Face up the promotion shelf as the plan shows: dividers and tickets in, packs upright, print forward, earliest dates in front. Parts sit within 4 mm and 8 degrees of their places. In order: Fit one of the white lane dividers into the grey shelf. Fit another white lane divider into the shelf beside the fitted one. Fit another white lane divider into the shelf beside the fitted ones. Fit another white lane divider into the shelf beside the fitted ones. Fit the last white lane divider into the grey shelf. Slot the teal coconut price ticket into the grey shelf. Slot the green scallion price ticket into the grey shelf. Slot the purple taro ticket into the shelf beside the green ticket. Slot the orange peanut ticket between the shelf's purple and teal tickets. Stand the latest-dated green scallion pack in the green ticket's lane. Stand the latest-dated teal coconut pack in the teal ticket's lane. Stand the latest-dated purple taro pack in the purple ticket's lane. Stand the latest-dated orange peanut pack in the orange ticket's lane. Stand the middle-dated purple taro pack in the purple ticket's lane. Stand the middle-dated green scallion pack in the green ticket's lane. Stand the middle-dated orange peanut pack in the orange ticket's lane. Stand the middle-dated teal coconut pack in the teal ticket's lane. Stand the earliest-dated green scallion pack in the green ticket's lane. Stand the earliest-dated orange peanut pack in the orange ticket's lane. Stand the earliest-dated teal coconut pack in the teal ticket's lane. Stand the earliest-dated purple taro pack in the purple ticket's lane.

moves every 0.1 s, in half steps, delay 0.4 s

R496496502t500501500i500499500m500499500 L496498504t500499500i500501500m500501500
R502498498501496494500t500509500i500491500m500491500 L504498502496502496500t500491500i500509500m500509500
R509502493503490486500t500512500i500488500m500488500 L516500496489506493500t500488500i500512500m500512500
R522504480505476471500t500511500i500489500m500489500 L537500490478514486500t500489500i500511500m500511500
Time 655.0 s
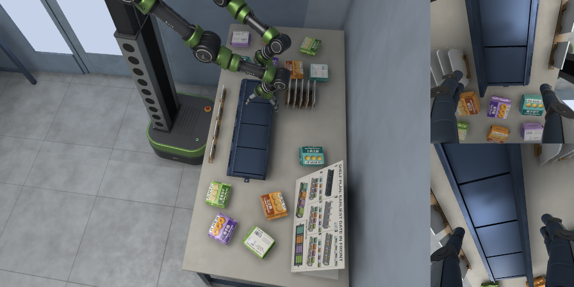C562 R535848488500600500596500472126t500425646i512574647m488574647e473762506 L536837528500600500404500528126t500575645i512426647m488426647e493753580

R535506468507462455500t500510499i500490499m500490499 L559500484466522479500t500489500i500511500m500511500
R540498456506446443500t500511500i500489500m500489500 L581498482457532472500t500489500i500511500m500511500
R540488443501432432500t500511500i500489500m500489500 L596492480450540463500t500489500i500511500m500511500
R530470437491418429500t500512500i500488500m500488500 L609482483449548457500t500489500i500511500m500511500
R515454432481408430500t500511500i500489500m500489500 L613474486450554449500t500489500i500511500m500511500
R495440432469406435500t500511500i500489500m500489500 L614464494454560444500t500489500i500511500m500511500
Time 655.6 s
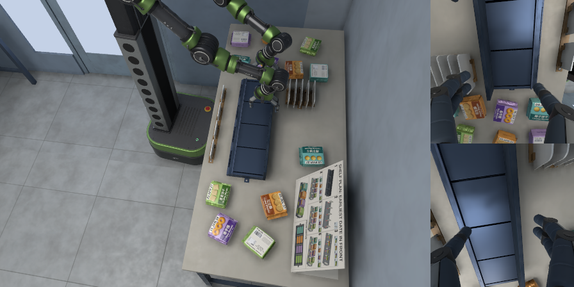C562 R538849486511599503598490481104t500439646i512560647m488560647e470765506 L541838526505600491406507532105t500562646i512440647m488440647e494755581

R479432436460408444500t500511500i500488500m500488500 L611456502459564438500t500489500i500511500m500511500
R468436445459420456500t500512500i500488500m500488500 L608448517467570433500t500489500i500512500m500512500
R465446457461438470500t500512500i500488500m500488500 L603442527472574427500t500488500i500512500m500512500
R473462473472458481500t500512500i500488500m500488500 L597440538482574425500t500488500i500512500m500512500
R482478486t500513500i500488500m500488500 L585444545490570427500t500487500i500513500m500513500
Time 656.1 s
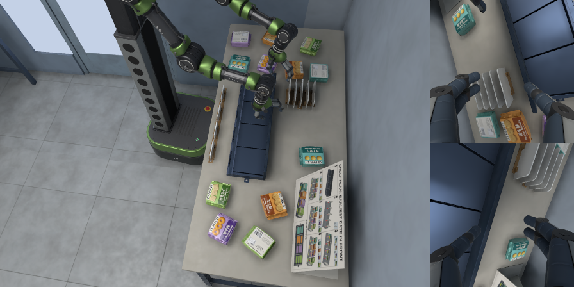C562 R545844474548586515581450531071t500456646i512543647m488543647e452776506 L562835521522587456426544551072t500545646i512456647m488456647e495758588

R491488495491490495500t500513500i500487500m500487500 L567452545497560436500t500487500i500513500m500513500
Rt500502499i500498499m500498499 L548462539503546449500t500493500i500506500m500506500
Rt500509497i500493498m500493498 L529474529504530465500t500491497i500507498m500507498
Rt500505500i500495500m500495500 L516484518504516479500t500495500i500505500m500505500
Rt500507498i500494499m500494499 Lt500492497i500506498m500506498
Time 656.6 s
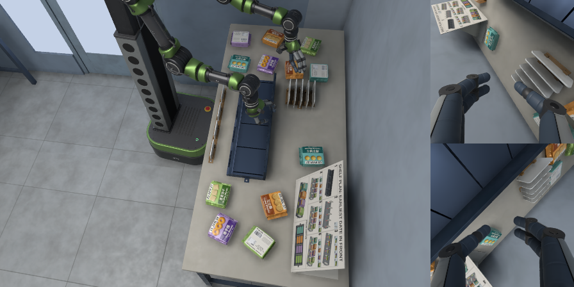C562 R540834466559579519549447569036t500473646i512526647m488526647e439783508 L581824525529565430481576563037t500528646i512473647m488473647e495764597

Rt500513495i500489497m500489497 Lt500486494i500511496m500511496
Rt500500501i500499501m500499501 L498498502t500497499i500503499m500503499
Rt500503499i500497499m500497499 Lt500494499i500505499m500505499
Rt500494503i500503502m500503502 Lt500505503i500497502m500497502
Rt500496502i500502501m500502501 Lt500507503i500496502m500496502
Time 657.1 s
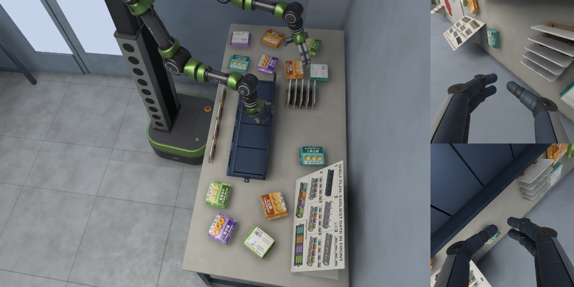C562 R539834465559578519548447570015t500484645i512516646m488516646e438783509 L588819530528560425513575564014t500515645i512484646m488484646e494766601

L496498502
R496496502 L494496503
Ri500501500m500501500
hold
hold
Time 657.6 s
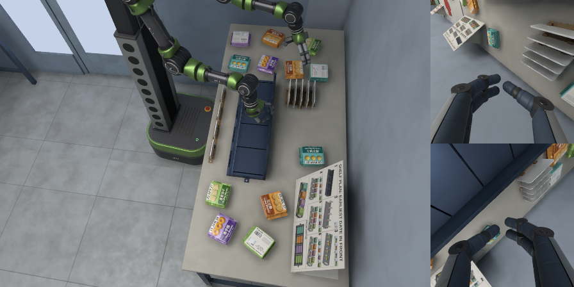C562 R540834466559579519548447570010t500486644i512513646m488513646e438783509 L588819530528560425513575565006t500511644i512488645m488488645e494766601

hold
B503499501
B510496504
R500500502 B520491507
B531487511
B539483514
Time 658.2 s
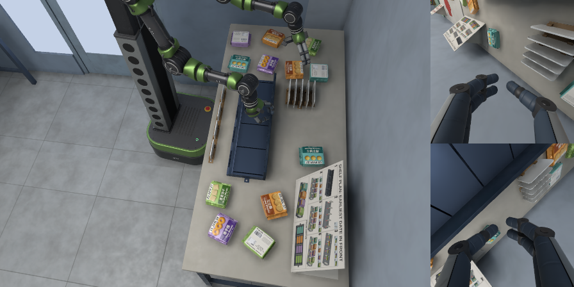C562 R539833466559578519548447570013t500484646i512515647m488515647e438783509 L588819530528560425513575565014t500516645i512485646m488485646e494767602

B546481517
B550479518
B551479519
B549479518
R492494505 B546481517
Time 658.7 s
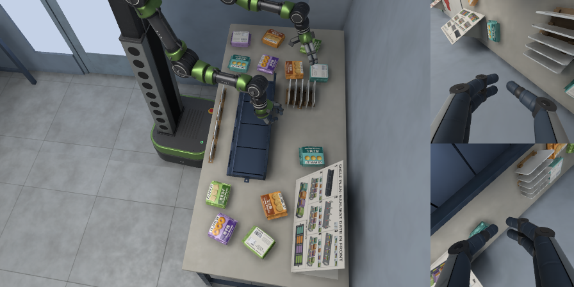C562 R552833462559578520546447572014t500484646i512515646m488515647e451783502 L599819528530559425512575565014t500516645i512485646m488485646e503766596

B541483515
B533487512
B524490508
B513495505
hold
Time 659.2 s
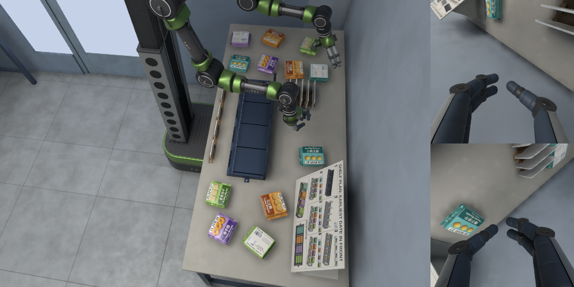C562 R582834454557579524541447574014t500484646i512515647m488515647e476783488 L624819523535560428507575566014t500516645i512485646m488485646e523767586

hold
hold
hold
hold
hold
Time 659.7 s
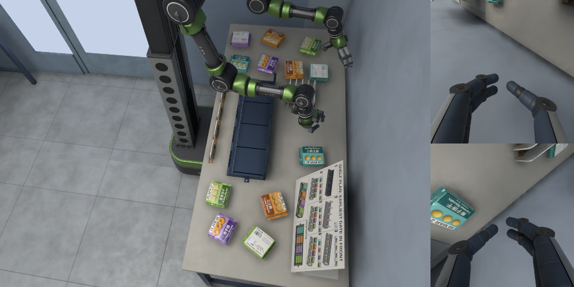C562 R594834452556579526539447576014t500484646i512515647m488515647e488783484 L635820522537560429505575566014t500516645i512485646m488485646e531767582

hold
hold
hold
R490500521498494500500
R486506542496486500500
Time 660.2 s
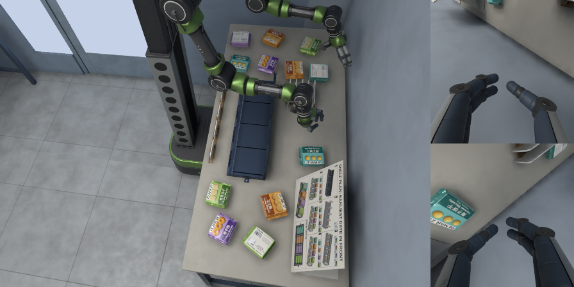C562 R594834453556579526539447576014t500484646i512515647m488515647e488783483 L634819522537560429505575566014t500516645i512485646m488485646e532766582

R481512572490466499500
R474516595482446500500
R468520616474424501500
R463522627468410501500
R461524631462400502500
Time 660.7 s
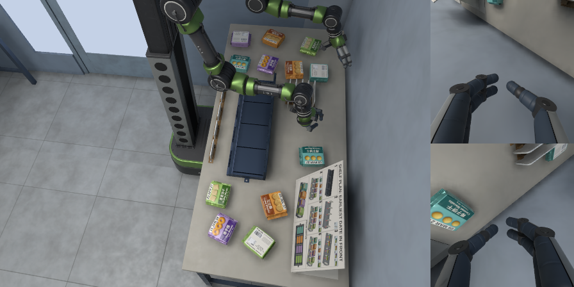C562 R593834455556579526537448577014t500484646i512515647m488515647e487783484 L634819522537560429506575566014t500516645i512485646m488485646e532767582

R463524631458396502500
R463526631456394503500
R463528629456394503500
R465528628454394501500
R463530629454394501500
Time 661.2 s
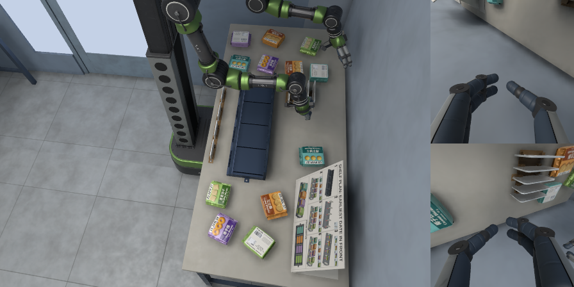C562 R587838475540584536498462592014t500484646i512515647m488515647e480786490 L634819522537560429505575566014t500516645i512485646m488485646e532767582

R465532628452394499500
R465534624452394499500
R464538620454402501500
R467540610460412502500
R473542591470434505500
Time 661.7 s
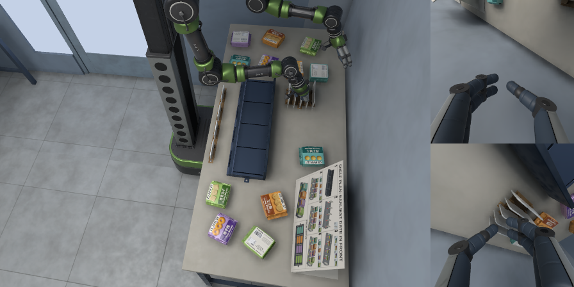C562 R580844500515595528437488577014t500484646i512515647m488515647e474787496 L634819522537560429505575566014t500516645i512485646m488485646e532766582

R479540567481456508500
R486528540
R492516521
L498498500
R498500502500498500500
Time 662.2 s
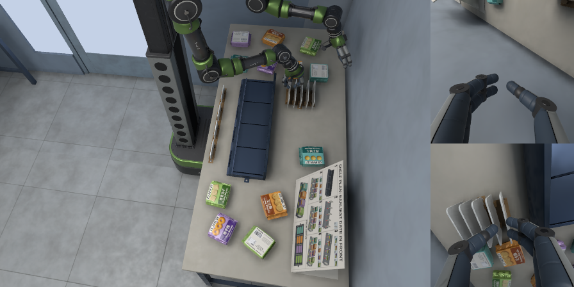C562 R574851521503600504404502526014t500484646i512515647m488515647e472788499 L634819522537560429505575566014t500516645i512485646m488485646e532766582

hold
R498498500
R498502500
R504518500
R510534499500498500500t500504500i500496500m500496500
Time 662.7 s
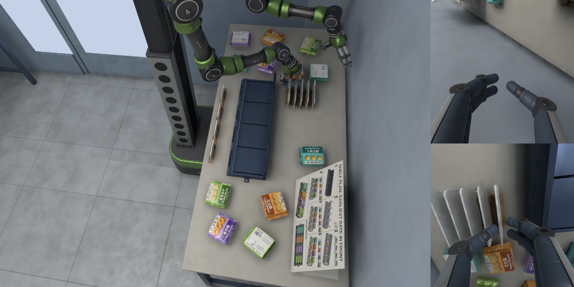C562 R573855526500600500401500517014t500484646i512515647m488515647e474787501 L634819522537560429505575566014t500516645i512485646m488485646e532766582

R510548497t500505500i500495500m500495500
R506550497t500505500
R500538498t500505500i500495500m500495500
R498522500t500505500i500495500m500495500
Rt500505500i500495500m500495500
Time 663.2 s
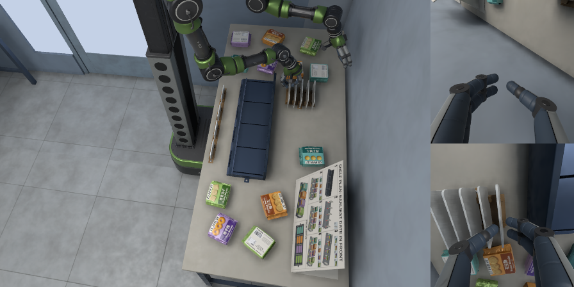C562 R574858526500600500401500516011t500486646i512513647m488513647e475787501 L634819522537560429505575566014t500516645i512485646m488485646e532766582

Rt500504498i500497499m500497499
Rt500513493i500490495m500491495
Rt500521487i500484491m500484491
Rt500523486i500482490m500482490
Rt500522487i500482491m500482491
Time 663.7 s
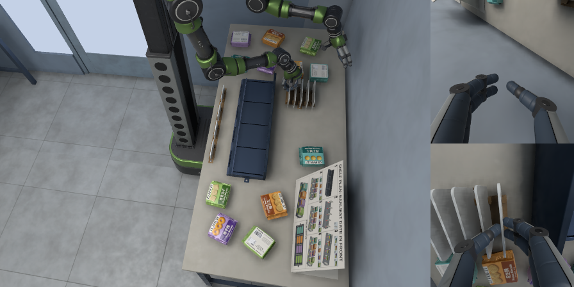C562 R574863526500600500401500515001t500491646i512509647m488508647e477787502 L634819522537560429505575566014t500516645i512485646m488485646e532766582

Rt500521488
R498498500
hold
hold
hold
hold
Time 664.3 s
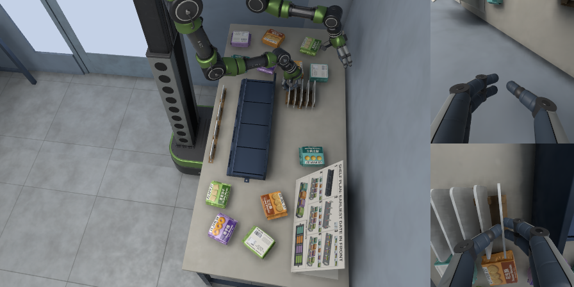C562 R574864526500600500401500515000t500493644i512508646m488508646e477787502 L634819522537560429505575566014t500516645i512485646m488485646e532766582

R500498498
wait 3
R498478500
R498454498
R493418491500502500500
R483390476500508500500
R464376445500518502500
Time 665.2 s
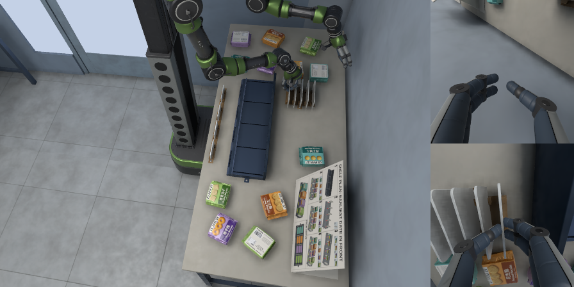C562 R574864525500600500401500515000t500493644i512508646m488508646e477787502 L634819522537560429505575566014t500516645i512485646m488485646e532766582

R443378414502532504500
R428390385502544504500
R416406366503554506500
R411422357503560506500
R406434351503564506500
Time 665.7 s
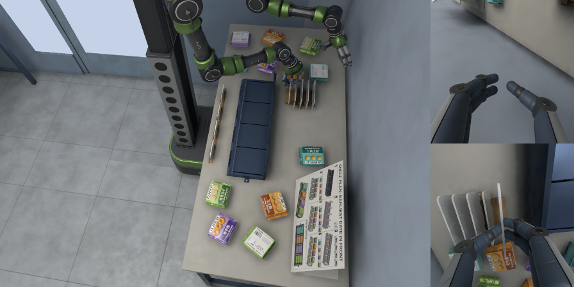C562 R573850522500600500402500519000t500493644i512508646m488508646e473787500 L634819523537560429505575566014t500516645i512485646m488485646e532766582

R404446347501566506500
R401458343501566506500
R401470341501566506500
R399480342502566504500
R399494342502566504500
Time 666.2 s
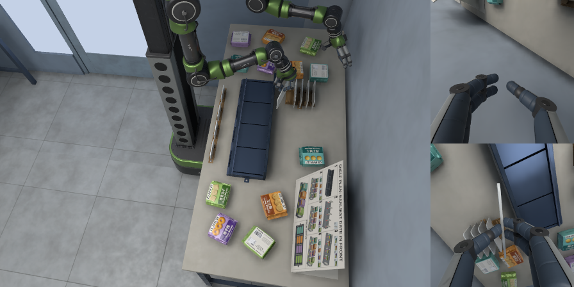C562 R558832499498600503413497549000t500493644i512508646m488508646e459789495 L634819522537560429506575566014t500516645i512485646m488485646e532766582

R399504342500566504500
R399518342500566504500
R399528342500566504500
R401540343500566504500
R403550343500566502500
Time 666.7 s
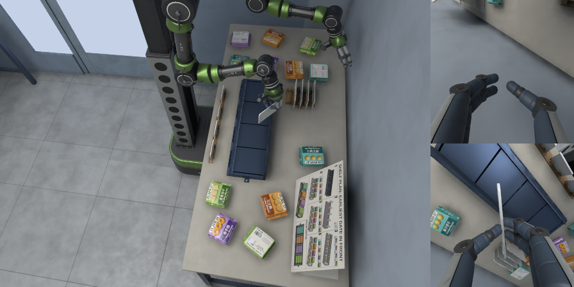C562 R540826469498600507441493581000t500493644i512508646m488508646e448788497 L634819522537560429505575566014t500516645i512485646m488485646e532766582

R409562345500566502500
R418574348500564502500
R439586360500554502500
R461594377500542502500
R487590411500526502500t500520489i500481491
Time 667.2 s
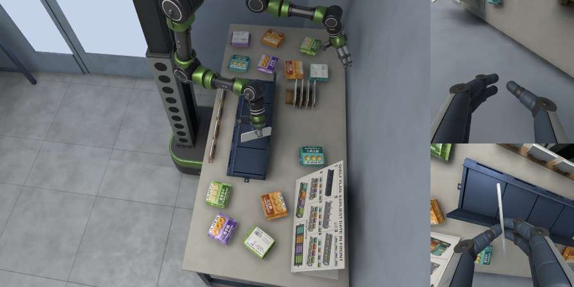C562 R522831440499600509480491597000t500493644i512508646m488508646e449788501 L634819522537560429505575566014t500516645i512485646m488485646e532766582

R504576441498516502500
R509550471
hold
hold
R500502500
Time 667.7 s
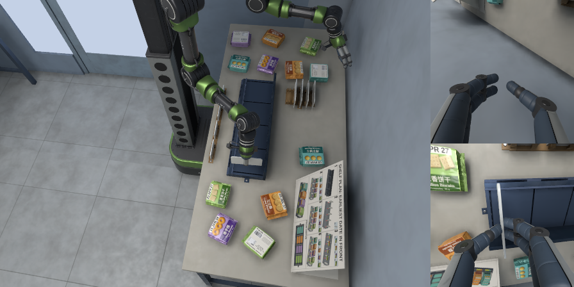C562 R512847414502599511513489599000t500493644i512508646m488508646e459789494 L634819522537560429505575566014t500516645i512485646m488485646e532766582

hold
hold
hold
R502502502498500498500
R506504501496498498500
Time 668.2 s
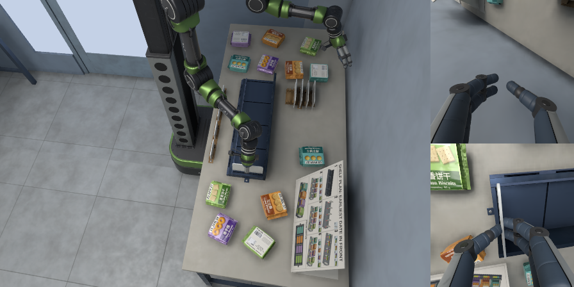C562 R513853411501599510516490598000t500493644i512508646m488508646e462789490 L634819522537560429505575566014t500516645i512485646m488485646e532766582

R506508501
R502510502496498500500
R500512502498500500500
R498514502
R498514502
R498514502
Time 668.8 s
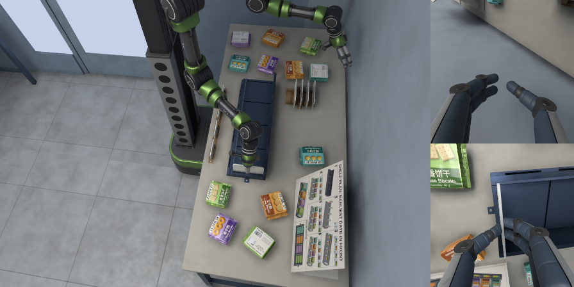C562 R514854410502600509516491598000t500493644i512508646m488508646e462789490 L634819522537560429505575566014t500516645i512485646m488485646e532766582

R498514502
R498514502
R498514502
R500514500
R500514502
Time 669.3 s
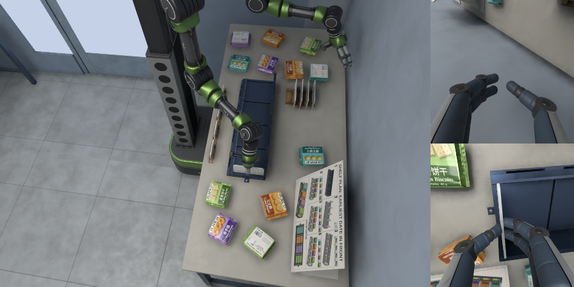C562 R514857410502600508516492598000t500493644i512508646m488508646e462789490 L634819522537560429505575566014t500516645i512485646m488485646e532766582

R500514502
R498512502t500511495i500489495m500489495
Rt500501500i500499500m500499500
Rt500499500i500501500m500501500
Rt500498500i500503500m500503500
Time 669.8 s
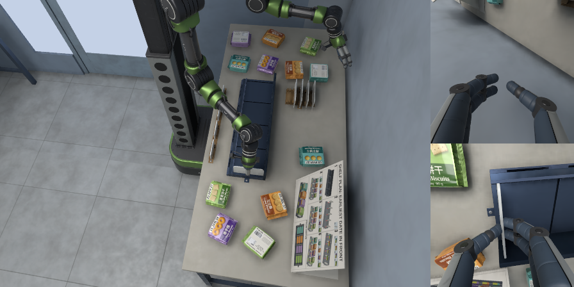C562 R514860410501600508516492598000t500493644i512508646m488508646e462789490 L634819522537560429505575566014t500516645i512485646m488485646e532766582

Rt500497500i500503500m500503500
Rt500495500i500505500m500505500
Rt500494500
hold
hold
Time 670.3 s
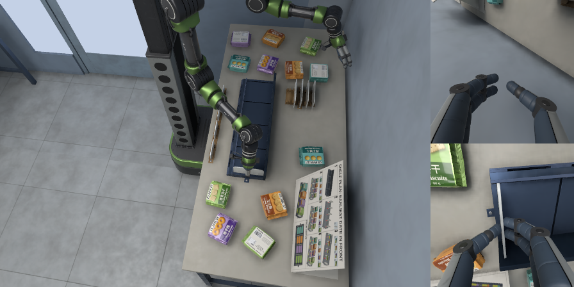C562 R514861410502600508516492598002t500491645i512510647m488510646e462788489 L634819522537560429505575566014t500516645i512485646m488485646e532766582

hold
hold
hold
R500480502
R503462508
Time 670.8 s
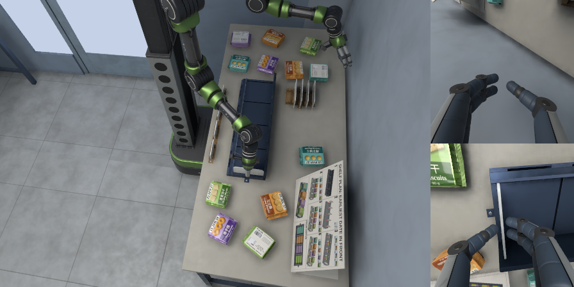C562 R514862410502600508516492598013t500484645i512515647m488514646e462789489 L634819522537560429505575566014t500516645i512485646m488485646e532766582

R517448532500496500500
R535446565498490500500
R557454603498474502500
R574462629496460502500
R584472648494446503500
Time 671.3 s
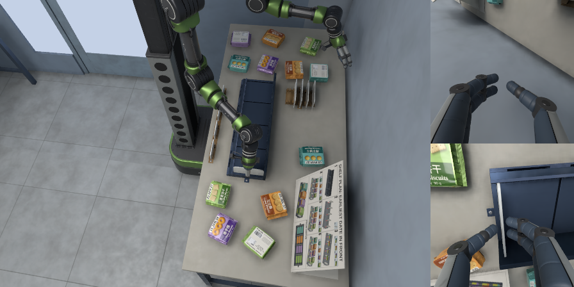C562 R514860410502600508516492598014t500484645i512515647m488515646e462789490 L634819522537560429505575566014t500516645i512485646m488485646e532766582

R587478654494438503500
R589484658494432503500
R589488658494430503500
R591490659494428503500
R591492659494428503500
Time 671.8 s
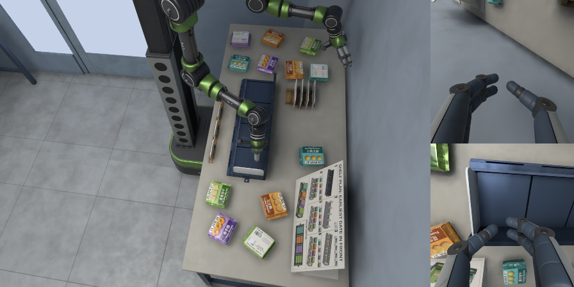C562 R525852427499600506499494600014t500484645i512515647m488515646e457789496 L634819522537560429505575566014t500516645i512485646m488485646e532766582

R591494659494428503500
R591496659496430502500
R591498659496430502500
R591498659496430502500
R591500661494428503500
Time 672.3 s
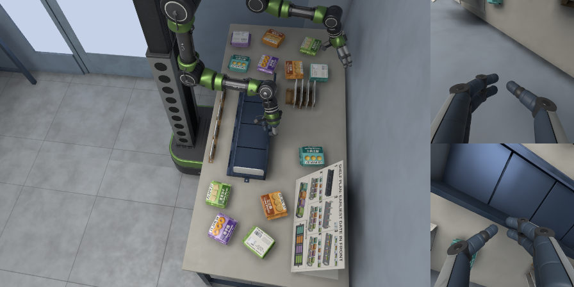C562 R542849456495600499456499590014t500484645i512515647m488515647e454789496 L634819522537560429505575566014t500516645i512485646m488485646e532766582

R589502662494428503500
R589506662494428503500
R589508658496432502500
R586514650496442500500
R579520637498454500500
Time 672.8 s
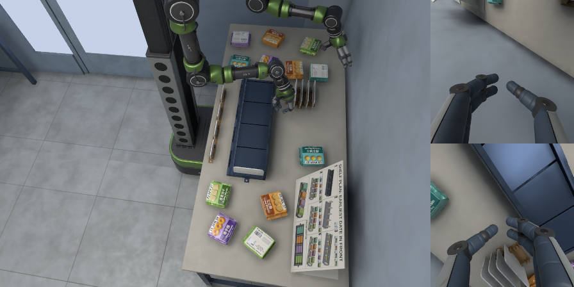C562 R560849486494600492421500561014t500484645i512515647m488515647e462789496 L634819522537560429505575566014t500516645i512485646m488485646e532766582

R562526610498470500500
R545530580500482500500
R525524548
hold
hold
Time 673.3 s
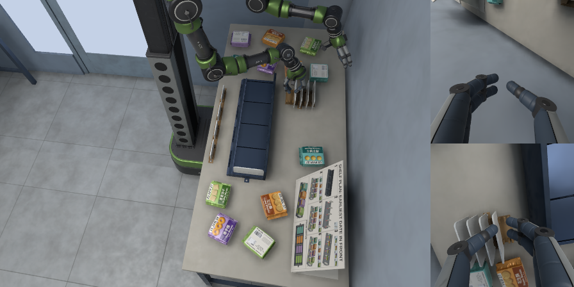C562 R576851514497599486403500524014t500484645i512515647m488515646e478786501 L634819522537560429505575566014t500516645i512485646m488485646e532766582

hold
hold
hold
R498518502
R498536502502500500500t500503500i500496500m500496500
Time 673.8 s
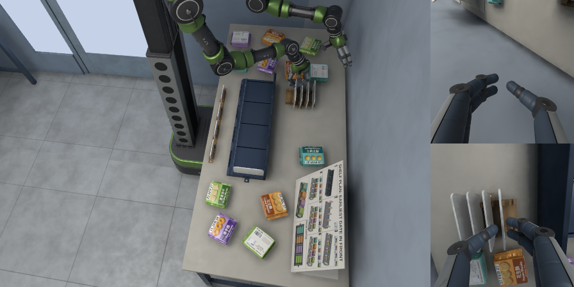C562 R582855524498599486401500516014t500484645i512515647m488515647e486784506 L634819523537560429505575566014t500516645i512485646m488485646e532766582

R498550502t500504501i500495500m500495500
R498550502i500495500
R498536502t500504500i500495500m500495500
Rt500506500i500495500m500495500
R496508500t500506500i500495500m500495500
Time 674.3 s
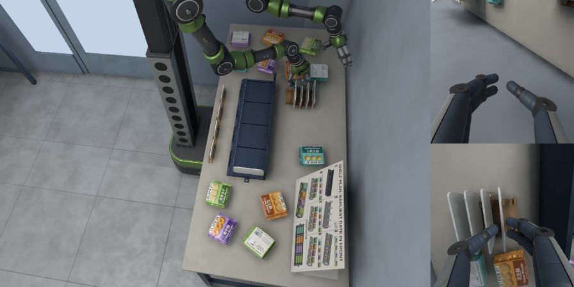C562 R582858525498599486401500516011t500485645i512513647m488513647e487784506 L634819523537560429505575566014t500516645i512485646m488485646e532766582

Rt500501499i500499499m500499499
Rt500509495i500492496m500493496
Rt500517490i500486493m500486493
Rt500523487i500482491m500482491
Ri500482491
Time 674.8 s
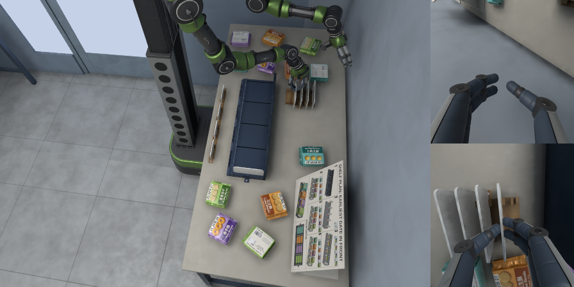C562 R583864525498599487401500516001t500490646i512508648m488508647e488783507 L634819522537560429505575566014t500516645i512485646m488485646e532766582

Rt500521488
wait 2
R498480500
R498456500500500498500
R496422498503500490500
R491392493508500477500
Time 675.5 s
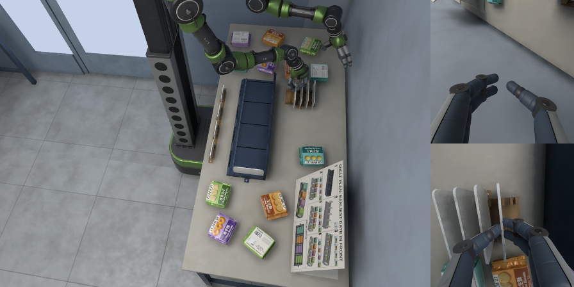C562 R582864525498599487401500516000t500492644i512507646m488507646e488783507 L634819523537560429505575566014t500516645i512485646m488485646e532766582

R478366482513502467500
R462350468516504458500
R444346450516508458500
R429350433514512460500
R415362418517524468500
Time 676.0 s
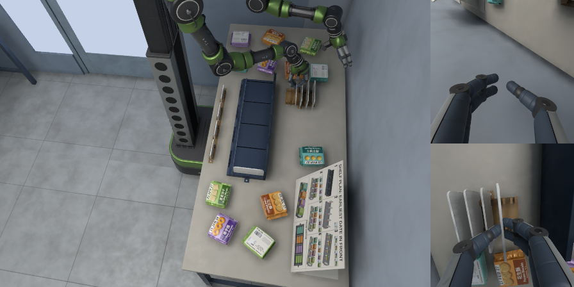C562 R582855525502599488401504516000t500492644i512507646m488507646e484785505 L635819523537560429505575566014t500516645i512485646m488485646e532766582

R404374408518534476500
R395388398522546484500
R388402391523554492500
R383422386524562496500
R379440382522566502500
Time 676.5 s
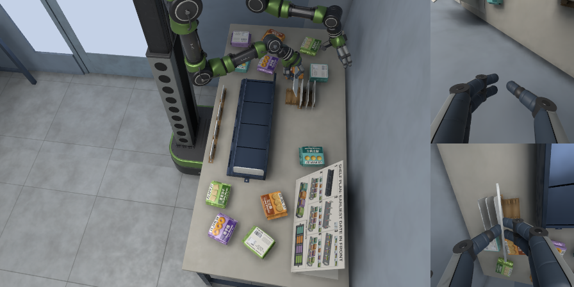C562 R573828516526596497406526523000t500492644i512507646m488507646e460789496 L634819522537560429506575566014t500516645i512485646m488485646e532766582

R375464378521572506500
R374484376521576510500
R377510378520580514500
R381532382520584518500
R386552387518588522500
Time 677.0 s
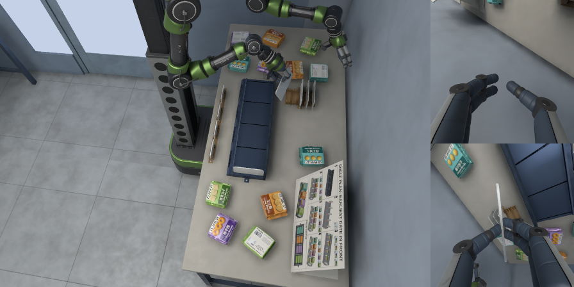C562 R553810496533594501422527557000t500492644i512507646m488507646e439787492 L634819522537560429505575566014t500516645i512485646m488485646e532766582

R392570391519590526500t500520489i500481490m500482491
R400588394517588528500
R411602395515582531500
R431620399513570533500
R454634404514556535500
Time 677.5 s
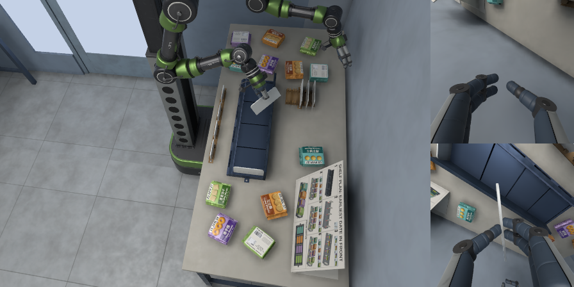C562 R531812473525597500459511590000t500492644i512507646m488507646e427783499 L634819522537560429506575566014t500516645i512485646m488485646e532766582

R485640419514538535500
R511634436513522533500
R528612457513510529500
R531584473510504523500
R523550488
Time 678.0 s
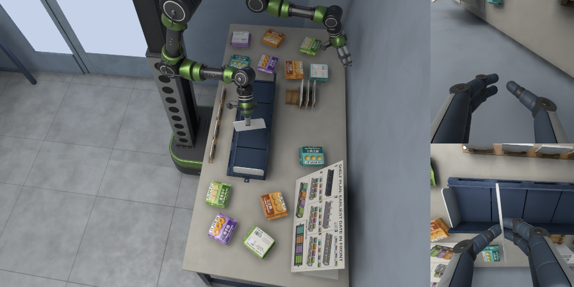C562 R515831454506600503507497600000t500492644i512507646m488507646e434785506 L634819522537560429505575566014t500516645i512485646m488485646e532766582

R512524495
R502508500
hold
hold
hold
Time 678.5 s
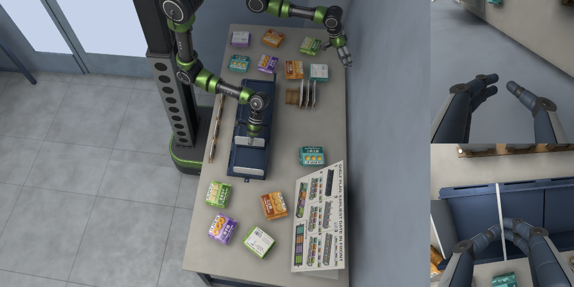C562 R518852445489599511517491598000t500492644i512507646m488507646e452789499 L635819522537560429505575566014t500516645i512485646m488485646e532766582

hold
hold
R500500502
R504500502
R510502501
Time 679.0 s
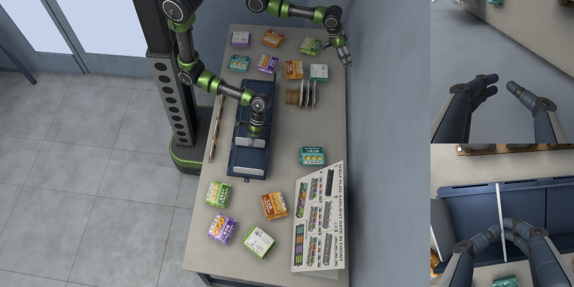C562 R519853445488599511517491598000t500492644i512507646m488507646e453789498 L634819522537560429505575566014t500516645i512485646m488485646e532766582

R512504501
R508508501
R504512502
R500514500
R498514500t500519490
R498514500
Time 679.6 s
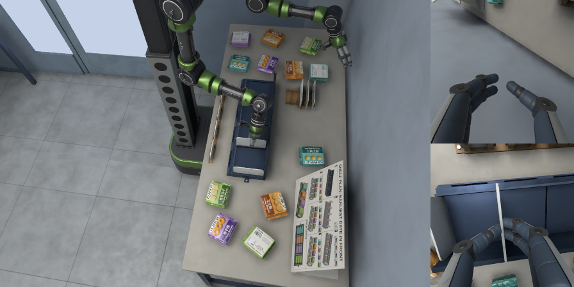C562 R520853445488599511517491598000t500492644i512507646m488507646e454789497 L634819522537560429505575566014t500516645i512485646m488485646e532766582

R498514502
R498514502
R498514502
R498514502
R498514500
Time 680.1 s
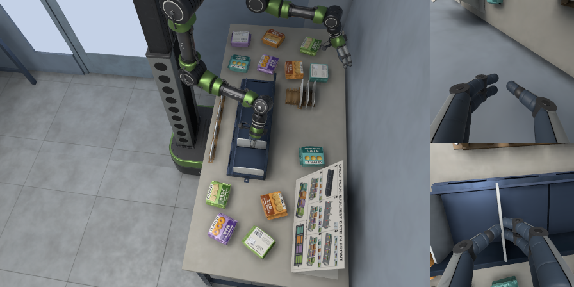C562 R521856445488599511518491598000t500492644i512507646m488507646e455789497 L634819522537560429505575566014t500516645i512485646m488485646e532766582

R498514500
R498516500
R498514502t500514494i500486494m500487494
R498510502t500504498i500496498m500496498
Rt500499500i500501500m500501500
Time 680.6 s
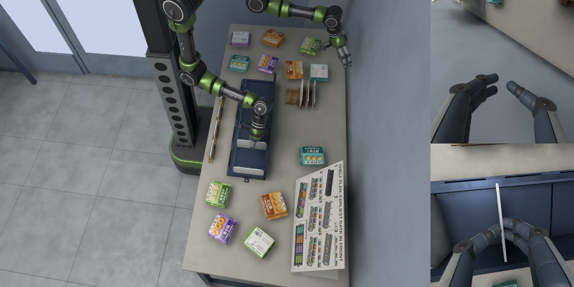C562 R521859445488599511517491598000t500492644i512507646m488507646e455789497 L634819522537560429505575566014t500516645i512485646m488485646e532766582

Rt500498500i500502500m500502500
Rt500497500i500503500m500503500
Rt500496500i500505500m500505500
Rt500495500i500505500m500505500
hold
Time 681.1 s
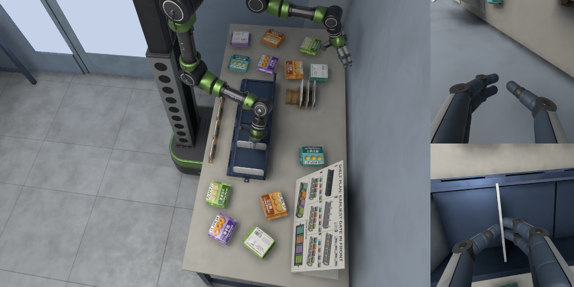C562 R521862445488599511518491598000t500491645i512508646m488508646e456789496 L634819522537560429505575566014t500516645i512485646m488485646e532766582

hold
hold
Ri500501500m500501500
hold
Rt500500501
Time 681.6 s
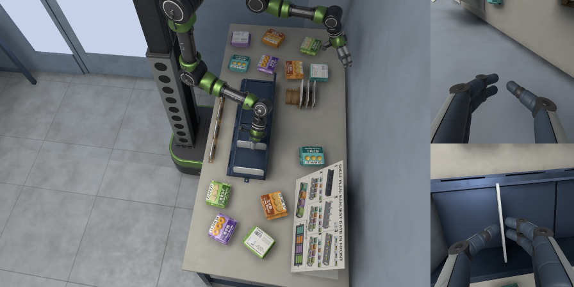C562 R521862445488599511517491598011t500485645i512513646m488513646e455789496 L634819522537560429505575566014t500516645i512485646m488485646e532766582

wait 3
R498496502
R500480502
R505462508500498500500
R523448528500492498500
R546444556500482498500
R574450589497464494500
R594460613497444490500
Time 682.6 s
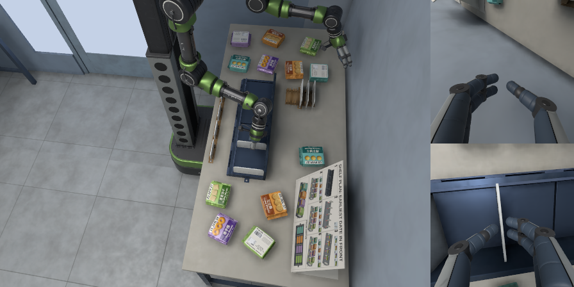C562 R521861445488599511517491598014t500484646i512515647m488515646e455789497 L634819522537560429505575566014t500516645i512485646m488485646e532766582

R608470627497428486500
R612478633498418484500
R615484637500414484500
R613488637504412483500
R615492637506412483500
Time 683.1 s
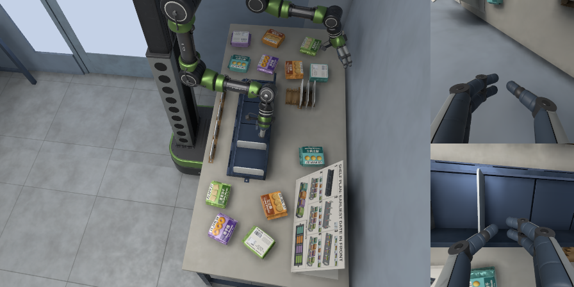C562 R532852457489599507498492600014t500484646i512515646m488515646e455789496 L634819522537560429505575566014t500516645i512485646m488485646e532766582

R615494637508412483500
R615496637508412483500
R617498637510412483500
R617502635512412483500
R616506633512414485500
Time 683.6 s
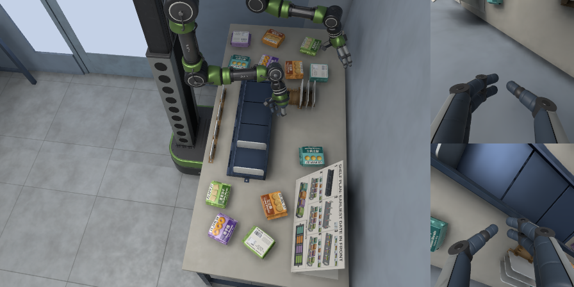C562 R554849482496600503445495583014t500484646i512515646m488515646e459789495 L634819522537560429505575566014t500516645i512485646m488485646e532766582

R612512627513424487500
R603520618511436491500
R582528594509456493500
R559532566506474495500
R534526539
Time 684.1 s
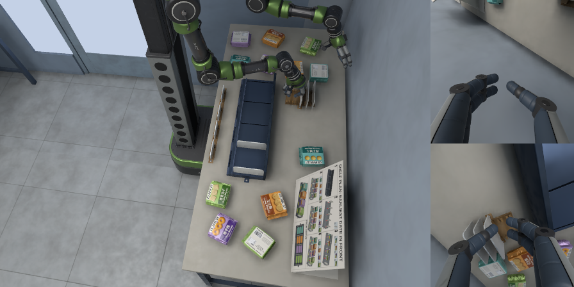C562 R576850508501600509408498540014t500484646i512515647m488515646e472788497 L634819522537560429505575566014t500516645i512485646m488485646e532766582

hold
R503504508502498498500
hold
R498498500
hold
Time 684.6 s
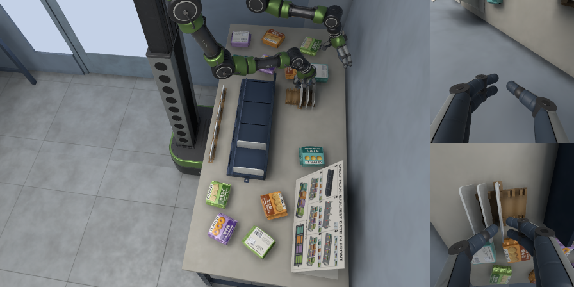C562 R590855523501599513401499517014t500484646i512515647m488515646e487784501 L635819523537560429505575566014t500516645i512485646m488485646e532766582

R500502500
R500518502
R500534504t500505500i500496500m500497500
R498546504i500495500m500496500
R498548502t500506500
R498536502t500506500i500495500m500496500
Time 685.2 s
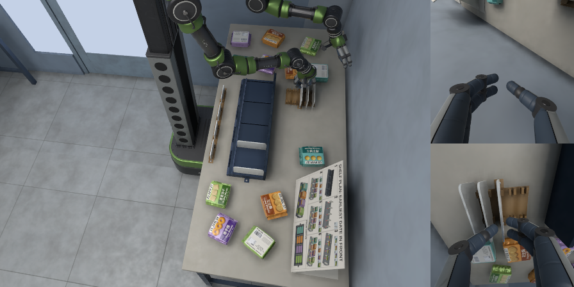C562 R590856523502599514401500516014t500484646i512515647m488515646e488784501 L634819522537560429505575566014t500516645i512485646m488485646e532766582

R498522500t500506500i500495500m500496500
R498508500t500502500i500498500m500496500
Rt500502499m500500501
Rt500510494i500492496m500494497
Rt500519490i500485493m500487494
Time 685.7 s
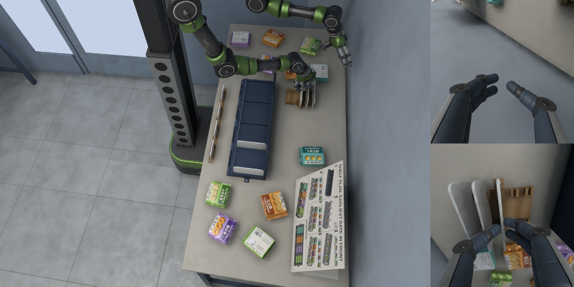C562 R590863524502599514401500516003t500490646i512510647m488511646e490783502 L634819522537560429505575566014t500516645i512485646m488485646e532766582

Rt500524486i500480490m500482491
hold
Rt500522487
Rm500482491
hold
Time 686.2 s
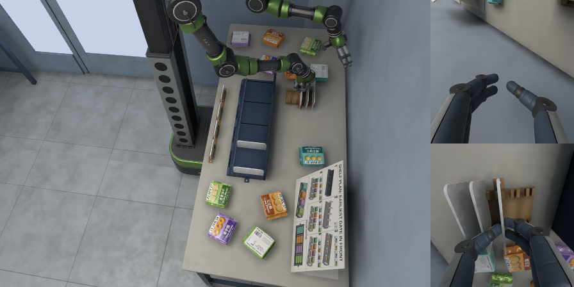C562 R590864524502599514401500516000t500493645i512509647m488509646e491783502 L634819522537560429505575566014t500516645i512485646m488485646e532766582

hold
R498478500
R498452500
R496412498500504500500
R489378495502508500500
R472350487502522500500
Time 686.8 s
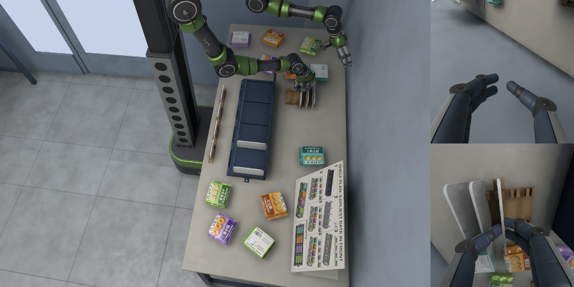C562 R590864524502599514401500516000t500494645i512509646m488509646e491783502 L634819522537560429505575566014t500516645i512485646m488485646e532766582

R456334479502536502500
R432334467502552504500
R411340457504562504500t500521488
R392354447504568504500
R377368439504570504500
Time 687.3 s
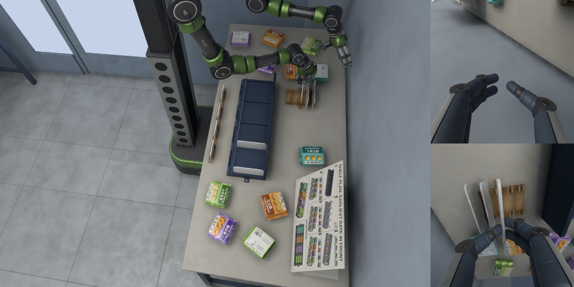C562 R589846523503599514402500522000t500494644i512509647m488509646e486784501 L634819522537560429505575566014t500516645i512485646m488485646e532766582

R362390430503572506500
R351412423503572506500
R341444418503572506500
R336478415505572506500
R336516415505572506500
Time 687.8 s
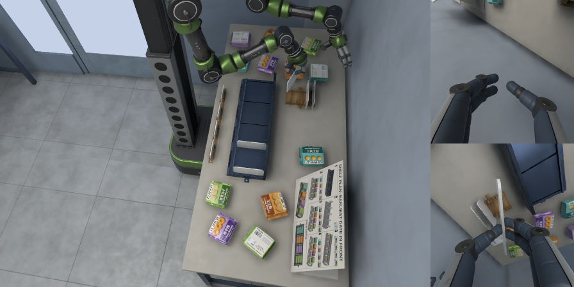C562 R572817514508599515418498558000t500494644i512509647m488509646e473787499 L634819522537560429505575566014t500516645i512485646m488485646e532766582

R341550418503572506500
R351582423503572506500
R366606426502570504500
R390630429502570504500
R419646434502568504500
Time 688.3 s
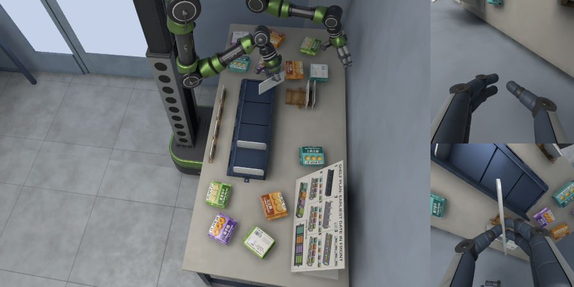C562 R543810498512598514453494588000t500494644i512509647m488509646e452789494 L634819522537560429505575566014t500516645i512485646m488485646e532766582

R458654446500558504500t500520489i500480490m500481490
R493650456500546502500
R519624470500530502500
R528594481500518500500
R523556490
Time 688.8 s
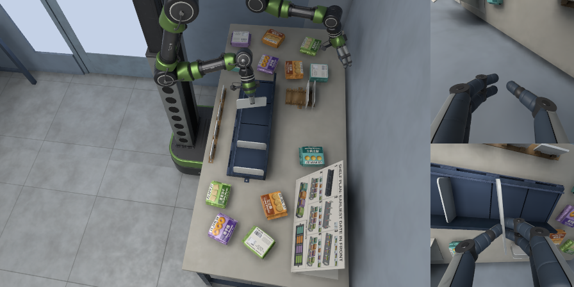C562 R521832485515598510497491600000t500494644i512509647m488509646e427784494 L634819522537560429506575566014t500516645i512485646m488485646e532766582

hold
hold
hold
hold
hold
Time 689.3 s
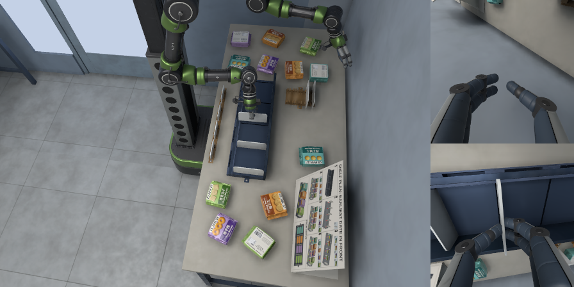C562 R524853479515599508515490598000t500494645i512509646m488509646e431785496 L635819522537560429505575566014t500516645i512485646m488485646e532766582

hold
R502500500
R506502499498502502500
R510506499
R508508499
R504512500
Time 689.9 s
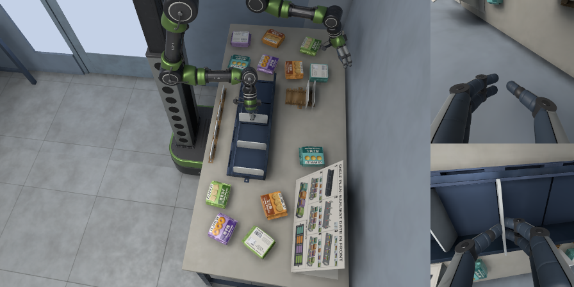C562 R524853479516598507515490598000t500494645i512509646m488509646e432785496 L634819522537560429505575566014t500516645i512485646m488485646e532766582

R500514500
R498514500
R498514500
R498514500
R498516502
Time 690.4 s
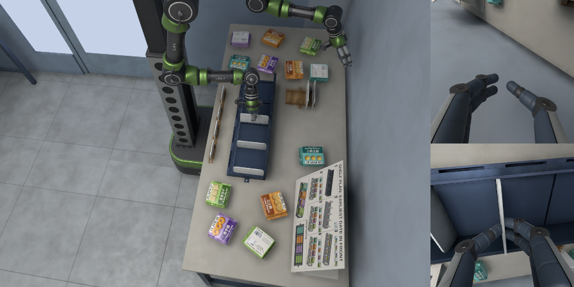C562 R526855479515599506516491598000t500494645i512509646m488509646e434786496 L634819522537560429505575566014t500516645i512485646m488485646e532766582

R498516502
R498516502
R498516500t500519490
R498514500
R498514500
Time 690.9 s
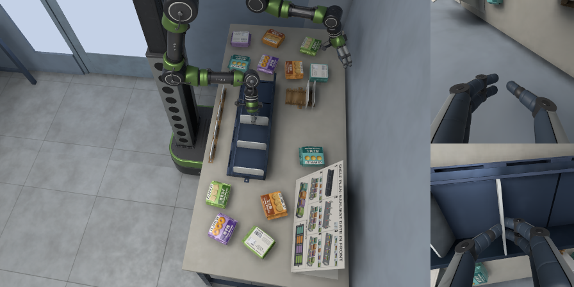C562 R526858479515599506516491598000t500494645i512509646m488509646e435786496 L634819522537560429505575566014t500516645i512485646m488485646e532766582

R498512502t500511495i500488495m500489495
Rt500501500i500499500m500499500
R498504502t500499500i500501500m500501500
Rt500498500i500503500m500503500
Rt500497499i500503499m500503499
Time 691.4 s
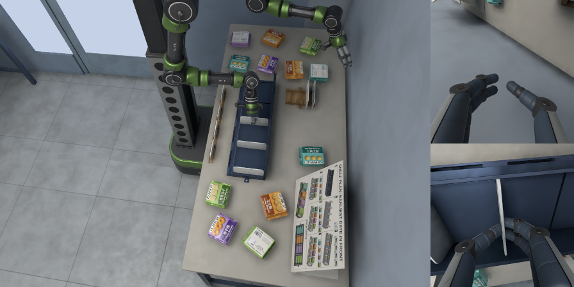C562 R526861479515599506516491598000t500494645i512509646m488509646e436786496 L634819522537560429505575566014t500516645i512485646m488485646e532766582

Rt500493500i500505500m500505500
Rt500493500i500504500
Ri500502500m500502500
hold
hold
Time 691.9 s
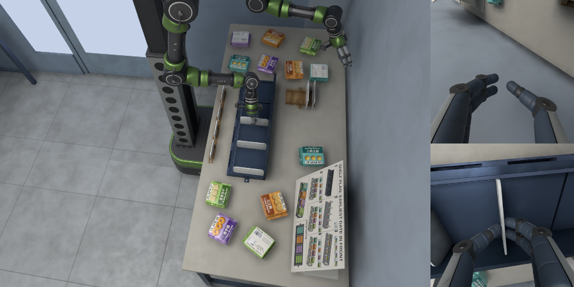C562 R526862479515599506516491598005t500490645i512512647m488512646e436786496 L634819522537560429505575566014t500516645i512485646m488485646e532766582

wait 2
R498478500
R502458502500498500500
R519430512500490498500
R543412526502476498500
R577412548501454494500
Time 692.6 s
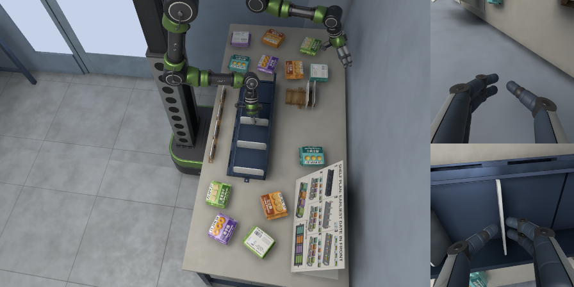C562 R526862479515599506516491598014t500484645i512515647m488515646e436786496 L634819522537560429505575566014t500516645i512485646m488485646e532766582

R607422565501432492500
R631442579501414490500
R644458585501406488500
R648472591501404488500
R651480593501402486500
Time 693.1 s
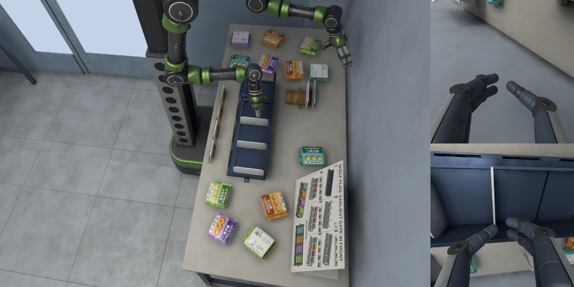C562 R533849483515598509502491600014t500484645i512515647m488515646e437787495 L634819522537560429506575566014t500516645i512485646m488485646e532766582

R652488593503402486500
R652496593503402486500
R652506591503402486500
R650518589503404486500
R641538582503412486500
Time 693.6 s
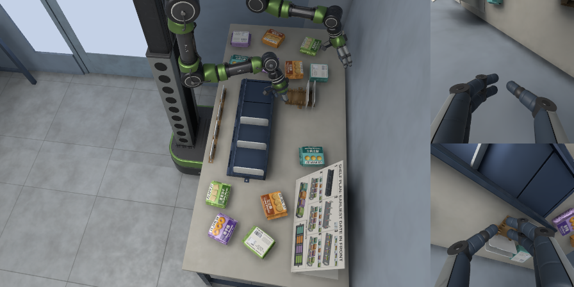C562 R560842499513597518444492583014t500484645i512515647m488515646e454789495 L634819522537560429505575566014t500516645i512485646m488485646e532766582

R624554573503426488500
R590564553501448490500
R556564534501468494500
R526548517
hold
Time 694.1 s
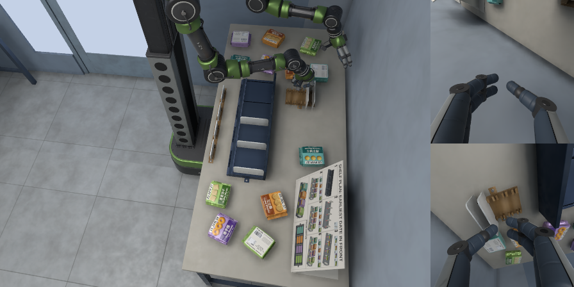C562 R588846516506596526406497534014t500484645i512515647m488515646e479786498 L634819522537560429505575566014t500516645i512485646m488485646e532766582

hold
hold
hold
hold
R500518498
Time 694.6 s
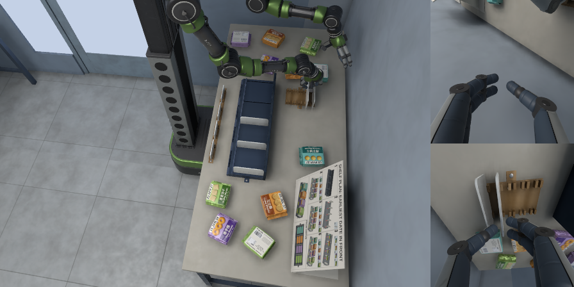C562 R598855522504596527401499516014t500484645i512515647m488515646e494781500 L634819522537560429505575566014t500516645i512485646m488485646e532767582

R500536498500502498500t500503500i500496500m500497500
R498552498t500504500i500495500
R496554498t500504500i500495500m500496500
R496540500t500504500i500495500m500496500
Rt500504500i500495500
Rt500504500i500495500m500496500
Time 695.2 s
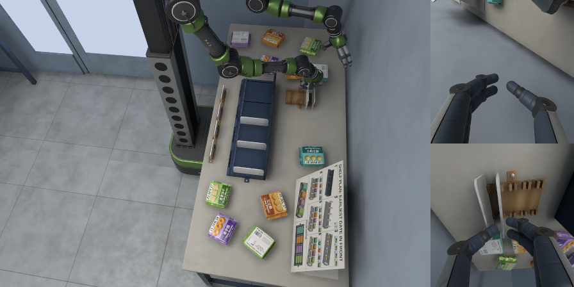C562 R598857522504596527401500516013t500484645i512514647m488514646e495781500 L634819522537560429505575566014t500516645i512485646m488485646e532766582

Rt500499500i500500499m500496500
Ri500500499
Rt500504498i500495498m500498499
Rt500515494i500488496m500493497
Rt500523488i500483492m500487493
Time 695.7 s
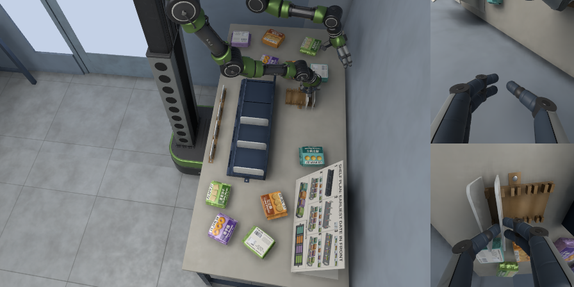C562 R598865522505596527401500517002t500490645i512508647m488509646e497780500 L634819522537560429505575566014t500516645i512485646m488485646e532766582

Rt500524487i500481491m500484492
Rt500522488i500480490
Rm500484492
Rt500521488
R498494500
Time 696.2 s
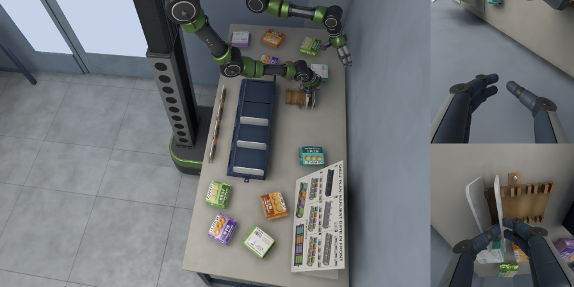C562 R598865522505596527401500517000t500492644i512507646m488507646e497780500 L634819522537560429505575566014t500516645i512485646m488485646e532766582

R498478500
R498454500
R492420499500502500500
R479390496500508500500
R449370493500520502500
R418362488500536502500
R388368484502550504500
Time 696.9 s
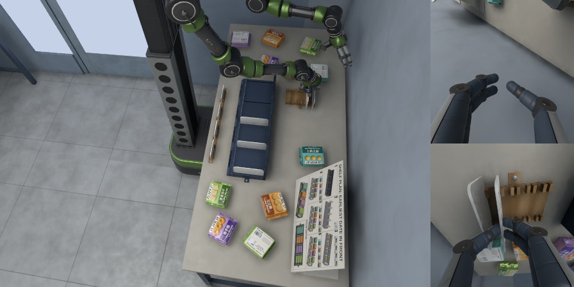C562 R598863522505596527401500517000t500492644i512507646m488507646e496780500 L634819522537560429505575566014t500516645i512485646m488485646e532767582

R365380480502562504500
R351396477503568506500
R341408476503570506500
R335420475503570506500
R331428476502570504500
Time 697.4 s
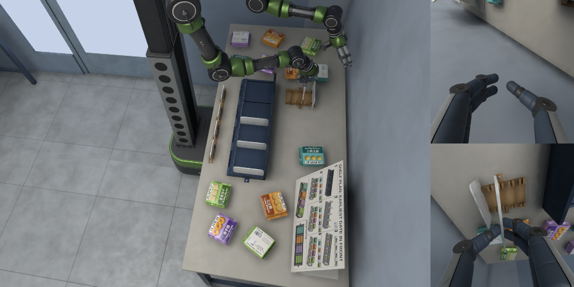C562 R589840520508596527405500531000t500492644i512507646m488507646e481786499 L634819522537560429505575566014t500516645i512485646m488485646e532767582

R327436476502572504500
R325444476502572504500
R321458479503572506500
R325480482505570506500t500520489i500480489
R349528494504570504500
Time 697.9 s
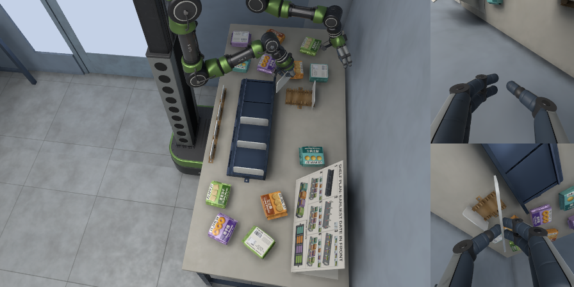C562 R560823516517596523427497568000t500492644i512507646m488507646e456789495 L634819522537560429505575566014t500516645i512485646m488485646e532766582

R384578504504570504500
R437624509502570504500
R485652512502568504500
R523656508502558502500
R545644503502546500500
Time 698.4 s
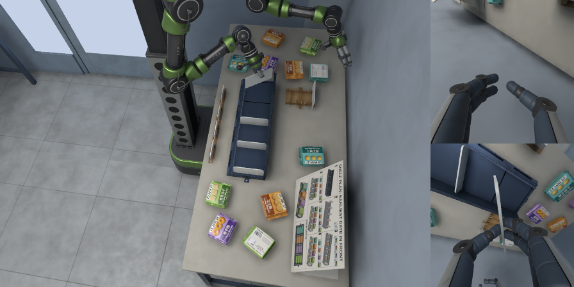C562 R528816513525596516465493593000t500492644i512506646m488507646e434785483 L634819522537560429506575566014t500516645i512485646m488485646e532766582

R548616499502530500500
R540586498
R526552497500508500500
hold
hold
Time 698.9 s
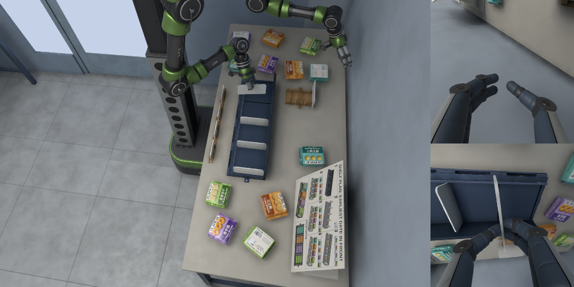C562 R524842514528596507506491599000t500492644i512506646m488507646e436785482 L635819522537560429505575566014t500516645i512485646m488485646e532766582

hold
hold
hold
R502500502
R506500501500502500500
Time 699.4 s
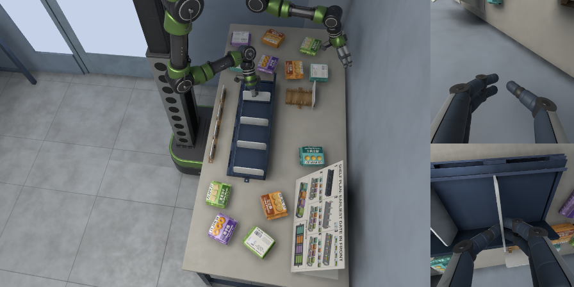C562 R530853513529596505514491599000t500492644i512506646m488507646e441787486 L634819522537560429505575566014t500516645i512485646m488485646e532766582

R510502503500504500500
R510504503500506502500
R508508503t500519490i500479488m500483491
R504512502
R500514500
R500514500
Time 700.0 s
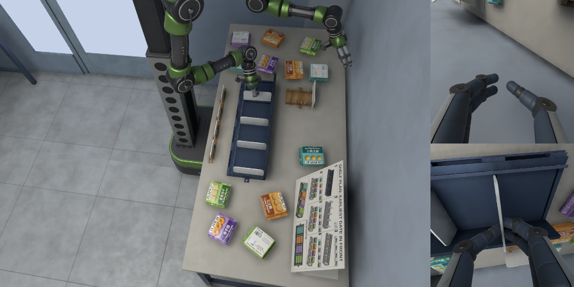C562 R531854513529596505515491599000t500492644i512506646m488507646e442787486 L634819522537560429505575566014t500516645i512485646m488485646e532766582

R500514500
R500514502
R500516502
R500516502
R500516500
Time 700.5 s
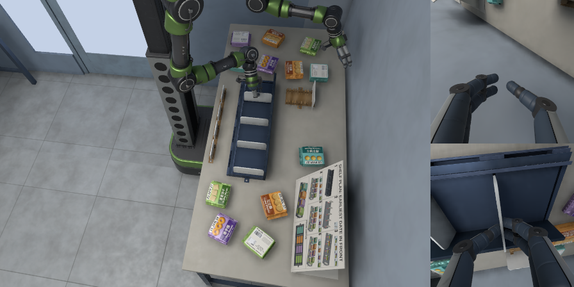C562 R532856513528596504516491598000t500492644i512506646m488507646e444787488 L634819522537560429505575566014t500516645i512485646m488485646e532766582

R500516500
R500516500
R500516500
R500516502t500516492i500483491m500486493
Rt500506498i500493497m500495498
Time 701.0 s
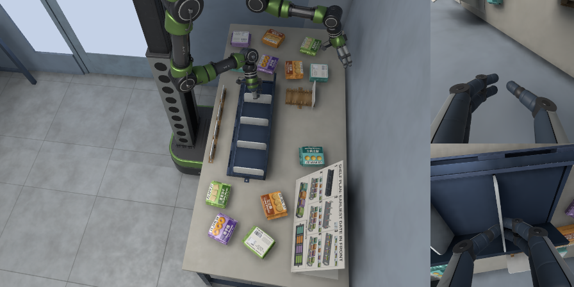C562 R532859514528596504516491598000t500492644i512506646m488507646e444788488 L634819522537560429505575566014t500516645i512485646m488485646e532766582

Rt500499500i500501500m500501500
R500502500t500498500i500502500m500502500
Rt500497500i500503500m500503500
Rt500496500i500504500m500504500
Rt500495500i500506500m500505500
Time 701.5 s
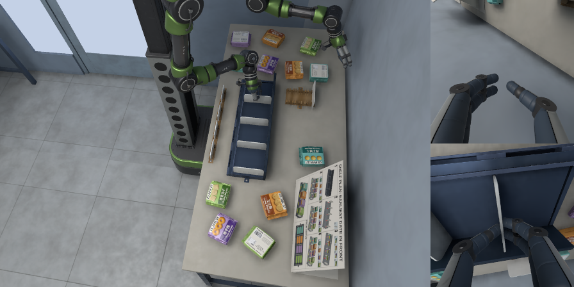C562 R532862514528596504516491598000t500491645i512507646m488508646e445788488 L634819522537560429505575566014t500516645i512485646m488485646e532766582

Rt500497500
Rt500498500
hold
Rt500499501
hold
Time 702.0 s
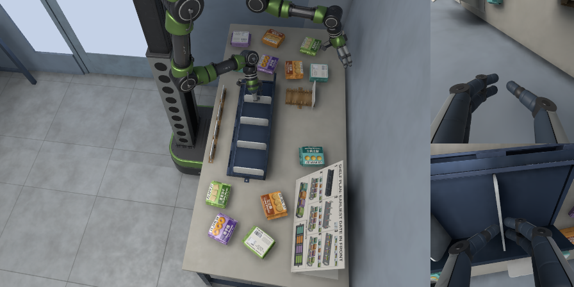C562 R532862514528596504516491598010t500486645i512512646m488513646e445788488 L634819522537560429505575566014t500516645i512485646m488485646e532766582

hold
hold
hold
R498482500 L486510499504508498500
R494464497500502498500t500498500i500502500m500503501 L474524499509518493500
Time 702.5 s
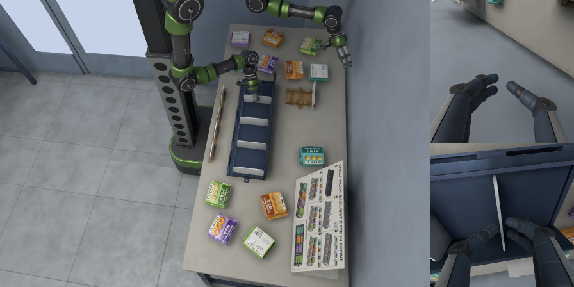C562 R532862514528596504516491598014t500484646i512515647m488514646e445788488 L634819522537560429505575566014t500516645i512485646m488485646e532766582

R480444482502506498500 L460538498519538488500
R458436460502512496500 L453546497530558479500
R430436431504522496500m500501500 L449550497539578474500
R406444405503528494500 L445556496547592469500
R394456394503532492500 L443558496551600467500
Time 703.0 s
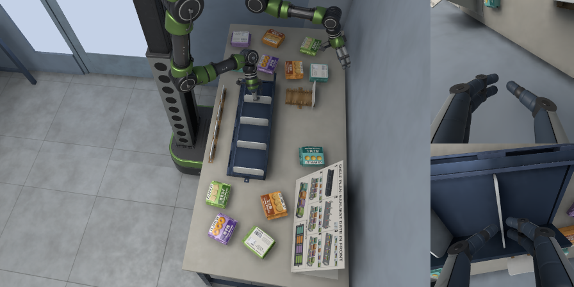C562 R532859513528596504517491598015t500483646i512515647m488515646e445788488 L633821522534561428510574567014t500516645i512485646m488485646e532767582

R397466398501532492500 L443562494553602464500
R415476416501524494500 L443562494555604464500
R435484436500516496500 L445562494555604464500
R460490462 L445564494555604464500
R478496480 L449564495553602464500
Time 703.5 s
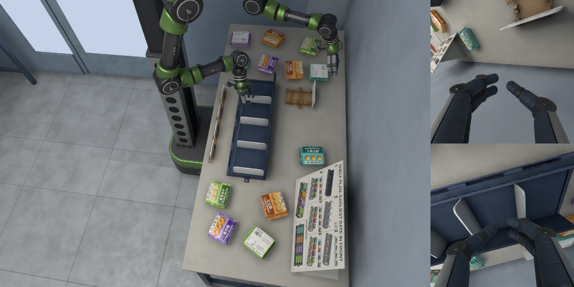C562 R518849499532595502531488594018t500482646i512517647m488517647e428783482 L622832521509575435557549565014t500516645i512485646m488485646e529769581

L451566495549598467500
L455564495545588469500
L463560496536568476500
L470554497524548483500
L482536500
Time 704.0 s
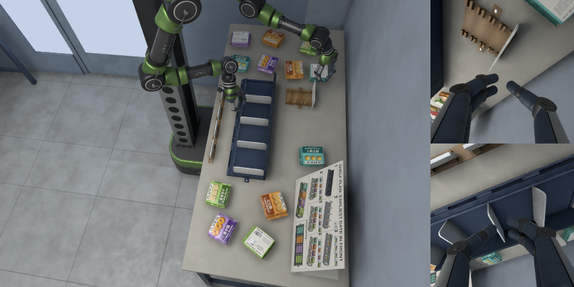C562 R508846489534594499539487591018t500482646i512517647m488517647e413777483 L612844521494594465597514522014t500516645i512485646m488485646e525770577

L490522501506514495500
R498498502 L496508502
L498502502500502498500
hold
hold
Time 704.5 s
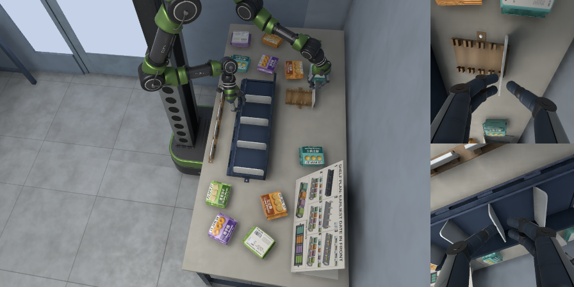C562 R508846488534594499539487591018t500482646i512517647m488517647e413777483 L606855520497599486599501485014t500516645i512485646m488485646e521771575

hold
hold
L496516502
L494534505t500496500i500504500m500504500
L494548505t500495500
L496548504i500505500m500505500
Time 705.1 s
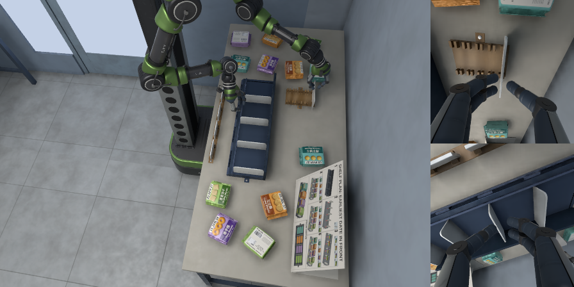C562 R508846488534594499539487591018t500482646i512517647m488517647e413777483 L606856520498599486599500484014t500516645i512485646m488485646e521771575

L498536502t500495500i500505500m500505500
Lt500495500i500505500m500505500
Lt500495500i500505500m500505500
L496502502t500496498i500503499m500503499
Lt500488493i500509495m500509495
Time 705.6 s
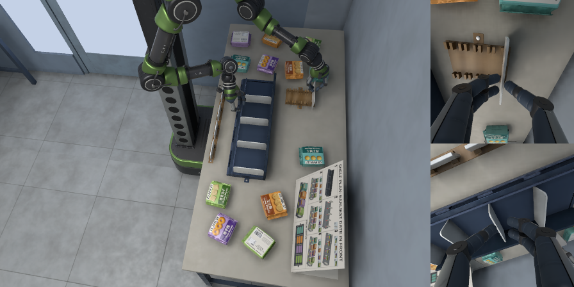C562 R508846488534594499539487591018t500482646i512517647m488517647e413777483 L606862520498599486599500484006t500512645i512489646m488489646e524769573

Lt500480488i500516492m500516492
Lt500478487i500518491m500518491
hold
hold
hold
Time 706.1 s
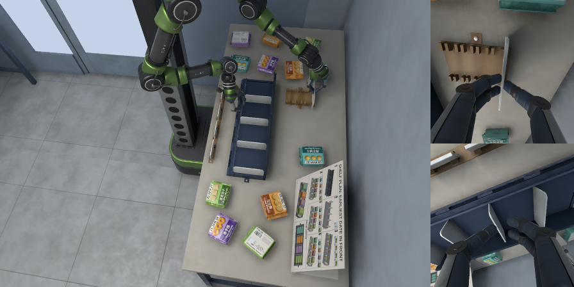C562 R507846488534594499539487591018t500482646i512517647m488517647e413777483 L606864520498599486599500484000t500509645i512492647m488492647e525768572

L498480502
L500456500
L502418498498496500500
L501386492494492503500
L490358479485482510500
L472344467474472517500
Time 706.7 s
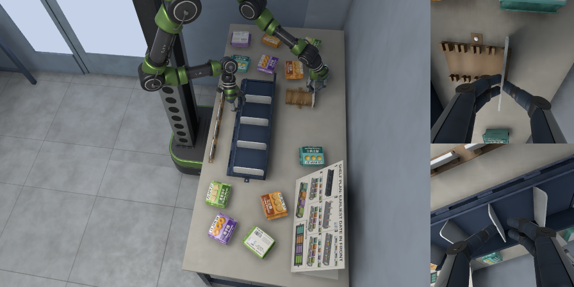C562 R508846488534594499539487591018t500482646i512517647m488517647e413777483 L606863521498599486599500484000t500507644i512492646m488492646e525768572

L449350451461458526500
L432364443451448533500
L421384436444438540500
L417400434441432546500
L419414434439426551500
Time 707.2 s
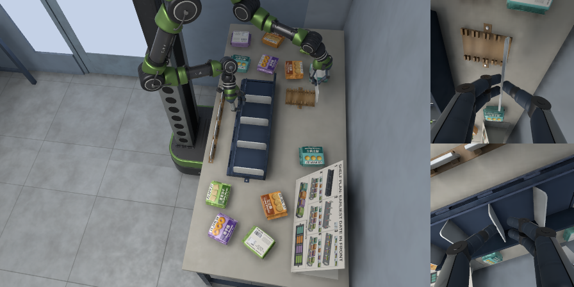C562 R508846488534594499539487591018t500482646i512517647m488517647e413777483 L604841517495597478600503493000t500507644i512492646m488492646e518774577

L423424438439422555500
L432432443440418559500
L441440452440414563500t500480489i500518491m500518491
L452446463443410566500
L461454476447406568500
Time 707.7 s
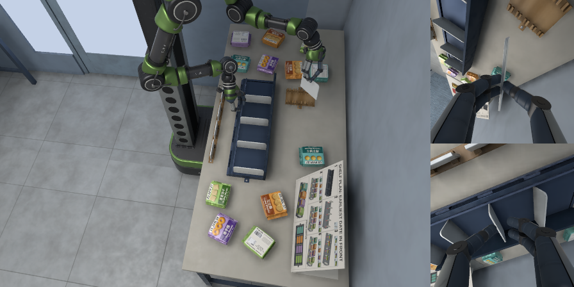C562 R507846488534594499539487591018t500482646i512517647m488517647e413777483 L590820504489580441590533528000t500507644i512492646m488492646e510779580

L469462493451402571500
L477470508455400571500
L480482524459398573500
L484494538464396574500
L483506552468396574500
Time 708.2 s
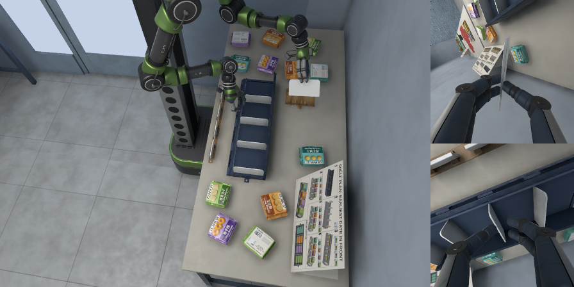C562 R508846488534594499539487591018t500482646i512517647m488517647e413777483 L580809495506550414544576547000t500507644i512492646m488492646e502783585

L480518562472396575500
L473528573476398575500
L468536582480398575500
L459544587483400572500
L451548592487402570500
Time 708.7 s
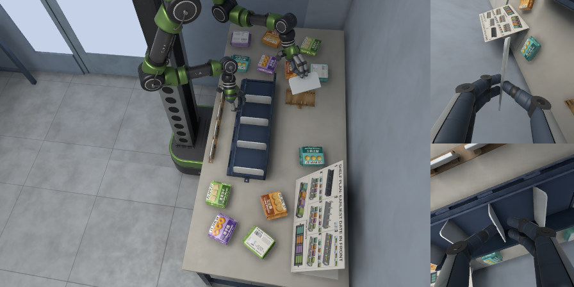C562 R508846488534594499539487591018t500482646i512517647m488517647e413777483 L578806500543540419473591531000t500507644i512492646m488492646e493786591

L441550593491404569500
L433552591493406569500
L425552590495408569500t500481490
L417552587497410569500
L410552584501412568500
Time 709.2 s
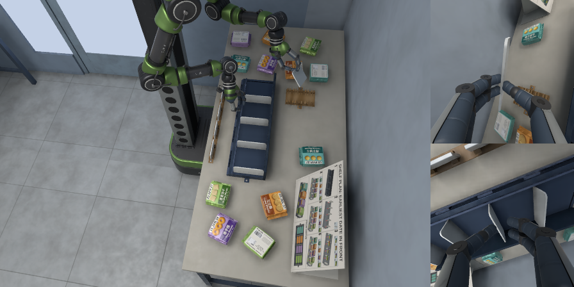C562 R508846488534594499539487591018t500482646i512517647m488517647e413777483 L572814516564559451428568486000t500507644i512492646m488492646e484788597

L404552578503412568500
L399552571505414568500
L398554563507416566500
L399560555509416567500
L406568548509418567500
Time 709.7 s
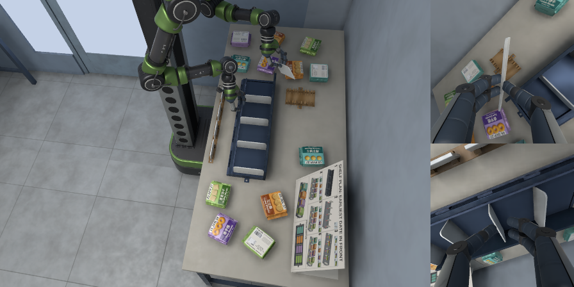C562 R507846488534594499539487591018t500482646i512517647m488517647e413777483 L557824533551585485427533440000t500507644i512492646m488492646e476789604

L430586538510426561500
L455600527510436553500
L486598516506456538500
L503584510504472524500
L511556505
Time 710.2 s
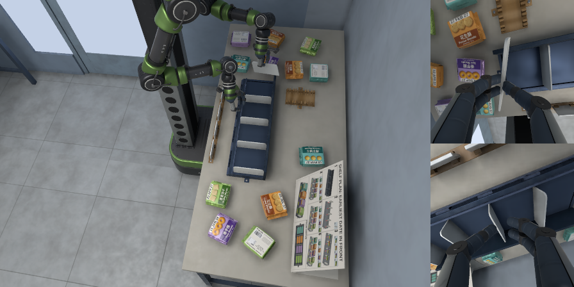C562 R507846488534594499539487591018t500482646i512517647m488517647e413777483 L538836545511599507461511409000t500507644i512492646m488492646e471789608

hold
Li500519490m500519490
hold
hold
hold
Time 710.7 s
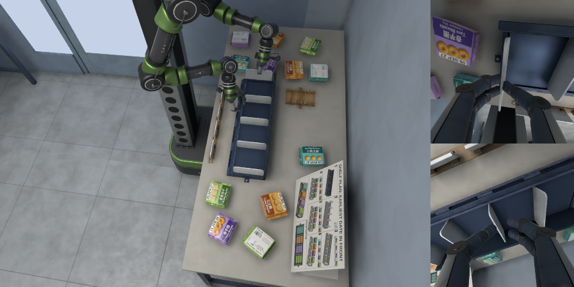C562 R508846488534594499539487591018t500482646i512517647m488517647e413777483 L535852548487599512482509402000t500507644i512492646m488492646e473789606

hold
hold
L500500500
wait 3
L500500502
L504502502502500498500
L508504501506502497500
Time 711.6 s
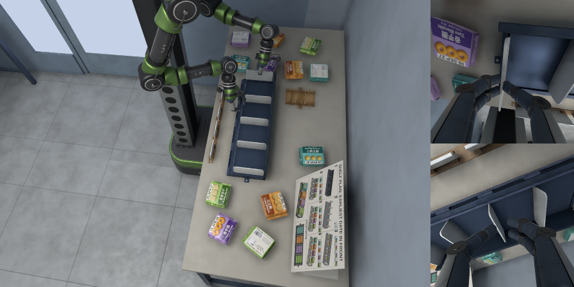C562 R507846488534594499539487591018t500482646i512517647m488517647e413777483 L536853548487599511483509402000t500507644i512492646m488492646e474789605

L510506499
L508508499
L504512500t500482491
L500514500
L498514500
L500514500
L500516502
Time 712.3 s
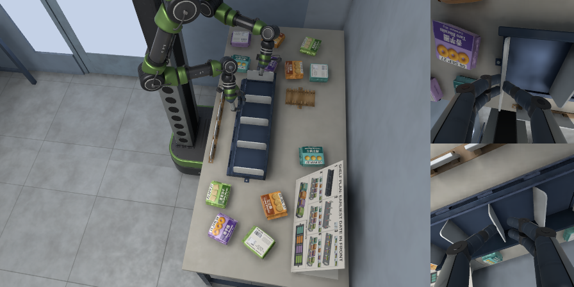C562 R507846488534594499539487591018t500482646i512517647m488517647e413777483 L537854548489598514482512402000t500507644i512492646m488492646e475789604

L500516502
L498516502
L498516500
L500516500
L500516500
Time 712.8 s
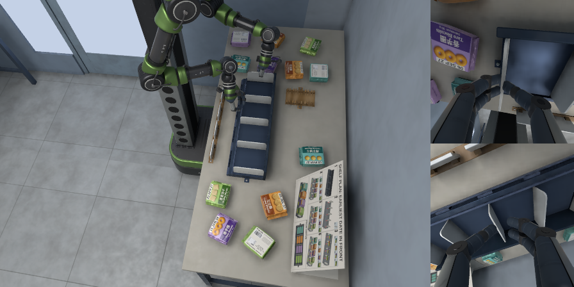C562 R507846488534594499539487591018t500482646i512517647m488517647e413777483 L537857548489598514482512402000t500507644i512493646m488492646e476789604

L500514500
L498512500t500490495i500511495m500511495
Lt500499500i500501500m500501500
L500506502t500501500i500499500m500499500
L500502502t500502500i500497500m500497500
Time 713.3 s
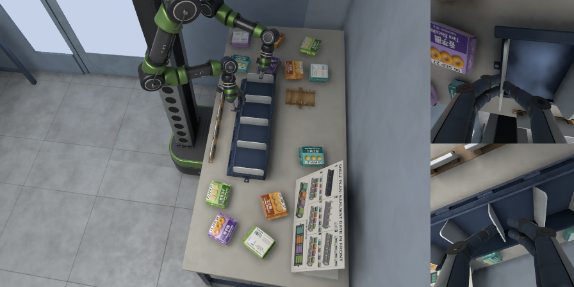C562 R507846488534594499539487591018t500482646i512517647m488517647e413777483 L537860548488598514482512402000t500507644i512493646m488492646e476789604

L500502502502500500500t500503499i500497499m500497499
Lt500505500i500495500m500495500
Lt500505500
Lt500504501
hold
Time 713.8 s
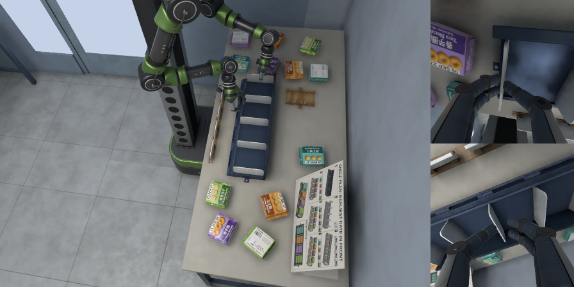C562 R507846488534594499539487591018t500482646i512517647m488517647e413777483 L537862548489598514482512402002t500510645i512490646m488490646e476789604

Li500499500
hold
hold
R504490504502492502500 L498480502
R511476509504480504500 L492460505t500503500i500498500m500497500
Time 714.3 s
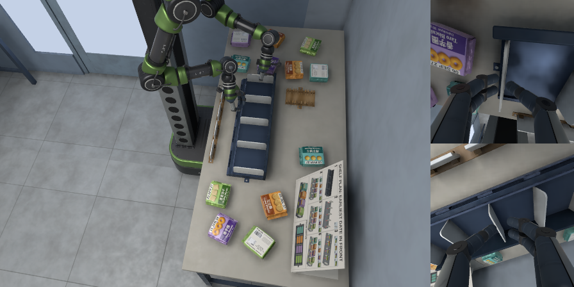C562 R507846488534594499539487591018t500482646i512517647m488517647e413777483 L537862548489598515482513402013t500515645i512485646m488486646e476789603

R519456512507462505500 L470440523
R525436511507446505500 L441432546m500498500
R527422505505434506500 L405434576
R524416497498432504500 L381442597
R519424492496440500500 L368452606
R513440489492452499500 L372462604500500500500
R509462491494470499500 L390472586
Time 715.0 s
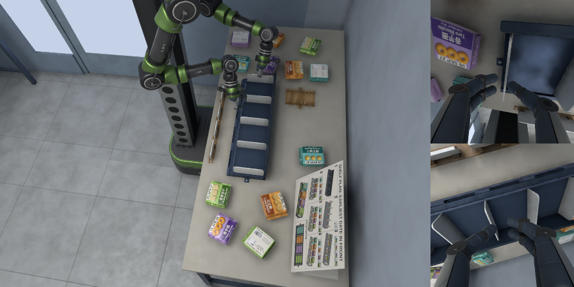C562 R510842490531595507525485596018t500482646i512517647m488517647e413777486 L535855550489598515482513402018t500518645i512484646m488483646e472789606

R503480494 L417480567
L448488540
L474494521
hold
R502500500
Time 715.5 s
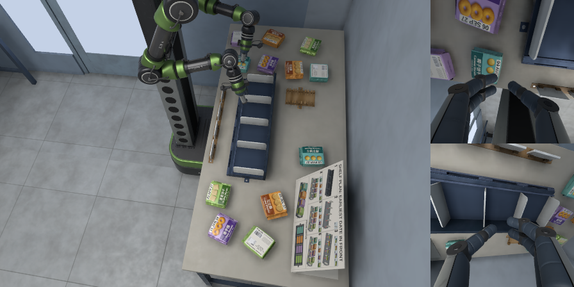C562 R513828489526595516489487598018t500482646i512517647m488517647e411777492 L512846568489598514482512402018t500518645i512483646m488483646e447783621

hold
hold
hold
hold
hold
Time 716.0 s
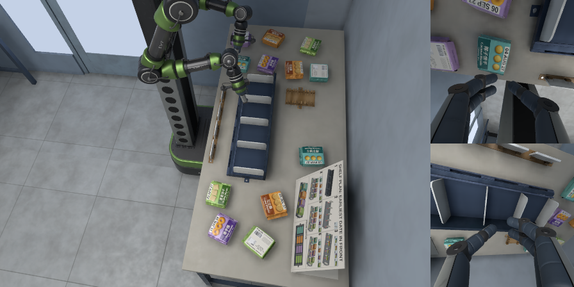C562 R514827489525595516486487598018t500482646i512517647m488517647e411777493 L506845573489598515482512402018t500518645i512483646m488483646e440780624

hold
R500502502
hold
hold
R500500500
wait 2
B499498500
B494491500
B487480500
B479469500
B473460500
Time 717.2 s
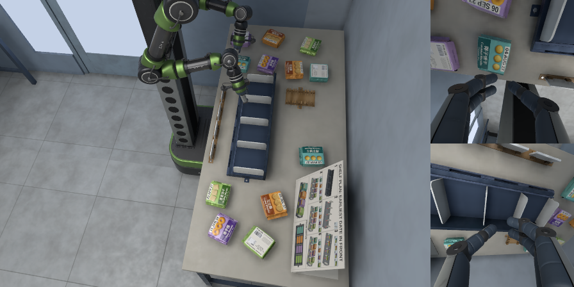C562 R514828489525595516486487598018t500482646i512517647m488517647e411777493 L506845573489598515482513402018t500518645i512483646m488483646e440780624

B468453500
B465447500
B463444500
B462443500
B462445500
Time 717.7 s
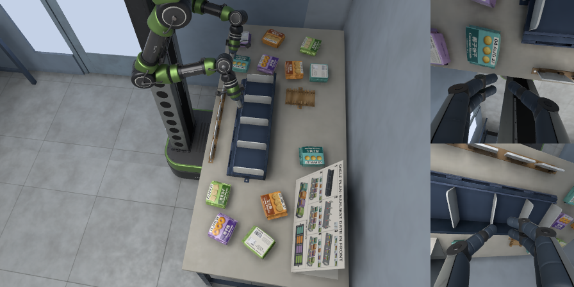C562 R505828480525596515486488598018t500482646i512517647m488517647e402776483 L497845564489598514482512402018t500518645i512483646m488483646e431780614

B464447500
B468452500
B473459499
B479469499
B485478500
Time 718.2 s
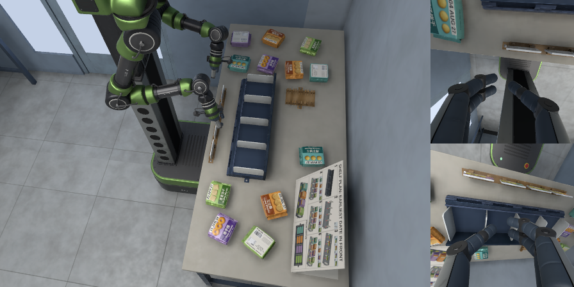C562 R482828454525595516486487598018t500482646i512517647m488517647e379777458 L474845538489598515482513402018t500518645i512483646m488483646e408780589

B493489501
hold
hold
hold
hold
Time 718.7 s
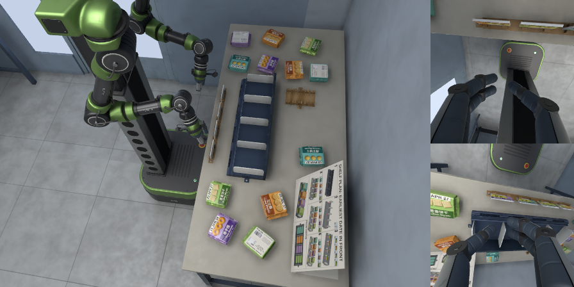C562 R465828436526595516487487598018t500482646i512517647m488517647e363777441 L457844521490598515482513403018t500518645i512483646m488483646e392780572

hold
hold
hold
hold
hold
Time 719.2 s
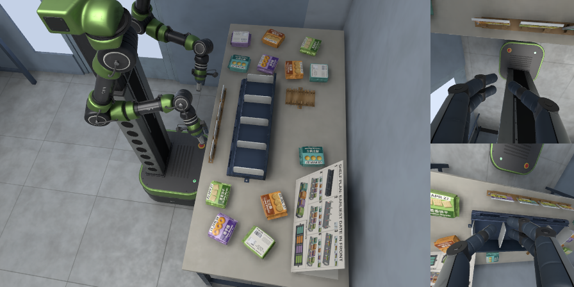C562 R466828437525596516487488598018t500482646i512517647m488517647e363777441 L458845522489598515482512402018t500518645i512483646m488483646e392780572

hold
R500504500 L500504500
R500514500e500514500 L500514500e500514500
R498530500e500530500 L500530500e500530500
R500548500e500546500 L500548500e500546500
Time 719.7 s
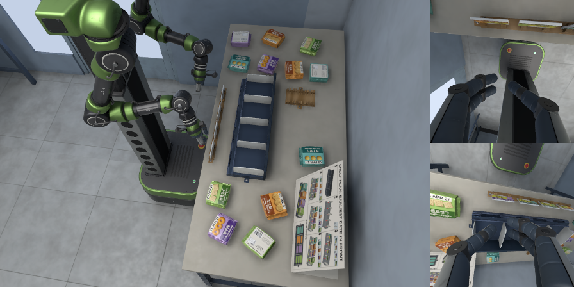C562 R465828436525595516486487598018t500482646i512517647m488517647e363777440 L457845521489598515482513402018t500518645i512483646m488483646e392780571

R500562500e500554500 L500562500e500554500
R500566500e500558500 L500566500e500558500
R500564500e500560500 L500566500e500560500
R500564500e500560500 L500564500e500560500
R500560500e500560500 L500560500e500560500
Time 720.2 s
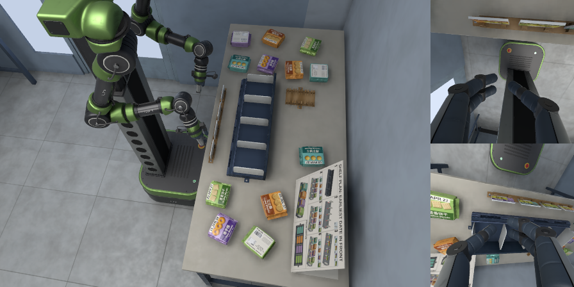C562 R465831437525595516486487598018t500482646i512517647m488517647e363780440 L457848521489598515482513402018t500518645i512483646m488483646e392783571

R500558500e500560500 L500558500e500560500
R500560500e500560500 L500560500e500560500
R500558500e500560500 L500558500e500560500
R500560500e500560500 L500560500e500560500
R500558500e500560500 L500558500e500560500
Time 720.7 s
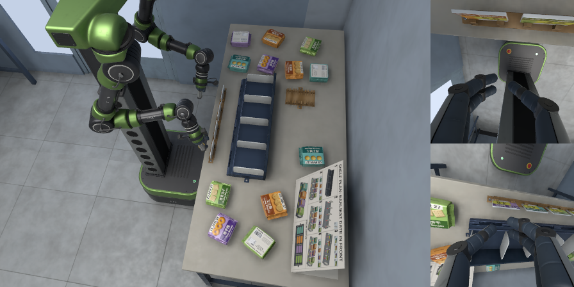C562 R465844437525595516486487598018t500482646i512517647m488517647e363791440 L457861521489598515482513402018t500518645i512483646m488483646e392794571

R500558500e500560500 L500558500e500560500
R500556500e500560500 L500556500e500560500
R500550500e500560500 L500550500e498558500
R500536500e500550500 L500536500e498550500
hold
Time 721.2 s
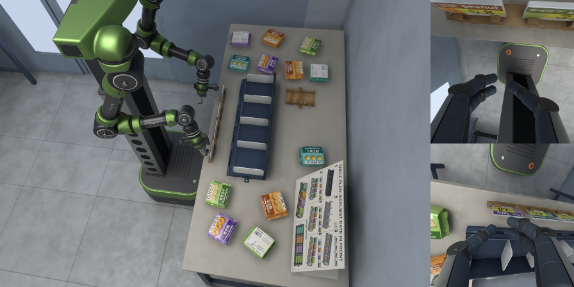C562 R465855437525595516486487598018t500482646i512517647m488517647e363802441 L457872521489598515482513402018t500518645i512483646m488483646e392805571

hold
hold
hold
R504498516500488500500 L506484495500496498500
R508494533498474500500 L517462492498490496500
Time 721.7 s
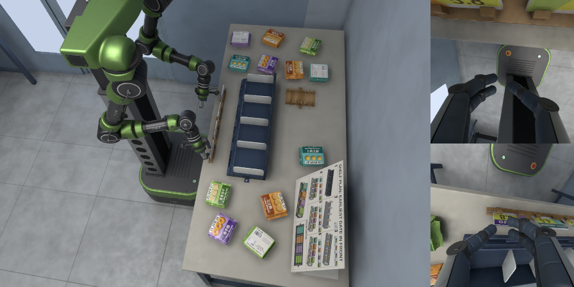C562 R465863437525595516486487598018t500482646i512517647m488517647e363812441 L458880521489598515482513402018t500518645i512483646m488483646e392816571

R516488555494450503500 L546436497497476492500
R520484572488430505500 L575418510495462488500
R525482586485408508500 L602406532494450483500
R528480598479394508500 L616400552494442481500
R529482604475386507500 L619400578496438478500
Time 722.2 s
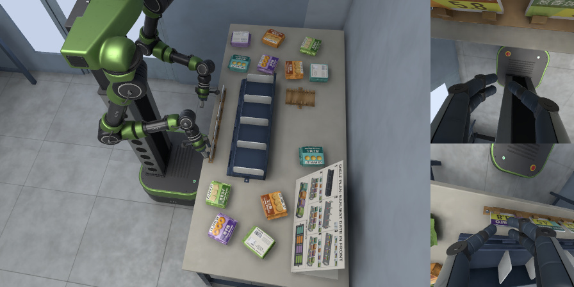C562 R466863439524596517480488597018t500482646i512517647m488517647e363813439 L459878520490599514485512402018t500518645i512483646m488483646e392816571

R529484608472384505500 L615402597498436478500
R527492606472390505500 L603408618502438478500
R524500598472402503500 L590412631504438477500
R520512578478424504500 L576420647506440477500
R514520559482448504500 L563428656506440477500
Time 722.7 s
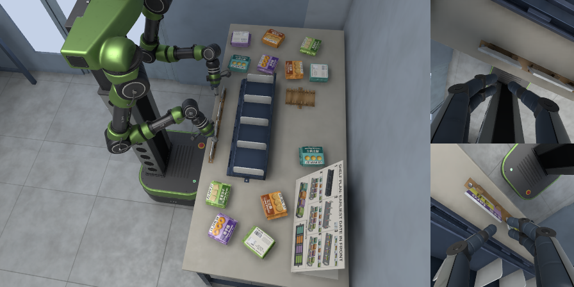C562 R471860456509598515427496569018t500482646i512517647m488517647e372816430 L478860528497600507519508402018t500518645i512483646m488483646e393819561

R508520535490470503500 L548438666508442479500
L534444671510444481500
L519454677512444481500
L503462681512444483500
L487474682512446485500
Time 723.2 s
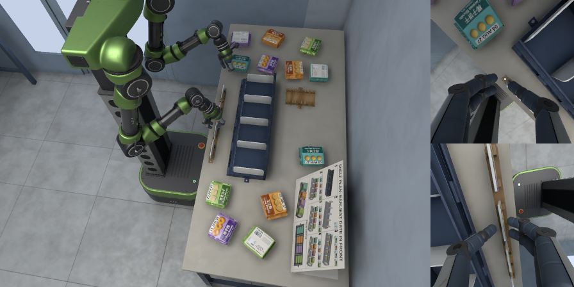C562 R475861471501600501402501520018t500482646i512517647m488517647e385821428 L495845553508599509557503418018t500518645i512483646m488483646e401821548

L475484680514446484500
L464498671515450486500
L458512653515454488500
L462530617511466493500
L472540577510476495500
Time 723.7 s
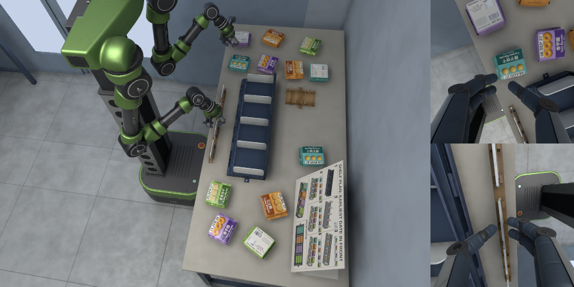C562 R475863473500600500401500516018t500482646i512517647m488517647e387821428 L498837586514597519582499443018t500518645i512483646m488483646e412823543

L482534542
L492522519
hold
L498504502
hold
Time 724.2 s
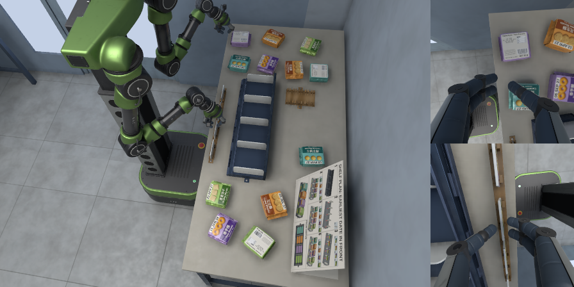C562 R475862473500600500401500516018t500482646i512517647m488517647e387821428 L492840611515595529594496465018t500518645i512483646m488483646e418824541

hold
hold
hold
hold
hold
R498498498
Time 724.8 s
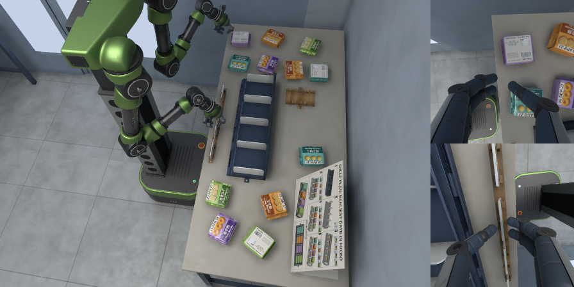C562 R475863473500600500401500516018t500482646i512517647m488517647e387821428 L491842613514594530594496466018t500518645i512483646m488483646e417824540

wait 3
R502518502
R504536504500500502500t500505500i500496500m500495500
R504548504t500506500i500495500
R502550502t500506500i500495500m500495500
R500536500t500506500i500495500m500494500
Rt500506500i500495500m500495500
Rt500506500i500495500m500494500
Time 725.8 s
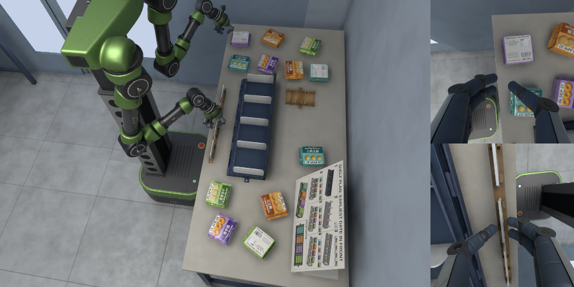C562 R475865473500600500401500516014t500484646i512515647m488515647e387821428 L491842613514594530594496466018t500518645i512483646m488483646e417824540

Rt500501500i500497500m500499500
Rt500509495i500493497m500492497
Rt500518490i500487493m500486493
R498502500t500524485i500482490m500481490
hold
Rt500522487i500482491m500481490
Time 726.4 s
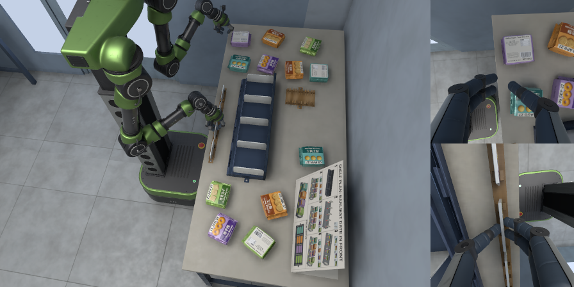C562 R476871473499600500401499517002t500491647i512510647m488510648e387821428 L491842613514594530594496466018t500518645i512483646m488483646e417824540

hold
hold
R500478500
R503456506
R520434536
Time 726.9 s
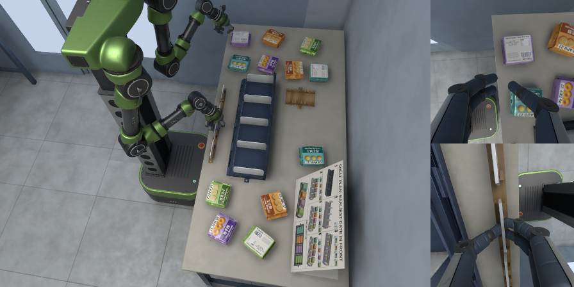C562 R475871473499600500401499516000t500493644i512509646m488509647e387821428 L491842613514594530594496466018t500518645i512483646m488483646e417824540

R540428572500500502500
R562438614500500504500
R577454643501500508500
R587468660501500508500
R590478668501500510500
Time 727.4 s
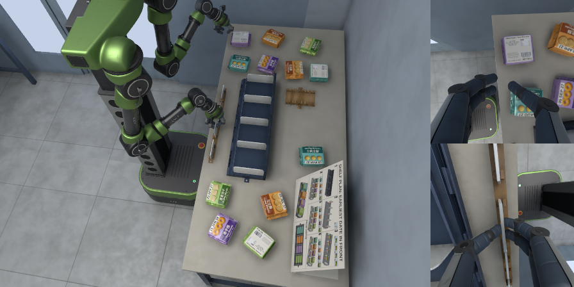C562 R477865475500600500401500516000t500493644i512509646m488509646e388822429 L491842613515594530594496466018t500518645i512483646m488483646e417824540

R592486669503500508500
R590492670503500508500
R585502662503500506500
R580512648503500506500
R560526616
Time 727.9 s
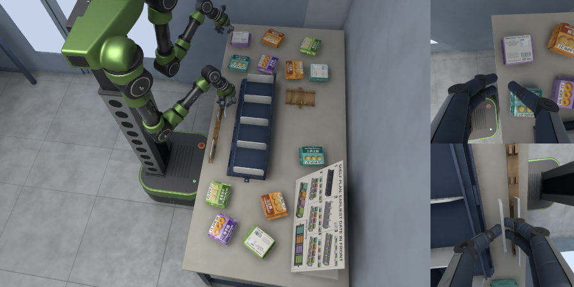C562 R492858502495600500401495516000t500493644i512509646m488509646e413825447 L491842613514594530594496466018t500518645i512483646m488483646e417824540

R543534580
R523530544
hold
hold
hold
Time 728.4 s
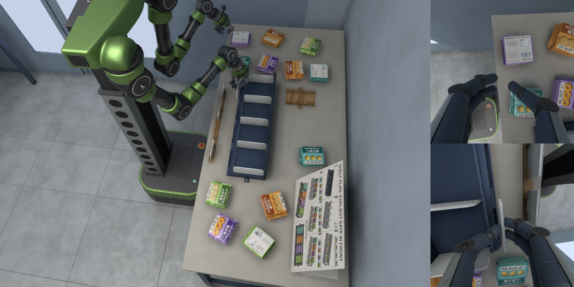C562 R507860531490600501402490516000t500493644i512509646m488509646e435817470 L491842613514594530594496466018t500518645i512483646m488483646e417824540

Rt500521489i500481491m500480490
hold
hold
R500502498
R502504498
R502508498
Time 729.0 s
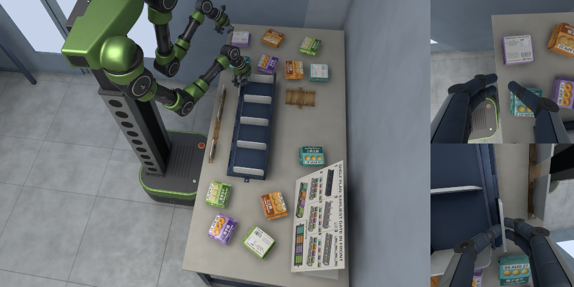C562 R509863535490600501402490516000t500493645i512509646m488508646e439815474 L491842613514594530594496466018t500518645i512483646m488483646e417824540

R502512500
R500514498
R502512498
R504510498
R502510498
R502510498
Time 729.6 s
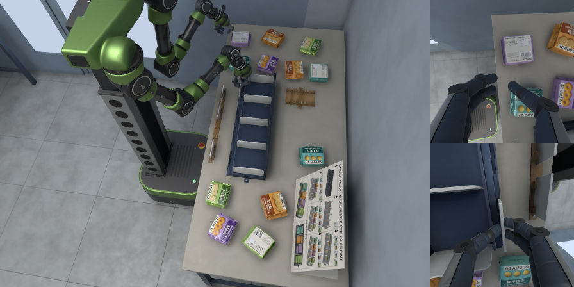C562 R510864535490600502402490516000t500493645i512509646m488508646e439815474 L491842613514594530594496466018t500518645i512483646m488483646e417824540

R498512498
R498514498
R498516498500498498500
R498516498
R496514498t500520489i500482491m500481490
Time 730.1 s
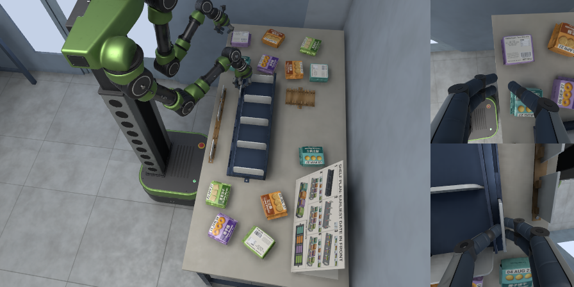C562 R511866535490600502402490516000t500493645i512509646m488508646e439815474 L491842613514594530594496466018t500518645i512483646m488483646e417824540

R496512498500500500500t500510496i500491496m500491496
Rt500499500i500500501m500500501
R496504500t500498500i500502500m500502500
Rt500497500i500503500m500503500
Rt500497499i500504499m500504499
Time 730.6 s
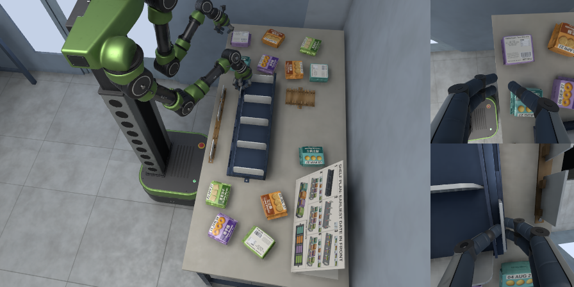C562 R511869534491600501402491516000t500493645i512509646m488508646e439815474 L491842613514594530594496466018t500518645i512483646m488483646e417824540

Rt500495500i500505500m500505500
Rt500495500i500503500
Rm500502500
hold
hold
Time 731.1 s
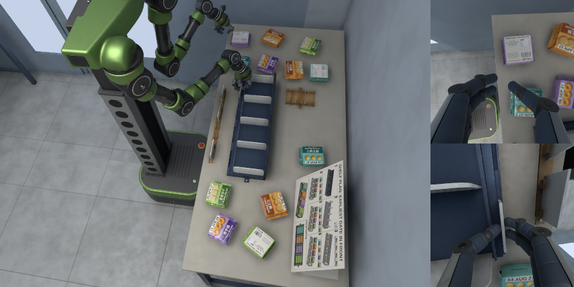C562 R510871535491600501402491516005t500489645i512512646m488512647e439815474 L491842613514594530594496466018t500518645i512483646m488483646e417824540

R498498498
R498496496
hold
hold
R498498498
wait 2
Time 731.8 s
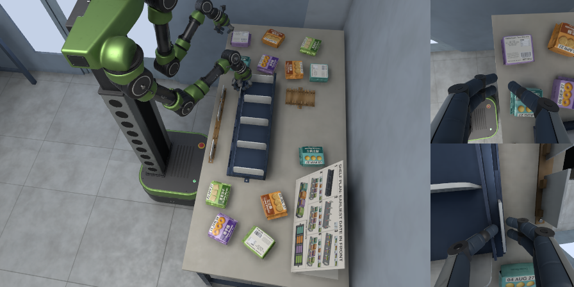C562 R510871535491600501402491516013t500484645i512515646m488515647e439815474 L491842613514594530594496466018t500518645i512483646m488483646e417824540

R498480498
R496462496t500498500i500502500m500502500
R480442480492500499500
R459432458482500500500i500502500
R432438431466498500500
R412448407454498501500
R396466390444498500500
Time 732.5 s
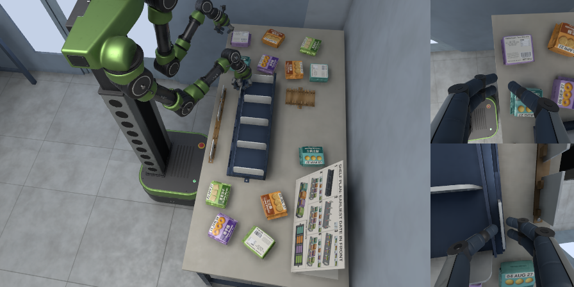C562 R510868534491600501402491516015t500483645i512515646m488516647e438815474 L491842613514594530594496466018t500518645i512483646m488483646e417824540

R389480383440498500500
R392496387442498500500
R403512396446498502500
R425528417458500500500
R448536443472500501500
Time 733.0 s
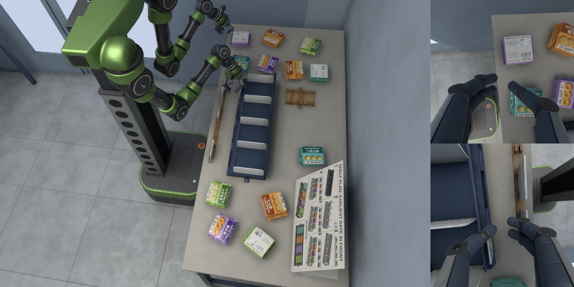C562 R497858520492597478401495516017t500482645i512517647m488517647e432818470 L491842613514594530594496466018t500518645i512483646m488483646e417824540

R470530467
R484520484
hold
hold
hold
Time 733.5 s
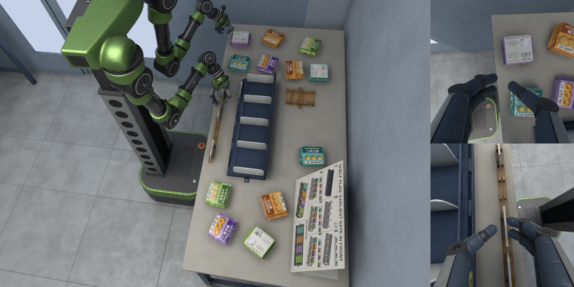C562 R481861503492587451401500516017t500482645i512517647m488517647e422822462 L491842613514594530594496466018t500518645i512483646m488483646e417824540

hold
R498518498
R498536498498500500500t500503500i500496500m500496500
R498550498t500504500i500495500m500495500
R498550500m500495500
R498538500t500504501i500495500m500495500
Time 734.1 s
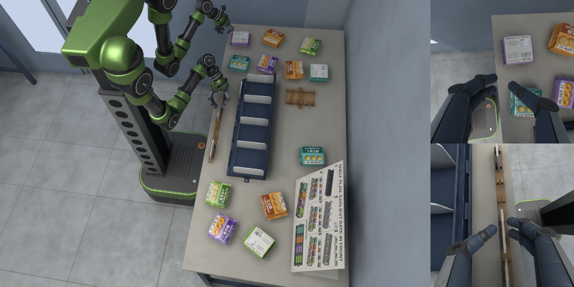C562 R480863502492586450401500516017t500482645i512517647m488517647e421823461 L491842613514594530594496466018t500518645i512483646m488483646e417824540

Rt500504501i500495500m500495500
Rt500504500i500495500m500495500
Rt500506500i500495500m500495500
Rt500502500i500499500m500499500
Rt500510496i500493497m500493497
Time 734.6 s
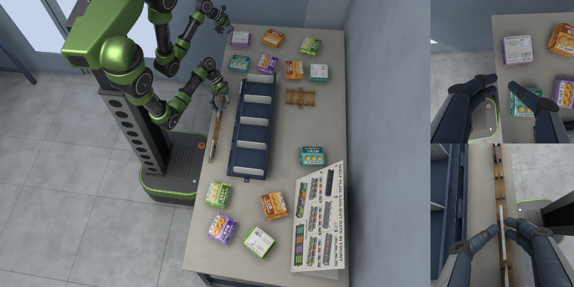C562 R480870502491585449401500517008t500486645i512512647m488512647e421823461 L491842613514594530594496466018t500518645i512483646m488483646e417824540

Rt500518490i500486493m500486493
Rt500524486i500481490m500481490
Rt500522487
R498498498t500522487i500481490m500480490
hold
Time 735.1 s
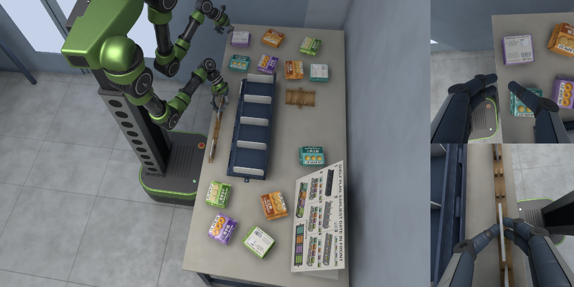C562 R480871502491585449401500516002t500490646i512508647m488509647e421823461 L491842613514594530594496466018t500518645i512483646m488483646e417824540

hold
R498480498
R499462494502500500500
R503442472510502495500
R508434441517502490500
R514438400519498492500
R520450365515494494500
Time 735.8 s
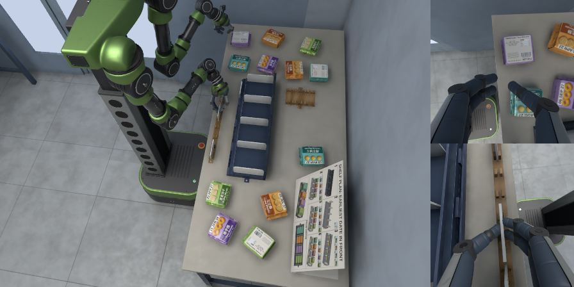C562 R480871502491585449401500517000t500492645i512508646m488508646e421823461 L491842613514594530594496466018t500518645i512483646m488483646e417824540

R524464343508492499500
R527476334502494502500
R527484332496496504500
R529490332494498505500
R528496330490502505500
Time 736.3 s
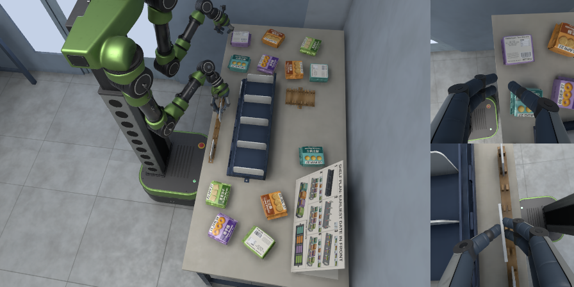C562 R482861490494590457401502516000t500492645i512508646m488508647e415825451 L491842613514594530594496466018t500518645i512483646m488483646e417824540

R529502332491504507500
R526512342489508507500
R523522359489510509500
R517530394491510511500
R512536426491508511500t500521489
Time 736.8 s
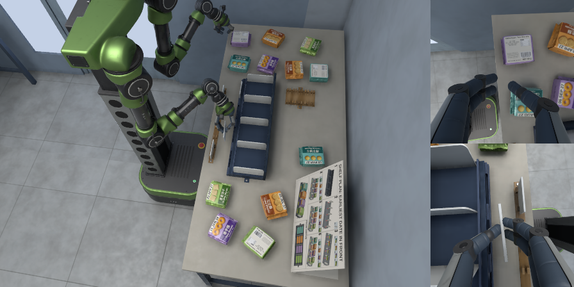C562 R488857459493590457401499514000t500492645i512508646m488508647e404825439 L491842613514594530594496466018t500518645i512483646m488483646e417824540

R508528459495506509500
hold
hold
hold
R498500500
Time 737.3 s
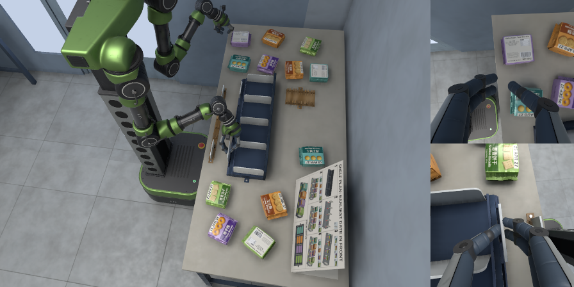C562 R492861434484587453402493520000t500492645i512508646m488508647e401825441 L491842613514594530594496466018t500518645i512483646m488483646e417824540

hold
hold
hold
hold
R498500502
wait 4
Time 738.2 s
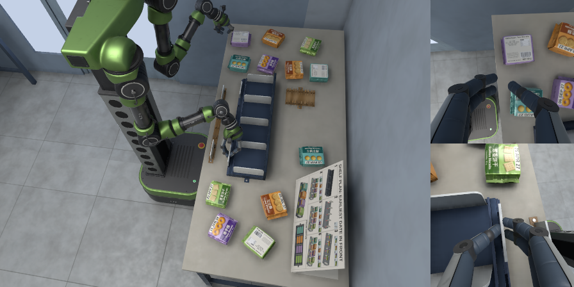C562 R493863432482586452403491521000t500492645i512508646m488508647e402825441 L491842613514594530594496466018t500518645i512483646m488483646e417824540

R498500498
R498500498500498500500
R498504498
R498508498
R498512498
R502512498
R504510500
R504510500
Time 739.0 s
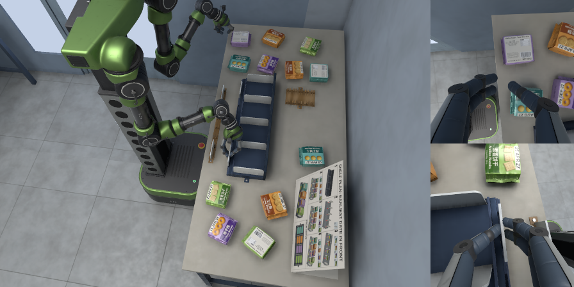C562 R493864432482586452403491521000t500492645i512508646m488508647e402825441 L491842613514594530594496466018t500518645i512483646m488483646e417824540

R502512500
R500514500
R498514500
R498514500
R496514500t500520489i500480489m500479489
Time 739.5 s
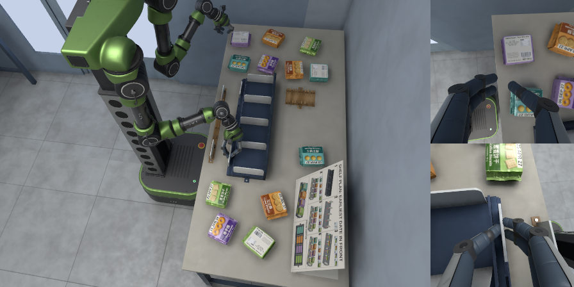C562 R493866432482586451403491521000t500492645i512508646m488508647e403825441 L491842613514594530594496466018t500518645i512483646m488483646e417824540

R496516498
R496514498t500511495i500490495m500489495
Rt500501500i500500501m500500501
R496504500t500499500i500502500m500502500
Rt500498500i500503500m500503500
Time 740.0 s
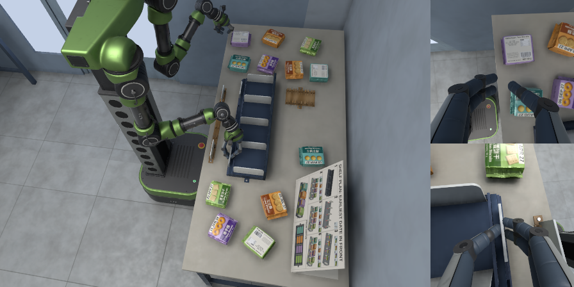C562 R493869432482586451403491521000t500492645i512508646m488508646e403825441 L491842613514594530594496466018t500518645i512483646m488483646e417824540

Rt500497499i500503499m500503499
Rt500495500i500505500m500505500
Rt500495500i500504500
Rm500503500
hold
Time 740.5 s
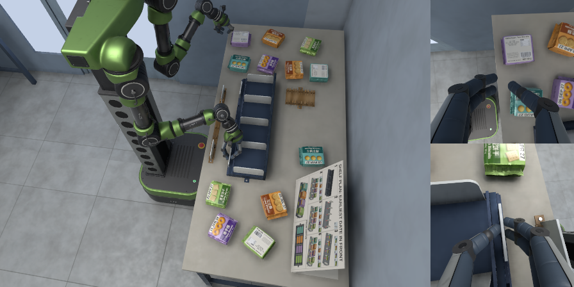C562 R493871432482586451403491521003t500489645i512510647m488510647e402825441 L491842613514594530594496466018t500518645i512483646m488483646e417824540

R498490500 L500488500502502502500
R498474500 L504468504508508503500
R490454503505500493500t500498500i500502500m500502500 L513452507523522508500
R479436508514500482500 L525444511540540514500
R452430521527498473500i500502500m500502500 L537446510556556518500
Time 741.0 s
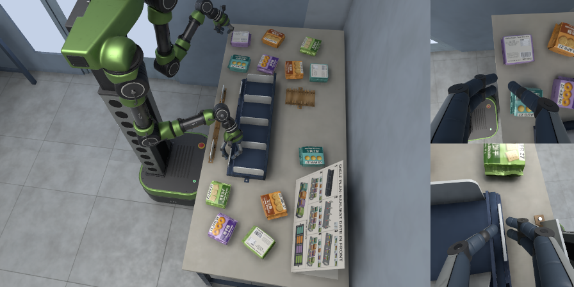C562 R493871432482586451403491521013t500484645i512515647m488514647e402825441 L491842613514594530594496466018t500518645i512483646m488483646e417824540

R422436538539494470500 L549452507571570523500
R397454551547492473500 L558456500577580526500
R387478556548494483500 L565462489581584528500
R401504551542496494500 L572466478579588528500
R430526538530498503500 L575470468579590528500
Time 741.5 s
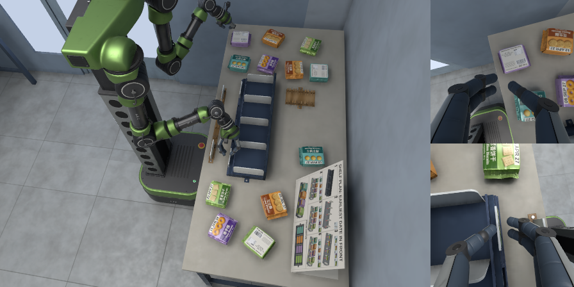C562 R490862434490590458402498520017t500482645i512516647m488516647e397824440 L496834615516587546585512449018t500518645i512483646m488483646e419824543

R460532522519500506500 L578474456578590530500
R481526512 L579478444578592530500
L577482432576592530500
L574486420576592530500
L567492409574592530500
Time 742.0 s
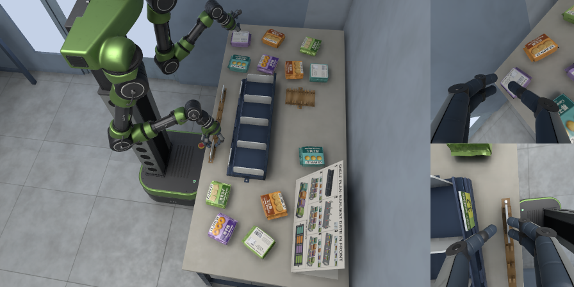C562 R472860444499599483401502516018t500482645i512517647m488517647e374818433 L509826613536560572543557430018t500518645i512483646m488483646e417824546

L560498399572592533500
L553504394572592533500
L545510389572592533500
L536518384570592533500
L526522381570590535500
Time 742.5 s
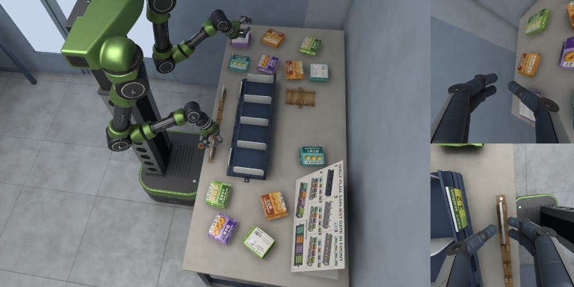C562 R471863445498599486401500517018t500482645i512517647m488517647e372817433 L524823599569535563492590458018t500518645i512483646m488483646e413824547

L515528378568590535500
L505532379568590535500
L493538380568590535500
L484540385568592535500
L472544390568592535500
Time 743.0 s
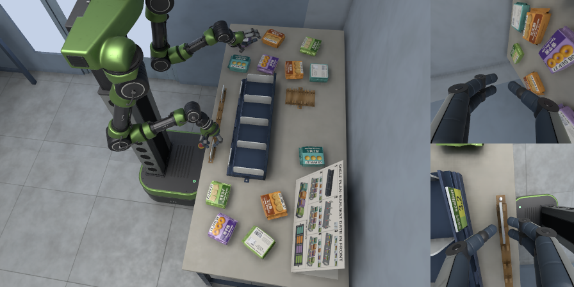C562 R471863445497599486401500517018t500482645i512517647m488517647e372817433 L532825577590531530463592516018t500518645i512483646m488483646e408823550

L463546395568592535500
L454548402568592537500
L444548411568592537500
L437546420570592537500
L430544431570592537500
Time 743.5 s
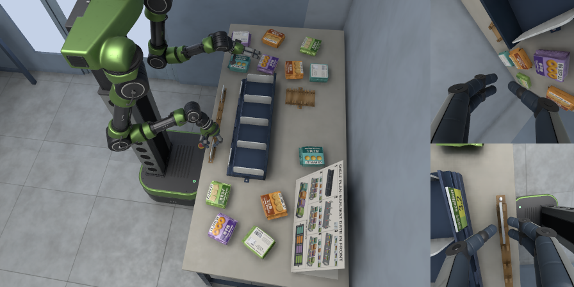C562 R471863445497599486401500517018t500482645i512517647m488517647e372817433 L530833554588547492473563573018t500518645i512483646m488483646e405823554

L423540440568594537500
L418536450566596537500
L413532459564598538500
L410524467564600538500
L411516475560604536500
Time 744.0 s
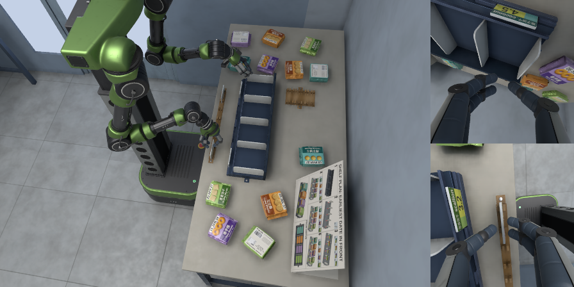C562 R471863445497599486401500517018t500482645i512517647m488517647e372817433 L519843537562574474516520597018t500518645i512483646m488483646e403822559

L409506479556608536500
L414504485554612535500
L419506490553616531500
L431522497549614525500
L446548500544606519500
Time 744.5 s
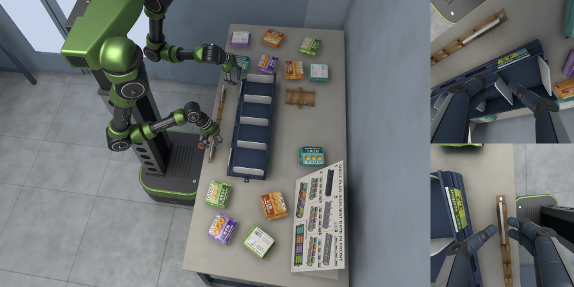C562 R471863445497599486401500517018t500482645i512517647m488517647e372817433 L502848530526595482571494570018t500518645i512483646m488483646e402821564

L460566504536584514500
L474574503523558508500
L482562504513532505500
L490542503
hold
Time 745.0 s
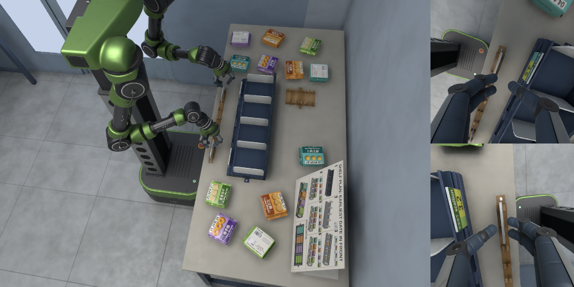C562 R471863445498599486401500517018t500482645i512517647m488517647e372817433 L488853529503600506600497503018t500518645i512483646m488483646e399819570

L498508500500502500500
hold
hold
hold
hold
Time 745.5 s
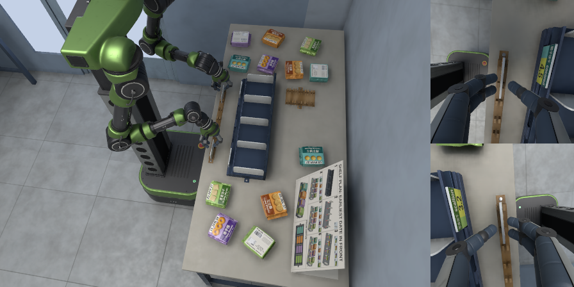C562 R471863445498599486401500517018t500482645i512517647m488517647e372817433 L485862530502599514599500484018t500518645i512483646m488483646e396817573

R500516500
R502534500t500503500i500496500m500495500
R502550500t500504500i500495500
R500550500i500495500m500495500
R500538500t500504501i500495500m500494500
Rt500504501i500495500m500495500
Rt500504500i500495500m500494500
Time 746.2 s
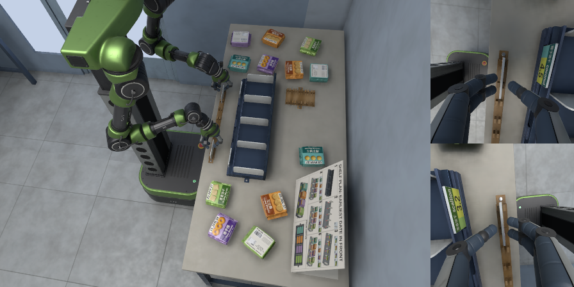C562 R471865445497599486401500517015t500483645i512515647m488515647e372817433 L485862529502599514599500484018t500518645i512483646m488483646e396817573

Rt500506500i500495500m500494500
Rt500505498i500497499m500496498
Rt500513494i500491496m500490495
Rt500521488i500484492m500483491
Rt500523486i500482490m500481489
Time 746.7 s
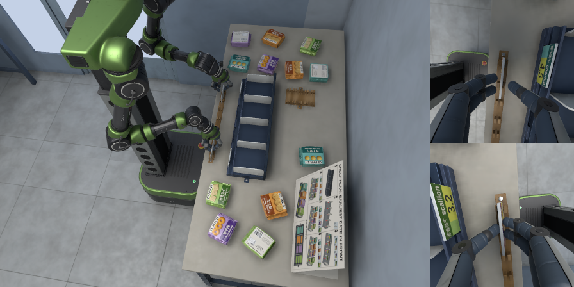C562 R471871445498599486401500517003t500488646i512509647m488508647e372817433 L485862529502599514599500484018t500518645i512483646m488483646e396817573

Ri500481490m500480490
Rt500522488
hold
hold
hold
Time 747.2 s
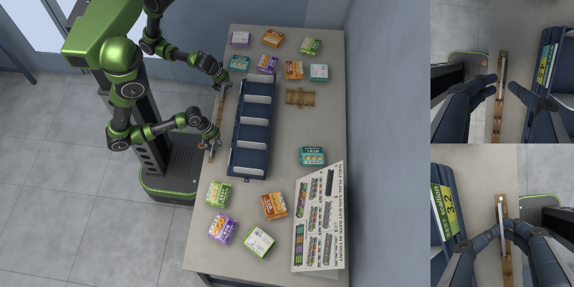C562 R471871445497599486401500517000t500491645i512507646m488507646e372817433 L485862529502599514599500484018t500518645i512483646m488483646e396817573

hold
R502500502
hold
hold
R502498500
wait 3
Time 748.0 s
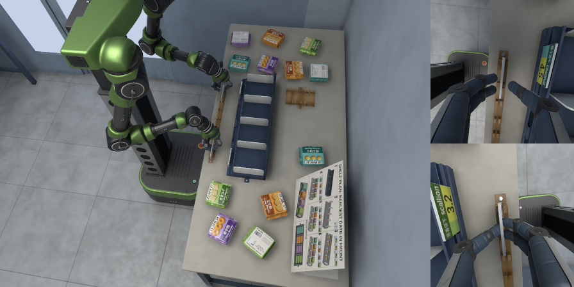C562 R471871445497599486401500517000t500491645i512507646m488507647e372817433 L485862529502599514599500484018t500518645i512483646m488483646e396817573

R500480500
R504458504
R524434520500500502500
R553422541500500504500
R586430567501500508500
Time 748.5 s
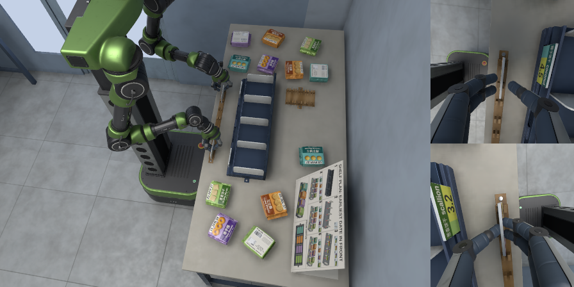C562 R471871445497599486401500517000t500491645i512507646m488507647e372817433 L485862529502599514599500484018t500518645i512483646m488483646e396817573

R612450589501500512500
R621478598501500514500
R618500594501502512500
R590522573501502510500
R560534550
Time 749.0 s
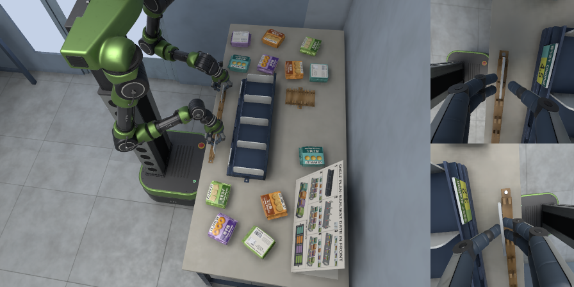C562 R477861449496599486401498517000t500491645i512507646m488507647e381820434 L485862529502599514599500484018t500518645i512483646m488483646e396817573

R529530525
R511518511502500500500t500521489m500480489
R502508504
hold
hold
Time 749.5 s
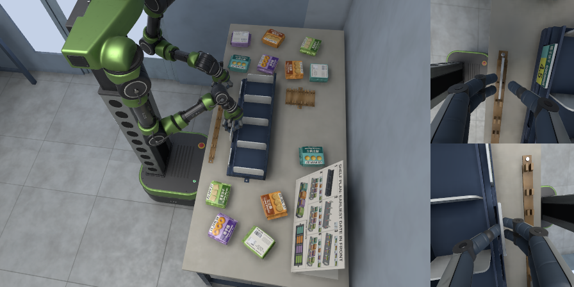C562 R497861465488598487402491518000t500491645i512507646m488507647e409825443 L485862530502599514599500484018t500518645i512483646m488483646e396817573

hold
hold
hold
hold
R496498498
hold
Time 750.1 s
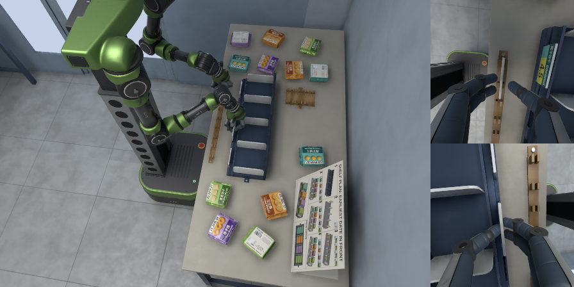C562 R498863466488599488402490518000t500491645i512507646m488507646e410825443 L485862529502599514599500484018t500518645i512483646m488483646e396817573

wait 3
R498502500
R496506498500500498500
R496510498
R496512498
R498514500
R502512500
R504510500
R504510500
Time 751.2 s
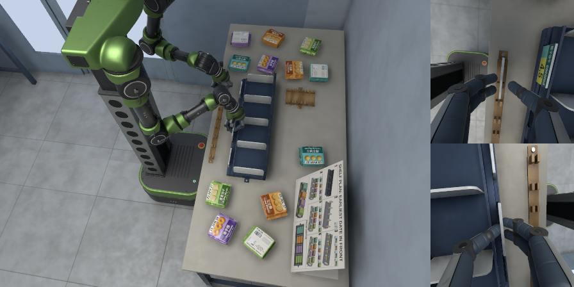C562 R498864466489599487402491518000t500491645i512507646m488507646e409825443 L485862529502599514599500484018t500518645i512483646m488483646e396817573

R502512500
R500514498
R498514498
R498516498
R496516500
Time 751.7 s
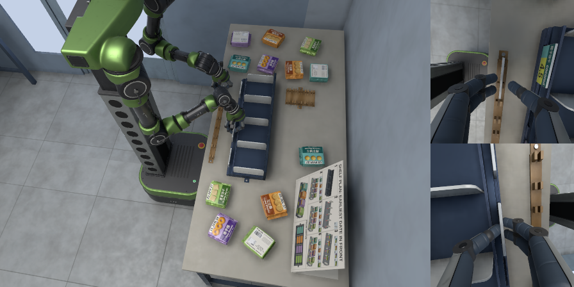C562 R498866466489599487402491518000t500491645i512507646m488507646e409825443 L485862529502599514599500484018t500518645i512483646m488483646e396817573

R496516500t500518491i500482491m500481490
R496512500t500508496i500492496m500491496
Rt500499500i500501500m500501500
Rt500498500i500502500m500502500
Rt500498500i500503500m500503500
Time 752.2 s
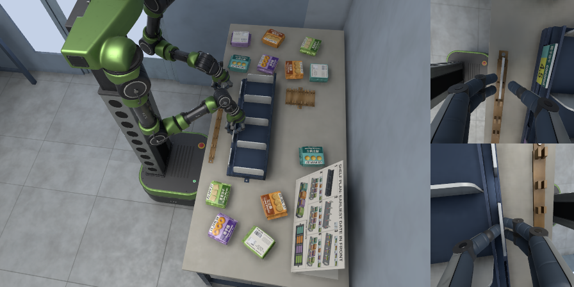C562 R499869466489599487402491518000t500491645i512507646m488507646e409825443 L485862529502599514599500484018t500518645i512483646m488483646e396817573

Rt500497500i500504500m500504500
R498500500t500495500i500505500m500506500
hold
Ri500503500m500503500
R498498500 L498500500
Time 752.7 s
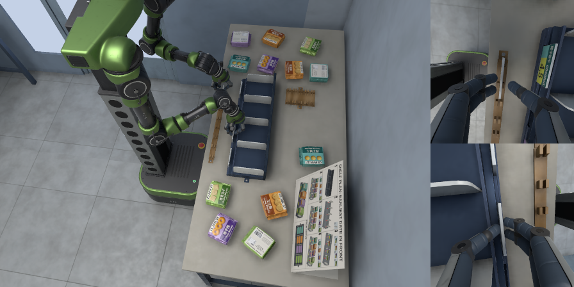C562 R498871466489599487402491518004t500489645i512510647m488509647e408825443 L485862529502599514599500484018t500518645i512483646m488483646e396817573

R498486500t500500501 L498512500
R498468498502500498500t500498501i500503500m500502500 L496530500t500499500i500501500m500501500
R501440490503502492500t500490500i500511500m500511500 L496546502t500496500i500505500m500505500
R503416476506506481500t500481500i500519500m500519500 L496552500
R514402444503512472500t500475500i500525500m500524500 L498542500t500496500i500505500m500505500
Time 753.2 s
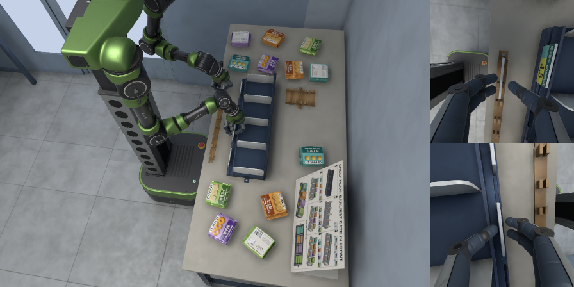C562 R498871466489599487402491518014t500484645i512515647m488515647e408825443 L485862529502599514599500484018t500518645i512483646m488483646e396817573

R525400409500520466500t500473500i500528500m500528500 L498526500t500496500i500505500m500505500
R535412376492528467500t500472500i500528500m500529500 Lt500496500i500505500m500505500
R543428353487534469500t500473500i500527500m500528500 Lt500496500i500505500m500505500
R550448340481536474500t500476500i500520500m500521500 Lt500496500i500505500m500505500
R553464334478536478500t500485499i500514499m500514499 Lt500498499i500502499m500501499
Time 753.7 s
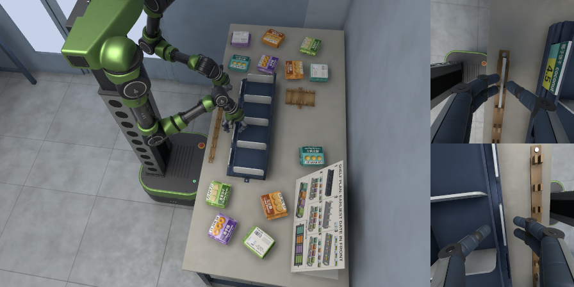C562 R499860463496599490402498520046t500467646i512531647m488531647e406825442 L485870530502599514599500484010t500515645i512488647m488488646e395817574

R555476331474536485500i500509499m500508499 Lt500490495i500508496m500508496
R555486329473534489500 Lt500481489i500514492m500514492
R556492329471532493500 Lt500478487i500517491m500517491
R556496329472530497500 Lt500479488i500517491
R556500327470530501500 Lt500480489m500517492
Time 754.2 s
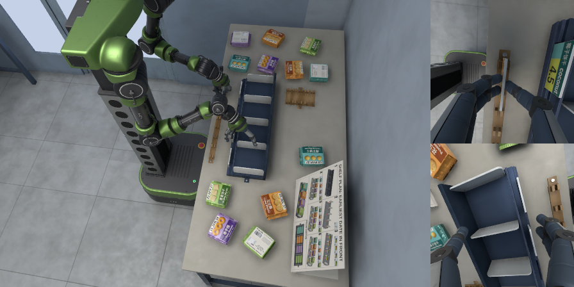C562 R508847437512598482409518538121t500429646i512567647m488568647e405825442 L485871530502599514599500484002t500511646i512492647m488492647e395817574

R556504327470528505500
R554510327471524509500
R554516327473522515500
R550524328476518519500
R548530326478518524500
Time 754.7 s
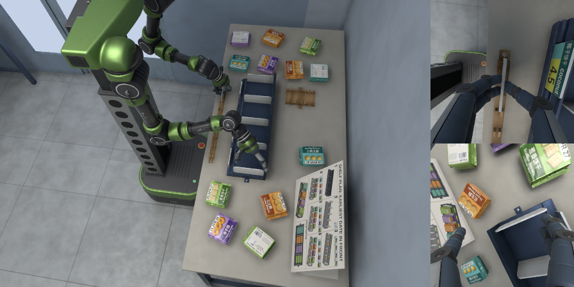C562 R518845405511592464420530552126t500427645i512572646m488571647e416825442 L485871530502599514599500484000t500509644i512493646m488493646e395817574

R542542329481514532500
R535554333486512540500
R525570351495510545500
R513580374503510548500
R501574409511508545500
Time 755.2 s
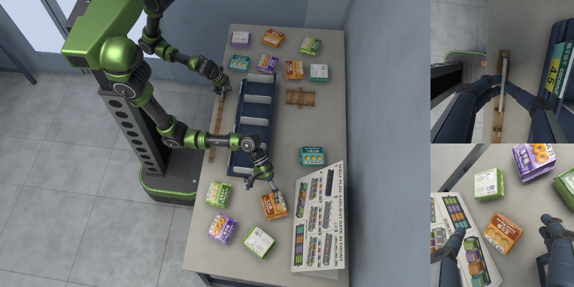C562 R528848372496586448425531558126t500427645i512572646m488571647e436821435 L485871530502599514599500484000t500509644i512493646m488493646e395817574

R494560440512506537500
R491538469511502525500
R493520487
R496508496503500506500
hold
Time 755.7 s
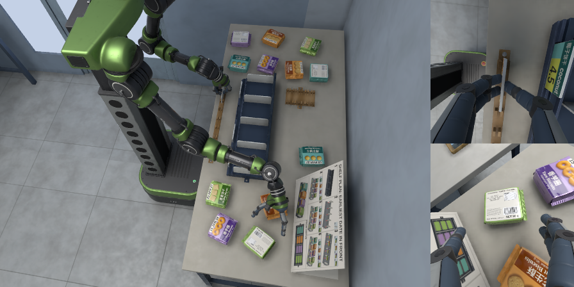C562 R532861344468579447424512563126t500427645i512572646m488571647e459808421 L485871530502599514599500484000t500509644i512493646m488493646e395817574

hold
hold
L498480500
L502458496
L515432474
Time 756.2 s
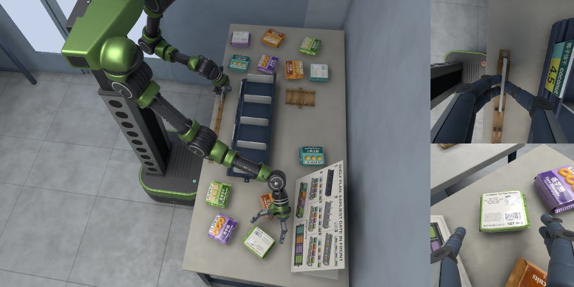C562 R531866340459577451424500565126t500427645i512572646m488571647e465801416 L485871530502599514599500484000t500509644i512493646m488493646e395817574

L535420446500500504500
R498498502 L559430409501500508500
L578448381501500512500
L585476368501500512500
L581498373501498512500
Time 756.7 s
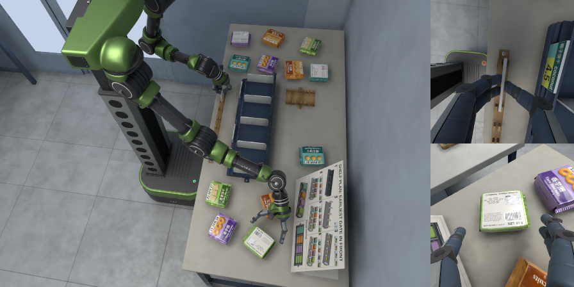C562 R531866340459577451424500565126t500427645i512572646m488571647e466801416 L485867529502599514599500484000t500509644i512493646m488493646e396817574

L560520401
L539534436501500506500
L519530468t500481490i500518491m500518491
L509520487
hold
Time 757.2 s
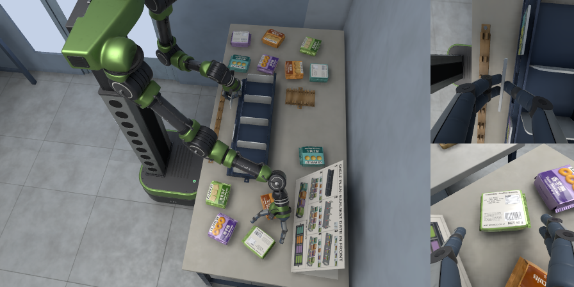C562 R531866340459577451424500565126t500427645i512572646m488571647e466801416 L499858509496599515598506484000t500509644i512493646m488493646e420825558

hold
hold
hold
hold
L498502502500498500500
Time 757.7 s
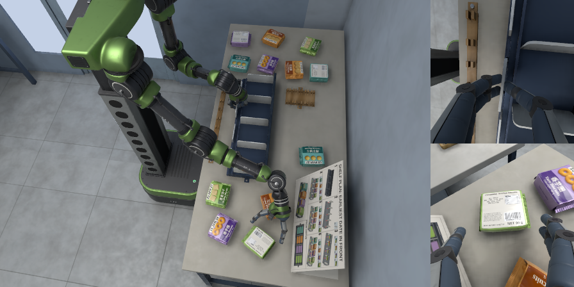C562 R531866340459577451424500565126t500427645i512572646m488571647e465801416 L504863500493599515598509484000t500509644i512493646m488493646e428825551

L498504502500496502500
L500510502
L500512502
L500512502
L502510502
L502510502
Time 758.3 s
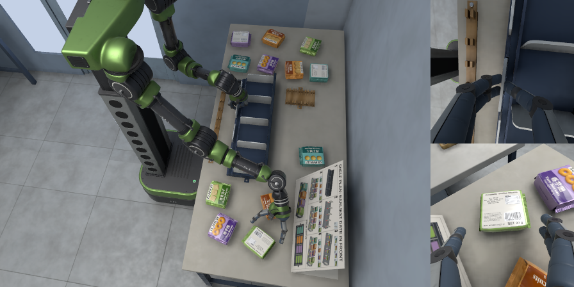C562 R531866340459577451424500565126t500427645i512572646m488571647e465801416 L504863500493599515598510485000t500509644i512493646m488493646e428825551

L502512502
L500512502
L500514502
L498514502
L498516502
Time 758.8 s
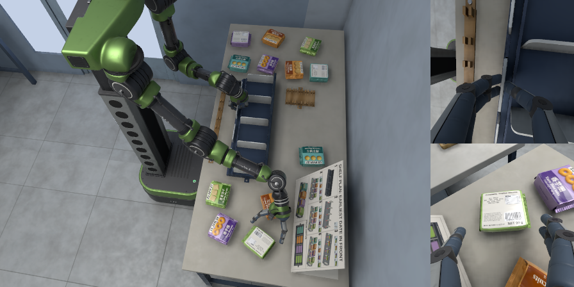C562 R531866340459577451424500565126t500427645i512572646m488571647e465801416 L504866500492598515598510486000t500509644i512493646m488493646e428825551

L498516502
L498516502t500486493i500514493m500514493
Lt500495498i500505498m500505498
L496506502t500501500i500499500m500499500
Lt500502500i500498500m500498500
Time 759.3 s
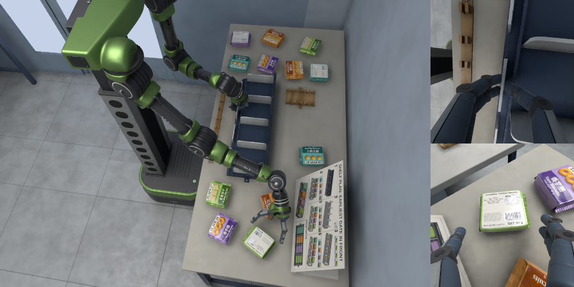C562 R531866340459577451424500565126t500427645i512572646m488571647e465801416 L505869500492599515598510486000t500509644i512493646m488493646e428825551

Lt500503500i500497500m500497500
Lt500503500i500497500m500497500
hold
Li500496500m500496500
Lt500501501
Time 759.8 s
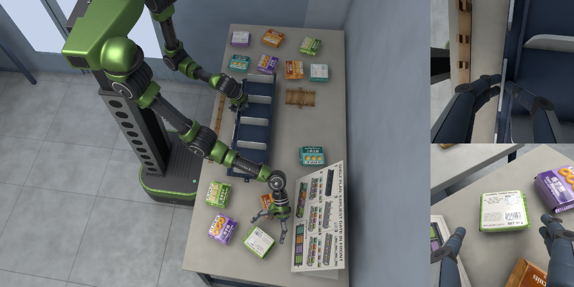C562 R531866340459577451424500565126t500427645i512572646m488571647e465801416 L504870500492599515598510486004t500511644i512491646m488491646e427825551

Lt500501501i500497500m500497500
Lt500502501
hold
hold
L496498502
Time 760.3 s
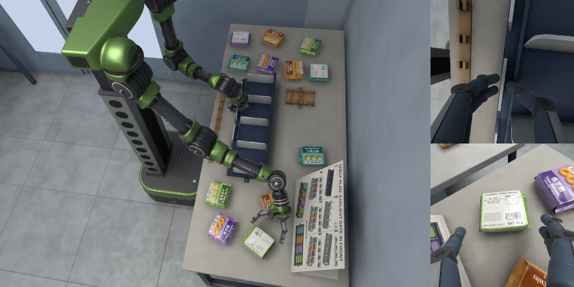C562 R531866340459577451424500565126t500427645i512572646m488571647e465801416 L504870500492599515598510486011t500515645i512486646m488486646e427825552

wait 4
R494508499 L500480500
R487522495 L500458500498498500500t500505500i500495500m500495500
R481540488500500502500 L500424496494492501500t500513500i500487500m500487500
R478552482 L497400494490482501500t500521500i500479500m500479500
R478554482 L487388487476460503500t500525500i500474500m500474500
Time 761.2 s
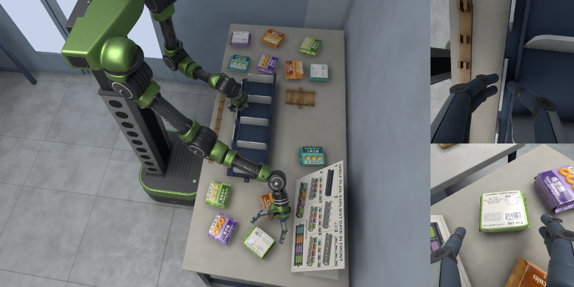C562 R531866340459577451424500565126t500427645i512572646m488571647e465801416 L504870500492599515598510486014t500516645i512485646m488485646e427825552

R482546484t500505500i500495500m500496500 L476392482464438504500t500527500i500472500m500472500
R487532489t500512500i500488500m500488500 L470412479452418505500t500528500i500471500m500472500
R491520495t500512500i500488500 L470436479445408508500t500528500i500474500m500474500
R494508499t500512500i500489500m500489500 L476460480443400508500t500521500i500479500m500479500
Rt500512500i500488500m500487500 L486474483442396506500
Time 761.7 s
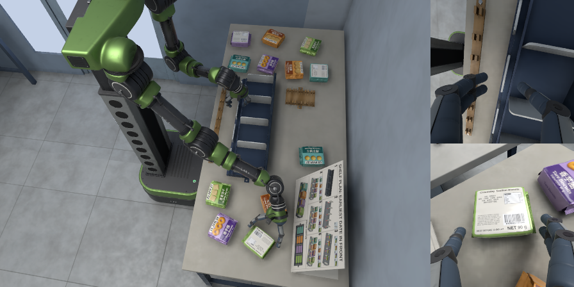C562 R528875337458576451424499565126t500427645i512572646m488571647e467799413 L504855499490599507599510497059t500539646i512463647m488463647e429825550

Rt500509500i500488500m500486500 L497482490442394506500t500505499i500493499m500493499
Rt500499500i500487500m500499500 L506488495444392506500
Rt500503501i500499501m500497501 L515492506446390504500
Rt500508501i500496501m500494501 L520494516448390503500
Rt500514502i500494501m500489502 L525494530450388501500
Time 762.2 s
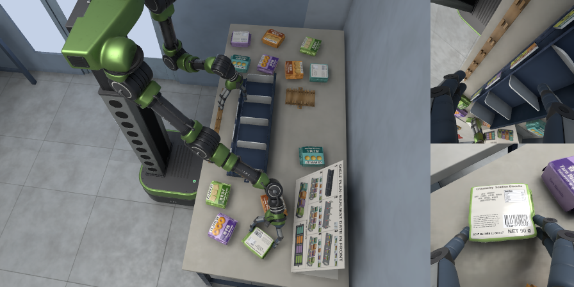C562 R527878336458576451424499565101t500441645i512557646m488560646e469797411 L499845494495594466584522550126t500572646i512429647m488429647e427825552

Rt500514501 L530494541450388501500
Ri500492500m500491501 L536494553452388499500
L539492562453390497500
L538492572455392495500
Rt500510501i500492501m500493501 L537492581457392492500
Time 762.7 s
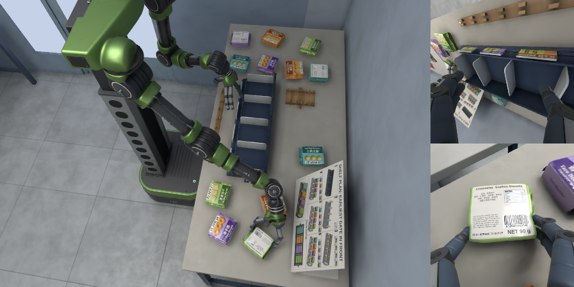C562 R527878336458576451424499565097t500442645i512556647m488557646e469797411 L503843495527578443534548581126t500573645i512428646m488428646e418824558

L535490589459394490500
L532490595459394488500
Rm500493500 L527492602458396486500
L519492605458396486500
L513494609458398484500
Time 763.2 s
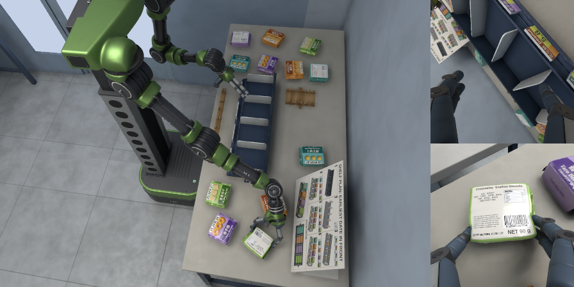C562 R527878336458576451424500565092t500446645i512554646m488554647e469797411 L511841507566560456480571567126t500573645i512428646m488428646e409823563

L507494610458398482500
Ri500492500 L502496610458398480500
L493498609458400478500
L487502606455400477500
Rt500509500 L483504602453400475500
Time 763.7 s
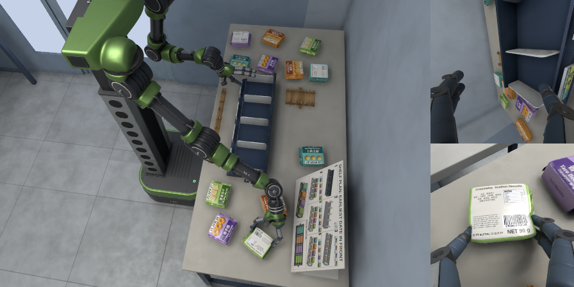C562 R527878336458576451424500565090t500446646i512554647m488552647e469797411 L517840527588547496455587521126t500573645i512428646m488428646e403821565

L478508599451398473500
Rm500494500 L474510595450398469500
Rt500509500i500492500m500493500 L471516589448398467500
L470520582446398463500
Ri500491500 L469526572441398460500
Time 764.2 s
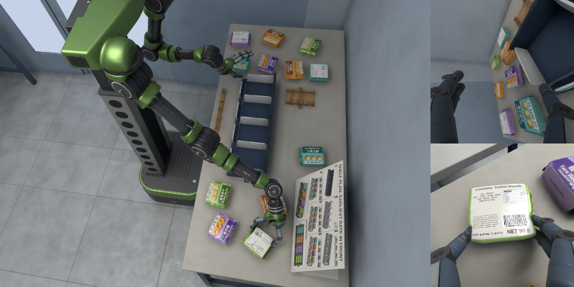C562 R527878336458576451424500565089t500447646i512553646m488552647e469797411 L516839548582540541471591469126t500573645i512428646m488428646e398820565

Rt500509500 L470532563439398458500
Rm500493500 L471540551435400457500
L474546541433402455500
L479554530431404453500
Rm500493500 L484562522429408453500
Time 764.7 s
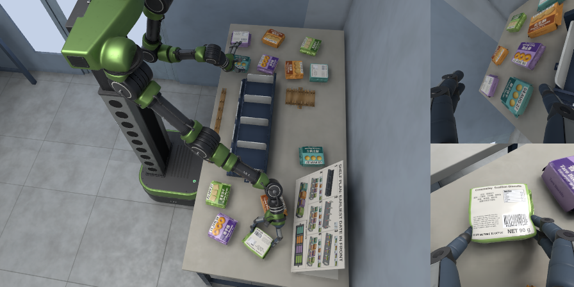C562 R527878336458576451424500565087t500448645i512553646m488552647e469797411 L510843565552545572524574437126t500573645i512428646m488428646e396819562

Rt500509500i500491500 L494566515431414453500
L499570508435424457500
Rm500493500 L505568506448442465500
Rm500492500 L505564506461460474500
L503546506478476484500
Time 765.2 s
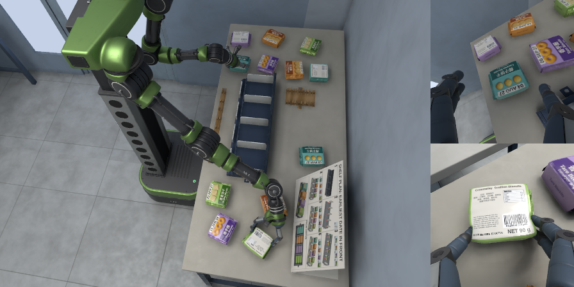C562 R527878336458576451424500565086t500449645i512553646m488551646e469797411 L506853572522568570579530447126t500573645i512428646m488428646e395819558

hold
Rt500509500i500491500 L498510502496496496500
hold
hold
hold
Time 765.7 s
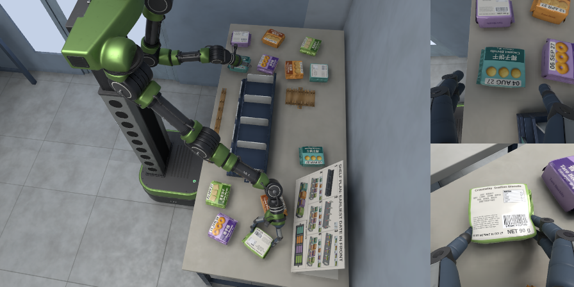C562 R527878336458576451424500565085t500449645i512552646m488551646e469797411 L506865572515583554596501472126t500573645i512428646m488428646e395819555

hold
hold
R498496502
R498496504
hold
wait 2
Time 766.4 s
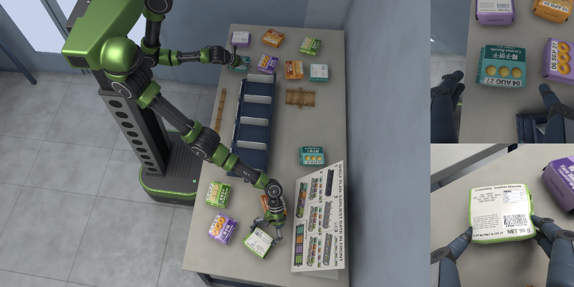C562 R527878336458576451424499565085t500449645i512552646m488551646e469797411 L506866572516583553596500473126t500573645i512428646m488428646e394819555

hold
Ri500491501
hold
R498492500
R498476500500500498500
R496462502497502490500
R493450509493502475500
R484446520493506454500
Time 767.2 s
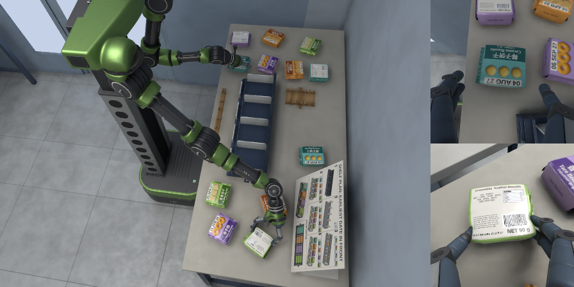C562 R527878336458576451424500565085t500449645i512552646m488551646e469797412 L506866572515583553596500472126t500573645i512428646m488428646e394819555

R475442535501510434500
R467440548512514420500
R460440557525516415500
R458444563533516414500
R455448569542516417500
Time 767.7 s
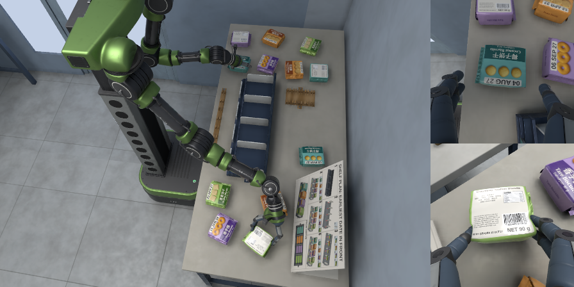C562 R527873337465579450425508566085t500449645i512551647m488551646e460806416 L506866572515583553596500472126t500573645i512428646m488428646e394819555

R455452573548516421500t500509500
R454456577552516422500
R452460581557516426500
R450464584561516427500
R451470586563516433500
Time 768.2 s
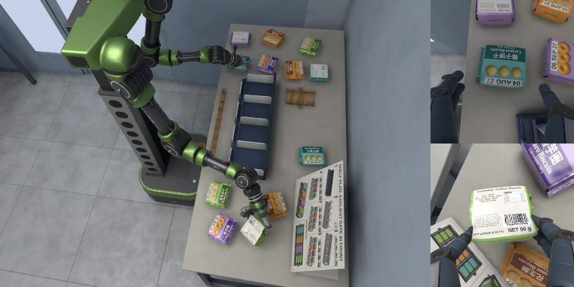C562 R521863348508593465444533576085t500449645i512551647m488551646e434820427 L506866573515583553596500472126t500573645i512428646m488428646e394819555

R451478586564514439500
R456492579559514450500
R464510564549510465500
R475520547534506480500
R485518528521502490500
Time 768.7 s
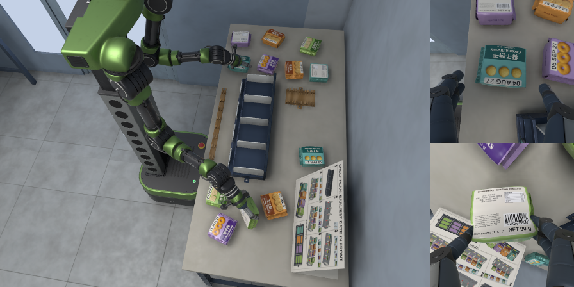C562 R513856363551586495468524592084t500450645i512551647m488551646e415825438 L506866573515583553596500472126t500573645i512428646m488428646e395819555

hold
hold
hold
hold
hold
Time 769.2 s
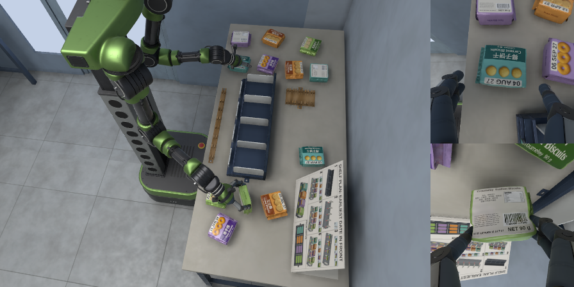C562 R508857375569570515478502597084t500450645i512551647m488551646e406825447 L506866573515583553596500472126t500573645i512428646m488428646e395819555

hold
R498500500
hold
hold
R498500500
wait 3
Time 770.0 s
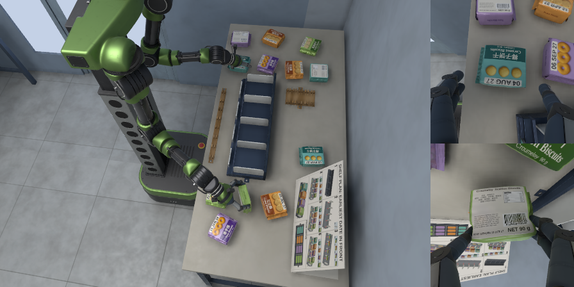C562 R507858376570570516477500597084t500450645i512551647m488551646e406825447 L506866573515583553596500472126t500573645i512428646m488428646e395819555

hold
hold
hold
R498502500500498500500
R498508498
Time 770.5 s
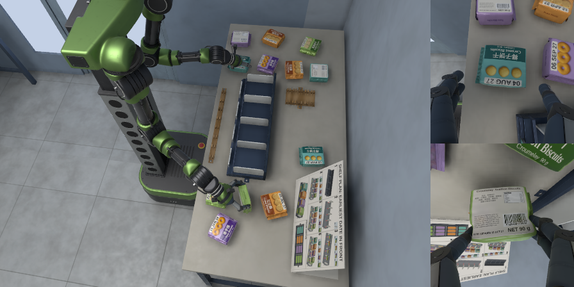C562 R507858376570570516477500597084t500450645i512551647m488551646e406825447 L506866573515583553596500472126t500573645i512428646m488428646e395819555

R496514496502496500500
R496520496502494500500
R496520496
R496522498
R498518500
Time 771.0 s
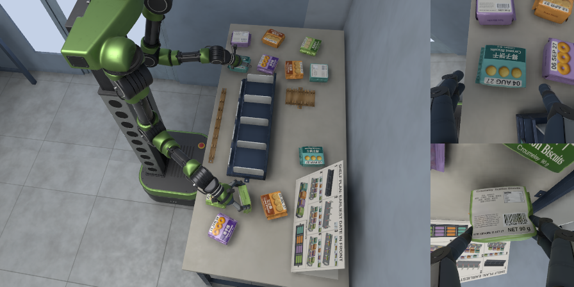C562 R507859376570570517477500597084t500450645i512551647m488551646e406825447 L506866573515583553596500472126t500573645i512428646m488428646e395819555

R498514500
Rt500503501i500497501m500498501
R498504500t500491502i500508501m500508502
Rt500484500i500514500m500515500
R498502500500500502500t500485499i500514499m500513499
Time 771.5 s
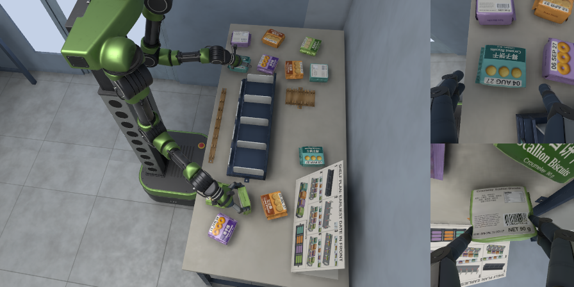C562 R507863375569570519474499597084t500450645i512551647m488551646e406825446 L506866573515583553596500472126t500573645i512428646m488428646e395819555

Rt500489499i500511499m500509499
Rt500496500i500504500m500503500
hold
Rt500502500i500498500
Rm500499500
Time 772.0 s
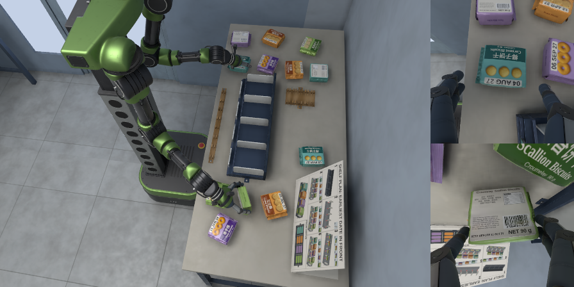C562 R507864375569570519474499597114t500434645i512565647m488565647e406825446 L506866573515583553596500472126t500573645i512428646m488428646e395819555

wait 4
R500498502497500510500t500497500i500503500m500503500
R500496502494500521500
R502494504490500537500i500503500
R504494504487500550500
R506496503484500562500
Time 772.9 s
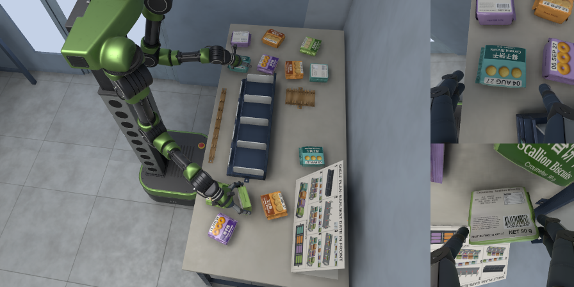C562 R507864375569570519474498597116t500433645i512566647m488566647e407825446 L506866573515583553596500472126t500573645i512428646m488428646e395819555

R508494501481502572500
R508494501478502579500
R508492501478502581500
R508492503478502581500
R508492503478502581500
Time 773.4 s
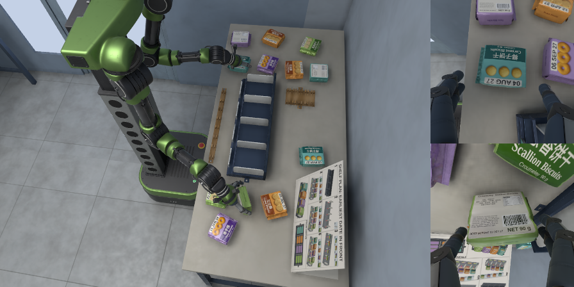C562 R507864376551585515474498597123t500430645i512570647m488569647e411825442 L506866573516583553596500472126t500573645i512428646m488428646e395819555

R509494505478502581500
R509496505477500583500
R509498505479500583500
R509498505479500583500
R509498505478500581500
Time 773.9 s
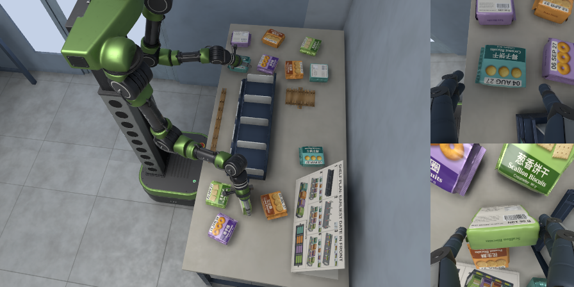C562 R508864375502600502476498597123t500430645i512570647m488569647e428823433 L506866573515583553596500472126t500573645i512428646m488428646e395819555

R509498505478500579500
R506498503481500570500
R504498504484500558500t500505500i500496500m500496500
R500500502487500546500t500513500i500488500m500488500
R500500502490500535500i500488500
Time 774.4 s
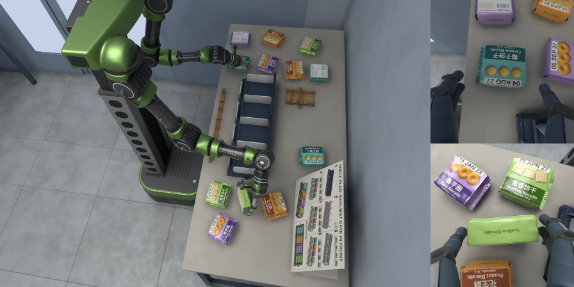C562 R508864376451586489477499597123t500430645i512570647m488569647e451814428 L506866573515583553596500472126t500573645i512428646m488428646e394819555

Rt500512500i500489500m500489500
Rt500512500i500489500m500488500
Rt500513500i500488500m500488500
Rt500500501i500489500m500499500
R496498500500500500500t500505501i500497500m500496501
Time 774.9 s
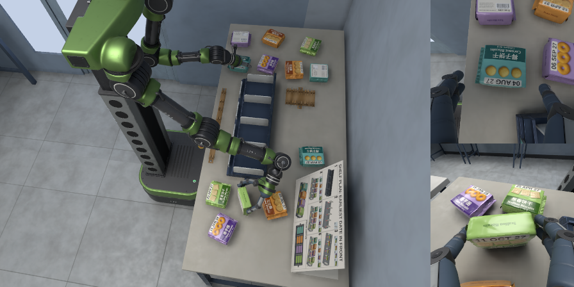C562 R509864376422560481477501597104t500440645i512560647m488561647e471800426 L506866573515583553596500472126t500573645i512428646m488428646e394819555

Rt500508501i500497500m500494501
hold
hold
hold
hold
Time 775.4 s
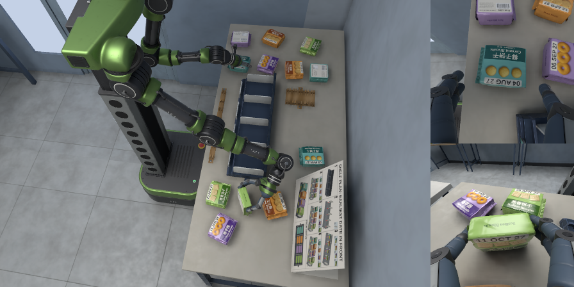C562 R509864376419555481477501597095t500442645i512551647m488558646e475796425 L506866573515583553596500472126t500573645i512428646m488428646e394819555

hold
hold
hold
R496496502
hold
hold
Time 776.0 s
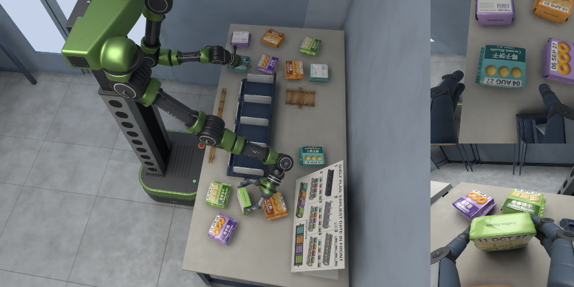C562 R509864376419555481477501597092t500446645i512553646m488558646e475796425 L506866573515583553596500472126t500573645i512428646m488428646e394819555

hold
hold
R498480500
R500458500
R506422495498502496500
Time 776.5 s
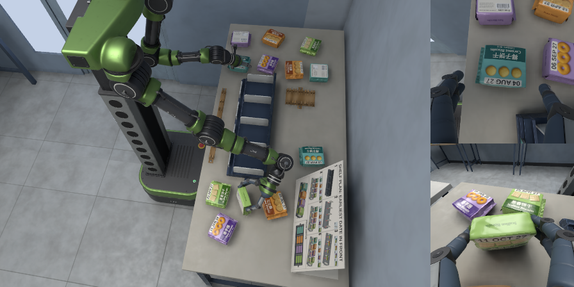C562 R509864376419555481477501597092t500446645i512553646m488557646e474797425 L506866573515583553596500472126t500573645i512428646m488428646e394819555

R511396493497504488500
R509388491497514468500
R501400492496524446500
R495434492495532430500
R495468494496536420500
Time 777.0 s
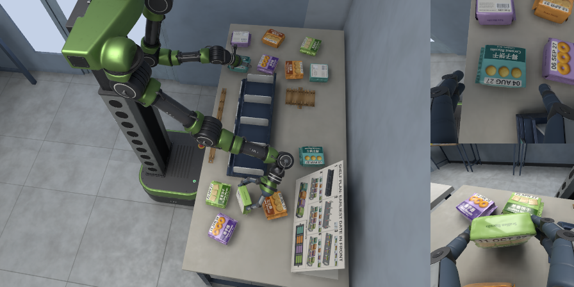C562 R510857376420556481478502597092t500446645i512553646m488557646e472799426 L506866573515583553596500472126t500573645i512428646m488428646e394819555

R499496494495540418500
R508512495497544416500
R515518494497548416500
R522520496499550416500
R526514497501552417500
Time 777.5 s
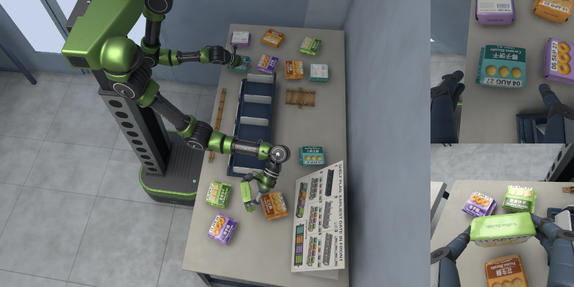C562 R511844374444582490496509599091t500447645i512553646m488557646e462807425 L506866573515583553596500472126t500573645i512428646m488428646e394819555

R530508501503554417500
R537498504507556417500
R539488508509558417500
R543476512514560418500
R544464516518562418500
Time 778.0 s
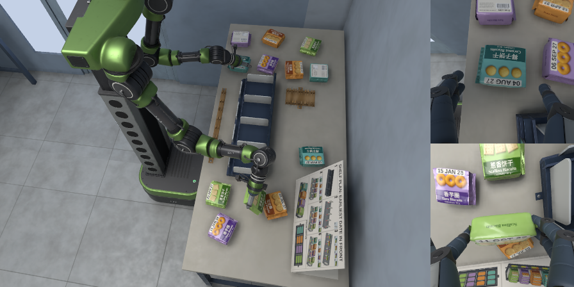C562 R516848373493600499531503595091t500447645i512553646m488557646e450814425 L506866573515583553596500472126t500573645i512428646m488428646e394819555

R542454522524564419500
R541444526530564418500
R537436530536566420500
R532428535544566421500
R526422541552568422500
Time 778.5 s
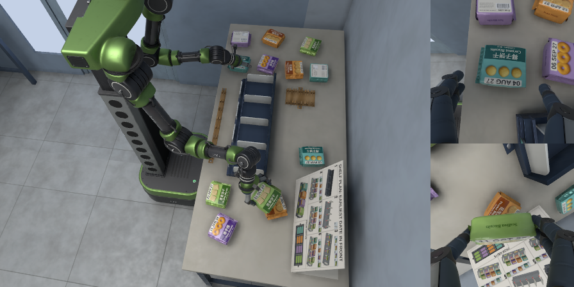C562 R525845375545589498559472576091t500447645i512553646m488556647e439819427 L506866573515583553596500472126t500573645i512428646m488428646e394819555

R519420546561570425500
R512420553571572428500
R504422560581570433500
R495430569592568440500
R488440576601566447500
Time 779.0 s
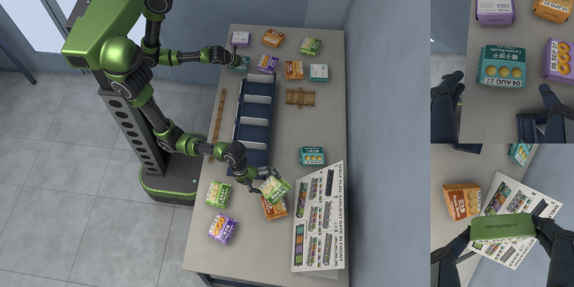C562 R533832381581557488557426535091t500447645i512553646m488556647e430822432 L506866573515583553596500472126t500573645i512428646m488428646e394819555

R479454585608562458500
R472468593613558468500
R464486602617550480500
R457504611619544487500
R454524617618536498500
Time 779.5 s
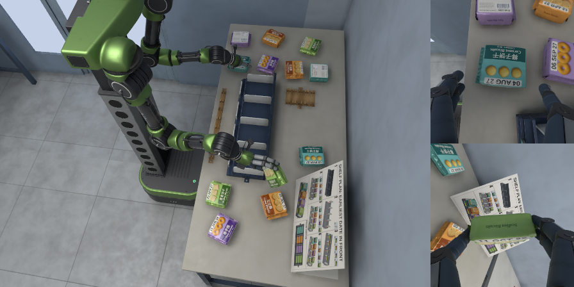C562 R534818393590532471522408467091t500447645i512553646m488556647e420824437 L506866573515583553596500472126t500573645i512428646m488428646e395819555

R450540618613530504500
R453562607597522508500
R455578589579516510500
R464584562555512508500
R474578539535508506500
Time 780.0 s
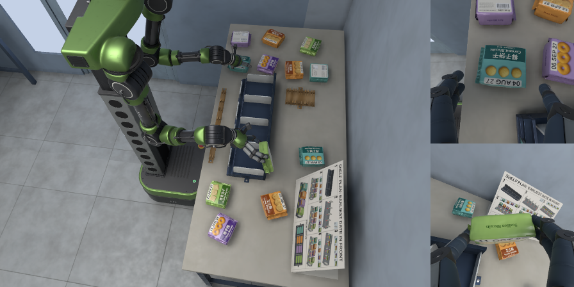C562 R527818412584545471493456410091t500447645i512553646m488556646e410825443 L506866573515583553596500472126t500573645i512428646m488428646e395819555

R484554520
R491532509
hold
R496504500
hold
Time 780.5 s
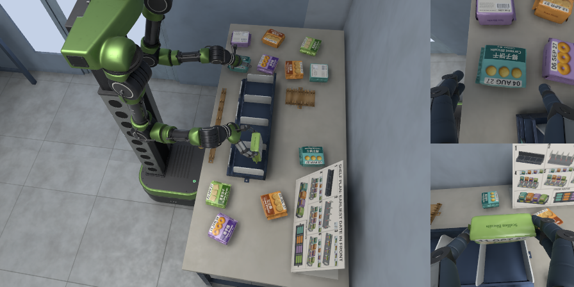C562 R521832427579559486484498401091t500447645i512553646m488556646e398824448 L506866573515583553596500472126t500573645i512428646m488428646e395819555

hold
hold
hold
R500498500
hold
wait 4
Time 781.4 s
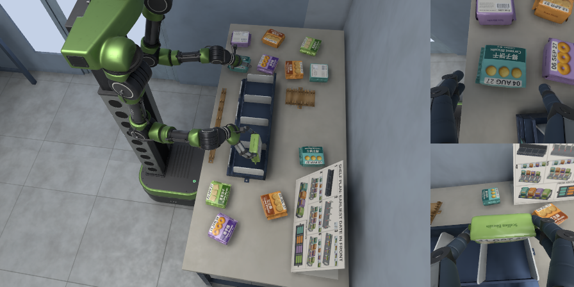C562 R520835428579560487483500401091t500447645i512553646m488556646e396824448 L506866573515583553596500472126t500573645i512428646m488428646e395819555

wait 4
R508504499499500506500
R518512498499500512500t500506500
R530532497498502520500
R534548496497502526500
R532556497497502524500
R524552497498502520500
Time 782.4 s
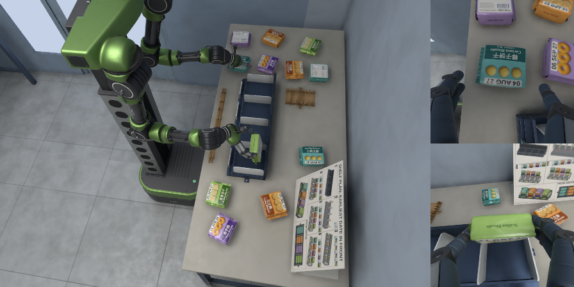C562 R520835428579560486483499401091t500447646i512553646m488556646e396824448 L506866573515583553596500472126t500573645i512428646m488428646e395819555

R514536499
R504520500499500506500
R500506500
hold
hold
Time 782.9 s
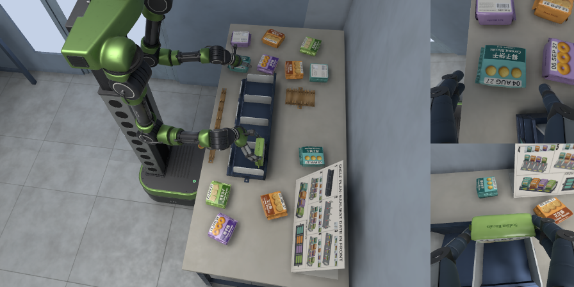C562 R526843427569571485483495402090t500447645i512553646m488556646e405825444 L506866573515583553596500472126t500573645i512428646m488428646e395819555

hold
hold
hold
hold
R496502500 L500512504
R496506500 L503526510
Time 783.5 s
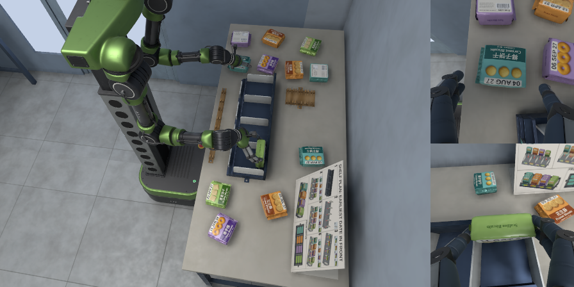C562 R527846427567572484483494402090t500447645i512553646m488556646e406825444 L506866573515583553596500472126t500573645i512428646m488428646e395819555

R494518501498500500500 L504544516
R494526503 L504556522502500500500
R494532503 L504556522
R496534502 L504550520t500495500i500505500m500505500
R498532500 L501534514t500487500i500513500m500513500
R498528500 L501522508
R498522500 Lt500488500i500512500m500512500
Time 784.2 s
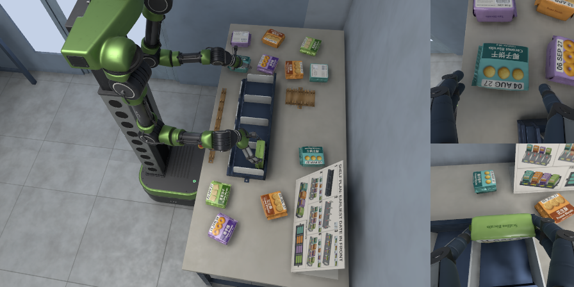C562 R526848427567572484483494402090t500447645i512553646m488556646e406825444 L507871574515583553596500473126t500573645i512428646m488428646e395820554

R498516500 L498506502t500487500i500512500m500513500
R498510500 Lt500499501i500513501m500514501
R498508500t500505501i500496501m500496501 Li500513501m500514501
Rt500500501i500500501m500499501 Lt500495501i500503501m500502501
Rt500492501i500507501m500505501 Lt500489501i500502501m500502501
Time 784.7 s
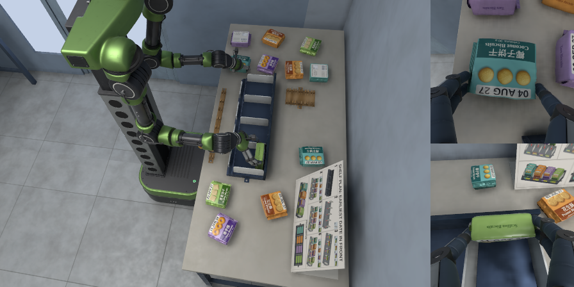C562 R526854427567572484483494402090t500447645i512553646m488556647e404825445 L508878577515583554596500472107t500562645i512439646m488438646e397820552

Rt500487500i500511500m500509500
Rt500488500i500510500m500509500
Ri500507499 Lm500503500
Ri500503500m500502500
hold
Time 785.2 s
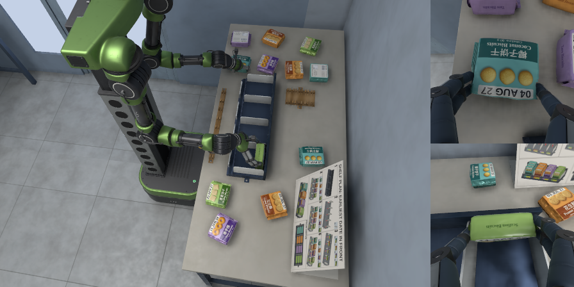C562 R526856427567572484483494402097t500444646i512557647m488559647e404825445 L508878577516583554596500472100t500561645i512444647m488446647e397820552

Rt500501500m500499500
R498500498t500501500i500499500
R498500496
hold
hold
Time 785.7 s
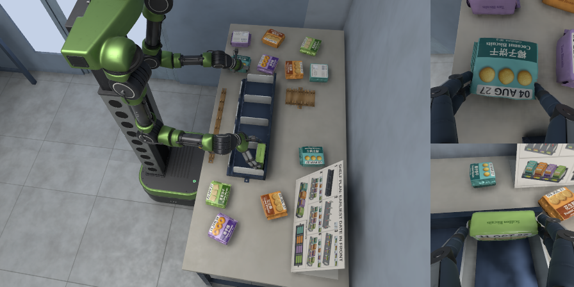C562 R526856427567572484483494402118t500432646i512567647m488567647e404825445 L508878577516583554596500472097t500559645i512443647m488446647e397820552

hold
R498498500
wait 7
R500498500500502500500
R506498497508504497500t500508500i500491500m500492500
R512496495514506497500t500511500i500488500m500489500
R512498495514506497500t500511500i500489500m500489500
R508498495t500510500i500489500m500489500
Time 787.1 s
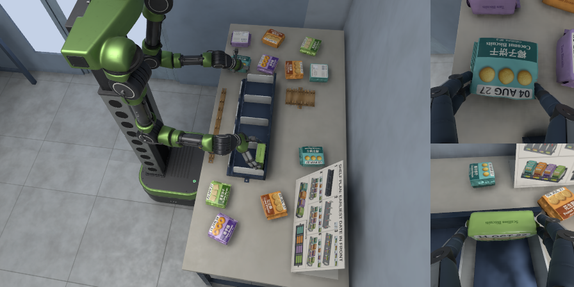C562 R526856426567572484483494402116t500433646i512566647m488566647e404825445 L508878577516583554596500472097t500558645i512443647m488446647e397820552

R504498498t500511500i500488500m500489500
Rt500507500i500489500m500488500
Rt500502500i500499500m500499500
Rt500505500i500497500m500497500
hold
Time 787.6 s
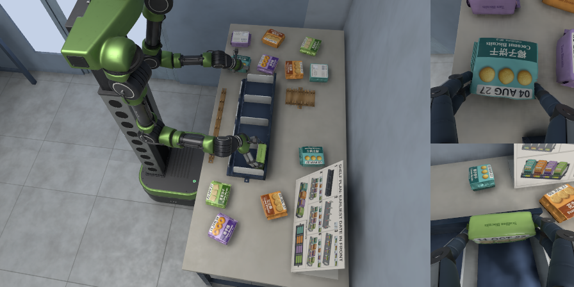C562 R528856425568572486480500402094t500444646i512554647m488555647e406825444 L508878577516583554596500472097t500558645i512443647m488446647e397820552

hold
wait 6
R498478500
R498456502500498500500
R496436504500496500500
R497432506500494500500
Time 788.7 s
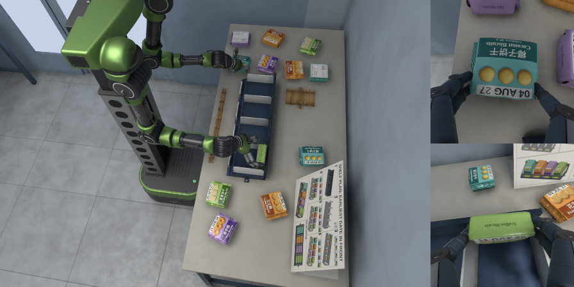C562 R528856425568572486480500402092t500445645i512553646m488555646e406825444 L508878577516583554596500472097t500558645i512443647m488446647e397820552

R496448504498494500500
hold
hold
hold
hold
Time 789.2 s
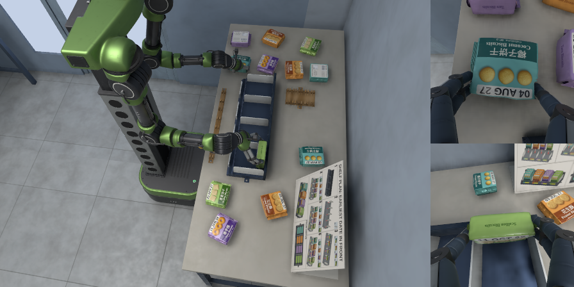C562 R528848426568572487482500402092t500445645i512553646m488555646e407825444 L508878577516583554596500472097t500558645i512443647m488446647e397820552

hold
hold
hold
hold
hold
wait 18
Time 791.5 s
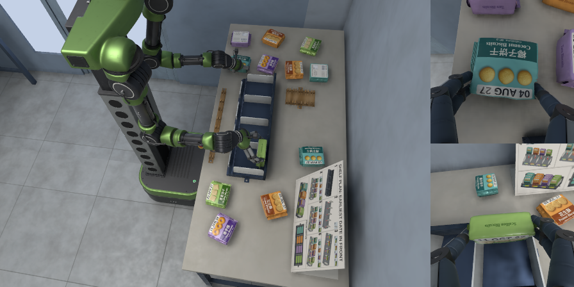C562 R528845426568572488483499401092t500445645i512553646m488555646e408825443 L508878577516583554596500472097t500558645i512443647m488446647e397820552

hold
hold
hold
hold
R496502502500500496500
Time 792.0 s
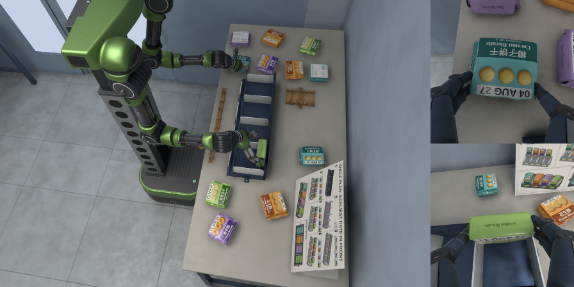C562 R528845426568572488483499401092t500445645i512553646m488555646e408825443 L508878577516583554596500472097t500558645i512443647m488446647e397820552

R494508503497500494500
R494520503497498492500
R494530503495498490500
R494538503
R496538502
R496536502
R496530500
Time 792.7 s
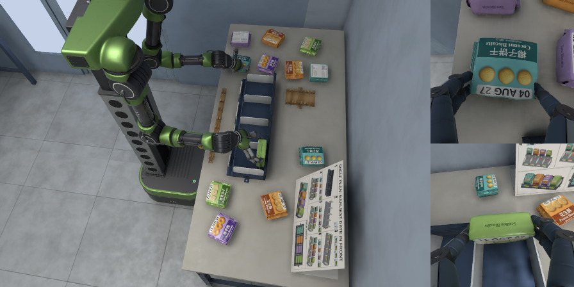C562 R528846426570571487483499401092t500445645i512553646m488555646e407825444 L508878577516583554596500472097t500558645i512443647m488445647e397820552

R496524500
R498518500
R498512500
R498508500
Rt500501501i500500501m500499501
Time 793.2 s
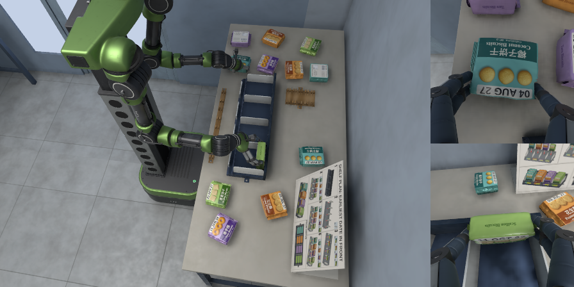C562 R527853426572568487484498401092t500445645i512553646m488555646e404825445 L508878577516583554596500472097t500558645i512443647m488445647e397820552

R498502500t500493501i500508501m500506501
Rt500489500i500513500m500511500
Rt500490500i500511500m500510500
hold
Rm500502500
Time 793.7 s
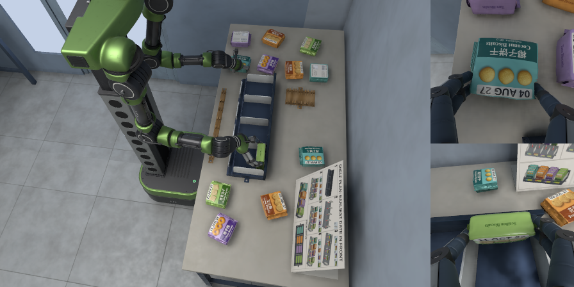C562 R527856426572568487484498401093t500444645i512553646m488555646e403825445 L508878577516583554596500472097t500558645i512443647m488445647e397820552

hold
hold
Ri500499500
hold
hold
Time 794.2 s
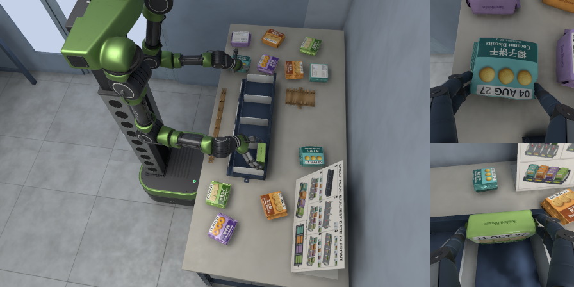C562 R527856426572568487484498401118t500432645i512567647m488567647e403825445 L508878577516583554596500472097t500558645i512443647m488445647e397820552

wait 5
R504498500504500500500t500502500i500499500m500499500
R510496499506498499500t500510500i500491500m500490500
R512496499t500512500i500489500m500488500
Rt500512500i500489500m500489500
Rt500512500i500489500m500488500
Rt500512500i500489500m500488500
Rt500500501i500489500m500487500
Rt500504501i500498500m500496501
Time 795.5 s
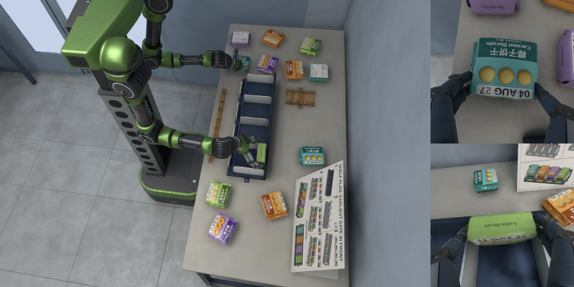C562 R529856426572569489484500401103t500440646i512559647m488560647e405825445 L508878577516583554596500472097t500558645i512443647m488445647e397820552

Rt500507500i500497500m500496501
hold
Rt500508500
hold
hold
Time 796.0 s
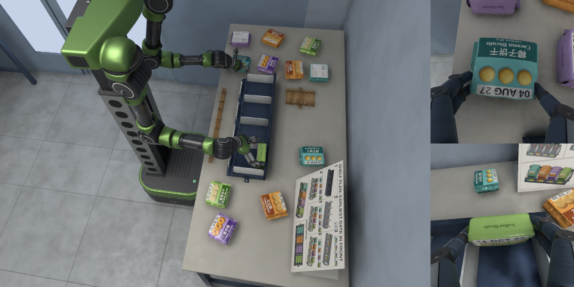C562 R529856426572569489485501401093t500442645i512551647m488553646e405825444 L508878577516583554596500472097t500558645i512443647m488445647e397820552

R498498500
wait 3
R498478500
R496456500
R494438501498502498500
R490432501
R490448501498502498500
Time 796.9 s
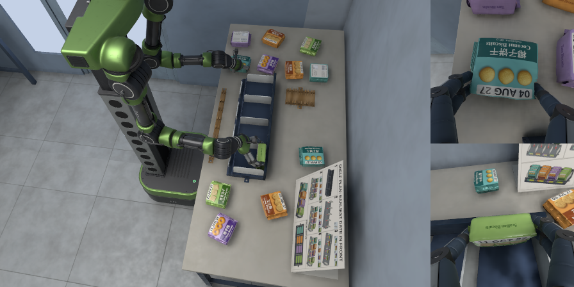C562 R529856426572569489485501401091t500446645i512553646m488555646e405825444 L508878577516583554596500472097t500558645i512443647m488445647e397820552

hold
hold
hold
hold
hold
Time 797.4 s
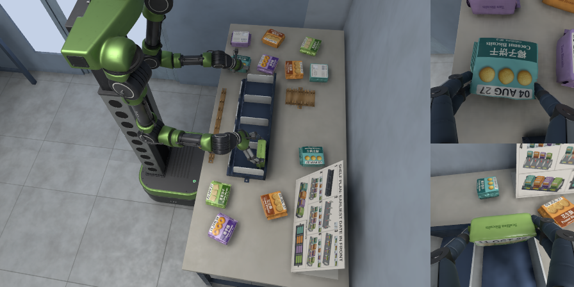C562 R528846426572568488484500401091t500446645i512553646m488555646e405825444 L508878577516583554596500472097t500558645i512443647m488445647e397820552

hold
hold
hold
hold
hold
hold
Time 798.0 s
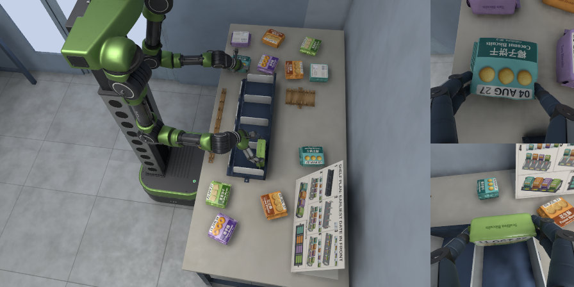C562 R528845426572568488483500401091t500446645i512553646m488555646e405825444 L508878577516583554596500472097t500558645i512443647m488445647e397820552

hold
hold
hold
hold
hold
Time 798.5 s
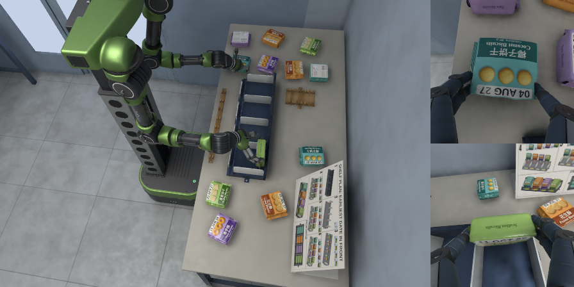C562 R528845426572568488483500401091t500446645i512553646m488555646e405825445 L508878577515583554596500472097t500558645i512443647m488445647e397820552

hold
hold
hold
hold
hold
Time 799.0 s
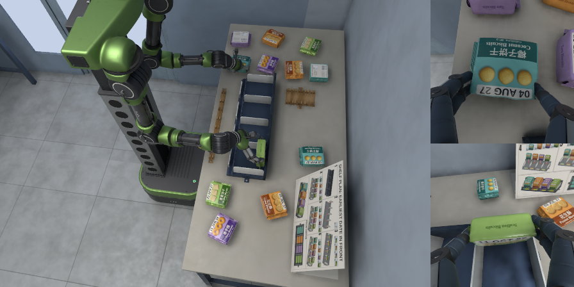C562 R528845426572568488483500401091t500446645i512553646m488555646e405825445 L508878577516583554596500472097t500558645i512443647m488445647e397820552

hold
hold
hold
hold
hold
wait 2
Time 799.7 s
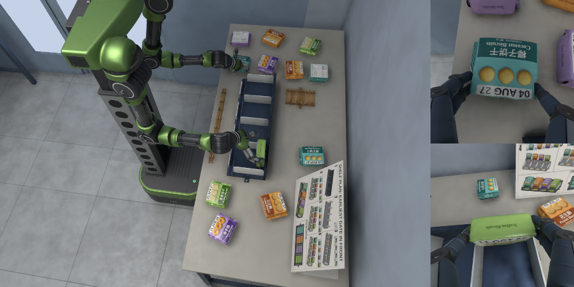C562 R528845426572568488483500401091t500446645i512553646m488555646e405825445 L508878577516583554596500472097t500558645i512443647m488445647e397820552

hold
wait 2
R498502502
R498508502498502500500
R498518502496502500500
R498528502
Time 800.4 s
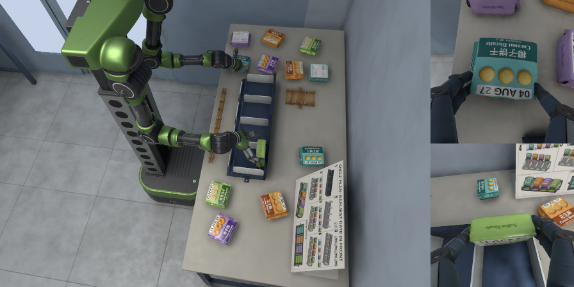C562 R528845426572568488483500401091t500446645i512553646m488555646e405825445 L508878577516583554596500472097t500558645i512443647m488445647e397820552

R498536502496502500500
R498538502
R498536502
R498530500
R498522500
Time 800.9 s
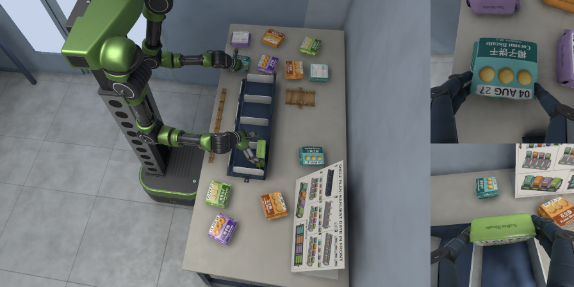C562 R528848426572568486483498402091t500446645i512553646m488555646e405825445 L508878577516583554596500472097t500558645i512443647m488445647e397820552

R498518500
hold
R498508500i500497501
Rt500501501i500500501m500499501
Rt500493501i500508501m500506501
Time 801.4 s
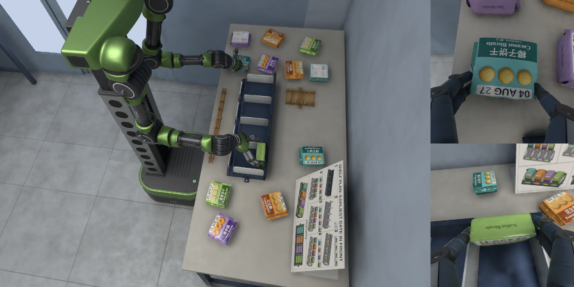C562 R528854426572568485482497402091t500446645i512553646m488555646e404825445 L508878577516583554596500472097t500558645i512443647m488445647e397820552

Rt500488501i500511500m500510500
Rt500489500i500511500m500509500
Rt500492499i500507499
Rt500497500i500503500m500502500
Rt500499500
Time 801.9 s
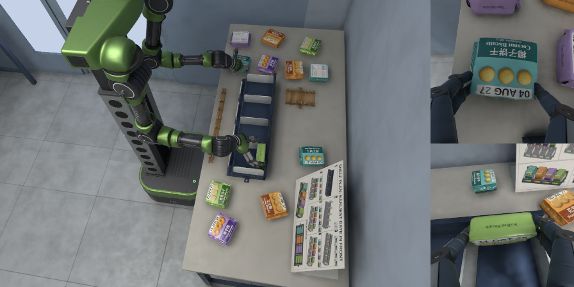C562 R528856426572568485482497402098t500443645i512557647m488558647e403825445 L508878577516583554596500472097t500558645i512443647m488445647e397820552

hold
Ri500499500
hold
hold
R498500500499500490500t500497500i500503500m500503500
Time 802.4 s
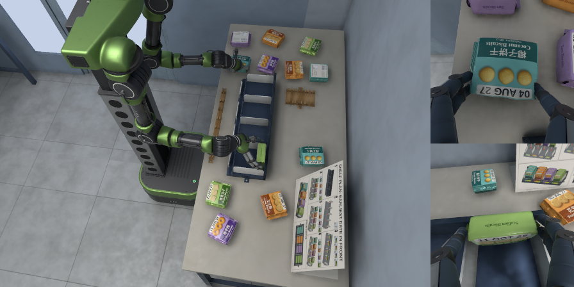C562 R528856426572568485482497402118t500432646i512567647m488567647e403825445 L508878577516583554596500472097t500558645i512443647m488445647e397820552

R498500500498498480500
R498502500496498462500t500498500m500502500
R500502500495496450500
R500504498494496442500
R500504496494496440500t500504500i500497500m500496500
R500504496495498448500t500512500i500489500m500488500
R498502496496500460500t500512500
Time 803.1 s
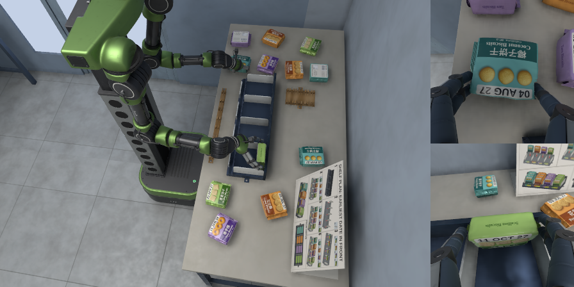C562 R528856426579560485483498401123t500429645i512569647m488570647e401825446 L508878577515583554596500472097t500558645i512443647m488445647e397820552

R498500496497500474500t500511500i500490500m500489500
Rt500511500i500490500m500489500
Rt500512500i500490500m500488500
Rt500512500i500489500m500488500
Rt500501500i500501500m500499500
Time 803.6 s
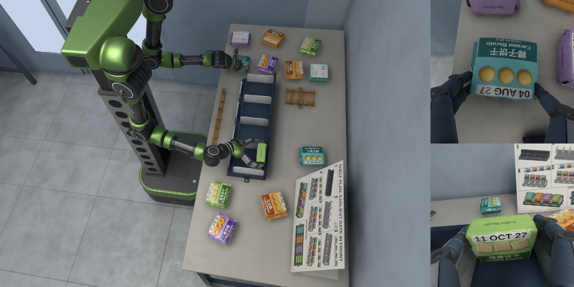C562 R529856426594530485485500401102t500440646i512559647m488560647e395824449 L508878577516583554596500472097t500558645i512443647m488445647e397820552

Rt500505501i500497500m500495501
hold
hold
Rt500506500
hold
hold
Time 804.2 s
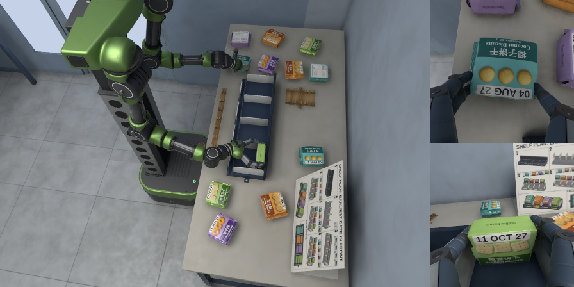C562 R529856426595526486485500401091t500446646i512553647m488555646e395824449 L508878577516583554596500472097t500558645i512443647m488445647e397820552

hold
R498478502
R496456502
R494438503500502500500
R490434503500504500500
R490448503
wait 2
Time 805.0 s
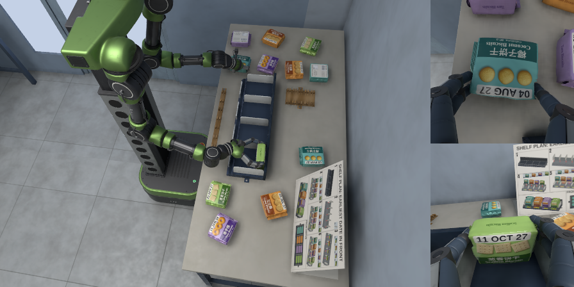C562 R529854426595526486485500401090t500447645i512553647m488555646e395824449 L508878577515583554596500472097t500558645i512443647m488445647e397820552

hold
hold
hold
R498502502498500500500
R498508502496502500500
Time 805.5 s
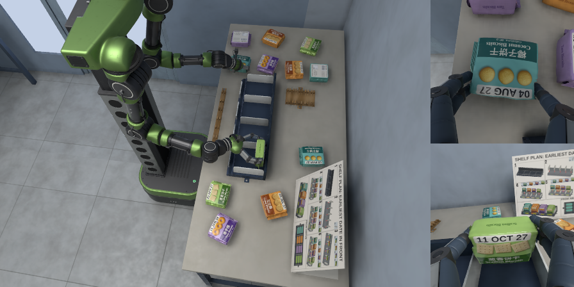C562 R528846426595526484483500401090t500447645i512553647m488555646e392823450 L508878577516583554596500472097t500558645i512443647m488445647e397820552

R498518502494502501500
R498528502494504501500
R498536502
R498538500
R498534500
R498530500
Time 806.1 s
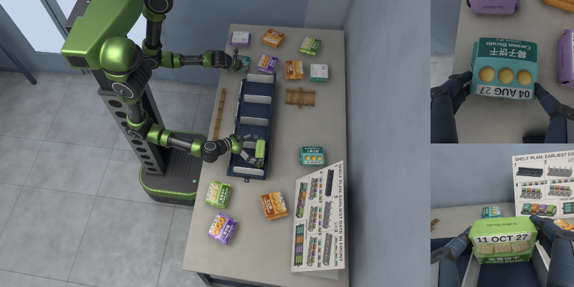C562 R528847426595526483482498402090t500447645i512553647m488555646e392823450 L508878577516583554596500472097t500558645i512443647m488445647e397820552

R498524500
R498518500
R498512500
R498508500
Rt500500501i500501501m500498501
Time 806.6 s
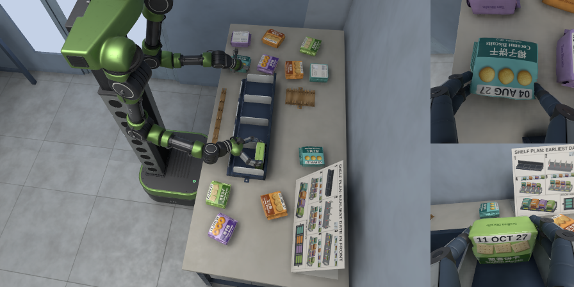C562 R528854426595526481481497402090t500447645i512553647m488555646e392823449 L508878577516583554596500472097t500558645i512443647m488445647e397820552

R498502500t500492501i500508501m500506501
Rt500487500i500513500m500510500
Rt500488500i500511500m500509500
Ri500507499
Rt500497500
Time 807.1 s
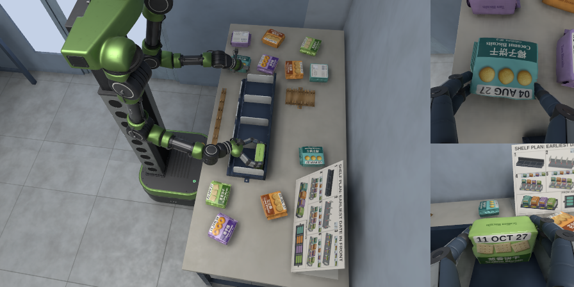C562 R528856426595526481481497402093t500445646i512554647m488557647e393823449 L508878577516583554596500472097t500558645i512443647m488445647e397820552

hold
hold
R498500498
R498500496
Ri500499500
hold
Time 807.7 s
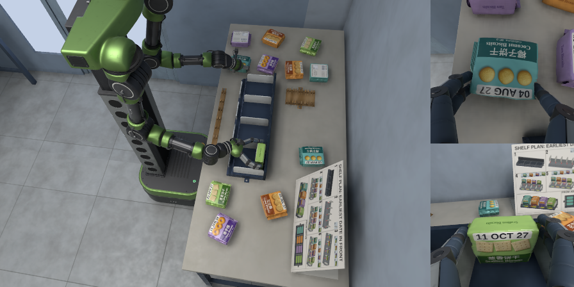C562 R528856426595526481481497402118t500432646i512567646m488567647e393823449 L508878577516583554596500472097t500558645i512443647m488445647e397820552

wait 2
R498494500
R496480500 Lt500490501i500507500m500505500
R494462503 L498496502t500489501m500506500
R493444507 L496482504m500506501
R495432507t500496500i500505500m500504500 L497462510504504502500t500490501i500507501m500507501
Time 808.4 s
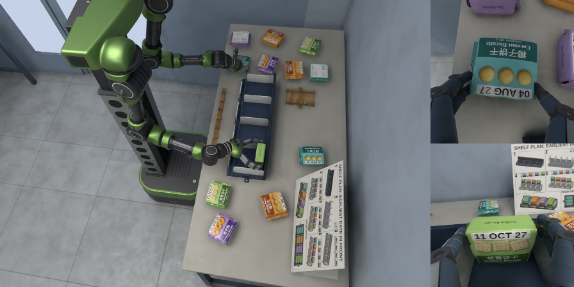C562 R528856426595526481481497402117t500432646i512566647m488567647e393823449 L508878577516583554596500472097t500558645i512443647m488445647e397820552

R491418489500502504500t500495500i500506500m500505500 L502440522521516508500t500490501
R486414461501504508500 L510424535540532514500
R469432413501506514500 L522414540561548522500i500507500
R454462372500510518500 L532408537573558527500
R437492344503512524500 L543404528581562528500
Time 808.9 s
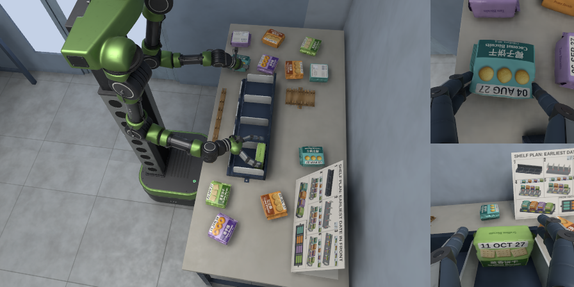C562 R527848427595526481481497402122t500430646i512569646m488569647e391823450 L508875578516582555596501472092t500555646i512445647m488446647e396820552

R424512335503514526500 L552400517584564529500
R412524334505516528500 L557400506586566531500t500492500m500507500
R401532339507516527500 L560400496586566531500
R391536346507516529500 L563402483586566533500
R382540354509516529500 L563404471586566533500t500491500i500507500m500507500
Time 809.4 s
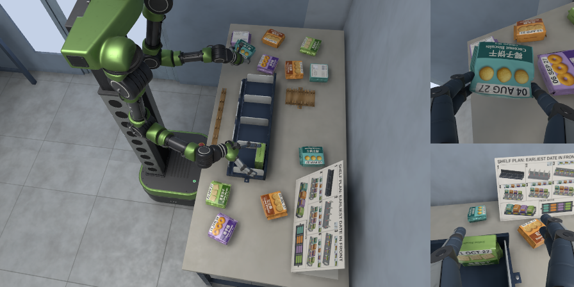C562 R520839408591536477477496403126t500427646i512572646m488572647e394823453 L513859585527558577581530449090t500554646i512447647m488447647e397820552

R373542361511518529500 L566408459586566535500
R367544367513518529500 L563414449586564535500
R361548378515520529500 L562422437586564537500t500491500i500507500m500507500
R359552386517520528500 L559428429586564537500
R367564401517518526500 L556436420589566539500m500507500
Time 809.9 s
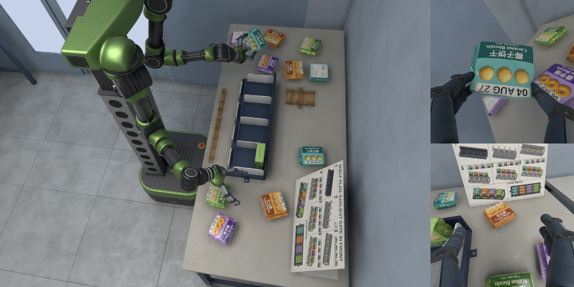C562 R501846378580552471469495405126t500427646i512572646m488572647e404825451 L525840583554521582546573451088t500553645i512447647m488448647e401821554

R385572418517518524500 L551446414589566541500t500491500i500507500m500508500
R428574449512514519500 L547456409589564543500
R471564477507508513500 L540466405589564543500t500490500i500508500
R498544496 L532478406589564545500
L524490407589564547500
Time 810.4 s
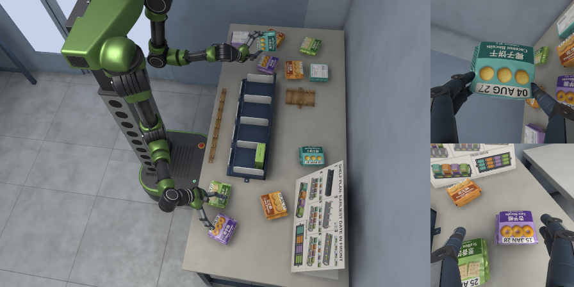C562 R475856356566568469459499409126t500427646i512572646m488572647e410825442 L538825570582497557511599489087t500552645i512448646m488449646e406823556

R502508504500502502500 L515500410590564549500
L505508413590562551500
L495514418590562553500
L486520425592562555500
L477528436590560557500m500508500
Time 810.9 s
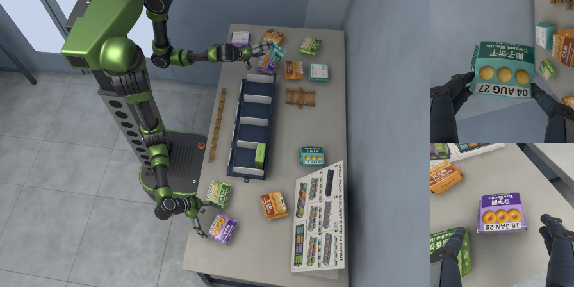C562 R470866352560574469455500411126t500427646i512572646m488572647e410825437 L545820551599502516490588547085t500551645i512449646m488450646e411824556

L470532445588558557500
L465536457584554556500
L462538468576550550500
L468544481559538540500
L475548491539526526500
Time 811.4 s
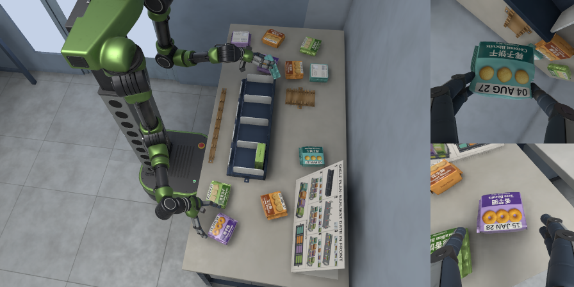C562 R470866352559574469454500411126t500427646i512572646m488572647e410825438 L544824536592536488495542591085t500551645i512449646m488450646e417824556

L484536498i500508500
L492522501509506507500t500490500
hold
hold
Li500508500
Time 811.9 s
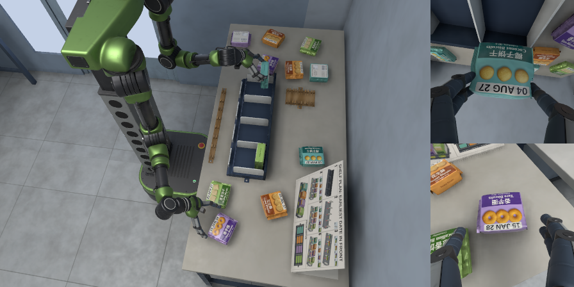C562 R470866352559574469454500411126t500427646i512572646m488572647e410825438 L538833530574566487515502599085t500551645i512449646m488450646e421825555

hold
Lm500508500
hold
hold
L508506499500500502500
L518516498503500506500t500492501m500507501
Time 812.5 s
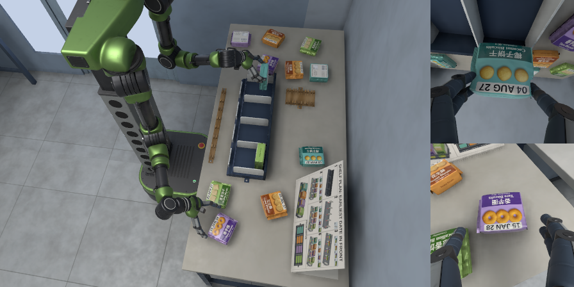C562 R470866352559574469454500411126t500427646i512572646m488572647e410825438 L538835530573568487517500599084t500550645i512449646m488450646e420825555

L528536497503502508500t500493501i500507501m500506501
L530550499503502508500i500506500
L526556499t500493500m500506500
L518548500500500504500t500493500i500506500
L510532501500500502500t500494500m500506500
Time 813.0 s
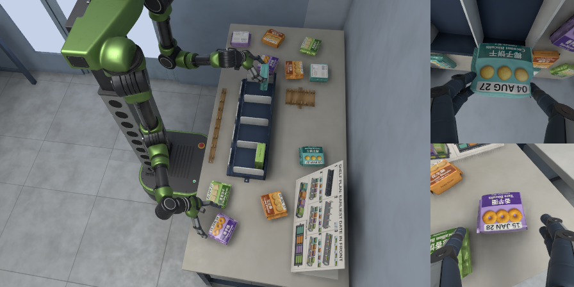C562 R470866352559574469454500411126t500427646i512572646m488572647e410825438 L539836530572568488517500599084t500550645i512449646m488450646e421825555

hold
hold
hold
hold
hold
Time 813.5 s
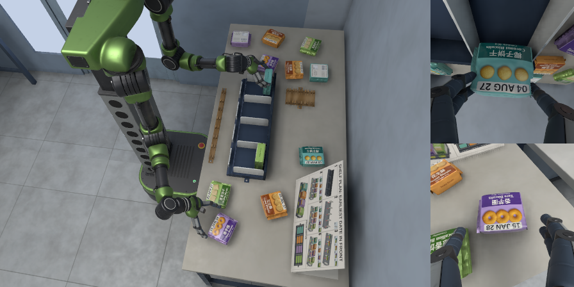C562 R470866352559574469454500411126t500427646i512572646m488572647e410825438 L543845530569571488517500598085t500551645i512449646m488450647e425825553

R504512500 L498504500
R512526497 L500508500500498500500
R519544494 L502520500
R525556489502500498500 L504528500
R523556490 L502534500i500505500
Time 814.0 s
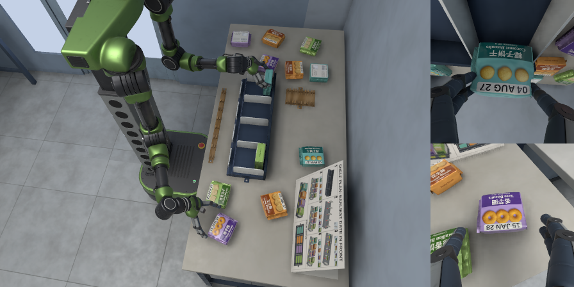C562 R470866352559574469454500411126t500427646i512572646m488572647e410825438 L544846530569571488517500598085t500552645i512449646m488450647e425825553

R519548492t500504500i500495500m500496500 L500536500
R514532495t500512500i500488500m500488500 L498532500
R508520497i500488500 L498528502
R504510500t500511500i500489500m500489500 L498522502
Rt500512500i500488500m500489500 L498518502
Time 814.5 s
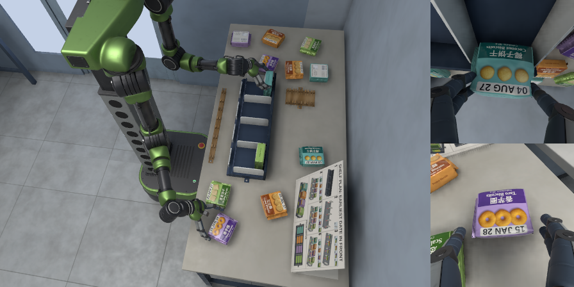C562 R474874350560574470454501411126t500427646i512572646m488572647e411825435 L544850529569571489517499599086t500552645i512449646m488450647e425825553

Rt500500501i500487500m500488500 L498512502
Rt500498500i500487500m500488500 L498508502m500505500
Ri500501500m500487500 Lt500499501i500501501m500500501
Rt500506501i500498501m500499501 Lt500508501i500492501m500491501
Rt500510502i500497501m500499501 Lt500514500i500486500m500486500
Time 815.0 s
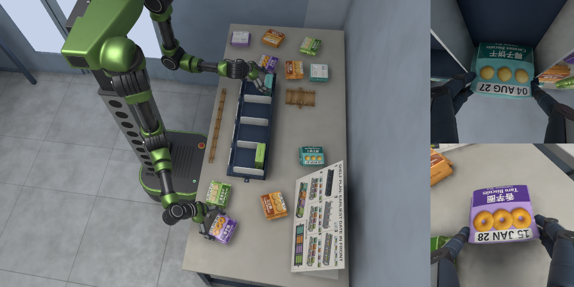C562 R476878349560574470454501411105t500438645i512560646m488560646e412824433 L544855529569571489517500599086t500552645i512449646m488450647e425825553

Lt500513500i500487500m500487500
Lt500510499i500491499m500490499
L498500500t500504500i500497500m500496500
Lm500500499
Lt500499500m500501500
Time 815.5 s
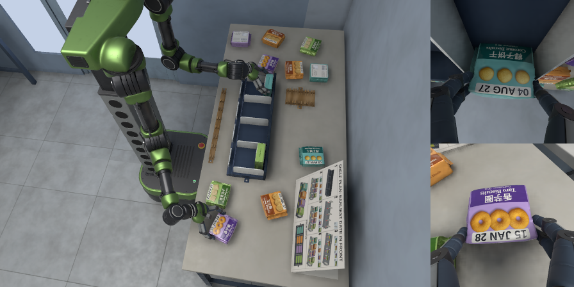C562 R476878349560574470454501411103t500435645i512557646m488555646e412824433 L544856529569571489517500599102t500560646i512441647m488441647e424825553

Lm500501500
hold
Li500501500
hold
hold
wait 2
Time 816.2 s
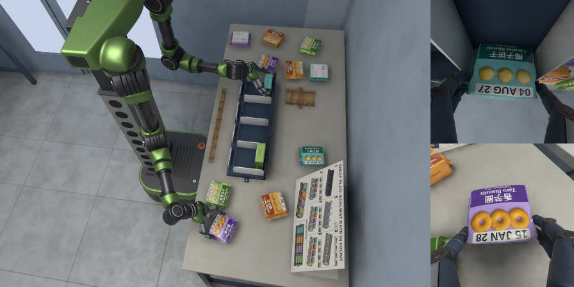C562 R476878349560574469454501411100t500438646i512557646m488555647e412825433 L544856529569571489517500599118t500568645i512433647m488433647e424825553

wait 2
Rt500508501i500493501m500494501 L496480500
R498498500t500509501i500492501 L494462501i500500499
R498480502498498500500 L492442503
R498456504494498499500t500508501i500492501m500494501 L491430509t500504500i500495500m500496500
R504422520485496495500t500508501m500494500 L488420535502502504500t500506500i500494500m500495500
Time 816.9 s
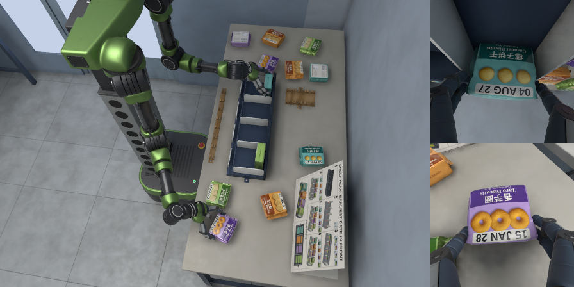C562 R476878349560574469454501411100t500439646i512557646m488555647e412825433 L544856529569571489517500599117t500568645i512434647m488433647e424825553

R512394539475494493500 L483420570503506510500t500505500
R526378572469486489500i500494500m500493500 L480442615506512515500m500498500
R538372599463478490500t500508501i500494500 L478474651506518521500
R547382618451464497500 L478508673506520523500
R551398625439452508500m500493501 L479532681507522525500
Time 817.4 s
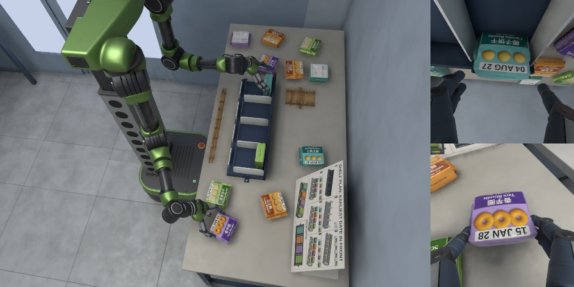C562 R476872350561572467455498411094t500442646i512552647m488554647e411825435 L543845531568572489517499599126t500572645i512429646m488429647e424825553

R549418620424440520500m500493500 L483552681509522525500
R546434612413430529500i500494500 L486570672509520525500
R541444604405422534500 L494588651508518523500
R541448600403418534500t500508500 L501600625508516521500
R538452599405416534500 L507598586508512515500
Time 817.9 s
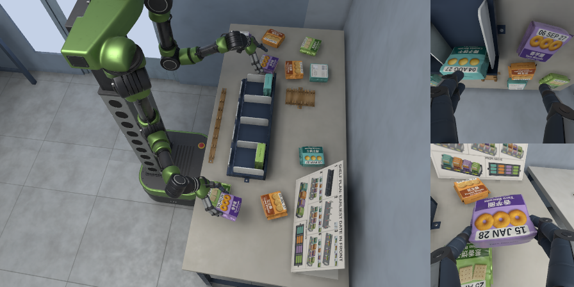C562 R484850369569561460473471408091t500443646i512551647m488552647e406825451 L539843560555582484529499596126t500573645i512428646m488428646e421825552

R538454599407414534500t500508500i500494500m500494500 L509584549505508510500
R541456600407412534500t500508501m500493501 L506556521
R541458600407412536500t500509501i500493500 L503530508
R541460602409412536500
R543460604409412536500m500493500
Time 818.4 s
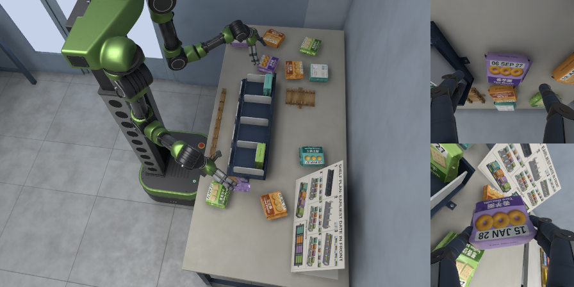C562 R493840388576553462525422442089t500444646i512550647m488551646e397823456 L539860585541589482540500592126t500573645i512428646m488428647e427825552

R545460606407414534500t500508500
R547460608407416534500
R548462612405418534500
R548464616403422536500t500509500i500493500m500493500
R551468625405428536500
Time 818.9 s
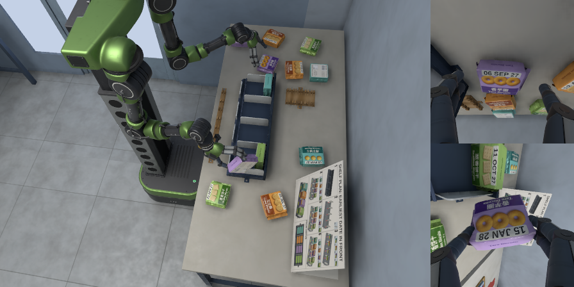C562 R501832408582553477557420519087t500445646i512549647m488549647e391823450 L540866586540590482541500591126t500573645i512428646m488428647e429825553

R556470635411436531500
R562478648432444521500i500492500m500493500
R565490656455452515500
R562518650475462513500t500509501
R554544631486470516500
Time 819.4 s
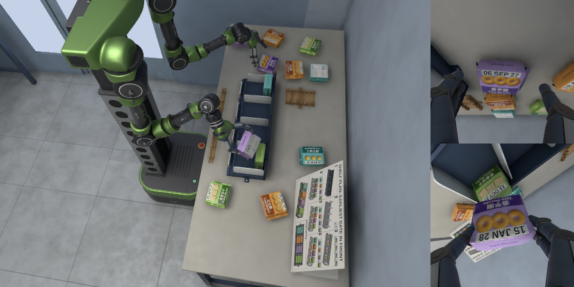C562 R511826430577561484544467584085t500446645i512549647m488549647e398824442 L540866586540590483541499591126t500573645i512428646m488428647e429825553

R538562595490480517500m500493500
R522562556492488517500
R509546525
R503526510
Rt500508500 L498498498
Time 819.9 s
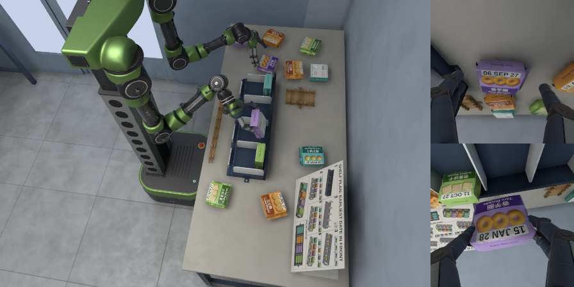C562 R523828457574566488520496598084t500447646i512548647m488549647e414825445 L540866587540590483541500591126t500573645i512428646m488428647e429825553

hold
Rm500493500
hold
hold
Rt500508500
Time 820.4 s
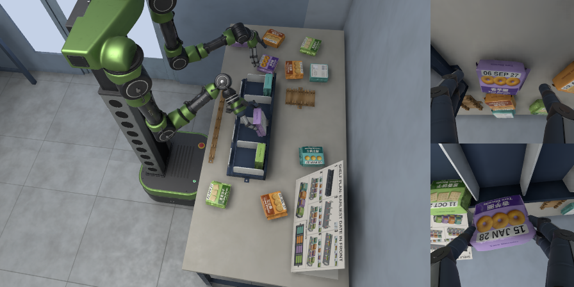C562 R526836462570570488516500599084t500447646i512548647m488548647e418825448 L540866587540590482541500591126t500573645i512428646m488428647e429825553

R496498498m500493500
R496498496 L498496496
Ri500492500m500492500
Rt500509501
hold
hold
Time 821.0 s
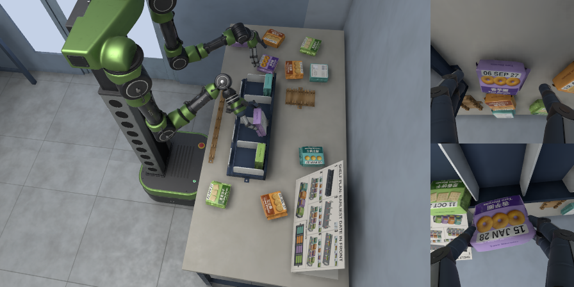C562 R526836463570570488516500599083t500448645i512548647m488548646e418825448 L540866587540590482541500591126t500573645i512428646m488428647e429825553

R506502499503504510500t500507500m500493500
R514508499508508521500t500506500i500494500m500494500
R526526495516512535500
R534544494521516544500t500506500m500495500 L500500500
R532554495521516542500
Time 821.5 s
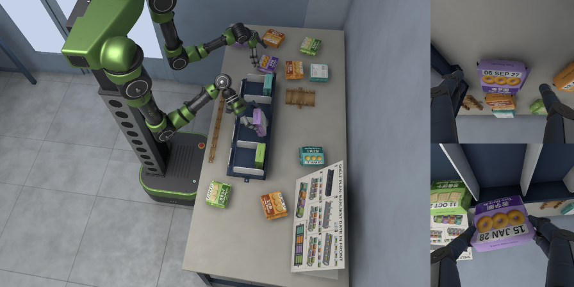C562 R525836462570571488516500599083t500448646i512548647m488548646e417825447 L540865586540590482541500591126t500573645i512428646m488428647e429825553

R526554495516514537500t500506500i500495499
R514538497510508523500i500495500
R506520497505504514500t500506501m500495500
R500506498
hold
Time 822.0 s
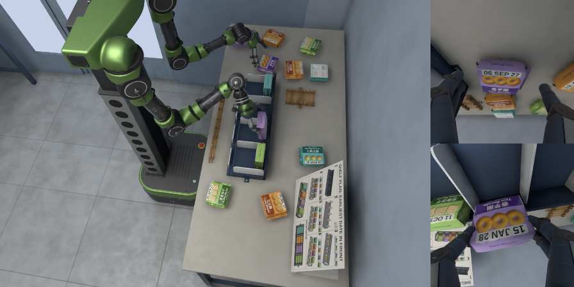C562 R530843462551585491525495597085t500446645i512548647m488548646e429823452 L540866586540590482541500591126t500573645i512428646m488428647e429825553

hold
hold
R500504500
R500508500502502500500
R502518500
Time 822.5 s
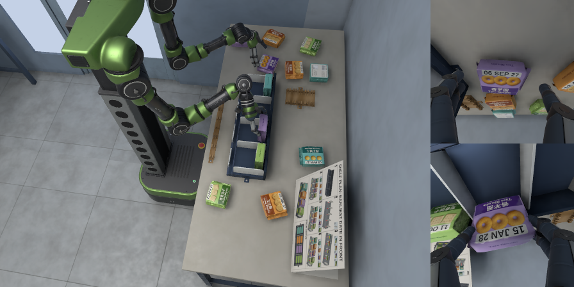C562 R531847461544590493528494596086t500445645i512548647m488548646e435821453 L540866586540590482541500591126t500573645i512428646m488428647e429825553

R502528500
R502534500m500495500
R500536500
R498534498
R498530498
R496522498
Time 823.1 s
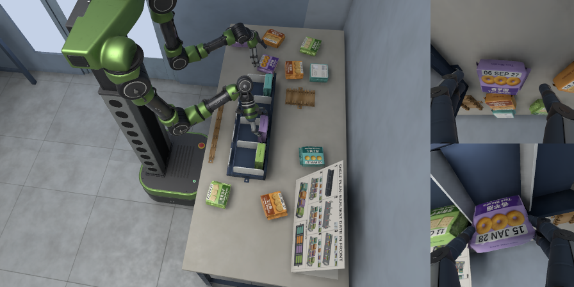C562 R532850462544590493529493595086t500445645i512548647m488548646e435821453 L540866586540590482541500591126t500573645i512428646m488428647e429825553

R496518498
R498512500
R498508500t500506500i500496500m500496500
Rt500502501i500501501m500501501
Rt500493501i500511501m500510501
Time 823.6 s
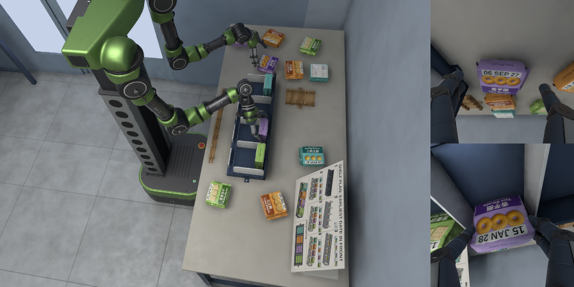C562 R532856462544590493529493595086t500445645i512548647m488548646e434821452 L540866586540590482541500591126t500573645i512428646m488428647e429825553

Rt500488501i500517500m500516501
Rt500489500i500517499m500515500
hold
Rt500498499i500504499m500504499
hold
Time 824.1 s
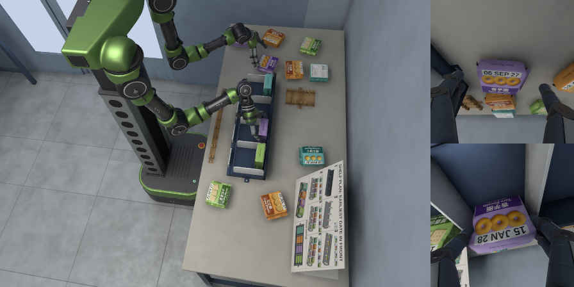C562 R532857462544590493529493595097t500440646i512554648m488555647e433822452 L540866586540590482541500591126t500573645i512428646m488428647e429825553

hold
R497500494
R497500490
R497500488m500499500
hold
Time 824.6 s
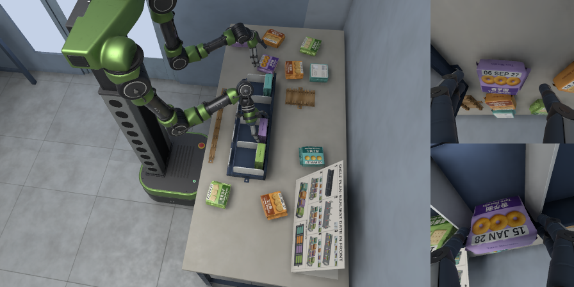C562 R532857462544590493529493595117t500432645i512567647m488567647e433822452 L540866586540590482541500591126t500573645i512428646m488428647e429825553

hold
Rt500499500
Rt500498500
hold
R498496498
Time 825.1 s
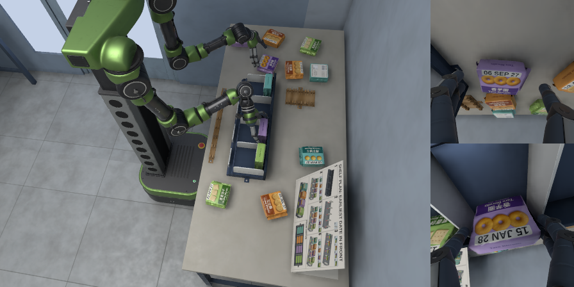C562 R532858461544590493529493595115t500434646i512567647m488566647e433822452 L540866586540590482541500591126t500573645i512428646m488428647e429825553

R498482498t500497499
R496462496502500498500t500492499i500504500m500504500
R495436492503500490500t500490499i500505500m500506500
R496418482506498483500t500494500
R501404450506494477500t500499500i500502500
R509402411504490477500t500502500
R521418373496486484500
R530442346489484493500
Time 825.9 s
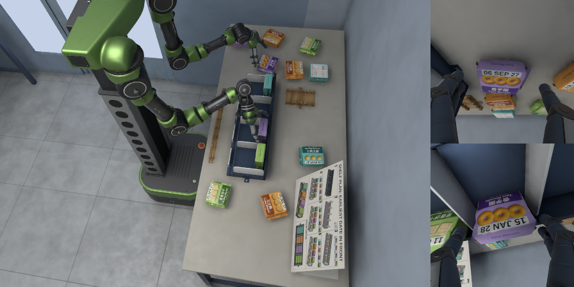C562 R532852460546589494529492595126t500426645i512571646m488571647e433822452 L540866586540590482541500591126t500573645i512428646m488428647e429825553

R537470331482484504500
R540490323477482512500
R542506323476482519500
R542518323474480525500
R542528325477478531500
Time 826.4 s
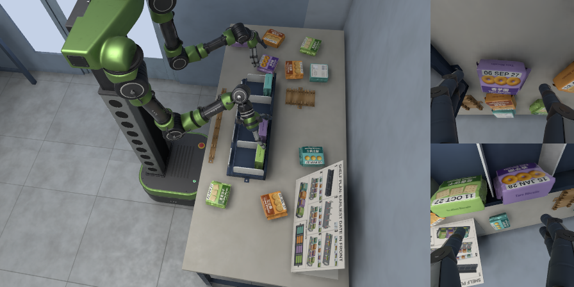C562 R535837441555584498520489597126t500427645i512572646m488572647e430823447 L540866586540590482541500591126t500573645i512428646m488428647e429825553

R540538325477476535500
R541550331480474540500
R537564337483472546500
R533582354488470554500
R529596372494472561500
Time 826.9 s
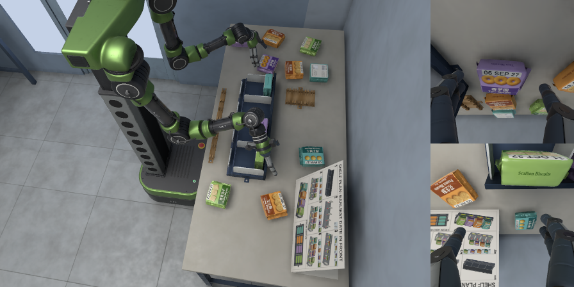C562 R543839408543590492508505600126t500427645i512572646m488572647e439820440 L540866586540590482541500591126t500573645i512428646m488428647e429825553

R522598403502476562500 L498498500
R515592434510484559500
R504572463511490551500
R495552486510494539500
R492530497507498525500
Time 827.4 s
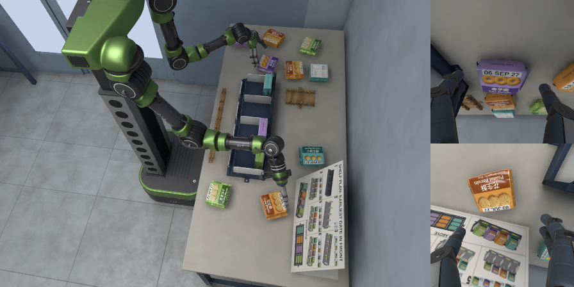C562 R550853379513599489486512598126t500427645i512572646m488572647e455812429 L540866586540590482541500591126t500573645i512428646m488428647e429825553

hold
R494504501
hold
hold
hold
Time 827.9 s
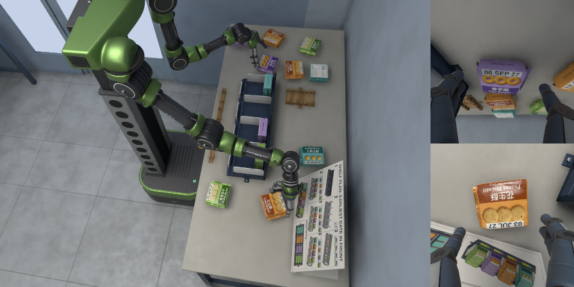C562 R550865373485599496478501598126t500427645i512572646m488572647e473797421 L540866586540590483541499591126t500573645i512428646m488428647e429825553

hold
hold
R498498502
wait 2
R498510504500498500500
R496524504
R496546502
R494558501
R492560501
R492550501t500505500i500495500m500496500
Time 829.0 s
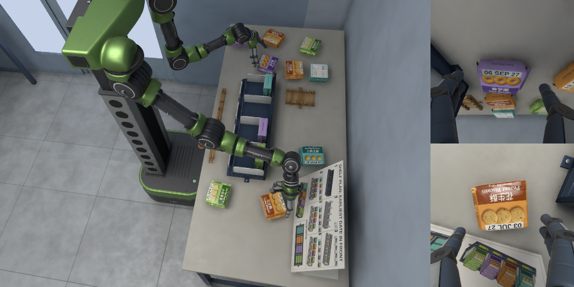C562 R550866373483599496478500598126t500427645i512572646m488572647e474795420 L540865586540590483541500591126t500573645i512428646m488428647e429825553

R492536501t500513500i500487500m500488500
R496520500t500513500m500488500
R496510500t500512500i500488500m500489500
Rt500513501i500487501m500489500
Rt500501501i500486501m500488500
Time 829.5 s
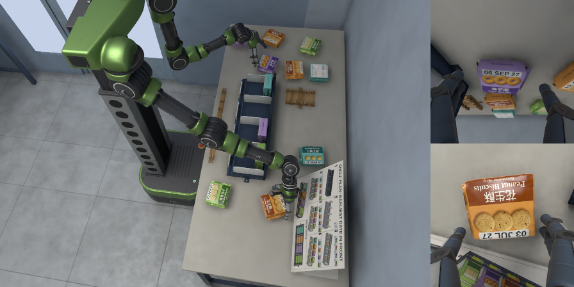C562 R549876374483598496477500597126t500428645i512571647m488571647e477792420 L540865586540590483541500591126t500573645i512428646m488428647e429825553

Ri500486501m500488500
Ri500500501m500487500
Rt500507501i500499501m500499501
Rt500512501i500497500m500498501
Rt500514501i500493500m500496501
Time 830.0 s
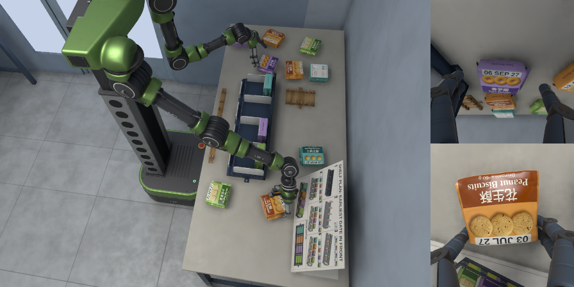C562 R549879374483599496477500597100t500440645i512557646m488557646e479789419 L540865586540590482541500591126t500573645i512428646m488428647e429825553

hold
Ri500493501
Rt500510502i500492501m500493501
Rt500510501
hold
hold
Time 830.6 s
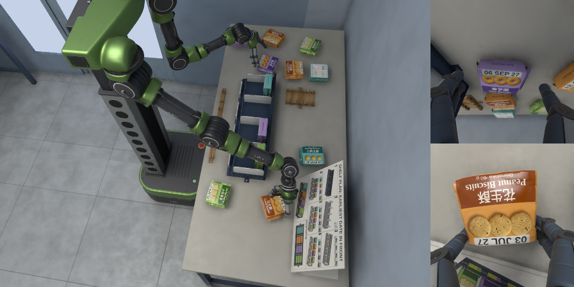C562 R549879373483599496478500597096t500442645i512555647m488554647e479789419 L540865586540590482541500591126t500573645i512428646m488428647e429825553

Rt500509501m500493500
Ri500492500
Rt500509501
hold
Rm500494500
hold
Rt500510500i500493500m500494500
hold
Ri500492500m500494500
Rt500510500m500493500
Rt500510501i500491500
R496486500m500492500
R496472500
R503442494498500498500
R513414489497502494500
R530392513493504489500
R542388556488506481500
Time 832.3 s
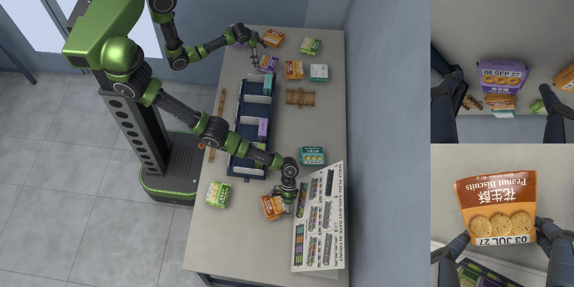C562 R549878374483599496477500597087t500447645i512552646m488550646e479790419 L540865586540590483541500591126t500573645i512428646m488428647e429825553

R549392603483508474500
R548400636481510470500
R542404650482510466500
R534408655484510461500
R524410656486510459500
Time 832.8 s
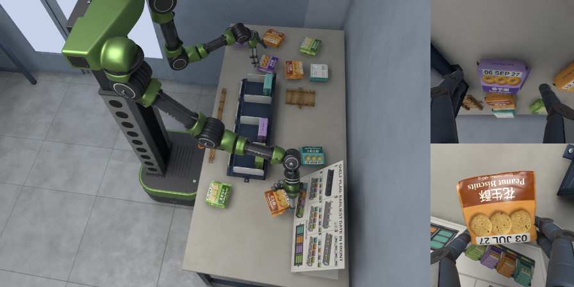C562 R554862376490599492480505598086t500447645i512552646m488549646e474796422 L540865586540590483541499591126t500573645i512428646m488428647e429825553

R516410657485508457500t500509500
R507410658487508457500
R499412659489506455500i500491500
R491416660493506452500
R483420661495504450500t500509500m500493500
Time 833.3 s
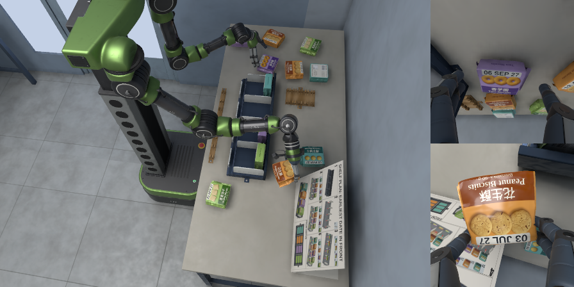C562 R562845404513597481489521597086t500447645i512552646m488549646e468804437 L540866586540590482541500591126t500573645i512428646m488428647e429825553

R473426660497504450500
R467432660499502450500i500490500
R457442661503502447500m500492500
R451452662504502445500
R440464661506500443500
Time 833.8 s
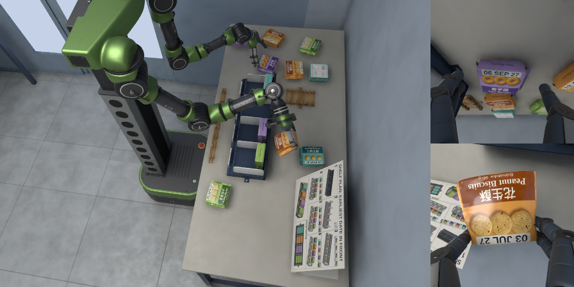C562 R563829434541588473501529596085t500448645i512552646m488549646e460810450 L540866586540590482541500591126t500573645i512428646m488428647e429825553

R432476660508500443500t500509500
R422490653512498440500
R413500648514498438500
R404512637517496436500
R397524627519494436500i500490500
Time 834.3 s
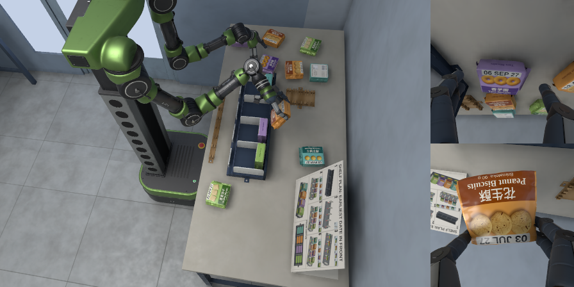C562 R555818465568568474512525596084t500448645i512551646m488548646e448815461 L540866586540590482541500591126t500573645i512428646m488428647e429825553

R404552597520494442500
R420582561519494454500
R446594522515496468500
R471588495
R486562485505498491500
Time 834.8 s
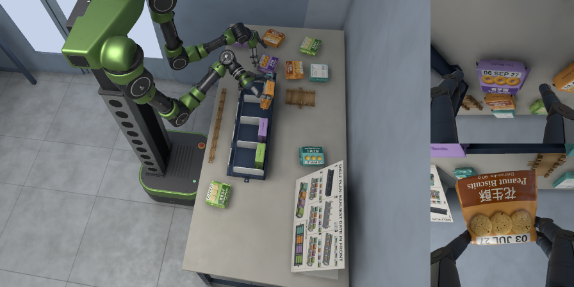C562 R539819492590538480518510598084t500449645i512551646m488548646e433820464 L540866586540590482541500591126t500573645i512428646m488428647e429825553

Rt500509500
hold
Rm500493500
R498500498
Ri500490500
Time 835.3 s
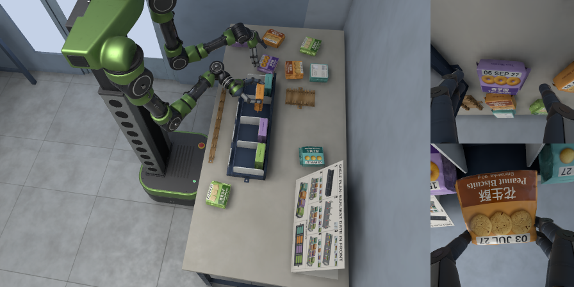C562 R532834497596523484516500599083t500449645i512551646m488548646e423823459 L540866586540590482541500591126t500573645i512428646m488428647e429825553

hold
Rm500493500
hold
R498498496
hold
hold
Rm500493500
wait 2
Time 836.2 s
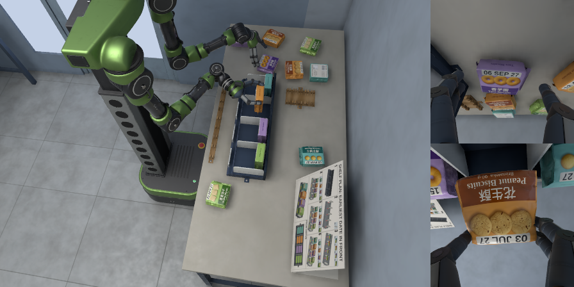C562 R531835496596523484516499599083t500449645i512551646m488547646e423823458 L540866586540590482541500591126t500573645i512428646m488428647e429825553

R512506497500502500500
R524514497500506500500t500508500m500494500
R536534496500508500500t500507500i500491500m500495500
R540552496500510500500t500506501i500492501
R534556496
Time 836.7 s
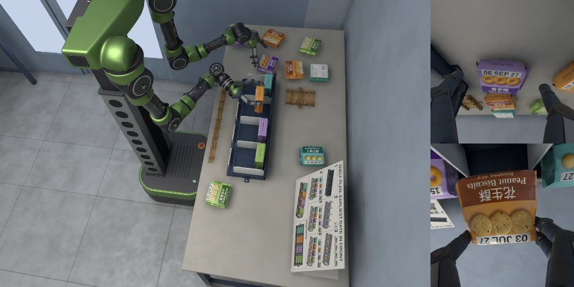C562 R531835496596523484516500599083t500449645i512551646m488547646e423823458 L540866586540590482541500591126t500573645i512428646m488428647e429825553

R524552496500506500500
R514534497i500492500m500496500
Rt500508500
hold
Rt500507500
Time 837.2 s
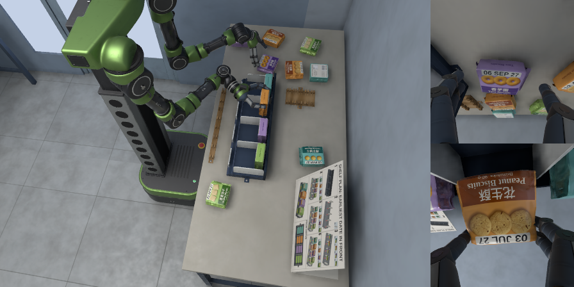C562 R538843495595522480521500598085t500447645i512551646m488547646e428821462 L540866586540590482541500591126t500573645i512428646m488428647e429825553

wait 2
R498502498502500500500 L502512498
R498508498 L506526495
R496518498 L511546493500498500500
R496528500502500500500 L515560492
R496532500 L515560492
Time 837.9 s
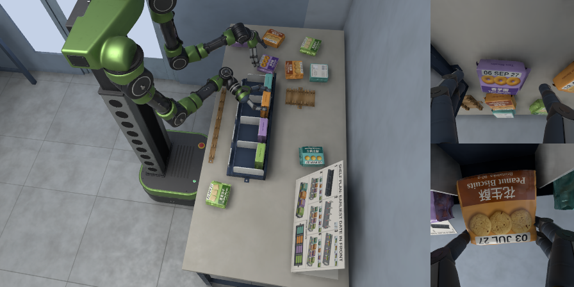C562 R540846495595523479522500598086t500447645i512551646m488548646e430820464 L540866586540590482541500591126t500573645i512428646m488428647e429825553

R498534500502500500500 L513554493t500495500i500505500m500504500
R498532498 L507536493t500488500i500513500m500512500
R498528498 L504522496t500488500i500513500m500512500
R498522498 L500510496500500500500t500488500i500512500m500511500
R498516498 Lt500487500i500513500m500512500
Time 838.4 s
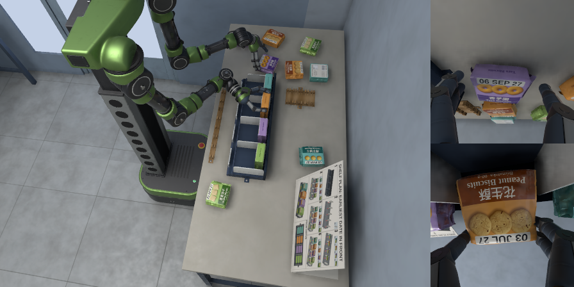C562 R539850495595523479522499598086t500447645i512551646m488548646e430820464 L543874585540590483540500592126t500573645i512428646m488428647e430825553

R498512500 Lt500499500i500514500m500513500
R498508500t500507501 Li500514501m500513501
Rt500502501i500498501m500501501 L500500500t500495501i500504501m500503501
R498502498t500493501i500508501m500511501 Lt500489501i500503501m500502501
Rt500488500i500514500m500517500
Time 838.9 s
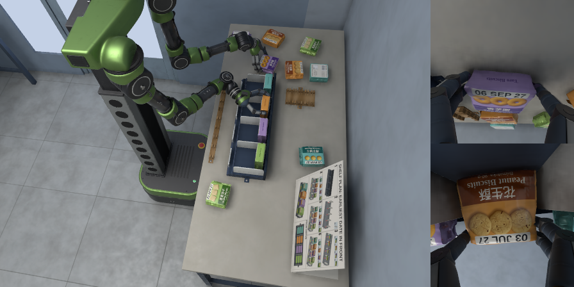C562 R539855495595523479522498598086t500447645i512551646m488548646e431820465 L544879585540590482540500592103t500561645i512441646m488440646e431825553

Rt500489500i500513499m500515499
Rt500491500i500510499m500511499
Rt500496500i500504500m500504500
Rt500499500
Rt500501500i500499500m500499500
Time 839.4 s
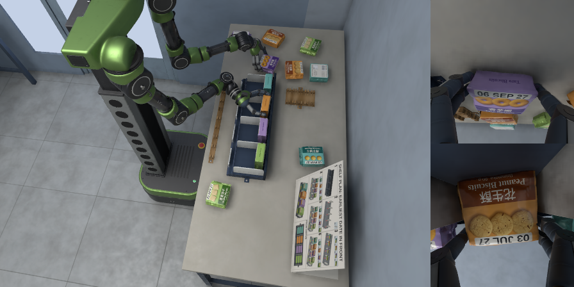C562 R539856495595523479522498598102t500439645i512559647m488558647e432820466 L544879585540590482540500592099t500560645i512445646m488443647e432825554

R498498496t500501500m500499500
R497498494t500501500i500499500
R497498492
Lt500493502i500505501
hold
Lt500493501
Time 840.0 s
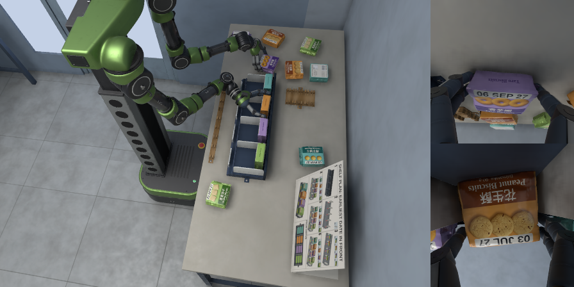C562 R539856495595523479522498598118t500432645i512567646m488567647e431820465 L544879585540590482540500592098t500559645i512444646m488443647e432825554

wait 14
R496482500
R494462499 L498496498t500491501i500507501m500507501
R498444496502502500500 L498480496i500508501
R507434487506502499500t500496500i500504500m500504500 L497458492500498496500t500491501m500508501
R533428466514504501500t500494500i500505500m500505500 L492428479496496484500t500491501
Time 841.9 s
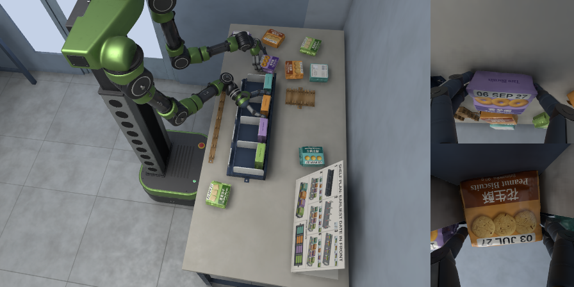C562 R539856495595523479522498598117t500433645i512567646m488567647e431820465 L544879585540590482540500592096t500557645i512444646m488443647e432825554

R558424444520506500500t500495500 L488404461489490471500i500507500
R584418419528506497500i500502500m500502500 L480394440474480459500
R600410399531508493500 L476394426459468452500
R604404382535506488500 L473402418442460448500i500507500
R601400375533506487500 L473410416432456449500
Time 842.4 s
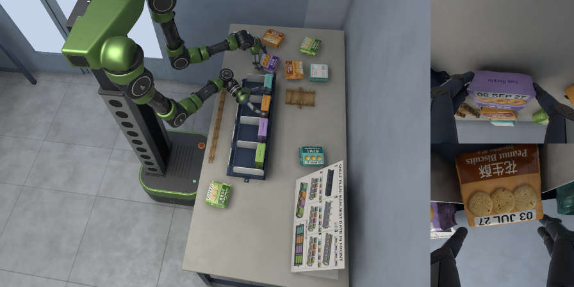C562 R540847493595524479523496597124t500429645i512570646m488570647e430821463 L544875584542589482539500592093t500555646i512446647m488445647e430825553

R591396368530504483500 L473416414422454450500
R582390365528504481500 L473418410417456452500t500492500m500507500
R570388360526504477500 L472420406411458457500
R562384359524504475500 L472420402407460459500
R549382358519504472500 L471420396402464464500t500491500i500508500m500507500
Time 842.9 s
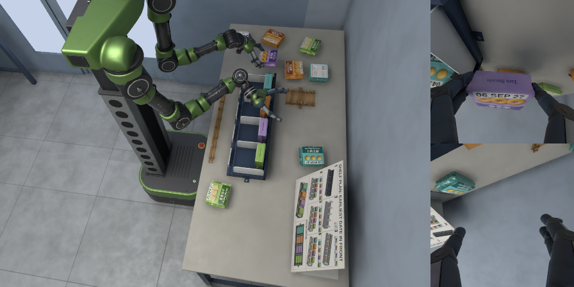C562 R558831475595524480526476593126t500427645i512572646m488572646e436820459 L541856571569567473522515596092t500554646i512447646m488445647e414824549

R541378357517504470500 L471422392398468468500
R529378356513504468500 L470424387393474473500
R519376355511504469500 L469430381389478479500t500491501i500508501m500508501
R507374356509504469500 L467434375386482486500
R497372358507504467500 L466442371383484494500t500490501
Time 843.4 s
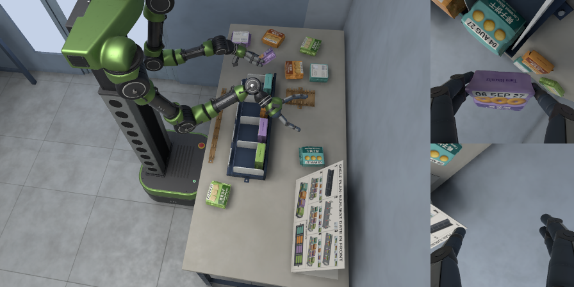C562 R573810450597514481524457587126t500427645i512572646m488572646e443818453 L536840553591527469508562578090t500554645i512447646m488446647e398821550

R485372359503504468500 L466450367382488502500m500507500
R475374358502504466500 L466460363380490511500
R465376359500506466500 L465470361381492520500
R455378358500506466500 L465478359382494528500t500491500
R441384361501508468500 L465488359385494536500
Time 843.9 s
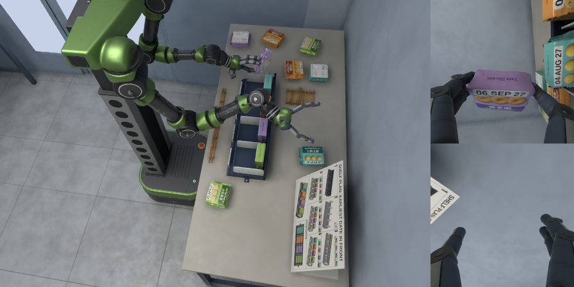C562 R577787423598496479516446583126t500427645i512572646m488572646e447817445 L531826531597495478510598520089t500553645i512449647m488447647e391818561

R431388360501508468500 L465498361388494544500
R419396364501508468500 L466506365391492550500i500508500
R409400365501510468500 L466514367395490557500
R398408368503510468500 L468520369400488563500
R388416369505510467500 L468526371408488564500t500491500m500507500
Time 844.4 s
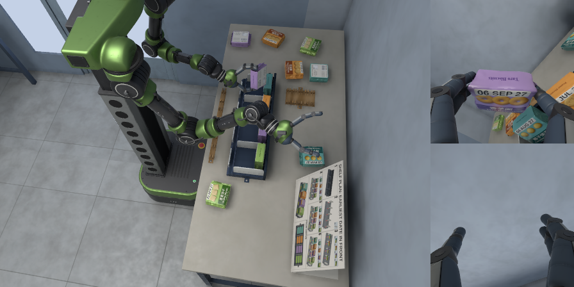C562 R571763396594476476506443582126t500427645i512572646m488572646e449816436 L525820506599495491499584446088t500553645i512449647m488447647e401819571

R378428372509510467500 L469540375426490562500
R377440380511510469500 L472548384443494554500
R404460413 L477540416466498538500i500508500
L485524451t500491500m500508500
R474488483501502494500 L492510481
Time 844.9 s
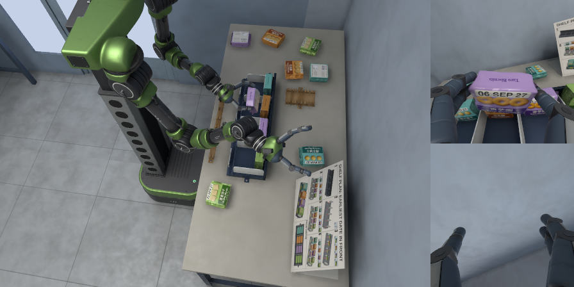C562 R554745370586458470499441581126t500427645i512572646m488572646e447816427 L519823481596525492485528405087t500552645i512449647m488448647e415823567

Li500508500
Lt500491500
Li500508500
hold
Lt500491500i500508500
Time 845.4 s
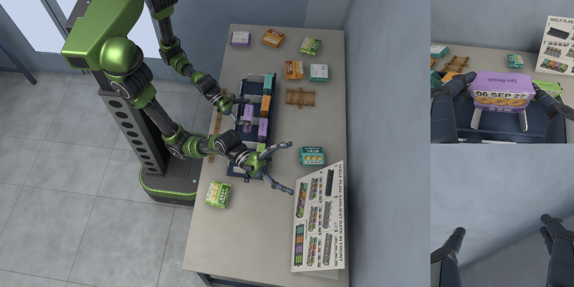C562 R538737354578448465494438578126t500427645i512572646m488572646e443816421 L515830465588545486485500401086t500551645i512450647m488448646e421825560

hold
R496498504 L498498504
Lm500508500
hold
Li500508500
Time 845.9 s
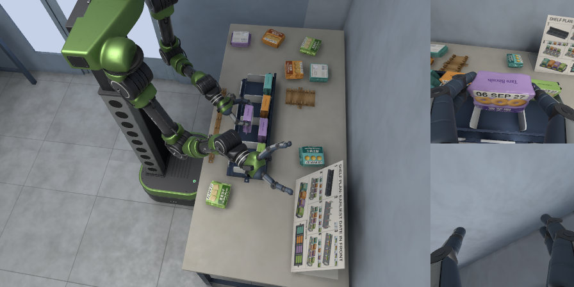C562 R538737354577448465494438578126t500427645i512572646m488572646e443816421 L515831465588546486484499401085t500551645i512450646m488448646e421825560

Lt500490500
hold
R498498504
Li500509500
R472496483506502495500 L496510498500502502500
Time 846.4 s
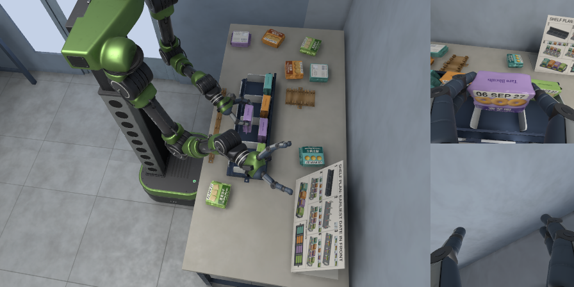C562 R538737354577448464494438578126t500427645i512572646m488572646e442816421 L516831465588546486484499401085t500551645i512450646m488448646e421825560

R432490451515502486500 L493526493501502506500m500509500
R393496419524504479500 L491532491
R367510401534504474500
R359536400543504473500
R359562406554504474500
R369586421560502478500
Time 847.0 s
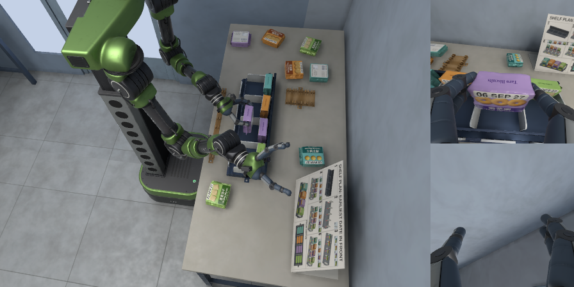C562 R535737352576447463493436577126t500427645i512572646m488572646e441817421 L515832465587547485484500401084t500551645i512451646m488448646e421825560

R381610436566502479500
R394628453573502482500
R406642466575500484500
R416652483577500486500
R425656498577500488500
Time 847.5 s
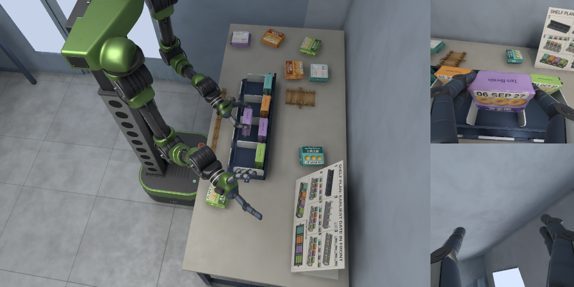C562 R510744333567448446483419557126t500427645i512572646m488572646e430820419 L514835464586548485483499401084t500551645i512451646m488449646e422825560

R435658513577500490500
R440660526578500492500
R444658540578500494500
R445658552578500494500
R448652564576502494500
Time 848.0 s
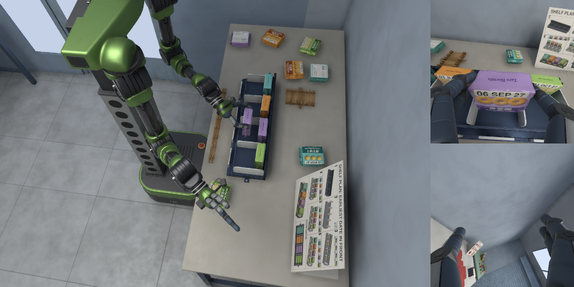C562 R492771326562473427474405513126t500427645i512572646m488572646e418823427 L515835464586548485483499401084t500551645i512451646m488449646e422825560

R447648574576502496500
R451644586576502496500
R452638596576500496500
R453632606576500496500
R454626613576498496500
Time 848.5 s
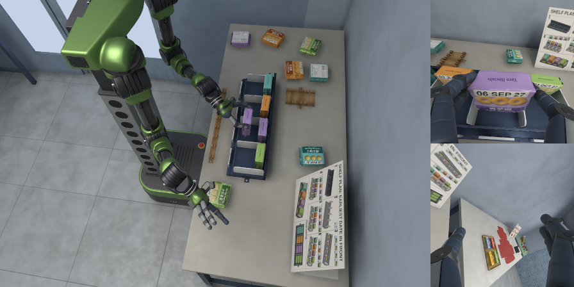C562 R481802332561508422468412466126t500427645i512572646m488572646e411825438 L515835464586548485483499401084t500551645i512451646m488449646e422825560

R456618619574498498500
R459614627574496498500
R462608633572496498500
R466604636570494499500
R472600632564494499500
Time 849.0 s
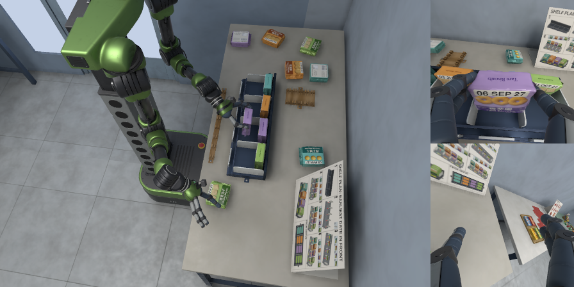C562 R473830350562543434466439428126t500427645i512572646m488572647e407825451 L515835464586548485483499401084t500551645i512451646m488449646e422825560

R476594619556492500500
R484586600544490501500
R490576579534490502500
R496558555522492502500
R497536530512494503500
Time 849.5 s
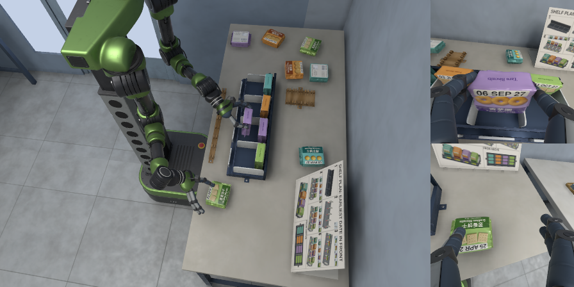C562 R466851375564567462467479408126t500427645i512572646m488572647e404823463 L515835464586548485483499401084t500551645i512451646m488449646e422825560

hold
R499506506
hold
hold
hold
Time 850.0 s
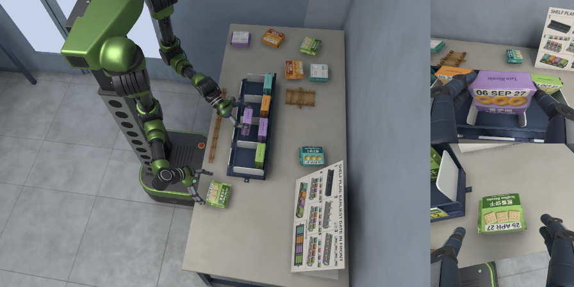C562 R464865390565574481472499404126t500427645i512572646m488572647e404822468 L515835464586548485483499401084t500551645i512451646m488449646e422825560

hold
hold
hold
hold
hold
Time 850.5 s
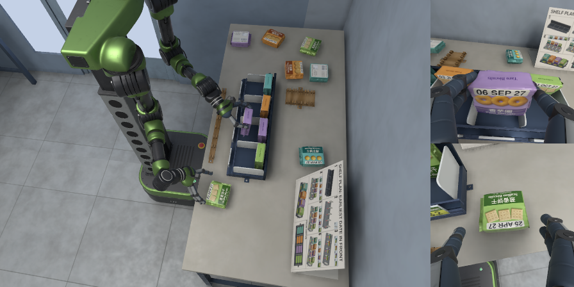C562 R464866391564575482473500404126t500427645i512572646m488572647e403822467 L515835464586548485483499401084t500551645i512451646m488449646e422825560

hold
L508506499501502494500
L518518498505504487500t500492501i500507501m500507501
R500500500 L528540497506504483500t500493501
L532556497506504479500i500506500m500506500
L528562497504504481500t500493500i500506500
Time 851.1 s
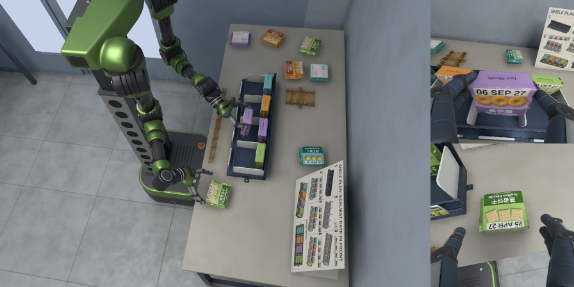C562 R464866391564575482473500404126t500427645i512572646m488572647e403822467 L515835464586548485483499401084t500551645i512451646m488449646e422825560

L522556498503504486500m500506500
L512538499
hold
hold
Lt500493500
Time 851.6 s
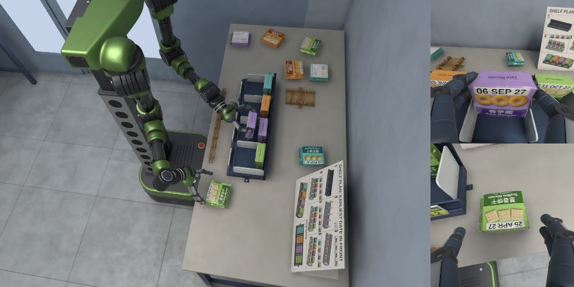C562 R464866391564575482473500404126t500427645i512572646m488572647e403822467 L520843463591539484481505402085t500552645i512451647m488448646e422825559

Li500505500
hold
L498498502
hold
R500502500 L498500502502498500500
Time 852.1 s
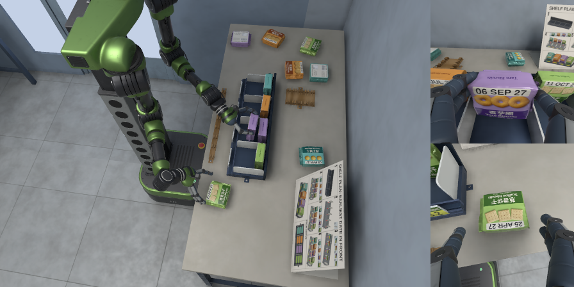C562 R464866391564575482473500404126t500427645i512572646m488572647e403822467 L521847463591537484480505402085t500552645i512451647m488448646e422825558

R506512497 L502504502504496498500
R513526493 L504510500504494496500
R521546490 L506520499505494493500
R527556489500500498500 L506530499505494493500
R525556491 L504536500
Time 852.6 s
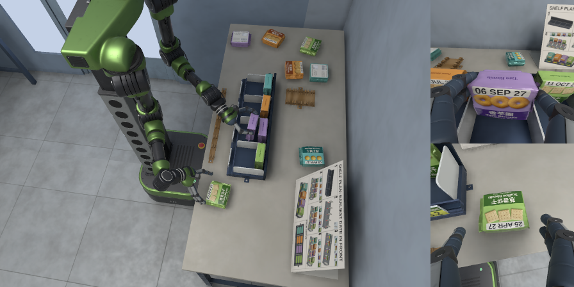C562 R464866391564575482473500404126t500427645i512572646m488572647e403822467 L521847463592537484481506402085t500552645i512450646m488448646e422825558

R522546496t500506500i500493500m500494500 L502536500
R514532497t500512500i500487500m500488500 L500532500
R508520499t500512500i500488500m500488500 L498528502
Rt500512500i500488500m500489500 L498522502
Rt500513500i500487500m500488500 L498516502
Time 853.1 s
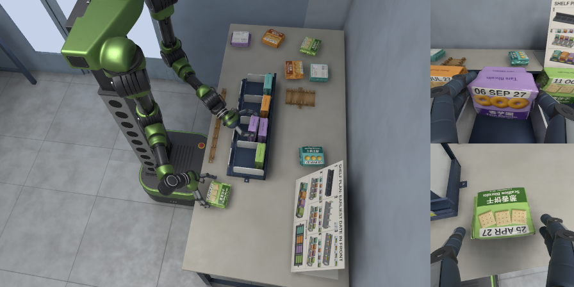C562 R469875389565574482473500404126t500427645i512572646m488572647e403823464 L523852463593534489484509402086t500552645i512450646m488448646e423825557

Rt500500501i500487500m500487500 L498512502
Ri500487501m500499501 Lt500494501m500505501
Rt500506501i500497501m500497501 L498504500t500501502i500499501m500499501
Rt500512501i500498501m500496501 Lt500511501i500489501m500490501
Lt500514500i500485500m500487500
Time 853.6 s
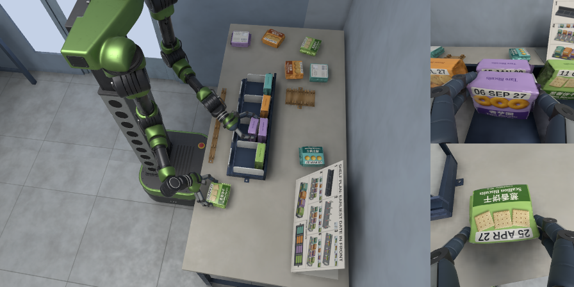C562 R470878388565574482473500404101t500440645i512556646m488559646e403823462 L523857463593534489485510402085t500551645i512450646m488448646e424825556

Lt500512499i500487499m500488499
Lt500509499m500493499
Lt500503500i500497500
hold
Lt500498500i500501500m500501500
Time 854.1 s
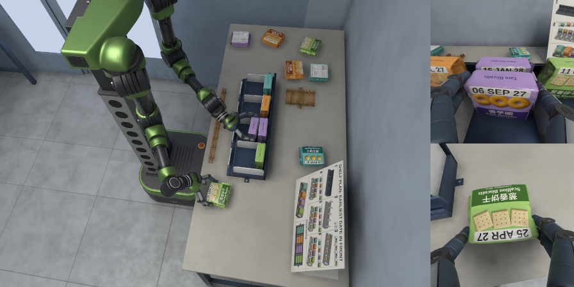C562 R470878388565574482473500404099t500441645i512555647m488558646e403823462 L522857463593534489485510402109t500564646i512438647m488438647e424825556

L498498498
L498500496t500499500
hold
Lm500499500
hold
L498498500
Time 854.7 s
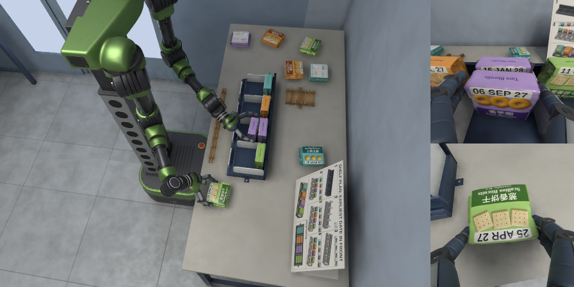C562 R470878388565574482473500404098t500442645i512555647m488558646e403823462 L522857463593534489485510402117t500568645i512434647m488434647e424825556

hold
hold
hold
hold
hold
hold
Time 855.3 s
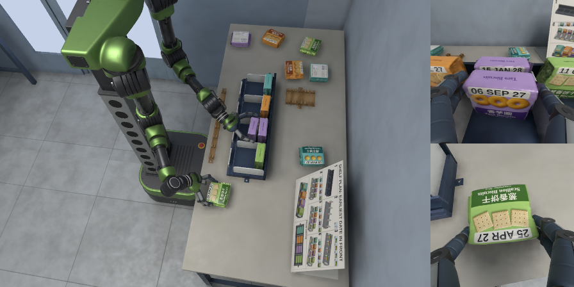C562 R470878388565574482473500404098t500442645i512555647m488558646e403823462 L522858462593534489485510402117t500568645i512434646m488433646e424825556

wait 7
L496482500
R498496500t500509501i500494501m500493501 L494462501
R500480500498500500500t500510501i500493501 L490440505
R502458502496500498500m500493501 L490428515t500504500i500496500m500497500
R513428507487494495500t500509501i500493501m500493501 L495426549t500506500i500494500m500495500
R525400511477488492500i500493500 L505428590t500505500i500495500
R546376519465476490500 L516444633
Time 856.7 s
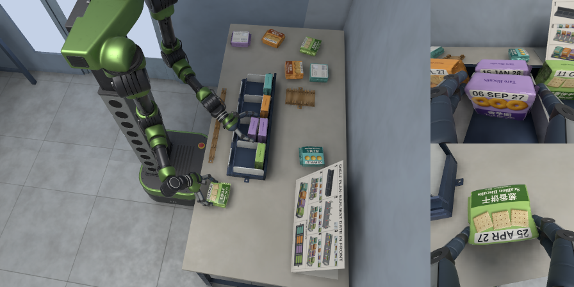C562 R470878388565574482473500404096t500443645i512555647m488557647e403823462 L522855462593534489485510402117t500568645i512434646m488433646e424825556

R563368526453466489500m500493500 L523460662
R571378529435452493500 L529476678496492502500
R569396527417442499500t500508500i500493500 L531486682495482507500
R563412524404436506500t500509500m500493500 L533494680489468513500
R559422522398432509500 L534502675486454520500
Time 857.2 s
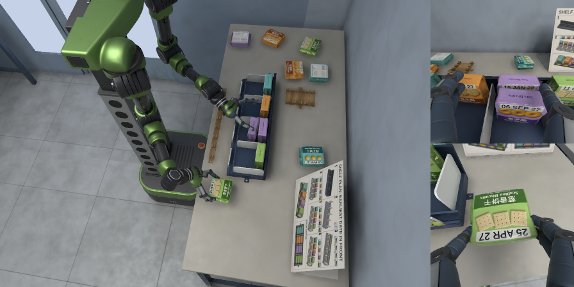C562 R475863389568570478480489403093t500445646i512553647m488556647e401822464 L523842475593535489484510402126t500573645i512428646m488428646e418824563

R556428520395430511500t500509500i500492500 L536506673483444526500
R558432520395428513500t500509501m500493501 L536510671481438528500
R559432522395426515500t500509501m500492501 L536514671481434530500
R561432522395426517500t500510501 L538516671481434532500
R561432524395428519500i500492500 L538516673481432532500
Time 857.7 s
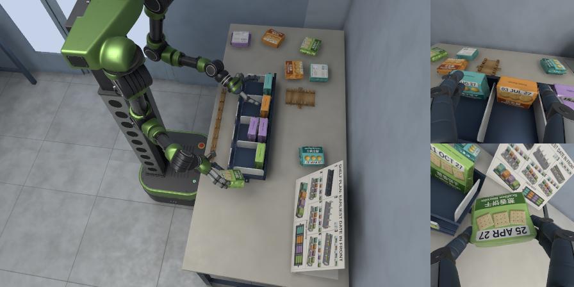C562 R488844394577557471516439422090t500446645i512552647m488554646e395822462 L529841509591541501499504400126t500573645i512428646m488428646e402821565

R561432526396428521500 L540516673479434532500
R561432530394430523500t500509500 L540518673479432532500
R560432534394432525500 L540522673479434532500
R559432542394434529500 L542524673481434532500
R556436550395436533500t500509500 L542526675481436532500
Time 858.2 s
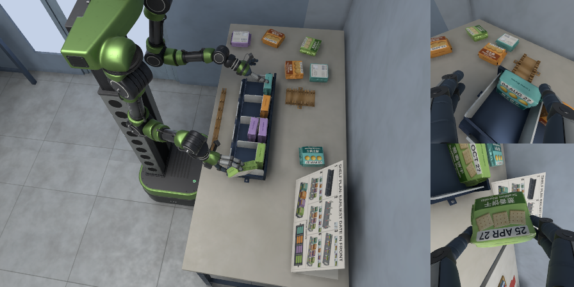C562 R500832398585546475546411493087t500447646i512551646m488552647e393823454 L536844541575560528539495408126t500573645i512428646m488428646e402822557

R545448566396438539500m500493500 L543528677485442528500
R532464579398440541500 L541532679486452522500
R504498598414442541500i500492500 L541538681492468515500
R481530611434446539500t500509500m500493500 L541546679
R467566604458456537500 L538554669
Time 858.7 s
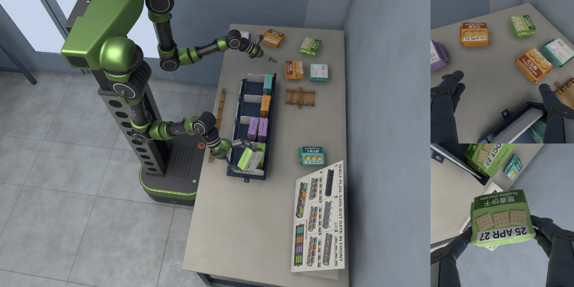C562 R511820405586548482546443568086t500448645i512551646m488552647e398824446 L544849574545578544573496432126t500573645i512428646m488428646e419825551

R465588586477466535500i500492500 L536560651
R474590557489478527500t500509500i500491500 L530560615
R483580532494488523500m500493500 L522556580502498500500
R492554515 L515540545
Rt500509500
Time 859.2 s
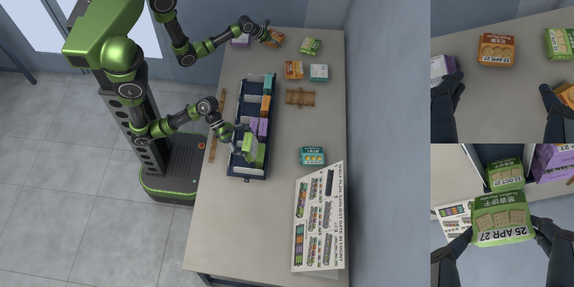C562 R511823424577562485524494597085t500449645i512550646m488551646e396824442 L551857607531583546584499445126t500573645i512428646m488428646e439824557

L501508508
Rm500493500
Rt500509500i500491500
hold
Rt500510500
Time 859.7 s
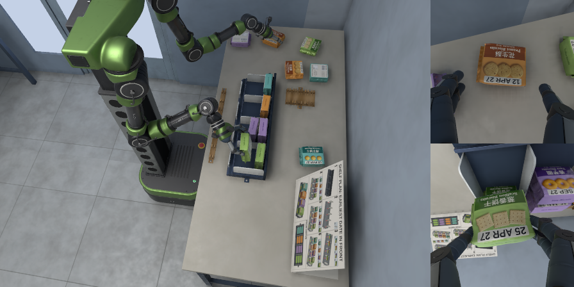C562 R509835430570570488517500599084t500449645i512549646m488550646e392823440 L555866620530583547584500446126t500573645i512428646m488428646e447822563

hold
R498498498 L500498498
Rm500492500
R498498496
hold
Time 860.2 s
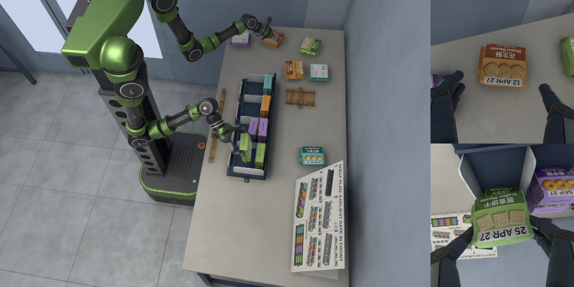C562 R509835430570571488517500599083t500450645i512549646m488550646e392823440 L555866620530583547584500446126t500573645i512428646m488428646e447822563

Ri500491500 L498498498
hold
hold
hold
hold
hold
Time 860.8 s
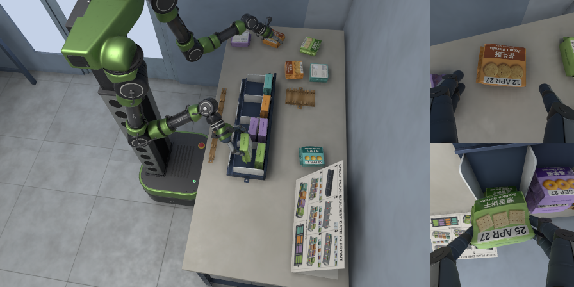C562 R509835429570571488517500599082t500450645i512549646m488550646e392823440 L555866620530583547584500446126t500573645i512428646m488428646e447822563

hold
hold
hold
R504502500505502508500
R512510499510506515500t500508500i500493500m500494500
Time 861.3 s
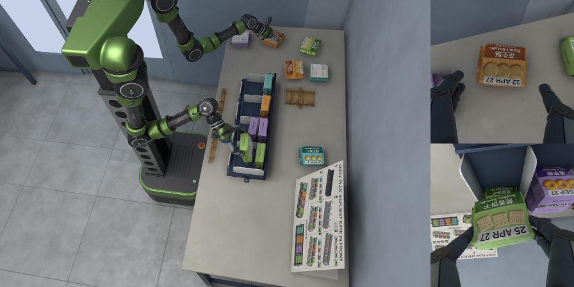C562 R509835429570571488517500599082t500450645i512548646m488550646e392823440 L555866620530583547584500446126t500573645i512428646m488428646e447822563

R524530497515510525500i500494500
R530550497517512530500t500507500m500495500
R528558495517512528500
R520556496515510525500t500506500i500495500
R512538497m500495501
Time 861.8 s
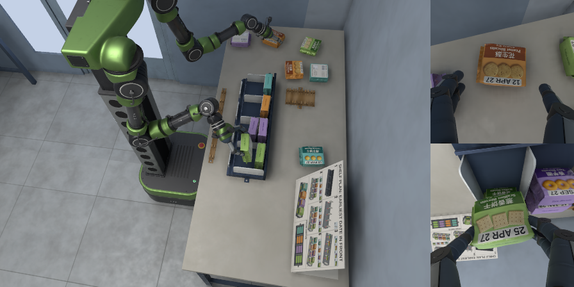C562 R509836429568573488518499598082t500450645i512548646m488550646e394824441 L555866620530583547584500446126t500573645i512428646m488428646e447822563

hold
hold
hold
hold
hold
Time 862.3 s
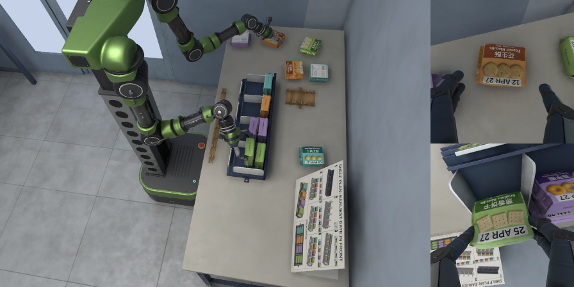C562 R514846429554584492525493596083t500449645i512548646m488550646e406825443 L555866620530583547584500446126t500573645i512428646m488428646e447822563

R498502500 L503508506
R500508500500502498500 L505522512
R500518502 L508540519
R502528502498504498500 L510554523
R500534502 L510556521
R498536500 L510548517t500495500i500505500m500505500
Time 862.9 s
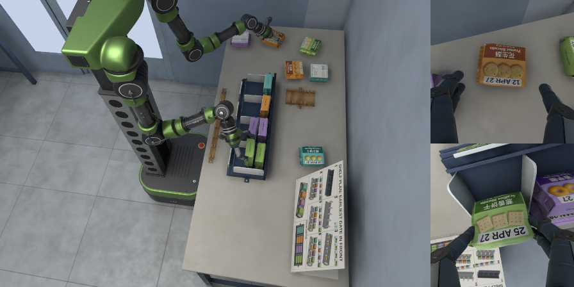C562 R514847429553585492526493596083t500449645i512548646m488551647e407825443 L555866620530583547584500446126t500573645i512428646m488428646e447822563

R498532498500500498500 L505534512t500487500i500513500m500513500
R498528498 L503522506
R498522498 Lt500488500i500512500m500512500
R498518498 Lt500487500i500512500m500513500
R498512500 Lt500499501i500513501m500514501
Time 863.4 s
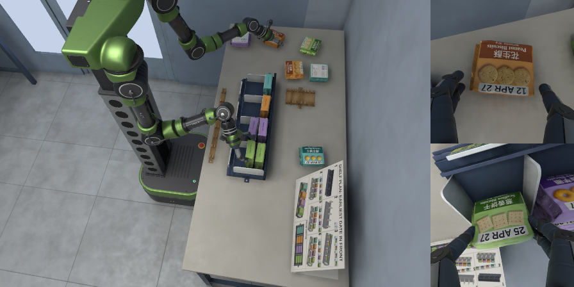C562 R515852429553584491528493596083t500449645i512548646m488551647e406825443 L558875624530583547584500446126t500572645i512429646m488429647e451821565

R498510500t500506501i500495500m500495500 Li500513501m500501501
Rt500501501i500501501m500499500 Lt500495501i500502501m500503501
Rt500491502i500511502m500508501 Lt500489501i500502500m500505501
Rt500485500i500516500m500514500
Rt500487500i500515499m500513500
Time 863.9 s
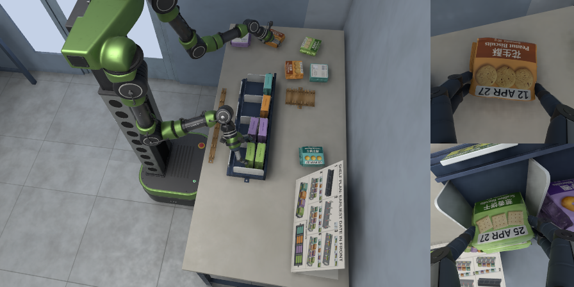C562 R515857429554584491527493596083t500449645i512548646m488551647e405825443 L558878625530583547584500446101t500561645i512444646m488442646e452821566

Rt500490499i500511498m500509499
Rt500496500i500505500m500504500
Rt500499500i500501500m500501500
R498498498t500501500
R497498494m500499500
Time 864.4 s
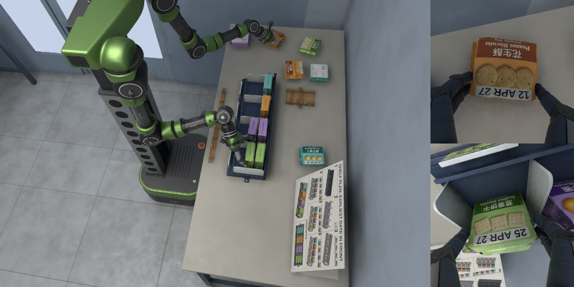C562 R515857429554584491527493596110t500435646i512562647m488563647e405825443 L558878625530583547584500446100t500560645i512445646m488442646e452821566

R497498492
R497498492
hold
hold
hold
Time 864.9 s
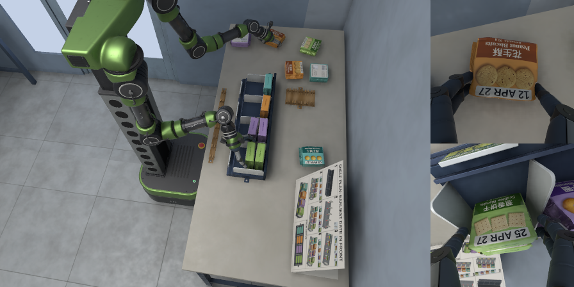C562 R515857429554584491527493596118t500432646i512567647m488567647e405825443 L558878625530583547584500446099t500560645i512445646m488443646e452821566

Rt500498499
Rt500497499
hold
R498500498t500496499
hold
Rt500496499
Rt500496499
Rt500495499
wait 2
Rt500495498 Lt500493501
hold
Rt500494498
hold
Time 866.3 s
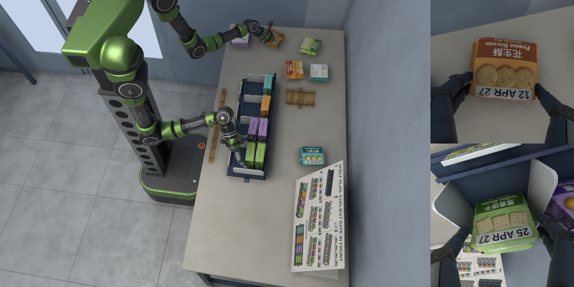C562 R515857428554584491527493596116t500433646i512567647m488566647e405825443 L558878625530583547584500446098t500559645i512445646m488443646e452821566

Rt500494498
Rt500494498
hold
Rt500494498
hold
Rt500493498
hold
hold
Rt500493497
hold
hold
hold
hold
hold
Rt500493498
hold
hold
Rt500492498
hold
hold
hold
hold
hold
hold
hold
hold
Rt500492497
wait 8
Rt500492496
hold
hold
Rt500492497
hold
Rt500492498
hold
hold
hold
hold
hold
Rt500492498
hold
R495490494 Lt500490501i500506501m500507501
R495476494 Lm500508501
R495458494 L498486498t500490501i500507501
R494446497t500498499 L496468496502500498500t500490501m500508501
R491438487t500500501i500505500m500506500 L493440487508504495500
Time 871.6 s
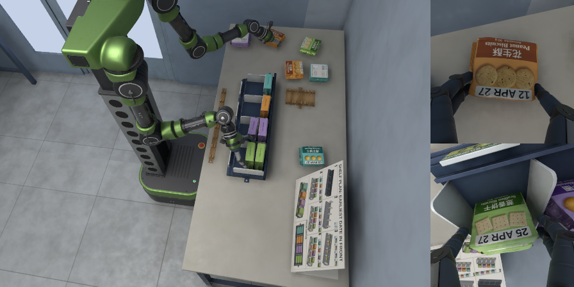C562 R515857429554584491527493596117t500432646i512567647m488566647e405825443 L558878625530583547584500446098t500559645i512445646m488443646e452821566

R488432467t500501502 L488414467521512490500i500507500m500507500
R483434437 L480398444537528490500
R478444408t500501501 L474392420556544496500m500507500
R477460400 L468394409573556506500t500491500
R480476408 L468402403584566515500i500507500m500507500
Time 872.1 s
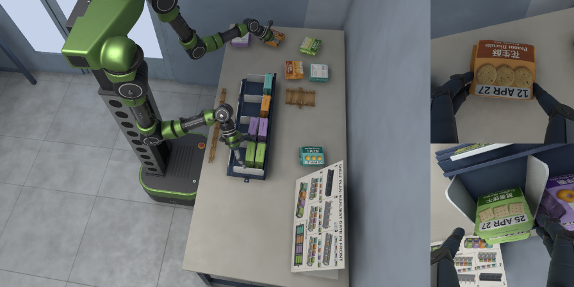C562 R514850428554584491527493596124t500426644i512568647m488568647e405825443 L558875624531582548584500446092t500555646i512446647m488445647e451821565

R485486433 L468410403591570521500
R492492461 L466416403591572525500t500491500m500508500
L465420401591570527500i500508500
L463420399591570529500
L463422397591570529500t500491500m500508500
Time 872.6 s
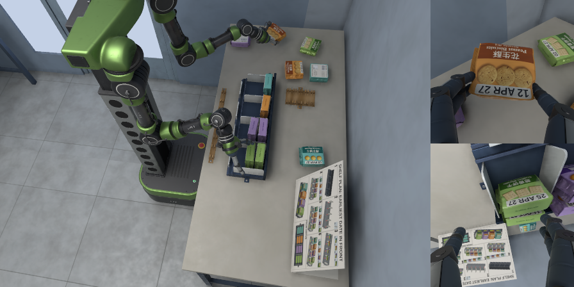C562 R511841413554584491527493596126t500427646i512572647m488572647e406825443 L554856611547563563567522429090t500554645i512447646m488447647e437824556

L463424395591572529500
L463426393591572529500t500490501i500508501
L462430389590572531500m500508501
L462436385590570531500
L460440384590570531500t500490500i500508500
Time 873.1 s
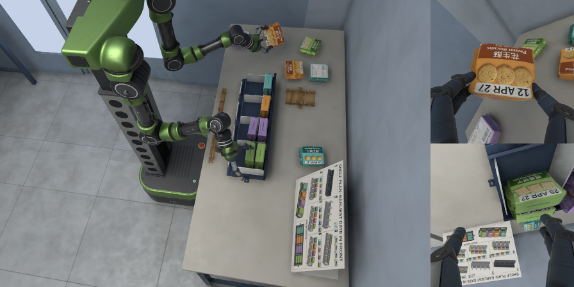C562 R510840408554584491527493596126t500427646i512572647m488572647e406825444 L548840593569533564525573436088t500553645i512449646m488448646e422825551

L459448380588570531500
L459454378588572531500
L459462374586572531500
L458470372586572531500
L458480368586570531500
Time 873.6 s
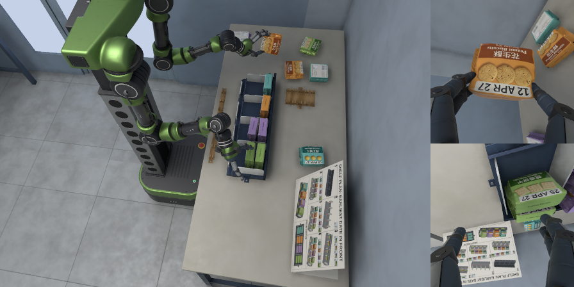C562 R510840408554584491527493596126t500427646i512572647m488572647e406825444 L542827571590517540487598487086t500552645i512449647m488449647e411824552

L458490366586570531500
L458498364586568533500
L457508362588566533500
L457516358588564533500
L457526356586560535500
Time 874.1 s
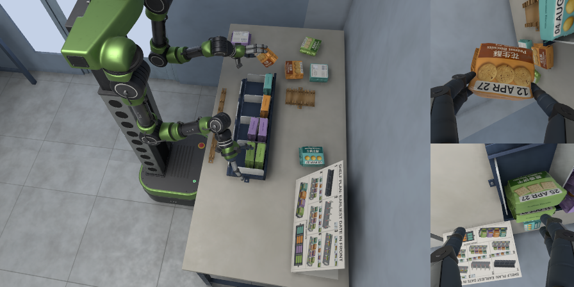C562 R510840408554584491527493596126t500427646i512572647m488572647e406825444 L535820546597523506477583550086t500552645i512449647m488449647e408823558

L457536358580554534500
L460548363570548531500
L466556385555538526500
L475560416538526520500
L483550450526516513500
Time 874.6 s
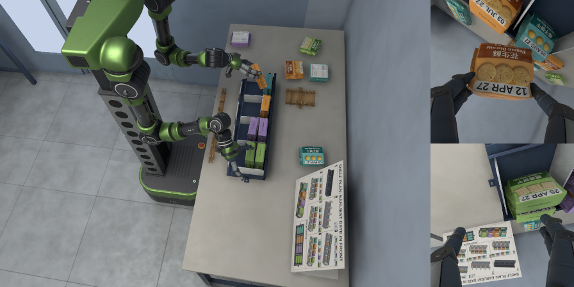C562 R510840408554584491527493596126t500427646i512572647m488572647e406825444 L527822519587547486495537593086t500552645i512449647m488449647e417824560

L490532477513508509500
hold
hold
hold
hold
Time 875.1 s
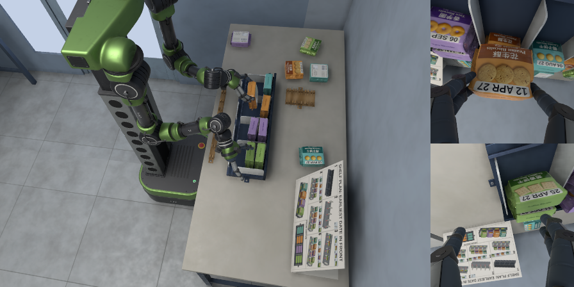C562 R510840408554584491527493596126t500427646i512572647m488572647e406825444 L521833499574566488515502599086t500551645i512449647m488449647e427825552

hold
hold
L498500502
R498498502
hold
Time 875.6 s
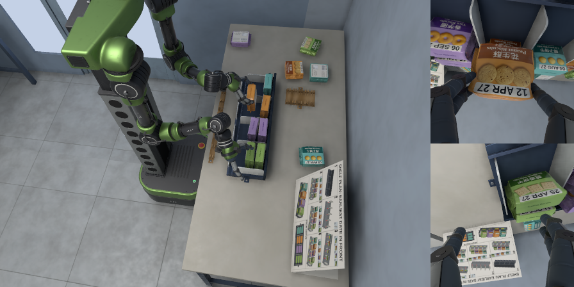C562 R510840408554584491527493596126t500427646i512572647m488572647e406825444 L520835498573568488516500599085t500551645i512449647m488449647e427825552

L498498502
hold
hold
hold
hold
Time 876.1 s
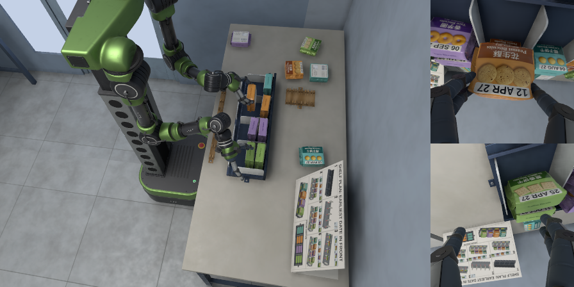C562 R510840408554584491527493596126t500427646i512572647m488572647e406825444 L520835498573568488516500599085t500551645i512449647m488449647e427825552

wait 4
L508508501498502502500
L518518500498502504500t500493500i500507500m500506500
L528538499497504506500
L530552499497504508500t500494500i500506500m500505500
L526556499497504506500
L520552500499504506500t500494501i500506500
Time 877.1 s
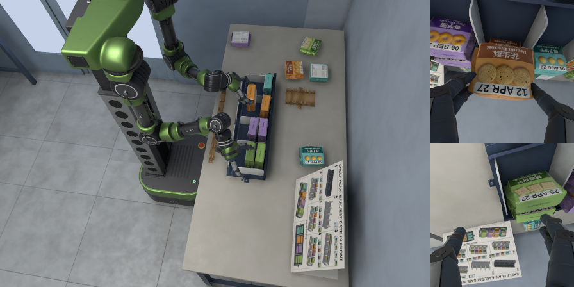C562 R510840408554584491527493596126t500427646i512572647m488572647e406825444 L521835498573568488516500599085t500551645i512449647m488449647e427825552

L510534501m500505500
L504518502t500494501
Li500505500
hold
hold
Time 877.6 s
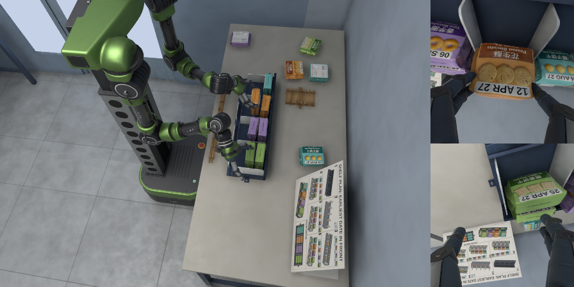C562 R510840408554584491527493596126t500427646i512572647m488572647e406825444 L526844497569571485519503598087t500553645i512449647m488448647e428825551

hold
hold
L498498500
hold
hold
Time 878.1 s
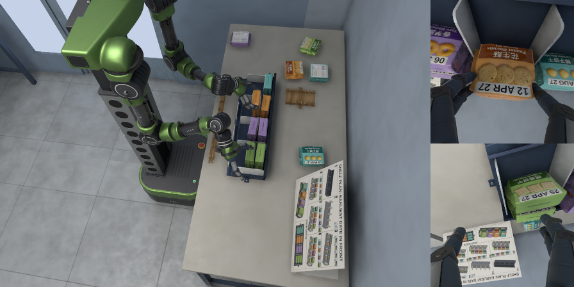C562 R510840408554584491527493596126t500427646i512572647m488572647e406825444 L527846497568571484519503598089t500554645i512449646m488448646e428825551

hold
hold
hold
hold
hold
hold
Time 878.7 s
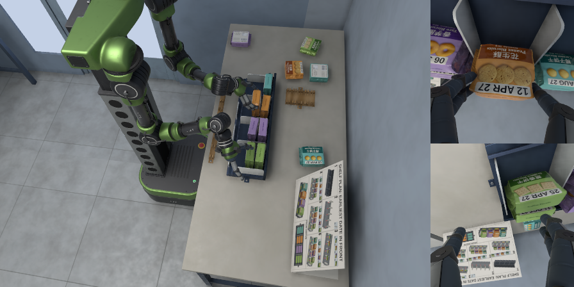C562 R510840408554584491527493596126t500427646i512572647m488572647e406825444 L527846497568571484519503598088t500554645i512449646m488448646e428825551

hold
hold
hold
hold
hold
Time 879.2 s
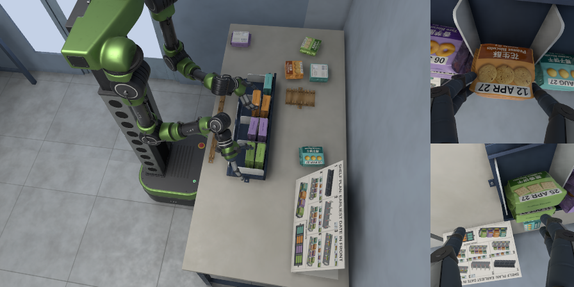C562 R510840408554584491527493596126t500427646i512572647m488572647e406825444 L527846497568571484519503598089t500554645i512449646m488448646e428825551

L498502500
L500508500500502500500
L500518498502504500500
L500528498
L498534500502504500500
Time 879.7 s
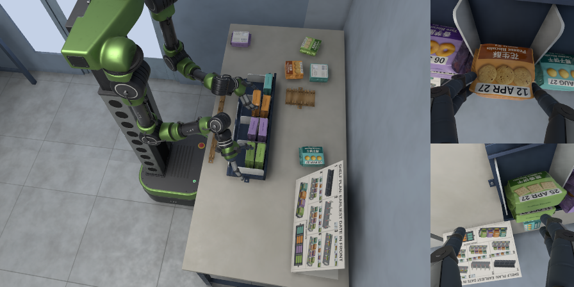C562 R510840408554584491527493596126t500427646i512572647m488572647e406825444 L527846497568571484519503598089t500554645i512449646m488448646e428825551

L498536500
L498532500
L496528502
L498522500
L498518500
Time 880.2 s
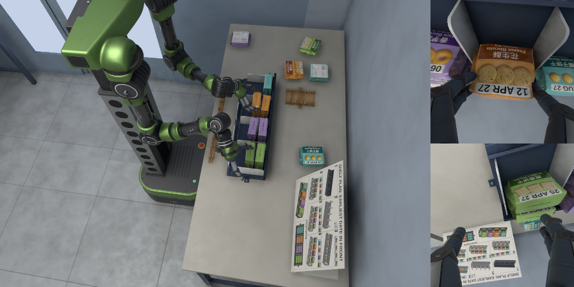C562 R510840408554584491527493596126t500427646i512572647m488572647e406825444 L527851497568571484521502598089t500554645i512449646m488448646e428825551

L498512500
L498508502t500494500m500505500
Lt500499501i500500501m500501501
L498502502t500507501i500491501m500492501
Lt500513500i500486500m500488500
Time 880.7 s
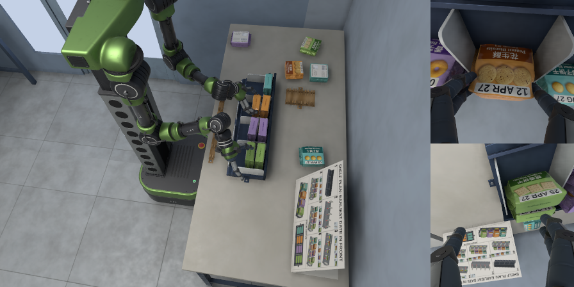C562 R510840408554584491527493596126t500427646i512572647m488572647e406825444 L527856497568571484522502598088t500553645i512449646m488448646e427825552

Lt500512500i500487500m500489500
hold
Lt500503500m500497500
hold
Lt500499500i500501500m500501500
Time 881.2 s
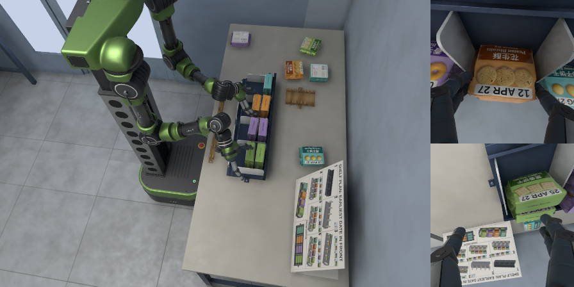C562 R510840408554584491527493596126t500427646i512572647m488572647e406825444 L527857497568571484522502598108t500563646i512439647m488438647e427825552

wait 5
R511490493502502498500 L496480500
R528480481508508495500 L496462502
R549468467518522484500 L498442504
R566460455531536471500 L511432509t500505500i500495500m500495500
R575454448544552457500 L544426519t500506500i500494500m500494500
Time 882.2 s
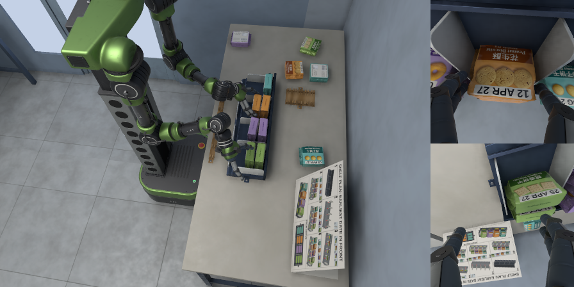C562 R510840408554584491527493596126t500427646i512572647m488572647e406825444 L527857497568571484522502598117t500568646i512434647m488434647e427825552

R579452444553564446500 L584424531502498502500
R581450443560572441500 L621424542503496506500
R583450443562576439500 L646426551503494508500
R583448443564576439500 L661430558503492510500
R583448445564576439500 L667434559503492510500
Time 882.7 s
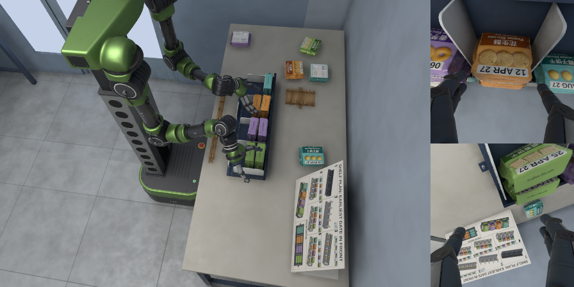C562 R519835403562578493539477589126t500427646i512572647m488572647e416825441 L528847498568571483522502598125t500572646i512430647m488429647e428825551

R583448445564576439500 L671438560503492510500
R583448447564576439500 L671438560503492508500
R583448447564576437500 L671440560503492508500
R585448447564576437500 L671442560503492508500
R585448447564576437500 L663446559503494508500
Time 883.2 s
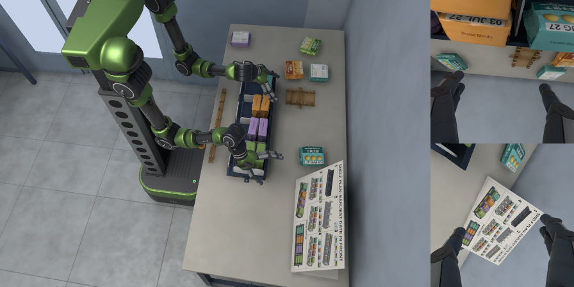C562 R536825392583553483554430546126t500427646i512572647m488572647e427823436 L555834506565575487519501598126t500574646i512428647m488428647e447822540

R587448449564574439500 L651450555503494508500
R585448449558568444500 L623458545
R581450451551560450500 L592468535
R570454456536544464500 L556480520
R557462464524528475500
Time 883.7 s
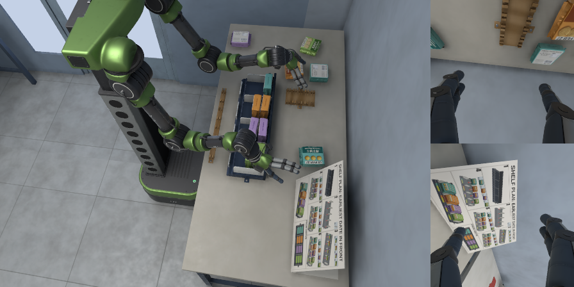C562 R553815380585530457528405489126t500427646i512572647m488572647e438820431 L587824517560579491514500599126t500574646i512428647m488428647e475809534

R536472476
R519484488505506493500 L500496502
hold
R500496500
hold
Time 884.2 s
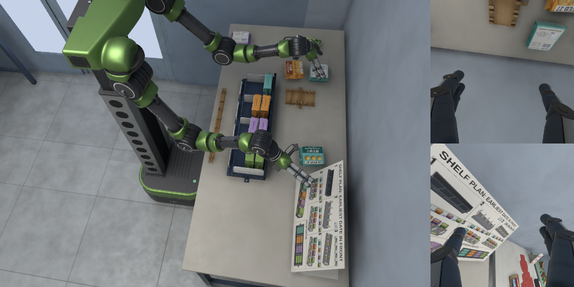C562 R568806371573523436489411456126t500427646i512572647m488572647e451814427 L605819524558581493512500599126t500574646i512428647m488428647e490798533

hold
B500504500
B500514499
B500530499
B500545499
B499556499
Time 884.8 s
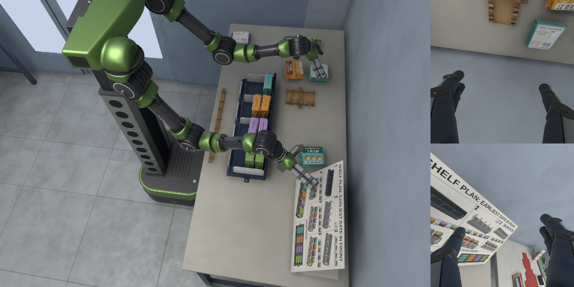C562 R570804369572522434485412454126t500427646i512572647m488572647e453812426 L606818524559581493512500599126t500574646i512428647m488428647e491797533

B499560498
B500559498
B500552498
B500541499
B500525499
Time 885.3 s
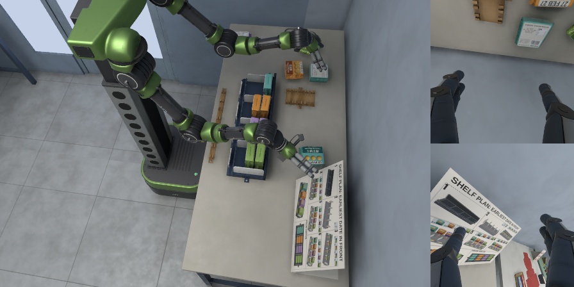C562 R572805384572522434485412454126t500427646i512572647m488572647e456812442 L608818539559581493512500599126t500574646i512428647m488428647e493798550

hold
hold
hold
hold
hold
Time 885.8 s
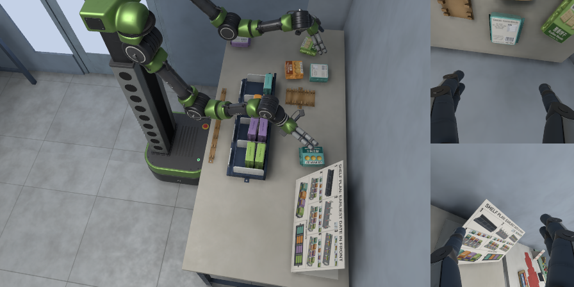C562 R576804409571522433485412455126t500427646i512572647m488572647e459812465 L612819563558581492513500599126t500574646i512428647m488428647e497797572

hold
hold
hold
hold
hold
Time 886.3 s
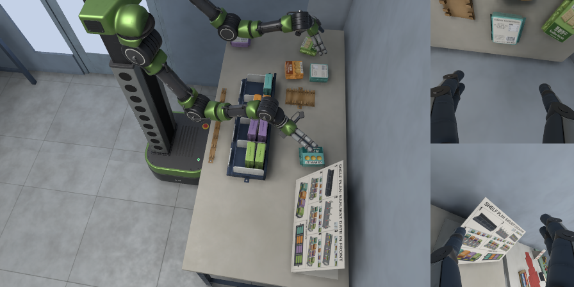C562 R575805406571522434485412454126t500427646i512572647m488572647e459812465 L612818561559581493513500599126t500574646i512428647m488428647e497798572

R498502500 L498502500
R498512502e504512500 L498512502e504510500
R498526504e504528500 L498528504e504526500
R498544502e504544500 L498544502e504544500
R498558502e502554500 L498560502e502554500
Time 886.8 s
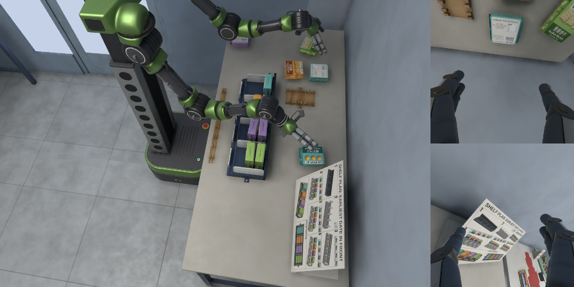C562 R575805407571522433485412454126t500427646i512572647m488572647e459812465 L612818562559581492513500599126t500574646i512428647m488428647e497798573

R498568500e500560500 L498568500e500558500
R498568500e500560500 L498568500e500560500
R498564502e500560500 L496564502e502558500
R496558502e502558500 L496560502e502556500
R496554502e504556500 L498556502e504554500
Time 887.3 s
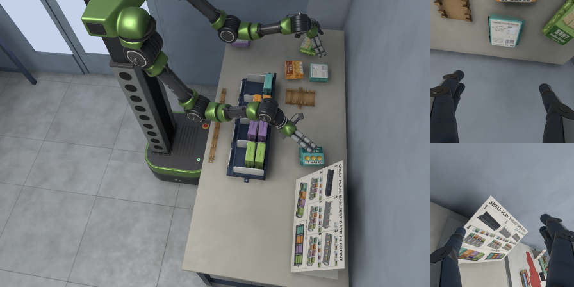C562 R575810407571522433485412454126t500427646i512572647m488572647e459818465 L612824562559581492513500599126t500574646i512428647m488428647e497803573

R498554502e504556500 L498556502e504554500
R498556500e504556500 L498556500e504554500
R498556500e504556500 L498556500e504554500
R498556500e504556500 L498554500e504554500
R498556500e504556500 L498554500e504556500
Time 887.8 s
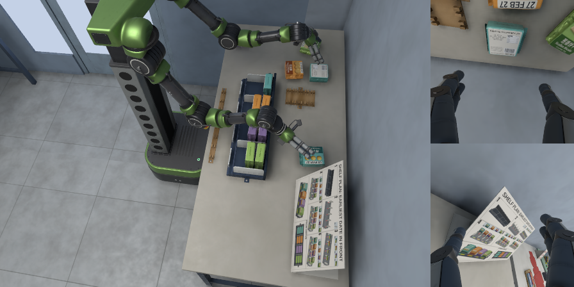C562 R575823407571522433485412454126t500427646i512572647m488572647e459829466 L612837562559581492513500599126t500574646i512428647m488428647e497814573

R498556502e504558500 L498556502e504556500
R498556502e504558500 L498556502e504556500
R498554502e504558500 L498554502e504556500
R498544502e508556497 L498546502e506554499
R498530500e508542497 L498532500e506540499
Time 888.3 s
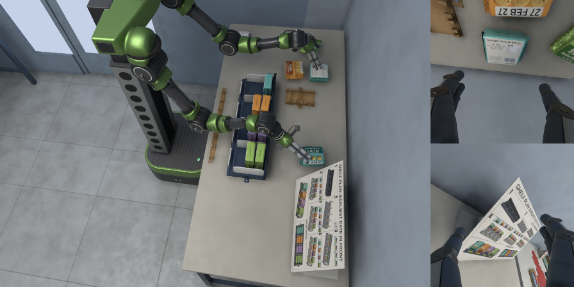C562 R575834407571522433485412454126t500427646i512572647m488572647e459840466 L612848562559581492513500599126t500574646i512428647m488428647e497825573

hold
hold
hold
L496500502
hold
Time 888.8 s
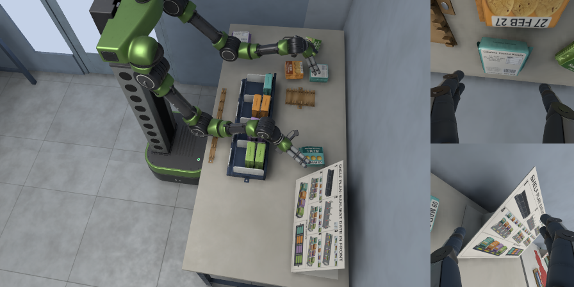C562 R575844407571522434485412454126t500427646i512572647m488572647e459851466 L612858562559581492513500599126t500574646i512428647m488428647e497836573

R498500502
R498500502
L500508502
L502528502
L508556501
L520586500
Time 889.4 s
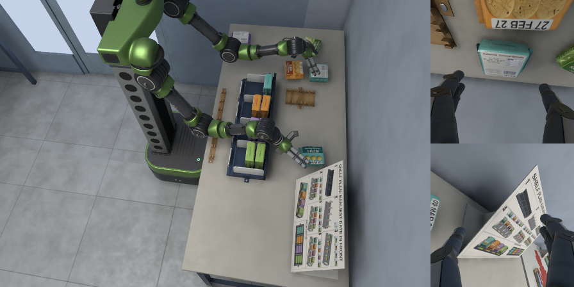C562 R575844407571522433485412454126t500427646i512572647m488572647e459852465 L612858562559581492513500599126t500574646i512428647m488428647e497837573

L528598499
L530592499
L524572499t500493500i500507500m500507500
L514546499t500488500i500511500m500512500
L508524499t500489500i500511500m500511500
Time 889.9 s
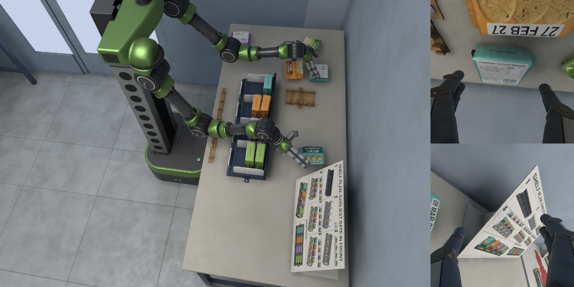C562 R575844407571522433485412454126t500427646i512572647m488572647e459852465 L614867562558581492513500599126t500574646i512428647m488428647e497838573

Lt500489499i500510499m500511499
Lt500488500i500512500m500512500
Lt500500501i500513500m500513500
Lt500499501i500502501m500502501
Lt500493501i500504501m500504501
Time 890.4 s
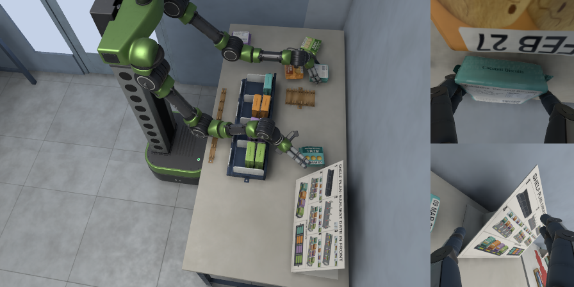C562 R575844407571522433485412454126t500427646i512572647m488572647e459852465 L618878561559581492513500599111t500564645i512436647m488437647e500835572

Lt500485501i500506501m500506501
Lt500485501i500509501m500509501
hold
Lt500490501i500509501
Lt500490501m500509501
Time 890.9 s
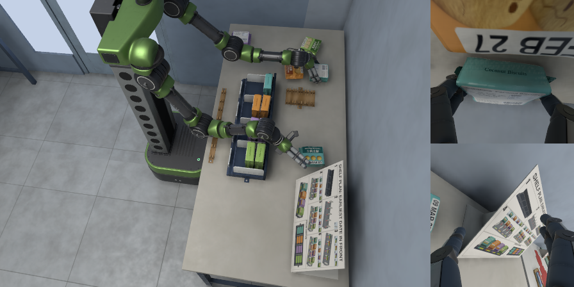C562 R575845407571522433485412454126t500427646i512572647m488572647e459852465 L619879561559581492513500599105t500562645i512440646m488441646e500835572

Li500509501
hold
Lt500491501
Lt500491501
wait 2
L498482500m500509501
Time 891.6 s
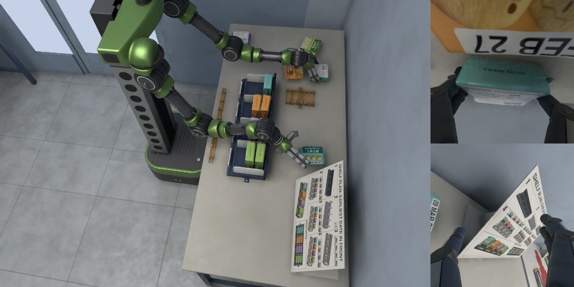C562 R575844407571522433485412454126t500427646i512572647m488572647e459852465 L619879561559581492513500599096t500556645i512443646m488444646e500835572

L495464494500502500500
L485446469500508500500
L473440438500518500500i500508501
L458446404500538500500
L447456379500554500500
L441468363500568500500
L439478358500574500500
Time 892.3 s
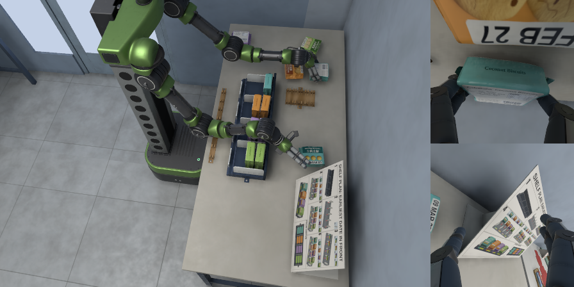C562 R575845407571522433485412454126t500427646i512572647m488572647e459852465 L618875561558581492514500599094t500555645i512444646m488445647e500835572

L438484354500576500500
L438488354498578500500
L438492354498578500500
L438496354498578500500
L438500354498578498500
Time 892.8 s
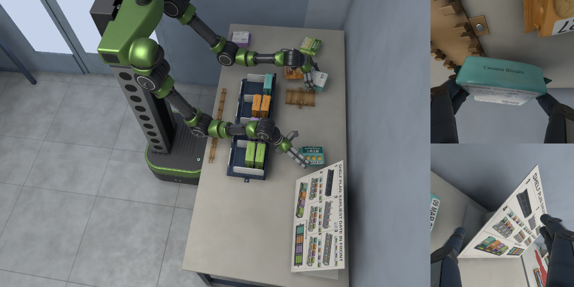C562 R575845407571522433485412454126t500427646i512572647m488572647e459852465 L609868538552581474545500589093t500555645i512444647m488446647e493840568

L440504353498576498500
L443512361498568498500
L448518373498556500500
L458528404498538500500
L469532433498524500500
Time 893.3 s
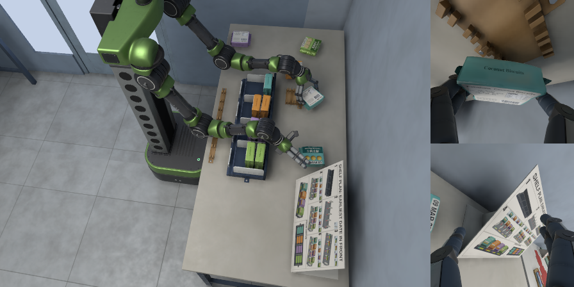C562 R575845407571522433485412454126t500427646i512572647m488572647e459852465 L597867510532581452583500556093t500555645i512444647m488446647e489842564

L482526464
Lt500491500
hold
hold
Li500509501m500507500
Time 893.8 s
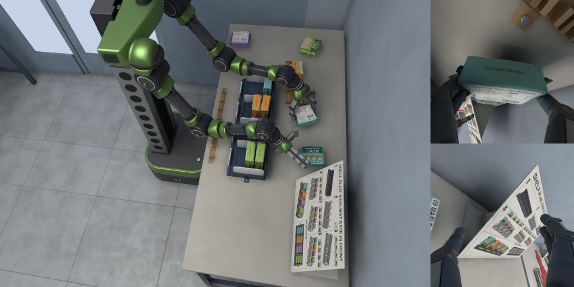C562 R575845407571522433485412454126t500427646i512572647m488572647e459852465 L588871487514581443597500525093t500555645i512444647m488446647e489839558

Lt500492501m500508500
hold
hold
L498498504
hold
hold
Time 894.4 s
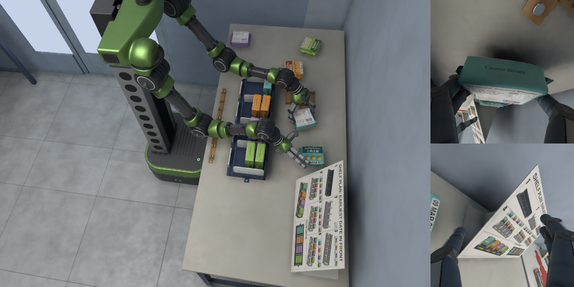C562 R575845407571522434485412454126t500427646i512572647m488572647e459852465 L587873484513581443597500522090t500553645i512445647m488447647e489839558

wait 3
L497502506498500500500
L497506508494498501500
L497512510492496501500
L497516510490496501500
L499518508
L499518506
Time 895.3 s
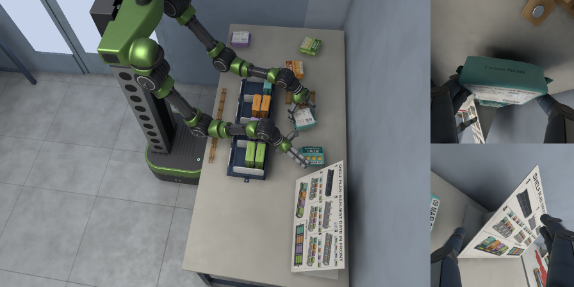C562 R575845407571522434485412454126t500427646i512572647m488572647e459852465 L587873485513581442597501522090t500553646i512445647m488448647e489839558

L498516504
L498514502i500508500
Lt500497501i500504501m500501501
Lt500507501i500495501m500492501
Lt500513500i500490500m500486500
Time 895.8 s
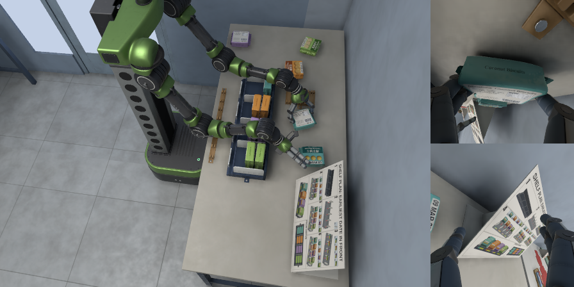C562 R575845407571522434485412454126t500427646i512572647m488572647e459852465 L587877486513578439597502524089t500553646i512445647m488449647e488841560

Lt500512499i500490499m500487499
Lt500509499i500492499m500490499
Li500496500m500496500
Lt500501500i500499500m500499500
L498498502i500501500m500501500
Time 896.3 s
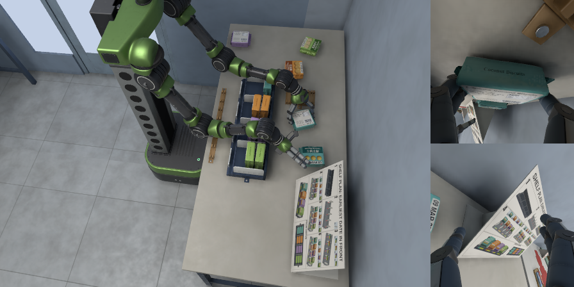C562 R575845407571522434485412454126t500427646i512572647m488572647e459852465 L587878486513578439597502524108t500563646i512438647m488439647e488841560

L502498502t500498500
L504498504i500501500
L504498504
L502498504
hold
hold
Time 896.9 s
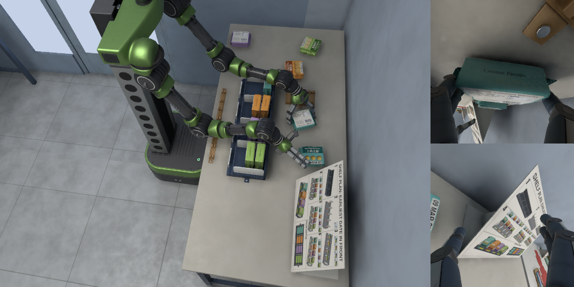C562 R575845407571522433485412454126t500427646i512572647m488572647e459852465 L587878486513578439597502524118t500568645i512433647m488433647e488841560

hold
R502502522506502499500 L498480504
R509506543514508499500 L498460504
R515510569534518494500 L501442506
R521514584555530492500 L504434516500498500500t500504500i500497500m500497500
R524514592576542492500 L511446551498492500500t500506500i500495500m500495500
R524516596588550495500 L518460595498484498500i500495500
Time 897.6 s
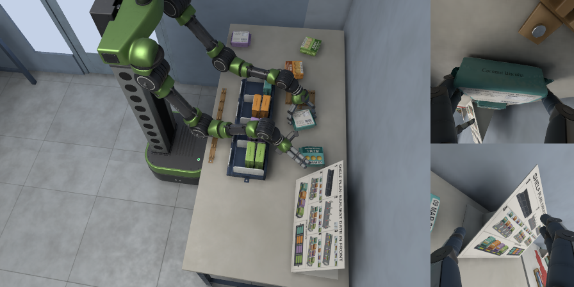C562 R575845408571522433484413454126t500427646i512572647m488572647e459852466 L588878486513578439597502524117t500567645i512433647m488433647e488841560

R524514594593554500500 L521478639496478496500
R522514592593556504500 L516488669496474496500
R522514590591556509500 L507492684496470496500
R521514586592556512500 L498492691495470494500
R521514582590556517500 L486492693495468494500
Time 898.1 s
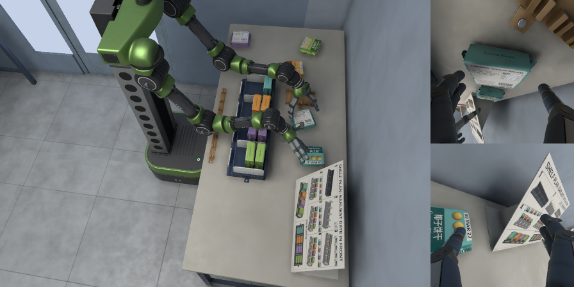C562 R579848422560543432470434431126t500427646i512572647m488572647e465849469 L589868492516578439596502527126t500573645i512429646m488429646e489841562

R520516578589556521500 L476490692495468494500
R520516576585556523500 L463488689495468494500
R520518574583554527500 L453486686495468494500
R520518572582554530500 L441484683495468494500
R517520571580554532500 L428482678497468494500
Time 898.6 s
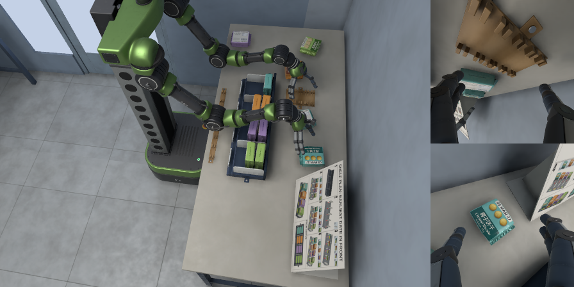C562 R583852439534581453443478421126t500427646i512572647m488572647e478840468 L592866525529575441590500544126t500573645i512428646m488428646e481851576

R517522569578554534500 L415478672497468492500
R517524569576552536500 L405474667497466492500
R517528569572550537500 L394470660497466492500
R515532567566544535500 L387466651497466492500
R510536561551534529500 L382464637499466494500
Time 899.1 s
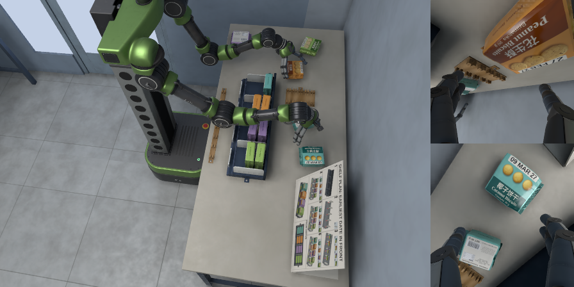C562 R587857454508600496419504442126t500427646i512572647m488572647e488828465 L584864561544572446578499562126t500573645i512428646m488428646e467859588

R507536552534524521500 L384464619499468494500
R502526536 L399470593500474496500
L421478569500480496500
L448486542
R498502504
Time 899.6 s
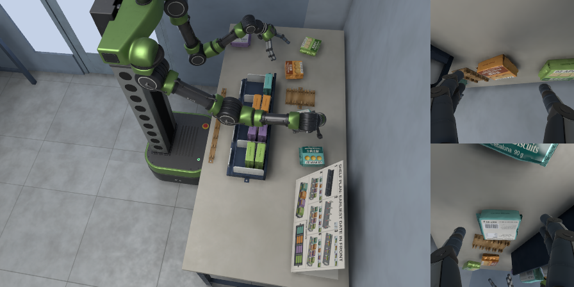C562 R590863467490591541404503472126t500427646i512572647m488572647e494817462 L565858591558568456563497578126t500573645i512428646m488428646e447864593

hold
hold
hold
hold
hold
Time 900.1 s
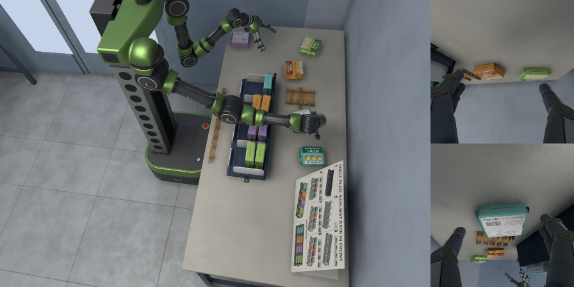C562 R590866472489587548403500477126t500427646i512572647m488572647e496815462 L551854605565567464552496585126t500573645i512428646m488428646e435865592

hold
hold
L498500498
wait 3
R494510503502502500500
R493524507
R490544515502504500500
R490556519502506502500
R490558521
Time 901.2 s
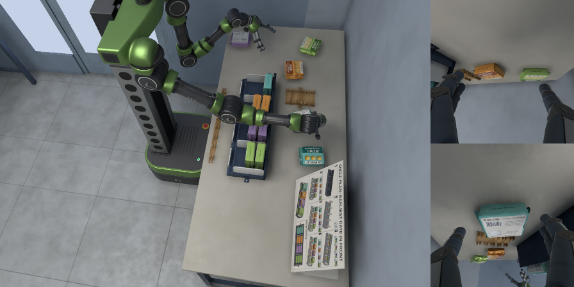C562 R591866472489587548403500477126t500427646i512572647m488572647e496815463 L550854605565567464552496585126t500573645i512428646m488428646e435865592

R494548519t500504500i500496500m500496500
R494534515t500512500i500488500m500488500
R495522509i500488500
Rt500511500i500489500m500489500
Rt500512500i500488500m500489500
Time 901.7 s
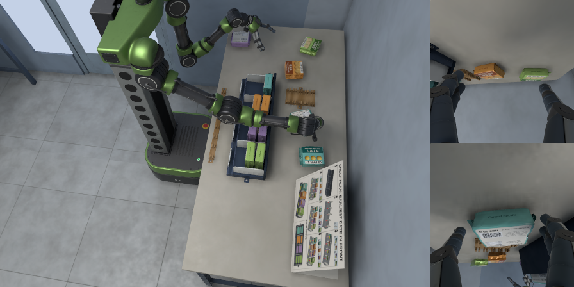C562 R590875475489586550402499480126t500427646i512572647m488572647e494818464 L550854605565567464552496585126t500573645i512428646m488428646e435865592

Rt500513500i500487500m500488500
Rt500499500i500487500m500488500
Ri500500501m500487500
Rt500506501i500497501m500497501
Rt500514501i500495501m500496501
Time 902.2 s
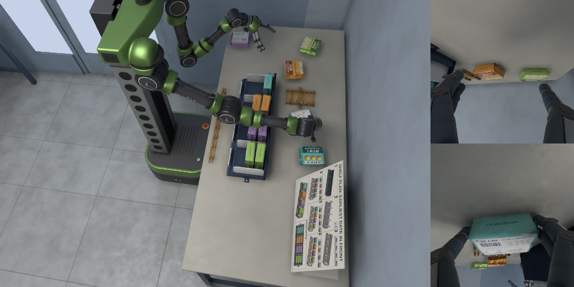C562 R589878476490586550402499480102t500440645i512558646m488559646e494819464 L550854605565567464552496585126t500573645i512428646m488428646e435865592

Rt500517501i500491500m500495501
Rt500513501i500492501
Rt500511501i500492501m500493501
Rt500510501i500492501m500492501
hold
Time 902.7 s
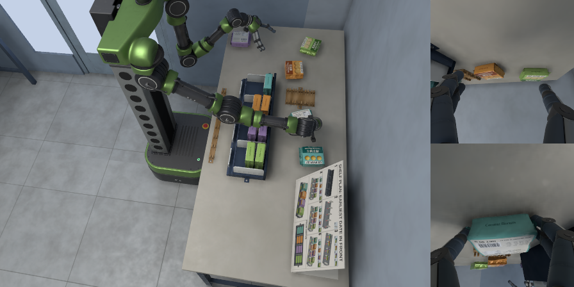C562 R589879476490586550402499481097t500441645i512555646m488555646e494819464 L550854605565567464552496585126t500573645i512428646m488428646e435865592

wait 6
Ri500493500
hold
Rt500509500
hold
R496486502i500493500m500493500
R496466500t500509500
R498430498m500492500
R499392492498500498500i500492500
R495368470492500499500t500509500
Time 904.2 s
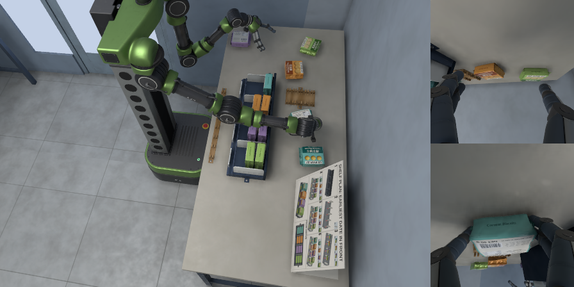C562 R589879476489586550402499481088t500447645i512552647m488553647e494819464 L550854605565567464552496585126t500573645i512428646m488428646e435865592

R492360443482500502500m500492500
R484378403468504505500t500509500i500492500
R476406370457506509500t500509500
R466438347451510511500t500510500i500491500
R456460334447512514500m500492500
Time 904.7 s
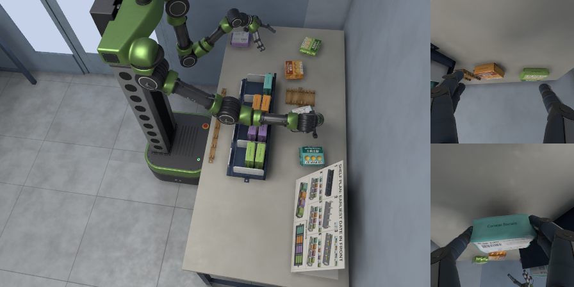C562 R589866475490587549402500481086t500448645i512551646m488552647e493820464 L551854605565567464552496585126t500573645i512428646m488428646e435865592

R448474330447512516500
R442482329448514520500
R436484330448514522500
R428486333448514524500
R422484335448512526500
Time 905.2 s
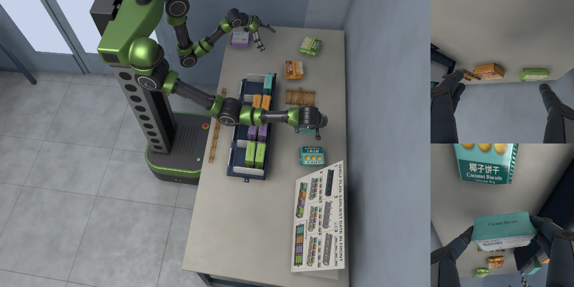C562 R585849452487596526401491486084t500449645i512550646m488551646e494816459 L551854605565567464552496585126t500573645i512428646m488428646e435865592

R417480338449510528500
R411474342451508529500
R410468347451502531500
R406464353453494535500i500491500
R407458357454488539500
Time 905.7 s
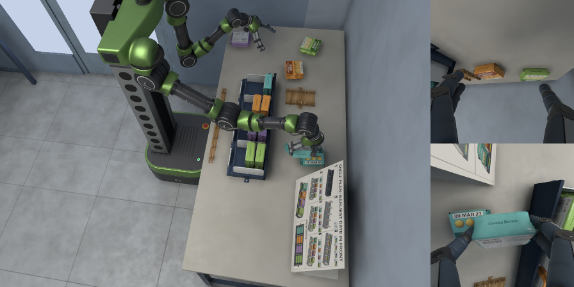C562 R573847419475597496403475501083t500450645i512550646m488550646e493814452 L550854604565567464552496585126t500573645i512428646m488428646e435865592

R407450361456480543500
R407444365459474549500t500510500m500493500
R412438368461466554500
R416434374466460560500
R423430379471452565500m500493500
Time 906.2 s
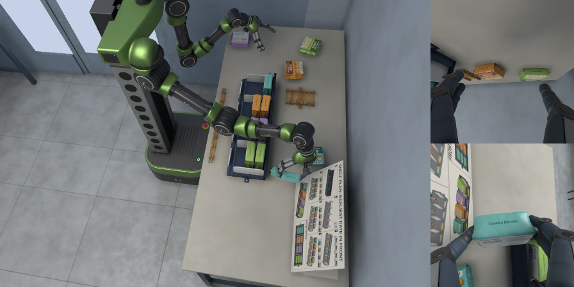C562 R556841389457584468410458512083t500450645i512549646m488549646e490814446 L550854604565567464552496585126t500573645i512428646m488428646e435865592

R432426385475446571500
R442426387482442578500m500492500
R453428392487436584500
R465434399495432591500
R478442406502428594500t500510500i500492500
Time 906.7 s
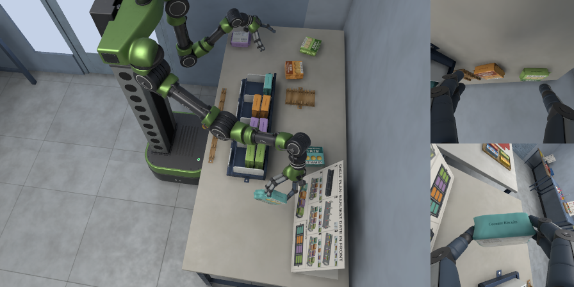C562 R539829364443555439427432507082t500450645i512549646m488549646e487814440 L550854604565567464552496585126t500573645i512428646m488428646e435865592

R489456415508426598500
R498470424515424601500
R503488437523422602500i500492500
R508502447529422604500
R508518461535424601500
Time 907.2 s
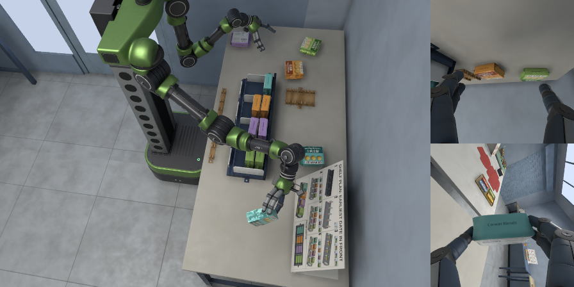C562 R531816342454521414473404492081t500450645i512548646m488548646e484815436 L550854604565567464552496585126t500573645i512428646m488428646e435865592

R507532471539426601500
R500544484542428598500
R493554495546428596500i500491500
R482560504550430593500
R473564513552434593500t500510500
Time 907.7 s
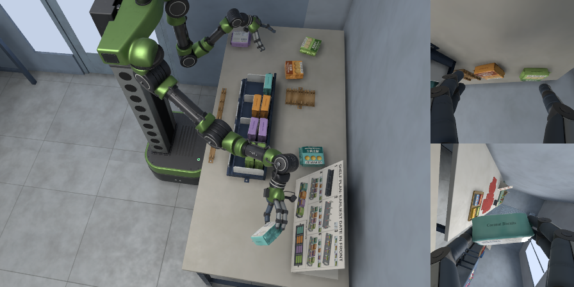C562 R532813329491516402544412482080t500451645i512548646m488548646e480816432 L550854604565567464552496585126t500573645i512428646m488428646e435865592

R462564520554436591500
R453564527556438589500
R441562532557440586500m500493500
R431558535559444584500
R422554540561446582500
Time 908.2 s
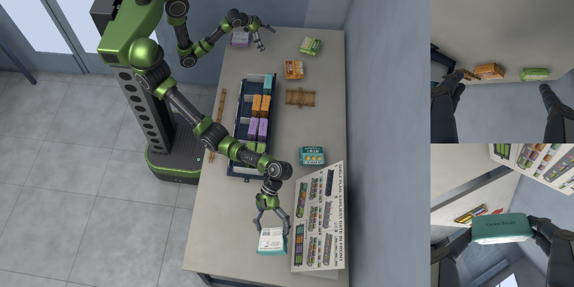C562 R532824327516548414592460496080t500451645i512548646m488548646e477817429 L550854604565567464552496585126t500573645i512428646m488428646e435865592

R414548541561448580500
R408540542562450578500
R402534542562452578500
R400526541564454576500
R398522541566454576500
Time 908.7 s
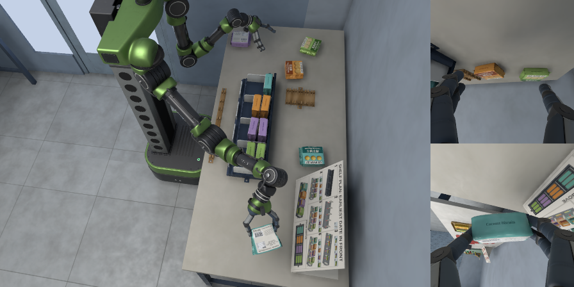C562 R522837333507583444595511529079t500451645i512548646m488547646e474818427 L550854604565567464552496585126t500573645i512428646m488428646e435865592

R397516537568456573500
R397512535570458573500t500509500
R399512531570458571500
R400516527572460571500
R408528522567462565500t500509500
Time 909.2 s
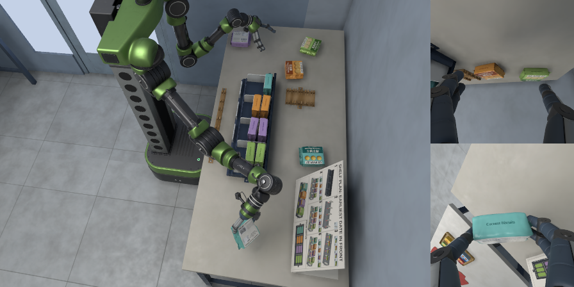C562 R503845342474594479568533565078t500452645i512547646m488547646e471819425 L550854604565567464552496585126t500573645i512428646m488428646e435865592

R421544518560468558500
R437560517549474545500
R451570515540480534500
R465562512526486521500
R479540508515492512500
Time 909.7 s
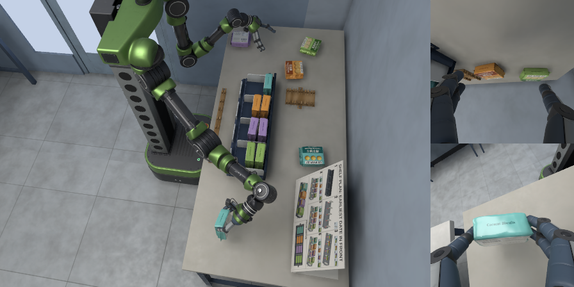C562 R483848348435575507533520593078t500452645i512547646m488547646e468822424 L550854604565567464552496585126t500573645i512428646m488428646e435865592

hold
Rm500493500
Rt500509500
hold
Ri500492500
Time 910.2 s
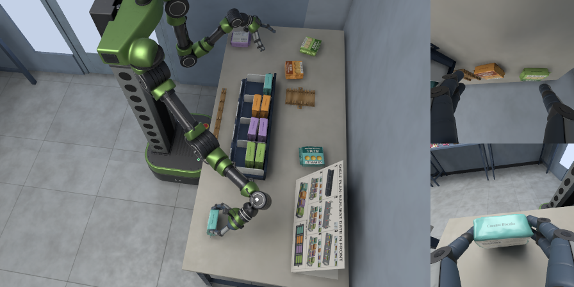C562 R474859350418556514517500598078t500453645i512547646m488547646e466825425 L550854604565567464552496585126t500573645i512428646m488428646e435865592

Rm500492500
hold
R500496504i500492500
Rt500509500
Ri500492500
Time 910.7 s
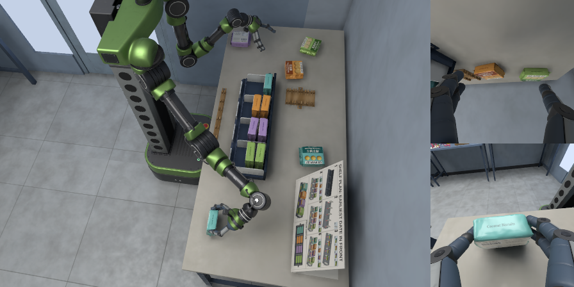C562 R474860350417555514517500599077t500453645i512547647m488547646e466825425 L550854604565567464552496585126t500573645i512428646m488428646e435865592

R498496504
hold
hold
hold
hold
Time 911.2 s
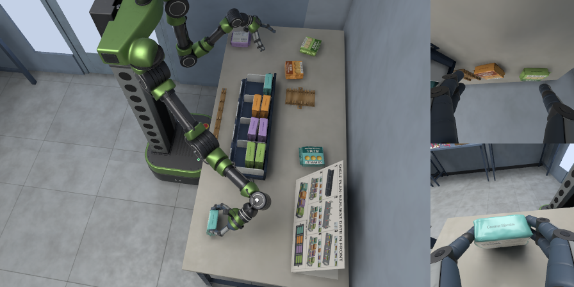C562 R474860350418555514517500599075t500454645i512546647m488546646e466825425 L550854604565567464552496585126t500573645i512428646m488428646e435865592

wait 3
R500498504497500494500
R503502506493502489500
R505504506490504485500
R505508508488504483500
R503506506491504487500
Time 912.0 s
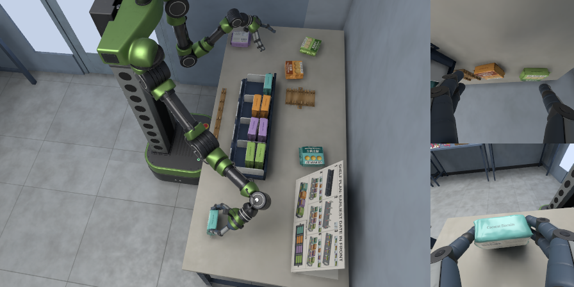C562 R474860351418555514517500599075t500454645i512546647m488546646e466826425 L550854604565567464552496585126t500573645i512428646m488428646e435865592

R500506504
R500506502
R498508502
Rt500501501i500499501m500499501
Rt500488501i500511501m500511501
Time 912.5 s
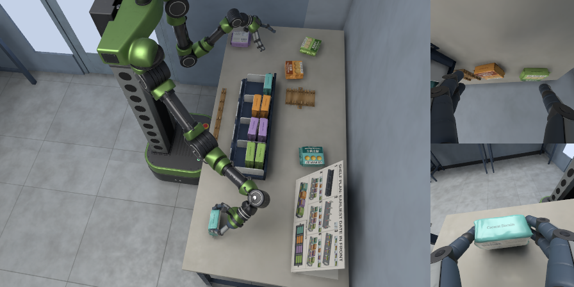C562 R475861351423563512519504598075t500454645i512546647m488546646e464828427 L550854604565567464552496585126t500573645i512428646m488428646e435865592

Rt500482501i500519500m500517501
R498500502t500482499i500517499m500518499
Rt500487498i500513498m500514498
Rt500493499i500505499m500507499
Rt500499500i500501500m500501500
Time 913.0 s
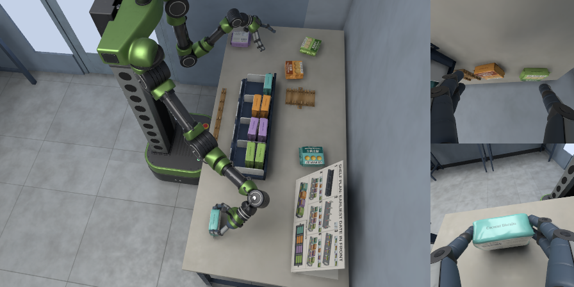C562 R475863351424563512519504598091t500445646i512554648m488553647e464829427 L550854604565567464552496585126t500573645i512428646m488428646e435865592

Ri500499500
R498496498t500502500
R498498496t500502500
R498498496m500499500
R498498498
hold
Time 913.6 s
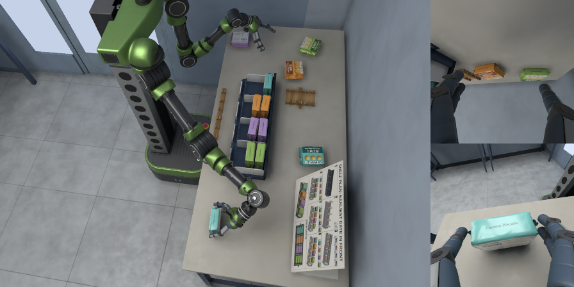C562 R475863351424563512519504598120t500431645i512567647m488568646e464829427 L550854604565567464552496585126t500573645i512428646m488428646e435865592

hold
hold
R498496502499500488500t500497500i500503500m500503500
R496496502496498476500
R494496503494498462500
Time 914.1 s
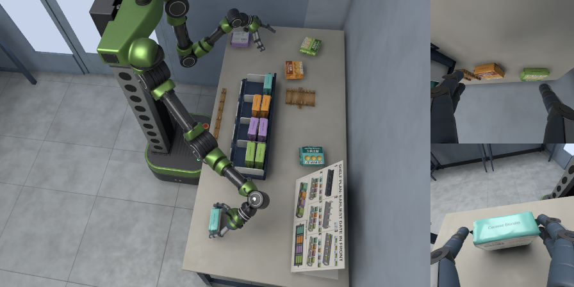C562 R475863350424563512519504598117t500433645i512567646m488566647e464828426 L550854604565567464552496585126t500573645i512428646m488428646e435865592

R492494503493498450500
R492494503492498439500
R492494505491498429500
R490494505490496423500
R490494505487496419500
R488496505487496419500
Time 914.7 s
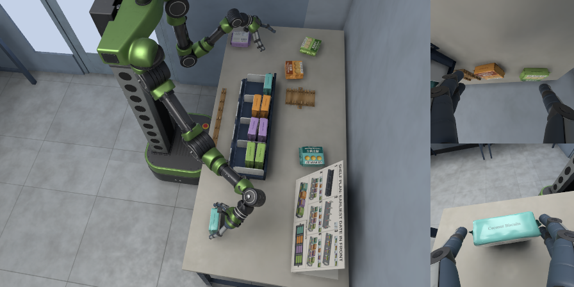C562 R475863350434575510519504598123t500430645i512570646m488569646e460833428 L550854604565567464552496585126t500573645i512428646m488428646e435865592

R490496505487496417500
R490498505489496417500
R490498505489496417500
R488500505489498417500
R488500505489498417500
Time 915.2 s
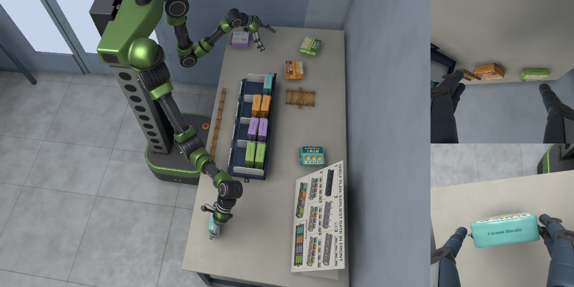C562 R474863350477597503518501598123t500430645i512570646m488569646e447844433 L550854604565567464552496585126t500573645i512428646m488428646e435865592

R488500503489498417500
R490502503489496417500
R490502503489496417500
R492504505487496417500
R492504505488498423500
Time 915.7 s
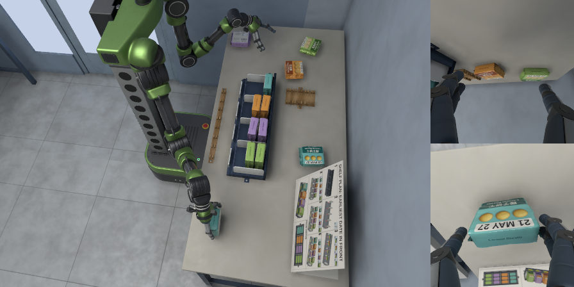C562 R474864351530595495516500599123t500430645i512570646m488569646e432853440 L550854604565567464552496585126t500573645i512428646m488428646e435865592

R492504503491498431500t500505500i500495500m500495500
R492502503492500443500t500513500i500487500m500488500
R494502501493500452500t500513500m500488500
R496500502495500468500t500512500i500488500m500488500
R496500502t500512500i500488500m500488500
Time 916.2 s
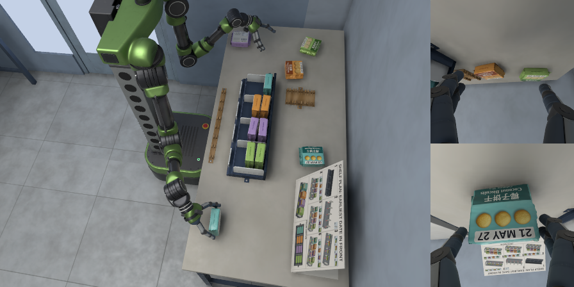C562 R474864351574567491513499599123t500430645i512570646m488569646e421860452 L550854604565567464552496585126t500573645i512428646m488428646e435865592

R498498502499500492500t500513500i500487500m500488500
Rt500502500i500493500m500496500
Rt500506501i500495501m500497500
Rt500507501i500494501m500496500
hold
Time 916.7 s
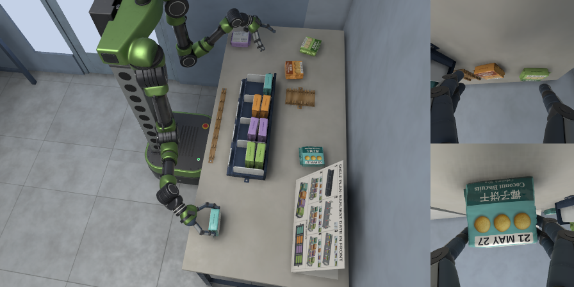C562 R474864351590542489512500599095t500444645i512557646m488554647e417862458 L550854604565567464552496585126t500573645i512428646m488428646e435865592

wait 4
R498476500
R500452502
R510416503500498500500
R525388509500496502500
R555372524503496506500
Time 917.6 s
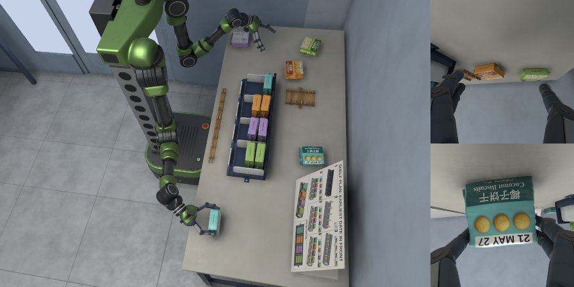C562 R474864351591541489512499599090t500446645i512555646m488552646e417862458 L550854604565567464552496585126t500573645i512428646m488428646e435865592

R585372543505498510500
R615388564507502511500
R633408583507506511500
R641430598505510510500
R642446610503512508500
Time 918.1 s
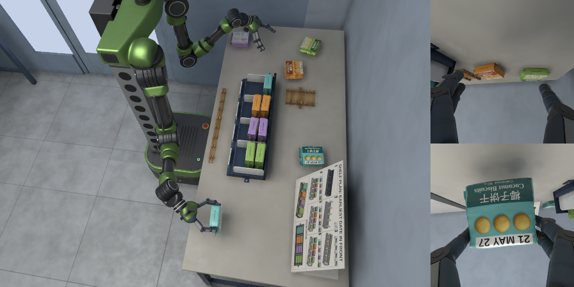C562 R477850352590542491511499599090t500446645i512555646m488552646e419860453 L550854604565567464552496585126t500573645i512428646m488428646e435865592

R637456620501512506500
R632464631498512502500
R623466638496512500500
R616468647494510499500
R606468652494508497500
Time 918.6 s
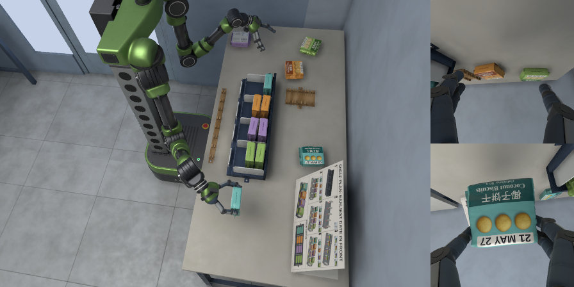C562 R501834366587549489515496599090t500446645i512555646m488552646e428859452 L551854604565567464552495585126t500573645i512428646m488428646e435865592

R599468659494506497500
R590468664494504497500
R582470668494504497500
R572472671494502497500
R563474674496500496500
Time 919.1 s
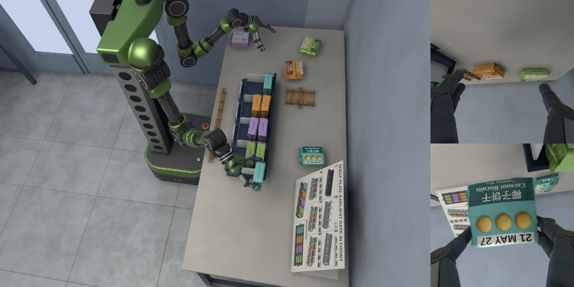C562 R525828391585550481522499597090t500446645i512555646m488552646e437860462 L551854604565567464552496585126t500573645i512428646m488428646e435865592

R553474677496498496500
R543476680498496496500
R533478684498496496500
R526480686498496498500
R514482688498494498500
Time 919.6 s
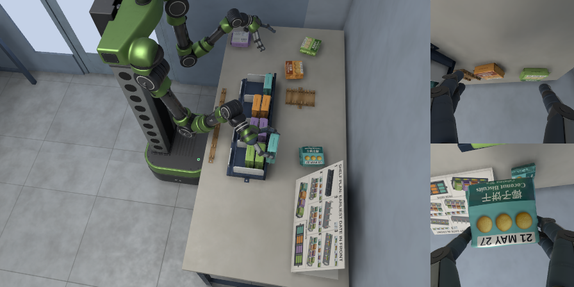C562 R541823422585547477525502597090t500446645i512555646m488552646e443860473 L551854604565567464552496585126t500573645i512428646m488428646e435865592

R503482687500494500500
R491486686500494500500
R481488685502494500500
R469492684502494500500
R457496683502494498500
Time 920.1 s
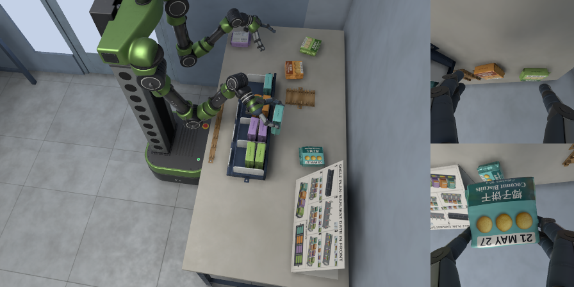C562 R549819457586545477524504597090t500446645i512555646m488552646e448859484 L550854605565567464552496585126t500573645i512428646m488428646e435865592

R446502679504494498500
R436510676504494496500
R425522667504494496500
R418538657503494494500
R420562635503494494500
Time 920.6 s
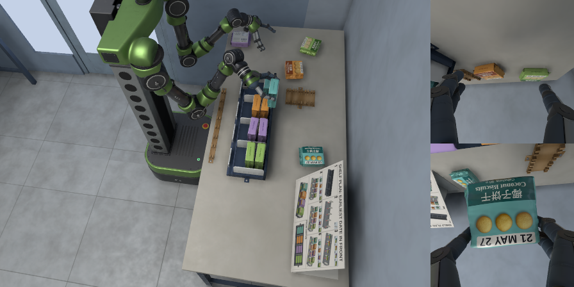C562 R546817492587545480521504598090t500446645i512555646m488552646e449858498 L551854605565567464552496585126t500573645i512428646m488428646e435865592

R427582608
R445586568502496496500
R464578536502498498500
R479554512
hold
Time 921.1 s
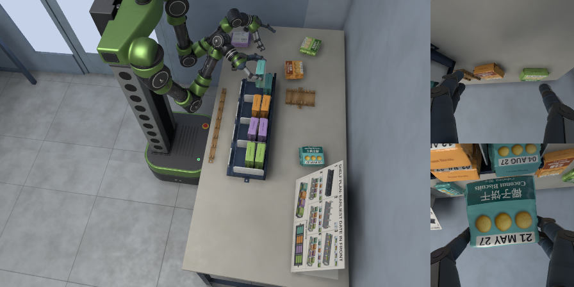C562 R533821524589542484517501598090t500446645i512555646m488552646e441858508 L551854605565567464552496585126t500573645i512428646m488428646e435865592

hold
hold
R498502498
R498500498
hold
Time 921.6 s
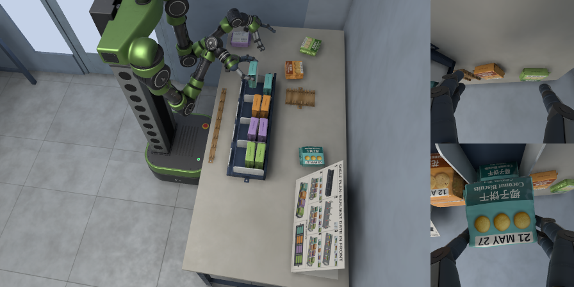C562 R526834533590540485516500599090t500446645i512555646m488552646e433861504 L551854605565567464552496585126t500573645i512428646m488428646e435865592

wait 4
R510502497
R521508494502502502500
R533520490
R537534488504500502500
R531552491
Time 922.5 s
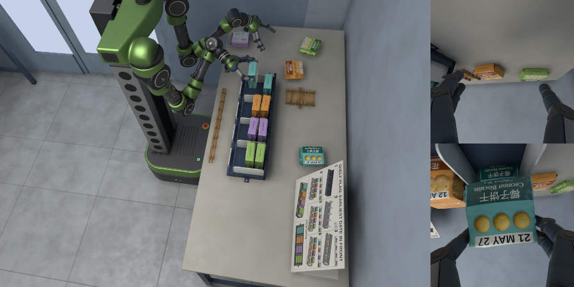C562 R526835533590540485516500599090t500446645i512555646m488552646e432861504 L551854605565567464552496585126t500573645i512428646m488428646e435865592

R521566492
R512578495502500500500
R504584496
R500572498
R498556498
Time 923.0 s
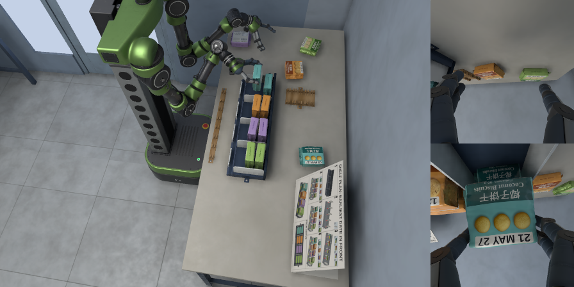C562 R532841532590542486516499599090t500446645i512555646m488552646e434861503 L551854605565567464552496585126t500573645i512428646m488428646e435865592

R498536498
R498524498
R498514498
R498510498
Rt500502501i500498501m500500501
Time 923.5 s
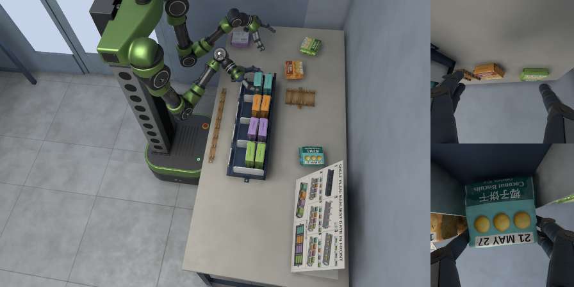C562 R533855531590541486517498599090t500447645i512555646m488552646e430863499 L551854605565567464552496585126t500573645i512428646m488428646e435865592

Rt500493501i500506501m500509501
Rt500487500i500511500m500514500
Rt500488500i500510500m500512500
Rt500491499i500507500m500508499
Rt500496500i500503500m500503500
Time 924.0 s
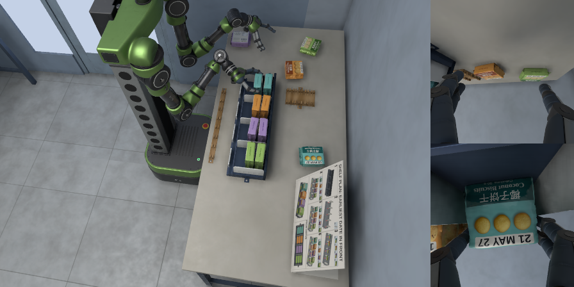C562 R533857531590541486517498599092t500445646i512556646m488553647e429863498 L550854605565567464552496585126t500573645i512428646m488428646e435865592

Rt500499500
Rt500501500i500503499
Ri500504499
hold
hold
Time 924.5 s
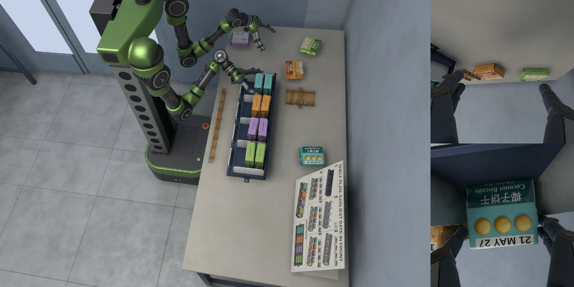C562 R533857531590542486517498599118t500431645i512565647m488567647e429863498 L550854605565567464552496585126t500573645i512428646m488428646e435865592

Ri500505498
R498496500 L502498500
R496480500 L519500504
R494462503i500506498 L543502510502498504500
R494442505 L576504518505496512500
R504430500504504498500t500495500i500505500m500505500 L609508527508494519500
R528422475515512488500i500503501 L636510534511494527500
R550422440526520479500i500501501 L655514538513492533500
R568428402537530468500i500499501 L663516537516492535500
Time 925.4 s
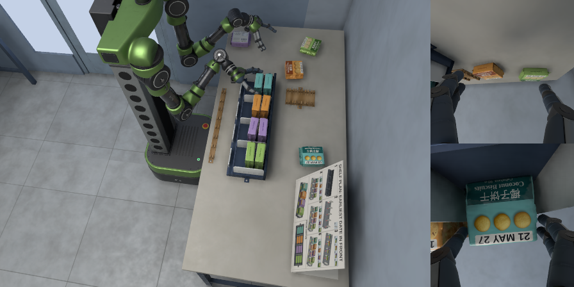C562 R533856531590542486516498599118t500432645i512568646m488567647e430863498 L553855605565567464552496585126t500573645i512428646m488428646e437865593

R573436374544536461500 L663518535516490535500
R569442352548540455500 L654524532515492533500
R562446343547542453500 L638528528513492529500
R549448336545542451500 L607532521510494521500
R539450333543542451500 L574532512
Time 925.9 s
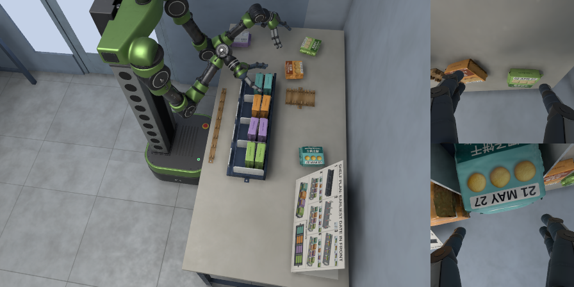C562 R538842526592536483524486596126t500427645i512573646m488572647e435861501 L577858612554579471549499587126t500573645i512428646m488428646e466859598

R526452328541544451500 L541524506
R516454327541544451500
R506456326539544450500
R496458325539544450500
R486460327537544448500
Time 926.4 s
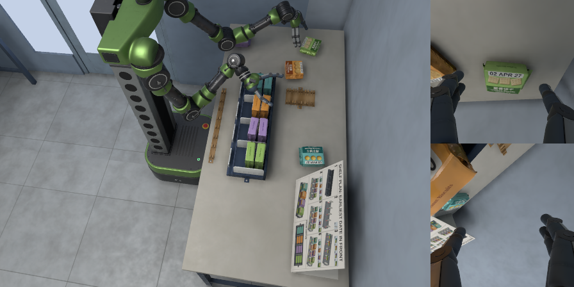C562 R551832496593516466537450578126t500427645i512572646m488572647e441861496 L602864617539589479545501589126t500573645i512428646m488428647e492844601

R476462326535544448500
R464466329533544448500
R454468330533544448500
R442470333531544447500
R435472336529544447500
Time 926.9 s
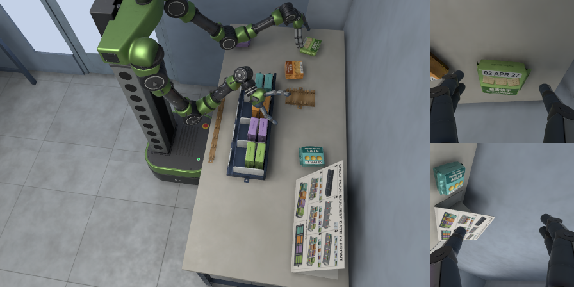C562 R552823463582499443534421551126t500427645i512572646m488572647e444860489 L605866617539590480545500589126t500573645i512428646m488428647e494843601

R427476339528544445500
R419478344526544445500
R410480349526544443500
R402482353524544443500
R395486358524544443500
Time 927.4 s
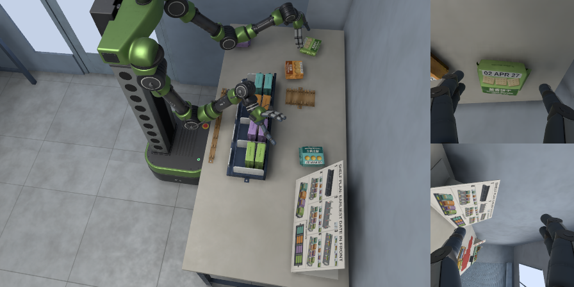C562 R544817431560489421515404525126t500427645i512572646m488572647e445860482 L605866617539590480545500589126t500573645i512428646m488428647e494843601

R389488363522544441500
R382492368522546439500
R376494374520546440500
R369496381520546438500
R366498387518546438500
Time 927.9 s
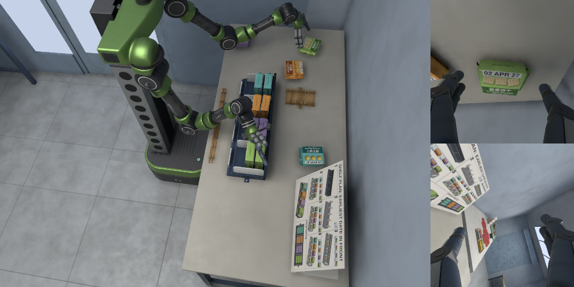C562 R527813402530487406483402508126t500427645i512572646m488572647e444860474 L605866617539590480545500589126t500573645i512428646m488428647e494843601

R360500394517546436500
R355502399515546434500
R351506407513546432500
R346508414513546430500
R343508422511546429500
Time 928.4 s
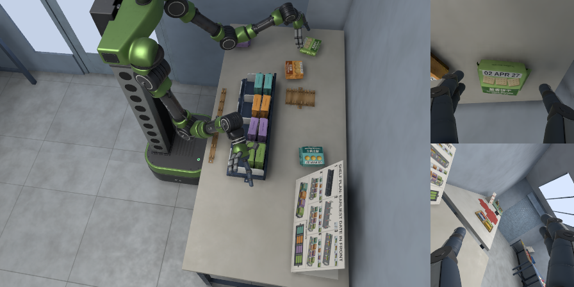C562 R503812378497495400447415506126t500427645i512572646m488572647e442860467 L605866617539590480545500589126t500573645i512428646m488428647e494843601

R340508428508546427500
R336510435506546425500
R335510441506548423500
R332510449504548419500
R331508457501548417500
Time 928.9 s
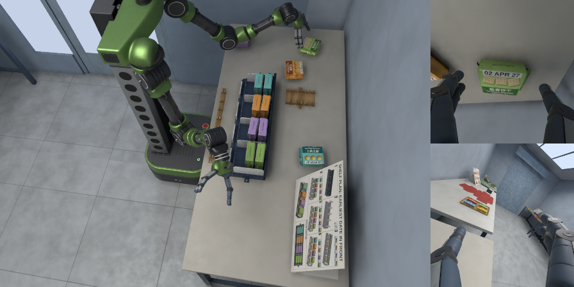C562 R475814360469512406419444520126t500427645i512572646m488572647e437860460 L605866617539590480545500589126t500573645i512428646m488428647e494843601

R329508466497548414500
R328504474493546412500
R327500482491546410500
R326494490486546407500
R327488498482544405500
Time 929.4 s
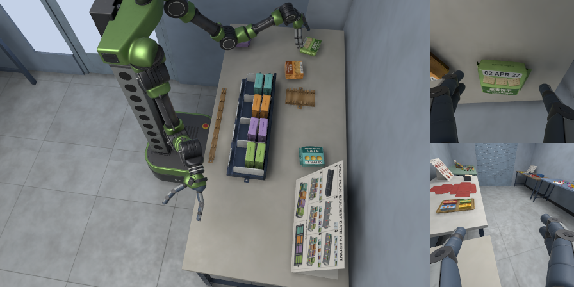C562 R443817349454536419412488545126t500427645i512572646m488572647e429859453 L605866617539590480545500589126t500573645i512428646m488428647e494843601

R332482506478542406500
R341474515476540410500
R355472519475534416500
R381474520477528432500
R411482517481520450500
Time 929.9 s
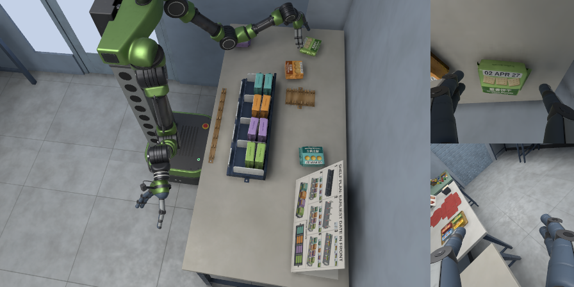C562 R411817345460558430437538568126t500427645i512572646m488572647e418859450 L605866617539590480545500589126t500573645i512428646m488428647e494843601

R447488512487512469500
R473494507 L498500500
R488498503497504494500
hold
hold
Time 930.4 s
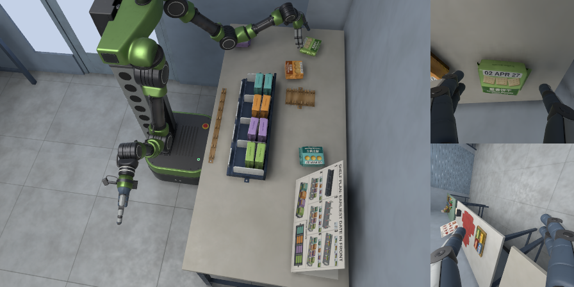C562 R386813348477565427481571568126t500427645i512572646m488572647e407859450 L605866617539590480545500589126t500573645i512428646m488428647e494843601

hold
L502512502
L508526501500498502500
L514546499
L518558496
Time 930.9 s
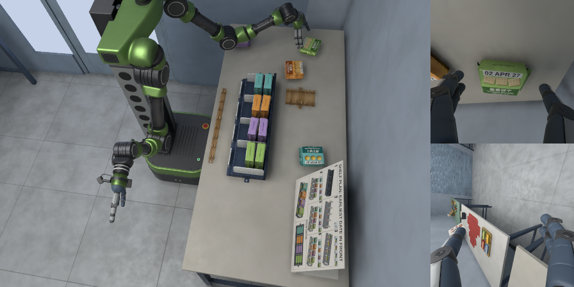C562 R383813349479564426488574567126t500427645i512572646m488572647e406859451 L605866617539590480545500589126t500573645i512428646m488428647e494843601

L515560494500498500500
L514552495t500495500i500505500m500504500
L508536495t500487500i500512500m500512500
L504524498t500487500i500512500m500512500
Lt500488500i500511500m500511500
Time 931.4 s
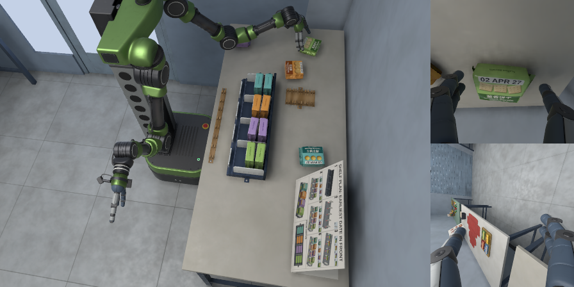C562 R383813349479564426488574567126t500427645i512572646m488572647e406859451 L607873617539590481544500590126t500573645i512428646m488428647e494843600

Lt500487500i500512500m500512500
Lt500499500i500513500m500513500
Lt500501501i500513501m500513501
Lt500495501i500503501m500502501
Lt500488501i500503501m500503501
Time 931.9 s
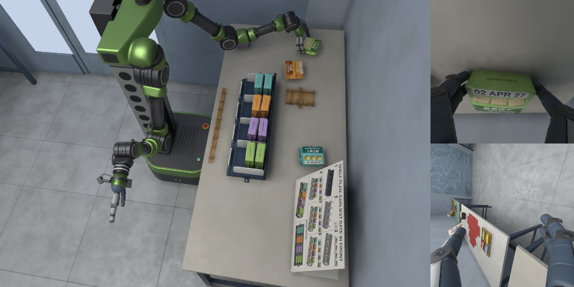C562 R382813349479564426488574567126t500427645i512572646m488572647e406859451 L608879616539590481544500590106t500562645i512439646m488439646e494842600

Lt500483501i500505501m500506501
hold
hold
Lt500490501i500508501m500508501
Lt500490501
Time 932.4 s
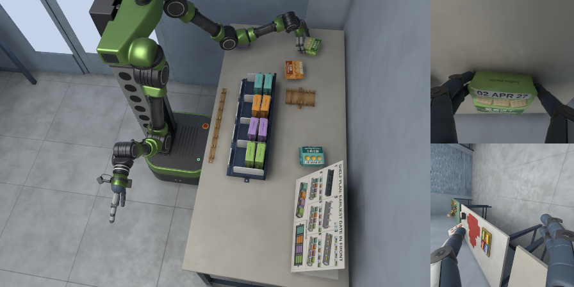C562 R382813349479564426488574567126t500427645i512572646m488572647e406859451 L608879616539590481544500590099t500560645i512444646m488443646e494842600

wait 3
Lm500508500
hold
Li500507500
Lt500491500
hold
Li500507501m500508501
Lt500490501
Li500508501m500509501
Li500508500
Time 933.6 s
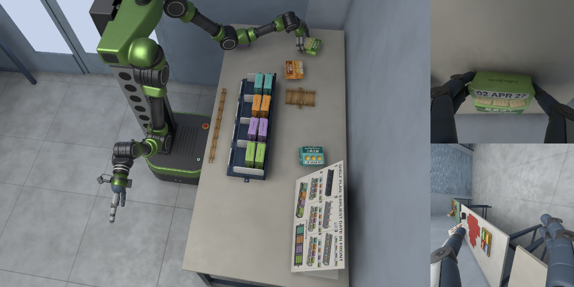C562 R382813349479564426488574567126t500427645i512572646m488572647e406859451 L608879616539590481544500590090t500553645i512447647m488445646e494842600

hold
hold
L498480498
L493458493
L483430474498498496500t500491500
L467408449493496493500
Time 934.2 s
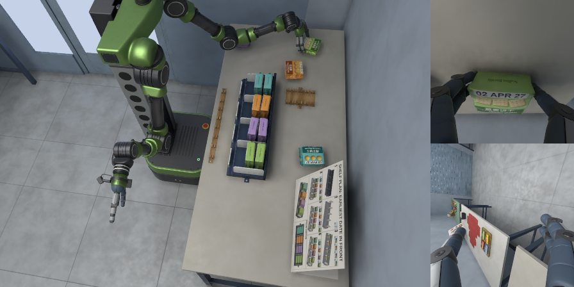C562 R382813349479564426488574567126t500427645i512572646m488572647e406859451 L608879616539590481544500590088t500552645i512448647m488446647e494842600

L447400419484490486500
L433398396474486479500
L424404385461480470500t500491500m500508500
L421412380452476465500i500507500
L419422380442472462500
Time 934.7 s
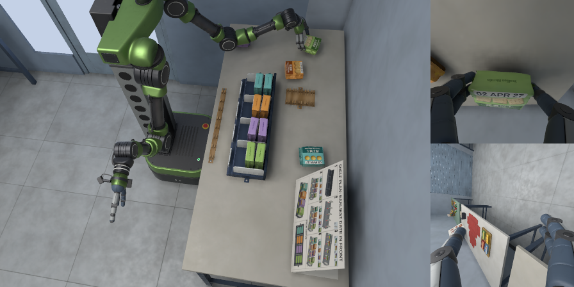C562 R383813349479564426488574567126t500427645i512572646m488572647e406859451 L606869611541589480543501590087t500551645i512448646m488447647e494843599

L419426380436470461500m500508500
L419430380432470461500i500507500m500509500
L419432378428472463500t500491500
L419434378424472468500
L419436376422474470500
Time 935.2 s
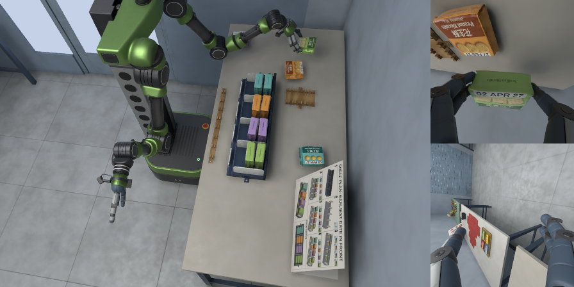C562 R382813349479564426488574567126t500427645i512572646m488572647e406859451 L593852589561571466531518593086t500550645i512449646m488447647e481852592

L418438374419474472500
L416442372417474477500t500491500i500507500
L416446370416476481500
L416448366414476485500
L413452364410478489500
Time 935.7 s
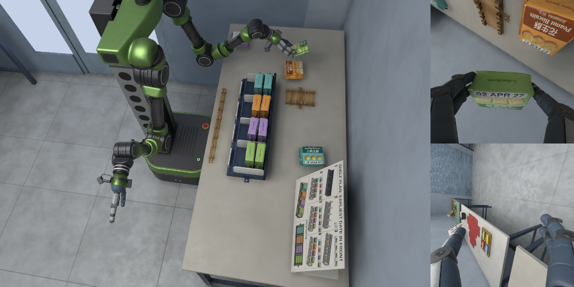C562 R382813349479564426488573567126t500427645i512572646m488572647e406859451 L578839566582536455522554582085t500550645i512449646m488448647e462861588

L413456362409478493500i500507501
L411462359407478498500m500509500
L411466357408478502500
L410470355406480508500
L410474355407482512500
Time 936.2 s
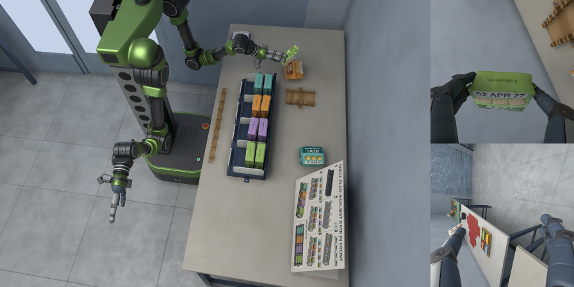C562 R382813348479564426488573567126t500427645i512572646m488572647e406859451 L563828540591501460518587545084t500550645i512450646m488448647e448864585

L410478355405484516500
L408484355406484522500
L408488355406486528500
L408492355409486532500t500491500
L408500355411488537500
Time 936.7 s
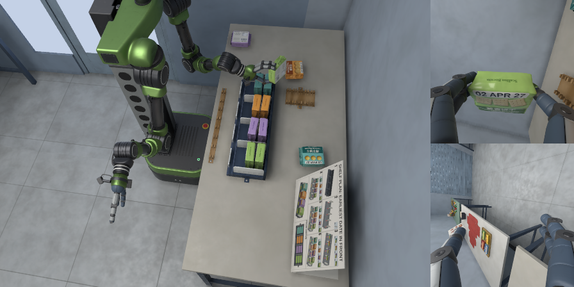C562 R382813348479564426488573567126t500427645i512572646m488572647e406859451 L547822513596485478513599489084t500550645i512450647m488448646e445864580

L411504357414490541500
L411506357414490547500t500491500
L411510359417492551500
L413512360421492555500
L413516362425494556500t500491500i500507500
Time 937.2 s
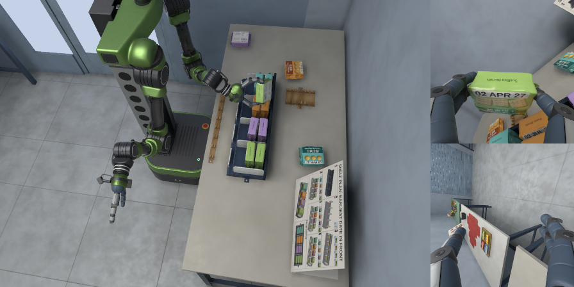C562 R382813348479564426488573567126t500427645i512572646m488572647e406859451 L530820485600496495500577436083t500550645i512450647m488449646e446860565

L413520360431496555500
L413526360441498552500
L416536366454498543500t500491500
L423544377467500532500
L440552406478500520500
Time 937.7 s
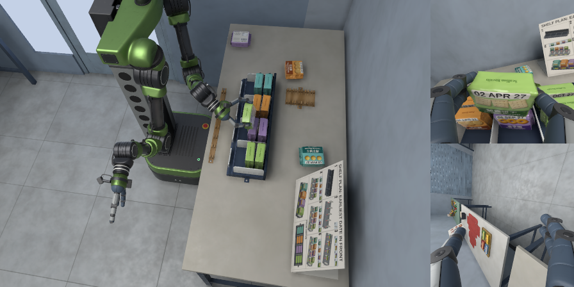C562 R382813348479564426488573567126t500427645i512572646m488572647e406859451 L514824458596527496487532406083t500549645i512451647m488449646e445853548

L459550436487502511500
L476538466
hold
L496508496
hold
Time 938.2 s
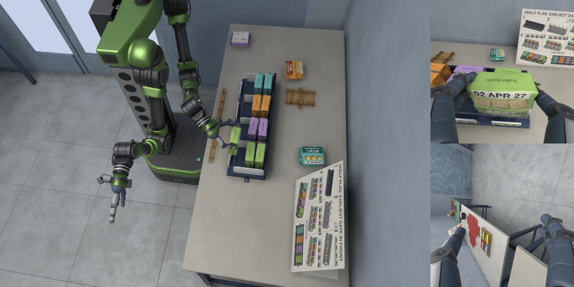C562 R382813348479564426488573567126t500427645i512572646m488572647e406859451 L499832434587547487484502401083t500549645i512451647m488449646e442846535

hold
hold
hold
hold
L500498504
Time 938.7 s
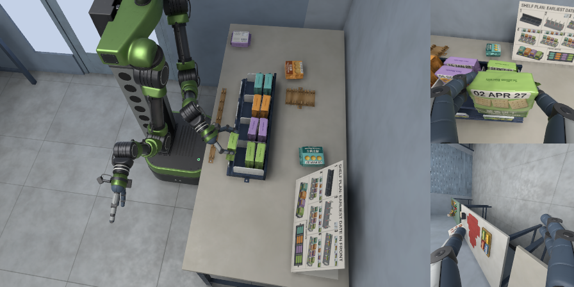C562 R382813349479564426488573567126t500427645i512572646m488572647e406859451 L497836431586548486483500401082t500549645i512451647m488449646e441845534

L501498506
hold
hold
hold
hold
hold
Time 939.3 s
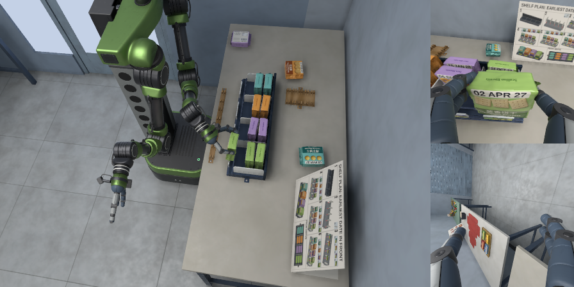C562 R382813348479564426488573567126t500427645i512572646m488572647e406859451 L498836431586548486483500401082t500549645i512451647m488449646e442845534

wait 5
Lt500491500i500507500
L504500502502500498500t500492500i500506500
L514508499505498493500t500493500m500507500
L524522497511498487500i500505500
L532544495514498482500t500494500m500506500
L532558495514500480500i500505500
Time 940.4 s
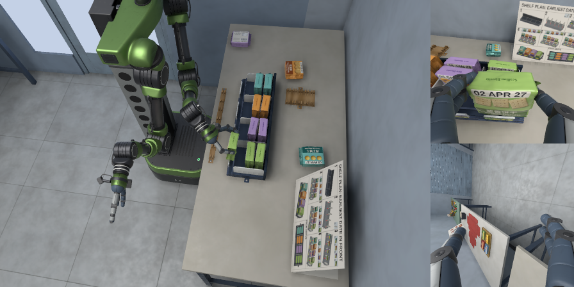C562 R382813348479564426488573567126t500427645i512572646m488572647e406859451 L498836432586548486483500401082t500549645i512451647m488449646e442846535

L528560497512500485500
L518548498507500489500
L510528501503500494500i500505500
Lt500494500
L500504502
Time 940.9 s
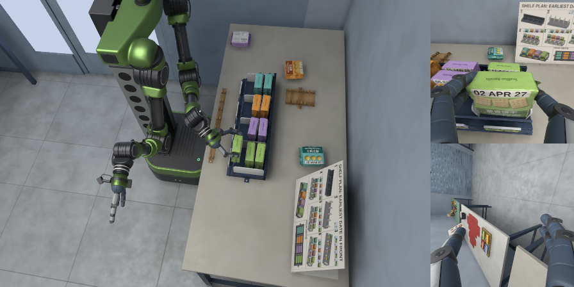C562 R382813348479564426488573567126t500427645i512572646m488572647e406859451 L503842430590541490485509402084t500550645i512450646m488448646e442845534

Lt500494501
hold
hold
hold
hold
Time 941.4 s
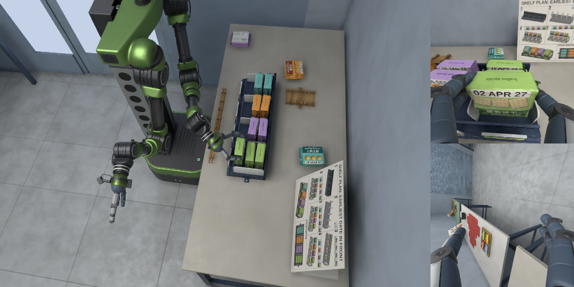C562 R382813348479564426488573567126t500427645i512572646m488572647e406859451 L505847430592538491485512402085t500550645i512450646m488448646e443846535

L500502502
L500506504500502500500
L502518504
L502528504500504500500
L502536502
L500538502
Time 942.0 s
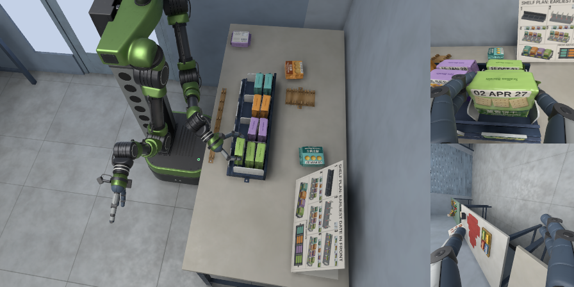C562 R382813348479564426488573567126t500427645i512572646m488572647e406859451 L505847430592538491485512402085t500551645i512450646m488448646e443846535

L500534502
L498528502
L498522502
L498516502
L498512502
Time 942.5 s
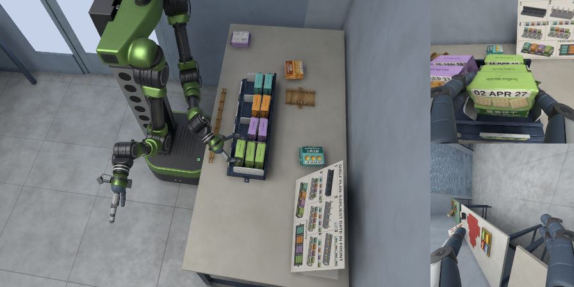C562 R382813348479564426488573567126t500427645i512572646m488572647e406859451 L505853430592538489483512402085t500551645i512450646m488448646e443847537

L498508502m500506500
Lt500499501i500500501m500501501
Lt500509501i500491501m500492501
Lt500515500i500485500m500487500
Lt500514500i500487500m500488500
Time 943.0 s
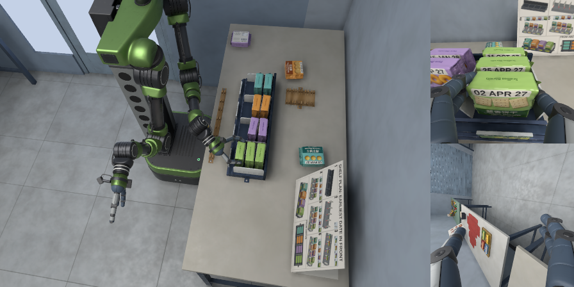C562 R382813348479564426488573567126t500427645i512572646m488572647e406859451 L505857430592538489483512402085t500551645i512450646m488448646e443848538

Lt500511499i500491499
Lt500504500i500497500
Lt500502499
Li500501500m500501500
L498498498m500501500
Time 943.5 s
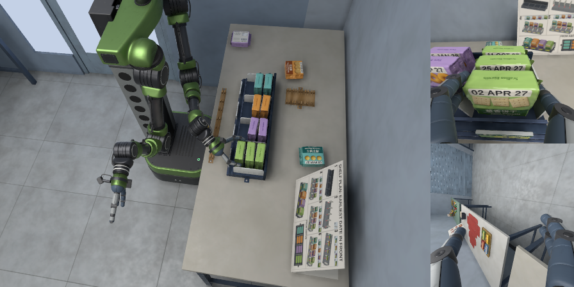C562 R382813348479564426488573567126t500427645i512572646m488572647e406859451 L505858430592538489483512402111t500565646i512436647m488437647e443848538

L498498496
hold
hold
hold
L496480500t500504499
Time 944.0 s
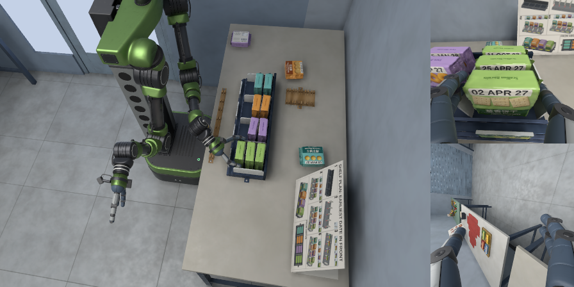C562 R382813348479564426488573567126t500427645i512572646m488572647e406859451 L505858430592538489483512402116t500567646i512434647m488434647e443848538

L494462501
L492440503
L495428513t500506499i500496500m500496500
L515424543498498504500t500505500i500494500m500494500
L536428577499498510500t500503501
L564440612500496518500
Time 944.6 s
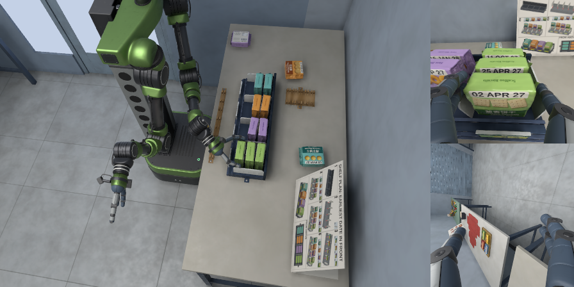C562 R382813348479564426488573567126t500427645i512572646m488572647e406859451 L505855430592538489483512402118t500569645i512434647m488434647e443847537

L583454636501496528500
L596470651502496538500
L601482656503494544500
L603490658501494546500
L605498658501494548500
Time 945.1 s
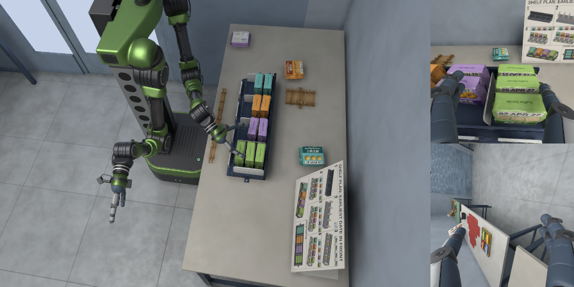C562 R382813348479564426488573567126t500427645i512572646m488572647e406859451 L510843440589543490484511402126t500574646i512428647m488428647e444849540

L605502660501494548500
L605504660503494550500
L605506658503492550500
L607508658503492550500
L607512658501492550500
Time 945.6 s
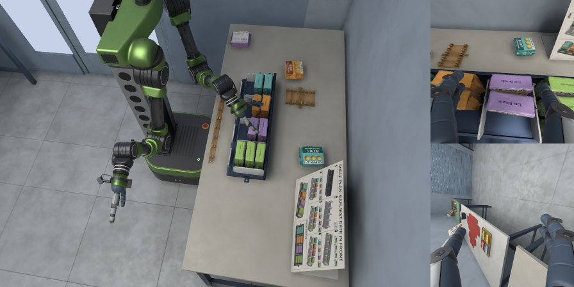C562 R382813348479564426488573567126t500427645i512572646m488572647e406859451 L530841469574567493484507402126t500573646i512428647m488428647e455853551

L609514657501492550500
L609516657501494550500
L607518658501494548500
L607520660501494548500
L607522660501494548500
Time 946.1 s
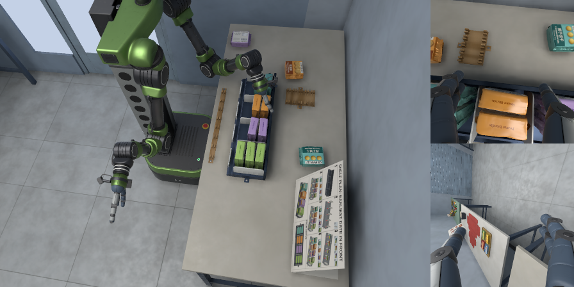C562 R382813348479564426488573567126t500427645i512572646m488572647e406859451 L549844499549587497487504401126t500573646i512428647m488428647e472850559

L607526658501494550500
L605530658501492550500
L605536656503492548500
L601544654503494544500
L594554645502496536500
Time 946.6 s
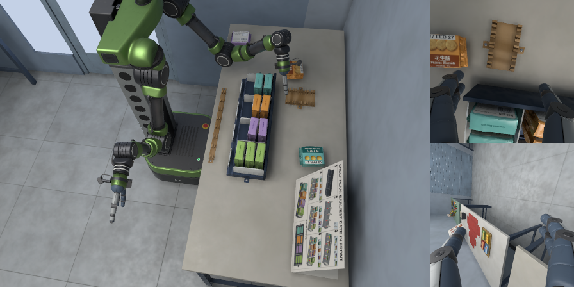C562 R382813349479564426488573567126t500427645i512572646m488572647e406859451 L570848528519598499490501401126t500573646i512428647m488428647e491842569

L580564632501496528500
L555568601
L533564569501498508500
L514548537
hold
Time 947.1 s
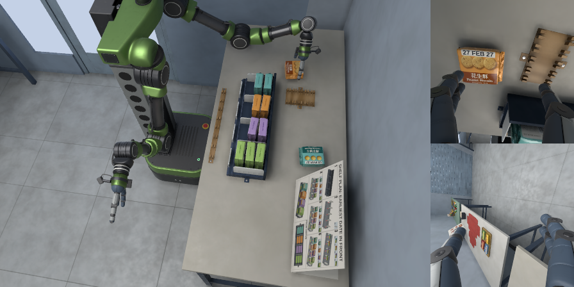C562 R383813349479564426488574567126t500427645i512572646m488572647e406859451 L589856556488599500494500400126t500573646i512428647m488428647e511823582

hold
hold
hold
hold
hold
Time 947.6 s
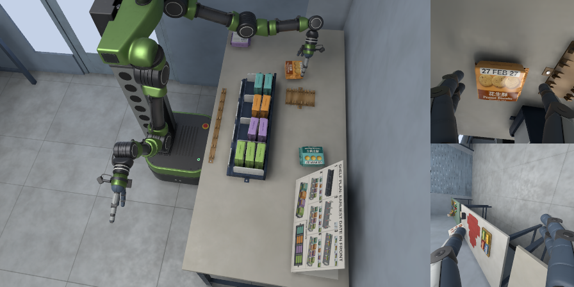C562 R382813349479564426488574567126t500427645i512572646m488572647e406859451 L595866567483598500495500400126t500573646i512428647m488428647e519811588

hold
hold
L496498500
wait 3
L496512504
L497526506
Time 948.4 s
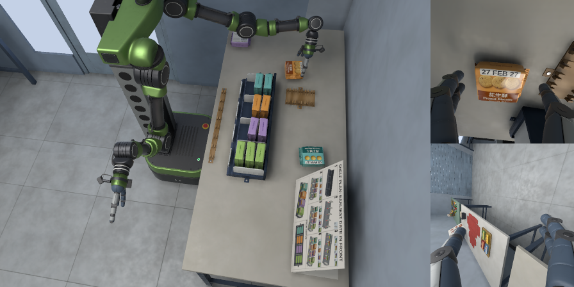C562 R383813349479564426488573567126t500427645i512572646m488572647e406859451 L595866567483599501495500400126t500573646i512428647m488428647e519811588

L493546507
L492558505500500502500
L490558503
L492550503t500497500i500504500m500504500
L494536503t500489500i500512500m500512500
L494524503i500512500
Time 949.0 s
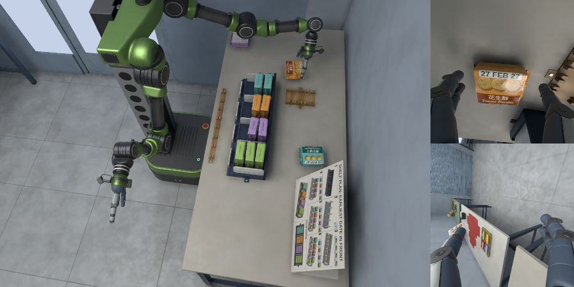C562 R382813349479564426488573567126t500427645i512572646m488572647e406859451 L595869567483599501495500400126t500573646i512428647m488428647e519812588

Lt500490499i500511499m500511499
L496506500t500489500i500512500m500512500
Lt500501500i500513500m500513500
Lt500502501i500514501m500514501
Lt500500501i500507501m500503501
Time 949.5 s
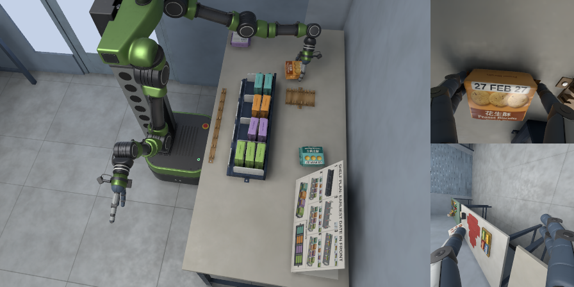C562 R383813349479564426488573567126t500427645i512572646m488572647e406859451 L594878568482598501495500400113t500566646i512437647m488436647e519810588

Lt500490501i500502501m500503501
Lt500485502i500503501m500504501
Lt500485502i500505501m500507501
hold
Li500506501
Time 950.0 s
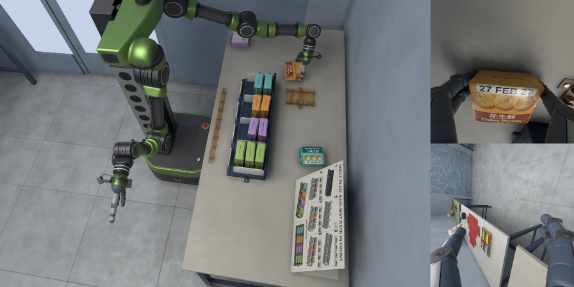C562 R383813349479564426488574567126t500427645i512572646m488572647e406859451 L594879568482598501495500400105t500568645i512447646m488445646e519810588

Lt500491501i500507501m500507501
hold
hold
Li500506500m500507501
hold
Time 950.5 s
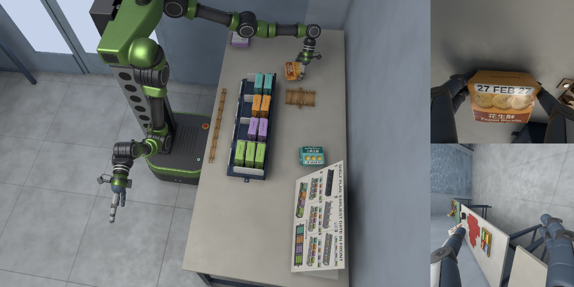C562 R382813349479564426488573567126t500427645i512572646m488572647e406859451 L594879567482598501495500400095t500558646i512447647m488445647e519810588

hold
Li500506500
Lm500507500
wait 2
Lt500491500
Lm500507501
Li500506501
R500496500500498500500 L496496502t500491501i500507500m500508500
R510482495502496502500 L496478502
R525468485505490506500 L496454500500500498500
R557462468511478511500 L493416489499500494500t500491501i500507500m500508500
R589470450516466516500 L489384473499500488500
R621486441520456522500 L479362454497500476500
R642502439521450526500 L471352439496502466500m500508501
R657514443519444530500 L464350425495502454500
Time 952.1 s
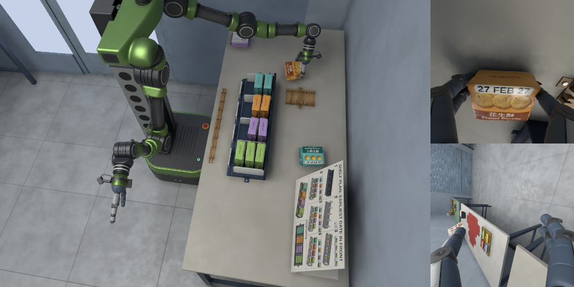C562 R384811348480564426486573567126t500427645i512572646m488572647e406858449 L593877568482598501495500400091t500556645i512449647m488447646e518812588

R668522450517440530500 L459350414495504448500i500507500
R673526458515438531500 L454354406492504445500m500508500
R676530468513438529500 L449358401492504443500
R677534477511438527500 L437368398492504441500
R678534487509438527500 L423378395494504440500t500491500
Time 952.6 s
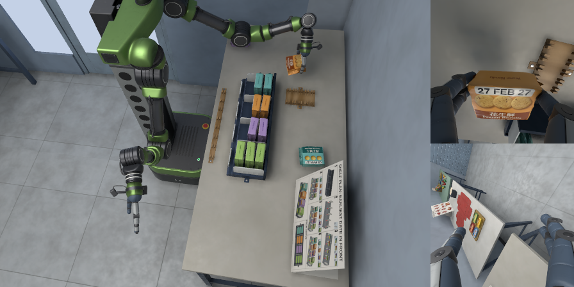C562 R406809337489571430459561568126t500427645i512572646m488572647e409852435 L591853559498600500494499400090t500555645i512449646m488448647e511824585

R679536497507438525500 L403398396494504440500
R678536506504438524500 L382416396494504440500m500508500
R677536516502438522500 L365442402492504441500t500491500i500508500
R675538524502436522500 L349464407492504441500t500491501
R676538534500436520500 L340486416492504441500m500509500
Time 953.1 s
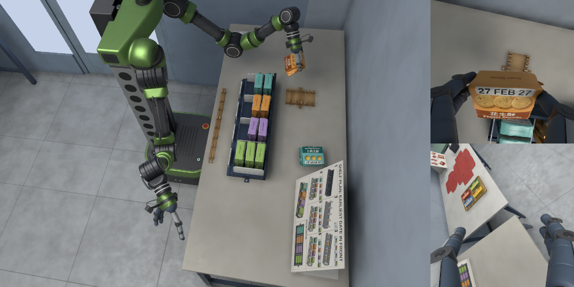C562 R439815330501576435425543549126t500427645i512572646m488572647e420848429 L582827540536593495491498400089t500555645i512450646m488449647e502834575

R675538542500438518500 L335504423494504440500t500491501
R672538550497438514500 L334518431494504440500
R669536559497440512500 L332528435494502440500
R666536567497440510500 L333538439494502440500
R665534575499442510500 L335548441494504440500
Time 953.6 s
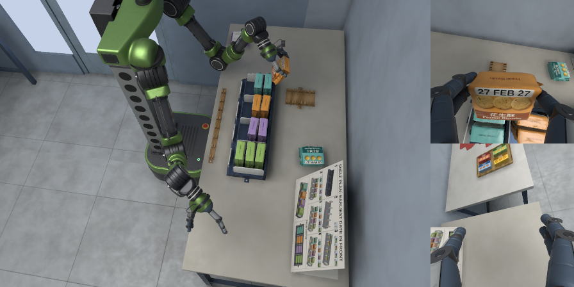C562 R473823332514579440405528515126t500427645i512572646m488572647e431845427 L559816521568572490488498401087t500554645i512451646m488449647e481848566

R661534582499442508500 L346562446495504448500
R658534590499444508500 L362572452496504458500
R655534596499444506500 L398574462497504472500
R652534603501446506500 L431570475498504482500
R646534609503450506500 L463550488
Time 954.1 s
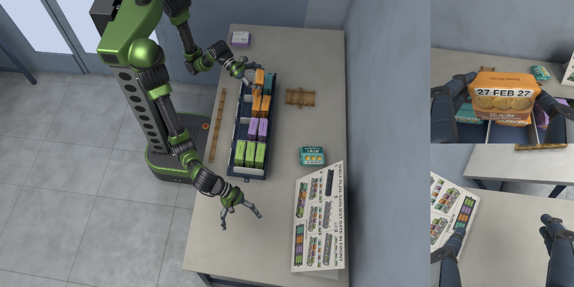C562 R506831343529580448405519477126t500427645i512572646m488572647e442843428 L528821507590541487486499401087t500554645i512451646m488449646e445863577

R641532616505452506500 L481530496
R636532623505454506500
R630532629507456505500
R625532634509460507500
R619534640511466509500
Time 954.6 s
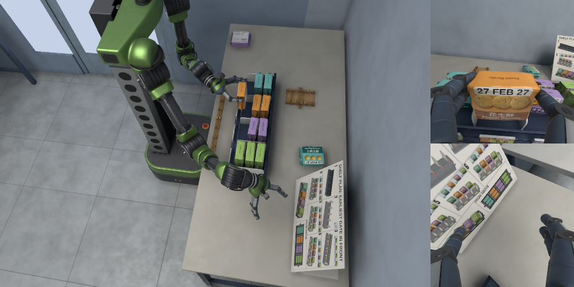C562 R536838360541582460418514445126t500427645i512572646m488572647e454840431 L510834500596523485484500401087t500554645i512451646m488449646e432865595

R614534645514472515500
R608534650516480518500
R600534650519498528500
R590530645524518536500
R573518619527548543500
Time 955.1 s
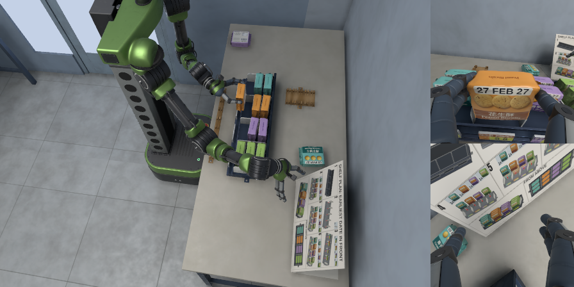C562 R561844384546586476435514425126t500427645i512572646m488572647e466836437 L509835500596522484484500401087t500554645i512451646m488449646e432865597

R556506591529576547500
R549498567529600543500
R548500557528614535500
R550526551523610524500
R547556545517596512500
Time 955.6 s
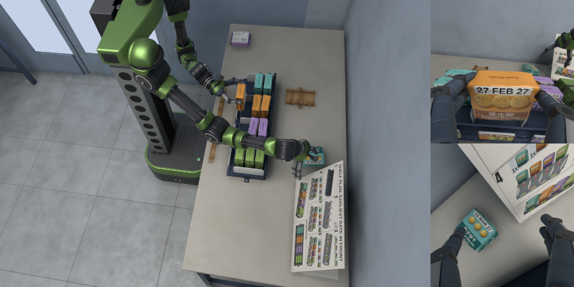C562 R580851411529595488432512427126t500427645i512572646m488572647e480828446 L509835500596522484484500401087t500554645i512451646m488449646e432865597

R534576533511568505500
R520578520506542499500
R507558511
hold
hold
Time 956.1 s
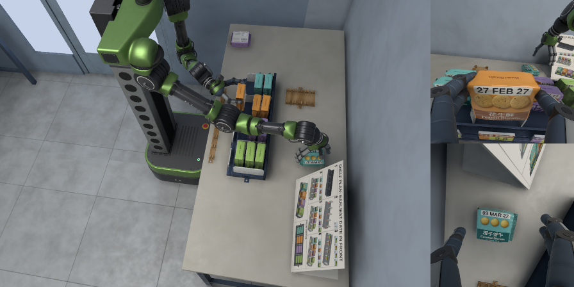C562 R589855422500600497401500487126t500427645i512572646m488572647e492816452 L509835500596522484484500401086t500554645i512451646m488449646e432865597

hold
hold
hold
hold
hold
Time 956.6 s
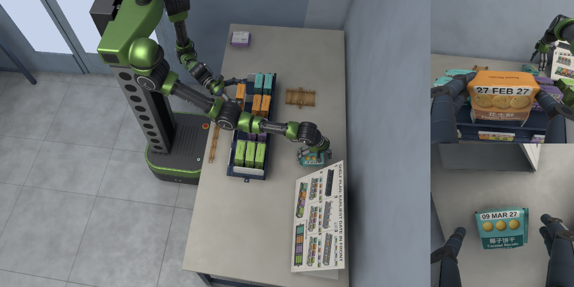C562 R592865425500600500400500505126t500427645i512572646m488572647e493816455 L509835500596522484484500401086t500554645i512451646m488449646e432865597

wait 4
L510506501502502500500t500492500m500508500
L522518502504502502500t500493500i500506500m500507500
L534540500506504501500i500505500m500506500
L536558500506504503500t500494501
L532562501506504501500
L522556502
L514536503
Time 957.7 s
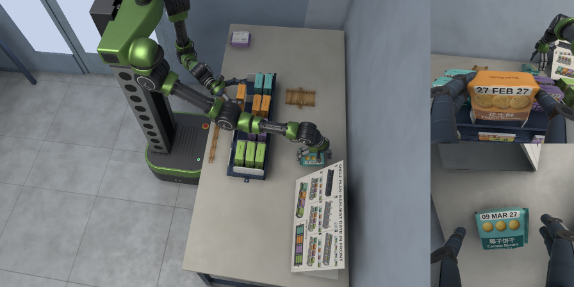C562 R592866425500600500400500505126t500427645i512572646m488572647e493817455 L510836500596523484483501401086t500554645i512451646m488449646e432865597

L504520502t500493501i500505501
hold
hold
Li500505500
Lt500493500
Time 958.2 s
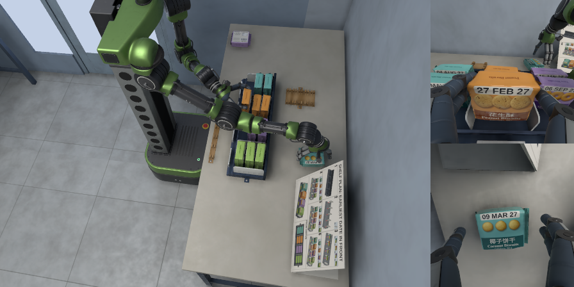C562 R592866425500600500400500505126t500427645i512572646m488572647e493817455 L516847499595524483481504402088t500555645i512451646m488449646e430865598

Lm500506500
hold
hold
hold
hold
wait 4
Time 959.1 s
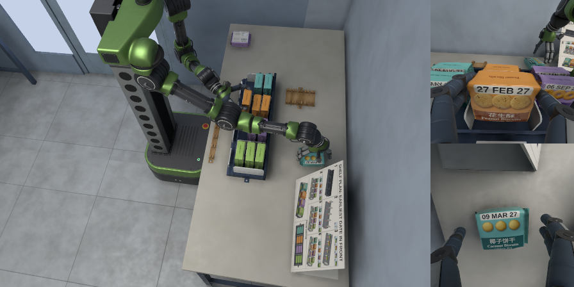C562 R592866425500600500400500505126t500427645i512572646m488572647e493817455 L516848499595524483481504402089t500555645i512450646m488449646e430865598

R500510498 L500502502
R500526496 L502508502502500500500
R500546496 L504518502
R500560498 L504526502502498500500
R500560500 L502532502
R498552502500500500500t500504500i500495500m500496500 L500534502
R498536502t500512500i500487500m500488500 L498532502
R496522502t500512500 L498528502
Rt500511500i500488500m500489500 L498522502
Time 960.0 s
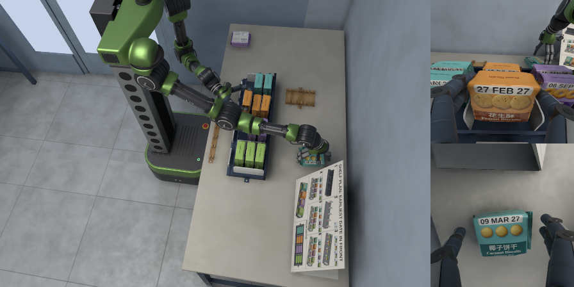C562 R592871424500600500400500505126t500427645i512572646m488572647e493816455 L517850499596524483481505402089t500555645i512450646m488449646e430865599

Rt500512500i500487500m500488500 L498516502
Rt500500501i500487500m500487500 L498512500
Ri500486501m500493501 L498508500t500494501
Rt500505501i500498501m500498501 L498504500t500498501i500500501m500501501
Rt500511501i500498501m500498501 Lt500506501i500491501m500492501
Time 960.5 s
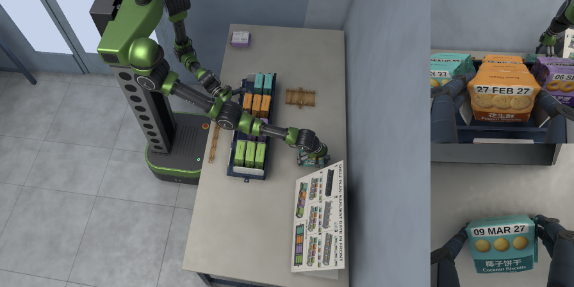C562 R592879424500600500400500505108t500437645i512561646m488563646e493815454 L517856499596524484482505402089t500555645i512450646m488449646e429865600

Lt500511500i500485500m500486500
Rt500509501 Lt500510500i500486499m500487499
Lt500507500i500489499m500491499
Lt500503500i500496500m500496500
Lt500500501
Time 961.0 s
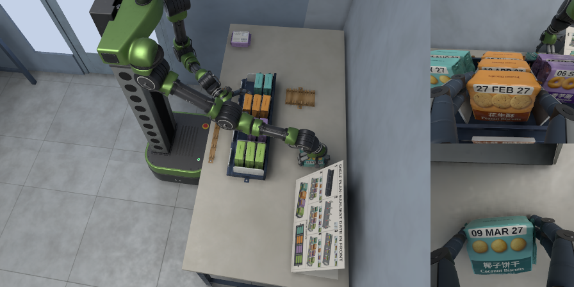C562 R592879424500600500400500505102t500437645i512555646m488558647e493815454 L517858499596524484482505402096t500558645i512446647m488446647e429865601

Lt500499500i500502500
L498500496
L497500492i500501500
Lm500501500
hold
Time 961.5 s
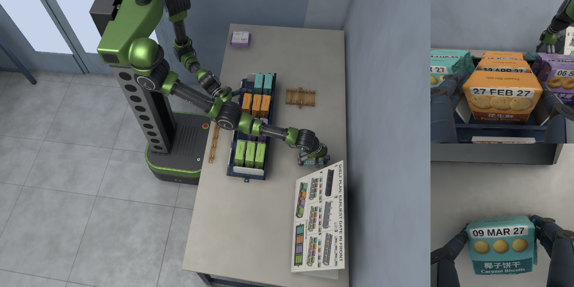C562 R592879424500600500400500505099t500440645i512555646m488558647e493815454 L517858499596524484482505402119t500569645i512432647m488433647e429865601

hold
hold
hold
hold
hold
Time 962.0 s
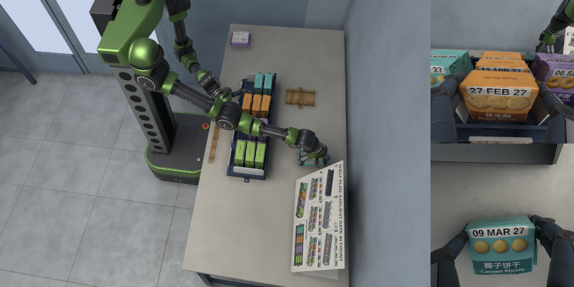C562 R592879424500600500400500505099t500440645i512555646m488558647e493815454 L517858498596524484482505402117t500568645i512433646m488434647e430865600

hold
Lm500499500
hold
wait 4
Lm500501500
hold
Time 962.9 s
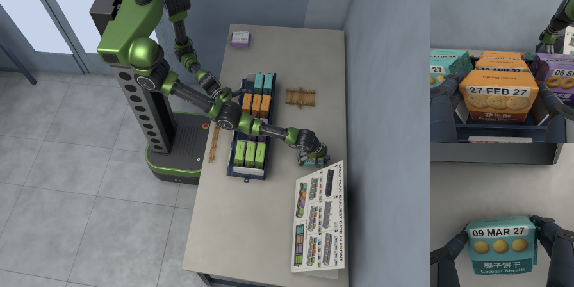C562 R592879424500600500400500505099t500441645i512555646m488558647e493815454 L517858498596524484482505402118t500568645i512433646m488433647e430865600

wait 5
R496498500 L494480503
R496496500t500509501i500494501m500494501 L492462501
R496478502t500510501i500493501m500493501 L490440497
R494456505500498500500t500510501 L493426493t500504500i500496500m500496500
R494422517498496498500t500509501m500493501 L516408498500494504500t500505500i500495500m500494500
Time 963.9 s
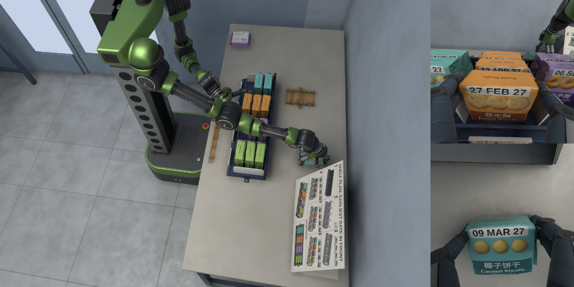C562 R592879424500600500400500505099t500441645i512555647m488558647e493815454 L517858498596524484482505402117t500568645i512433646m488434647e430865600

R491392533493494495500i500494500 L544396514501486506500
R488370558485486488500 L577404546501476510500t500502500i500498500
R482358580478480482500t500508500i500494500 L603422582499466514500
R478356599469472475500i500494500m500494500 L616446612500460516500
R473358609463466472500t500508500m500493500 L618460632498456516500
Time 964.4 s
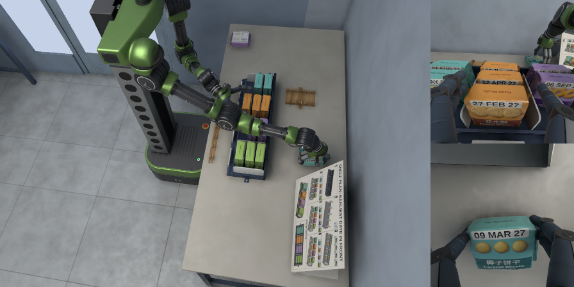C562 R592874424500600500400500504093t500444646i512553647m488556647e492817455 L516848497596525484482505402124t500571645i512430646m488430647e431865596

R470364618458464468500t500508500i500493500 L614472643498454516500
R469370622458462466500t500509500m500493500 L606478650498452516500
R461380627458462466500i500493500m500493500 L593488659496450517500
R455388631458460466500t500509500i500493500m500492500 L576496667496448517500
R442400635456460466500i500492500 L554506673494446515500
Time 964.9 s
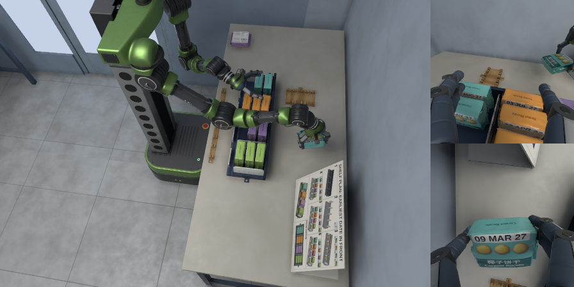C562 R590850438513598486401512490090t500446645i512551647m488554647e487829464 L535834512594533503502504400126t500573645i512428646m488428647e439865584

R430412638456460464500t500509500m500492500 L533516678494444515500
R414428638456462464500 L509524678491442513500
R402444637458462464500t500510500i500492500m500492500 L489532678491442513500
R391462634458462466500 L464540673491440511500
R385476631458460466500m500492500 L445548667491440511500
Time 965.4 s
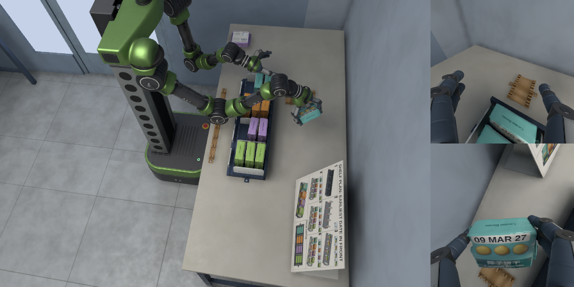C562 R583827460540586467412526461087t500447645i512550646m488553647e480839478 L552832542585543531532504405126t500573645i512428646m488428647e447864581

R378490625458460466500i500492500 L426552657491438509500
R374500622456460464500t500510500m500491500 L411556650489438509500
R369512616456462464500 L398558641489438507500
R367520614458462464500i500492500 L389560634488438505500
R367528610458462464500 L383562627490436503500
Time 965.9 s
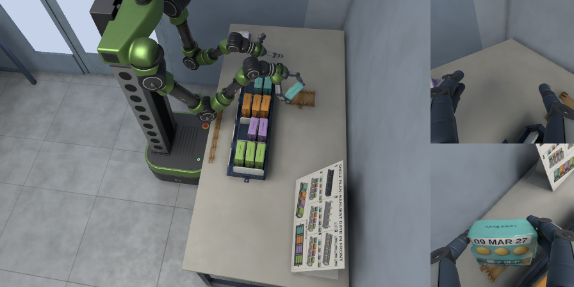C562 R567816486567563460432529433084t500449645i512548646m488552646e462852489 L550838575565552556564503423126t500573645i512428646m488428647e444864587

R367534609458460464500t500510500 L378566619490436503500
R366542607458462466500 L380572603490440501500
R370548604460464468500 L388578584492446501500
R379560597469470473500m500491500 L413578555494460501500
R395568587476476478500 L443570528496474500500
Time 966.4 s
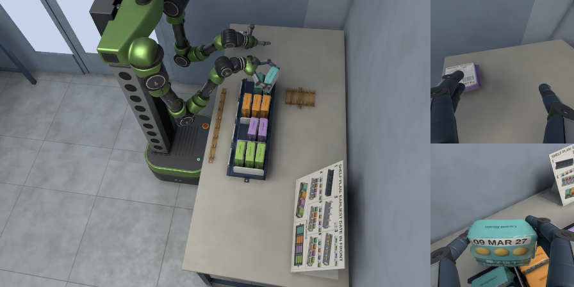C562 R543818509587534465457520412082t500449645i512547646m488551646e431864489 L532849603536560571589501454126t500573645i512428646m488428647e429865593

R421572567i500493500 L471550509
R448566544491490493500t500510501
R472548525
R487528511t500510500i500493500
Rt500510500 L498500500
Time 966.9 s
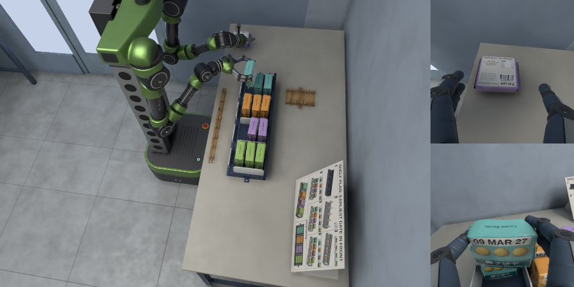C562 R520826528598510480480503402081t500450645i512546646m488550646e405864474 L513863618512564576599500484126t500573645i512428646m488428647e412862597

hold
hold
hold
hold
Rm500491501
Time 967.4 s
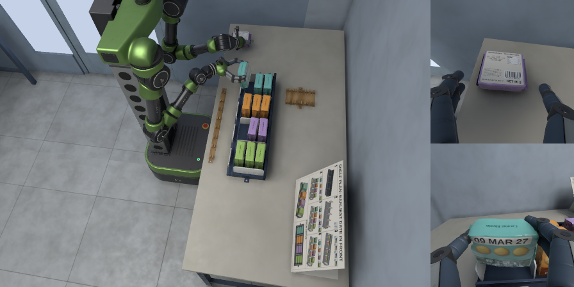C562 R514835534599506484484500401080t500451645i512545646m488550646e400863467 L511867618510565576599500486126t500573645i512428646m488428647e410862598

R500500498
Rt500510500
hold
hold
hold
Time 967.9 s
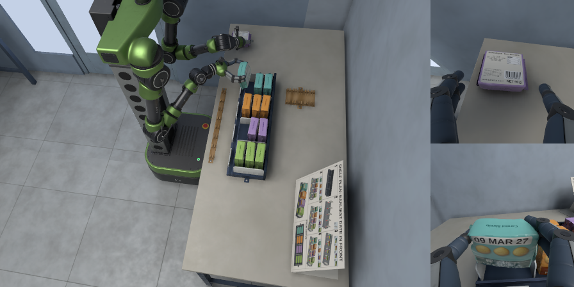C562 R514835534599506484484500401079t500451645i512545646m488549646e400863467 L511867618510565576599500486126t500573645i512428646m488428647e410862598

hold
hold
hold
hold
hold
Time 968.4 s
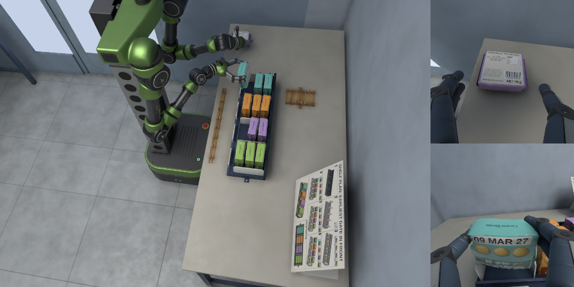C562 R514836534599506484484500401079t500451645i512545646m488549647e400863467 L511867618510565576599500486126t500573645i512428646m488428647e410862598

hold
R508502497498498502500
R516508498497496508500t500508500i500495500m500493500
R532526497495492515500m500494500
R542544498496488521500t500507500i500496500
R542556498496488521500m500495500
R534554498496490517500t500506500
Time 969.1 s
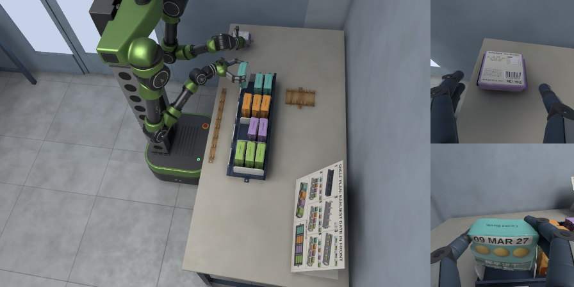C562 R515836534599506484484500401079t500451645i512545646m488549647e400863467 L511867618510565576599500486126t500573645i512428646m488428647e410862598

R520540500
hold
R502510500500498502500
Ri500496500
hold
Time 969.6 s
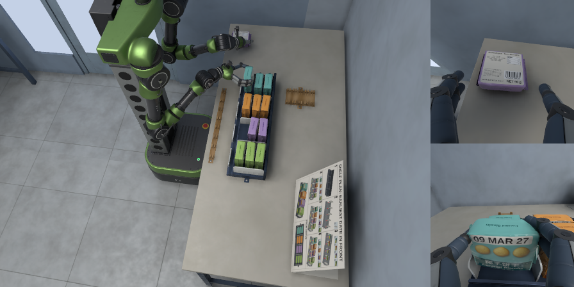C562 R522844533598517490491495401080t500450645i512545646m488549646e401863472 L511867618510565576599500486126t500573645i512428646m488428647e410862598

Rm500495500
hold
hold
R500502500t500506500 L501510508
R500508500498500498500 L504522518
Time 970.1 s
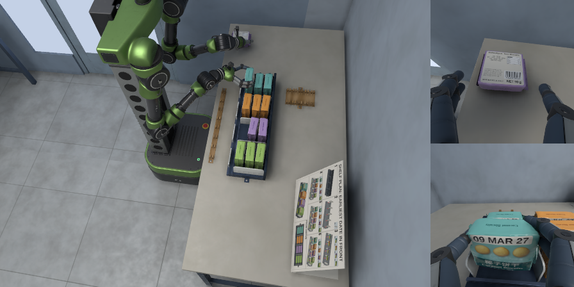C562 R523847533598519491492495400081t500450645i512546646m488549646e401863472 L511867618510565576599500486126t500573645i512428646m488428647e410862598

R502518500 L505540530502498500500
R502528498496500496500i500496501 L504552536
R502534498 L504552534
R500536498 L501546528t500495500i500505500m500504500
R498532500 L502532520t500487500i500513500m500512500
R498530500 L499520512m500512500
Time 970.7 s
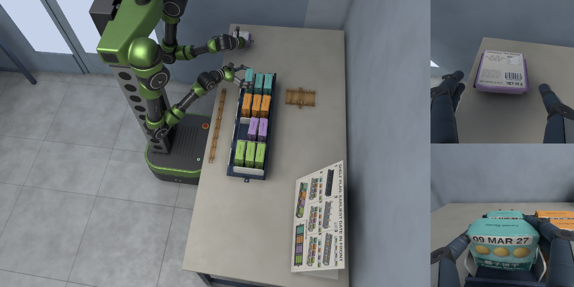C562 R523848533598518491492494400081t500449645i512546646m488550646e401863472 L512871621510564576599500487126t500573645i512428646m488428647e409862597

R498524500 L499512506t500488500i500512500m500511500
R498518500 Lt500487500i500512500m500511500
R498512500 Lt500496501i500513500m500512500
R498508500 Lt500500501i500513500m500512500
Rt500501501i500501501m500500501 Li500500501m500513501
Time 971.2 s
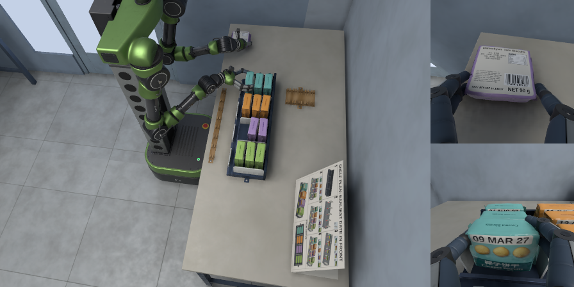C562 R523854533598517491492493401082t500449645i512546646m488550646e399863471 L513878626510564576599500487108t500563645i512439646m488438647e406861595

Rt500491501i500512501m500509501 L500500500t500493501i500503501m500501501
R500502500t500485500i500518500m500515500 Lt500489501i500504501m500501501
Rt500486500i500517499m500514499 Lt500490501
Rt500489499i500513498m500510499 L500500502500500500500
Rt500496500i500505500m500504500
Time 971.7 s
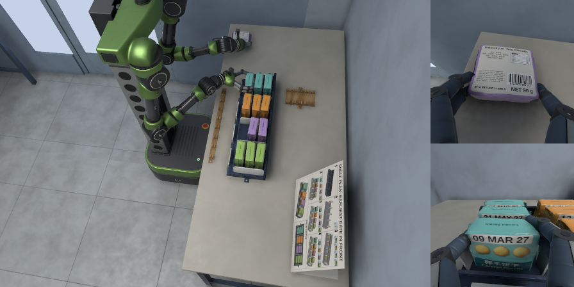C562 R523857533598517491492493401086t500447645i512548647m488552647e399863471 L512878626510564576599500487101t500564645i512444646m488448646e406861595

Ri500501500
Rt500501500m500499500 L498500500
R498498496t500501500i500498500
R497498492i500499500
hold
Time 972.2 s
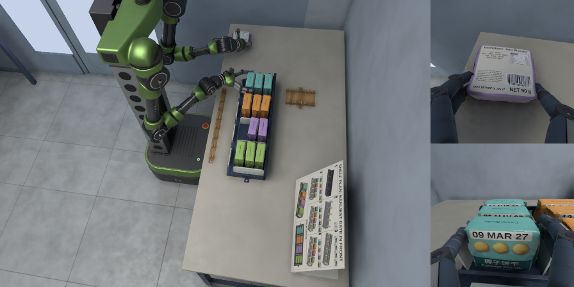C562 R523857533598517491492493401120t500431645i512568646m488567647e399863471 L513878626510564576599500487098t500559645i512444646m488445647e406861595

hold
hold
hold
hold
hold
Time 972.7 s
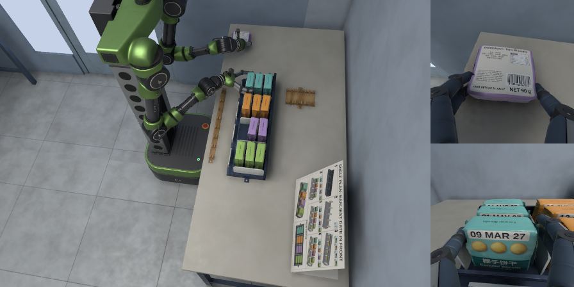C562 R523857532598517491492493401117t500432645i512566647m488566647e398863471 L513878626510564576599500487098t500559645i512444646m488445647e406861595

hold
R496482500 Lt500491501i500507501m500505500
R494464501 L500498500t500490501i500508501m500506500
R492444501 L500482500t500490501
R496438496500502500500t500496500i500504500m500504500 L504464500498500500500t500490501i500508501m500506501
R510442465502510500500t500494500i500506500m500506500 L526444495488502503500i500508501m500506501
R529452427502520498500t500495500 L551430489475506509500t500491501
R544464385502532498500i500502500 L577430482457510515500i500508500
R549470356502540496500 L590438476442514520500m500506500
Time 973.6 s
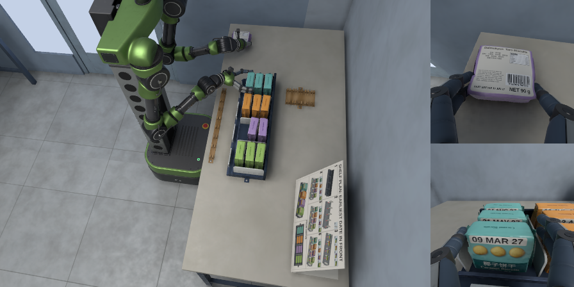C562 R522853532598517491492493401117t500432645i512566647m488566647e398863471 L513878626510564576599500487094t500557645i512445647m488446647e406861595

R547476336502544496500 L600446475432518523500
R540478327501544494500 L604452477428520526500t500492500m500507500
R530480322501546494500 L604454477426520526500t500491500i500507500
R519480321501546494500 L604458479426520526500
R507482318501546494500 L604460479424520526500t500491500i500507500m500507500
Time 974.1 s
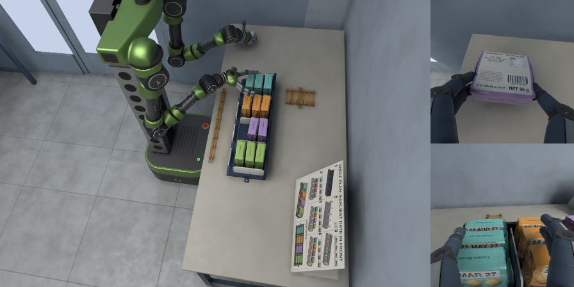C562 R527844519596516479479494402126t500427645i512572647m488572646e399863474 L522868623508577563599504484090t500555646i512448647m488447647e424865592

R497482317501546494500 L606464479424518526500i500508500
R487484316499546494500 L606466479424518526500
R477484317499548494500 L606470479424518524500t500491500i500508500m500507500
R465484321499548494500 L606476479424518524500
R455484322499548494500 L606480477426516524500i500509500
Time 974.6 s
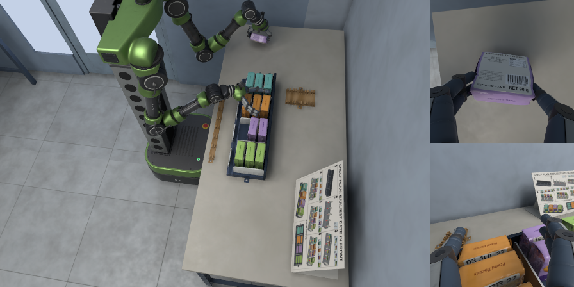C562 R533840485587514453453497412126t500427645i512572647m488572646e398863479 L542861618497598521594509469087t500553645i512449647m488449647e462860598

R445484325499546494500 L606488477430516523500t500491500m500507500
R435486326497546494500 L602498475440512520500
R424486331497546494500 L584512477455508515500
R414486336497546494500 L560522482471504507500i500509500m500507500
R405486341497546494500 L535522486t500491500
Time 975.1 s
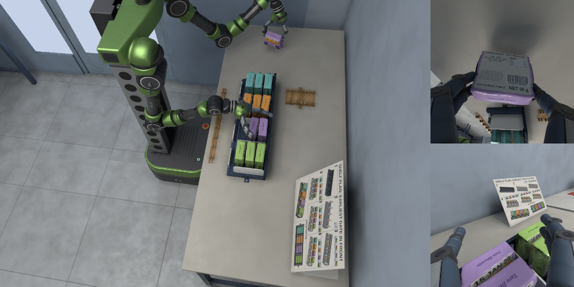C562 R529837451570511429429499429126t500427645i512572647m488572646e398863484 L562856613479594474588506453085t500552645i512449647m488450646e487846611

R397486346497546494500
R388486351497548494500
R381486358498548496500 Li500509500m500507500
R371488365498548496500
R364488373498546496500 Lt500491500
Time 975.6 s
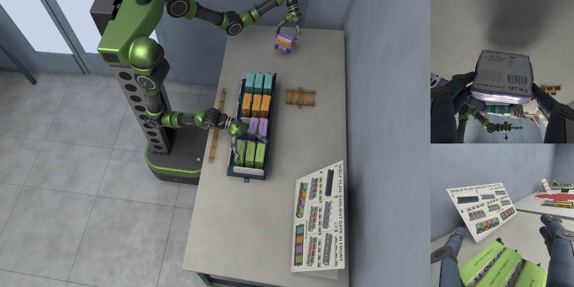C562 R516835419548508412412501452126t500427645i512572647m488572646e399864489 L577858608468580450585501447084t500551645i512450646m488451646e501832617

R357488380495546494500
R352488389496546496500 Li500509500m500508500
R353488403496544496500 Lt500491500
R360490416496540496500 Li500509500
R383494436496534496500
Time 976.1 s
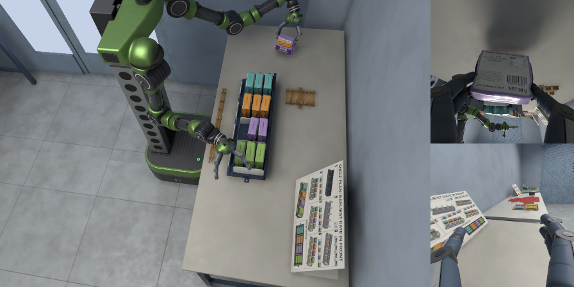C562 R493832393520505402402503480126t500427645i512572647m488572646e402864493 L578859608468580449585500447083t500551645i512450646m488451646e501832617

R408496451498526498500 Lt500491500
R441500470 Li500509500
R466500483500510500500
Lt500491500
hold
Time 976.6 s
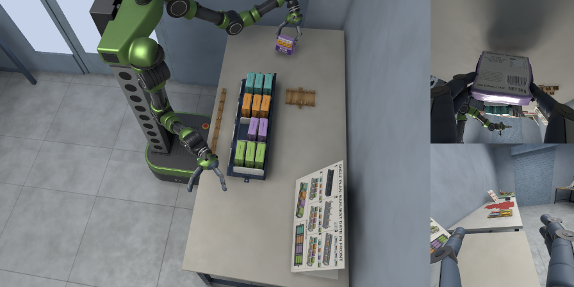C562 R467830375494503400400505506126t500427645i512572647m488572646e406864496 L578859608468580449585500447082t500550645i512452646m488452646e501832617

hold
hold
Lt500490500
hold
Lm500508500
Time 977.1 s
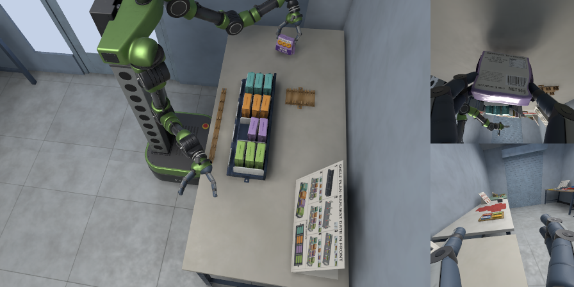C562 R459830371487502401401506513126t500427645i512572647m488572646e407864496 L578859608468580449585500447081t500550645i512452646m488452646e501832617

Li500509500
hold
L498498500
L500502504502498502500
L501506510506496501500m500508500
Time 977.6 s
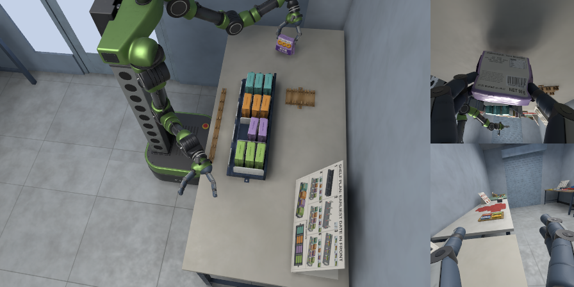C562 R459830371487502401401506514126t500427645i512572647m488572646e407864496 L578859608468580449585500447080t500549645i512452646m488452646e501832617

L504512516510494501500i500508500
L504518518510492501500
L503520514508494501500t500490500
L501520508
L498516502
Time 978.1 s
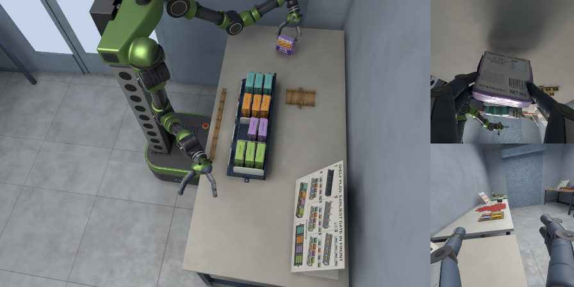C562 R459830371487502401401506514126t500427645i512572647m488572646e407864496 L578859608468580450585501448078t500549645i512454647m488453646e501832617

L498514500t500491500
Lt500497501i500502501m500502501
L498504498t500509502i500489501m500491502
Lt500517501i500481500m500484501
Lt500516499i500481499m500484499
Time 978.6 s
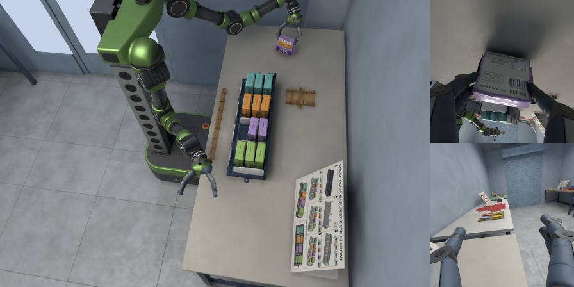C562 R459830371487502401401506514126t500427645i512572647m488572646e407864496 L579863611469582452587504451078t500548645i512455647m488453646e501832617

Lt500512498i500485498m500487498
Lt500505499i500494499m500494499
Lt500501500i500499500m500498500
Lm500501500
L502498498
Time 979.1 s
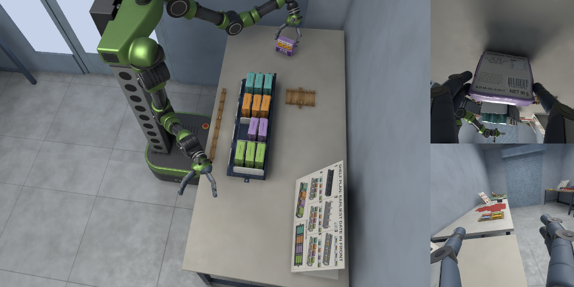C562 R459830371487502401401506514126t500427645i512572647m488572646e407864496 L579864611469583453587504451108t500564646i512438647m488439647e501832617

L504498496i500501500m500501500
L506498495
hold
hold
hold
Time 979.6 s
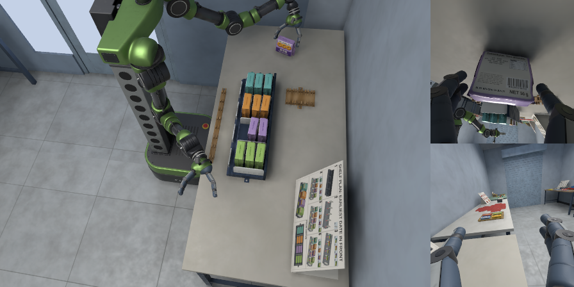C562 R459830371487502401401506514126t500427645i512572647m488572646e407864496 L579864611469583453587504451118t500568645i512433647m488433646e501832617

L498498498
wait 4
L498498498
hold
hold
L496496496509500493500t500502500i500497500m500497500
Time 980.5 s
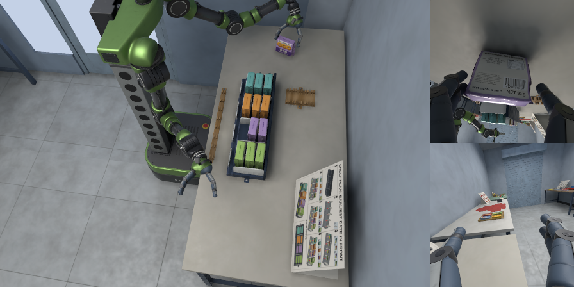C562 R459830371487502401401506514126t500427645i512572647m488572646e407864496 L580865610469583453587504451118t500568645i512434647m488434646e501832616

L495496494521500486500
L493496493538502478500t500502500
L491496491551502470500
L491494489563504463500
L491494487570504456500
L488496485574504454500
L488496485576502454500
L489496487576502454500
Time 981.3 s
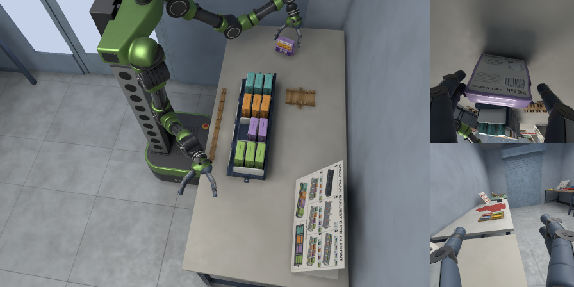C562 R459830371487502401401506514126t500427645i512572647m488572646e407864496 L580865610477591466587503451123t500570645i512431647m488430646e498837612

L489498487578502454500
L487500487578504454500
L489500487577504452500
L489500489577504452500
L489500491578504454500
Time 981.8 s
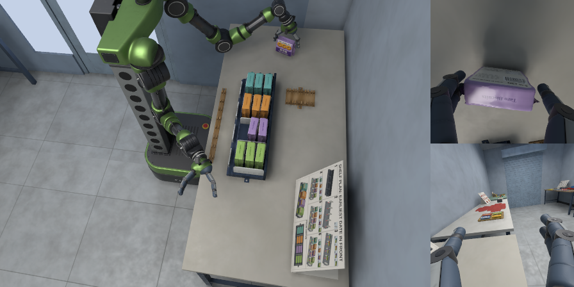C562 R459830371486502401401506514126t500427645i512572647m488572646e407864496 L579865608505599511587501450123t500571645i512431647m488430646e485849599

L489502491574504456500
L491502491568504459500t500495500i500504500m500505500
L491504493557504466500t500487500i500512500m500513500
L493502493545502471500i500512500
L496502496530502481500t500488500i500511500m500512500
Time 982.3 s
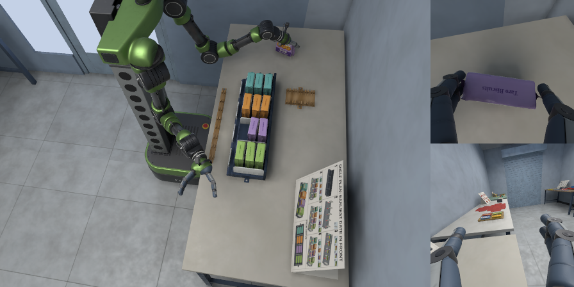C562 R459830371486502401401506514126t500427645i512572647m488572646e407864496 L578864607533576556586500449123t500571645i512431647m488430646e466859590

Lt500488500i500512500m500513500
Lt500495501i500512500m500513501
Lt500501500i500512500m500502500
L498498500500500500500t500495501i500501501m500503501
Lt500490501i500501501m500505501
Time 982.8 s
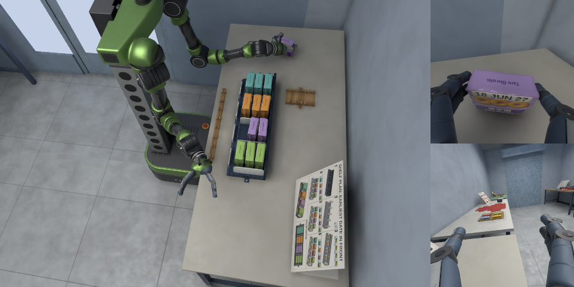C562 R459830371487502401401506514126t500427645i512572647m488572646e407864496 L577864606548542577585500447101t500559645i512442647m488441646e453863588

Lm500506501
Li500504500
hold
hold
hold
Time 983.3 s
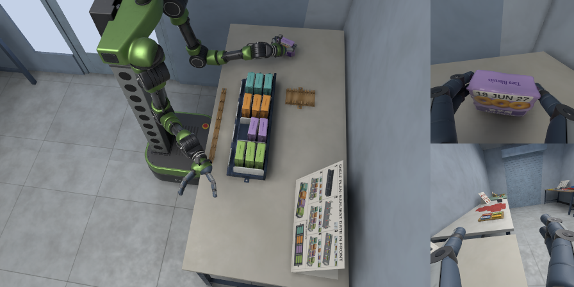C562 R459830371487502401401506514126t500427645i512572647m488572646e407864496 L577864606549539578585500447096t500557645i512445647m488444646e453863588

hold
hold
hold
L498498502
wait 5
L498478498
L495454492
L483424472500504500500
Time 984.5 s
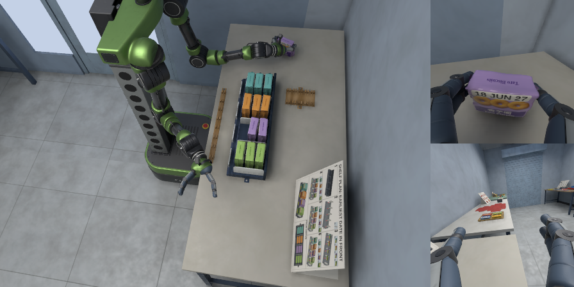C562 R459830371487502401401506514126t500427645i512572647m488572646e407864496 L577864607549539578585500447093t500555645i512445647m488444646e453863588

L468404443500508500500
L448394411500516500500
L434392386500524500500
L424400367500532500500
L419406360500538500500
L416414354500540500500
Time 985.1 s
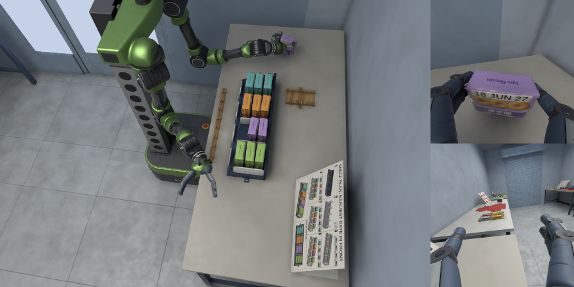C562 R459830371487502401401506514126t500427645i512572647m488572646e407864496 L576856603550539577584500446093t500555645i512445647m488444646e453863587

L414418352500542500500
L414424348498544502500
L411430346498544502500
L411438344498544502500
L411446342500544500500
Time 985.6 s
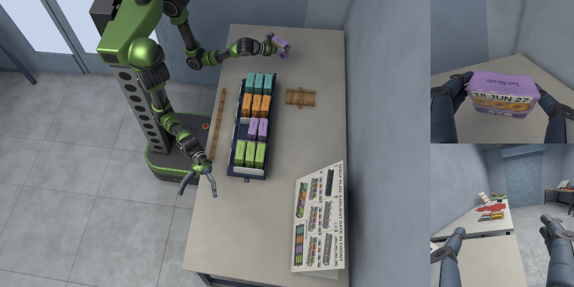C562 R459830371486502401401506514126t500427645i512572647m488572646e407864496 L563837579564539566572500430093t500555645i512445647m488444646e449864584

L409456341500544500500
L409464339500544500500
L408474337500544502500
L408482335498544502500
L408492335498544502500
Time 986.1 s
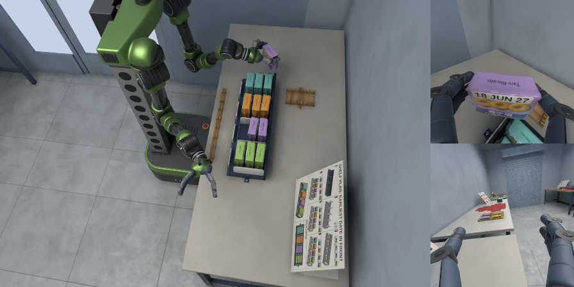C562 R459830371486502401401506514126t500427645i512572647m488572646e407864496 L547824550580540545549500413093t500554645i512445647m488444646e448863579

L408500335498544500500
L408512335498544500500
L408520337498544500500
L408528337498544502500
L411536340500542502500
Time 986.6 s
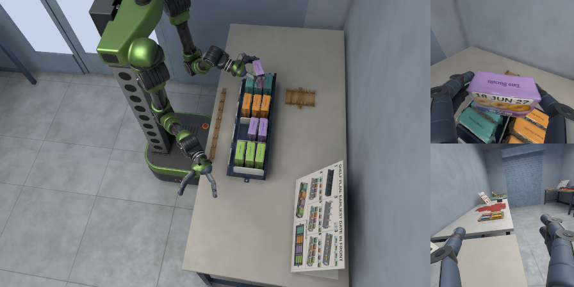C562 R459830371486502401401506514126t500427645i512572647m488572646e407864496 L530819518589540522523501403093t500554645i512445647m488444646e447862571

L416548348500534500500
L423556363500526500500
L441562396498518500500
L458560430
L476546464
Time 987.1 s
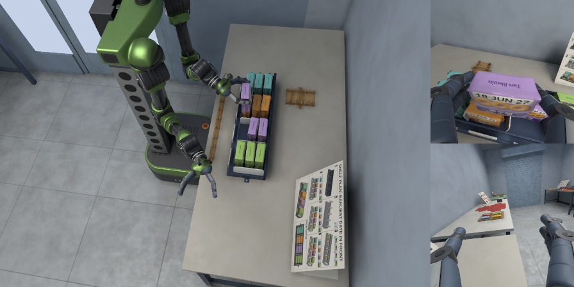C562 R459830371486502401401506514126t500427645i512572647m488572646e407864496 L514823487591541496496500400092t500554645i512446647m488444646e443861564

hold
L496512496500502500500
L498502500
hold
hold
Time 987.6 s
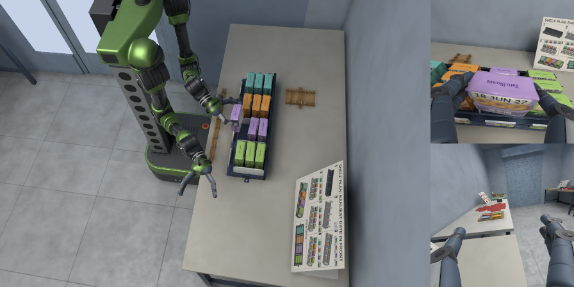C562 R459830371487502401401506514126t500427645i512572647m488572646e407864496 L503834467590541486484500401092t500554645i512446647m488444646e440860562

hold
L498498502
hold
hold
hold
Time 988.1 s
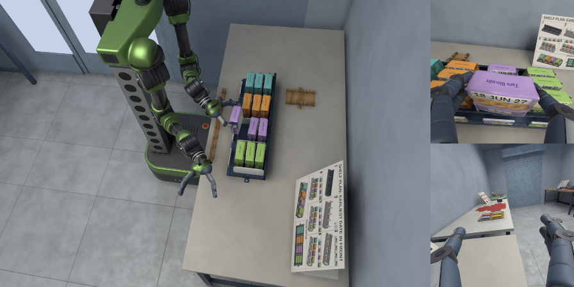C562 R459830371487502401401506514126t500427645i512572647m488572646e407864496 L503835466590541485483500401092t500554645i512446647m488444646e440860562

hold
L512504499502496504500
L526514497505494508500
L538534494505490512500t500495500
L544554493507488511500i500503500
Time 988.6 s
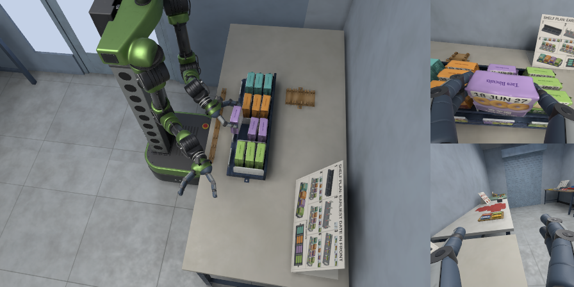C562 R459830371487502401401506514126t500427645i512572647m488572646e407864496 L503835466590541485483500401092t500554645i512446647m488444646e440860562

L538560494505490512500
L530556497505492508500
L516538500503496506500
L508520501
hold
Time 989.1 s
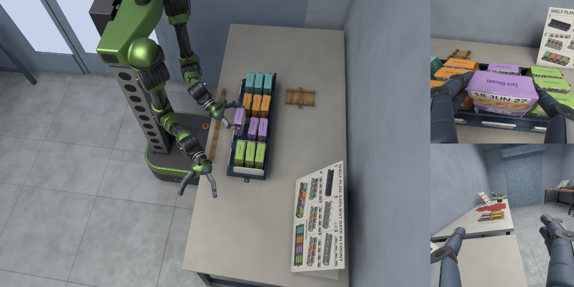C562 R459830371487502401401506514126t500427645i512572647m488572646e407864496 L507839465589545490487502401092t500554645i512445647m488444646e442859560

hold
hold
hold
hold
hold
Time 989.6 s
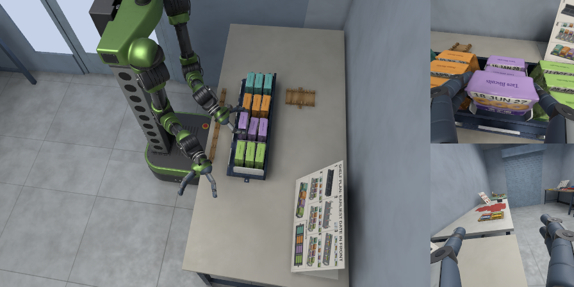C562 R459830371487502401401506514126t500427645i512572647m488572646e407864496 L511847465587549494491504401092t500554645i512445647m488444646e443859559

hold
hold
hold
hold
hold
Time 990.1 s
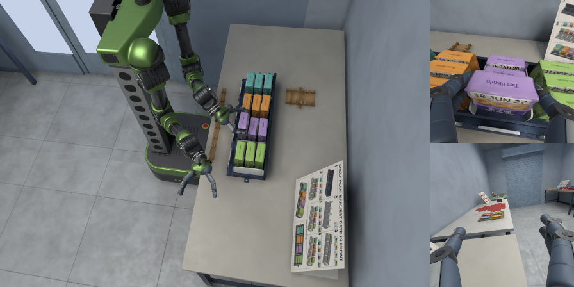C562 R459830371487502401401506514126t500427645i512572647m488572646e407864496 L511847464587549494491504401092t500554645i512445647m488444647e443859559

hold
hold
hold
hold
hold
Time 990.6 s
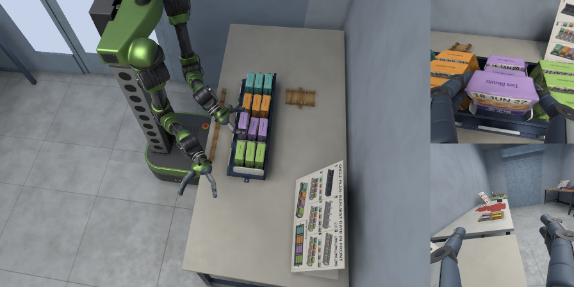C562 R459830371487502401401506514126t500427645i512572647m488572646e407864496 L511847464587549494491504401092t500554645i512445646m488444647e443859559

hold
L498502502
L498508502502498500500
L500518502
L500528502
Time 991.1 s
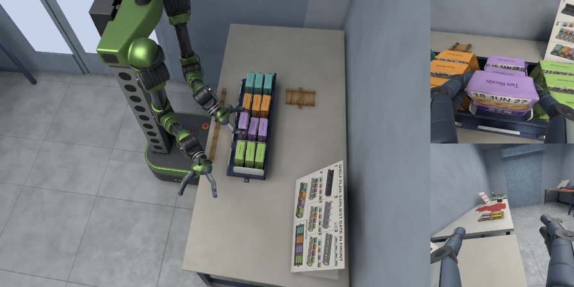C562 R459830371487502401401506514126t500427645i512572647m488572646e407864496 L511847464587549494491504401092t500554645i512445647m488444647e443859559

L500532502
L498534502
L498532502
L498528502
L498524502
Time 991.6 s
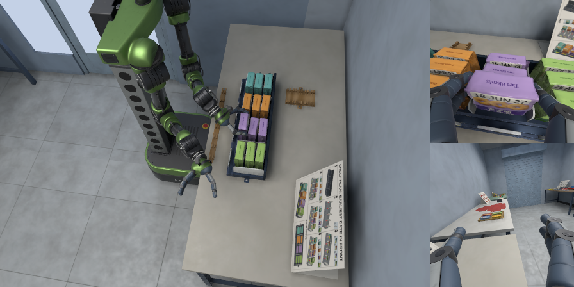C562 R459830371487502401401506514126t500427645i512572647m488572646e407864496 L511850464587549495492505400092t500554645i512445646m488444646e443859559

L498518502
L498512502
L498508502
Lt500500501i500500501m500502501
Lt500508501i500493501m500495501
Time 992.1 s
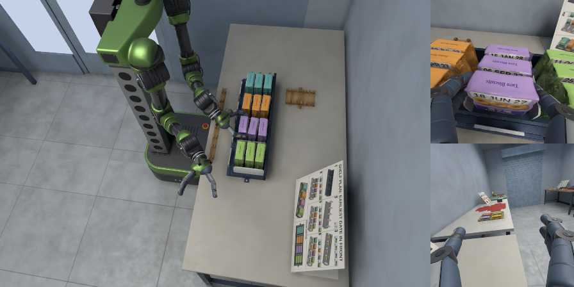C562 R459830371487502401401506514126t500427645i512572647m488572646e407864496 L511856464587549495492505400092t500554645i512445646m488444647e442860562

Lt500512500i500489500m500490500
Lt500511500i500491500m500491500
Lt500508499m500493499
Lt500503500m500497500
Lm500497499
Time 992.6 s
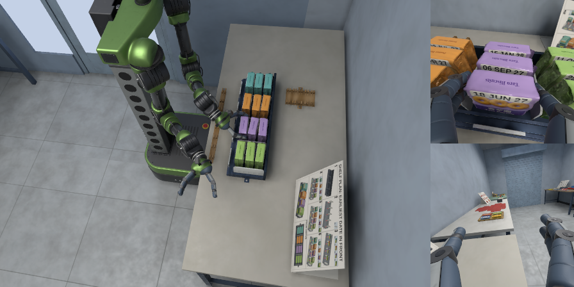C562 R459830371487502401401506514126t500427645i512572647m488572646e407864496 L511857464587549495492505400103t500560646i512440647m488440647e442860562

hold
L498498500t500499500i500501500m500496499
L498498496
hold
Lm500496499
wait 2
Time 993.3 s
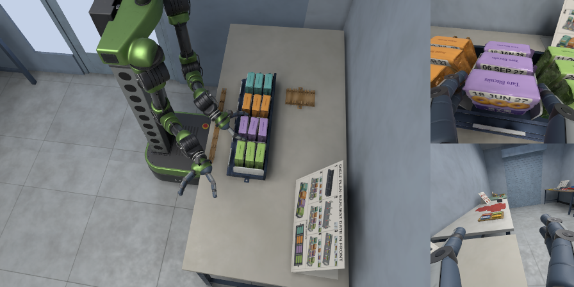C562 R459830371487502401401506514126t500427645i512572647m488572646e407864496 L511857464587549495492505400117t500568645i512433647m488435647e442860562

Lm500498499
L498492502
L496478502m500501500
L494460501m500502500
L492446501
L490432501t500506500i500494499m500496500
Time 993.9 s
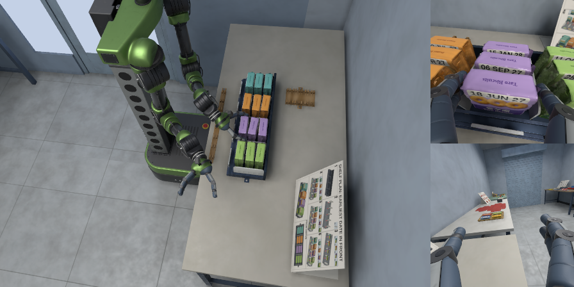C562 R459830371487502401401506514126t500427645i512572647m488572646e407864496 L511857464587549495492505400118t500567645i512434647m488432646e442860562

L490416503
L490398503i500495500
L492382503
L492382503
L494396503
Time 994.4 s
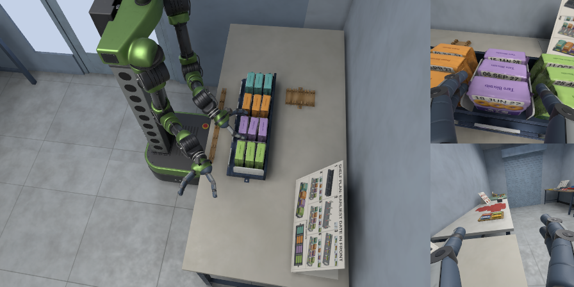C562 R459830371487502401401506514126t500427645i512572647m488572646e407864496 L510851464587549495491505400119t500569645i512433647m488432646e442859559

L494422503
L496452502
hold
hold
hold
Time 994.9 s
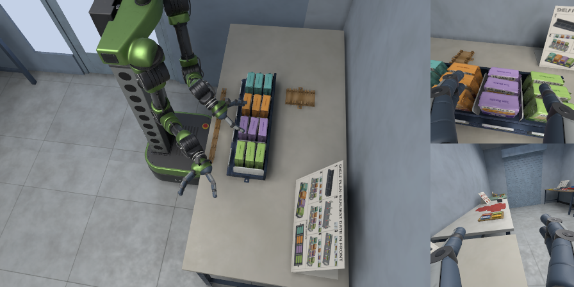C562 R459830371487502401401506514126t500427645i512572647m488572646e407864496 L509831464587549495491505400126t500573645i512428647m488428646e444855551

hold
hold
hold
hold
hold
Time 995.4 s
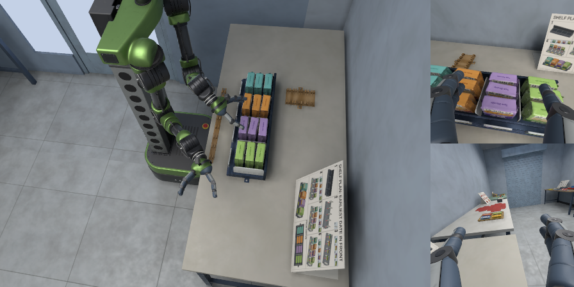C562 R459830371487502401401506514126t500427645i512572647m488572646e407864496 L509825464587549495492505400126t500573645i512428647m488428646e445853547

hold
hold
hold
hold
hold
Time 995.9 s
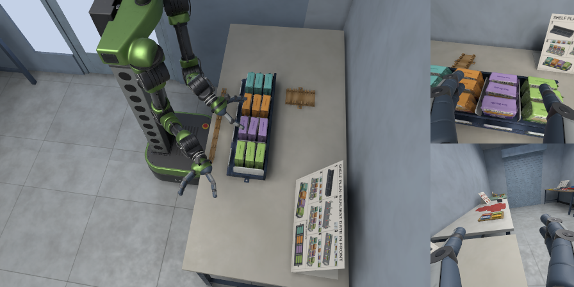C562 R459830371487502401401506514126t500427645i512572647m488572646e407864496 L509825464587549495492505400126t500573645i512428647m488428646e445853547

hold
hold
hold
hold
hold
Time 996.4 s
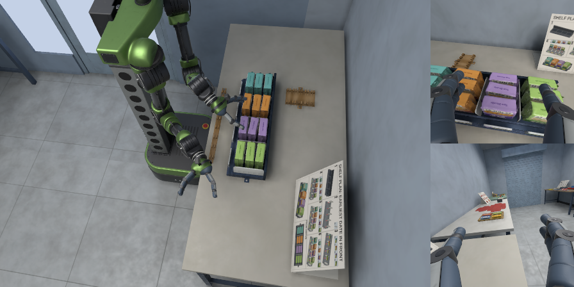C562 R459830371487502401401506514126t500427645i512572647m488572646e407864496 L509825464587549495492505400126t500573645i512428647m488428646e445853547

done
